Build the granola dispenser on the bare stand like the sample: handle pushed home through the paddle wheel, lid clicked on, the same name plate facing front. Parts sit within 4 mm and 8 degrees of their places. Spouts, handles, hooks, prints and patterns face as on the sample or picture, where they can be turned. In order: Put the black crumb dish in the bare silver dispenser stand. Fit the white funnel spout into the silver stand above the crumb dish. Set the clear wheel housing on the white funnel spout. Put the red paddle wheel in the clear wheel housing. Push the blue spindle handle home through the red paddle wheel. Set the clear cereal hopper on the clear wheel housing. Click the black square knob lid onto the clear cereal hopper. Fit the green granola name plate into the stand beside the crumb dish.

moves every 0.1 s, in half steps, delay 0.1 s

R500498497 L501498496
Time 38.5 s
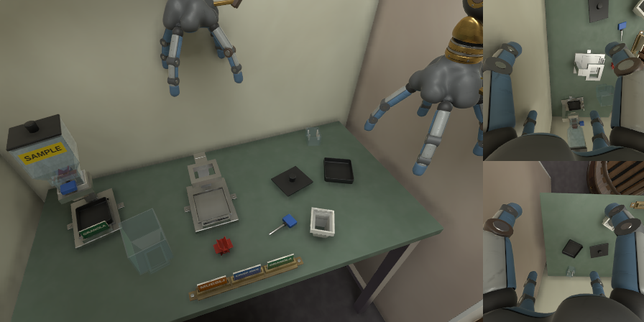C544 R596603369500600500411500545196t500390679i609500679m500609679r391500679e630538271 L469580417500600500589500455196t500610679i610500679m500390679r390500679e375492374

Re486512502
Re465534495
Re452544493 L501498498
Re448544495
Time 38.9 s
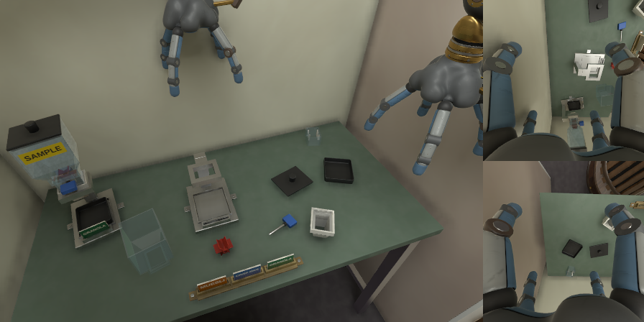C544 R596603369500600500411500545196t500390679i609500679m500609679r391500679e627542270 L469580416500600500589500455196t500610679i610500679m500390679r390500679e375492374

Re447542499
Re447538499
Re448534502
Re446530503
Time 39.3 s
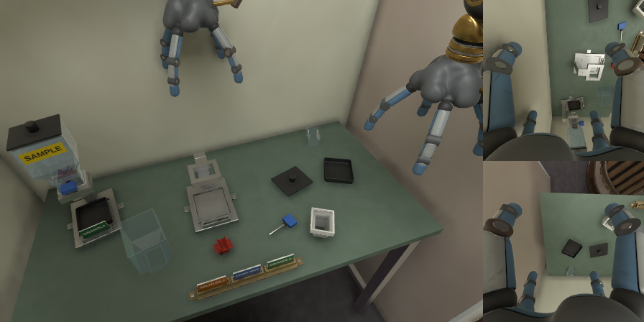C544 R595603369499600500411500545196t500390679i609500679m500609679r391500679e615551268 L469580417500600500589500455196t500610679i610500679m500390679r390500679e375492374

R501500498e448528505
Re452524505
Re454522507
Re454520507
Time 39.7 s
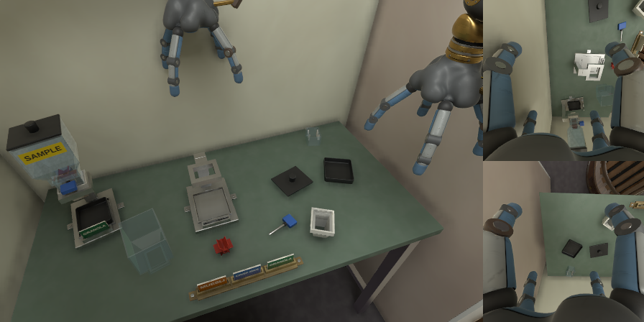C544 R596603369499600500411500545196t500390679i609500679m500609679r391500679e603558268 L469580417500600500589500455196t500610679i610500679m500390679r390500679e375492374

Re455518508
Re460514509
Re463512509
Re465510508
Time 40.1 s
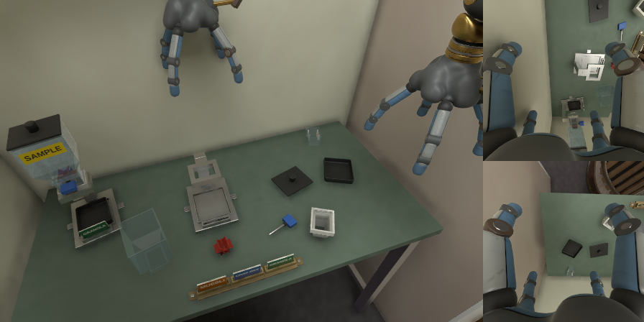C544 R596603369499600500411500545196t500390679i609500679m500609679r391500679e593562269 L469580417500600500589500455196t500610679i610500679m500390679r390500679e375492374

Re465508508
Re470506509
hold
hold
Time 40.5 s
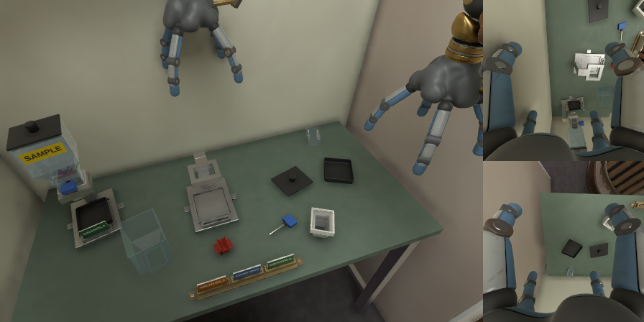C544 R596603369499600500411500545196t500390679i609500679m500609679r391500679e585564271 L469580417500600500589500455196t500610679i610500679m500390679r390500679e375492374

hold
R501498496 L512502492503500500500t500495500i495500500m500505500r505500500
L526508487504500498500t500490500i490500500m500510500r510500500
L546518478507500498500t500489500i488500500m500512500r512500500
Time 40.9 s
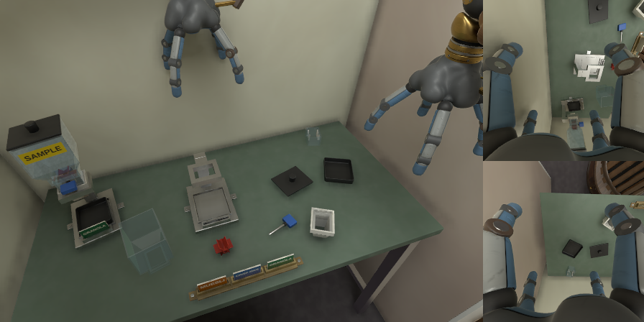C544 R596603369500600500411500545196t500390679i609500679m500609679r391500679e585565271 L471580416500600501589500455193t500606679i606500679m500394679r394500679e375492374

L562528470508500496500t500491500i489500500m500511500r511500500
L577534464509500495500t500494500i489500500m500511500r511500500e543548514
L584536462512500494500t500495500i489500500m500511500r511500500
L585538460513500493500t500494500i489500500m500511500r511500500
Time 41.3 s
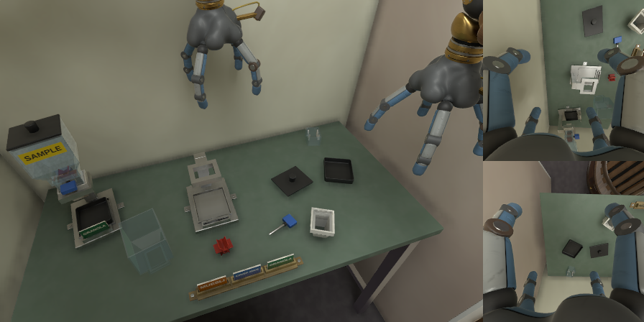C544 R596603369500600500411500545196t500390679i609500679m500609679r391500679e585565270 L485587410504600507590500456167t500595679i592500679m500408679r408500679e382499377

L584538462513500493500t500493500i489500500m500511500r511500500
L584536462512500494500t500492500i489500500m500511500r511500500e560550512
L584536462512502494500t500492500i495500500m500505500r505500500e562552509
L580534464512502494500t500491500i495500500m500505500r505500500e559548506
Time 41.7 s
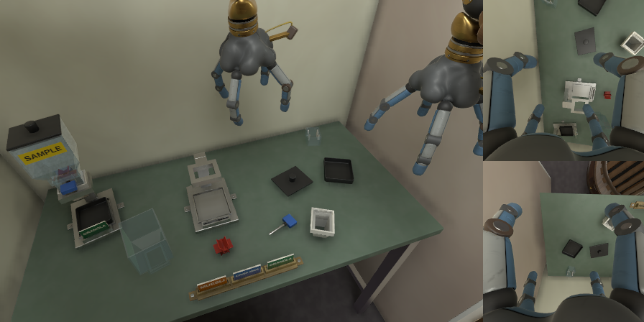C544 R596603369500600500411500545196t500390679i609500679m500609679r391500679e585565270 L501595404507599515590500456147t500587679i580500679m500420679r420500679e394510380

L569530468511500493500t500491500
L550522476508500496500t500499500i494500500m500506500r506500500
L531512484505500497500t500490500i478500498m500522498r522500498
L515506491t500499500i500500499m500499500r499500500
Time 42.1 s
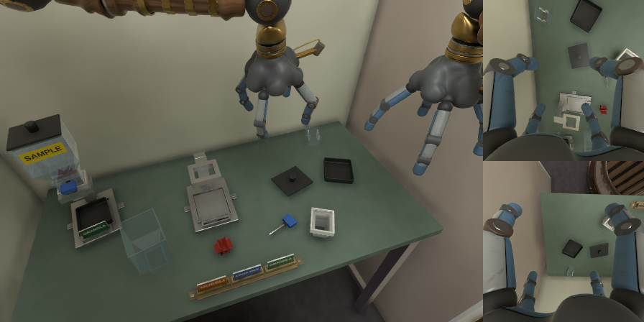C544 R596603369500600500411500545196t500390679i609500679m500609679r391500679e585565271 L517602397511597523589501455131t500578679i573500679m500427679r427500679e406518381

Lt500498500i506500500m500494500r494500500
hold
hold
hold
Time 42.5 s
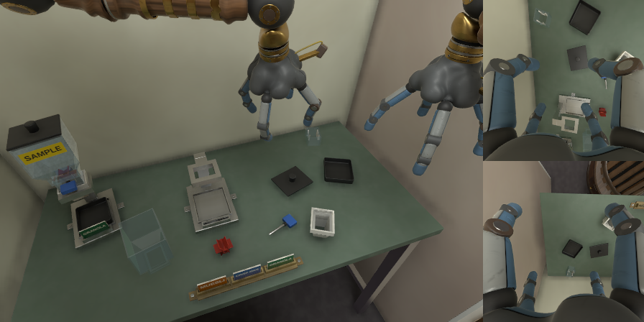C544 R596603369500600500411500545196t500390679i609500679m500609679r391500679e585565270 L518603397512597523590500455129t500575679i574500679m500426679r426500679e407520380

hold
L501496496
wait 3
B500499502
B499495509
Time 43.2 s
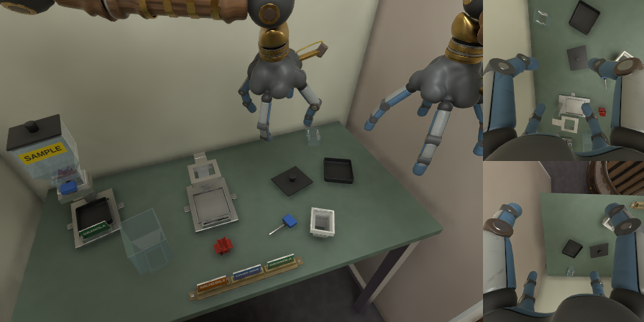C544 R596603369500600500411500545196t500390679i609500679m500609679r391500679e585565270 L518602396512597523589500455130t500575679i575500679m500425679r425500679e407519380

B499490520
B498485531
B498480540
B497475548
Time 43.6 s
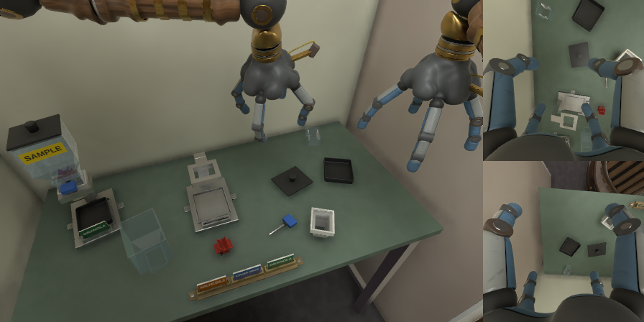C544 R592603373500600500408500540196t500390679i609500679m500609679r391500679e586565273 L513602396510597524592500461130t500575679i575500679m500425679r425500679e403519373

B497471556
L502498497 B497468563
B497466569
R501500498 B497464573
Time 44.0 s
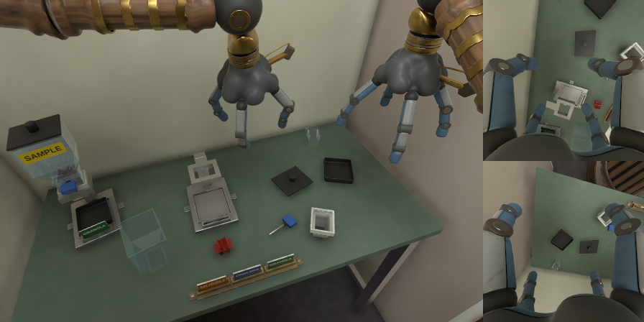C544 R580603381500600500403500524196t500390679i609500679m500609679r391500679e592565283 L499602391506597525597500477130t500575679i575500679m500425679r425500679e394519350

B497462576
B497460578
B497460579
B497461577
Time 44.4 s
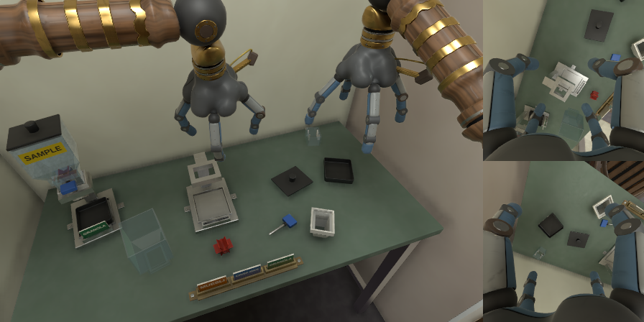C544 R562603390500600500400500501196t500390679i609500679m500609679r391500679e596565297 L480602380500597526600500500130t500575679i575500679m500425679r425500679e388519317

B497463574
B497465571
B497467566
B497471559
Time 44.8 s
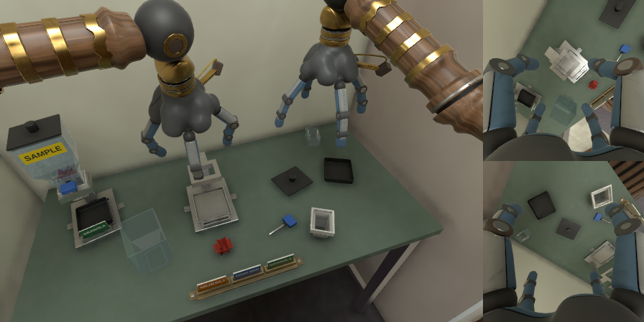C544 R542603394500600500403500478196t500390679i609500679m500609679r391500679e597565312 L466602366494597525597500523130t500575679i575500679m500425679r425500679e390519283

B497475551
B497479543
B498483534
B499488524
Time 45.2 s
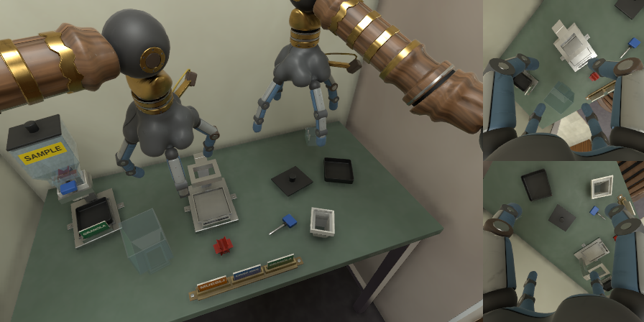C544 R530603395500600500407500463196t500390679i609500679m500609679r391500679e595565322 L458602355491597524593500537130t500575679i575500679m500425679r425500679e396519260

B499493514
hold
hold
hold
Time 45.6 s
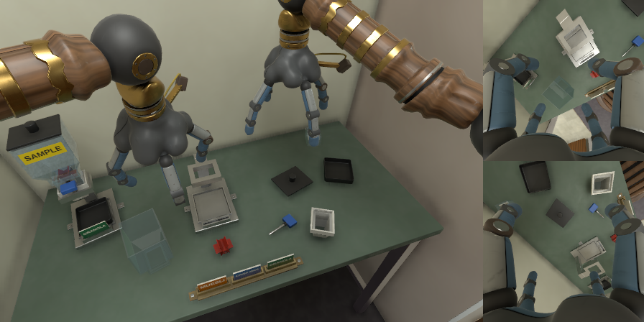C544 R524603394500600500409500457196t500390679i609500679m500609679r391500679e594565325 L455602351489597523590500543130t500575679i575500679m500425679r425500679e398520253

hold
hold
hold
hold
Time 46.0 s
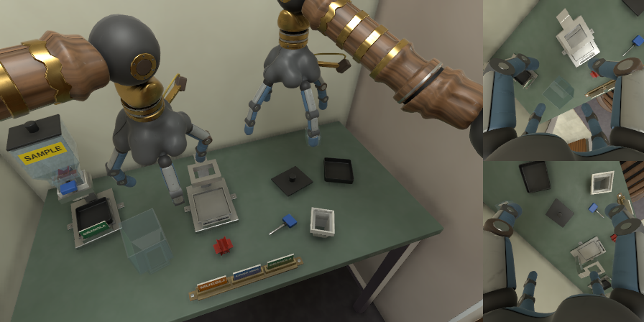C544 R524603394500600500409500458196t500390679i609500679m500609679r391500679e594565324 L454602350489597523590500543130t500575679i575500679m500425679r425500679e398519253

hold
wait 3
R504498498
hold
R502498497
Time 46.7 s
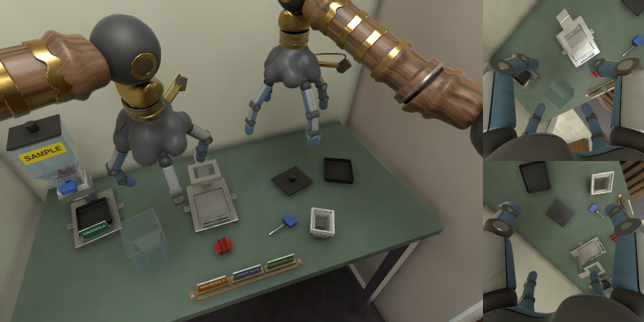C544 R524603394500600500409500458196t500390679i609500679m500609679r391500679e595565324 L455602350489597523590500543130t500575679i575500679m500425679r425500679e398519253

hold
hold
R506502499500506500500t500503500i498500500m500498500r502500500 L495502491498492499500t500497500i497500500m500503500r503500500
R508504499500514500500t500508500i492500500m500492500r508500500 L483506479497482498500t500495500i495500500m500505500r505500500
R514510498500524500500t500512500i488500500m500488500r512500500 L467510464494468498500t500497500i495500500m500505500r505500500
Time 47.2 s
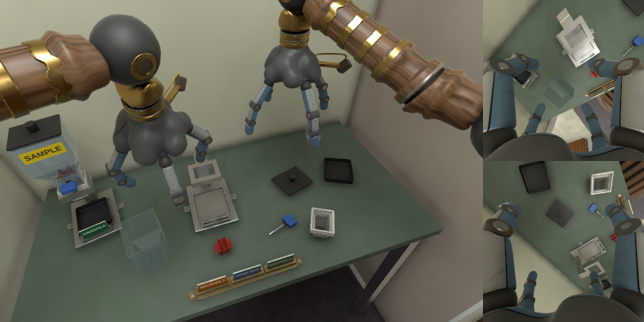C544 R524603394500600500409500459196t500391679i609500679m500609679r391500679e595565324 L454603350489597523589500545129t500574679i574500679m500426679r426500679e398520252

R520514498500532500500t500510500i489500500m500489500r511500500 L455514451492456497500t500487498i480500498m500520498r520500498
R522516497500540500500t500508500i489500500m500489500r511500500 L444518442491446493500t500496500i495500500m500505500r505500500e512530440
R524518499502544501500t500505500i489500500m500489500r511500500 L437520437492442491500t500502500i503500500m500497500r497500500e516532431
R524520499500544500500t500505500i489500500m500489500r511500500 L437522435492442491500e518530430
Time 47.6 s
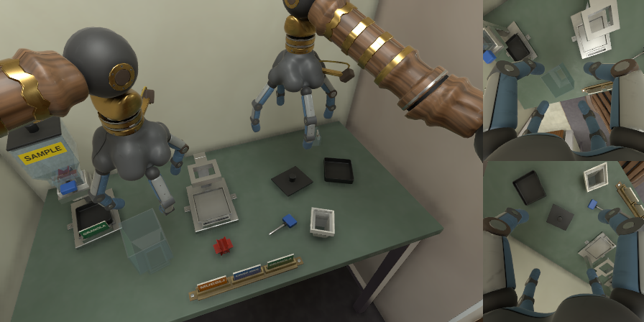C544 R528606394500600499402500482171t500405679i595500679m500595679r405500679e595566320 L444606340487598514571499571105t500564678i560500678m500440678r440500678e399524241

R524520499500544500500t500506500i489500500m500489500r511500500 L437522435492440491500
R524520499500544500500t500507500i489500500m500489500r511500500 L437522437493440489500t500501500
R526518500500544500500t500508500i489500500m500489500r511500500 L437522437494442488500
R527520498500544500500t500509500i489500500m500489500r511500500 L440520440496444489500e529524431
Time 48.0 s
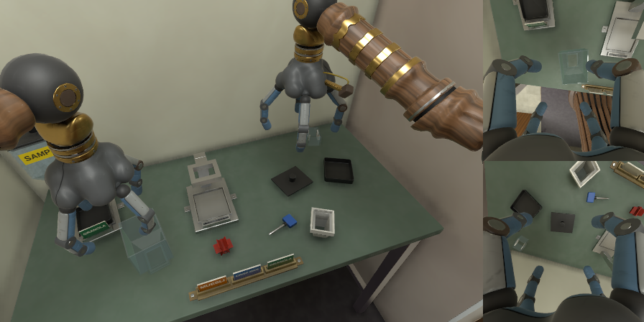C544 R532610394500600499401500513152t500411679i583500679m500583679r417500679e595568315 L431611327491599504537499593119t500570679i569500679m500431679r431500679e403530224

R527520498501544498500t500509500i489500500m500489500r511500500 L447516445497450490500e530524440
R524518499501544498500t500509500i488500500m500488500r512500500 L463512460499464494500e522516459
R524520499500544500500t500509500i488500500m500488500r512500500 L479506475500478497500
R526520500500546500500t500509500i488500500m500488500r512500500 L493502489
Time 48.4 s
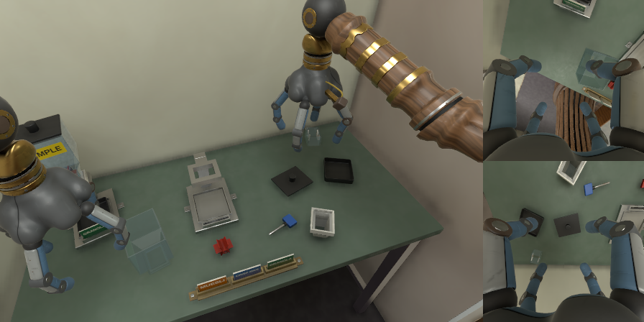C544 R538615394500600500413500549124t500424679i567500679m500567679r433500679e595569310 L418615314499600500495500600119t500570679i569500678m500431678r431500679e409535210

R526520500500546500500t500511500i487500500m500487500r513500500
R524520499500544500500t500512500i487500500m500487500r513500500
R524520499500544500500t500512500i487500500m500487500r513500500 L503498500500500500500
R526518500502544501500t500513500i487500500m500487500r513500500
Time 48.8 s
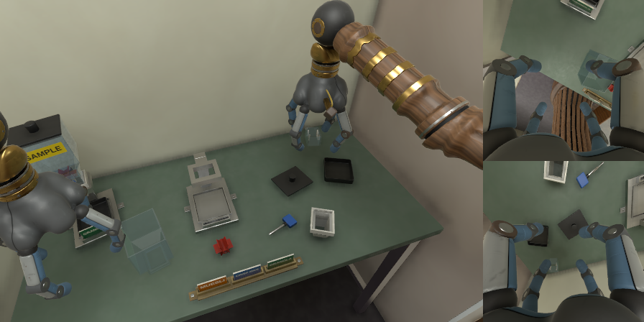C544 R543620394500600499436500577096t500437679i552500679m500552679r448500679e596570306 L416616312500600500491500600119t500570679i569500678m500431678r431500679e410535209

R525518497502544501500t500513499i487500499m500487499r513500499
R525518497500544500500t500513499i487500499m500487499r513500499
R524520499500544500500t500513500i487500500m500487500r513500500
R526520500500544500500t500511500i488500500m500488500r512500500
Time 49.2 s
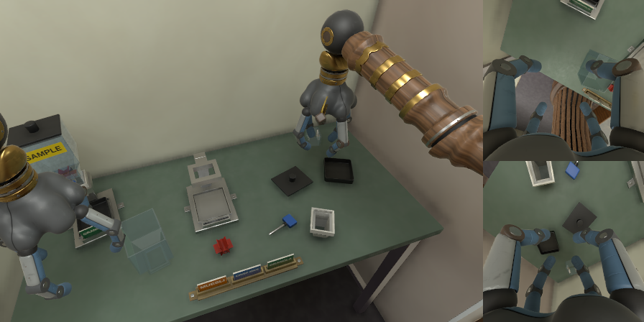C544 R547624393499600500462500592068t500451679i538500679m500539679r461500679e596571302 L416616312500600500491500600119t500570679i569500678m500431678r431500679e410535209

R526520500500544500500t500512500i493500500m500493500r507500500
R524520499501544498500t500512500i494500500m500494500r506500500
R525520497501544498500t500512500i496500500m500496500r504500500
R524518499500544500500t500502498i493500497m500493497r507500497
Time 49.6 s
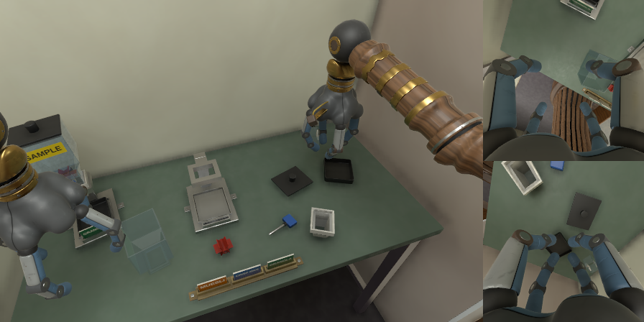C544 R553629394500600500500500600038t500469679i526500679m500526679r474500679e596572299 L416616312500600500491500600119t500570679i569500678m500431678r431500679e410535209

R524518499500544500500t500510494i481500490m500481490r519500490
R526520500500544500500t500501500i499500500m500499500r501500500
R526520500500544500500t500508498i491500496m500491496r508500496
R524520499500546500500t500514493i483500489m500483489r517500489
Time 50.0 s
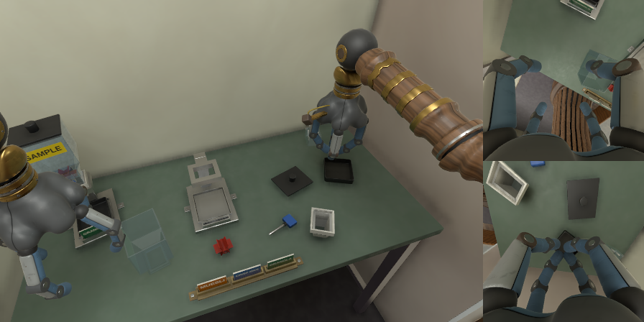C544 R557633393500600500530500596017t500478675i514500674m500514674r486500674e597572297 L416616312500600500491500600119t500570679i569500678m500431678r431500679e410535209

R525518497502546501500t500520488i474500481m500474481r526500481
R524518499502544501500t500492504i510501505m500510505r490501505 L501498498
R524520499500542500500t500491506i514502507m500513507r486502507
R524522499500538500500i514501507m499513507r486501507
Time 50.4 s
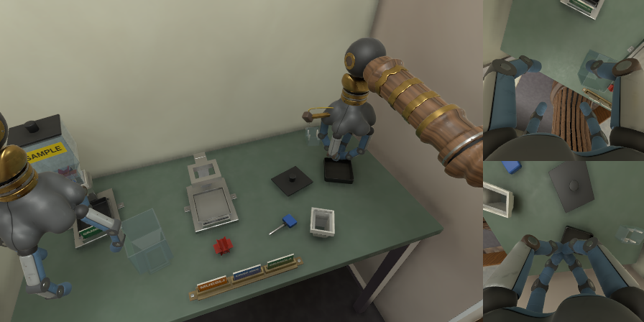C544 R563638394499600500564500577006t500485673i510499672m500510672r490499672e597572295 L416616312500600500491500600119t500570679i569500678m500431678r431500679e410535209

R524524499500532500500
R520526498500522500500i502500501m500502501r498500501
R514526498500512500500
R510522500
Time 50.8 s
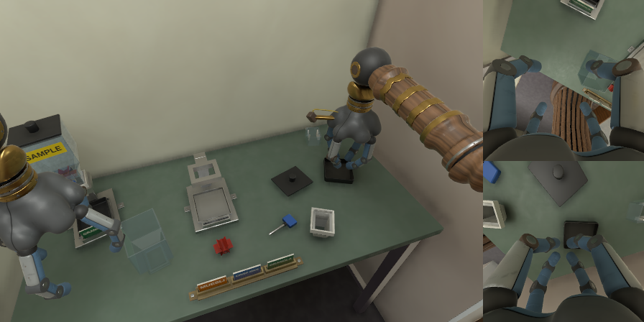C544 R567644393500600500581501559026t500477679i523500679m499523679r477500679e598572294 L416616312500600500491500600119t500570679i569500678m500431678r431500679e410535209

R507514501
hold
hold
hold
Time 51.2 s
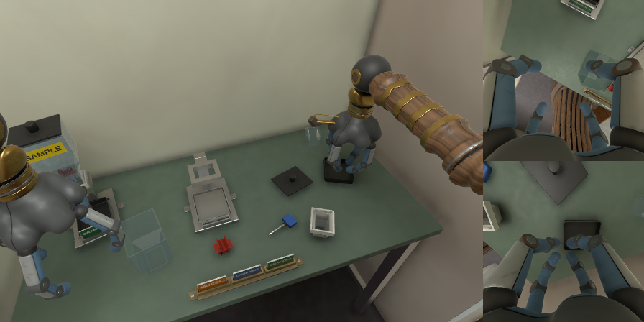C544 R568647393500600499582501557026t500477679i522500679m500523679r477500678e598572294 L416616312500600500491500600119t500570679i569500678m500431678r431500679e410535209

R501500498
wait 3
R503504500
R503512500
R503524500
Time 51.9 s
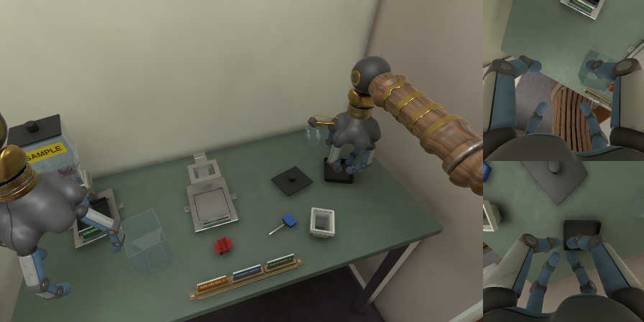C544 R568648393500600500582500557026t500477679i522500679m500523679r477500678e598572294 L416616312500600500491500600119t500570679i569500678m500431678r431500679e410535209

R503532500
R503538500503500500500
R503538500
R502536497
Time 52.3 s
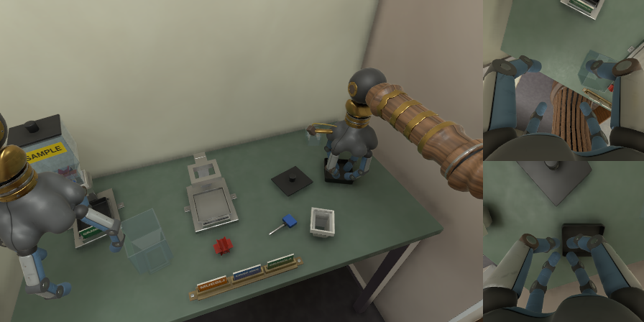C544 R568654394500600500582500557026t500477679i522500679m500523679r477500678e598572294 L416616312500600500491500600119t500570679i569500678m500431678r431500679e410535209

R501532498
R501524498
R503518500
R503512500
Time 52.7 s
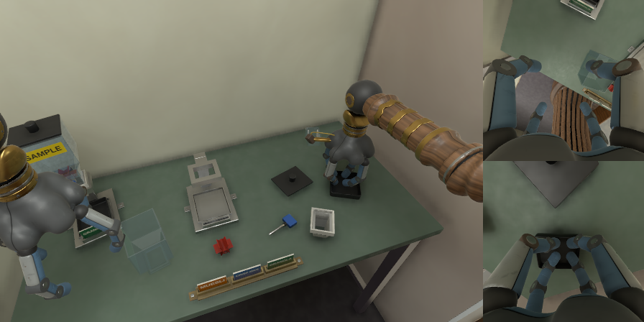C544 R568662393500600500582500557026t500477679i522500679m500523679r477500678e598572295 L416616312500600500491500600119t500570679i569500678m500431678r431500679e410535209

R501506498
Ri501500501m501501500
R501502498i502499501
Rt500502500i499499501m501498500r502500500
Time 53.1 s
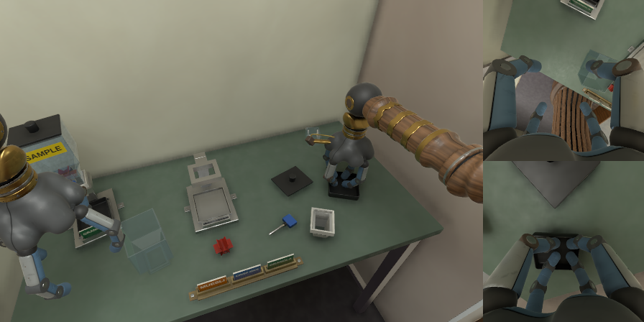C544 R568663393500600501582499557025t500477679i521501678m500522678r477500678e598572295 L416616312500600500491500600119t500570679i569500678m500431678r431500679e410535209

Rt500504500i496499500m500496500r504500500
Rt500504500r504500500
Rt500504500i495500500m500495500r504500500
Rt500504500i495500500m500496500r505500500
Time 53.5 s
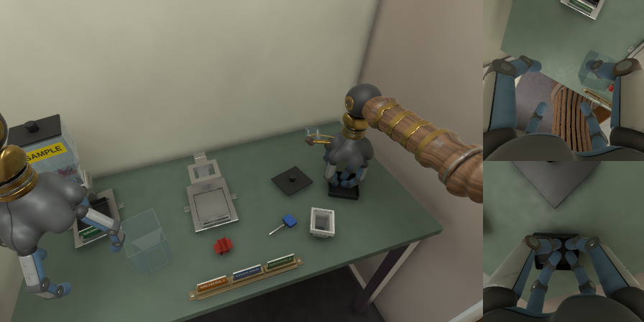C544 R568664394500600501582500557018t500481679i518500679m500518679r481500679e598572295 L416616312500600500491500600119t500570679i569500678m500431678r431500679e410535209

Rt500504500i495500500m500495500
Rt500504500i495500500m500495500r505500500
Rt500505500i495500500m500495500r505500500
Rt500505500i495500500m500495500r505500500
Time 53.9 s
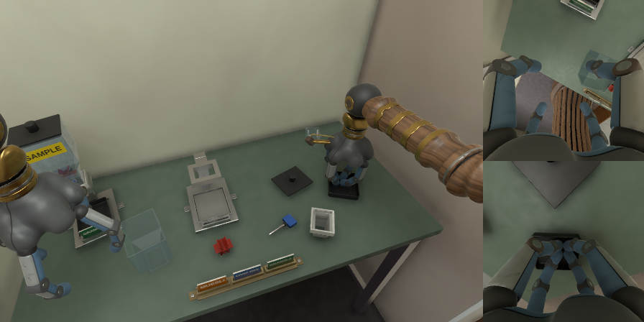C544 R568664393500600501582500557008t500486679i513500679m500513679r486500679e598572295 L416616312500600500491500600119t500570679i569500678m500431678r431500679e410535209

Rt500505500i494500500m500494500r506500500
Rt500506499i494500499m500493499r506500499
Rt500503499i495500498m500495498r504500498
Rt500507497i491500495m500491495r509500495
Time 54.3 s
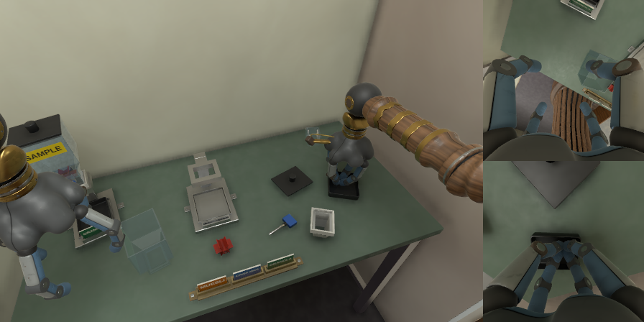C544 R568663394500600501582500557004t500488680i511500681m500511681r488500681e598572295 L416616312500600500491500600119t500570679i569500678m500431678r431500679e410535209

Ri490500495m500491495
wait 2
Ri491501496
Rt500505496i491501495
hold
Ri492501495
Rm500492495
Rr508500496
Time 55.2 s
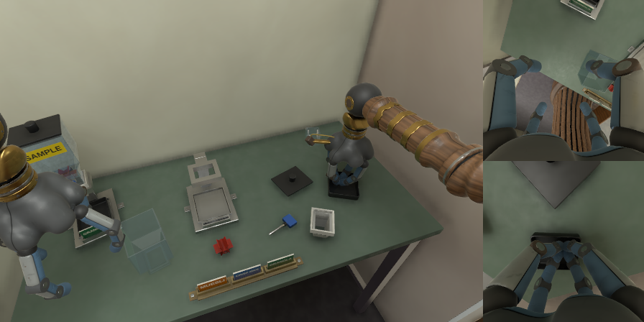C544 R568664393500600501582500557003t500489680i510500680m499511680r488500680e598572295 L416616312500600500491500600119t500570679i569500678m500431678r431500679e410535209

Rm499492496
Rm499492496
Ri493500496
Rm499493496r507499496
Rt500505497
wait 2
R503492492500502500500t500503498i495501497m498495497r505499497
R502480484t500496499i503501498m498503498r498499498
R501464473500502500500t500489499i512501499m498511499r490499499
R501452463t500488499i514501499m499514499r488500499
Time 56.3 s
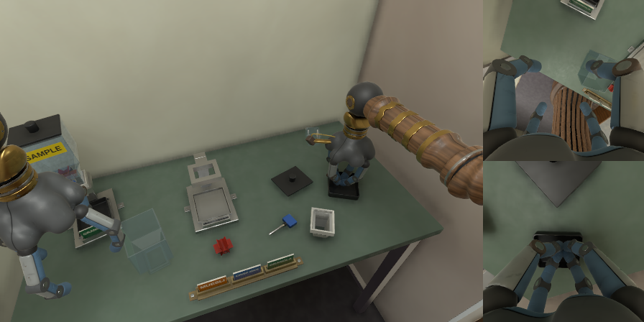C544 R568662392500600501583500556005t500487679i511500680m499512680r488499680e598572293 L416616312500600500491500600119t500570679i569500678m500431678r431500679e410535209

R502446453499502502500m500511500
R501446450499504502500t500497500i505500500m501505500
R501458457498504499500r498501501
R502474466r500501500
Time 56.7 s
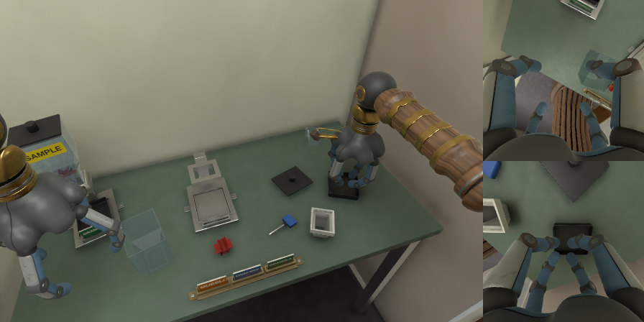C544 R568650382499600501584500555029t500476678i524501679m498524678r477499678e597573282 L416616312500600500491500600119t500570679i569500678m500431678r431500679e410535209

R502490478m501500500
R502502488t500501500i499499500e492500494
Rm501499500
Rr501500500
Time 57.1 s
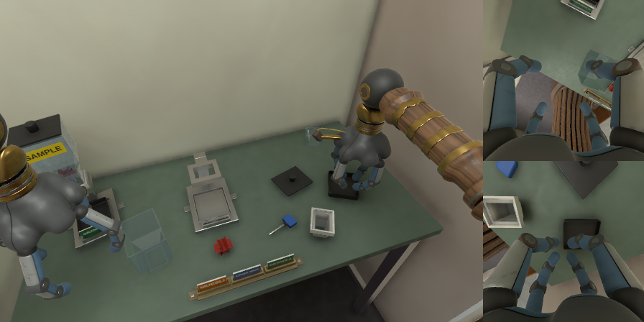C544 R568647377500600500584500554029t500476678i524501679m499524678r476500679e596573277 L416616312500600500491500600119t500570679i569500678m500431678r431500679e410535209

hold
hold
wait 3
R503504500
R503512500
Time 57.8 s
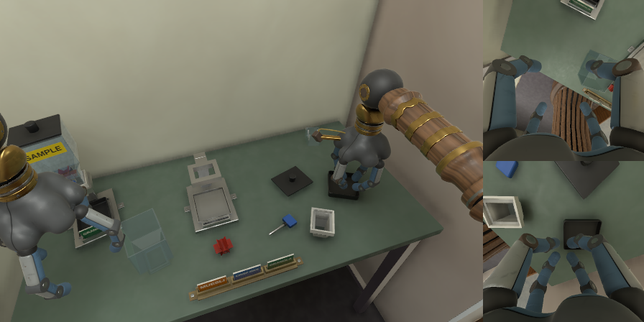C544 R568647377500600500584500554027t500477678i523500679m499523678r477500679e596573277 L416616312500600500491500600119t500570679i569500678m500431678r431500679e410535209

R502524501
R502532501
R502538501
R501540498
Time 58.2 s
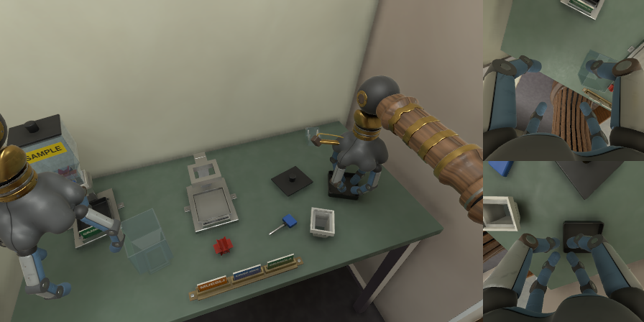C544 R568651378500600500584500554027t500477678i523500679m499523678r477500679e596573278 L416616312500600500491500600119t500570679i569500678m500431678r431500679e410535209

R501536498
R502530501
R503524500
R501518498
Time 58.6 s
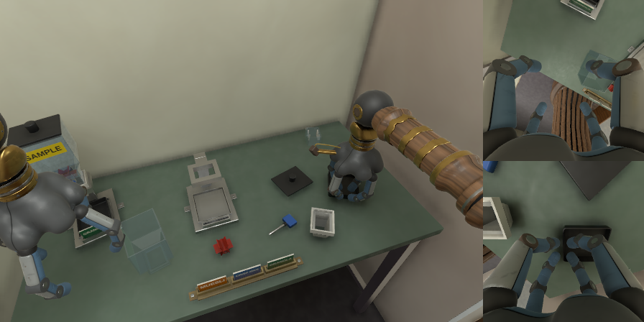C544 R568660378500600500584500554027t500477678i523500679m499523678r477500679e596573279 L416616312500600500491500600119t500570679i569500678m500431678r431500679e410535209

R501512498
hold
R503502500
Rt500502500i498500500m501498500r502500500
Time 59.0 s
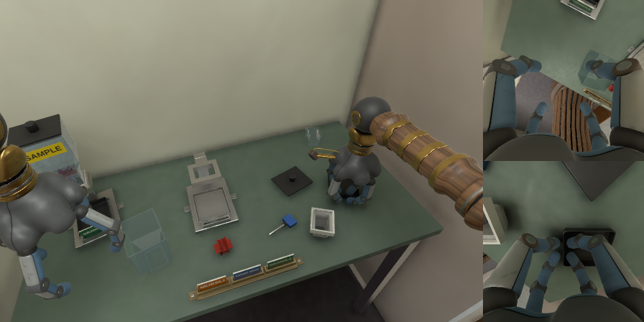C544 R568664378500600500584500554027t500477678i523500679m499523678r477500679e596573279 L416616312500600500491500600119t500570679i569500678m500431678r431500679e410535209

Rt500504500i496500500m501496500r504500500
Ri496500500m500496500r504500500
Rt500504500i495500500m500496500r505500500
Rt500504500i495500500m500495500r505500500
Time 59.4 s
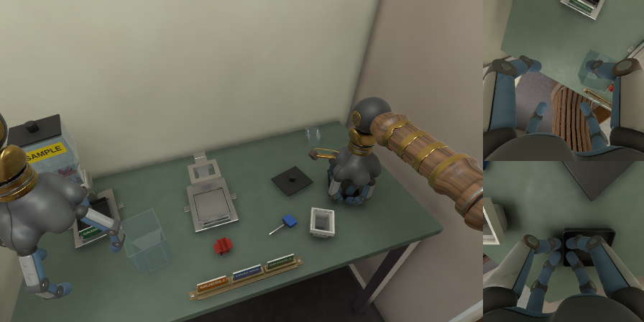C544 R568664378500600500584500554021t500480678i520500679m500520679r480500679e596573279 L416616312500600500491500600119t500570679i569500678m500431678r431500679e410535209

Rt500504500i495500500r505500500
Rt500504500i495500500m500495500r505500500
Rt500504500i495500500m500495500r505500500
Rt500504501i495500500m500495500r506500500
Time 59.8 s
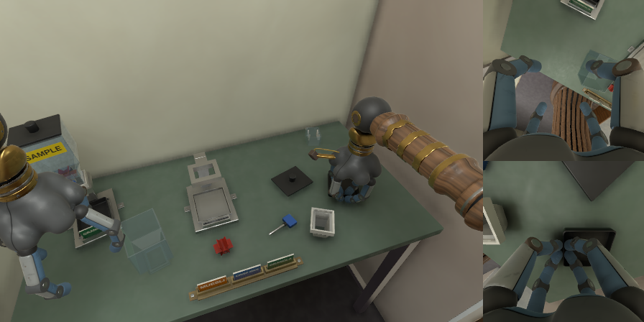C544 R568664378500600500584500554011t500485678i515500679m500515679r485500679e596573279 L416616312500600500491500600119t500570679i569500678m500431678r431500679e410535209

Rt500500499i498500499m500498499r502500499
Rt500504497i493500495m500493495r508500495
Rt500507495i487500492m500488492r513501491
Rt500510494i484500490m500485491r515501490
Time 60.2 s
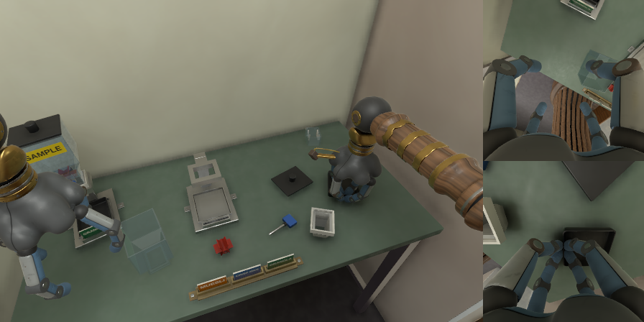C544 R568664378500600500584500554008t500486679i513500679m500513679r487499680e596573279 L416616312500600500491500600119t500570679i569500678m500431678r431500679e410535209

Rt500509495i485500491m499487492r514501491
Ri486500492
hold
hold
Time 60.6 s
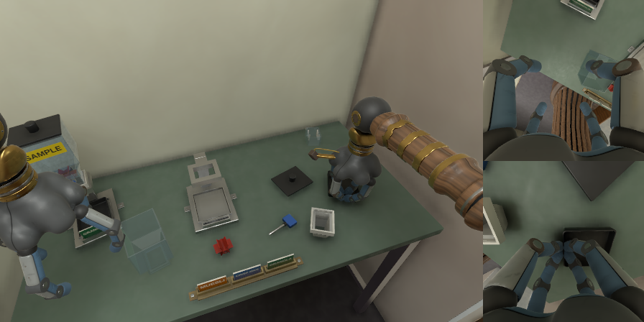C544 R568664378500600500584500554005t500487678i512500678m500512678r489499678e596573279 L416616312500600500491500600119t500570679i569500678m500431678r431500679e410535209

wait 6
R501492498
R501482498
R498470499
R494458498
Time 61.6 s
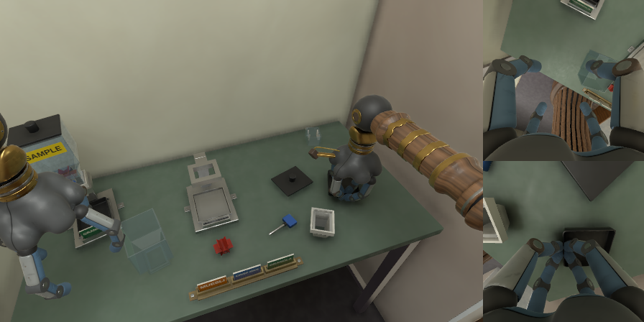C544 R568662378500600500584500554005t500487678i512500678m500512678r489499678e596573279 L416616312500600500491500600119t500570679i569500678m500431678r431500679e410535209

R479450491499496502500
R462448483499494502500
R442454474500490500500
R424462467500486500500
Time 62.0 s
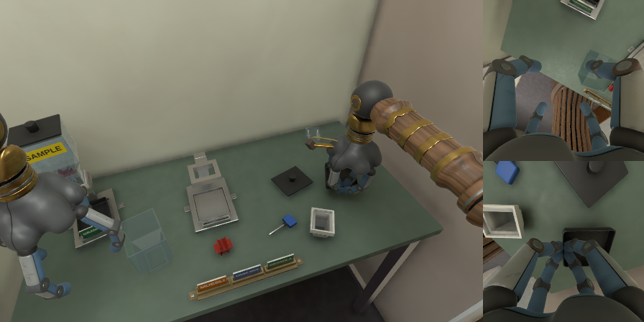C544 R563651376499600500583500556005t500487678i512500678m500512678r489499678e596573277 L416616312500600500491500600119t500570679i569500678m500431678r431500679e410535209

R413474464500486500500
R409484463500486500500
R406488464500486500500
R407490462499486502500
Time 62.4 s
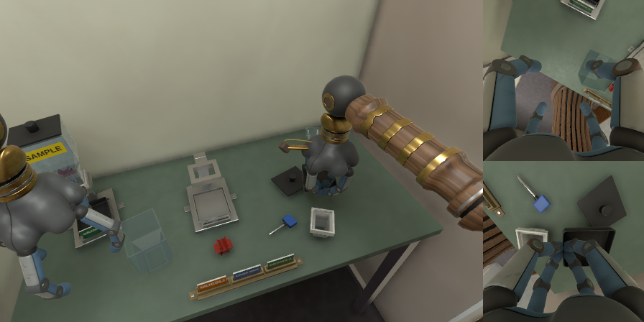C544 R544645368500600501576499565005t500487678i512500678m500512678r489499678e596573278 L416616312500600500491500600119t500570679i569500678m500431678r431500679e410535209

R407492462499484502500
R407494459499484502500
R407494462500486503500
R407494462500486503500
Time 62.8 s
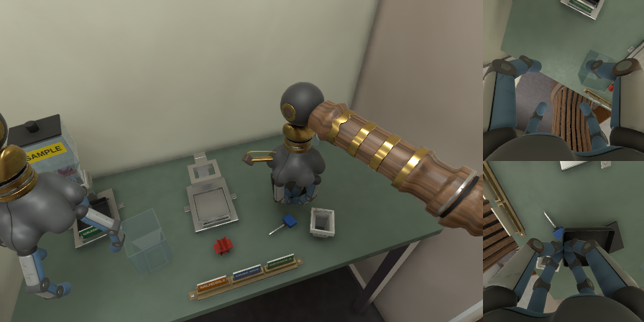C544 R523644360501600500568499573005t500487678i512500678m500512678r489499678e594573284 L416616312500600500491500600119t500570679i569500678m500431678r431500679e410535209

R407494462499484502500
R406494464499484502500i486499492m498488493r513500492
R405496462500486503500
R406500464499486504500e462484570
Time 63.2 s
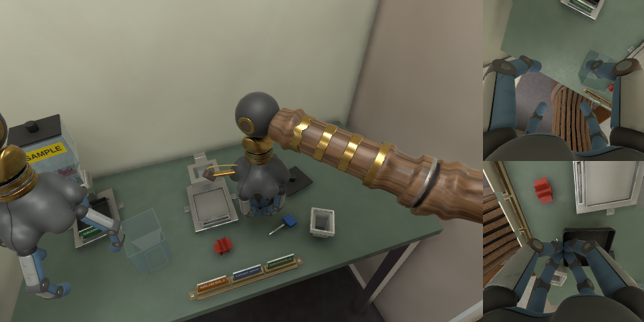C544 R501643352501600500559499580005t500487678i512500678m500512678r489499678e589572296 L416616312500600500491500600119t500570679i569500678m500431678r431500679e410535209

R414508470498486503500
R427518483499486502500
R443530501499488504500
R461536520499492504500
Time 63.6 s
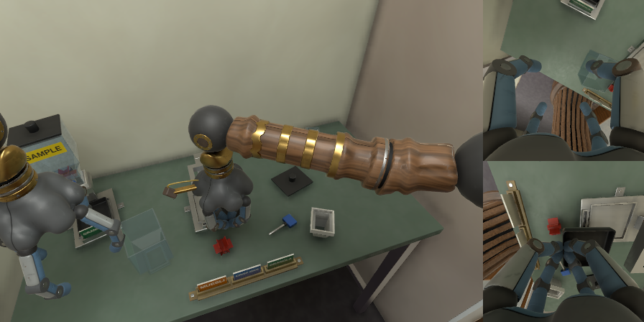C544 R482645345502600500550499586005t500487678i512500678m500512678r488499678e579567311 L416616312500600500491500600119t500570679i569500678m500431678r431500679e410535209

R477532533
R487524538
R494514531
R497508520
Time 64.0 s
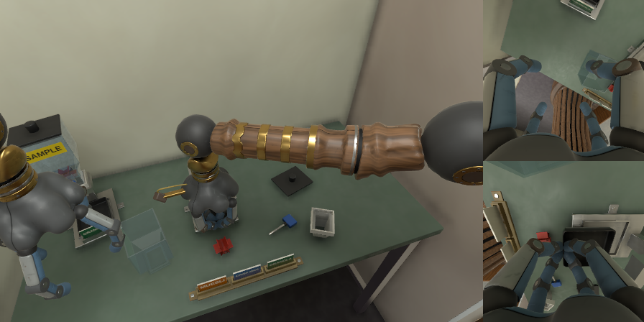C544 R475652350501600500547499588005t500487678i512500678m500512678r488499678e572563318 L416616312500600500491500600119t500570679i569500678m500431678r431500679e410535209

hold
hold
hold
R503498500
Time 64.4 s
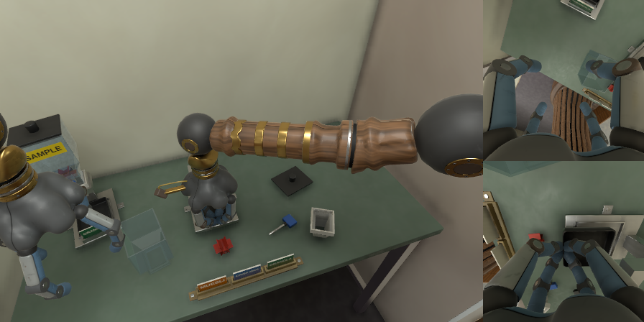C544 R474654354500600500547500588005t500487678i512500678m500512678r488499678e571562320 L416616312500600500491500600119t500570679i569500678m500431678r431500679e410535209

hold
hold
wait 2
R504502498
R504508498
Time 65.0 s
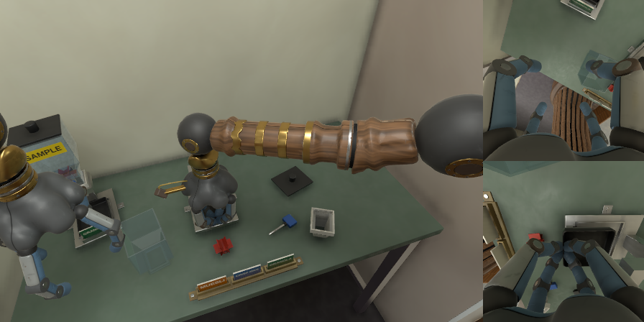C544 R474654354500600500547500588005t500487678i512500678m500512678r488499678e571562320 L416616312500600500491500600119t500570679i569500678m500431678r431500679e410535209

R504510498
R501510498
R501510498
R503506500t500507496i489498494m499491495r510501494
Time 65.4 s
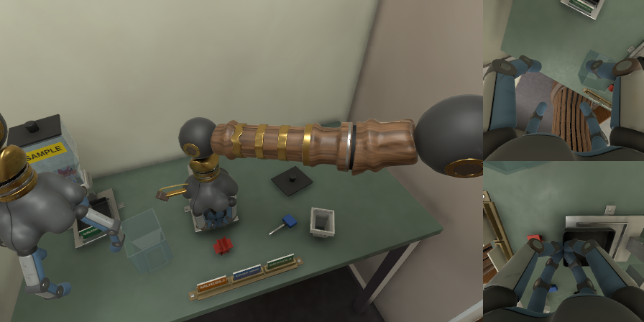C544 R474657354500600500547500588005t500487678i512500678m500512678r488499678e571562320 L416616312500600500491500600119t500570679i569500678m500431678r431500679e410535209

Rt500502498i496499498m500497498r503500498
Rt500499500i501500500m500501500r499500500
Rt500499500i501500500m500501500r499500500
Rt500498500i502500500m500502500r498500500
Rt500498500i502500500m499502500r498500500
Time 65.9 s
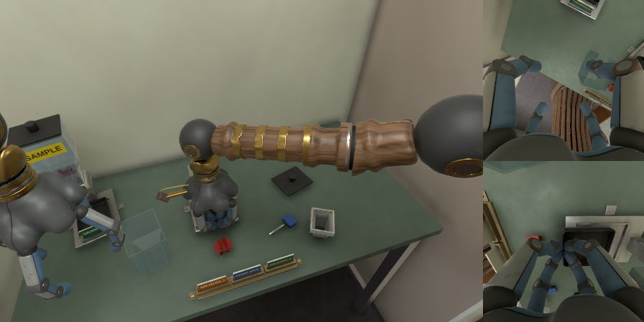C544 R475657354500600500547500588008t500486678i514500679m501514678r487499679e571562320 L416616312500600500491500600119t500570679i569500678m500431678r431500679e410535209

Rt500494500i507500500m499506500r493501500
Rt500491501i510500500m499509500r490501500
Ri510500500
Ri508500501m500505501
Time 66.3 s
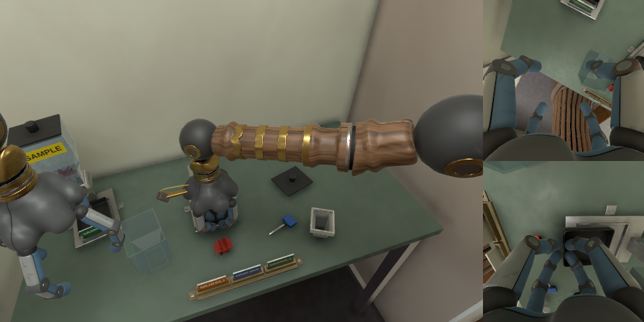C544 R475657354500600500547500588019t500480678i519500678m500519678r481499678e571562320 L416616312500600500491500600119t500570679i569500678m500431678r431500679e410535209

Ri506499501m500503501
Ri502500501
Ri499500500
hold
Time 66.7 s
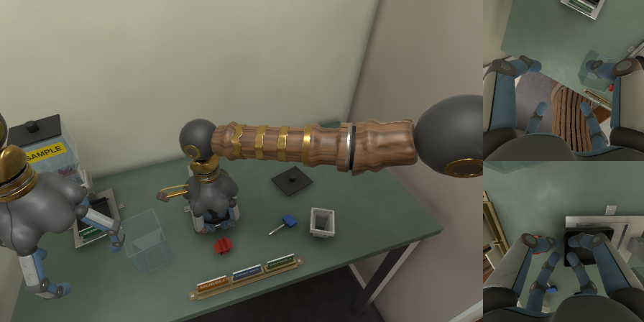C544 R475657354500600500547500588028t500476679i526500679m500523678r476500678e571562320 L416616312500600500491500600119t500570679i569500678m500431678r431500679e410535209

Ri498500500
hold
R502498501504502501500
R502496504509502502500
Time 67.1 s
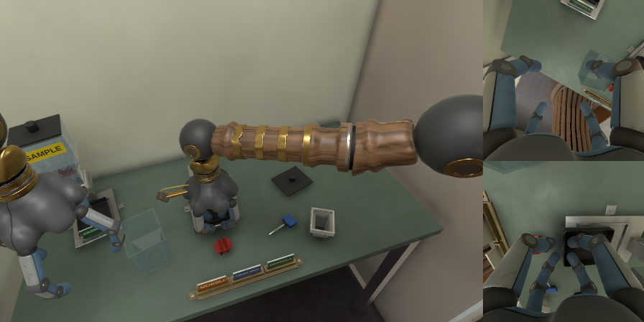C544 R474657354500600500547500588029t500476679i525500679m500524679r476500678e571562320 L416616312500600500491500600119t500570679i569500678m500431678r431500679e410535209

R501496506515502504500
R499496507521500506500
R500496510525500507500
R498498512528500510500
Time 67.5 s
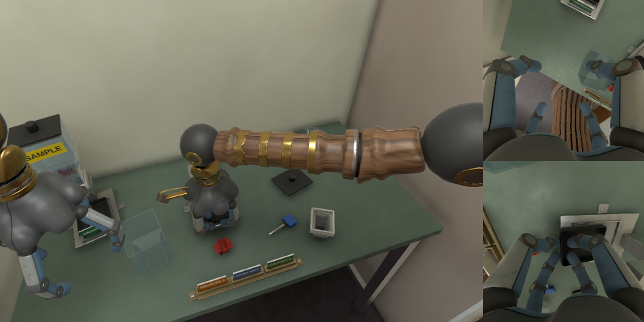C544 R474657356498600508549494587029t500476679i524500679m500524679r476500678e573564316 L416616312500600500491500600119t500570679i569500678m500431678r431500679e410535209

R497498513529500508500
R498498512529500508500
R498498509527498508500
R499498507524498509500
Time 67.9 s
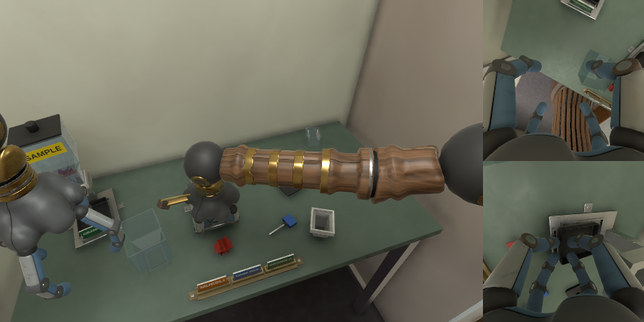C544 R473656359492596529549479584029t500476679i524500679m500524679r476500678e577567310 L416616312500600500491500600119t500570679i569500678m500431678r431500679e410535209

R499498507521500506500e506504492
R501500506515500504500
R502502504510500503500
R503502500506500502500
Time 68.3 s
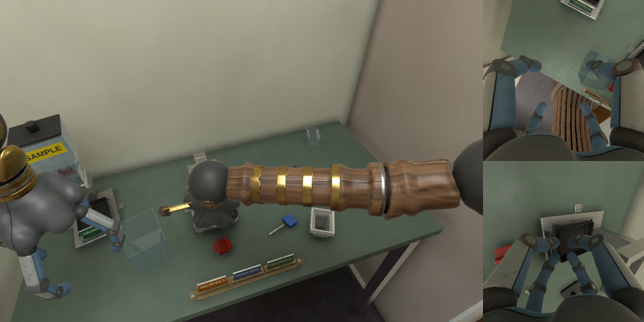C544 R472656362487589544550467580029t500476679i524500679m500524679r476500678e580569306 L416616312500600500491500600119t500570679i569500678m500431678r431500679e410535209

hold
R502498497
R505498494
R503498492
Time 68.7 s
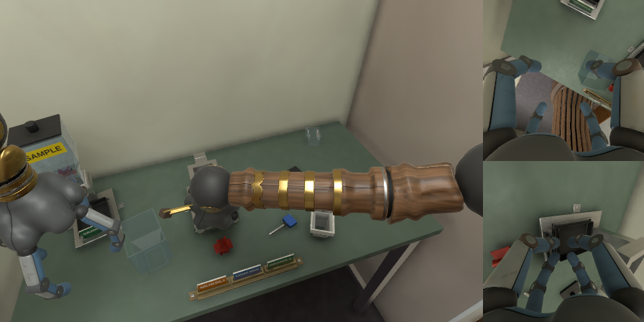C544 R472656362486587547551466579029t500476679i524500679m500524679r476500678e580569305 L416616312500600500491500600119t500570679i569500678m500431678r431500679e410535209

R504500495
Rt500499501
hold
hold
R504494495t500498501 L516500502500506500500t500494500i494500500m500506500r506500500
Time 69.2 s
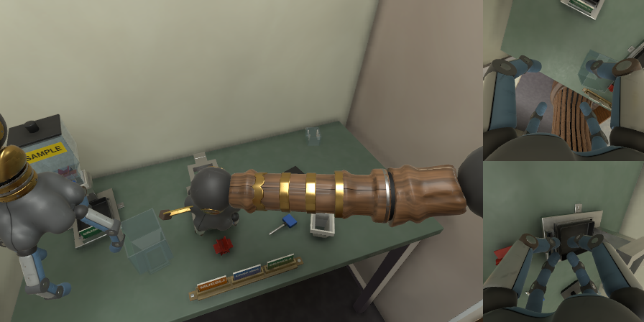C544 R472656361486587547550466579028t500477679i524500679m500524679r476500678e581569305 L416616312500600500491500600119t500570679i569500678m500431678r431500679e410535209

R505488491 L532502508500512500500t500489500i489500500m500511500r511500500
R511478480 L554506515500522500500t500488500i488500500m500512500r512500500
R518470468t500500499 L578510521500532500500t500493500i494500500m500506500r506500500e499506537
R534470461500496500500 L593514525500538500500t500492498i489500498m500511498r511500498e501510547
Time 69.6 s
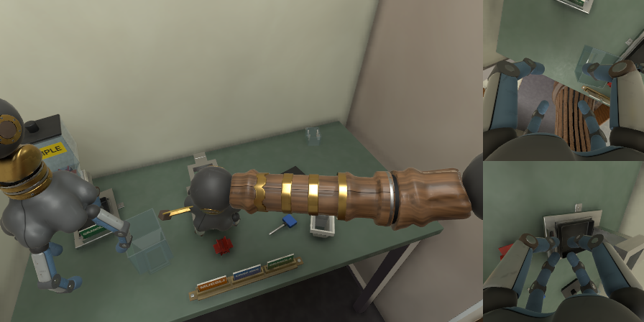C544 R473654359486587547550466579030t500475679i524500679m500524679r476500678e582570302 L423617314500600500501500600101t500560679i560500679m500440679r440500679e409535212

R551472464498488496500t500498500i503500500m500503500r497500500 L598516527500540500500t500498500i498500500m500502500r502500500e499510556
R571480485495478493500t500492500i508500500m500509500r492500500 L597514526502540501500t500497500i496500500m500504500r504500500e500508558
R583488508493470492500t500487500i514500500m500514500r486500500 L594512526502540501500t500487497i482500496m500518496r518500496e503508561
R590494525492464491500t500484500i517500500m500517500r483500500e533500429 L591514527500540500500t500499500i498500500m500501500r501500500e506510563
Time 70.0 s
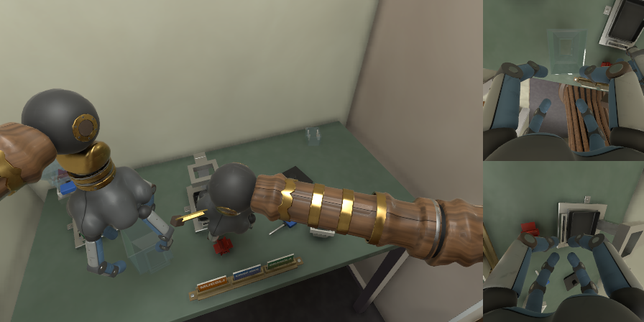C544 R483648352484589543542467585035t500472679i527500679m500527679r473500678e591573284 L443621320500600500530500595089t500555679i554500678m500446678r446500678e409537223

R591496539490458487500t500486500i515500500m500515500r485500500e529500470 L591516527500538500500i504500501m500496501r496500501e509510566
R590496554491454485500e522500497 L594514529501538498500e514510570
R591498562492452484500e512502514 L599514530501540498500e518512573
R589496568494452482500e500502526 L600516528500542500500e523512577
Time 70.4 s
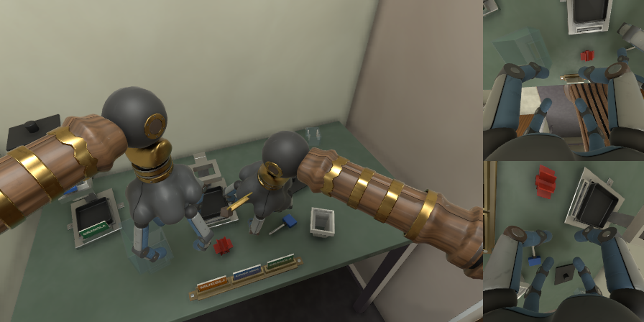C544 R503647360480593530510471595070t500455679i544500679m500545678r456500678e598573273 L463624326500600500558500582086t500553678i552500678m500448678r448500678e411539238

R586496571495452481500 L601516527500542500500e528512581
R580496576496452479500 L601514527501542498500e533510580
R577496579496450479500 L600514528501542498500e539510580
R573496581499450479500 L600514528501542498500e545508582
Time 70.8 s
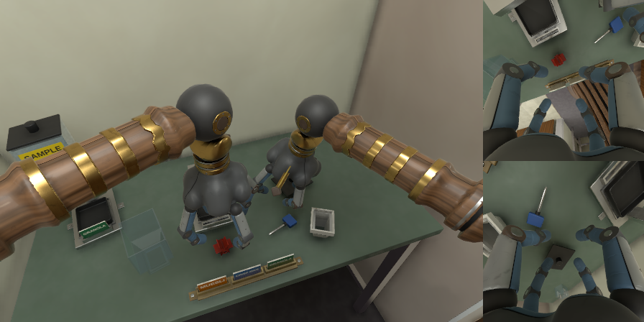C544 R522647375484597520471476593073t500454679i546500679m500546679r454500678e598573280 L486628333500600500581501559087t500553678i553500678m500447678r447500678e418542256

R572496583502452481500 L601516527501542498500e549506580
R568496585502452481500 L601516527501542498500e555504579
R564496587505452481500 L601516527501542498500e559502580
R559496590508452481500 L598514527503542500500e563500578
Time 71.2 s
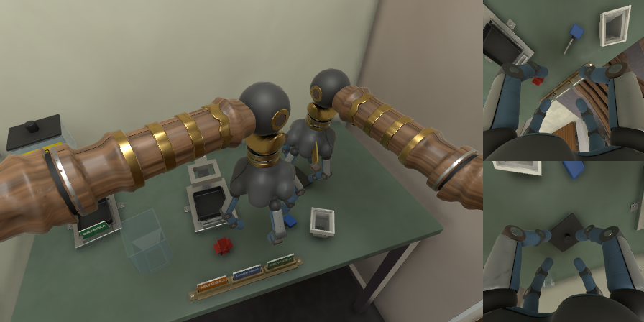C544 R538647394491599515435483574073t500454679i546500679m500546679r454500678e595572292 L508632339500600499596500529087t500553678i554500678m500447678r447500678e429543275

R556496590509450482500 L597514529503542500500e565496575
R549494595511450483500 L597516529501542498500e571494572
R542494598512452484500 L594516526501540498500e573492566
R532496597514452486500 L582520522501532498500
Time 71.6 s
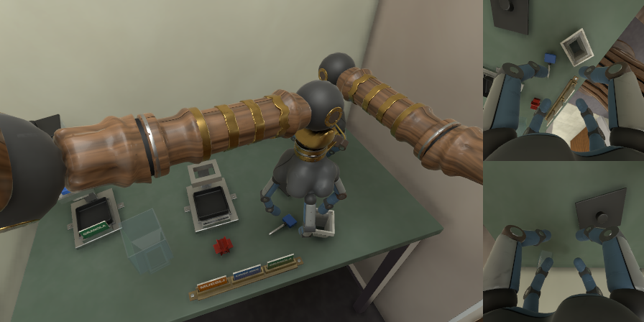C544 R550646415498598519410490543073t500454679i546500679m500546679r454500678e593570306 L530636346499600499600501497087t500553678i554500678m500447678r447500678e445543292

R527498598516454487500 L565522518502522497500
R520502587513462490500 L540522511502512497500
R514508570511470493500 L518516504
R506512543508480496500 L503510500
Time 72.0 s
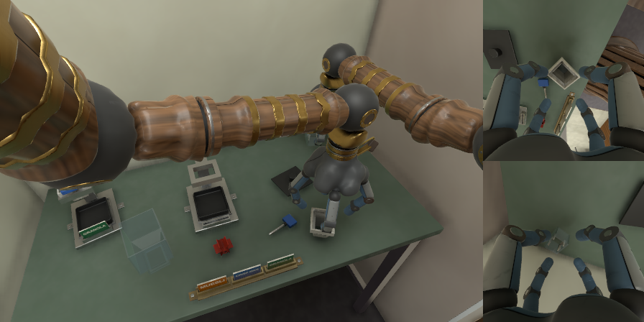C544 R557647437499596527401496510073t500454679i546500679m500546679r454500678e593566320 L545641350499600499598500478087t500553679i554500678m500447678r447500678e458541301

R502512520507492498500 L498502499503500500500
R498506506
hold
hold
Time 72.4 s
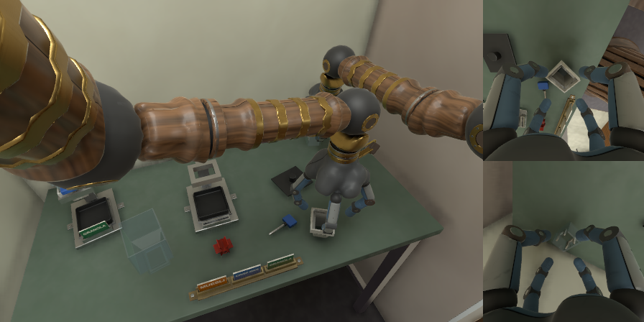C544 R558649444499595531400498501073t500454679i546500679m500546679r454500678e593564325 L545642351500600500598500478087t500553679i554500678m500447678r447500678e459542301

hold
hold
hold
R495498496 L495500496
hold
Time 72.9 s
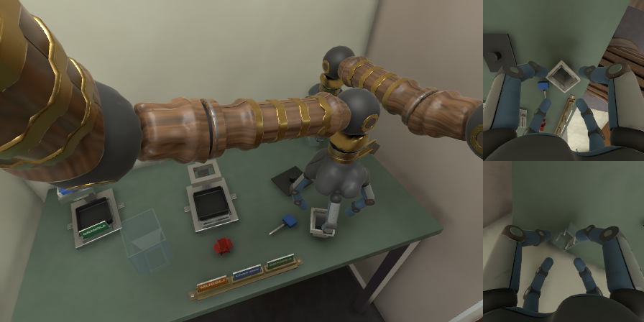C544 R558649444499595531400498501073t500454679i546500679m500546679r454500678e593564325 L545642351500600500598500478087t500553679i554500678m500447678r447500678e458542301

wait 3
L500498497
hold
hold
L500504497
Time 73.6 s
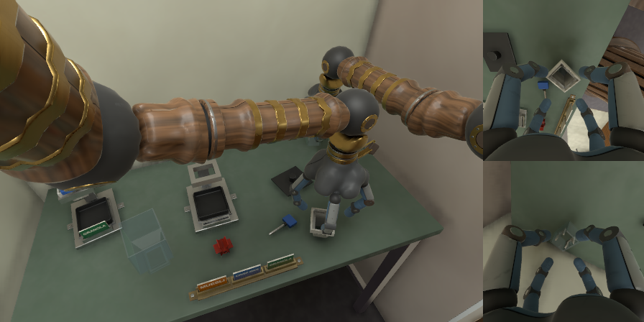C544 R558649444499595531400498501073t500454679i546500679m500546679r454500678e592564325 L545642350500600500598500478087t500553679i554500678m500447678r447500678e458542301

L500512497
L497522498
L497530498498500499500
L500534497
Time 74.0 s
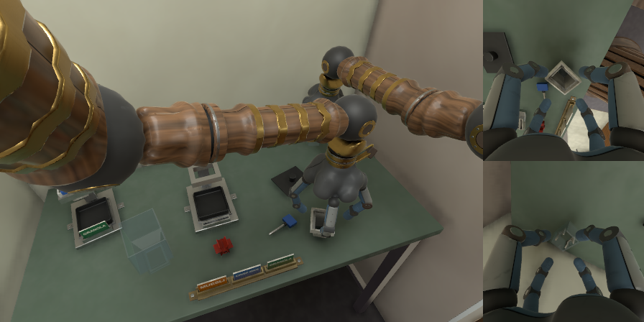C544 R558649444499595531400498501073t500454679i546500679m500546679r454500678e592564325 L545645350500600500598500478087t500553679i554500678m500447678r447500678e459542301

L498532499e515512491
L498526499
L498520496
L498512496
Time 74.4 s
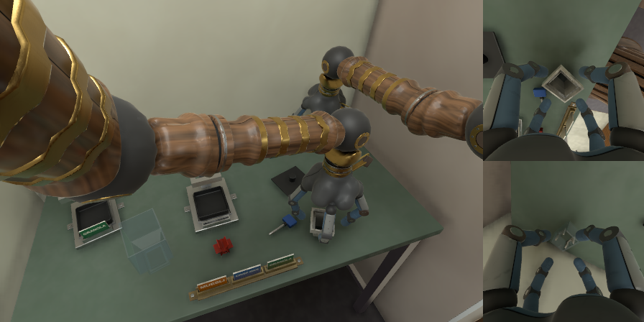C544 R558649444499595531400498501073t500454679i546500679m500546679r454500678e592564325 L545653350500600499598500478087t500553679i554500678m500447678r447500678e462545299

L500506497
hold
hold
Lt500498500i498500500m500502500r502500500
Lt500492500i492500500m500508500r508500500
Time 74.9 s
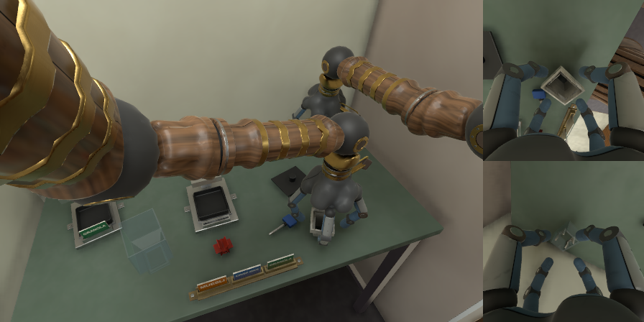C544 R558649444499595531400498501073t500454679i546500679m500546679r454500678e592564325 L545655350500600499598500478087t500553679i554500678m500447678r447500678e463545299

Lt500489500i489500500m500511500r511500500
Lt500489500i489500500m500511500r511500500
Lt500489500i489500500m500511500r511500500
Lt500500499i498500499m500502499r502500499
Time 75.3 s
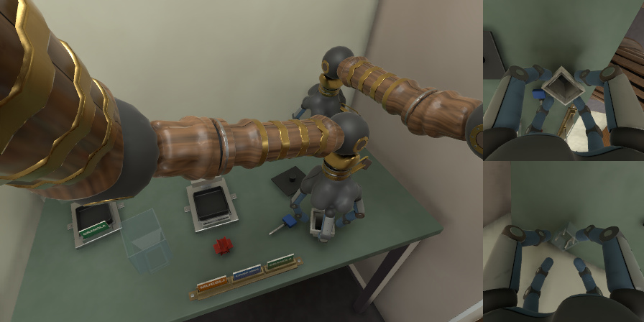C544 R558649444499595531400498501073t500454679i546500679m500546679r454500678e592564325 L545655350500600499598500478064t500541679i544500679m500458679r456500679e463545299

Lt500496497i489500495m500508496r511500495
Lt500490494i479500490m500517491r521500490
Lt500484493i472500487m500523489r528500487
Lt500486494i473500488m500520491
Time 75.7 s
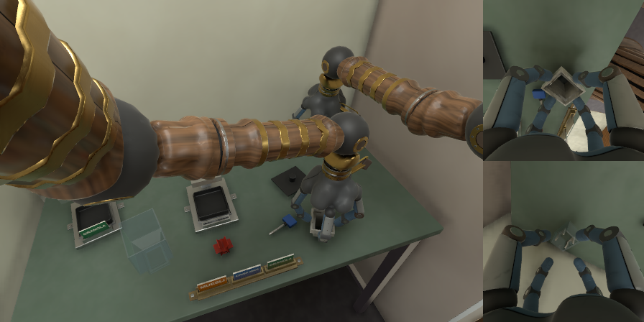C544 R558649444499595531400498501073t500454679i546500679m500546679r454500678e592564325 L545655350500600499598500478054t500538676i542500678m500464676r458500678e463545299

Lm500519492
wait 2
L500492497
L498482499
L496468499
L493456499500504500500
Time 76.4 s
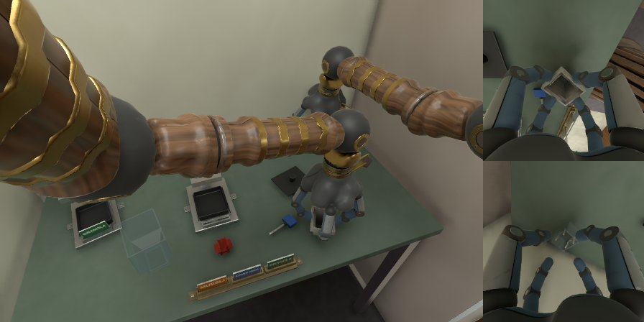C544 R558649444499595531400498501073t500454679i546500679m500546679r454500678e592564325 L544652350500600499598500478053t500537676i542500678m500464676r458500678e462545299

L482444503500510500500
L467436509500516500500
L448432517500524500500e446464510
L431436522500530500500
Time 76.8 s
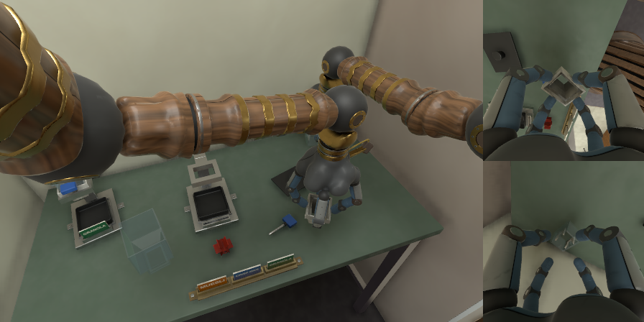C544 R558649444499595531400498501073t500454679i546500679m500546679r454500678e592564325 L539639352500600500595500469053t500537676i542500678m500464676r458500678e454540302

L419444525499532502500
L414448528499534502500
L411452529497536500500
L408456529497536500500e439450500
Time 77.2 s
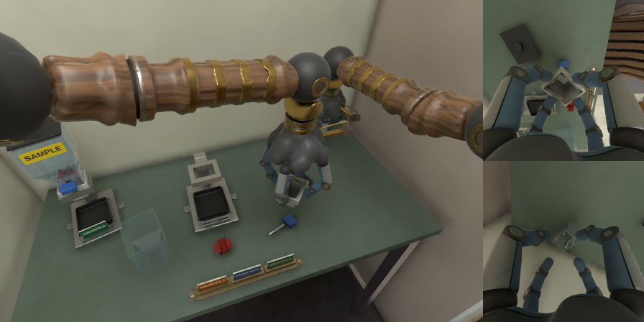C544 R558649444499595531400498501073t500454679i546500679m500546679r454500678e592564325 L521627358500600500584500446053t500537676i542500678m500464676r458500678e439529303

L407458531500534500500
R500496497 L410458530500534500500
L410458530499534502500
L408460529499534502500
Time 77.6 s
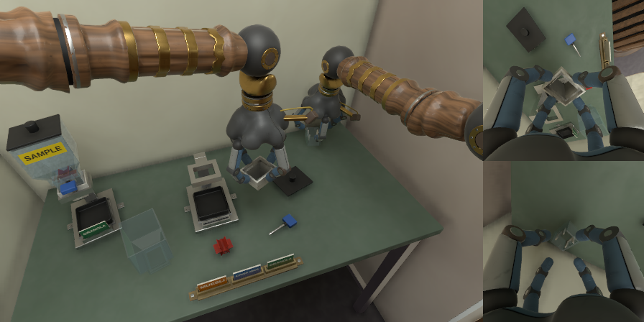C544 R558649444499595531400498501073t500454679i546500679m500546679r454500678e593565324 L501618365500600500566500425053t500537676i542500678m500464676r458500678e426517302

L407462531500534500500e457454489
L407468531500534500500e463462486
L411480529500532500500
L418494526500530500500
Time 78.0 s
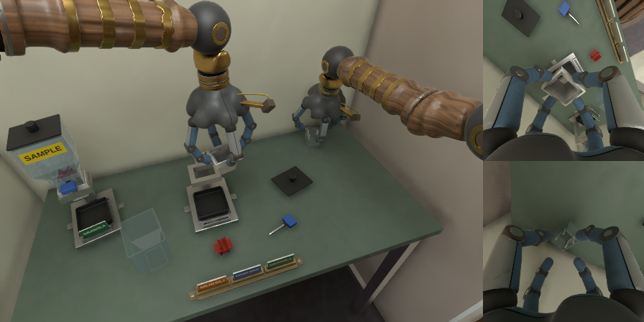C544 R558649444499595531400498501073t500454679i546500679m500546679r454500678e593564324 L481611373500600500544500410053t500537676i542500678m500464676r458500678e415506300

L435512520499524502500
L456524514500516503500
L478524505
L492518501
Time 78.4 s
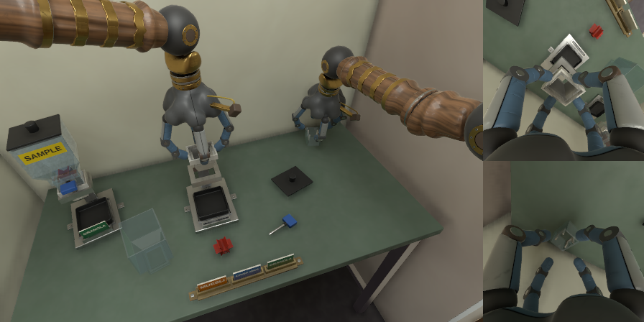C544 R557649444499595531400498501073t500454679i546500679m500546679r454500678e593565324 L468614377500600500529500404053t500537676i542500678m500464676r458500678e412503299

hold
L501502498
hold
hold
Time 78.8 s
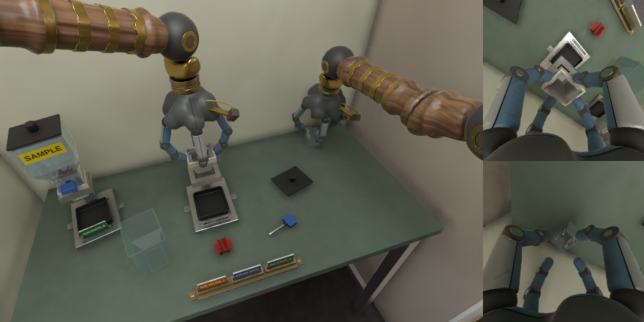C544 R558649444499595531400498501073t500454679i546500679m500546679r454500678e593565324 L467616377500600500529500404053t500537676i542500678m500464676r458500678e413504299

hold
hold
hold
L502496497
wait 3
L501500498501502498500
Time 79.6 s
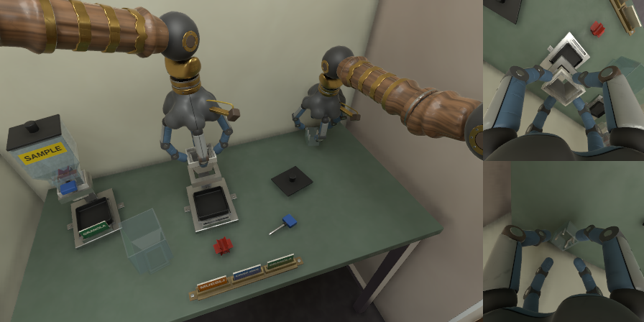C544 R558649444499595531400498501073t500454679i546500679m500546679r454500678e593565324 L467616377499600500530500404053t500537676i542500678m500464676r458500678e413504299

Li473500488m500518492
L500498497500500500500
hold
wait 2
L501502498
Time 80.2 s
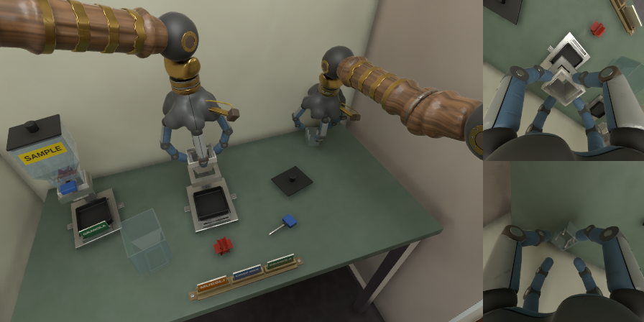C544 R558649444499595531400498501073t500454679i546500679m500546679r454500678e593565324 L467616377500600500529500404053t500537676i542500678m500464676r458500678e413504298

L501506498
L498512499497500500500
L498518499
L501520498
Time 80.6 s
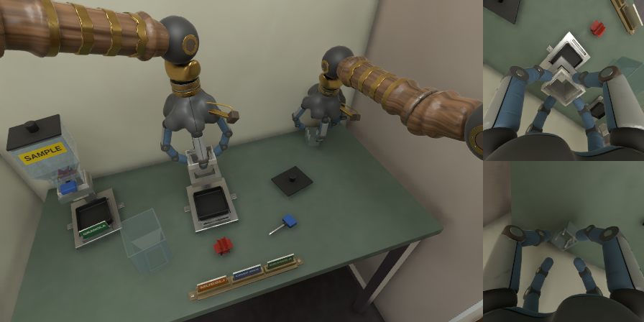C544 R558649444499595531400498501073t500454679i546500679m500546679r454500678e593565324 L467618378500600499529499404053t500537676i542500678m500464676r458500678e414505299

L501522498500498500500
L501522498
L500522497
L500520497
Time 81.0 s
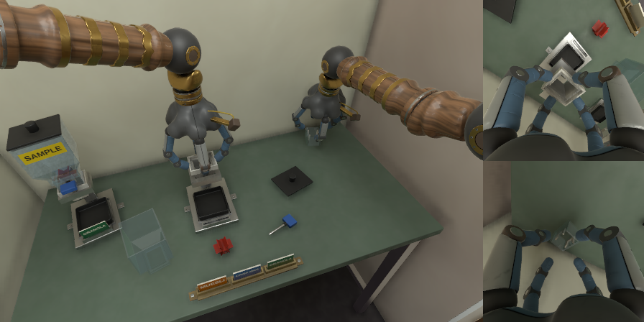C544 R558649444499595531400498501073t500454679i546500679m500546679r454500678e593565324 L467624378500600498530498405053t500537676i542500678m500464676r458500678e416507300

L501516498
L501514498
L501512498
L501508498e510514500
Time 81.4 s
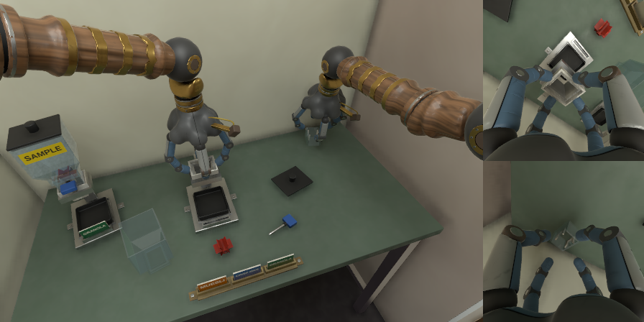C544 R558649444499595531400498501073t500454679i546500679m500546679r454500678e593565324 L467628378500600498530498405053t500537676i542500678m500464676r458500678e417509300

L500506497
L500504497
L500502497
hold
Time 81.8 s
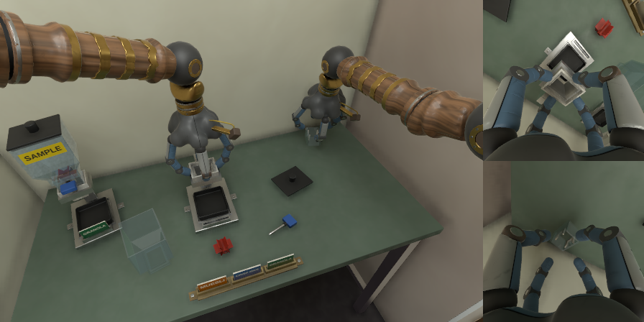C544 R558649444499595531400498501073t500454679i546500679m500546679r454500678e592564324 L467629378500600499530499405053t500537676i542500677m500464676r458500678e418511299

hold
Lt500493497i486500495m500509497r514500495
Lt500501500i499500500m500501500r501500500
Li501500500m500499500r499500500
Lt500501500i501500500m500499500r499500500
Lt500502500i501500500m500498500r499500500
Lt500503500i502500500m500498500r498500500
L501500498t500508501i506500500m500490501r494500500
Lt500508502i507500501m500490502r493500501
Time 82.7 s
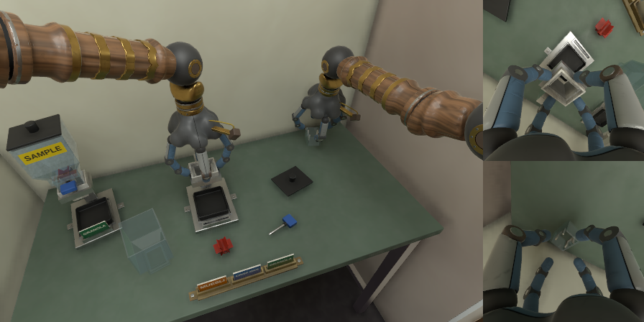C544 R558649444499595531400498501073t500454679i546500679m500546679r454500678e592564324 L467629378500600499530499405060t500541677i545500678m500461676r455500678e418511299

Lt500507502i504500501m500489503r496500501
Lm500490503
Lm500490503
Lt500501500m500490503
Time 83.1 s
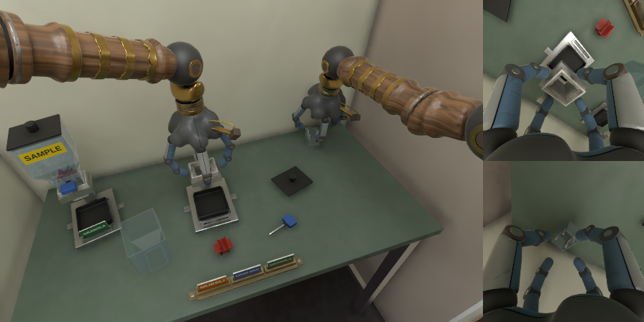C544 R558649444499595531400498501073t500454679i546500679m500546679r454500678e592564324 L467629378500600499530499405076t500549679i551500679m500454677r449500679e418511299

Lm500490503
hold
Lm500491502
R500502500 L500500497m500491502
R500508500 L500494497
R500516503 L500480497
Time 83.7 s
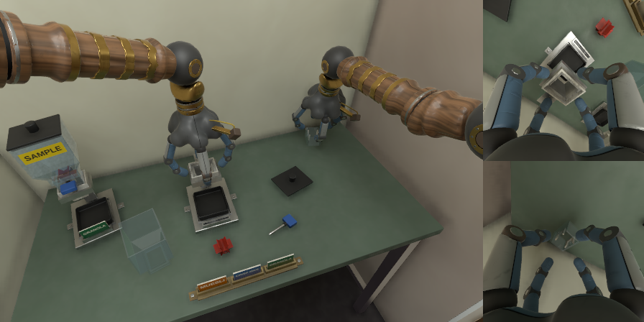C544 R558650444499595531400498501073t500454679i546500679m500546679r454500678e592564325 L467629378500600499530499405082t500550679i550500679m500448679r449500679e418511299

R500528503 L501464496m500499500
R500534503 L502454484t500506500i506500500m500499499r494500500
R502532504 L503454467t500512500i512500500m500495499r488500500
R500526503500498500500 L504466447500502500500t500516500i516500500m500489499r484500500
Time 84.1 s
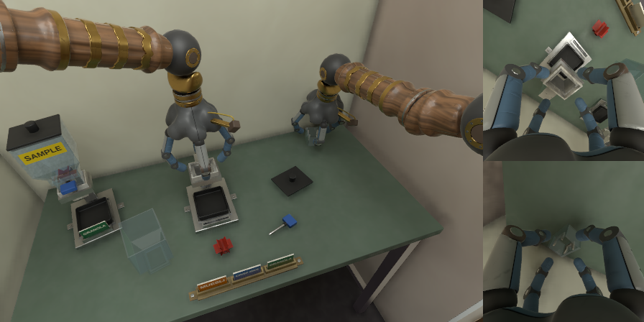C544 R557656445499595531400498501073t500454679i546500679m500546679r454500678e592563327 L467622376500600499530499405089t500552679i551500679m500443680r449500679e415507298

R500520500 L507482424500504500500t500514500i514500500m500489499r486500500e467498461
R501512498 L508498407498504499500e467506451
R501504498 L507508401498504499500m500496500e470510448
Rt500505500i495500500m500495500r504500500 L510514401500504500500t500501500e473510448
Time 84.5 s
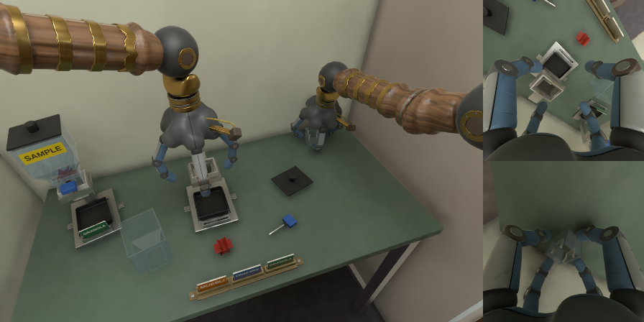C544 R558661446499595530400498500073t500454679i546500679m500546679r454500678e591562330 L469618361500600499528499404118t500569679i568500679m500432679r432500679e406505289

Rt500511500i489500500m500490500r510500500 L511520399500504500500e476512450
R500498500t500512500i488500500m500489500r511500500 L509526402e480514451
Rt500512500i488500500m500488500r511500500 L509532405497504500500e486520450
Rt500500499i497500498m500499499r502500499 L510540411
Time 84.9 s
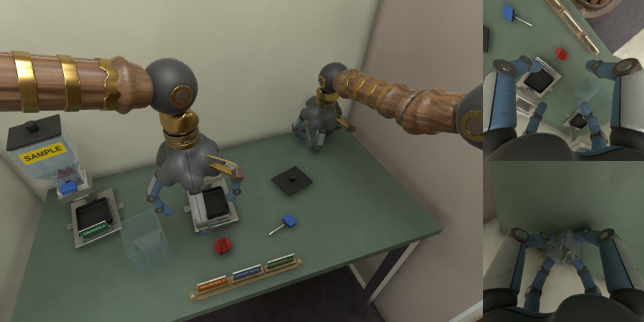C544 R557661446499595531400498500056t500463679i539500679m500538679r460500679e591562330 L470622339500600500525500403120t500570679i569500679m500430679r431500679e400508277

Rt500500498i493500496m500498498r506500497 L508552417500504500500
Rt500501498i491500495m500497497r509500496 L506560428
Rr509500496 L508564442500504500500e508536471
L505556458e512532479
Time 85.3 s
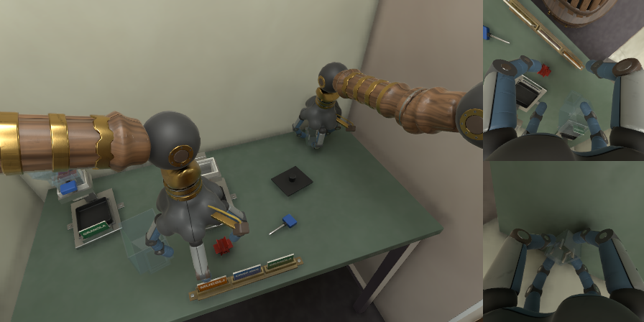C544 R557661446499595531400498500047t500467677i538500679m500533677r460500679e591562330 L472634321500600500522500402120t500570679i569500679m500430679r431500679e399513267

L503540474e509522489
L502522488
L502508494
hold
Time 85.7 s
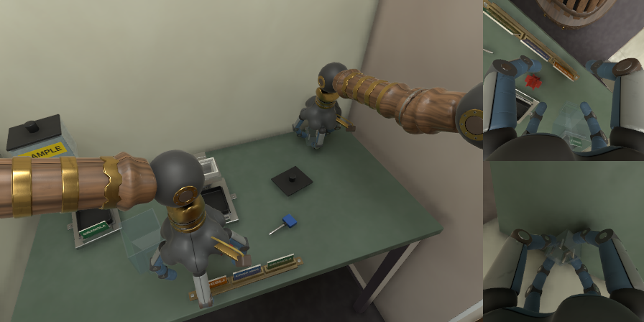C544 R557661446499595531400498500045t500468677i538500679m500532676r460500678e591562330 L472643315500600500521500402120t500570679i569500679m500430679r431500679e400519263

hold
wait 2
R504498498
hold
hold
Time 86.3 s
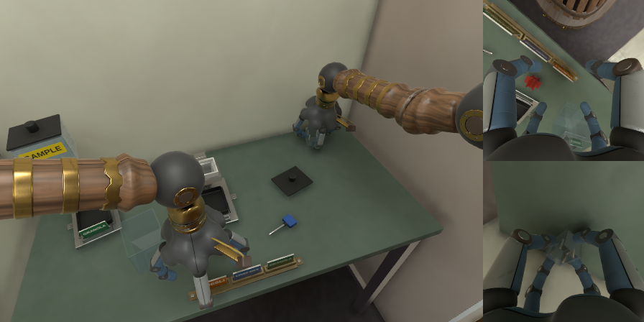C544 R558661446499595531400499500045t500468677i538500679m500532676r460500678e591562330 L472643315500600500521500402120t500570679i569500679m500430679r431500679e400518263

Rr508500498
hold
hold
R501498496
R501498493
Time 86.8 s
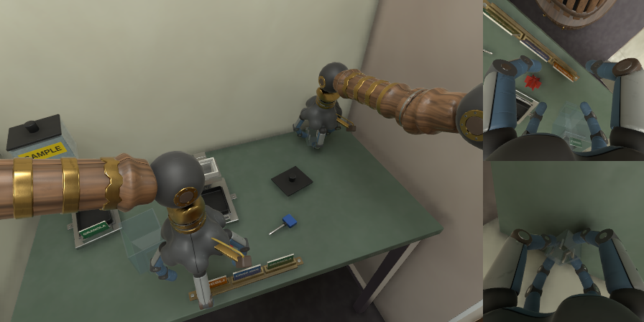C544 R558661446499595531400498500045t500468677i538500679m500532676r460500679e591562330 L472643315500600500521500402120t500570679i569500679m500430679r431500679e400518263

R499498489
R497498485
R497500482
R497500482
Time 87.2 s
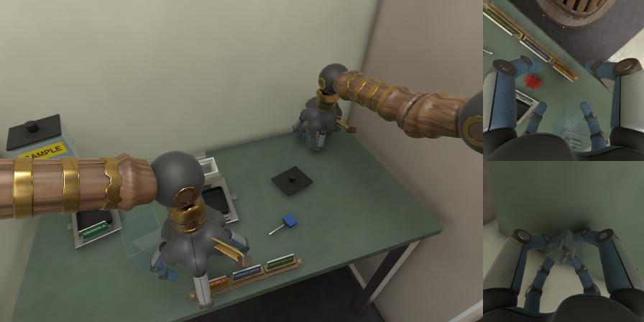C544 R557661444499595531400499500045t500468677i538500679m500532676r460500679e591563328 L472643315500600500521500402120t500570679i569500679m500430679r431500679e400518263

R497498488
R499498492i493500498m500499500r506500498
Ri498500499r502500499
Rt500499500i501500500m500501500r499500500
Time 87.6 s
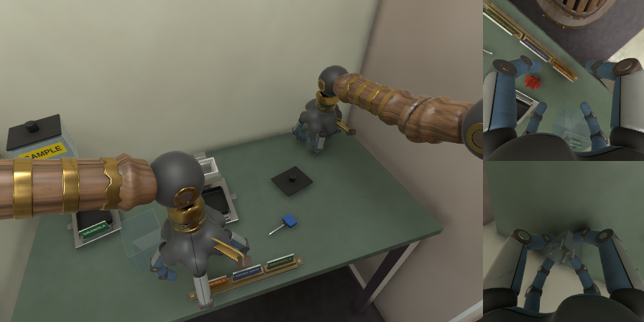C544 R556661441499595531400499500045t500468677i538500679m500532676r460500679e592564326 L472643315500600500521500402120t500570679i569500679m500430679r431500679e400518263

Rt500498500i501500500r499500500
Rt500497500i502500500m500502500r498500500
Rt500497500i502500500m500503500r498500500
Rt500493501i506500500m500507501r495500500
Rt500491501m500509502r495500500
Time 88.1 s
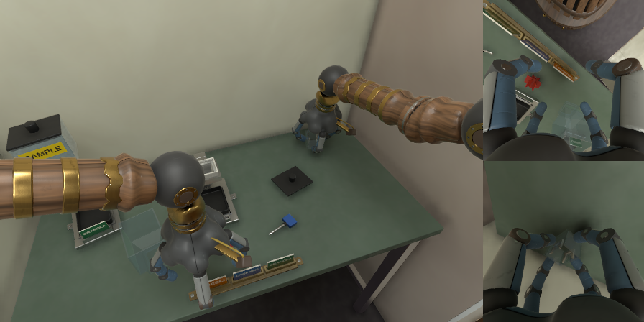C544 R556661442499595531400498500050t500465677i541500679m500534676r458500679e592564325 L472643315500600500521500402120t500570679i569500679m500430679r431500679e400518263

Rm500509502r497500500
Rt500495501r500501500
Rm500504501r501500500
R501492498497500500500
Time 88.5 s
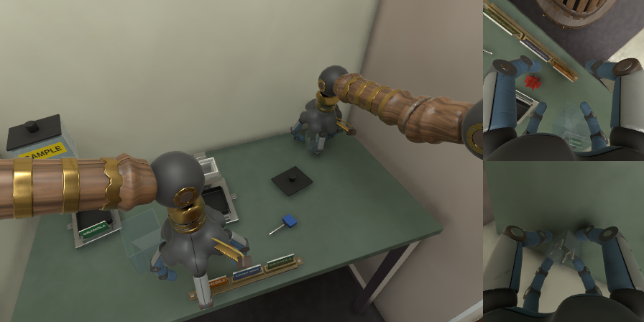C544 R557661442499595531400498500068t500456678i546500679m500543678r453500679e592564325 L472643315500600500521500402120t500570679i569500679m500430679r431500679e400518263

R500486500492500501500
R502474504484500500500
R503466505480500499500i499500500m500499500
R502460504477500500500t500504499i494500498m500495498r505500498
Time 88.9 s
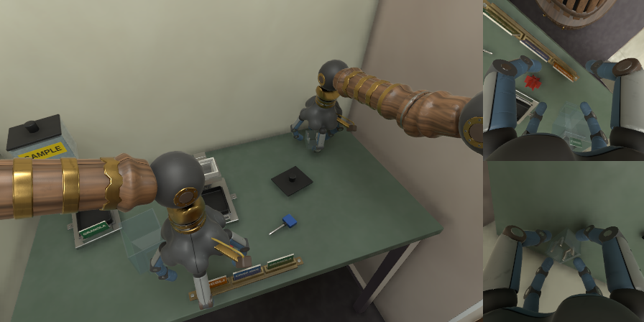C544 R557658442498597525400498500071t500455679i546500679m500545679r454500679e591563329 L472643315500600500521500402120t500570679i569500679m500430679r431500679e400519263

R500460503476500499500t500502500i498500500m500499500r502500500
R500460503477500497500t500503499i496500499m500496499r504500499
R500466500478500498500t500499501i501500501m500501501r499500501
R501476498484500500500
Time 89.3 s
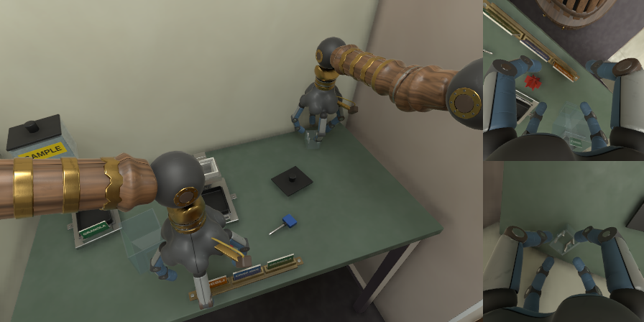C544 R557650442500600508400500501066t500457678i543500678m500543678r457500678e589557339 L472643315500600500521500402120t500570679i569500679m500430679r431500679e400518263

R502484497490500500500
Ri501500500
hold
R501498498
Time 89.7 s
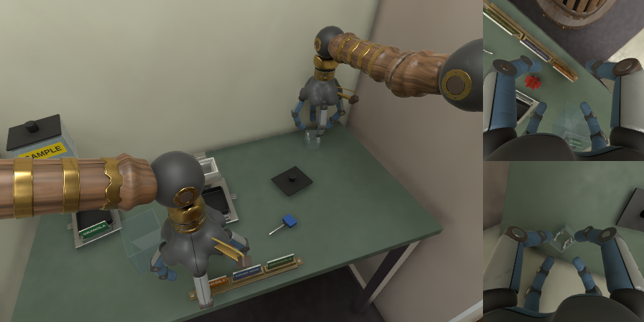C544 R557647442500600500400500501068t500456679i543500679m500543679r456500679e588554344 L472643315500600500521500402120t500570679i569500679m500430679r431500679e400518263

hold
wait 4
R501504498
R500512500
R500522500
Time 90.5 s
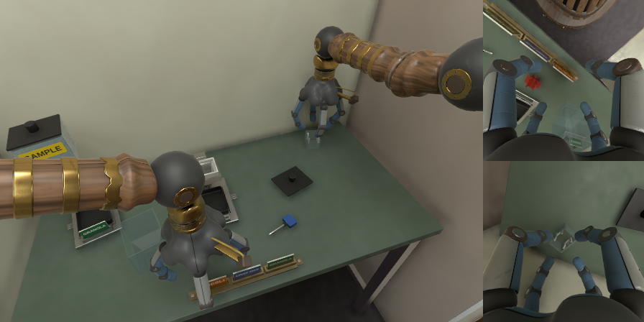C544 R557647442500600500400500501068t500456679i544500679m500543679r456500679e588553345 L472643315500600500521500402120t500570679i569500679m500430679r431500679e400518263

R502530501
R502534501
R501532498
R502526497
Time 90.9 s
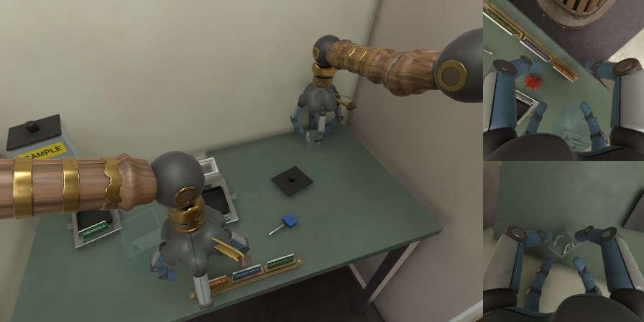C544 R556654442500600500400500501068t500456679i544500679m500543679r456500679e587551348 L472643315500600500521500402120t500570679i569500679m500430679r431500679e400518263

R502520497
R501512496
R500504497
R501500498
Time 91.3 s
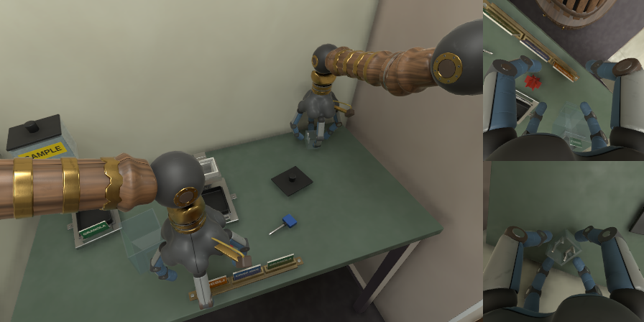C544 R557659442500600500400500501068t500456679i544500679m500543679r456500679e586549350 L472643315500600500521500402120t500570679i569500679m500430679r431500679e400518263

R501498498
Rt500504499i497500500m500497500r503500500
Rt500510499i492500500m500492500r508500500
Rt500513500i488500500m500488500r512500500
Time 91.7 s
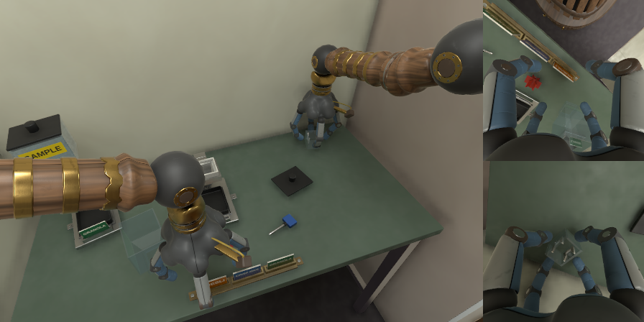C544 R556660442500600500400500501067t500457679i543500679m500543679r457500679e586549350 L472643315500600500521500402120t500570679i569500679m500430679r431500679e400518263

Rt500511500i488500500m500488500r512500500
Rt500502498i494500497m500495497r506500497
Rt500506495i483500491m500488493r517500491
Rt500513491i473500485m500479487r527500485
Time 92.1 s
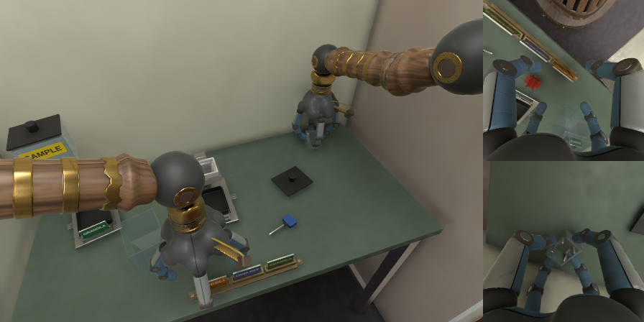C544 R556659442500600500400500501045t500467678i537500680m500532678r463500680e586549350 L472643315500600500521500402120t500570679i569500679m500430679r431500679e400518263

Rt500514492i472500485r528500485
Rt500513493
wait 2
R501490498
R500482497t500512494
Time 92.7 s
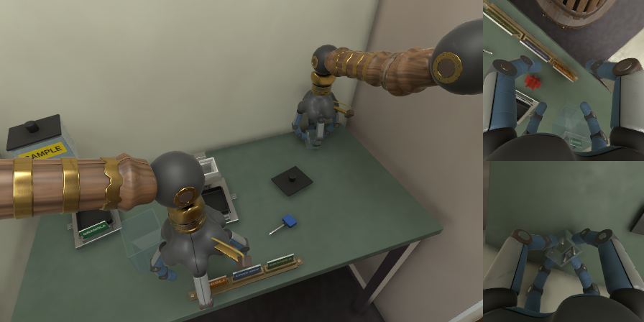C544 R556660442500600500400500501042t500469676i536500678m500530676r464500678e586549350 L472643315500600500521500402120t500570679i569500679m500430679r431500679e400518263

R498468496500502500500
R493456489500504500500
R478446480500510500500
R462444467500516500500
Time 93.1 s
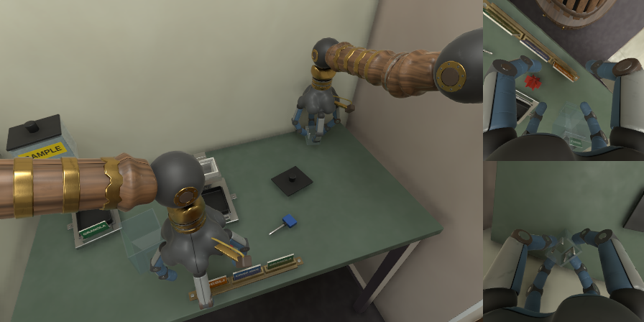C544 R555653442500600500400500502042t500469676i536500678m500530676r464500678e587552346 L472643315500600500521500402120t500570679i569500679m500430679r431500679e400518263

R442446457500522500500
R430452447500530500500
R424456442498532499500
R422458441497532500500
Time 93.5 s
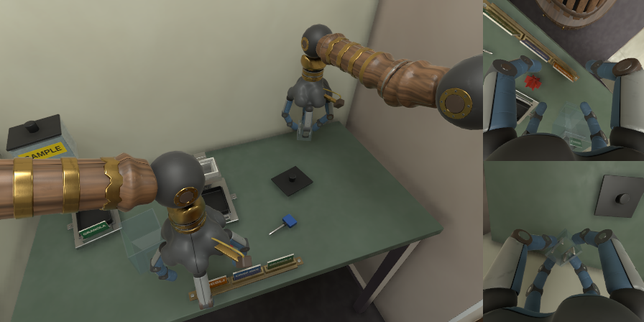C544 R544642433500600501402500519042t500469676i536500678m500530676r464500678e585558337 L472643315500600500521500402120t500570679i569500679m500430679r431500679e400518263

R419458441499534502500i472499486m500482491
R420458439499534502500
R420458439499534502500
R422458441499532502500
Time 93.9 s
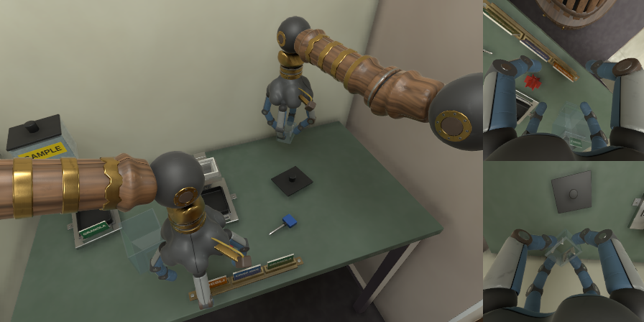C544 R526632420500600501410500543042t500469676i536500678m500530676r464500678e580561329 L472643315500600500521500402120t500570679i569500679m500430679r431500679e400518263

R422460441497532500500
R422460441497532500500
R421458442499532502500
R424460442499532502500
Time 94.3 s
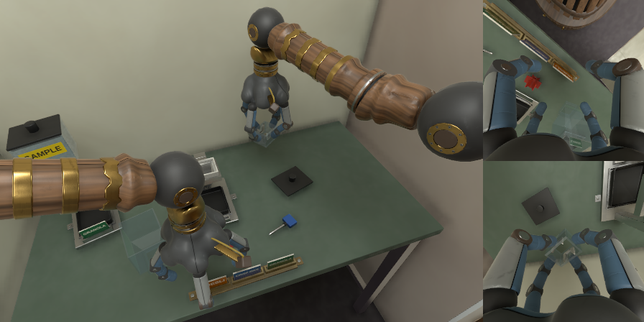C544 R511625409500600500422500562042t500469676i536500678m500530676r464500678e573561325 L472643315500600500521500402120t500570679i569500679m500430679r431500679e401518263

R424460442499532502500
R422460441500534500500
R422462441500534500500i472499486r528499486
R423468439499532502500
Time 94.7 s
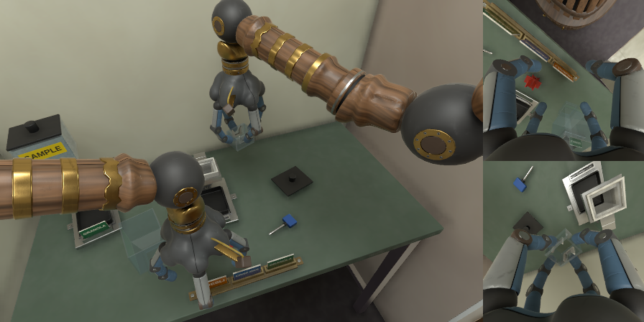C544 R490615394500600501443500582042t500469676i536500678m500530676r464500678e566560323 L472643315500600500521500402120t500570679i569500679m500430679r431500679e401519263

R424482442499530502500
R428496446499528502500
R445512456499522502500
R462524470499514502500
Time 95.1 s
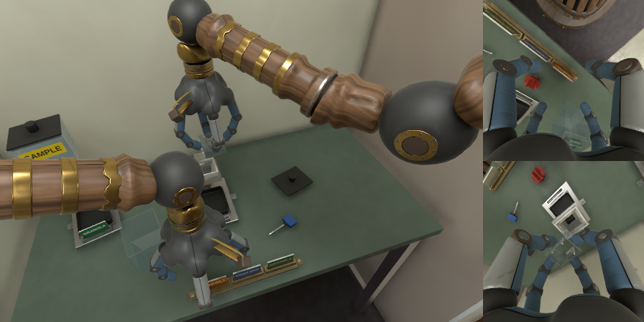C544 R473611382501600500464500593042t500469676i536500678m500530676r464499678e557557321 L472643315500600500521500402120t500570679i569500679m500430679r431500679e401519263

R481524482
R496518492500502503500m500483492
R501508498
hold
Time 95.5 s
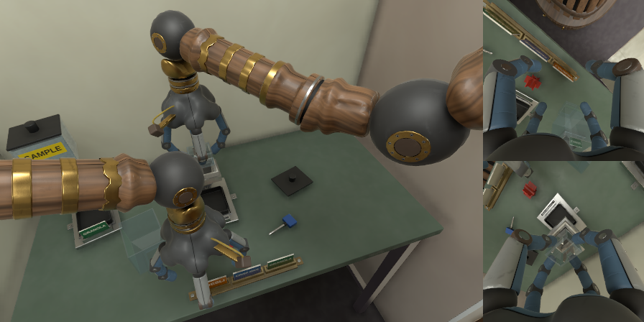C544 R467616377500600500470500596042t500469676i536500678m500530676r464499678e554556319 L472644315500600500521500402120t500570679i569500679m500430679r431500679e401519263

hold
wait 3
R504498498i472498485r528499485
hold
hold
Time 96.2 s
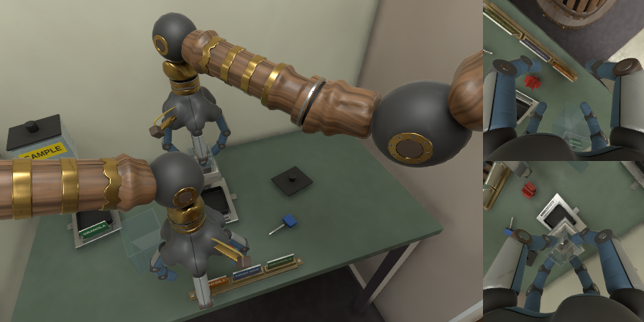C544 R467616377500600500470500596042t500469676i536500678m500530676r464499678e554556319 L472644315500600500521500402120t500570679i569500679m500430679r431500679e401519263

R503498500
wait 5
R503502500
R503506500
R503512500500500497500
R503516500t500512495i471498485m500484493r529498485
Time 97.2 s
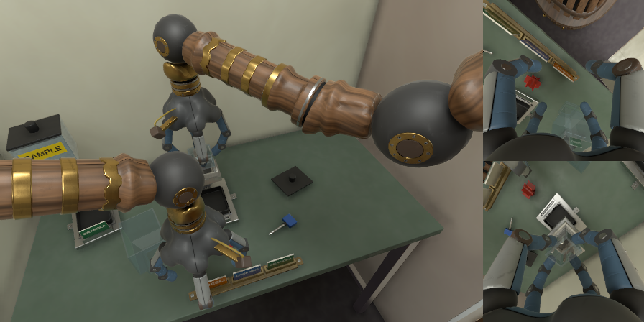C544 R467617377500600500470500596042t500469676i536499678m500530676r464499678e554556319 L472643315500600500521500402120t500570679i569500679m500430679r431500679e401519263

R501516498
R502514497
R503510500
R503508500
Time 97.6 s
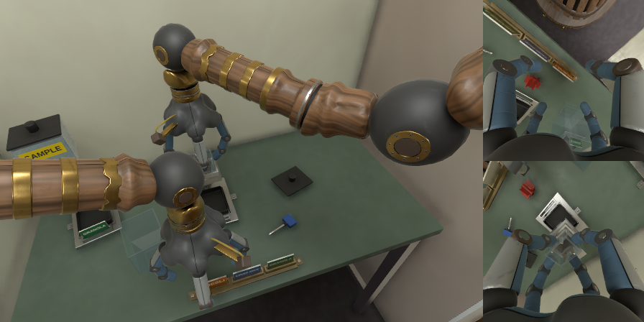C544 R467621377501600500470501596042t500468677i536499678m500529676r464499678e554556319 L472644315500600500521500402120t500570679i569500679m500430679r431500679e401519263

R503506500
R504502498
hold
hold
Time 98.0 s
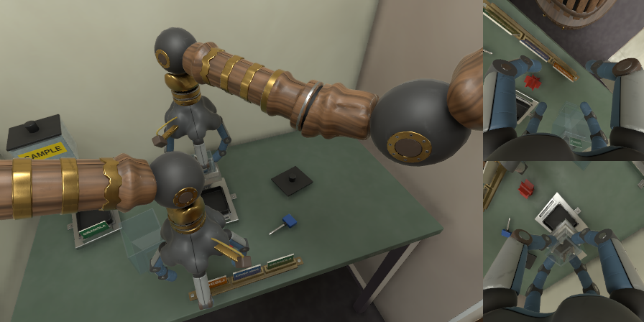C544 R467623378501600500470500596042t500468677i536499678m500529676r464499678e554556319 L472643315500600500521500402120t500570679i569500679m500430679r431500679e401519263

hold
Rt500506497i485499494m500493497r515499494
Rt500499500i499500500m500499500r501500500
Ri501500500m500501500r499500500
R501502498t500499500i501500500m500501500r499500500
Rt500498500i501500500m500502500r499500500
Rt500497500i502500500m500503500r498500500
Rt500493501i506500500m500510501r494501500
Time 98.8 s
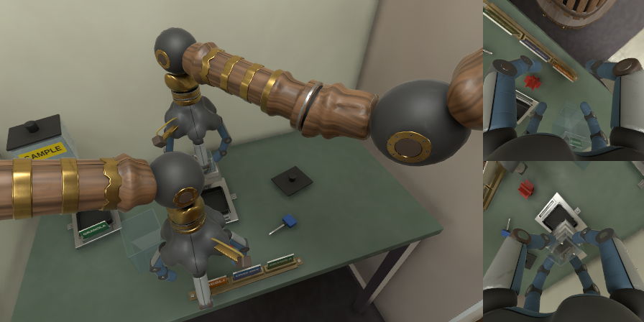C544 R467623378501600500470500596046t500466677i538499678m500531677r461499678e554556319 L472643315500600500521500402120t500570679i569500679m500430679r431500679e401519263

Rt500493501i507501500r494501500
Rt500494501i504501500m500508501r497501500
Ri501501501m500504502
Rm500503501
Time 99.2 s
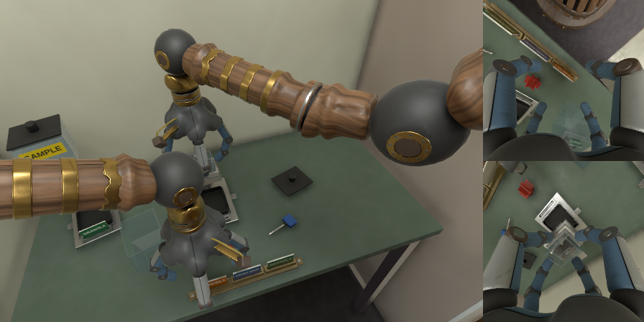C544 R467623378501600500470500596063t500458678i544500678m500541678r456500678e554556319 L472644315500600500521500402120t500570679i569500679m500430679r431500679e401519263

hold
hold
R503490500 L503498502500494500500t500494500i494500500m500506500r506500500
R504480498 L505498507500484500500t500489500i489500500m500511500r511500500
R508468499500498500500 L506498512500468500500t500488500i488500500m500512500r512500500
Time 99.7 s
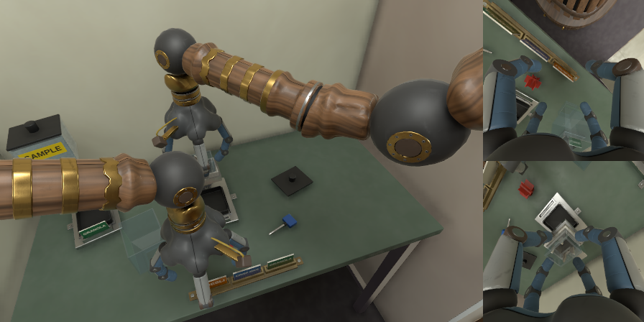C544 R467622378501600500470500596067t500457678i544500679m500544679r456500678e554556319 L472643315500600500523500403118t500569679i568500679m500431679r432500679e401519263

R513456500500496500500 L508496519500454500500t500488500i488500500m500512500r512500500e517536472
R532454502500486500500 L508496522500446500500t500488500i488500500m500512500r512500500e523544467
R555460505500474500500 L510496523502442501500t500488500i488500500m500513500r513500500e526546470
R579474509500460500500 L511496524502440501500t500488500i488500500m500513500r513500500e530548472
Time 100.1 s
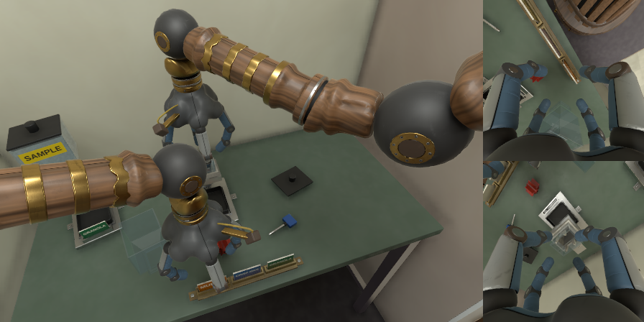C544 R470614378501600500465500594067t500457678i544500679m500544679r456500678e556557319 L473643319500600499553499415087t500552679i553500679m500446679r446500679e404526258

R598486509500450500500 L511496524502440501500t500488500i487500500m500513500r513500500e531548474
R608496512498446499500 L509498525502440501500t500488500i487500500m500513500r513500500e534546476
R611500512498444499500 L509496525502440501500t500488500i487500500m500513500r513500500e537544479
R611504512498444499500 L510496523500442500500t500497499i495500498m500505498r505500498e539544483
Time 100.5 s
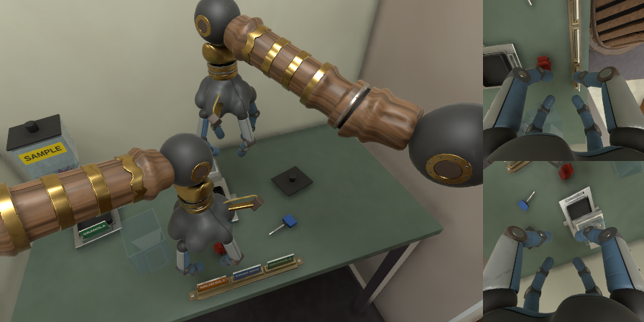C544 R490610380500600500435499576067t500457678i544500679m500544679r456500678e569563315 L475643325500600500585500448056t500537679i538500679m500462679r462500679e411536251

R612508510500444497500 L510498523500442500500t500494498i491500496m500510496r510500496e542544485
R609512510501444498500 L509498525502440501500t500501500i499500500m500501500r501500500e547544486
R607518511501446498500 L509496525502440501500t500497500i496500500m500504500r504500500e548542487
R599528510500448497500 L509498525500442503500t500495498i494500498m500506498r506500498e550540491
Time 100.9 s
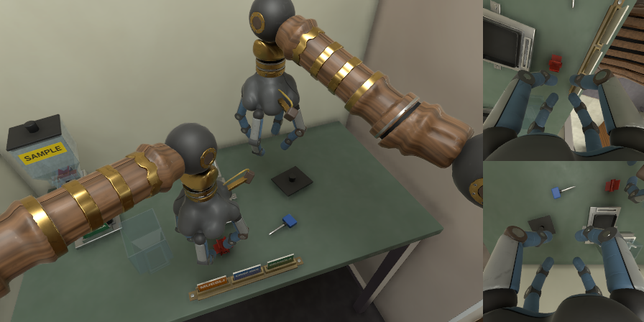C544 R514612382499600501409499542067t500457678i544500679m500544679r456500678e583569308 L477642330501600500600499492039t500530678i529500677m500471677r472500677e420546247

R585532509498454499500 L510500526500446503500i493500497m500507497r507500497e551538497
R559528506500468500500 L510506523502456501500t500502501i502500501m500498501r498500501e546532500
R536520503501480498500 L508514519502466501500t500501501i501500501m500500501r500500501
R514510501 L507514513502482501500t500503502i504500503m500495503r495500503
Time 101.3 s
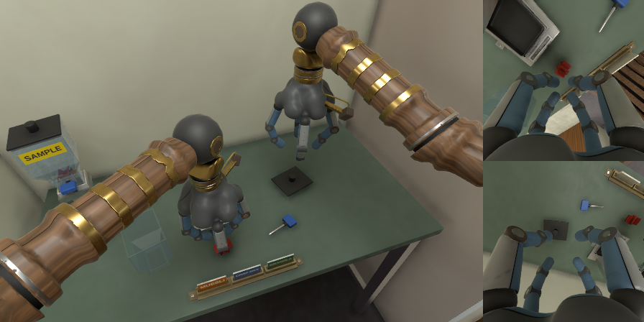C544 R532618384499600500400499509067t500457678i544500679m500544679r456500678e590571301 L478643336500600499595500532031t500526677i525500676m500476676r476500676e431554245

R506502499500498497500 L504512508502494501500t500499500i499500500m500501500r501500500
R501498498 Lt500501501i502500501m500497501r497500501
R501498498500500500500
L501498498500500500500i502500501
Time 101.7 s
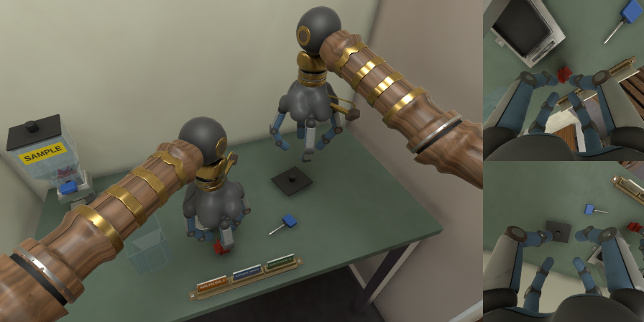C544 R533619385500600500400500505067t500457678i544500679m500544679r456500678e590571300 L479645338500600500591500541036t500528678i527500678m500473678r474500678e434556246

hold
hold
hold
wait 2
L501504498
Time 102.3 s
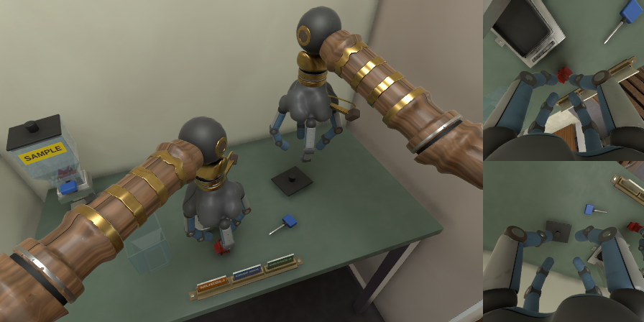C544 R534619385500600500400500505067t500457678i544500679m500544679r456500678e591571300 L479645338500600500591500541038t500529679i529500679m500471678r472500679e434556247

L500512500
L500522500500498500500
L501530498
L501534498e514508498
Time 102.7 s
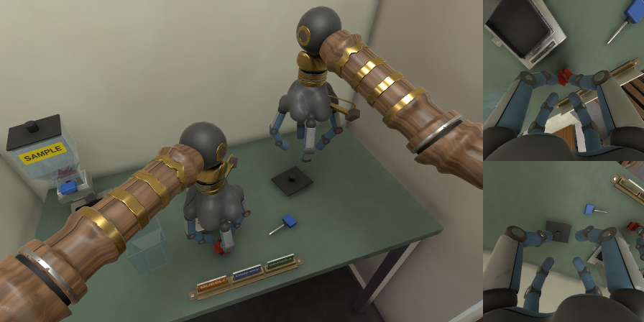C544 R534619385500600500400500505067t500457678i544500679m500544679r456500678e590571300 L479649339500600499591500541038t500529679i529500679m500471678r472500679e435556247

L501532498
L501528498
L501522498
L501512498503500500500
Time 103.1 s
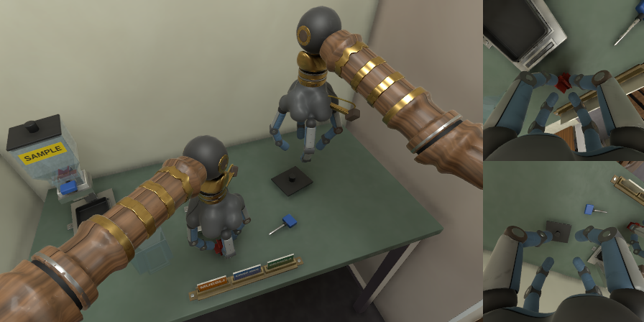C544 R534619385500600500400500505067t500457678i544500679m500544679r456500678e590571300 L479656338500600499591500541039t500529679i529500679m500471678r472500679e437558247

L501506498e491494508
Le490492513
L501500498
hold
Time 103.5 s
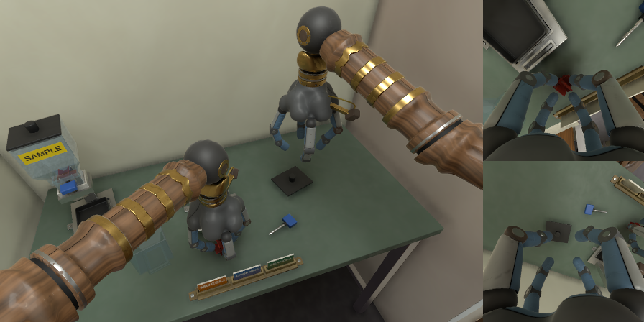C544 R533619385500600500400500505067t500457678i544500679m500544679r456500678e591571300 L479658339500600500591500541039t500529679i529500679m500471678r472500679e436557248

Lt500497500i498500500m500502500r502500500
Lt500492500i492500500m500508500r508500500
Lt500488500i488500500m500511500r511500500
Lt500497500i497500500m500503500r503500500
Lt500496498i493500497m500507497r507500497
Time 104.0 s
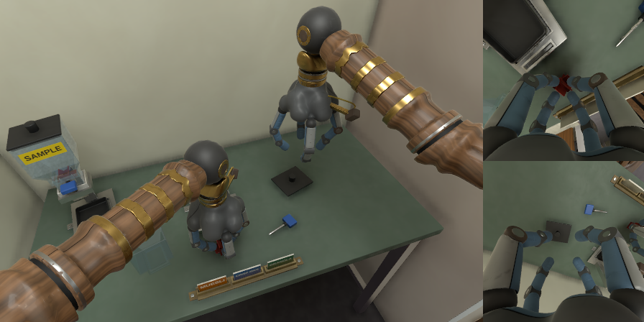C544 R534619385500600500400500505067t500457678i544500679m500544679r456500678e591571300 L479658338500600500591500541029t500524679i525500679m500475679r475500679e436557248

Lt500492495i489500493m500512493r511500493
Lt500488494i484500491m500517491r517500491
Lt500489494i484500491r516500491
hold
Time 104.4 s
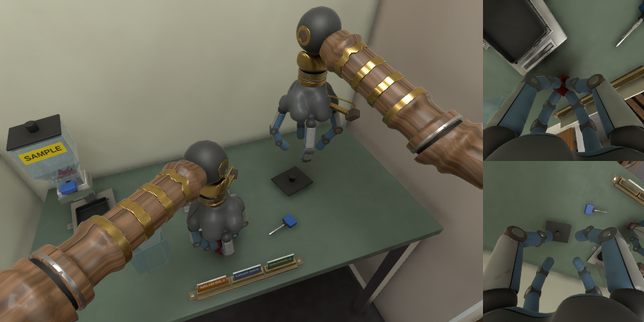C544 R534619385500600500400500505067t500457678i544500679m500544679r456500678e590571300 L479658338500600500591500541020t500519678i520500678m500480678r480500678e436557248

hold
L501490498
L501482498
L500468500
L500454500
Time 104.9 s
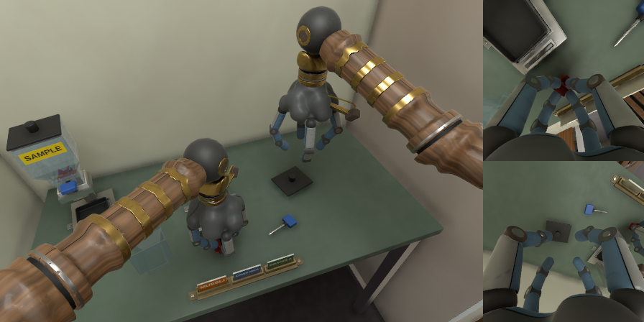C544 R534619385500600500400500505067t500457678i544500679m500544679r456500678e590571300 L479657338500600500591500541020t500519678i520500678m500480678r480500678e435557248

L500440500e486492499
L500428503502502501500e486490499
L498414509505504504500e479486504
L496404515508506503500e474482510
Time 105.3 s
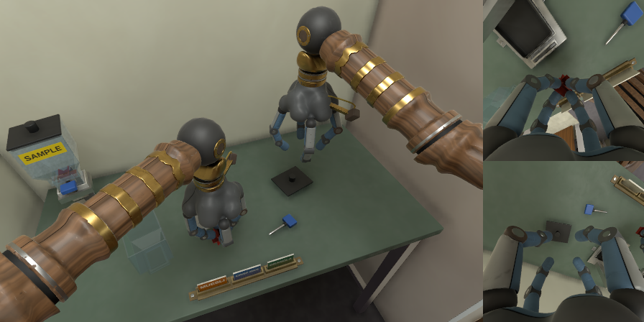C544 R533619385500600500400500505067t500457678i544500679m500544679r456500678e591571300 L479643339500600501591500541020t500519678i520500678m500480678r480500678e432554247

L494402523508506503500e475480518
L491402534508506503500e478478528
L488410547508506503500e482478539
L485418560509506505500e484476549
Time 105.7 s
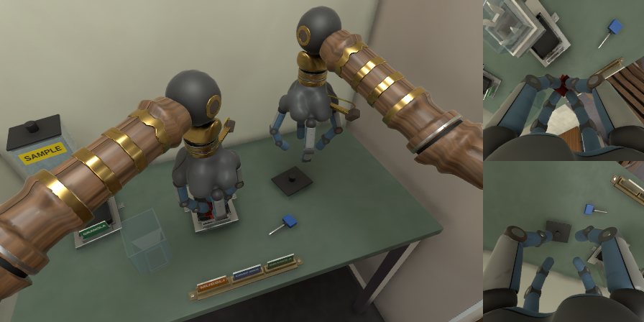C544 R534619385500600500400500505067t500457678i544500679m500544679r456500678e590571300 L477625343498600507593500537020t500519678i520500678m500480678r480500678e426550250

L481428572509506505500e487472558
L476440581509506505500e487470561
R501500498 L475458583509506502500e491470559
L476478578509506502500e495474552
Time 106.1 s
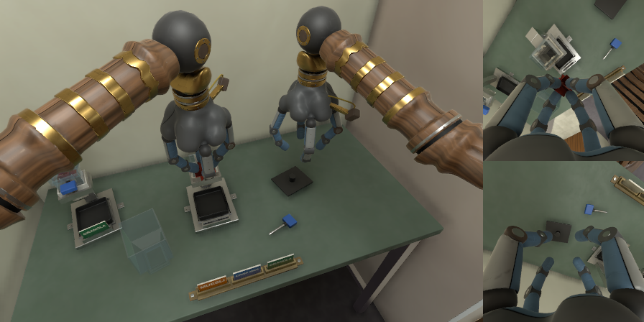C544 R533619385500600500400500505067t500457678i544500679m500544679r456500678e590571300 L472606360495599514595500532020t500519678i520500678m500480678r480500678e422544261

L483500560509506502500e500484536
L488518541e504494521
L495524519504502501500
L501520506
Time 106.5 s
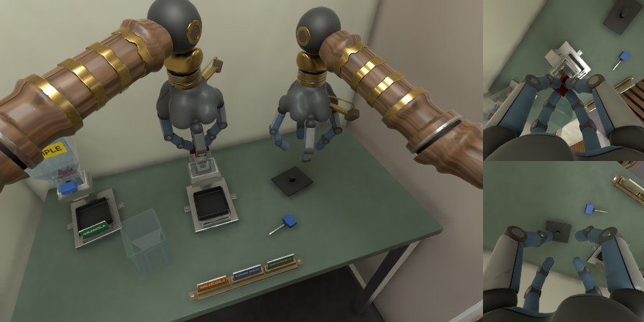C544 R533619385500600500400500505067t500457678i544500679m500544679r456500678e591571300 L468606375494598518596500529020t500519678i520500678m500480678r480500678e422540270

L501510498
hold
L501500498502500501500
hold
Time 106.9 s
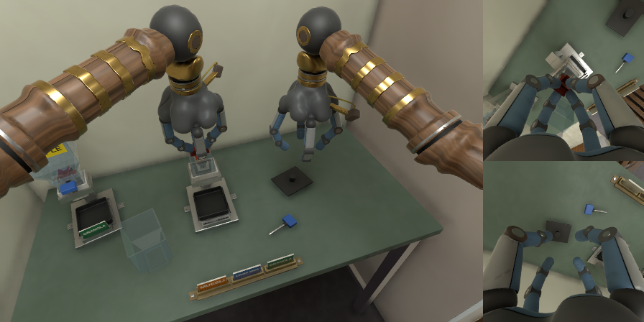C544 R533619385500600500400500505067t500457678i544500679m500544679r456500678e591571300 L468608376494598519596500529020t500519678i520500678m500480678r480500678e423541270

L501498498
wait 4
L501500498
L501506498500498497500
L501510498
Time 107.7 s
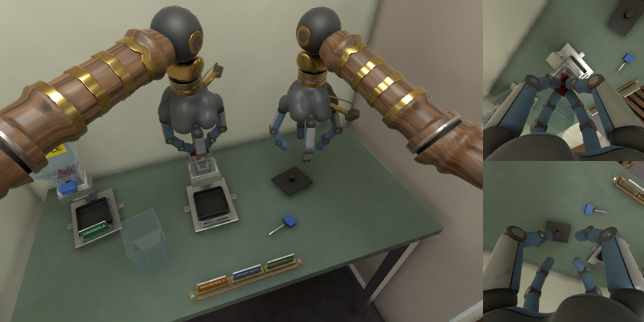C544 R533619385500600500400500505067t500457678i544500679m500544679r456500678e591571300 L468609376494598520596500529020t500519678i520500678m500480678r480500678e423541270

L501508498
L502506497
L502506497
L501504496498500499500
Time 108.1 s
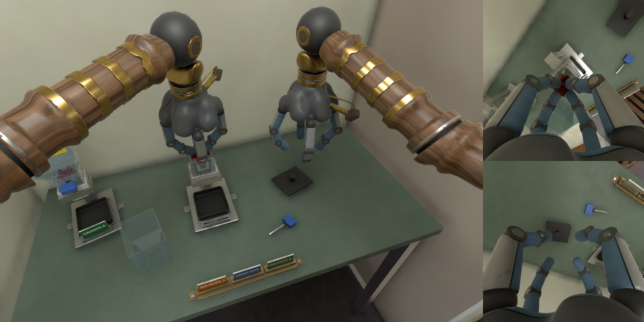C544 R533619385500600500400500505067t500457678i544500679m500544679r456500678e591571300 L468611376495598520596499529020t500519678i520500678m500480678r480500678e423541269

L501502496494500498500
L501500498491500498500
L502502501491500498500
L500502503492500497500
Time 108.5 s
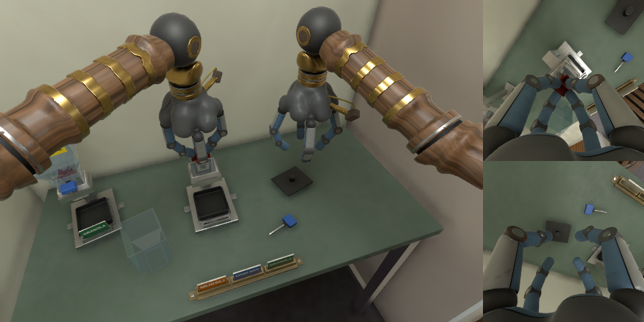C544 R533619385500600500400500505067t500457678i544500679m500544679r456500678e591571300 L468612375496599516596499529020t500519678i520500678m500480678r480500678e424541271

L502500504492500497500
L499500504494500498500
L499502504496500499500
L499504504
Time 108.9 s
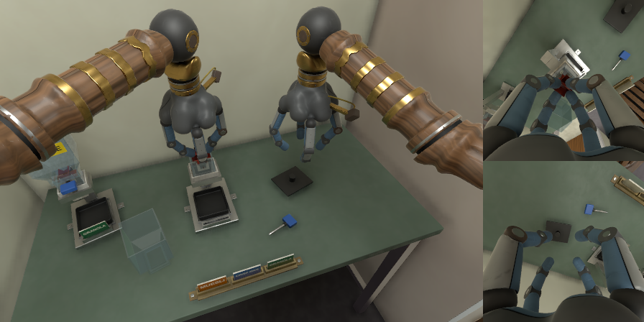C544 R533619385500600500400500505067t500457678i544500679m500544679r456500678e591571300 L468612376498599510596499529020t500519678i520500678m500480678r480500678e424539275

L503506500
L502506497
L501504496497500500500
L501504498494500498500
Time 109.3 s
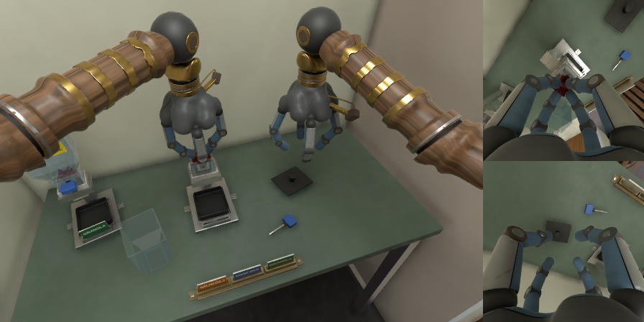C544 R533619385500600500400500505067t500457678i544500679m500544679r456500678e591571300 L468614377498600509596499530020t500519678i520500678m500480678r480500678e425539276

L500504503494500498500
L500506503494500498500
L499506502494500498500
L500506500494502498500
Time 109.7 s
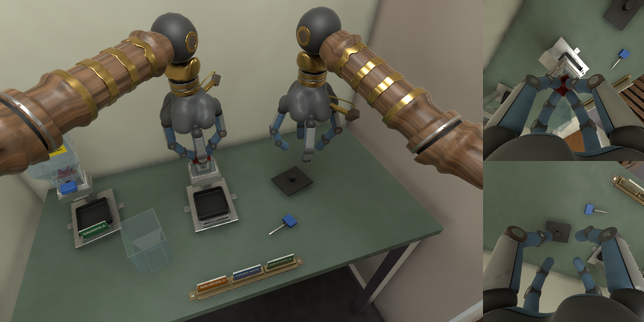C544 R533619385500600500400500505067t500457678i544500679m500544679r456500678e591571300 L467616377500600504595499530020t500519678i520500678m500480678r480500678e425538278

L500506500494500498500
L501504498496500499500
hold
hold
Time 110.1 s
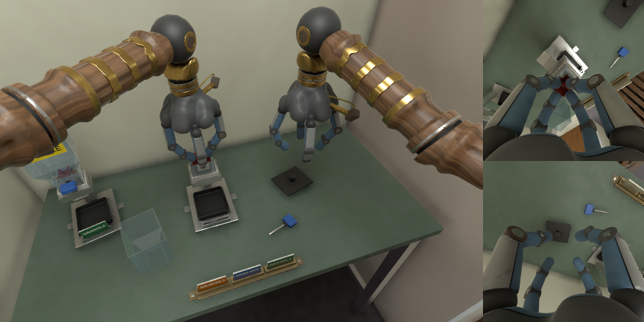C544 R533619385500600500400500505067t500457678i544500679m500544679r456500678e591571300 L467617377501600500596499529020t500519678i520500678m500480678r480500678e426537281

hold
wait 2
L504502498
hold
hold
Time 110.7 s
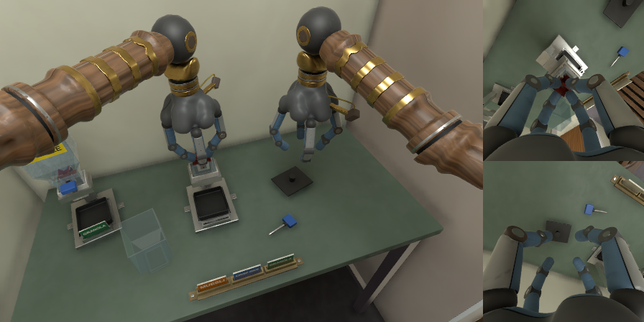C544 R533619385500600500400500505067t500457678i544500679m500544679r456500678e591571300 L467617377501600500596499529020t500519678i520500678m500480678r480500678e426537281

L501498498
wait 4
Lt500492495i487500493m500513493r513500493
Lt500499498i495500497m500504497r505500497
Lt500506500i505500500m500496500r496500500
Lt500507501i507500501m500493501r493500501
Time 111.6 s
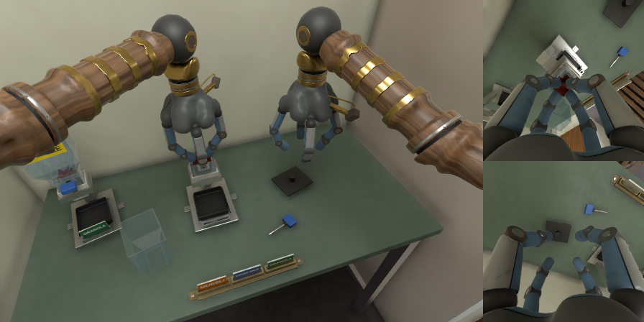C544 R533619385500600500400500505067t500457678i544500679m500544679r456500678e591571300 L467617377501600500596499529021t500520678i520500678m500480678r480500678e426537281

Lt500507502i509500502m500492502r492500502
Lt500503501i506500502m500495502
Lt500502501i505500502m500498501r497500501
Li503500501
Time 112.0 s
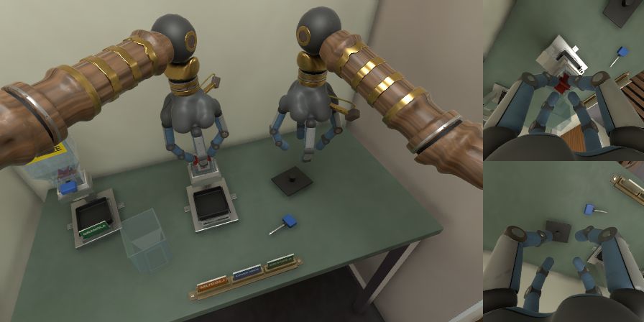C544 R533619385500600500400500505067t500457678i544500679m500544679r456500678e591571300 L467617377501600500596499529034t500527679i526500678m500473679r473500679e426537281

Lt500501500i503500501r501500500
Lt500501500i503500501
Li501500500m500499500
R501502496500494500500 L501496498i499500499
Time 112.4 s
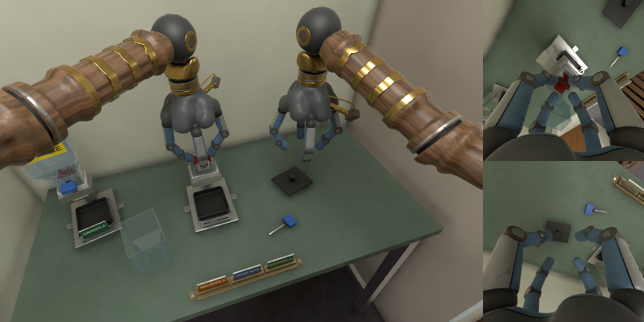C544 R533619385500600500400500505067t500457678i544500679m500544679r456500678e591571300 L467617377501600500596499529034t500527679i529500679m500473679r473500679e426537281

R500508490500486500500 L501490498
R497518482500472500500 L500476497i499500500
R494528472502456501500 L500460497t500499500
R495536465502442501500 L501448498
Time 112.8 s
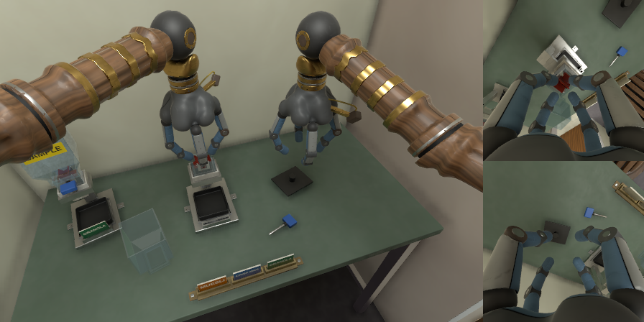C544 R533622383500600500400500493067t500457678i544500679m500544679r456500678e591572298 L467615377501600500596499529036t500528679i528500679m500472679r473500679e425536281

R494540462500436500500 L501442498500500503500i499500500
R493542461500434500500 L501448498
R493544461500432500500 L503462500e497490510
R493544461502432501500 L500476500e501496508
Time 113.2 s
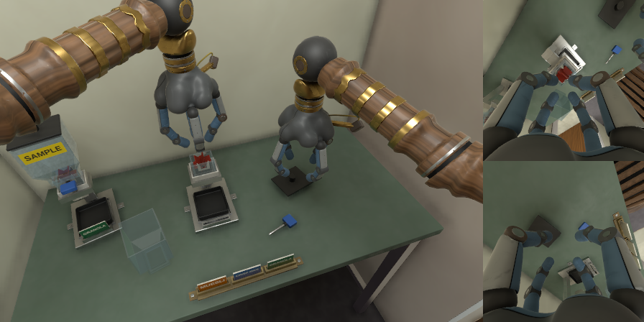C544 R531631375500600500415500448067t500457678i544500679m500544679r456500678e593572292 L467603377500600500596500529035t500527679i527500679m500472679r473500679e422533282

R494544459502432501500 L501490498
R494544459500434500500
R493544461500438500500
R493544467502448501500
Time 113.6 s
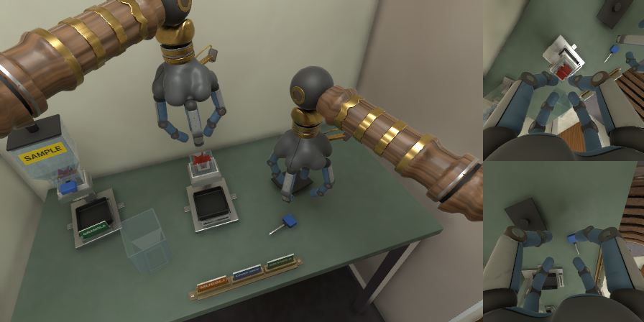C544 R530640368500600500447500415067t500457678i544500679m500544679r456500678e596573286 L467600377500600500596500529035t500527679i527500679m500472679r473500679e422532283

R496542473502462501500
R498536480500478500500
R500526490500492500500
R501514496
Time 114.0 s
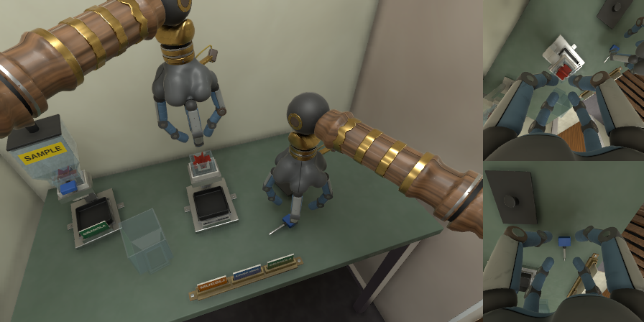C544 R528650361500600500481500402067t500457678i544500679m500544679r456500678e597573283 L467600377500600500596500529035t500527679i527500679m500472679r473500679e422532283

hold
hold
hold
hold
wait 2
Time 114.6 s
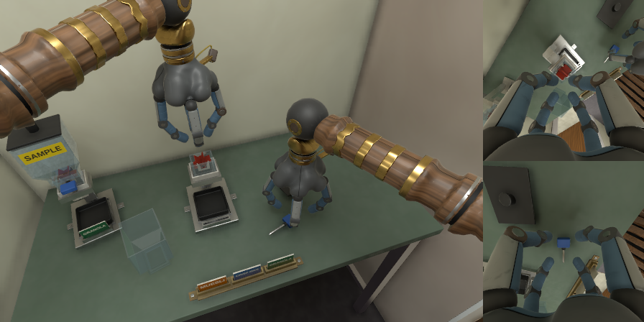C544 R528652360500600500481500402067t500457678i544500679m500544679r456500678e597573282 L467600377500600500596500529035t500527679i527500679m500472679r473500679e422532283

R501504498500498500500
R501512498
R501522498
R501530498
R501534498
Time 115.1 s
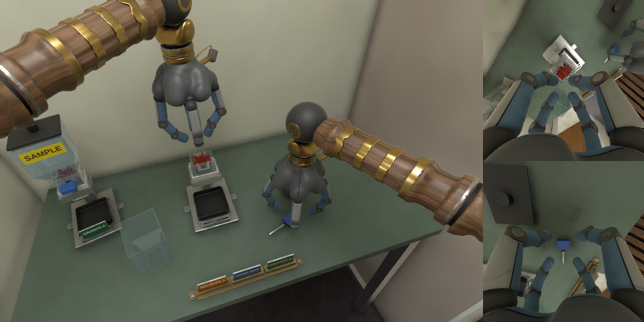C544 R528655360500600500482500402067t500457678i544500679m500544679r456500678e597573283 L467600377500600500596500529035t500527679i527500679m500472679r473500679e422532283

R501534498502498501500
R501528498
R501522498
R501514498
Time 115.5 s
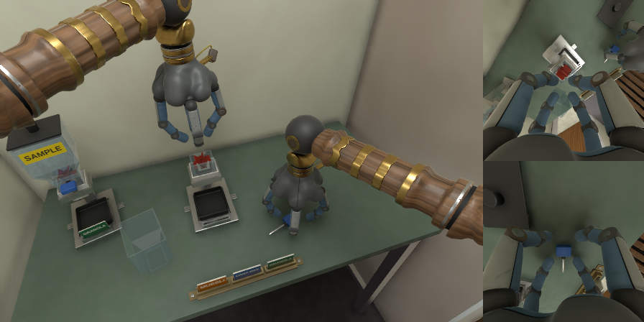C544 R528662360500600500483500401067t500457678i544500679m500544679r456500678e597573284 L467600377500600500596500529035t500527679i527500679m500472679r473500679e422532283

R501506498
R501502498
hold
Rt500502500i497500500m500498500r502500500
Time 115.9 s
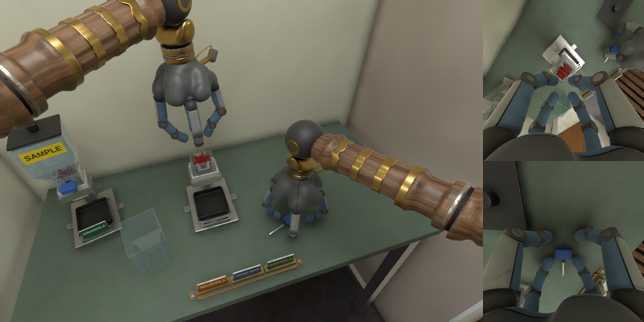C544 R528665360500600500483500401067t500457678i544500679m500544679r456500678e596573284 L467600377500600500596500529035t500527679i527500679m500472679r473500679e422532283

Rt500504500i494500500m500495500r504500500
hold
Rt500504500i495500500m500495500r504500500
Rt500504500i495500500m500495500r504500500
Rt500504500i495500500m500495500r504500500
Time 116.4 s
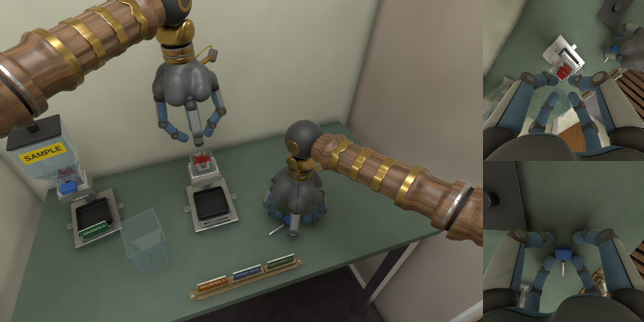C544 R528665360500600500483500401058t500461678i538500679m500539679r460500678e596573284 L467600377500600500596500529035t500527679i527500679m500472679r473500679e422532283

Rt500504500i495500500m500495500r504500500
Rt500504500i495500500m500501500r499501500
Rt500504501i495500500
Rt500504501i494500500
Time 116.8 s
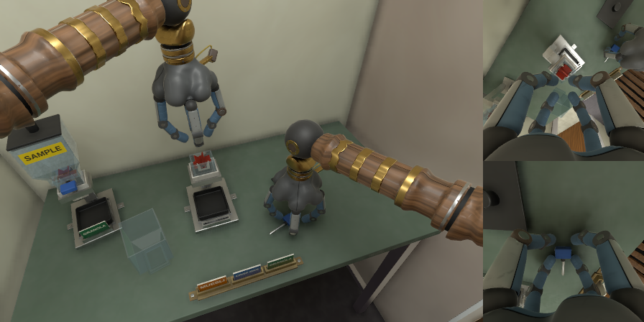C544 R528665360500600500483500401050t500466678i533500679m500535679r463499679e596573284 L467600377500600500596500529035t500527679i527500679m500472679r473500679e422532283

Rt500505500i495500500
Rt500506500i494500500
Rt500506500i494500500
Rt500505500i494500500
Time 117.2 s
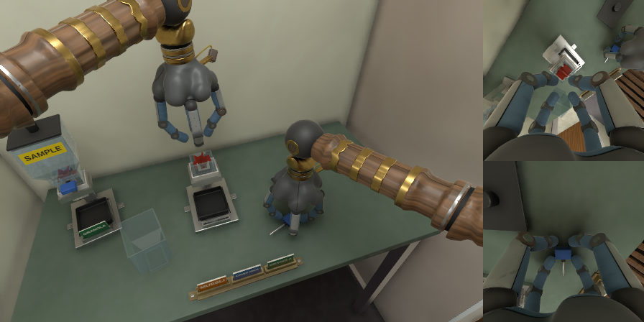C544 R528665360500600500483500401045t500472679i526500679m500537679r461500679e596573284 L467600377500600500596500529035t500527679i527500679m500472679r473500679e422532283

Rt500506500i494500500
Rt500506500i494500500
Rt500505500i494500500
Rt500506500i494500500
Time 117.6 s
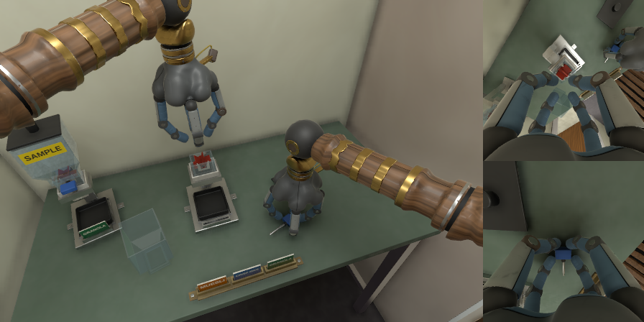C544 R528665360500600500483500401038t500480679i519500679m500537679r461500679e596573284 L467600377500600500596500529035t500527679i527500679m500472679r473500679e422532283

Rt500506500i494500500
Rt500506500i494500500
Rt500506499i500500499
Rt500506499
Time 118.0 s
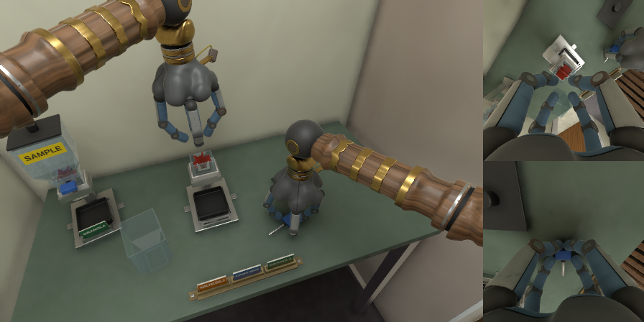C544 R528665360500600500483500401031t500487679i513500680m500537679r461500679e596573284 L467600377500600500596500529035t500527679i527500679m500472679r473500679e422532283

Rt500506499
Rt500506496i488499495m500489496r509500497
Rt500512492i477499488m500478491r520500492
Rt500516488i473499483m500473487r523500489
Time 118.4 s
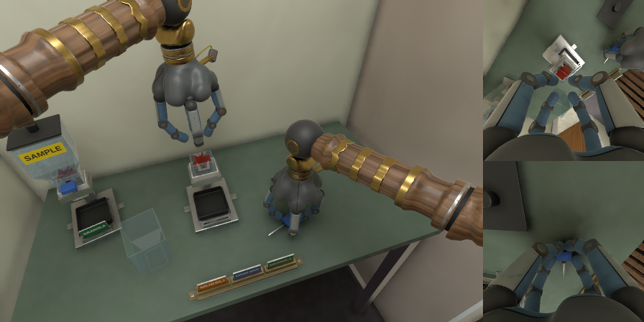C544 R528665360500600500483500401027t500491679i513501678m500538679r462500678e596573284 L467600377500600500596500529035t500527679i527500679m500472679r473500679e422532283

Rt500513491i479499487m499480491r516501493
Rt500512492
Rm499480491
hold
Rt500513492i479498487m499479491r516502494
Rt500514491i478498486m499478490r517502493 Lt500503500i503500500m500498500r497500500
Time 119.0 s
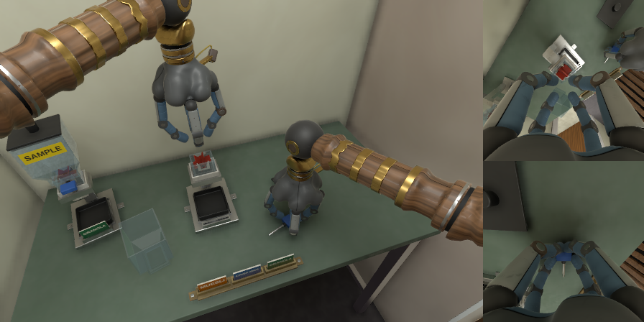C544 R528665360500600500483500401024t500491678i510502678m501535678r466499677e597573284 L467600377500600500596500529035t500527679i527500679m500472679r473500679e422532283

R501492498 Lt500508500i508500500m500492500r492500500
R501482498i477499485m499477489r518502492 Lt500513500i513500500m500487500r486500500
R500468497500502500500t500515491 Lt500516500i517500500m500483500r483500500
R492456497500504500500t500515490i476499484r519503491 Lt500515500i516500500m500484500r484500500
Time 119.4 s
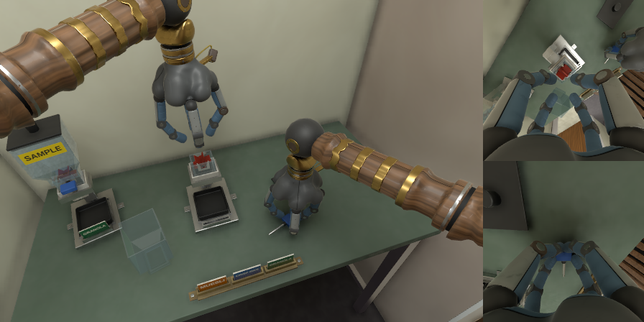C544 R528663360500600500483500401024t500492678i510501678m501535678r466499677e597573283 L467600377500600500596500529049t500535679i534500679m500466679r466500679e422532283

R482452491500514500500m498476488
R470450486500526500500t500517488i473498481m498473486r522503489 Lm500495500
R460452483500542500500r523503489
R452454480498556499500
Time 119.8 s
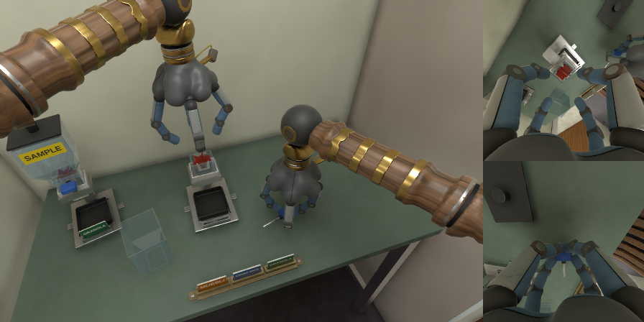C544 R524653358500600501472501404023t500492677i510502678m501534678r466500677e597573283 L467600377500600500596500529079t500549679i549500679m500451679r451500679e422532283

R446458478497562500500t500517489r522503489
R445458479499566502500 L500498500
R446460478500566500500 L495502503502508497500
R446460478500566500500 L485508509505518494500
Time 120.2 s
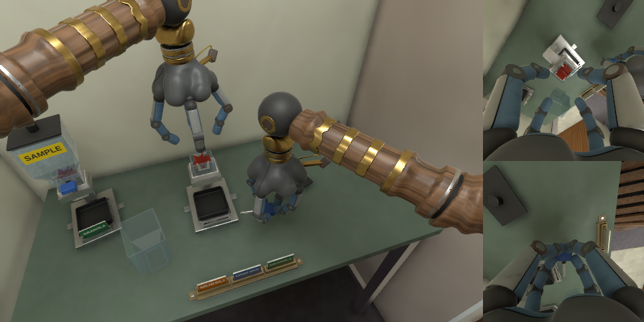C544 R512644354500600500432500427023t500492677i510502678m501534678r467500677e593573287 L467600377500600500596500529080t500550679i550500679m500451679r450500679e422532283

R446460475499568502500r522504490 L469516516508530486500
R446460478499568502500 L453524524511542480500
R447462476499564502500 L446530529510550475500e477476497
R449462480499564502500r522504489 L444532532508554473500e474454520
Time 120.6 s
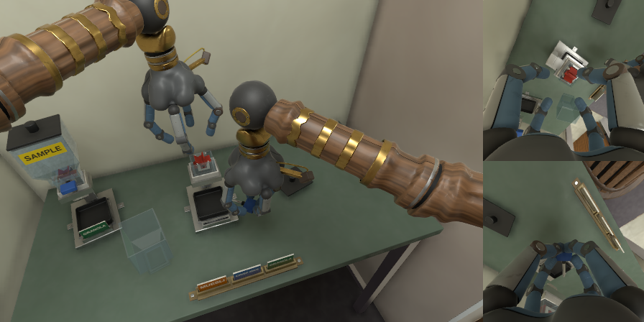C544 R500635349500600501405500470023t500492677i510502678m501534678r467500677e588572293 L461604381510599504599489507080t500550679i550500679m500451679r450500679e418531280

R449462480499564502500 L445534533506550474500e487456538
R451462479499564502500 L451536533504544475500
R451464484499558502500m498472486 L470542525502534481500
R453466491499550502500 L489546517502524488500
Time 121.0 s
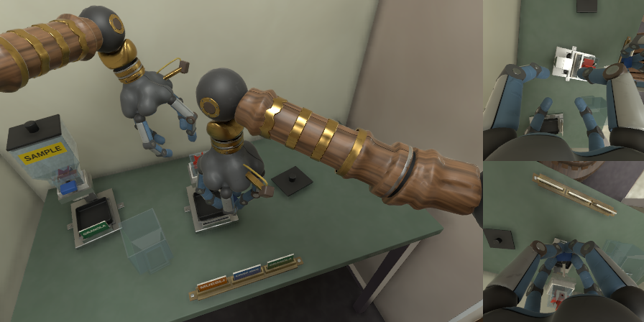C544 R488627345500600501402500519023t500492677i510502678m502534678r467500677e581570298 L449612388531595500590470469080t500550679i550500679m500450679r450500679e416523287

R459476503499536502500r522505490 L507548508501512496500
R466486517499522502500 L516544500
R480494522500510500500 L517534495502500501500
R491500518 L512520497
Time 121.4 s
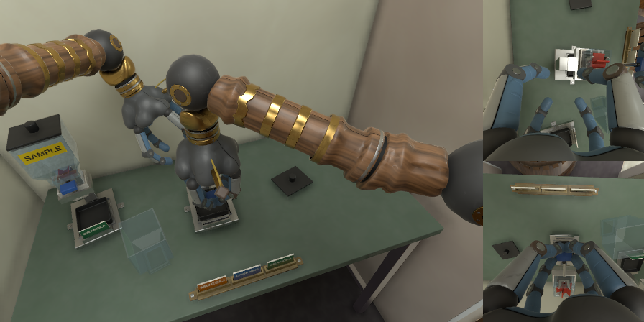C544 R478622346500600500411500546023t500492677i510502678m502534678r467500677e573568304 L449623391537593496584465459080t500550679i550500679m500450679r450500679e424524294

R498500509 L507508498
Rm497472486
Rr522505489
hold
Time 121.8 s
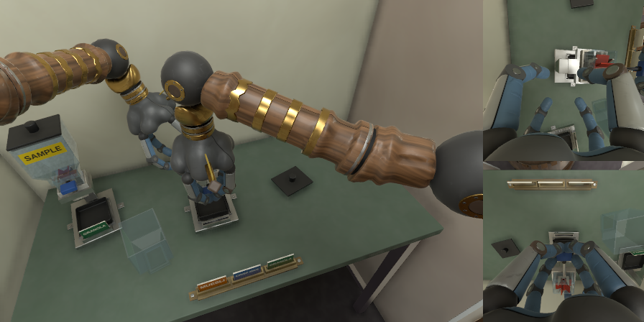C544 R476622348500600500412500547023t500492677i510502678m502534678r467501677e571567306 L450626391537593496584465459080t500550679i550500679m500450679r450500679e425525294

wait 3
L504496501
Rm496472486
hold
hold
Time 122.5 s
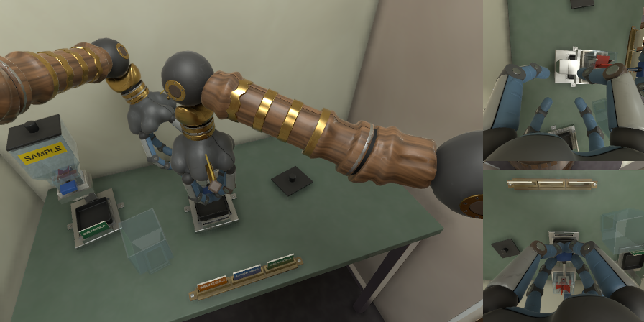C544 R476622348500600500412500547023t500492677i510502678m502534678r467501677e571567306 L451626391537593496584465459080t500550679i550500679m500450679r450500679e425525295

hold
hold
Rr522506489
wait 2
R502500501502502501500 L504498495
R501500506
R500500510 L504496495
R500498513502502501500 L505496494
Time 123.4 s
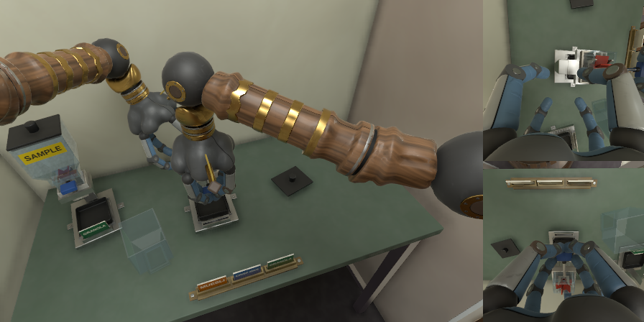C544 R476622349500600501412499548023t500492677i510502678m502534678r467501677e571567306 L451626391537593496584465459080t500550679i550500679m500450679r450500679e425526294

R500498513 L503498492
R498498512m496472485
R500498510 L504498495
R501498508 L505498494
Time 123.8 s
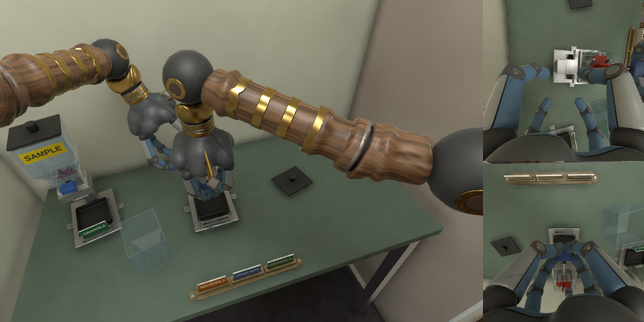C544 R475622352499600501413499548023t500492677i510502678m502534678r467501677e570566308 L451626390536593497584465459080t500550679i550500679m500450679r450500679e424526293

R499498507
R500498510 L505498494
Lt500503501
R501496508m495472486 Lt500505501
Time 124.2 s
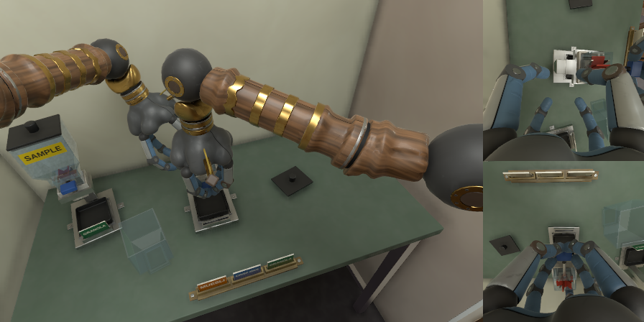C544 R475622353500600501412499548023t500491677i510501678m502534677r467500677e570566309 L451626389537593497585465459076t500546678i550500679m500450679r450500679e424526292

R498496509 L505500494
Lt500507502
Rm494473486r522507489 Lt500508502
Ri472499481 Lt500509502
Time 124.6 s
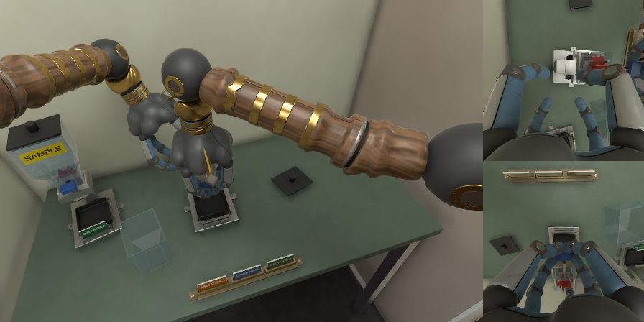C544 R475622353500600501412500548023t500491678i510500678m502533677r467500677e569566309 L451626389537593497585465460076t500546678i550500679m500450679r450500679e424526292

L505500494t500509502
Lt500510502
R500496510 L506500492t500510502
R498496512 Lt500511502
R499496514i472500480m493473486 L507500491
Lt500512503
R499494514m497475488r523501489 L507500491
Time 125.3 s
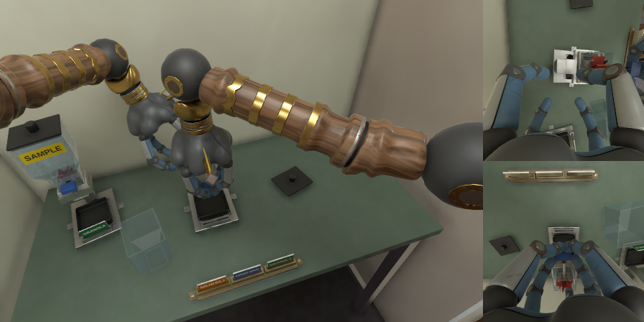C544 R475623353500600500412500548023t500490678i510500678m503533677r467499677e569565309 L451625389537593497585465460077t500547678i550500679m500450679r450500679e423526292

Lt500513503
hold
Lt500513503
Lt500514503
Lt500514502
R499494514 Lt500514502
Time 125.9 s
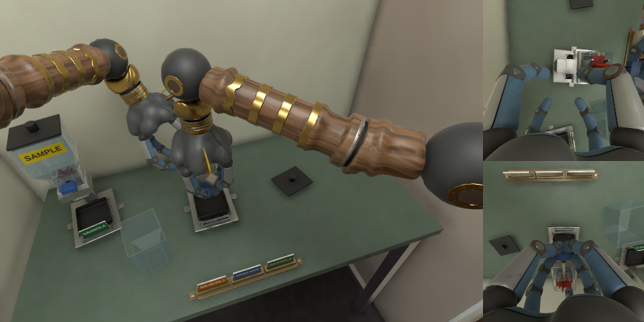C544 R475623353500600500412500548023t500489678i510499678m503531677r467497676e569565309 L451625389537593497585465461078t500548679i550500679m500450679r450500679e423526292

R498494516 Lt500514502
R496494518 L509500489
R497494520 L510500487t500515503
hold
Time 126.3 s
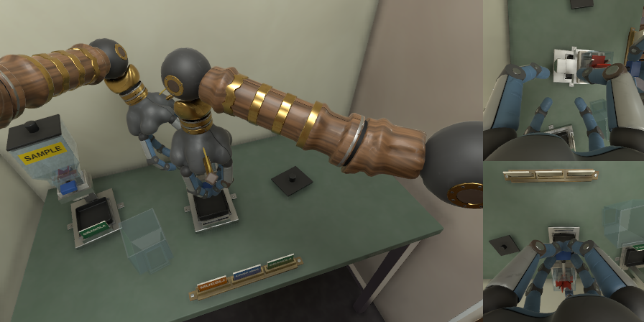C544 R475623353500600500412500548023t500489679i510498678m503531677r467497676e569565309 L451625389536593497585465461078t500548678i550500679m500450679r450500679e423526292

R498494519 L510502487
R498494519 Lt500516503
hold
Lt500517503
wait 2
R497492520
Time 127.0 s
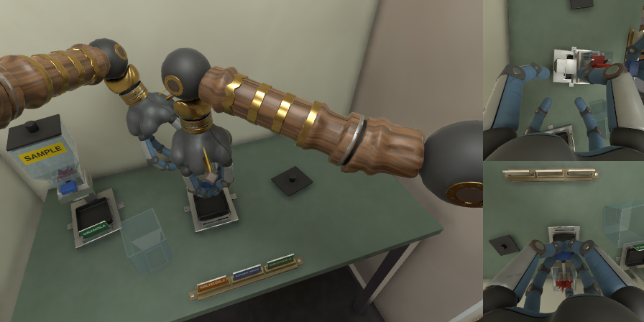C544 R475623354500600500412500548023t500488679i510498678m503531677r468497676e569565310 L451625389537593498585465461078t500548678i550500679m500450679r450500679e423526292

R495492522 Lt500518503
R494494526
R494494531
R492492532 L510502487
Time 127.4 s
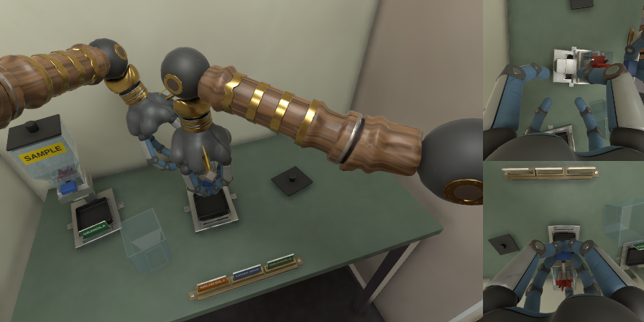C544 R474623355500600500412500548023t500488679i511498678m503530677r468497676e568565310 L451625389537593498585465461078t500548678i550500679m500450679r450500679e423526292

R492492532
R494494533
R494492533
R492492532
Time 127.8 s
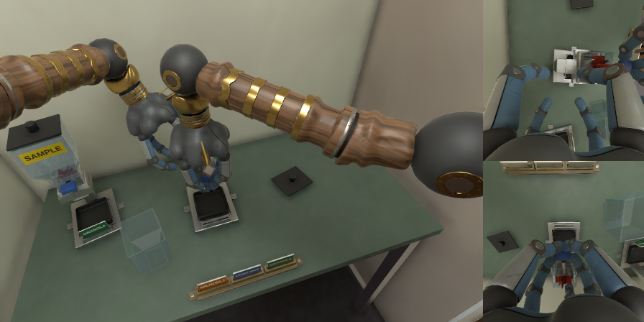C544 R473623359500600500412500548023t500488679i511497678m504530677r468497676e567564312 L451625389537593498585465461078t500548678i550500679m500450679r450500679e423526291

R494494531
R495494529
R495494529
R494494526 L511502486
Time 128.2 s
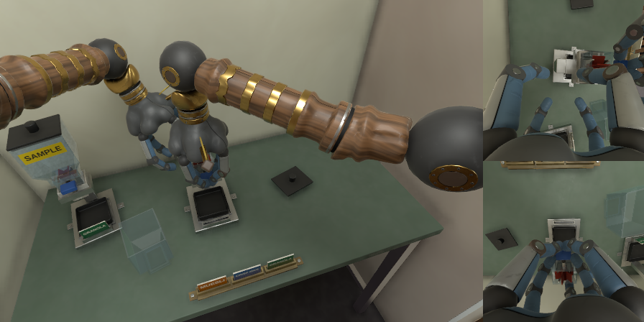C544 R472623361500600500412500548023t500488679i511497678m504530677r468497676e565563314 L451625389537593498585465461079t500549678i550500679m500450679r450500679e423526291

R494494526
R494494526 L510504485
R494494526 L510504485
R496494525
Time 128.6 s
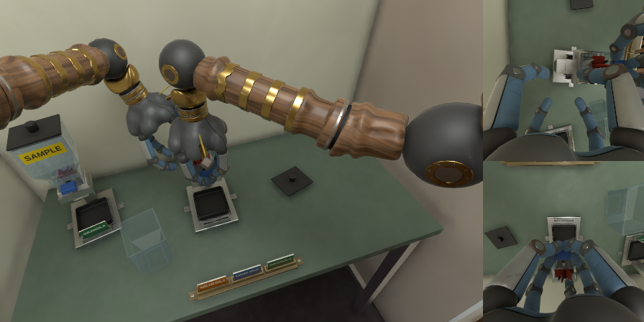C544 R472623363500600500412500548022t500488679i511497678m505529676r468496676e564562315 L451625389537593498586465461078t500548678i550500679m500450679r450500679e423526291

R496494525 Lt500519503
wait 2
R496494525
R494494526 L510504487t500519502
R494494526 L510504485
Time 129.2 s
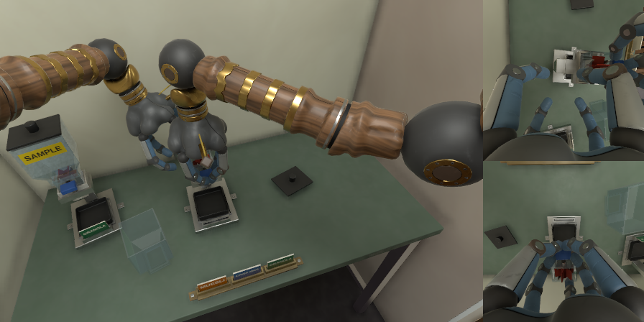C544 R472623363500600500412501548021t500487679i511496678m506528676r468496676e564562316 L451625389537593498586465462078t500548678i550500679m500450679r450500679e423526291

R496494527 L512504482
hold
L509502482t500520504
Lt500521504
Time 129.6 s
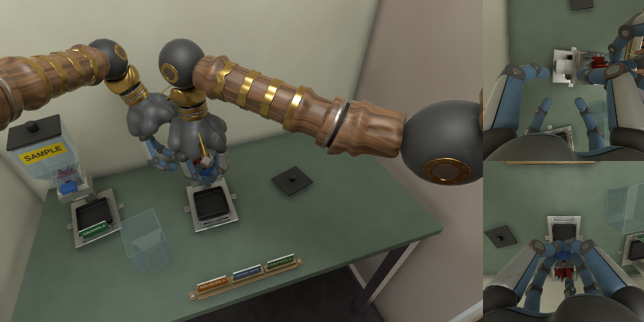C544 R472623364501600500412501548020t500487680i511496678m507527675r468495676e564562316 L451625389537593498586465462077t500547677i550500679m500450679r450500679e423527291

hold
hold
R496494525 L510504485t500521504
R495494522 L509504489
R498494519 L508504493t500521504
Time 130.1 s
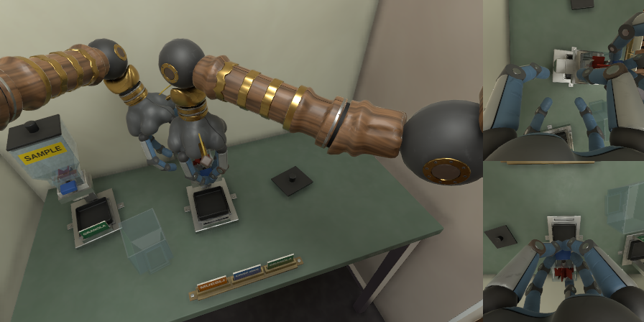C544 R472623364501600500412501548020t500487679i511496678m507526675r468495676e564562316 L451625389537593498586465462078t500548678i550500679m500450679r450500679e423527291

R498494516 L507504498
R498494512 L507502501
R501494508 L508500503
R502494504 L506500505t500514502
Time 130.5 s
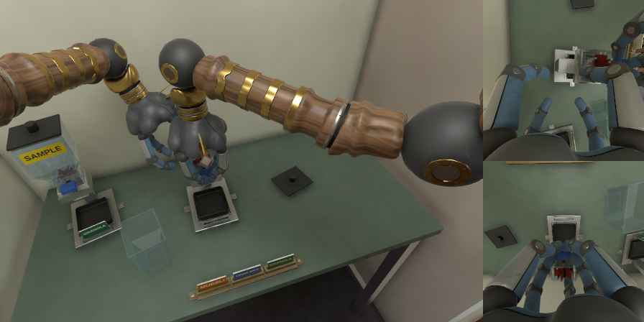C544 R472623364500600500413500548020t500488679i510497678m506527676r468496676e564562316 L450625390537593497585465461083t500553679i550500679m500450679r450500679e424526293

R502496501 L505500507t500510501
R501496498 L503500510t500506501
R502496497i472500481m495478488r522503489 L503498510t500502501
R504498495i472500481m496478488 L501498508t500499500
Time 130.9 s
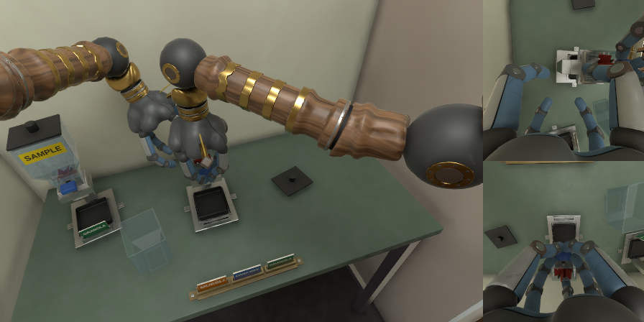C544 R472622363499600501413499549020t500491678i510500678m505530676r467498677e565562315 L450626393537593496584465459092t500562681i550500679m500450679r450500679e426525296

R504498495r522501489 L501496506t500495499
Lt500490498
Lt500490498
hold
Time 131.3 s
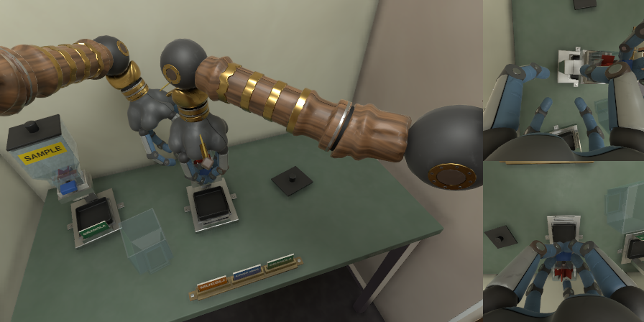C544 R472622363499600501413499548020t500491678i510500678m505530676r467498677e565563314 L450626394537593496584465459085t500555680i550500679m500450679r450500679e427524298

Rm497477488
Rt500514491i479500486m498482491r517500492
R502498497t500505498i492500496m499494498r506500498
Rt500499500i501500500m500501500r499500500
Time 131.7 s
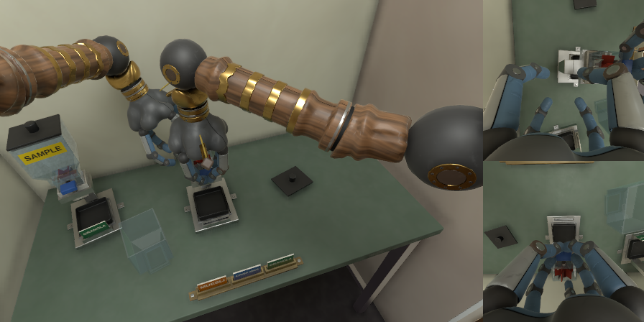C544 R472622363499600501413499548020t500491678i510500678m505530677r467498677e565563314 L450626394537593496584465459080t500550679i550500679m500450679r450500679e427524298

Rt500499500i501500500m500501500r499500500
R504498498t500498499i501500499m500501499r499500499
Rt500498499i502500499m500501499r499500499
Rt500493500i506500500m499505500r495501500
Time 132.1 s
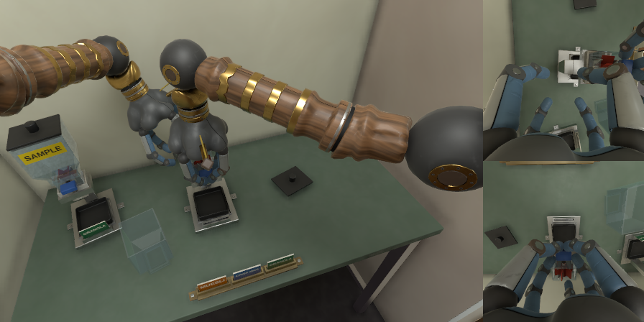C544 R472622363499600501413499548026t500488678i513500678m505533677r465498677e565563314 L450626394537593496584465459080t500550679i550500679m500450679r450500679e427524298

R502498497t500482500i518500500m496514501r487501501
Rt500479501i523500501m496519502r482502502
R504498495t500477501i525500501m497520502r480501502
R504496495t500479501i522500501m498519501r480501501
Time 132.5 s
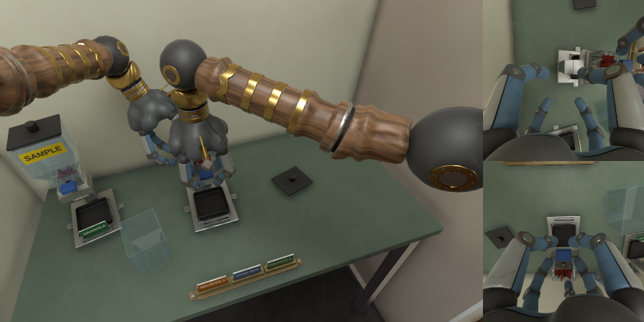C544 R472622362499600501413499548060t500468679i531500678m502548678r450499678e566563314 L450626394537593496584465459080t500550679i550500679m500450679r450500679e427524298

R504496495t500481500i520500500m499519500r481501500
R505496497t500482500i519500500m499519500r481501500
R504496498t500482500i519500500m500519500r481500500
R504494498t500484500i517500500m500516500r484500500
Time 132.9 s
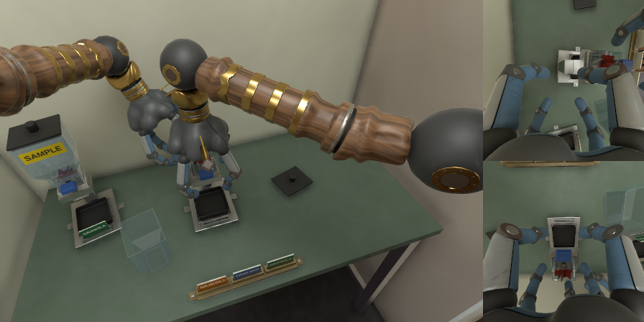C544 R473622362499600501413499548108t500443679i555500679m500571679r427500679e566563313 L450626394537593496584465459080t500550679i550500679m500450679r450500679e427524298

Rm500509500r491500500
Rm500502500r498500500
Rm500498500r502500500
Rm500496500r504500500
R501498498m500496500r504500500
Rm500495500r505500500
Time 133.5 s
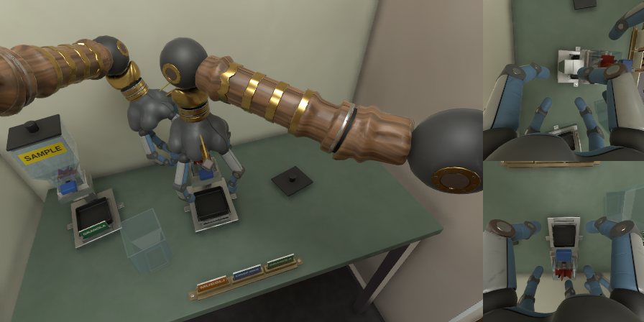C544 R473621361499600501413499548130t500430679i569500679m500580679r417500679e566563313 L450626394537593496584465459080t500550679i550500679m500450679r450500679e427524298

Rm500495500r505500500
Rm500495500r505500500
Rm500495500r505500500
Rt500504500i496500500m500497500r503500500
R503500500t500505500i495500500m500495500r505500500 L504498498
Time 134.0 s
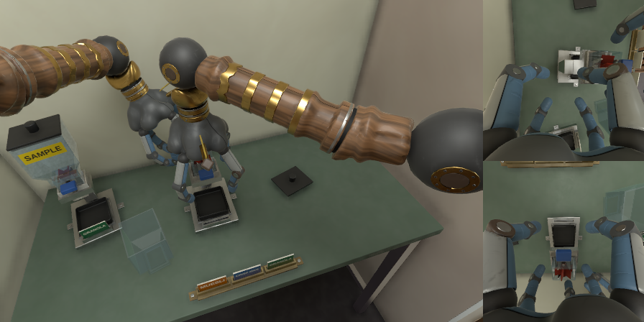C544 R472621361499600501413499548124t500430679i569500679m500574679r424500679e566563313 L450626394537593496584465459080t500550679i550500679m500450679r450500679e427524298

Rt500505500i495500500m500495500r505500500 L504498495
R502502497498500499500t500505500i495500500m500495500r505500500 L505498494
R502504497t500505500i495500500m500495500r505500500 L506498492
R502504497t500506500i495500500m500495500r505500500 L507498491
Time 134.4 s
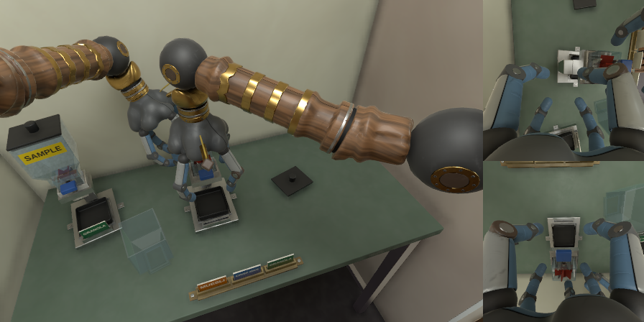C544 R473622361500600501413499548112t500436679i564500679m500568679r430500679e566563314 L450626393537593496584465459080t500550679i550500679m500450679r450500679e426524297

R502504497t500506500i495500500m500495500r505500500 L506498489
R502502497t500506500i495500500m500495500r505500500 L505498491
Rt500506500i495500500m500495500r505500500 L503498492
Rt500506500i495500500m500495500r505500500 L505498494
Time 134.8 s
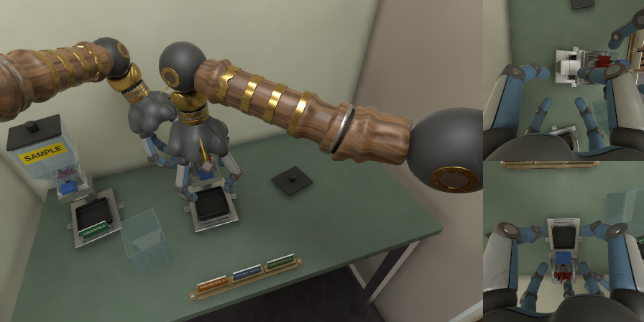C544 R472623361500600501413500548099t500444679i558500679m500562679r435500679e566563314 L451626392536593497584465459080t500550679i550500679m500450679r450500679e425525295

R503498500497500500500t500506500i495500500m500495500r505500500
Rt500506500i495500500m500495500r506500500
R503498500500500500500t500506500i495500500m500495500r506500500
Rt500506500i495500500m500495500r506500500
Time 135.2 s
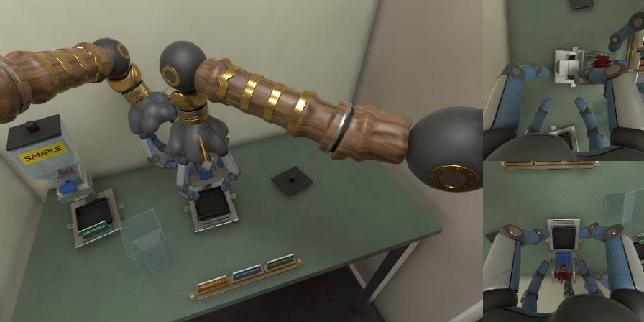C544 R472623361500600499413500548086t500451679i552500679m500557679r441500679e565563314 L451626391536593496584465459080t500550679i550500679m500450679r450500679e425525295

R502498497t500506500i495500500m500495500r506500500
Rt500506500i495500500m500495500r506500500
Rt500506500i495500500m500495500r506500500
Rt500506500i495500500m500495500r506500500
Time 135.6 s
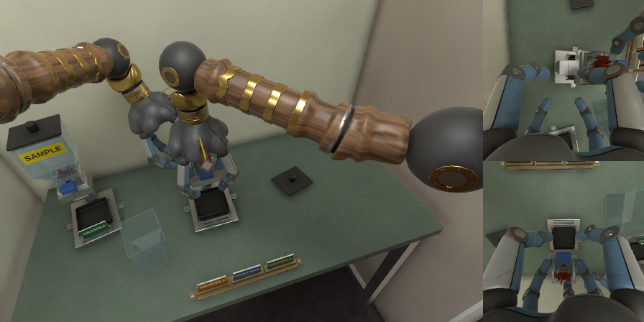C544 R472623361500600500413500548072t500459679i546500679m500551679r448500679e565563314 L451626391537593496584465459080t500550679i550500679m500450679r450500679e425525295

Rt500506500i495500500m500495500r506500500
Rt500506500i495500500m500495500r506500500
Rt500506500i495500500m500495500r506500500
Rt500506500i495500500m500495500r506500500
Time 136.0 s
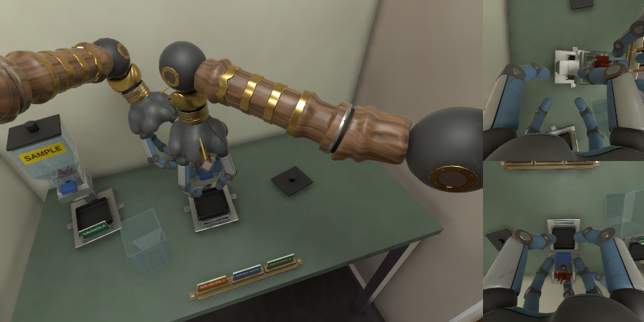C544 R472623361500600500413500548059t500467679i540500679m500545679r455500679e565563314 L451626391537593496584465459080t500550679i550500679m500450679r450500679e425525295

Rt500506500i495500500m500495500r506500500
Rt500506500i495500500m500495500r506500500
Rt500506500i495500500m500495500r506500500
Rt500506500i495500500m500495500r506500500
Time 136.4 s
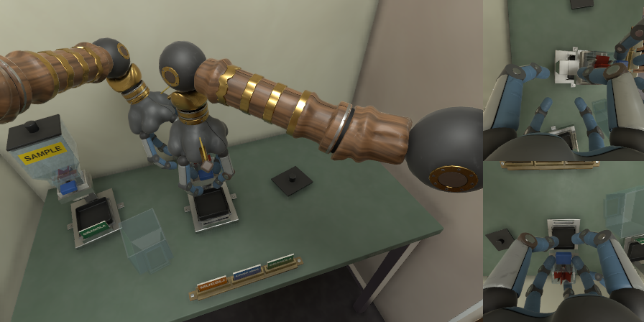C544 R472623361500600500413500548045t500475679i535500679m500539679r462500679e565563314 L451626391537593496584465459080t500550679i550500679m500450679r450500679e425525295

Rt500506500i494500500m499500500r501500500
Rt500506500i494500500r500500499
Rt500506500i494500500
Rt500506499i494500499
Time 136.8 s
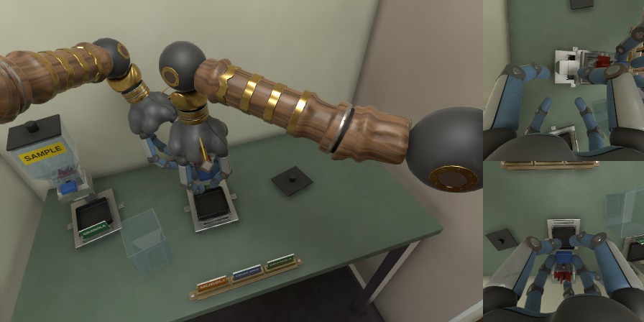C544 R472623361500600500412500548036t500482679i528500679m501538679r464499680e565563314 L451626391537593496584465459080t500550679i550500679m500450679r450500679e425525295

Rt500506499i494500499
Rt500506500i495500500
Ri496500500
Rt500505500i495500500
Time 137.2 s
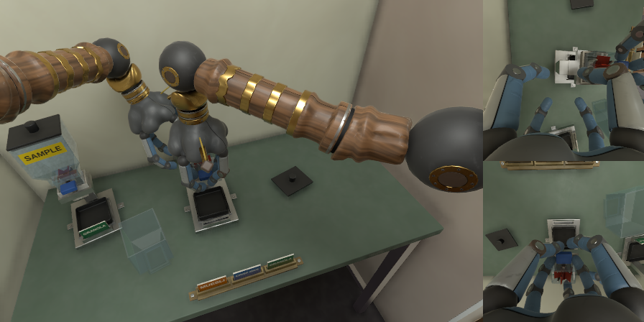C544 R472623361500600500412500548029t500490679i522500679m500538679r464499679e565563314 L451626391537593496584465459080t500550679i550500679m500450679r450500679e425525295

Ri495500500
Ri495500500
Ri495500500
Ri494500500
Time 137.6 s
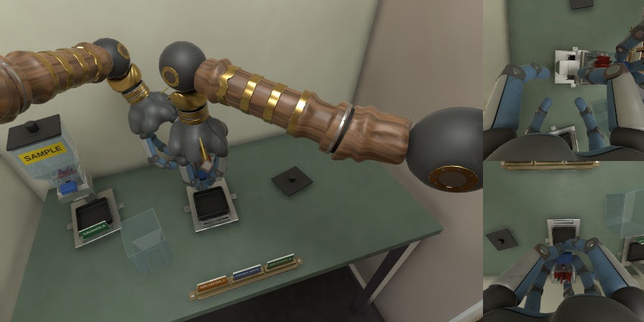C544 R472623361500600500412500548025t500494679i517500679m500538679r464499679e565563314 L451626391537593496584465459080t500550679i550500679m500450679r450500679e425525295

Ri493500500
Ri492500499
Rm500498499r501501499
Rt500504498i491499495m500494498r506501498
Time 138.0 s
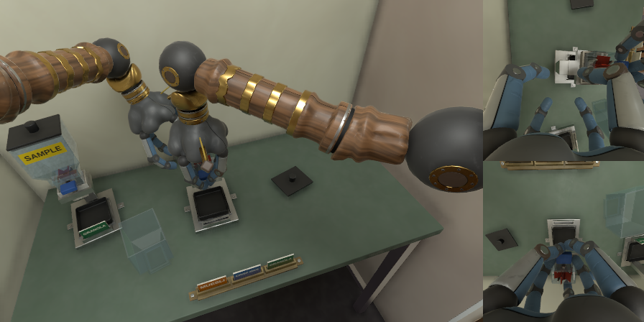C544 R472623361500600500412500548025t500494679i514501682m500538679r464499679e565563314 L451626391537593496584465459080t500550679i550500679m500450679r450500679e425525295

hold
Ri492500494
Rt500503498i493499495
R503498500i493499496 L504496495
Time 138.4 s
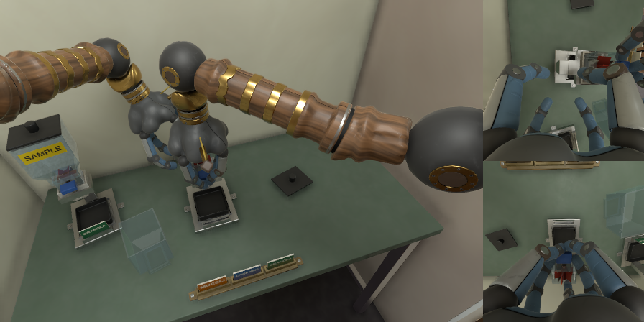C544 R472623361500600500413500548022t500495679i513502681m502536679r466499679e565563314 L451626391537593496584465459080t500550679i550500679m500450679r450500679e425525295

R502498501t500509494i483499490m498486494r514501494
R501498506t500516489i472498482m498475488r524501488 L503498492
R499498507t500519487i468498478m498472486r528501485 L505498491
R499498507t500513492i476496485m496481491r518502491 L505498491
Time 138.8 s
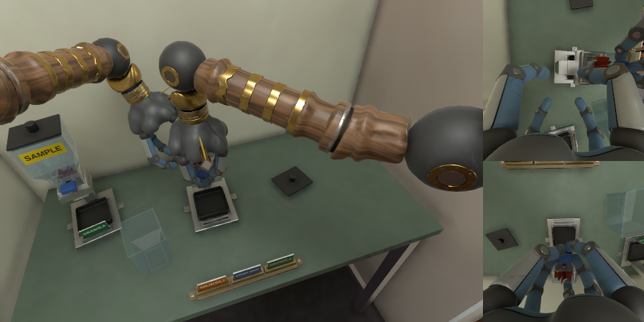C544 R472623361500600500412500548017t500497677i512504679m503534678r468498677e565563314 L451626390536593496584465459080t500550679i550500679m500450679r450500679e424525294

R500498510t500512493i478496486m495482492r516503493 L506498492
R498496512t500514491i475496484m495480491r519503491 L506500492
R498496512t500517489i472496481m494478489r522503489 L505500491
R498496516t500520487i469496479m494476488r524504488 L506500489t500505502
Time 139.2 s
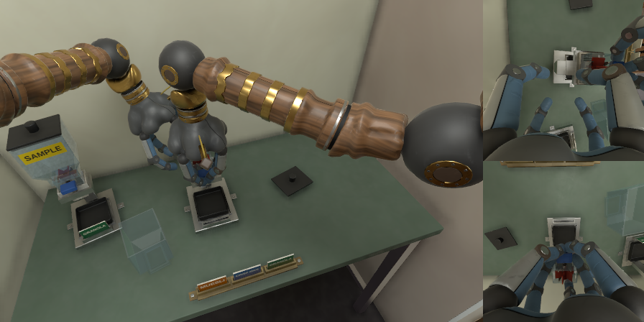C544 R472623363501600499412501548017t500496678i511504679m504532677r469498677e564562315 L451625390537593497585465459076t500546678i550500679m500450679r450500679e424526293

R496496518 L506502489t500506502
R498496519t500520487m495476488r525503487 L506502489t500508502
R498496519503500502500 Lt500510502
R498496519 L506502489t500511503
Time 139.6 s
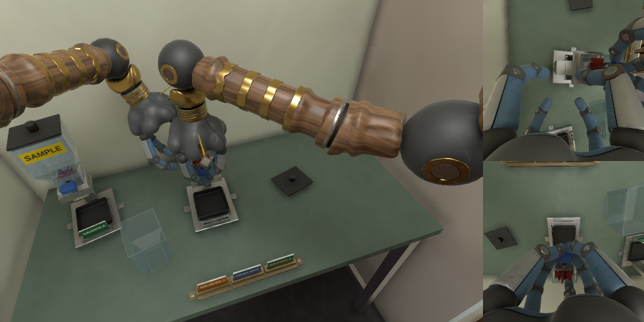C544 R472623363501600499412502548016t500495678i511503679m505531677r470497677e564561316 L451625389537593497585465460074t500544677i550500679m500450679r450500679e423526292

Lt500512503
Lt500513503
Lt500514503
Lt500514503
R498496519 Lt500515503
R497496520 L508504486t500516503
R497494523 Lt500516503
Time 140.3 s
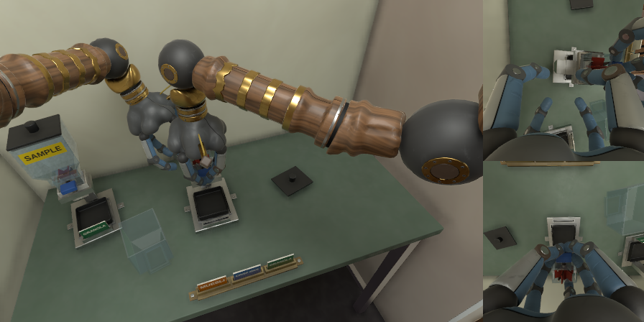C544 R472623363501600498412502548016t500495679i511502680m505530677r470496677e564561316 L451625389537593497585465461076t500546678i550500679m500450679r450500679e423526292

R496494525 L510504485t500517503
R495496529 L511504483t500518503
R495494532
R494494533 L509504482t500520503
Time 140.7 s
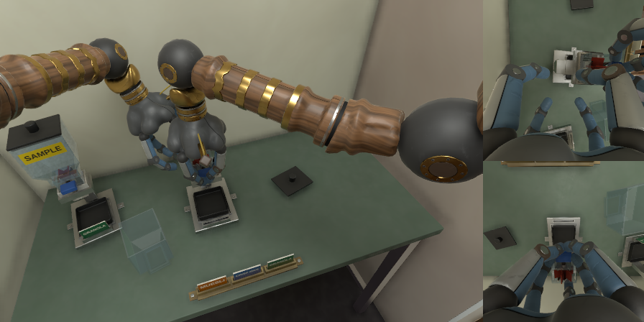C544 R471623363501600498412502547016t500493680i511501680m506529676r470495677e563561317 L451625389537593498586465462076t500546678i550500679m500450679r450500679e423526292

R494494536 L511504480
R493494538 Lt500521504
Lt500522504
Lt500524504
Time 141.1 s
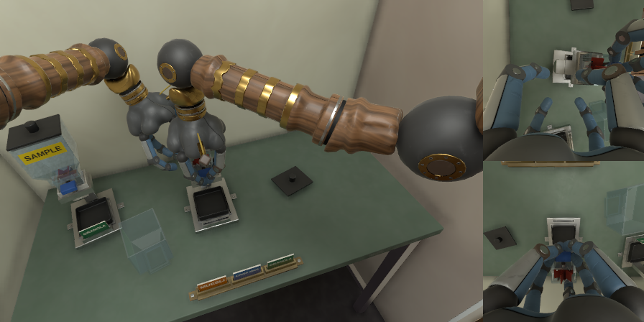C544 R471623363501600497412503547016t500492680i511500680m506527676r470493677e563561317 L451625389537593498586466462075t500545677i550500679m500450679r450500679e423526291

Lt500524504
L512506482499510502500t500525504
Lt500526504
Lt500527504
L511508483
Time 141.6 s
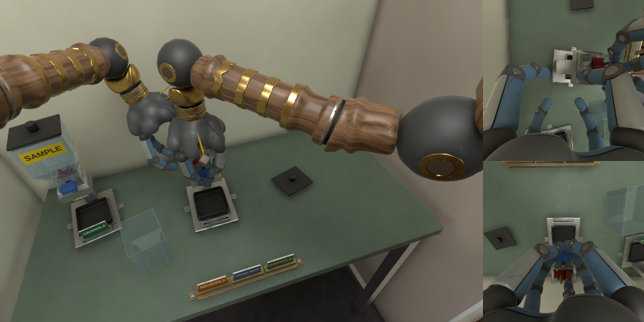C544 R471623363502600497412503548016t500492680i511499680m506527676r470493677e562561317 L451625389536593498586466462076t500546678i550500679m500450679r450500679e423526291

R495494535 L510508487t500527503
R496494530 L510506490t500527503
R496494527 L509506495t500526503
R499494524 L510504497
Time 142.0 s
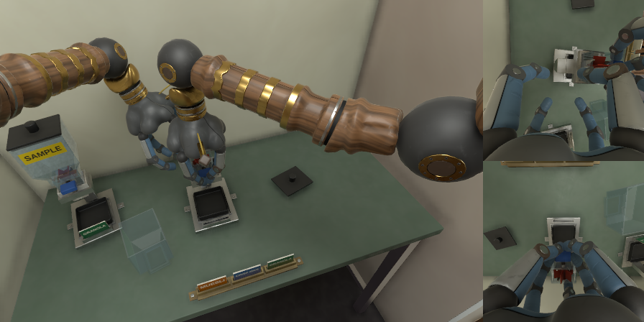C544 R471623363501600497412502548016t500492680i511500680m506527676r470493677e563561317 L450625389536593498586466462080t500550678i550500679m500450679r450500679e423526292

R498494522 L510504500t500522503
R499494517 L509504502t500519502
R500494513 L508502503t500515502
R500496510 L505500507t500512502
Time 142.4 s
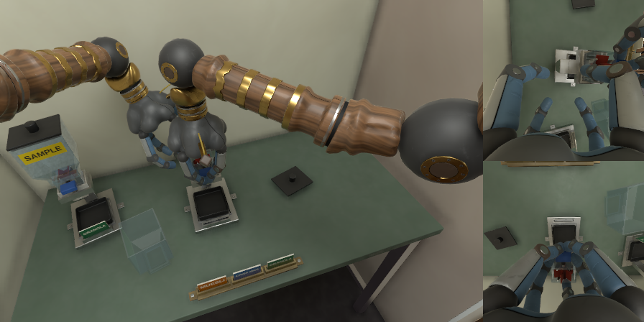C544 R472623364501600498412502548016t500493680i511501680m505528676r470494677e563561316 L450625391536593497585465461088t500558680i550500679m500450679r450500679e425525295

R499498507 L505500509t500508502
R500498503 L504500511t500505501
R500498500 L504498511t500501500
R500498500i470497478m496476487 L504498508t500498500
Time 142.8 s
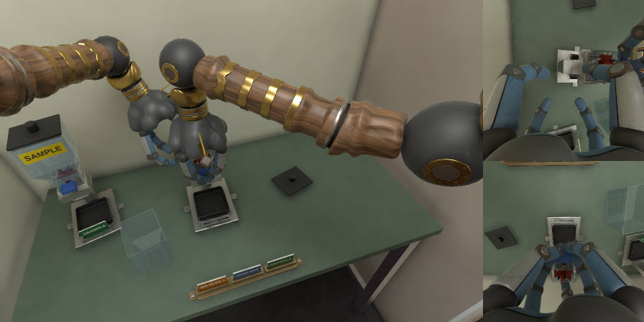C544 R472623363500600499412501548016t500496679i511503680m505531677r470496677e564562316 L450626394536593496584465459093t500563681i550500679m500450679r450500679e427524298

R501498498 L502498504t500490499
L502498501t500488498
Rt500518487m496475486r525503486
Lt500495499
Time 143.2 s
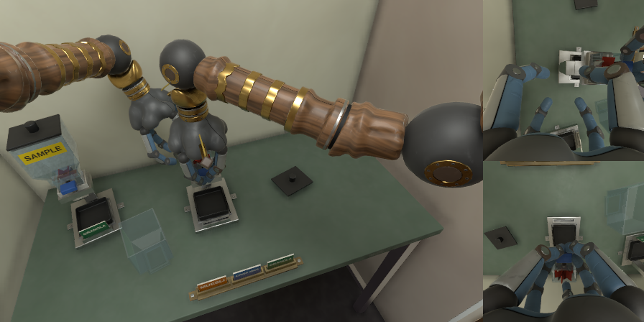C544 R472623363500600499412500548016t500496678i511504679m505531677r470497677e564562315 L450626395536593496584466459083t500553680i550500679m500450679r450500679e428523299

hold
Rt500515491i474496483m496478489r521503489
Rt500509495i483497490m497486494r513502494
Rt500503498i494499497m499495498r505501498
R504498498t500500499i500500499m500501500r501500500
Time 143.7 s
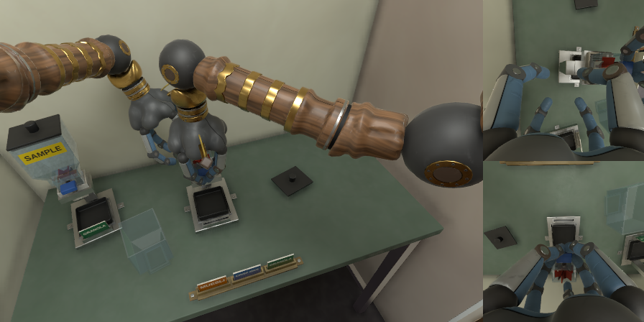C544 R472623363500600500412500548016t500496678i511504680m505531677r469497678e564562315 L450626395536593496584466459080t500550679i550500679m500450679r450500679e427523299

Rt500499499i500500499r499500500
Rt500499500i500500499m500501500
Rt500498500i501500499m500502500r499500499
R502498497t500493500i505500499m499506500r495501499
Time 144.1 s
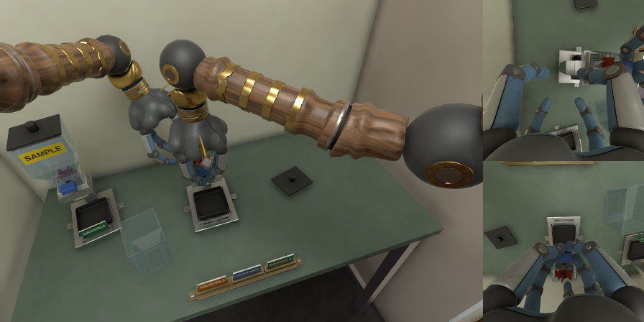C544 R472623363500600500412500548020t500494678i514504680m505533678r467496678e565562315 L450626395536593496584466459080t500550679i550500679m500450679r450500679e427523299

Rt500478500i515498499m497513501r487503500
R502498497t500475501i519497500m496517501r482503501
R502498497t500477500i521497500m497519501r481502501
R504498495t500480500i520498500m498521500r482501500
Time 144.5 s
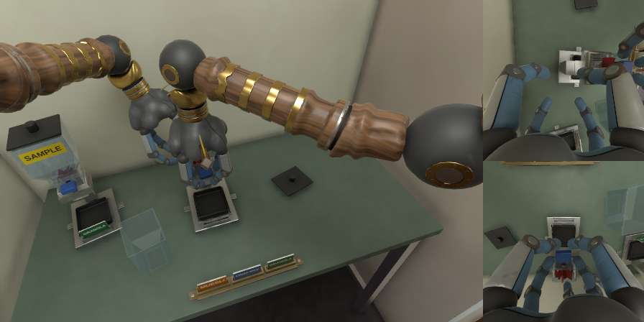C544 R472623363500600500412500548043t500479678i522503679m503542678r459498678e565562315 L450626395536593496584466459080t500550679i550500679m500450679r450500679e427523299

R504496495t500481500i519499500m498526499r482501500
R504494495t500481500i519500500m499522499r482501500
Rt500482500i519500500m499518500r482500500
R504496498t500483500i519500500m500515500r482500500
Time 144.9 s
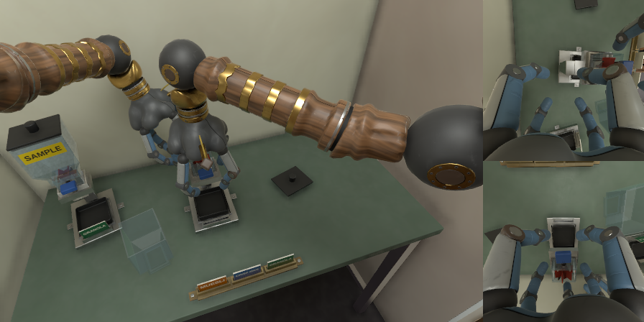C544 R472622362500600500412500548103t500449679i549500679m500572678r433500679e565563314 L450626395536593496584466459080t500550679i550500679m500450679r450500679e427523299

Rt500487500i515500500r487500500
Rm500504500r494500500
Rm500499500r499500500
Rm500497500r503500500
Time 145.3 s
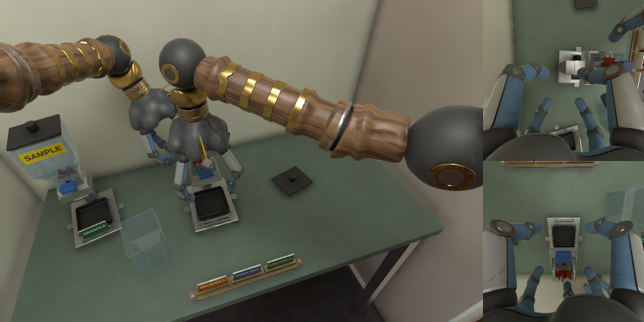C544 R472622362500600500412500548135t500432679i568500679m500586678r416500679e565563314 L450626395536593496584466459080t500550679i550500679m500450679r450500679e427523299

Rm500496500r504500500
Rm500496500r505500500
Rm500495500r505500500
Rm500495500r505500500
Rm500495500r505500500
Rm500495500r504500500
R502496497m500495500r504500500 L501496498
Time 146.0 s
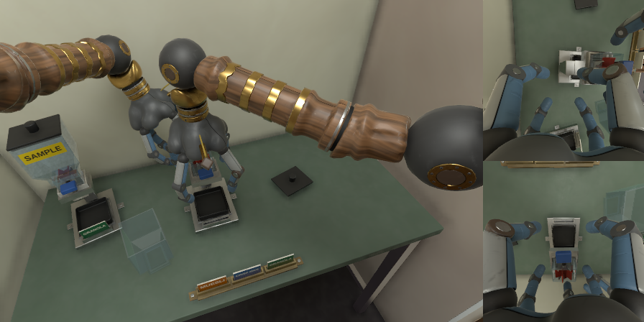C544 R472622362500600500412500548127t500431679i570500679m500577678r425500679e565563314 L450626395536593496584466459080t500550679i550500679m500450679r450500679e427523299

R505494494m500495500r505500500 L500492497
R506490489m500495500 L495486496
R509482479 L487476494
R516474474 L480468489
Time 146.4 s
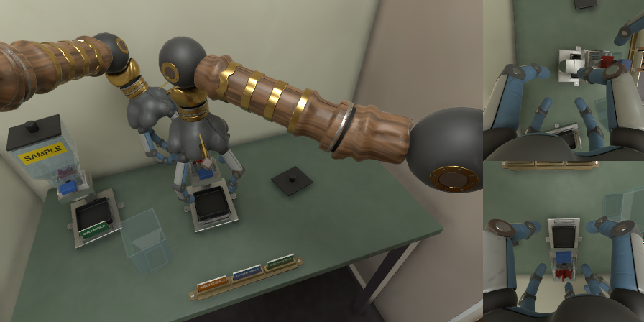C544 R473620360500600500412500548121t500431679i570500679m500571678r430500679e566563314 L449624395536593496584466459080t500550679i550500679m500450679r450500679e426523299

R527468476503500500500 L478460480500498500500
R541464487508500503500 L476458466500494503500t500504500i504500500m500496500r496500500e466502460
R560468505515500507500 L477468446501484506500t500509500i509500500m500491500r491500500
R577472523521500509500 L482484427500472510500t500514500i514500500m500486500r486500500
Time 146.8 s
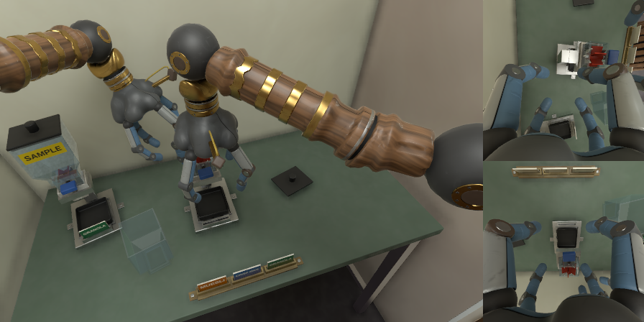C544 R478614356499600503412497548120t500431679i570500679m500570678r430500679e571566309 L444617391535594497586467461081t500550679i550500679m500450679r450500679e419522291

R587478536527500511500 L489498412499462514500t500515500i516500500m500484500r484500500
R590482544530500514500 L492506407496456518500
R592482548532500515500 L495510404495454516500e486536399
R594482549534502515500 L496512402492452517500e496536405
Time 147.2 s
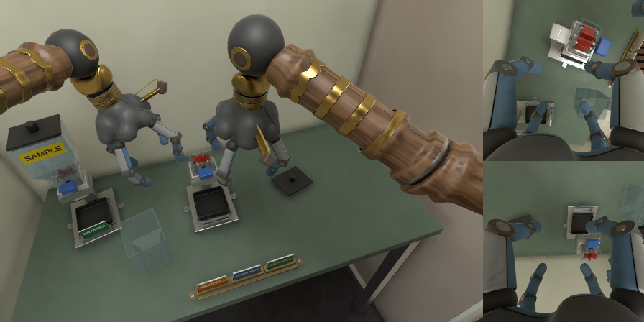C544 R497608365488596524414478545120t500431679i570500679m500570678r430500679e587572295 L439616370522597506597478490116t500568679i568500679m500432679r432500679e409528267

R588486547533502513500 L496512402491450518500e502532414
R577488541528500512500 L495512404489452517500e507528424
R558490530522500507500 L493516405488454516500e512526433
R536494519515502504500 L494518411487458513500e515522443
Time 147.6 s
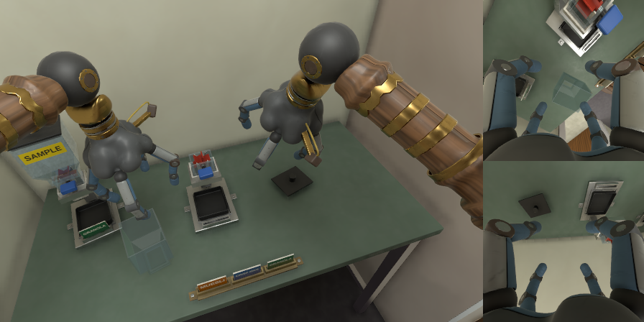C544 R515605375478587544417460538120t500431679i570500679m500570678r430500679e601573276 L437619349507600506596491528118t500568679i569500679m500431679r431500679e409536245

R518498509 L494522427488466508500e515518456
L495524445489478507500e512514472
R502500501502500501500 L499522469493490505500
L500516487
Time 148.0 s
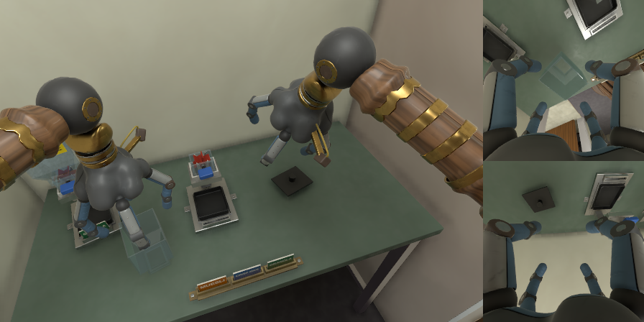C544 R518604377478585548418457537120t500431679i570500679m500570678r430500679e604572272 L435624334500600501587499549118t500569679i569500679m500431679r431500679e412541233

hold
hold
hold
hold
hold
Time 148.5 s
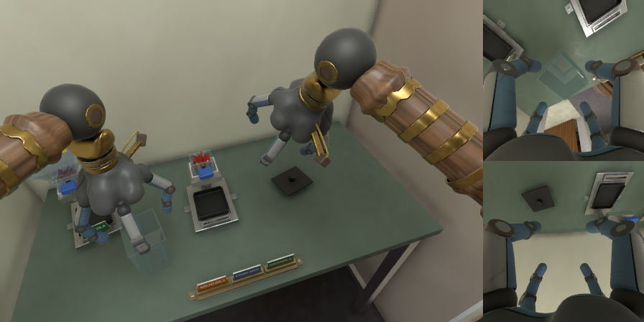C544 R517604377477585548418457537120t500431679i570500679m500570678r430500679e604572271 L435625333500600500587500549118t500569679i569500679m500431679r431500679e413541233

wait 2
L502504497
L502512497
L501522498500498500500
L503530500
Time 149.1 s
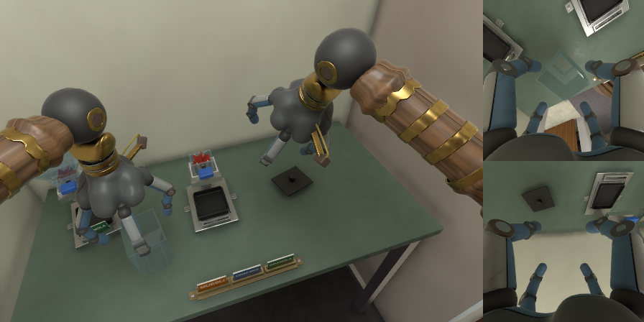C544 R517604377477585548418457537120t500431679i570500679m500570678r430500679e604572271 L435628333500600500587500550118t500569679i569500679m500431679r431500679e413541232

L503534500501500498500
L503532500e513512503
L504528498500500500500
L504520498
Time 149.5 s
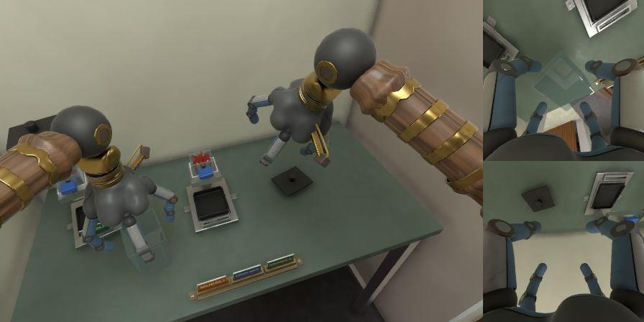C544 R517604377477585548418457537120t500431679i570500679m500570678r430500679e604572271 L435635333501600500587499550118t500569679i569500679m500431679r431500679e415543233

L501512498
L501506498
hold
hold
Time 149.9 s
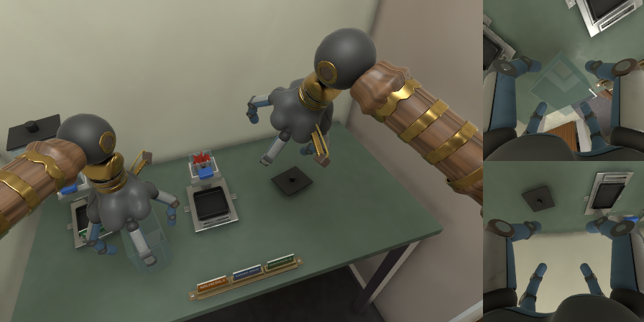C544 R517604377477585548418457537120t500431679i570500679m500570678r430500679e604572271 L435638333500600500587500550118t500569679i569500679m500431679r431500679e416544233

L503498500t500497500i497500500m500503500r503500500
Lt500492500i492500500m500508500r508500500
Lt500488500i488500500m500512500r512500500
Lt500488500i488500500m500512500r512500500
Lt500488500i488500500m500512500r513500500
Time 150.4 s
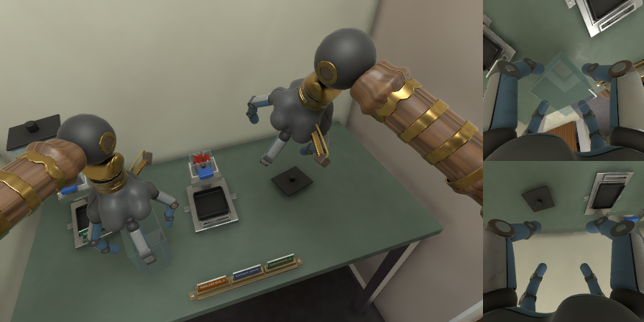C544 R517604377477585548418457537120t500431679i570500679m500570678r430500679e604572271 L435638333500600500587500550099t500559679i560500679m500440679r440500679e416544233

Lt500499499i498500499m500501499r502500499
Lt500499499i493500498m500503499r507500498
Lt500496498i487500497m500507498r512500497
Lt500493498i484500496m500511497r516500496
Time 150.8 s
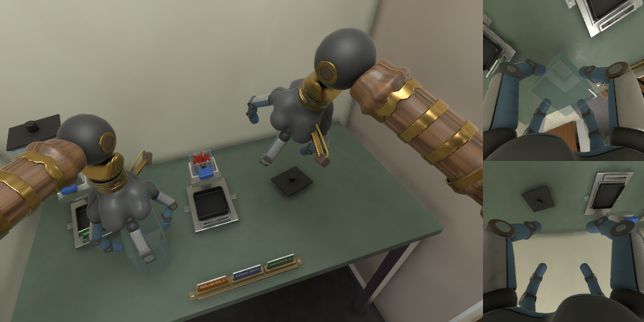C544 R517604377477585548418457537120t500431679i570500679m500570678r430500679e604572271 L435638333500600500587500550087t500553678i559500679m500446678r442500679e416544233

hold
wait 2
L503490500
L503480500m500505499
L503464500
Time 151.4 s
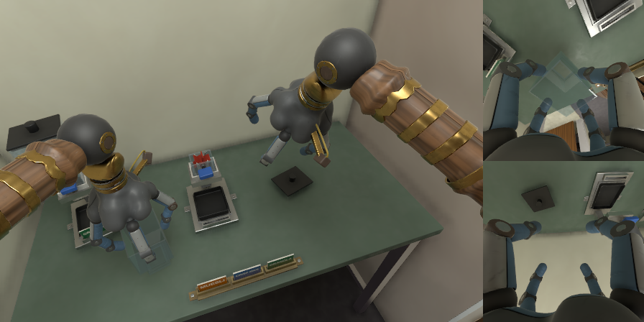C544 R517604377477585548418457537120t500431679i570500679m500570678r430500679e604572271 L435638333500600500587500550081t500551678i558500679m500451677r443500679e416544233

L503450500500498500500e491492498
L503436502500490500500e494496498
L508424506500480500500e496498505
L511412512500468500500e501500511
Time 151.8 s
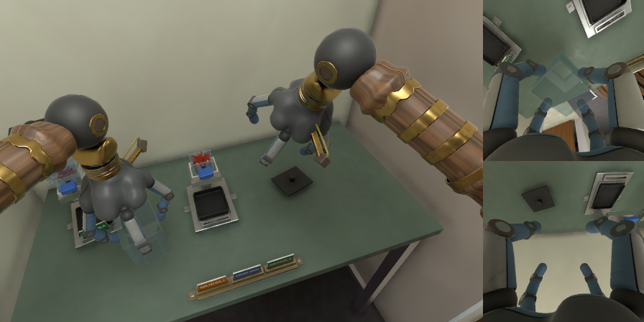C544 R517604377477585548418457537120t500431679i570500679m500570678r430500679e604573271 L435628333500600500585499553081t500551678i558500679m500450677r443500679e414542232

L516404518500458500500e508506522
L523402526499452502500e496494540
L530404536497450500500e470466560
L537412550500448500500e454442581
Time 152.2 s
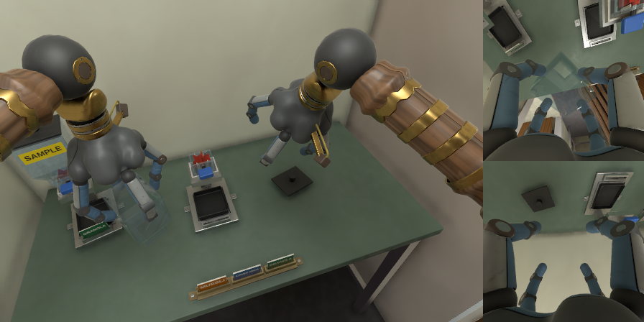C544 R517604377477585548418457537120t500431679i570500679m500570678r430500679e604573271 L438607338500600501565499576081t500551678i558500679m500450677r443500679e414542236

L544422560500448500500i485501497e455432595
L552432567500448500500e475442603
L557440573500448500500e491450605
L560450579500448500500e513470602
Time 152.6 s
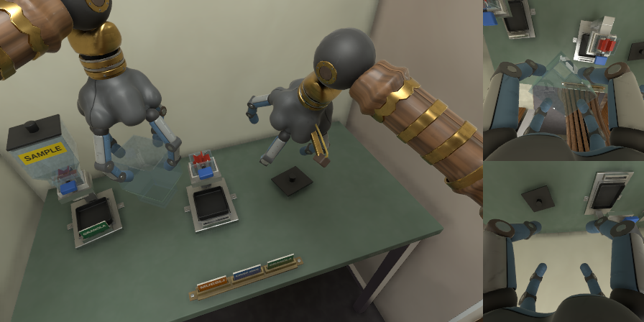C544 R517604377477585548418457537120t500431679i570500679m500570678r430500679e604573271 L447590350500600500530500595081t500551678i558500679m500450677r443500679e406529256

L562456580501448498500e523470600
L560470576501450498500e525468594
L552482572502454501500
L544504558502464501500
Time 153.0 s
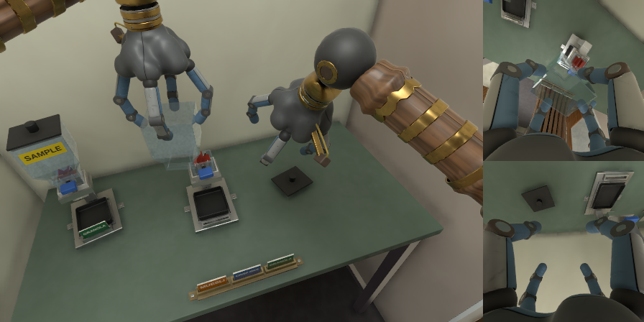C544 R518604377477585548418457537120t500431679i570500679m500570678r430500679e604572271 L460581368500600499491501600081t500551678i558500679m500450677r443500679e410522278

L531520538503476500500
L516522518503488500500
L506518505503496500500
hold
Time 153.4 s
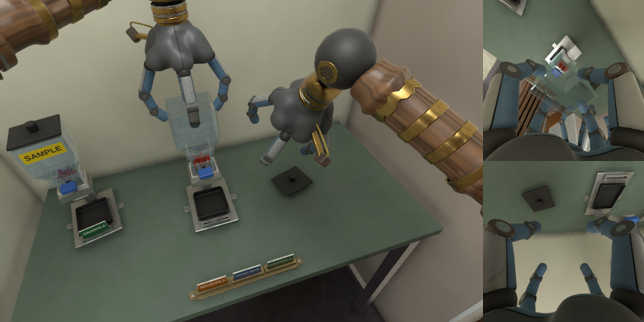C544 R518604377477585548418457537120t500431679i570500679m500570678r430500679e604572271 L467584378500600499471501596081t500551678i558500679m500450677r443500679e417523287

L500502497r515501496
hold
hold
hold
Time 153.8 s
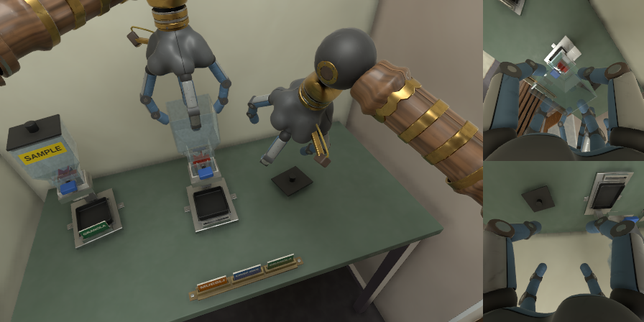C544 R518604377477585548418457537120t500431679i570500679m500570678r430500679e604572271 L467586378500600500471500596081t500551678i558500679m500451677r443500679e417524287

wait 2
L504500498
L504506498
L502512497500498500500
L501514498
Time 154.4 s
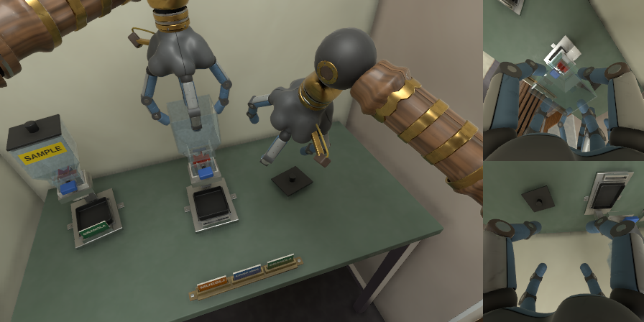C544 R518604377477585548418457537120t500431679i570500679m500570678r430500679e604572271 L467587378500600500471500596081t500551678i558500679m500451677r443500679e417524287

L501514498
L502514497
L502512497
L501508498
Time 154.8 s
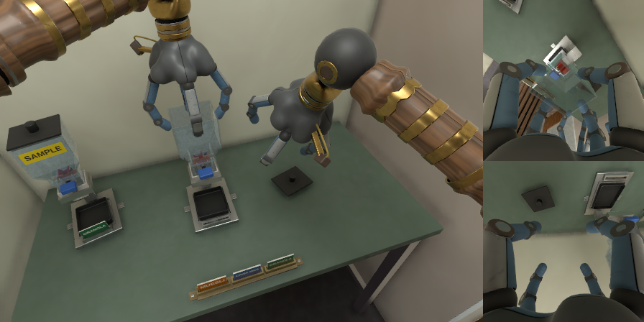C544 R518604377477585548418457537120t500431679i570500679m500570678r430500679e604572271 L467590378500600500470500595081t500551678i558500679m500451677r443500679e418525286

L501504498
L504502498
hold
hold
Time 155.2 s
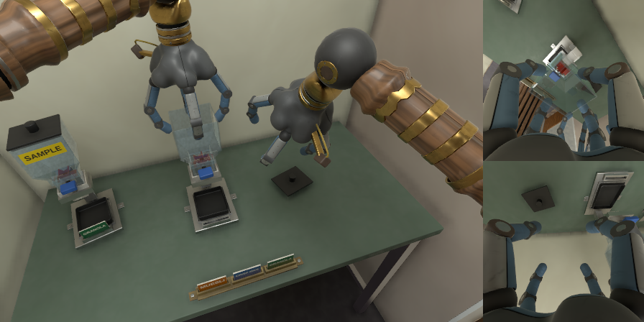C544 R518604377477585548418457537120t500431679i570500679m500570678r430500679e604572271 L467592378500600500470500595081t500551678i558500679m500451677r443500679e418526286

L501500498
hold
L501498498
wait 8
Lt500498500i493500499m500502500r507500499
Lt500501500i500500501m500499500r500500501
Li501500500r499500500
Lt500502500i502500500m500498500r499500500
Lt500502500m500498500r498500500
Lt500503500i503500500m500497500r497500500
Lt500511501i508500500m500488501r491500500
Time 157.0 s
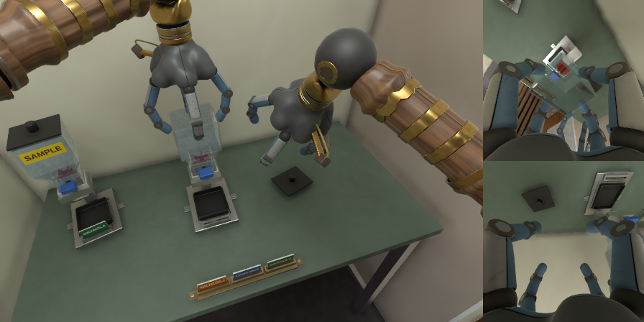C544 R518604377477585548418457537120t500431679i570500679m500570678r430500679e604572271 L467592378500600500470500595085t500553678i561500679m500448678r440500679e418526286

Li507500500m500488501r493500500
Lt500508501i503500500m500490501r497500500
Li499500500
Lt500502500
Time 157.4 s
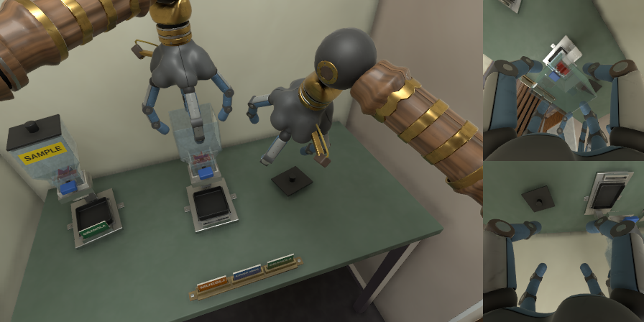C544 R518604377477585548418457537120t500431679i570500679m500570678r430500679e604572271 L467592378500600500470500595107t500564679i567500679m500437679r434500679e418526286

hold
Lm500499500
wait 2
R502502491494506498500t500503500i497500500m500496500r503500500 L501492498
R501508486488512496500t500509500i491500500m500491500r509500500 L502484497
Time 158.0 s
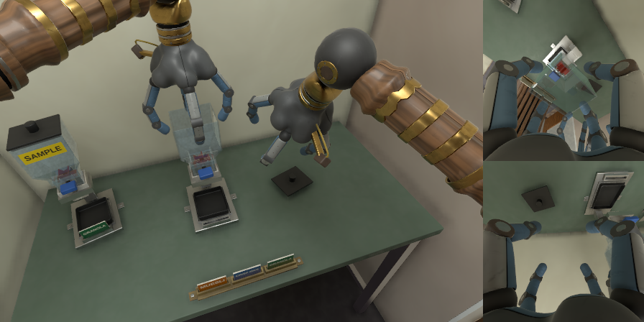C544 R518604377477585548418457537120t500431679i570500679m500570678r430500679e604572271 L467592378500600500470500595111t500566679i566500679m500435679r434500679e418526286

R500516477477520494500t500512500i488500500m500488500r512500500 L501472498
R502524468467530494500t500512500i488500500m500488500r512500500 L503458500t500497500i497500500m500503500r503500500
R504528463460538496500t500512500i488500500m500489500r512500500 L504444501500502500500t500492500i491500500m500508500r509500500
R505532458454540497500t500512500i488500500m500489500r512500500 L510436500500506500500t500488500i488500500m500512500r512500500
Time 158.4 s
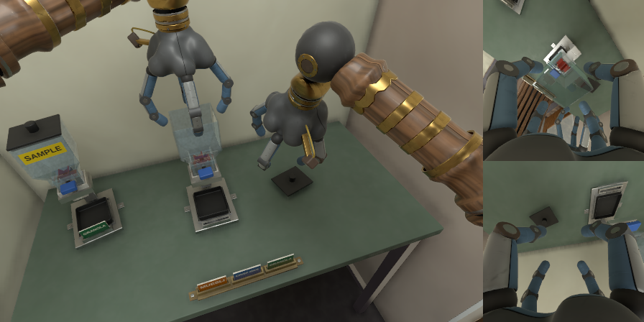C544 R518608372487592536424467556097t500442679i559500679m500559678r441500679e600573277 L467586378500600500470500595110t500565679i565500679m500435679r435500679e417524287

R505532458453540501500t500512500i488500500m500489500r512500500 L523432503500514500500t500488500i488500500m500512500r513500500
R505532458453540504500t500512500i488500500m500489500r512500500 L537432509500522500500t500488500i487500500m500512500r513500500e490436545
R508532458453542508500t500512500i488500500m500489500r512500500 L557454515499528502500t500488500i487500500m500512500r513500500e502438555
R509534456453542514500t500512500i488500500m500489500r512500500 L572482519499532502500t500488500i487500500m500512500r513500500
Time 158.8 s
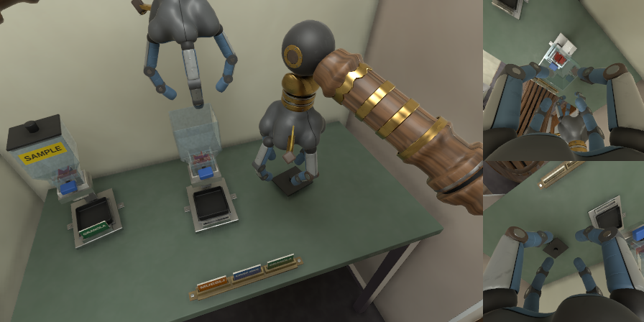C544 R519617361493600502449494586065t500460679i543500679m500544679r457500679e595573286 L473570380500600501482499598078t500548679i549500679m500450679r451500679e415514293

R511536457455540518500t500512500i487500500m500489500r513500500 L582518519498534499500t500488500i487500500m500512500r513500500
R511534457457540519500t500512500i487500500m500488500r513500500 L583542520498534499500t500488500i488500500m500512500r512500500
R510536455459542523500t500507500i487500500m500488500r513500500 L582558519500534500500t500497499i495500498m500504499r505500498
R510536455460542527500t500505500i494500499m500488500r506500499 L576566517503534500500t500494498i490500496m500509497r510500496
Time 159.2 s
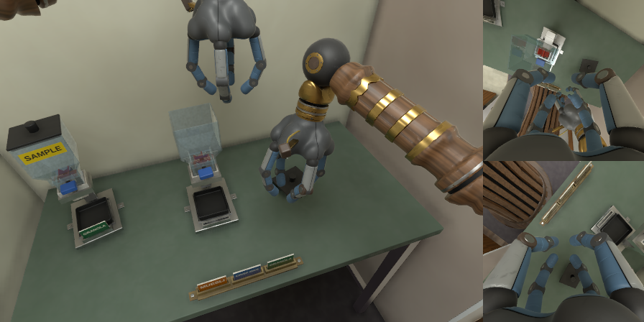C544 R520624352479595477474517595040t500473679i530500679m500533679r470500679e597573285 L489574384500600499505501600052t500535679i536500680m500463679r464500680e422510304

R510538452464542530500t500503500i495500499m500495500r506500499 L573570517501534498500t500498500i497500500m500504500r503500500
R509536453467542532500t500500499i498500499m500498499r502500499 L570570518501532498500t500497499i497500499m500504499r504500499
R510538452470540535500t500504498i492500497m500494497r508500497 L569572516503532500500t500495498i493500497m500507497r507500497
R510538452471540536500t500501500i499500500m500498500r501500500 L566574517503534500500t500501500i501500500m500500501r500499500e563524524
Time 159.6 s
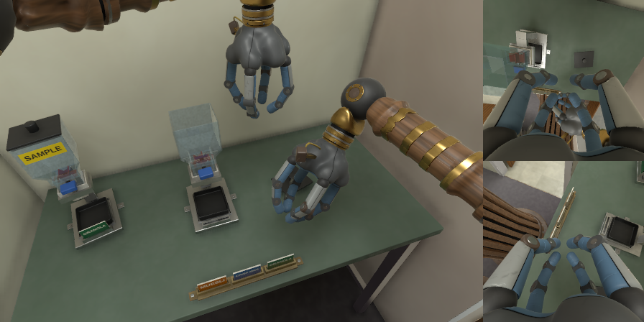C544 R521632340446576463500543590026t500478678i522500679m500523678r478500679e602572273 L507592389500600499534501594041t500530678i529500677m500470678r471500677e435513312

R510540452476540537500t500503499i496500498m500495498r505500498 L564578515503534500500t500498499i497500499m500504499r503500499
R509540453480538535500t500508496i488500494m500488494r512500494 L560582515501534498500t500495499i493500498m500507498r507500498
R506540461487528526500t500499501i502500501m500501501r498500501 L553584514503534500500t500492497i489500496m500511495r510500496
R505538471493518518500m500504503 L547588512504532498500t500504502i506500503m500495502r494500503
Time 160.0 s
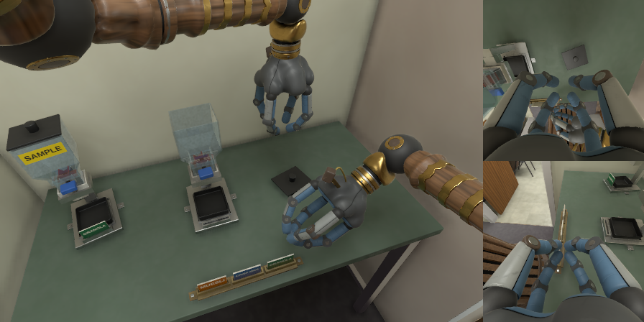C544 R522640330420552471510560579010t500484676i513500675m500514675r487500675e604570257 L521610392499600498557502582030t500525676i523500675m500476676r477500675e450517318

R504530482498510509500e506498492 L539592508502532497500t500507503m500491504
R500520490 L532594508503532500500i510500504
R499508494500500500500 L523594506503532500500
L519592502503528500500
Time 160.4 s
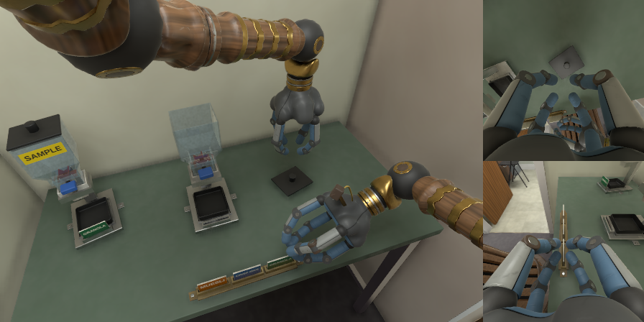C544 R522646327415547475511562577022t500479679i520500678m500520679r480500678e605569253 L530630395499600499576501565041t500531679i530500678m500470678r470500679e465522321

L512578502503520500500
L506564499503514500500
L501542498
L500524497
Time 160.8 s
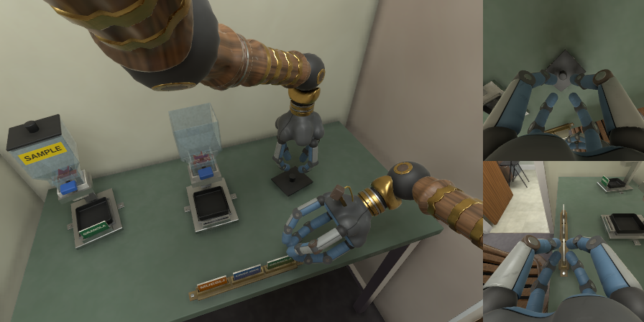C544 R522646327415547475511562577022t500479679i520500678m500520679r480500678e605569253 L532647396499600499585501553042t500531679i531500679m500469679r470500679e479526321

L498508499501500498500
hold
L500498497
hold
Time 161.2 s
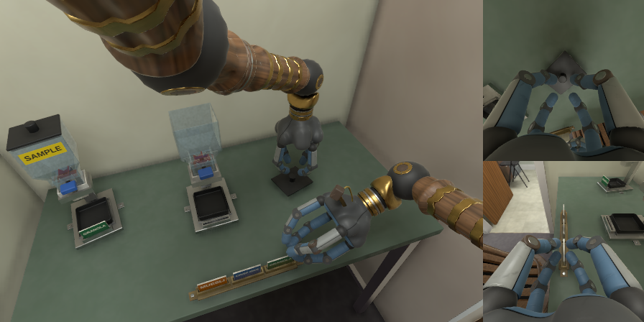C544 R522646327415547474511562577022t500479679i520500678m500520679r480500678e605569253 L532649396500600499585500553042t500531679i531500679m500469679r470500679e481527321

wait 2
R497498498 L497498498
hold
R497500498
L498496496
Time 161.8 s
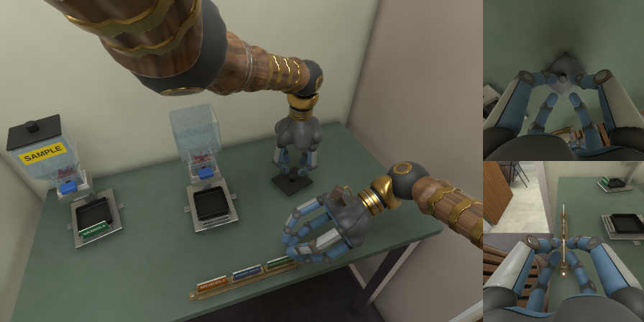C544 R522646327415547474511563577022t500479679i520500678m500520679r480500678e605569253 L532649396500600499585500553042t500531679i531500679m500469679r470500679e481527320

hold
hold
hold
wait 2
L498504499
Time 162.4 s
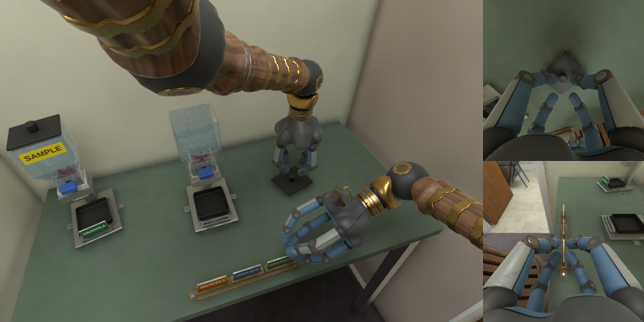C544 R522646327415547474511562577022t500479679i520500678m500520679r480500678e605569254 L532649396500600499585500553042t500531679i531500679m500469679r470500679e481527320

L499512502
L500522503
L499528504503500500500
L500532503
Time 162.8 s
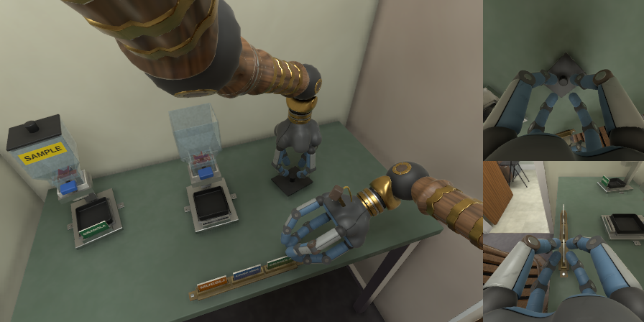C544 R522646327415547474511562577022t500479679i520500678m500520679r480500678e605569254 L532653397500600499585500553042t500531679i531500679m500469679r470500679e485528320

L498532499
L500528497
L500522497
L500512497
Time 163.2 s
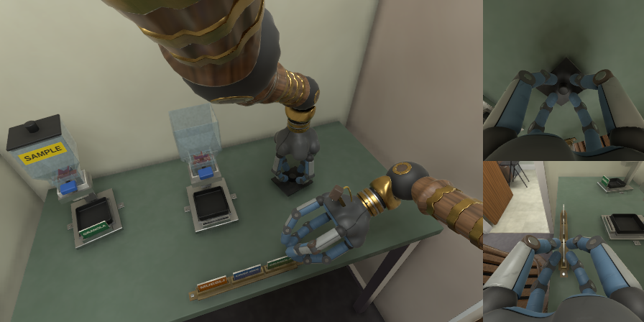C544 R522646327415547474511562577022t500479679i520500678m500520679r480500678e605569254 L532659397500600500585500553042t500531679i531500679m500469679r470500679e494530319

L500504497
L497500498
hold
hold
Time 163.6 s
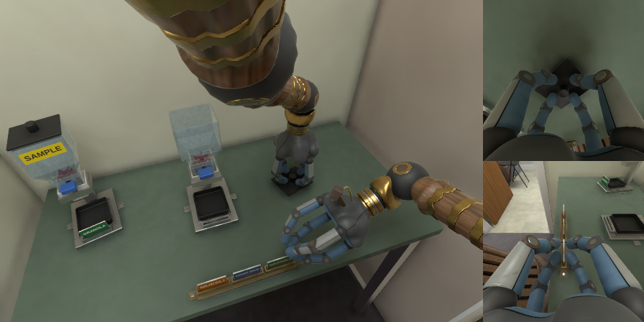C544 R522646327415547474511562577022t500479679i520500678m500520679r480500678e605569254 L532662397500600500585500553042t500531679i531500679m500469679r470500679e499530319

Lt500498500i498500500m500502500r503500500
Lt500492500i492500500m500508500r508500500
Lt500488500i489500500m500512500r512500500
Lt500488500i488500500m500512500r512500500
Lt500498499i497500498m500503498r504500498
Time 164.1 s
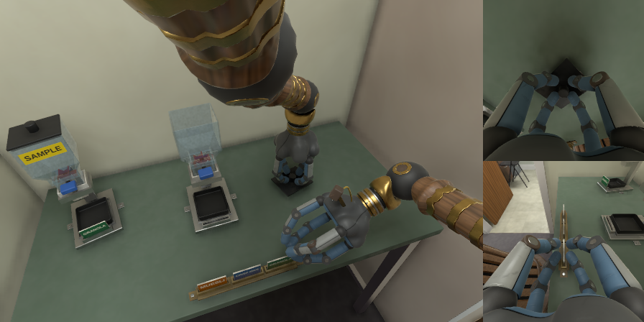C544 R522646327415547474511562577022t500479679i520500678m500520679r480500678e605569254 L532662397500600500585500553029t500524679i525500679m500476679r476500679e498530319

Lt500496496i491500494m499510493r510499493
Lt500491492i484500488m498519487r519499487
Lt500485490i478500485m498525483r525499483
Lt500492495i486499492m498516490r517498490
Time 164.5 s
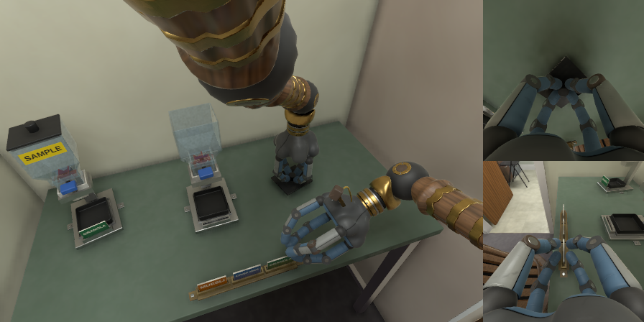C544 R522646327415547474511562577022t500479679i520500678m500520679r480500678e605569254 L532662397500600500585500553017t500517676i517501676m502481677r481502677e499530319

Lt500494497i488499494m498515492r516498491
hold
hold
L500496497t500493496i488499493
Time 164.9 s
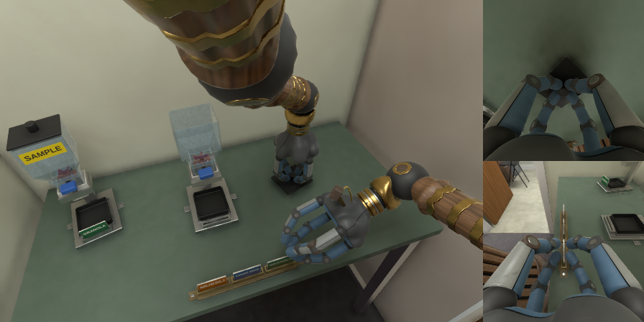C544 R522646327415547474511562577022t500479679i520500678m500520679r480500678e605569254 L532662397500600500585500553017t500517676i517501675m502481676r481502677e499530319

L500494497r516497491
L500488497
L498480496
L498466496
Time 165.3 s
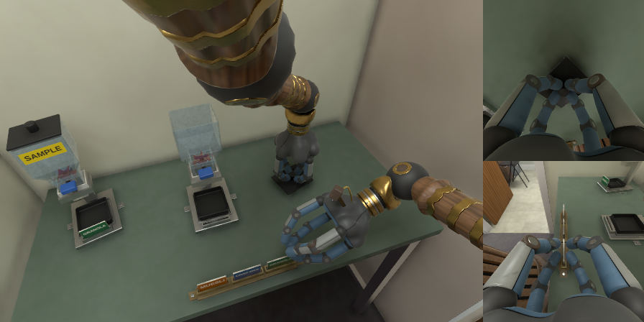C544 R522646327415547474511562577022t500479679i520500678m500520679r480500678e605569254 L532661397500600500585500553017t500517676i517501675m502481677r481502677e497530319

L498454496500498500500
L495438496500490500500i486499492m498517490r518497489
L494426495498480499500t500491494i484499490m498519488r520497487
L492414497498464499500t500489493i481499488m498522486r523497485e435484505
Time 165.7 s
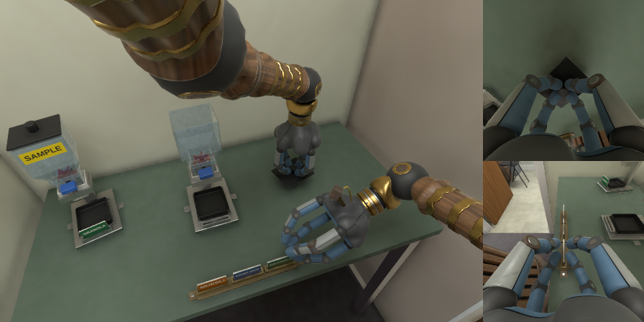C544 R522646327415547474511563577022t500479679i520500678m500520679r480500678e605569254 L532652397500600501583500556017t500517676i517501675m502481677r481502677e484528320

L492408494498450499500t500488493i480499488m498523486r524497485
L492402494498440499500
L491398495497436500500
L491400495497434500500
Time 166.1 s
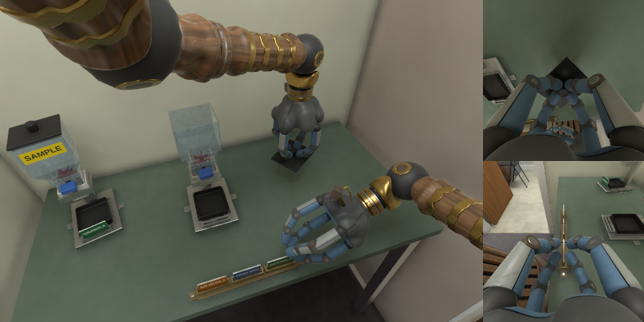C544 R522646327415547474511562577022t500479679i520500678m500520679r480500678e605569253 L530632396500600501558499581016t500517675i516501675m502481676r481502677e468524320

L489400494497434500500
L484400495500434500500
L478402493500434500500e467492494
L473404489498434499500
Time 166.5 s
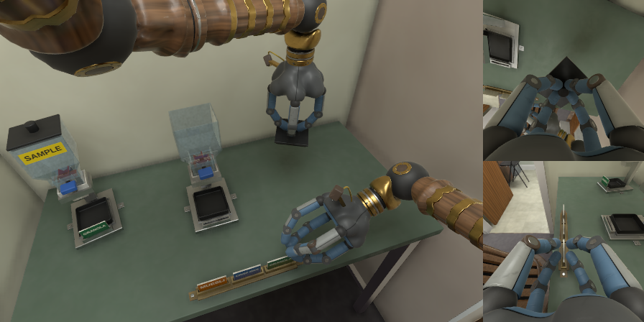C544 R522646327415547474511563577022t500479679i520500678m500520679r480500678e605569254 L527610396500600501512499599016t500517675i516501675m502481676r481502677e457520320

L466408485497434500500
L456412485497434500500
L447418483498434499500
L437428480498434499500
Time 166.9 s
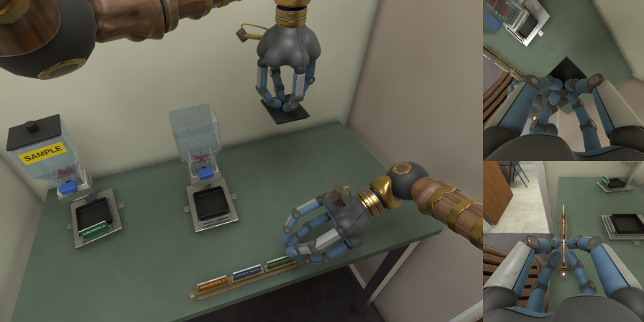C544 R522646327415547474511563577022t500479679i520500678m500520679r480500678e605569253 L520590393499600501462499593016t500517675i516501675m502481676r481502677e448519317

L429436477497434500500
L423444475497434500500e451496471
L417452472497434500500e434472473
L413458472498434499500e426460471
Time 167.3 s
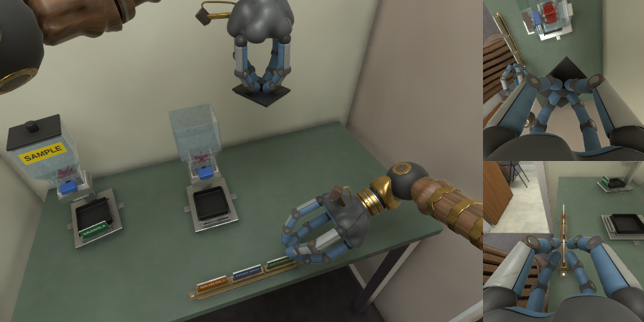C544 R521646327415547474511562577022t500479679i520500678m500520679r480500678e605569253 L506577390500600501426499568016t500517675i516501675m502481676r481502677e437519310

L411464470498434499500e425458469
L411472470497434500500t500489494i481498488e429458464
L410480472497434500500e437466460
L417500475498438499500e455496454
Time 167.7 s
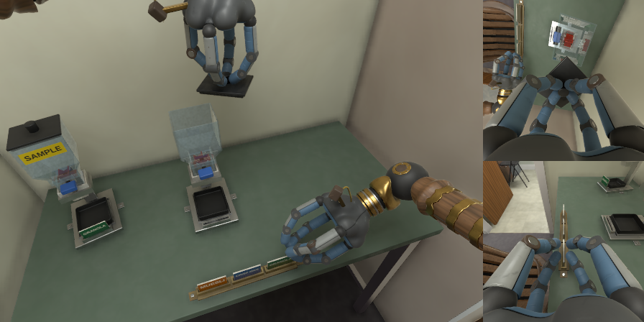C544 R521646327415547474511562577022t500479679i520500678m500520679r480500678e605569253 L485568383499600501401499517016t500517675i516501675m502481676r481502677e420511302

L431520478498444499500
L452536483498458499500
L472544490500474500500
L487536494499488502500
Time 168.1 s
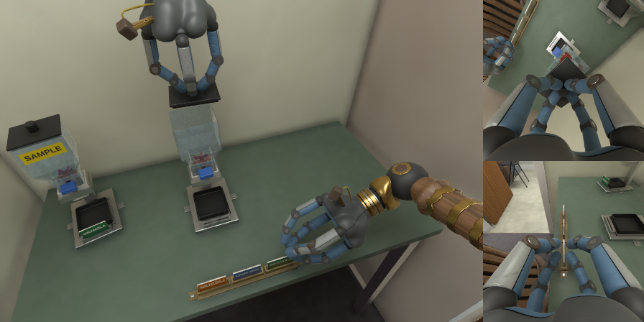C544 R521646327415547474511562577022t500479679i520500678m500520679r480500678e605569253 L469572378501600500403501476016t500517675i516501675m502481676r481502677e413514291

L495522496499496502500
hold
hold
Lm497523485r524496484
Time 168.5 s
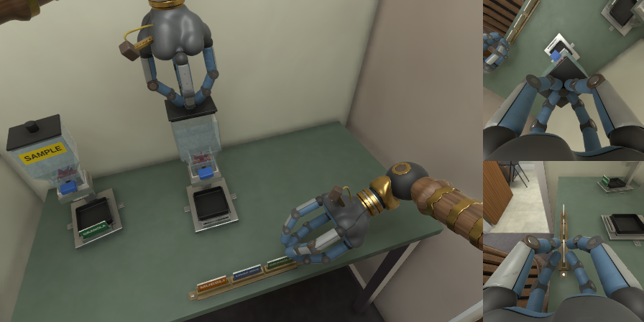C544 R521646327415547474511562577022t500479679i520500678m500520679r480500678e605569253 L467578378500600500405500470016t500517675i516500675m502481676r481502677e413516289

hold
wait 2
L504498498
L506498499
hold
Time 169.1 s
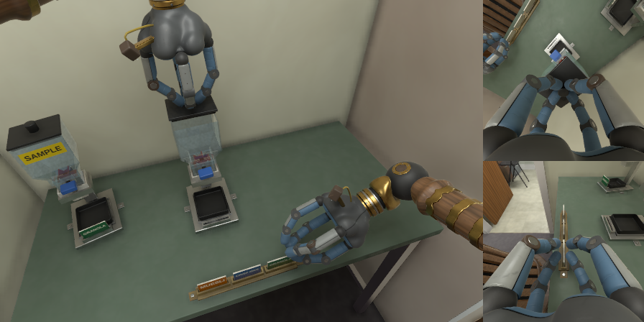C544 R521646327415547474511562577022t500479679i520500678m500520679r480500678e605569253 L467577378500600500405500470016t500516675i516500675m502481676r481502677e413516289

L501498498
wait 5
L501500498
L502504497i481497488
L502510497
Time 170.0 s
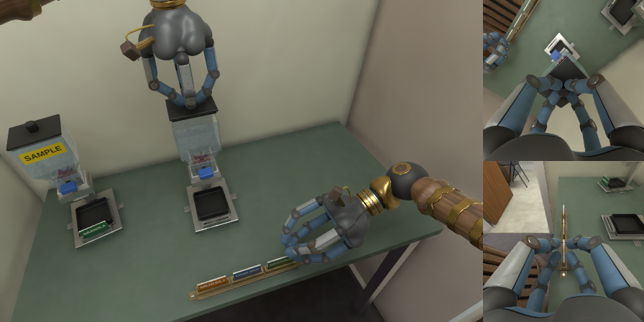C544 R521646327415547474511562577022t500479679i520500678m500520679r480500678e605569253 L467578378500600500405500470016t500516675i516500675m502481676r481502677e413516289

L501514496
L501514496
L502512497
L501510498
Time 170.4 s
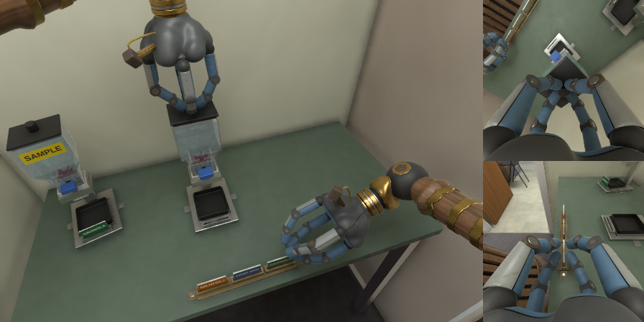C544 R521646327415547474511562577022t500479679i520500678m500520679r480500678e605569253 L467581378500600500405500470016t500516675i516500675m502481676r481502677e414518289

L501510498
L501508498
L501508498
L501508498
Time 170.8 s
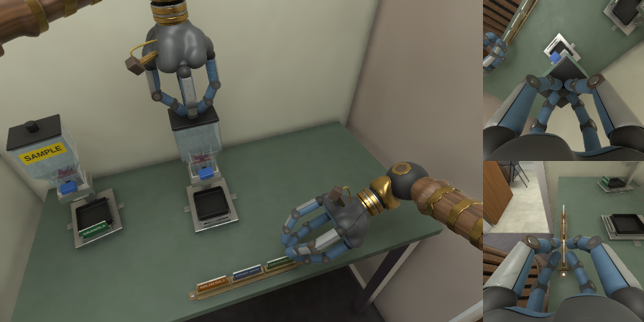C544 R521646327415547474511562577022t500479679i520500678m500520679r480500678e605569253 L467583378500600500405500470016t500516675i517500675m502481676r481502676e414519288

L501512498
L501516498
L501520498
Lt500488493i480500488m498523487r523498486
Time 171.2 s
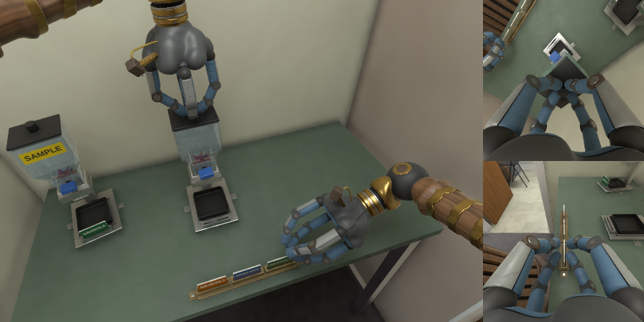C544 R521646327415547475511562577022t500479679i520500678m500520679r480500678e605569254 L467584378500600501405500470016t500516675i517500675m502481676r482502676e414519288

L501522498
hold
hold
L502514497
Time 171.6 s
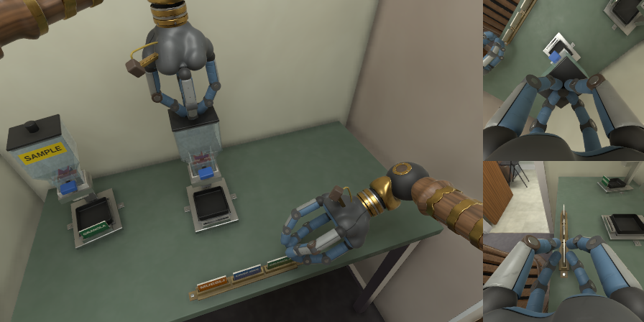C544 R521646327415547475511562577022t500479679i520500678m500520679r480500678e605569254 L467584378500600501405500470016t500516675i517501675m502481676r482502676e414519288

L502508497
L501504498
L501500498t500491495i485500491m499517490r518499490
L502498497t500497498i495500497m500506497r506500497
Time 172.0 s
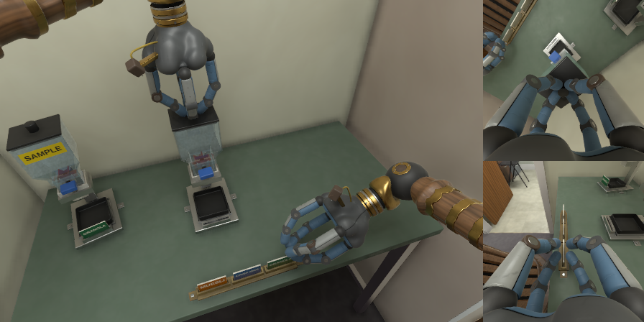C544 R521646327415547474511562577022t500479679i520500678m500520679r480500678e605570254 L467584378500600500405500470016t500516675i517501675m502481676r482502676e414519288

L502496497t500501500i501500500m500499500r499500500
L502494497t500501500i501500500m500499500
Lt500501500i501500500m500499500r499500500
L501494498t500502499i502500499m500499499r499500499
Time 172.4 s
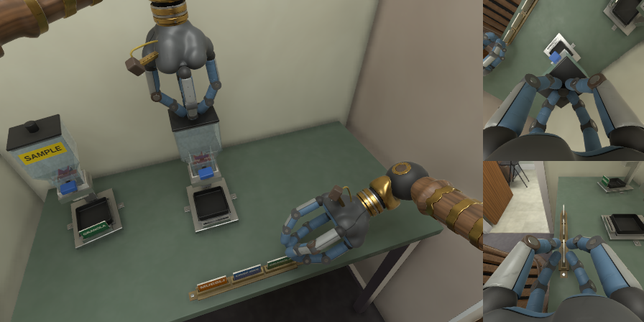C544 R521646327415547474511562577022t500479679i520500678m500520679r480500678e605569253 L467584377500600500405500470020t500519676i519501676m502479677r479502677e414519288

L501492498t500504499i504500499m500497499r497500499
L501492498t500503500i503500500m500497499
L501494498
Lt500504502i504500502m499497502r497499502
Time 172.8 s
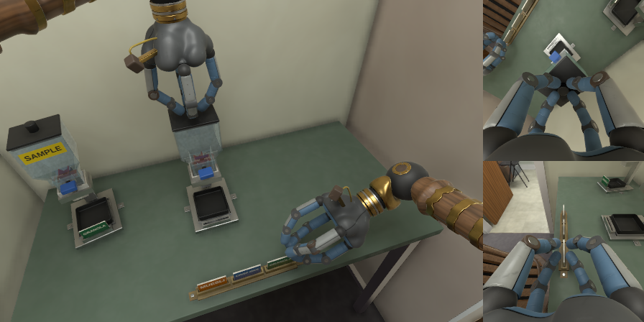C544 R521646327415547474511562577022t500479679i520500678m500520679r480500678e605569253 L467582378500600500405500470026t500522675i522501675m502476676r477502676e414518288

Lt500505502i505499502m498496502r496499502
Lt500505502i505499502m498496502r496498502
Lt500504501i504499502r497499501
Lt500502501m500498501r497499501
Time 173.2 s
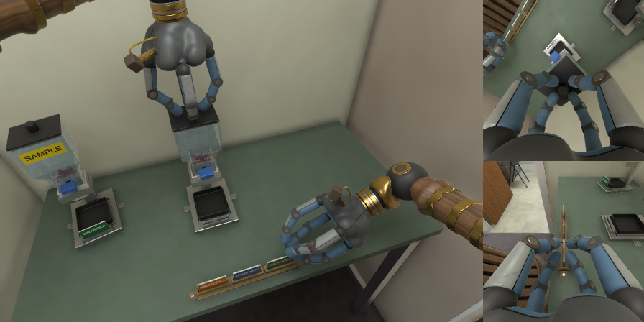C544 R521646327415547474511562577022t500479679i520500678m500520679r480500678e605569253 L467582378500600500405500470035t500527678i527500677m500472678r473500678e414518288

Li502500501m500499501
Lt500501501
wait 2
R501504498 L501490498
R503512500 L502480497
R503522500 L502468494
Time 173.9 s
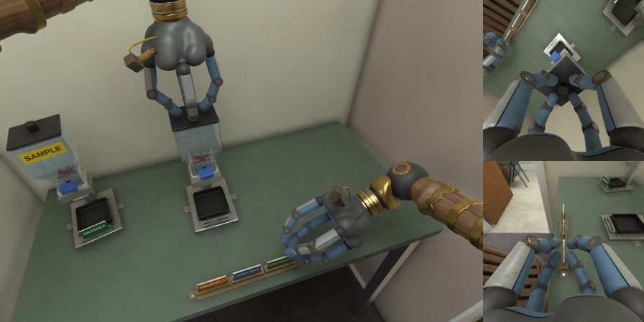C544 R521647327415547474511562577022t500479679i520500678m500520679r480500678e605569254 L467582378500600500405500470039t500529679i529500678m500471679r471500679e414518288

R503528500502500501500 L500460490500498500500
R501530498 L496464473500492500500
R500530500 L487474452500484500500
R500524500 L476494430500474500500
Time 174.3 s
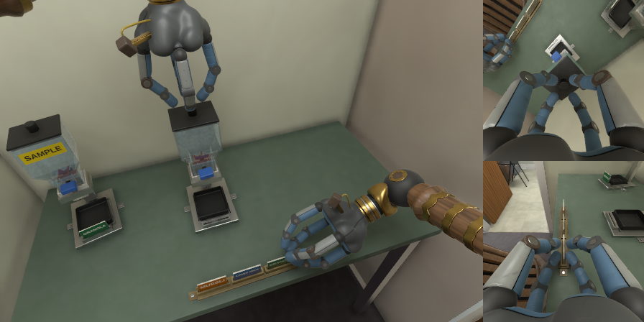C544 R522652327415546475511562578022t500479679i520500678m500520679r480500678e604570256 L467574375500600500405500467039t500529679i529500678m500471679r471500679e411516287

R501518498 L466514417500464500500
R502512497 L455532415498460499500
R501506498t500503500i498500500m500498500r502500500 L445546421497458500500
Rt500505500i496500500m500495500r504500500 L437554432497458500500
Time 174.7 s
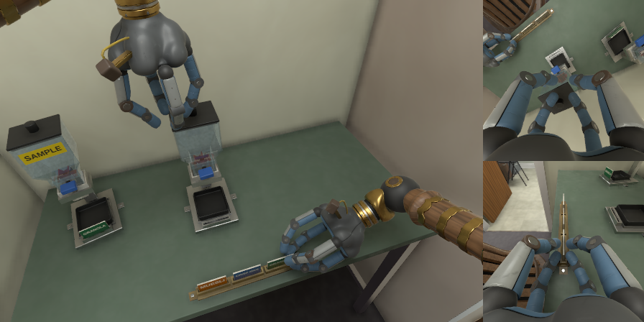C544 R522657327415546475511562578022t500479679i520500678m500520679r480500678e604571259 L459577358500600501417501445039t500529679i529500678m500471679r471500679e407524269

Rt500505500 L431560445499458502500
Rt500505500i496500500m500495500r505500500 L426564459499458502500
Rt500505500i496500500m500495500r505500500 L424566467500458500500
Rt500505500i496500500m500495500r505500500 L421566478500458500500
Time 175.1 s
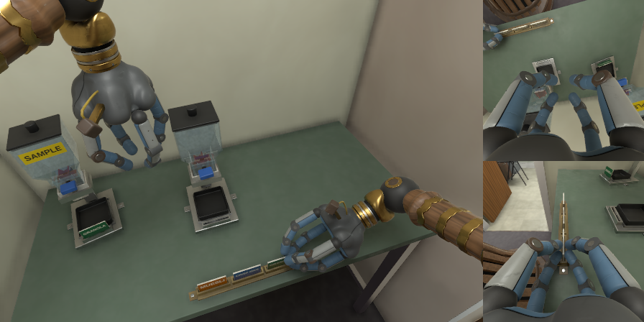C544 R521657327415547475511562578012t500485679i517500679m500516679r484500679e604571259 L443590346500600500439500421039t500529679i529500678m500471679r471500679e407533249

Ri495500500m500499499r505500500 L420566488499458502500
Rt500502499i498500499m500497498r502500499 L422568499499460502500e531534484
Rt500508495i491500494m500488493r510500494 L420568508500460503500e549548496
Rt500513491i483499489m500480488r518500488 L427564511500460503500e556550506
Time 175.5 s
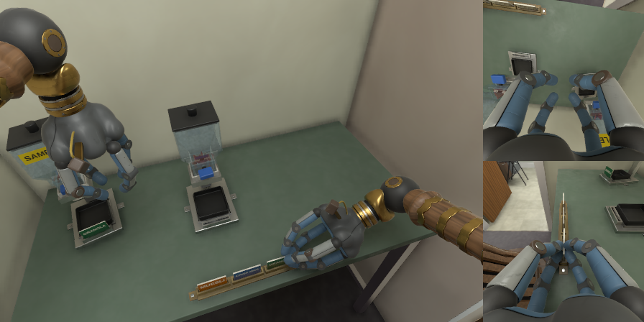C544 R521657327415547475511562578008t500487680i514501680m500515680r486500680e604571259 L425605343501600500467500406039t500529679i529500678m500471679r471500679e412540240

Rt500516490i479499486m499476485r522500485 L438554514500464503500e553544517
Rr521500487 L456540511500476503500e541530520
L474524507500486503500e524518514
Rm499479487 L489508504503492502500e512508507
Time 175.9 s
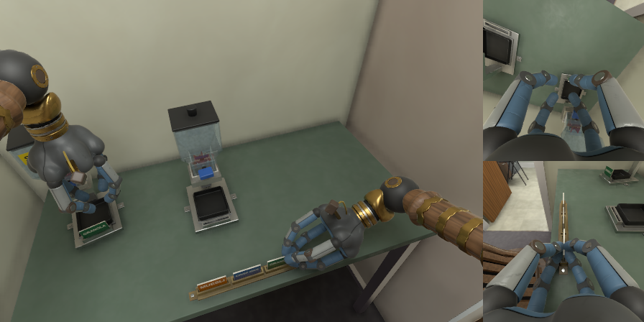C544 R521657327415547475511562578004t500489678i513501678m501512678r488500678e604571259 L411618346501600499492499400039t500529679i529500678m500471679r471500679e423549243

Rr520501487 Le505502504
hold
L504498501
hold
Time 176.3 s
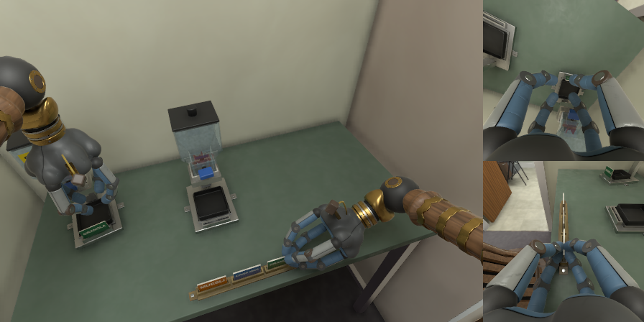C544 R521657327415547475511562578004t500489678i513501678m501512678r488500678e604570259 L409620346500600500496500400039t500529679i529500678m500471679r471500679e424550243

hold
L504496501
R504500501 L504496501
hold
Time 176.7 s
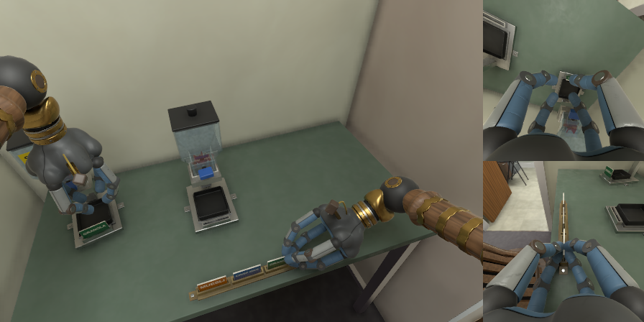C544 R521657327415547475511562578004t500489678i513501678m501512678r488500678e604570259 L409620347500600500496500400039t500529679i529500678m500471679r471500679e424550243

hold
R503492500
R503482500
R503470500
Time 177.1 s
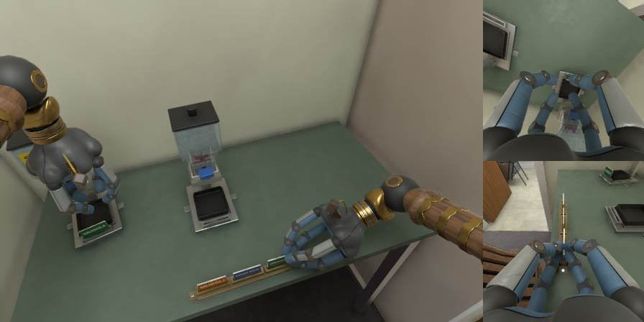C544 R522656328415547475511562578004t500489678i513501678m501512678r488500678e604570259 L409619347500600500496500400039t500529679i529500678m500471679r471500679e424550243

R501458498
R496446502
R488436508500498503500
R472434516502498504500
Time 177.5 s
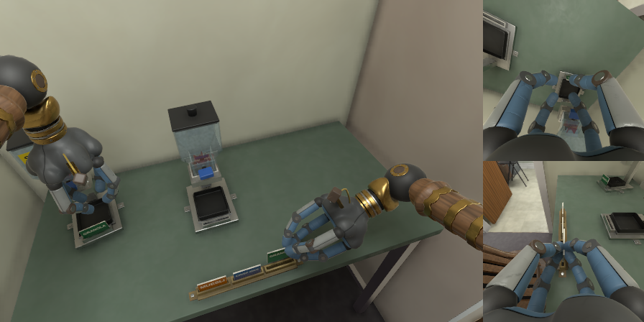C544 R521646328415547475511562578004t500489678i513501678m501512678r488500678e605569255 L409619347500600500496500400039t500529679i529500678m500471679r471500679e424550243

R456442526501500506500
R440462537501500506500
R428482545502500507500
R424502547502500507500
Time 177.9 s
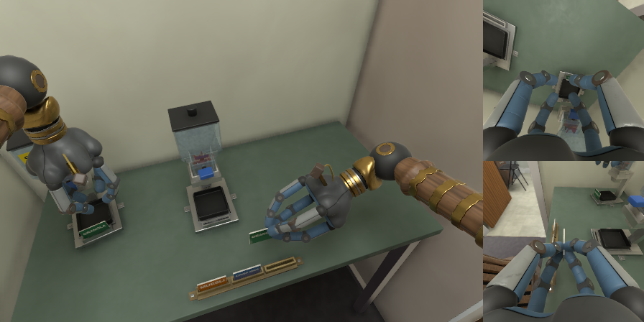C544 R509636335414545475509561578004t500489678i513501678m501512678r488500678e604570258 L409619347500600500496500400039t500529679i529500678m500471679r471500679e424550243

R423516549501502506500i480498487m498479487
R423526549501502506500
R427530547502500507500
R440536544
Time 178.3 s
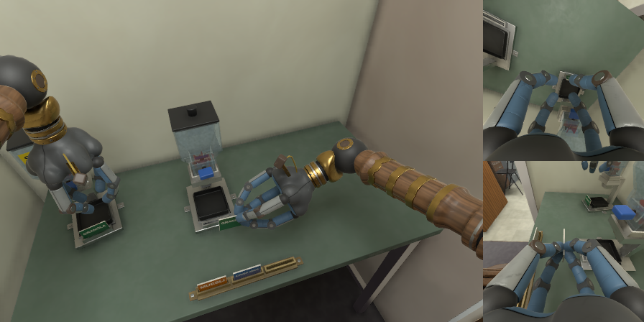C544 R491640346412541474506561579004t500489678i513501678m501512678r488500678e599573275 L409619347500600500496500400039t500529679i529500678m500471679r471500679e424550243

R454540545503502502500
R472538542
R484532536502502501500
R492522527
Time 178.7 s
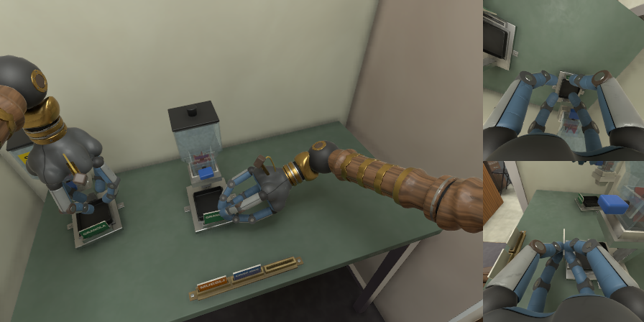C544 R482648355411539475504561579004t500489678i513501678m501512678r488500678e594572293 L409619347500600500496500400039t500529679i529500678m500471679r471500679e424550243

R498510516
R502502507
R503500502
hold
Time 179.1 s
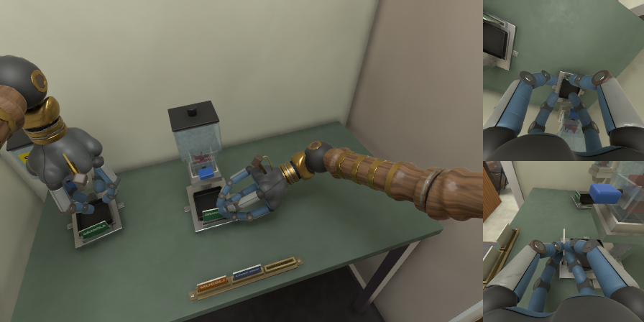C544 R481650359411539476505561579004t500489678i513501678m501512678r488500678e592571299 L409619347500600500496500400039t500529679i529500678m500471679r471500679e424550243

hold
Rt501514491i480497487r520502487
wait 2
R500506497499498502500
R497514498
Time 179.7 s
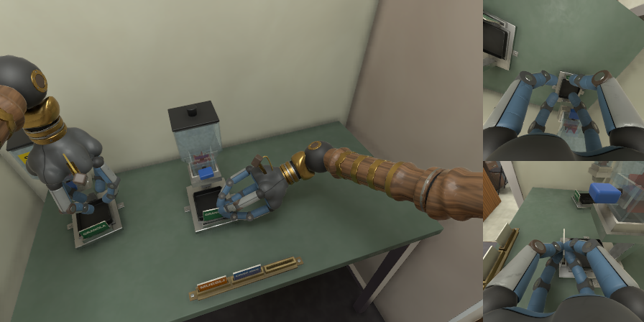C544 R481650359411539476505560579004t500489678i513501678m501512678r488500678e592571299 L409619347500600500496500400039t500529679i529500678m500471679r471500679e424550243

R498514499500498500500
R503510500
R506506502
R509504502
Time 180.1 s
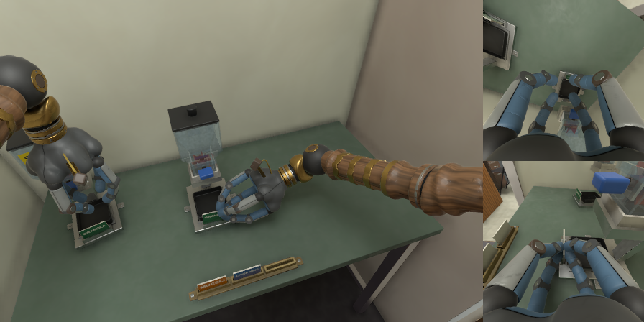C544 R480653359411538474503561579004t500489678i513500678m501512678r488500678e591571303 L409619347500600500496500400039t500529679i529500678m500471679r471500679e424550243

R506504499501500496500
R500504497503500492500
R497502498503500490500
R497502498502502491500
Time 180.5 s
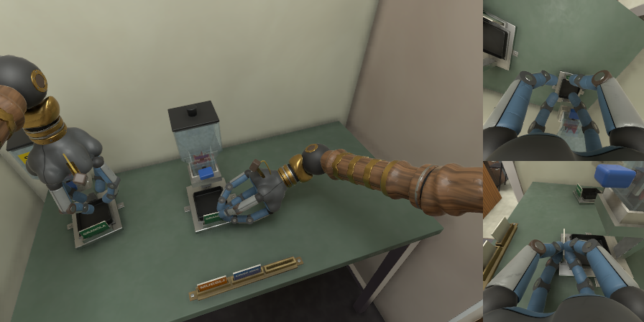C544 R480655359413542475506559580004t500489678i513500678m501512678r488500678e591571302 L409619347500600500496500400039t500529679i529500678m500471679r471500679e424550243

R500502497502502494500
R500502497t501514491i480497487m497480488
hold
hold
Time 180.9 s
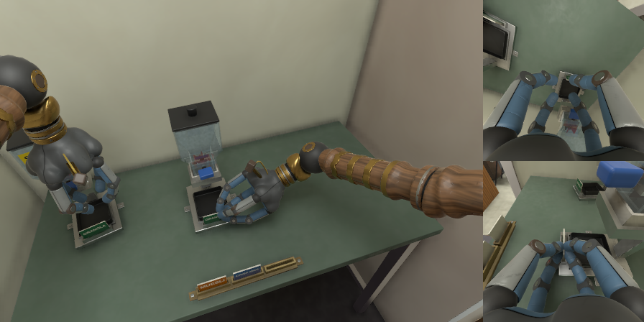C544 R480655359414546476509558581003t500489678i513500678m501512678r488499678e591571301 L409619347500600500496500400039t500529679i529500678m500471679r471500679e424550243

Rt501511494i484498491m497485492r515502491
R502500497t500504498i495499497m499495497r505501497
Rt500499500i501500500m500501500r499500500
R501498496i501500500m500501500r499500500
Rt500499499i501500499m499502499r498501499
R501498498t500498499i502500499m499503499r498501499
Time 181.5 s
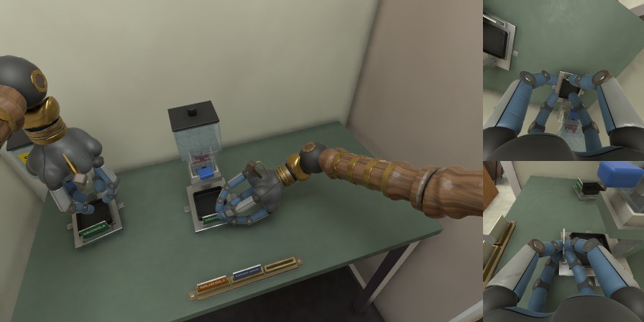C544 R480655359415546476509558581007t500487679i515500678m502513679r487499679e591571300 L409619347500600500496500400039t500529679i529500678m500471679r471500679e424550243

R501496498i503500500m499503500r497501500
Rt500498500i503500500m499504501
Ri500500501
Ri498500500m499504501
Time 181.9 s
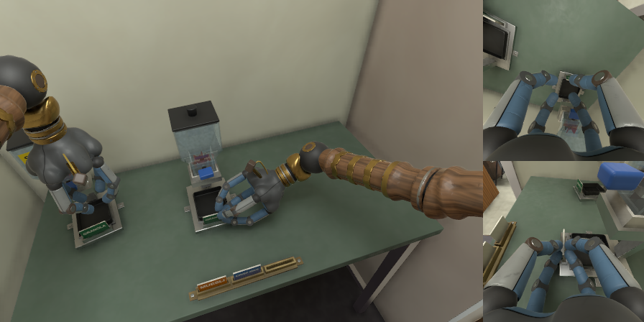C544 R480655358415546476509558581010t500485678i517500678m502514678r484500678e591571300 L409619347500600500496500400039t500529679i529500678m500471679r471500679e424550243

Rm498504501
hold
hold
R507496501m498504502
R513492503
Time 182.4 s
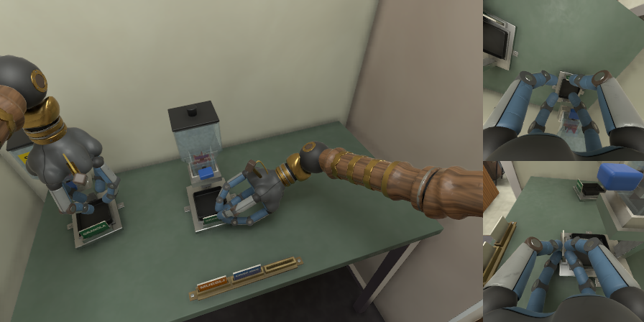C544 R480655359414546476509558581012t500484678i516500678m501516677r484500678e591571300 L409619347500600500496500400039t500529679i529500678m500471679r471500679e424550243

R523486506
R532482508t500499500i501500500m501499500
R539476506i501500501
R543472501500498500500t500496501i504500501m500502500r496500501
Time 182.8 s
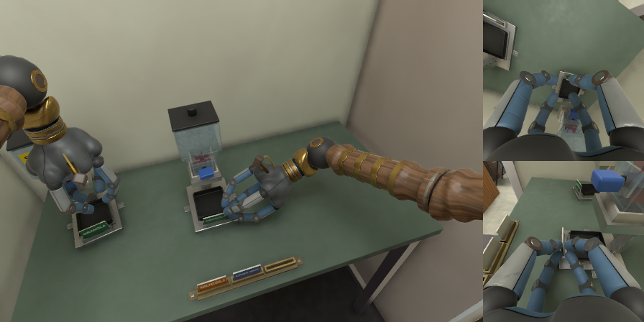C544 R485652360414546476509558581015t500483678i516500678m500518679r484500678e593572298 L409619347500600500496500400039t500529679i529500678m500471679r471500679e424550243

R543466491t500491501i510500501m500508500r491500501
R544458484t500486500i514500500m500513500r486500500
R542454472t500486500i515500500m500514500r485500500
R539454467
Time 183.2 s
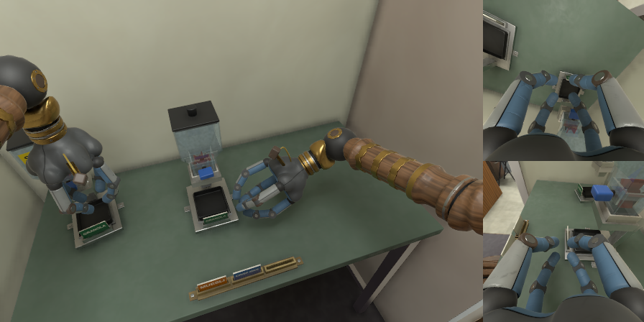C544 R495644358415546476509558581035t500472679i526500678m500527678r474500678e596573289 L409619347500600500496500400039t500529679i529500678m500471679r471500679e424550243

R530464472
R518476484
R509488492m500501500
hold
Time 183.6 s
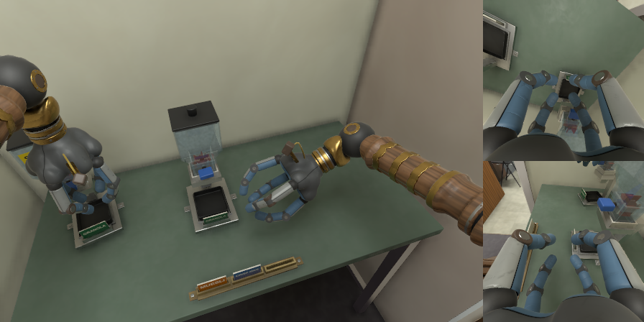C544 R500637353415546476509558581049t500465679i534500679m500534679r465500679e599573278 L409619347500600500496500400039t500529679i529500678m500471679r471500679e424550243

hold
hold
R496500499t500503500i498500500m500498500r503500500
R489504501t500509500i492500500m500492500r508500500
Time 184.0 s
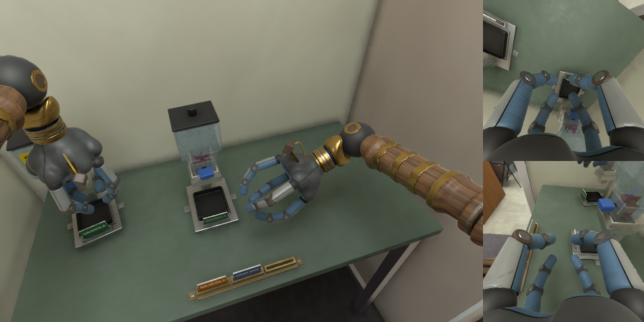C544 R500637353415546476508558581049t500465679i534500679m500534679r465500679e599573278 L409619347500600500496500400039t500529679i529500678m500471679r471500679e424550243

R478510505503502500500t500513500i489500500m500488500r512500500
R467512509504502501500t500513500i488500500m500488500r512500500
R460514509t500506500i489500500r508500500
R457516509504500501500t500504500i495500500m500494500r506500500
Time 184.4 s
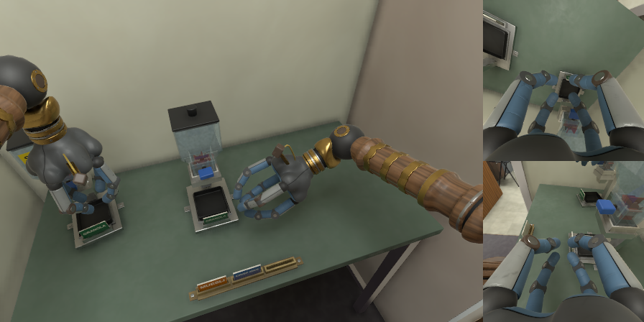C544 R494639354414546477509557582024t500480679i523500679m500523679r477500679e598573281 L409619347500600500496500400039t500529679i529500678m500471679r471500679e424550243

R457516509504502501500t500503499i498500499m500498499r503500499
R461516507504502501500t500508496i492500495m500491495r509500495
R468516508t500501500i498500500m500498500r502500500
R473518504503502500500t500498501
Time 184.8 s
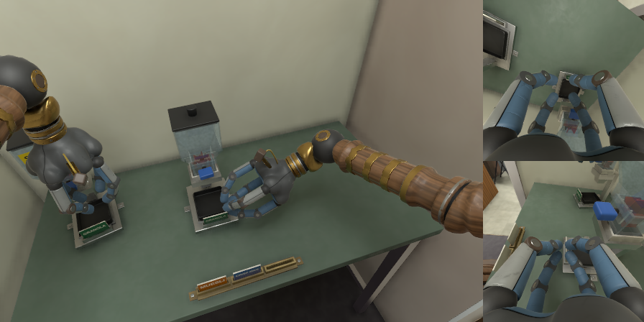C544 R484644357414546478508555583011t500486677i516500677m500516677r484500677e596573288 L409619347500600500496500400039t500529679i529500678m500471679r471500679e424550243

R482516503
R490514500
R494508501502500501500
R498506499
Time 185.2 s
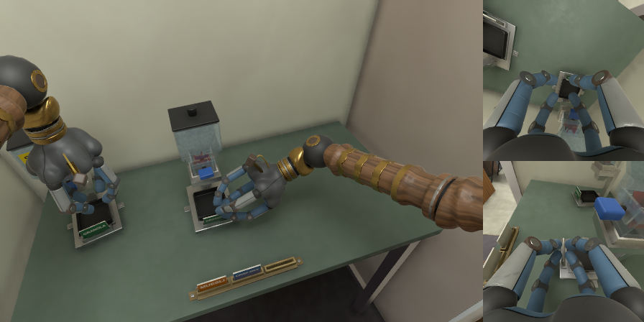C544 R480647357414547479509554584016t500482679i518500679m500518679r482500679e594572292 L409619347500600500496500400039t500529679i529500678m500471679r471500679e424550243

R501502498
hold
R503498500
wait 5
R503504500502508501500
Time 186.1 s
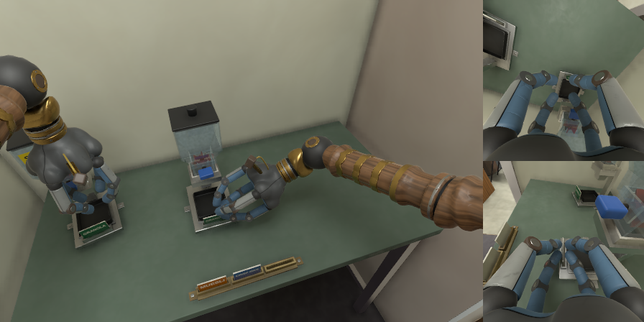C544 R480648357414546479509554584016t500482679i518500679m500518679r482500679e594572293 L409619347500600500496500400039t500529679i529500678m500471679r471500679e424550243

R504510498502514501500
R505510497500514500500
R504508498500512500500
R503510500500508500500
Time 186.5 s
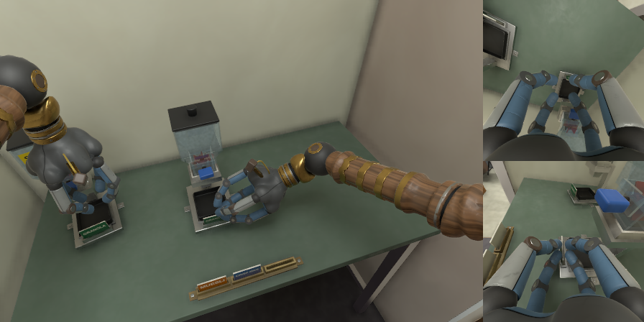C544 R480650358413546486515553583016t500482679i518500679m500518679r482500679e595573289 L409619347500600500496500400039t500529679i529500678m500471679r471500679e424550243

R502510501
R502508501
R502504501
R502500501
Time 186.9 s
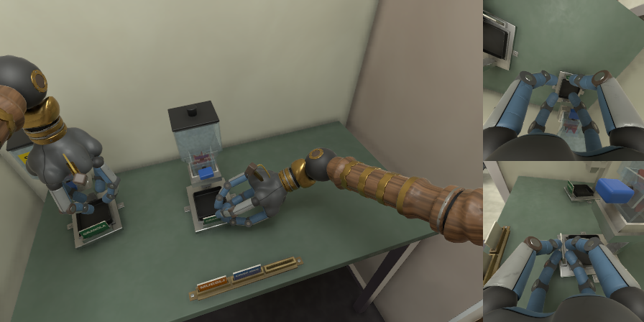C544 R480652358412546489518554582016t500482679i518500679m500518679r482500679e595573289 L409619347500600500496500400039t500529679i529500678m500471679r471500679e424550243

R500498503
hold
R503498502
R503498502
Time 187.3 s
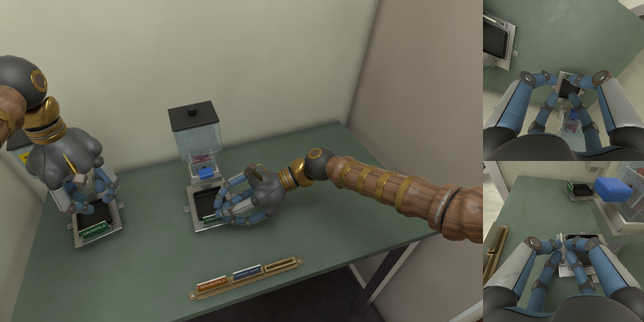C544 R480652359412546489518553583016t500482679i518500679m500518679r482500679e595572290 L409619347500600500496500400039t500529679i529500678m500471679r471500679e424550243

hold
R500498500
hold
hold
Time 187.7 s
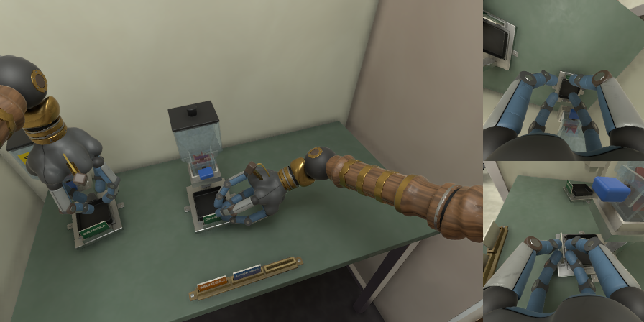C544 R480652359412546489518553583016t500482679i518500679m500518679r482500679e595572290 L409619347500600500496500400039t500529679i529500678m500471679r471500679e424550243

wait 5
R506496499
R510494500t500498500i503500500m500503500r497500500
R516490502t500492500i508500500m500508500r492500500
R520484503t500487500i514500500m500513500r486500500
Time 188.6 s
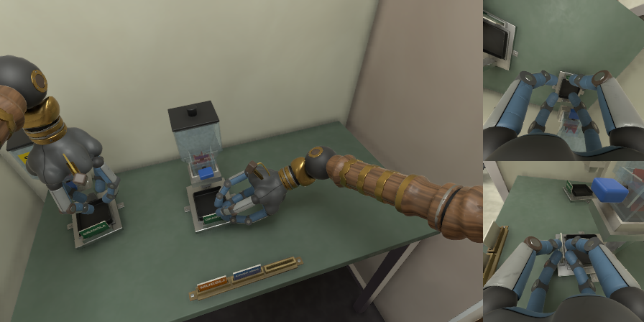C544 R480652359412547489518553583017t500482679i518500679m500518679r482500679e595573289 L409619347500600500496500400039t500529679i529500678m500471679r471500679e424550243

R525480504t500484500i517500500m500517500r483500500
R528478500t500486500i516500500m500516500r484500500
R536474493t500491500r490500500
R545468485
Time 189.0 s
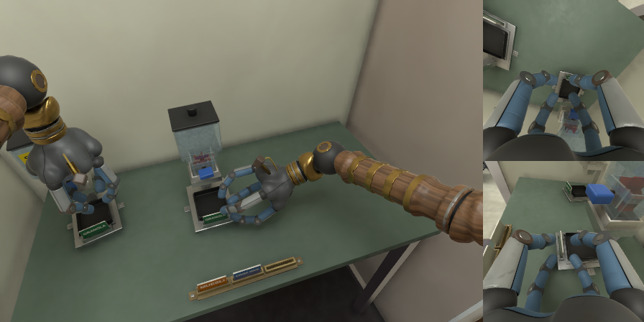C544 R485648360412547489518553583051t500464679i535500678m500534679r465500679e597573285 L409619347500600500496500400039t500529679i529500678m500471679r471500679e424550243

R553464478
R554462477
R551462477
R547466479
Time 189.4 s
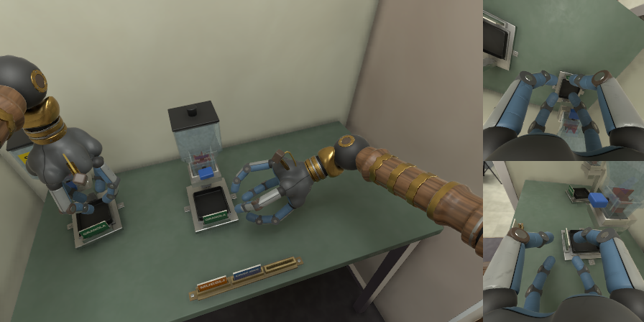C544 R495641356412547490519553583060t500460679i540500679m500540679r461500679e600573274 L409619347500600500496500400039t500529679i529500678m500471679r471500679e424550243

R535476485
R523486490
hold
R504498498
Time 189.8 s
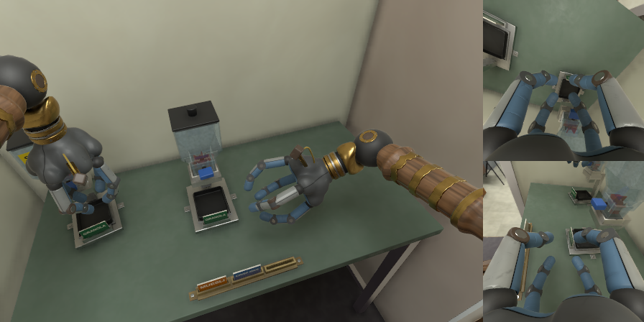C544 R504635352412547489518553583060t500460679i540500679m500540679r461500679e602572267 L409619347500600500496500400039t500529679i529500678m500471679r471500679e424550243

hold
hold
hold
hold
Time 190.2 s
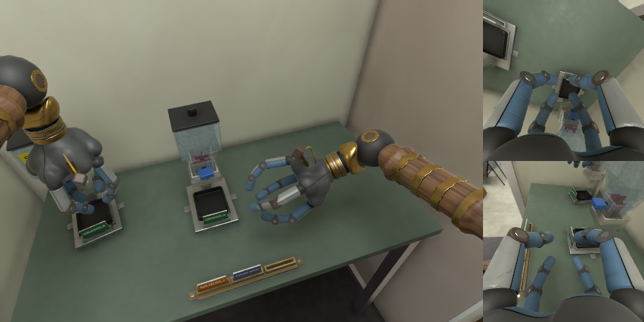C544 R504635352412547489518553583060t500460679i540500679m500540679r461500679e602572266 L409619347500600500496500400039t500529679i529500678m500471679r471500679e424550243

hold
hold
hold
hold
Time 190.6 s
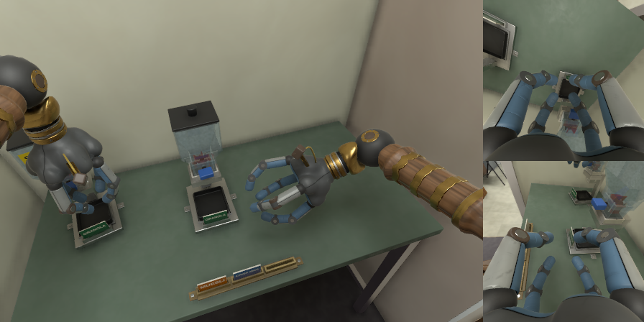C544 R504635352412546489518553583060t500460679i540500679m500540679r461500679e602572267 L409619347500600500496500400039t500529679i529500678m500471679r471500679e424550243

done
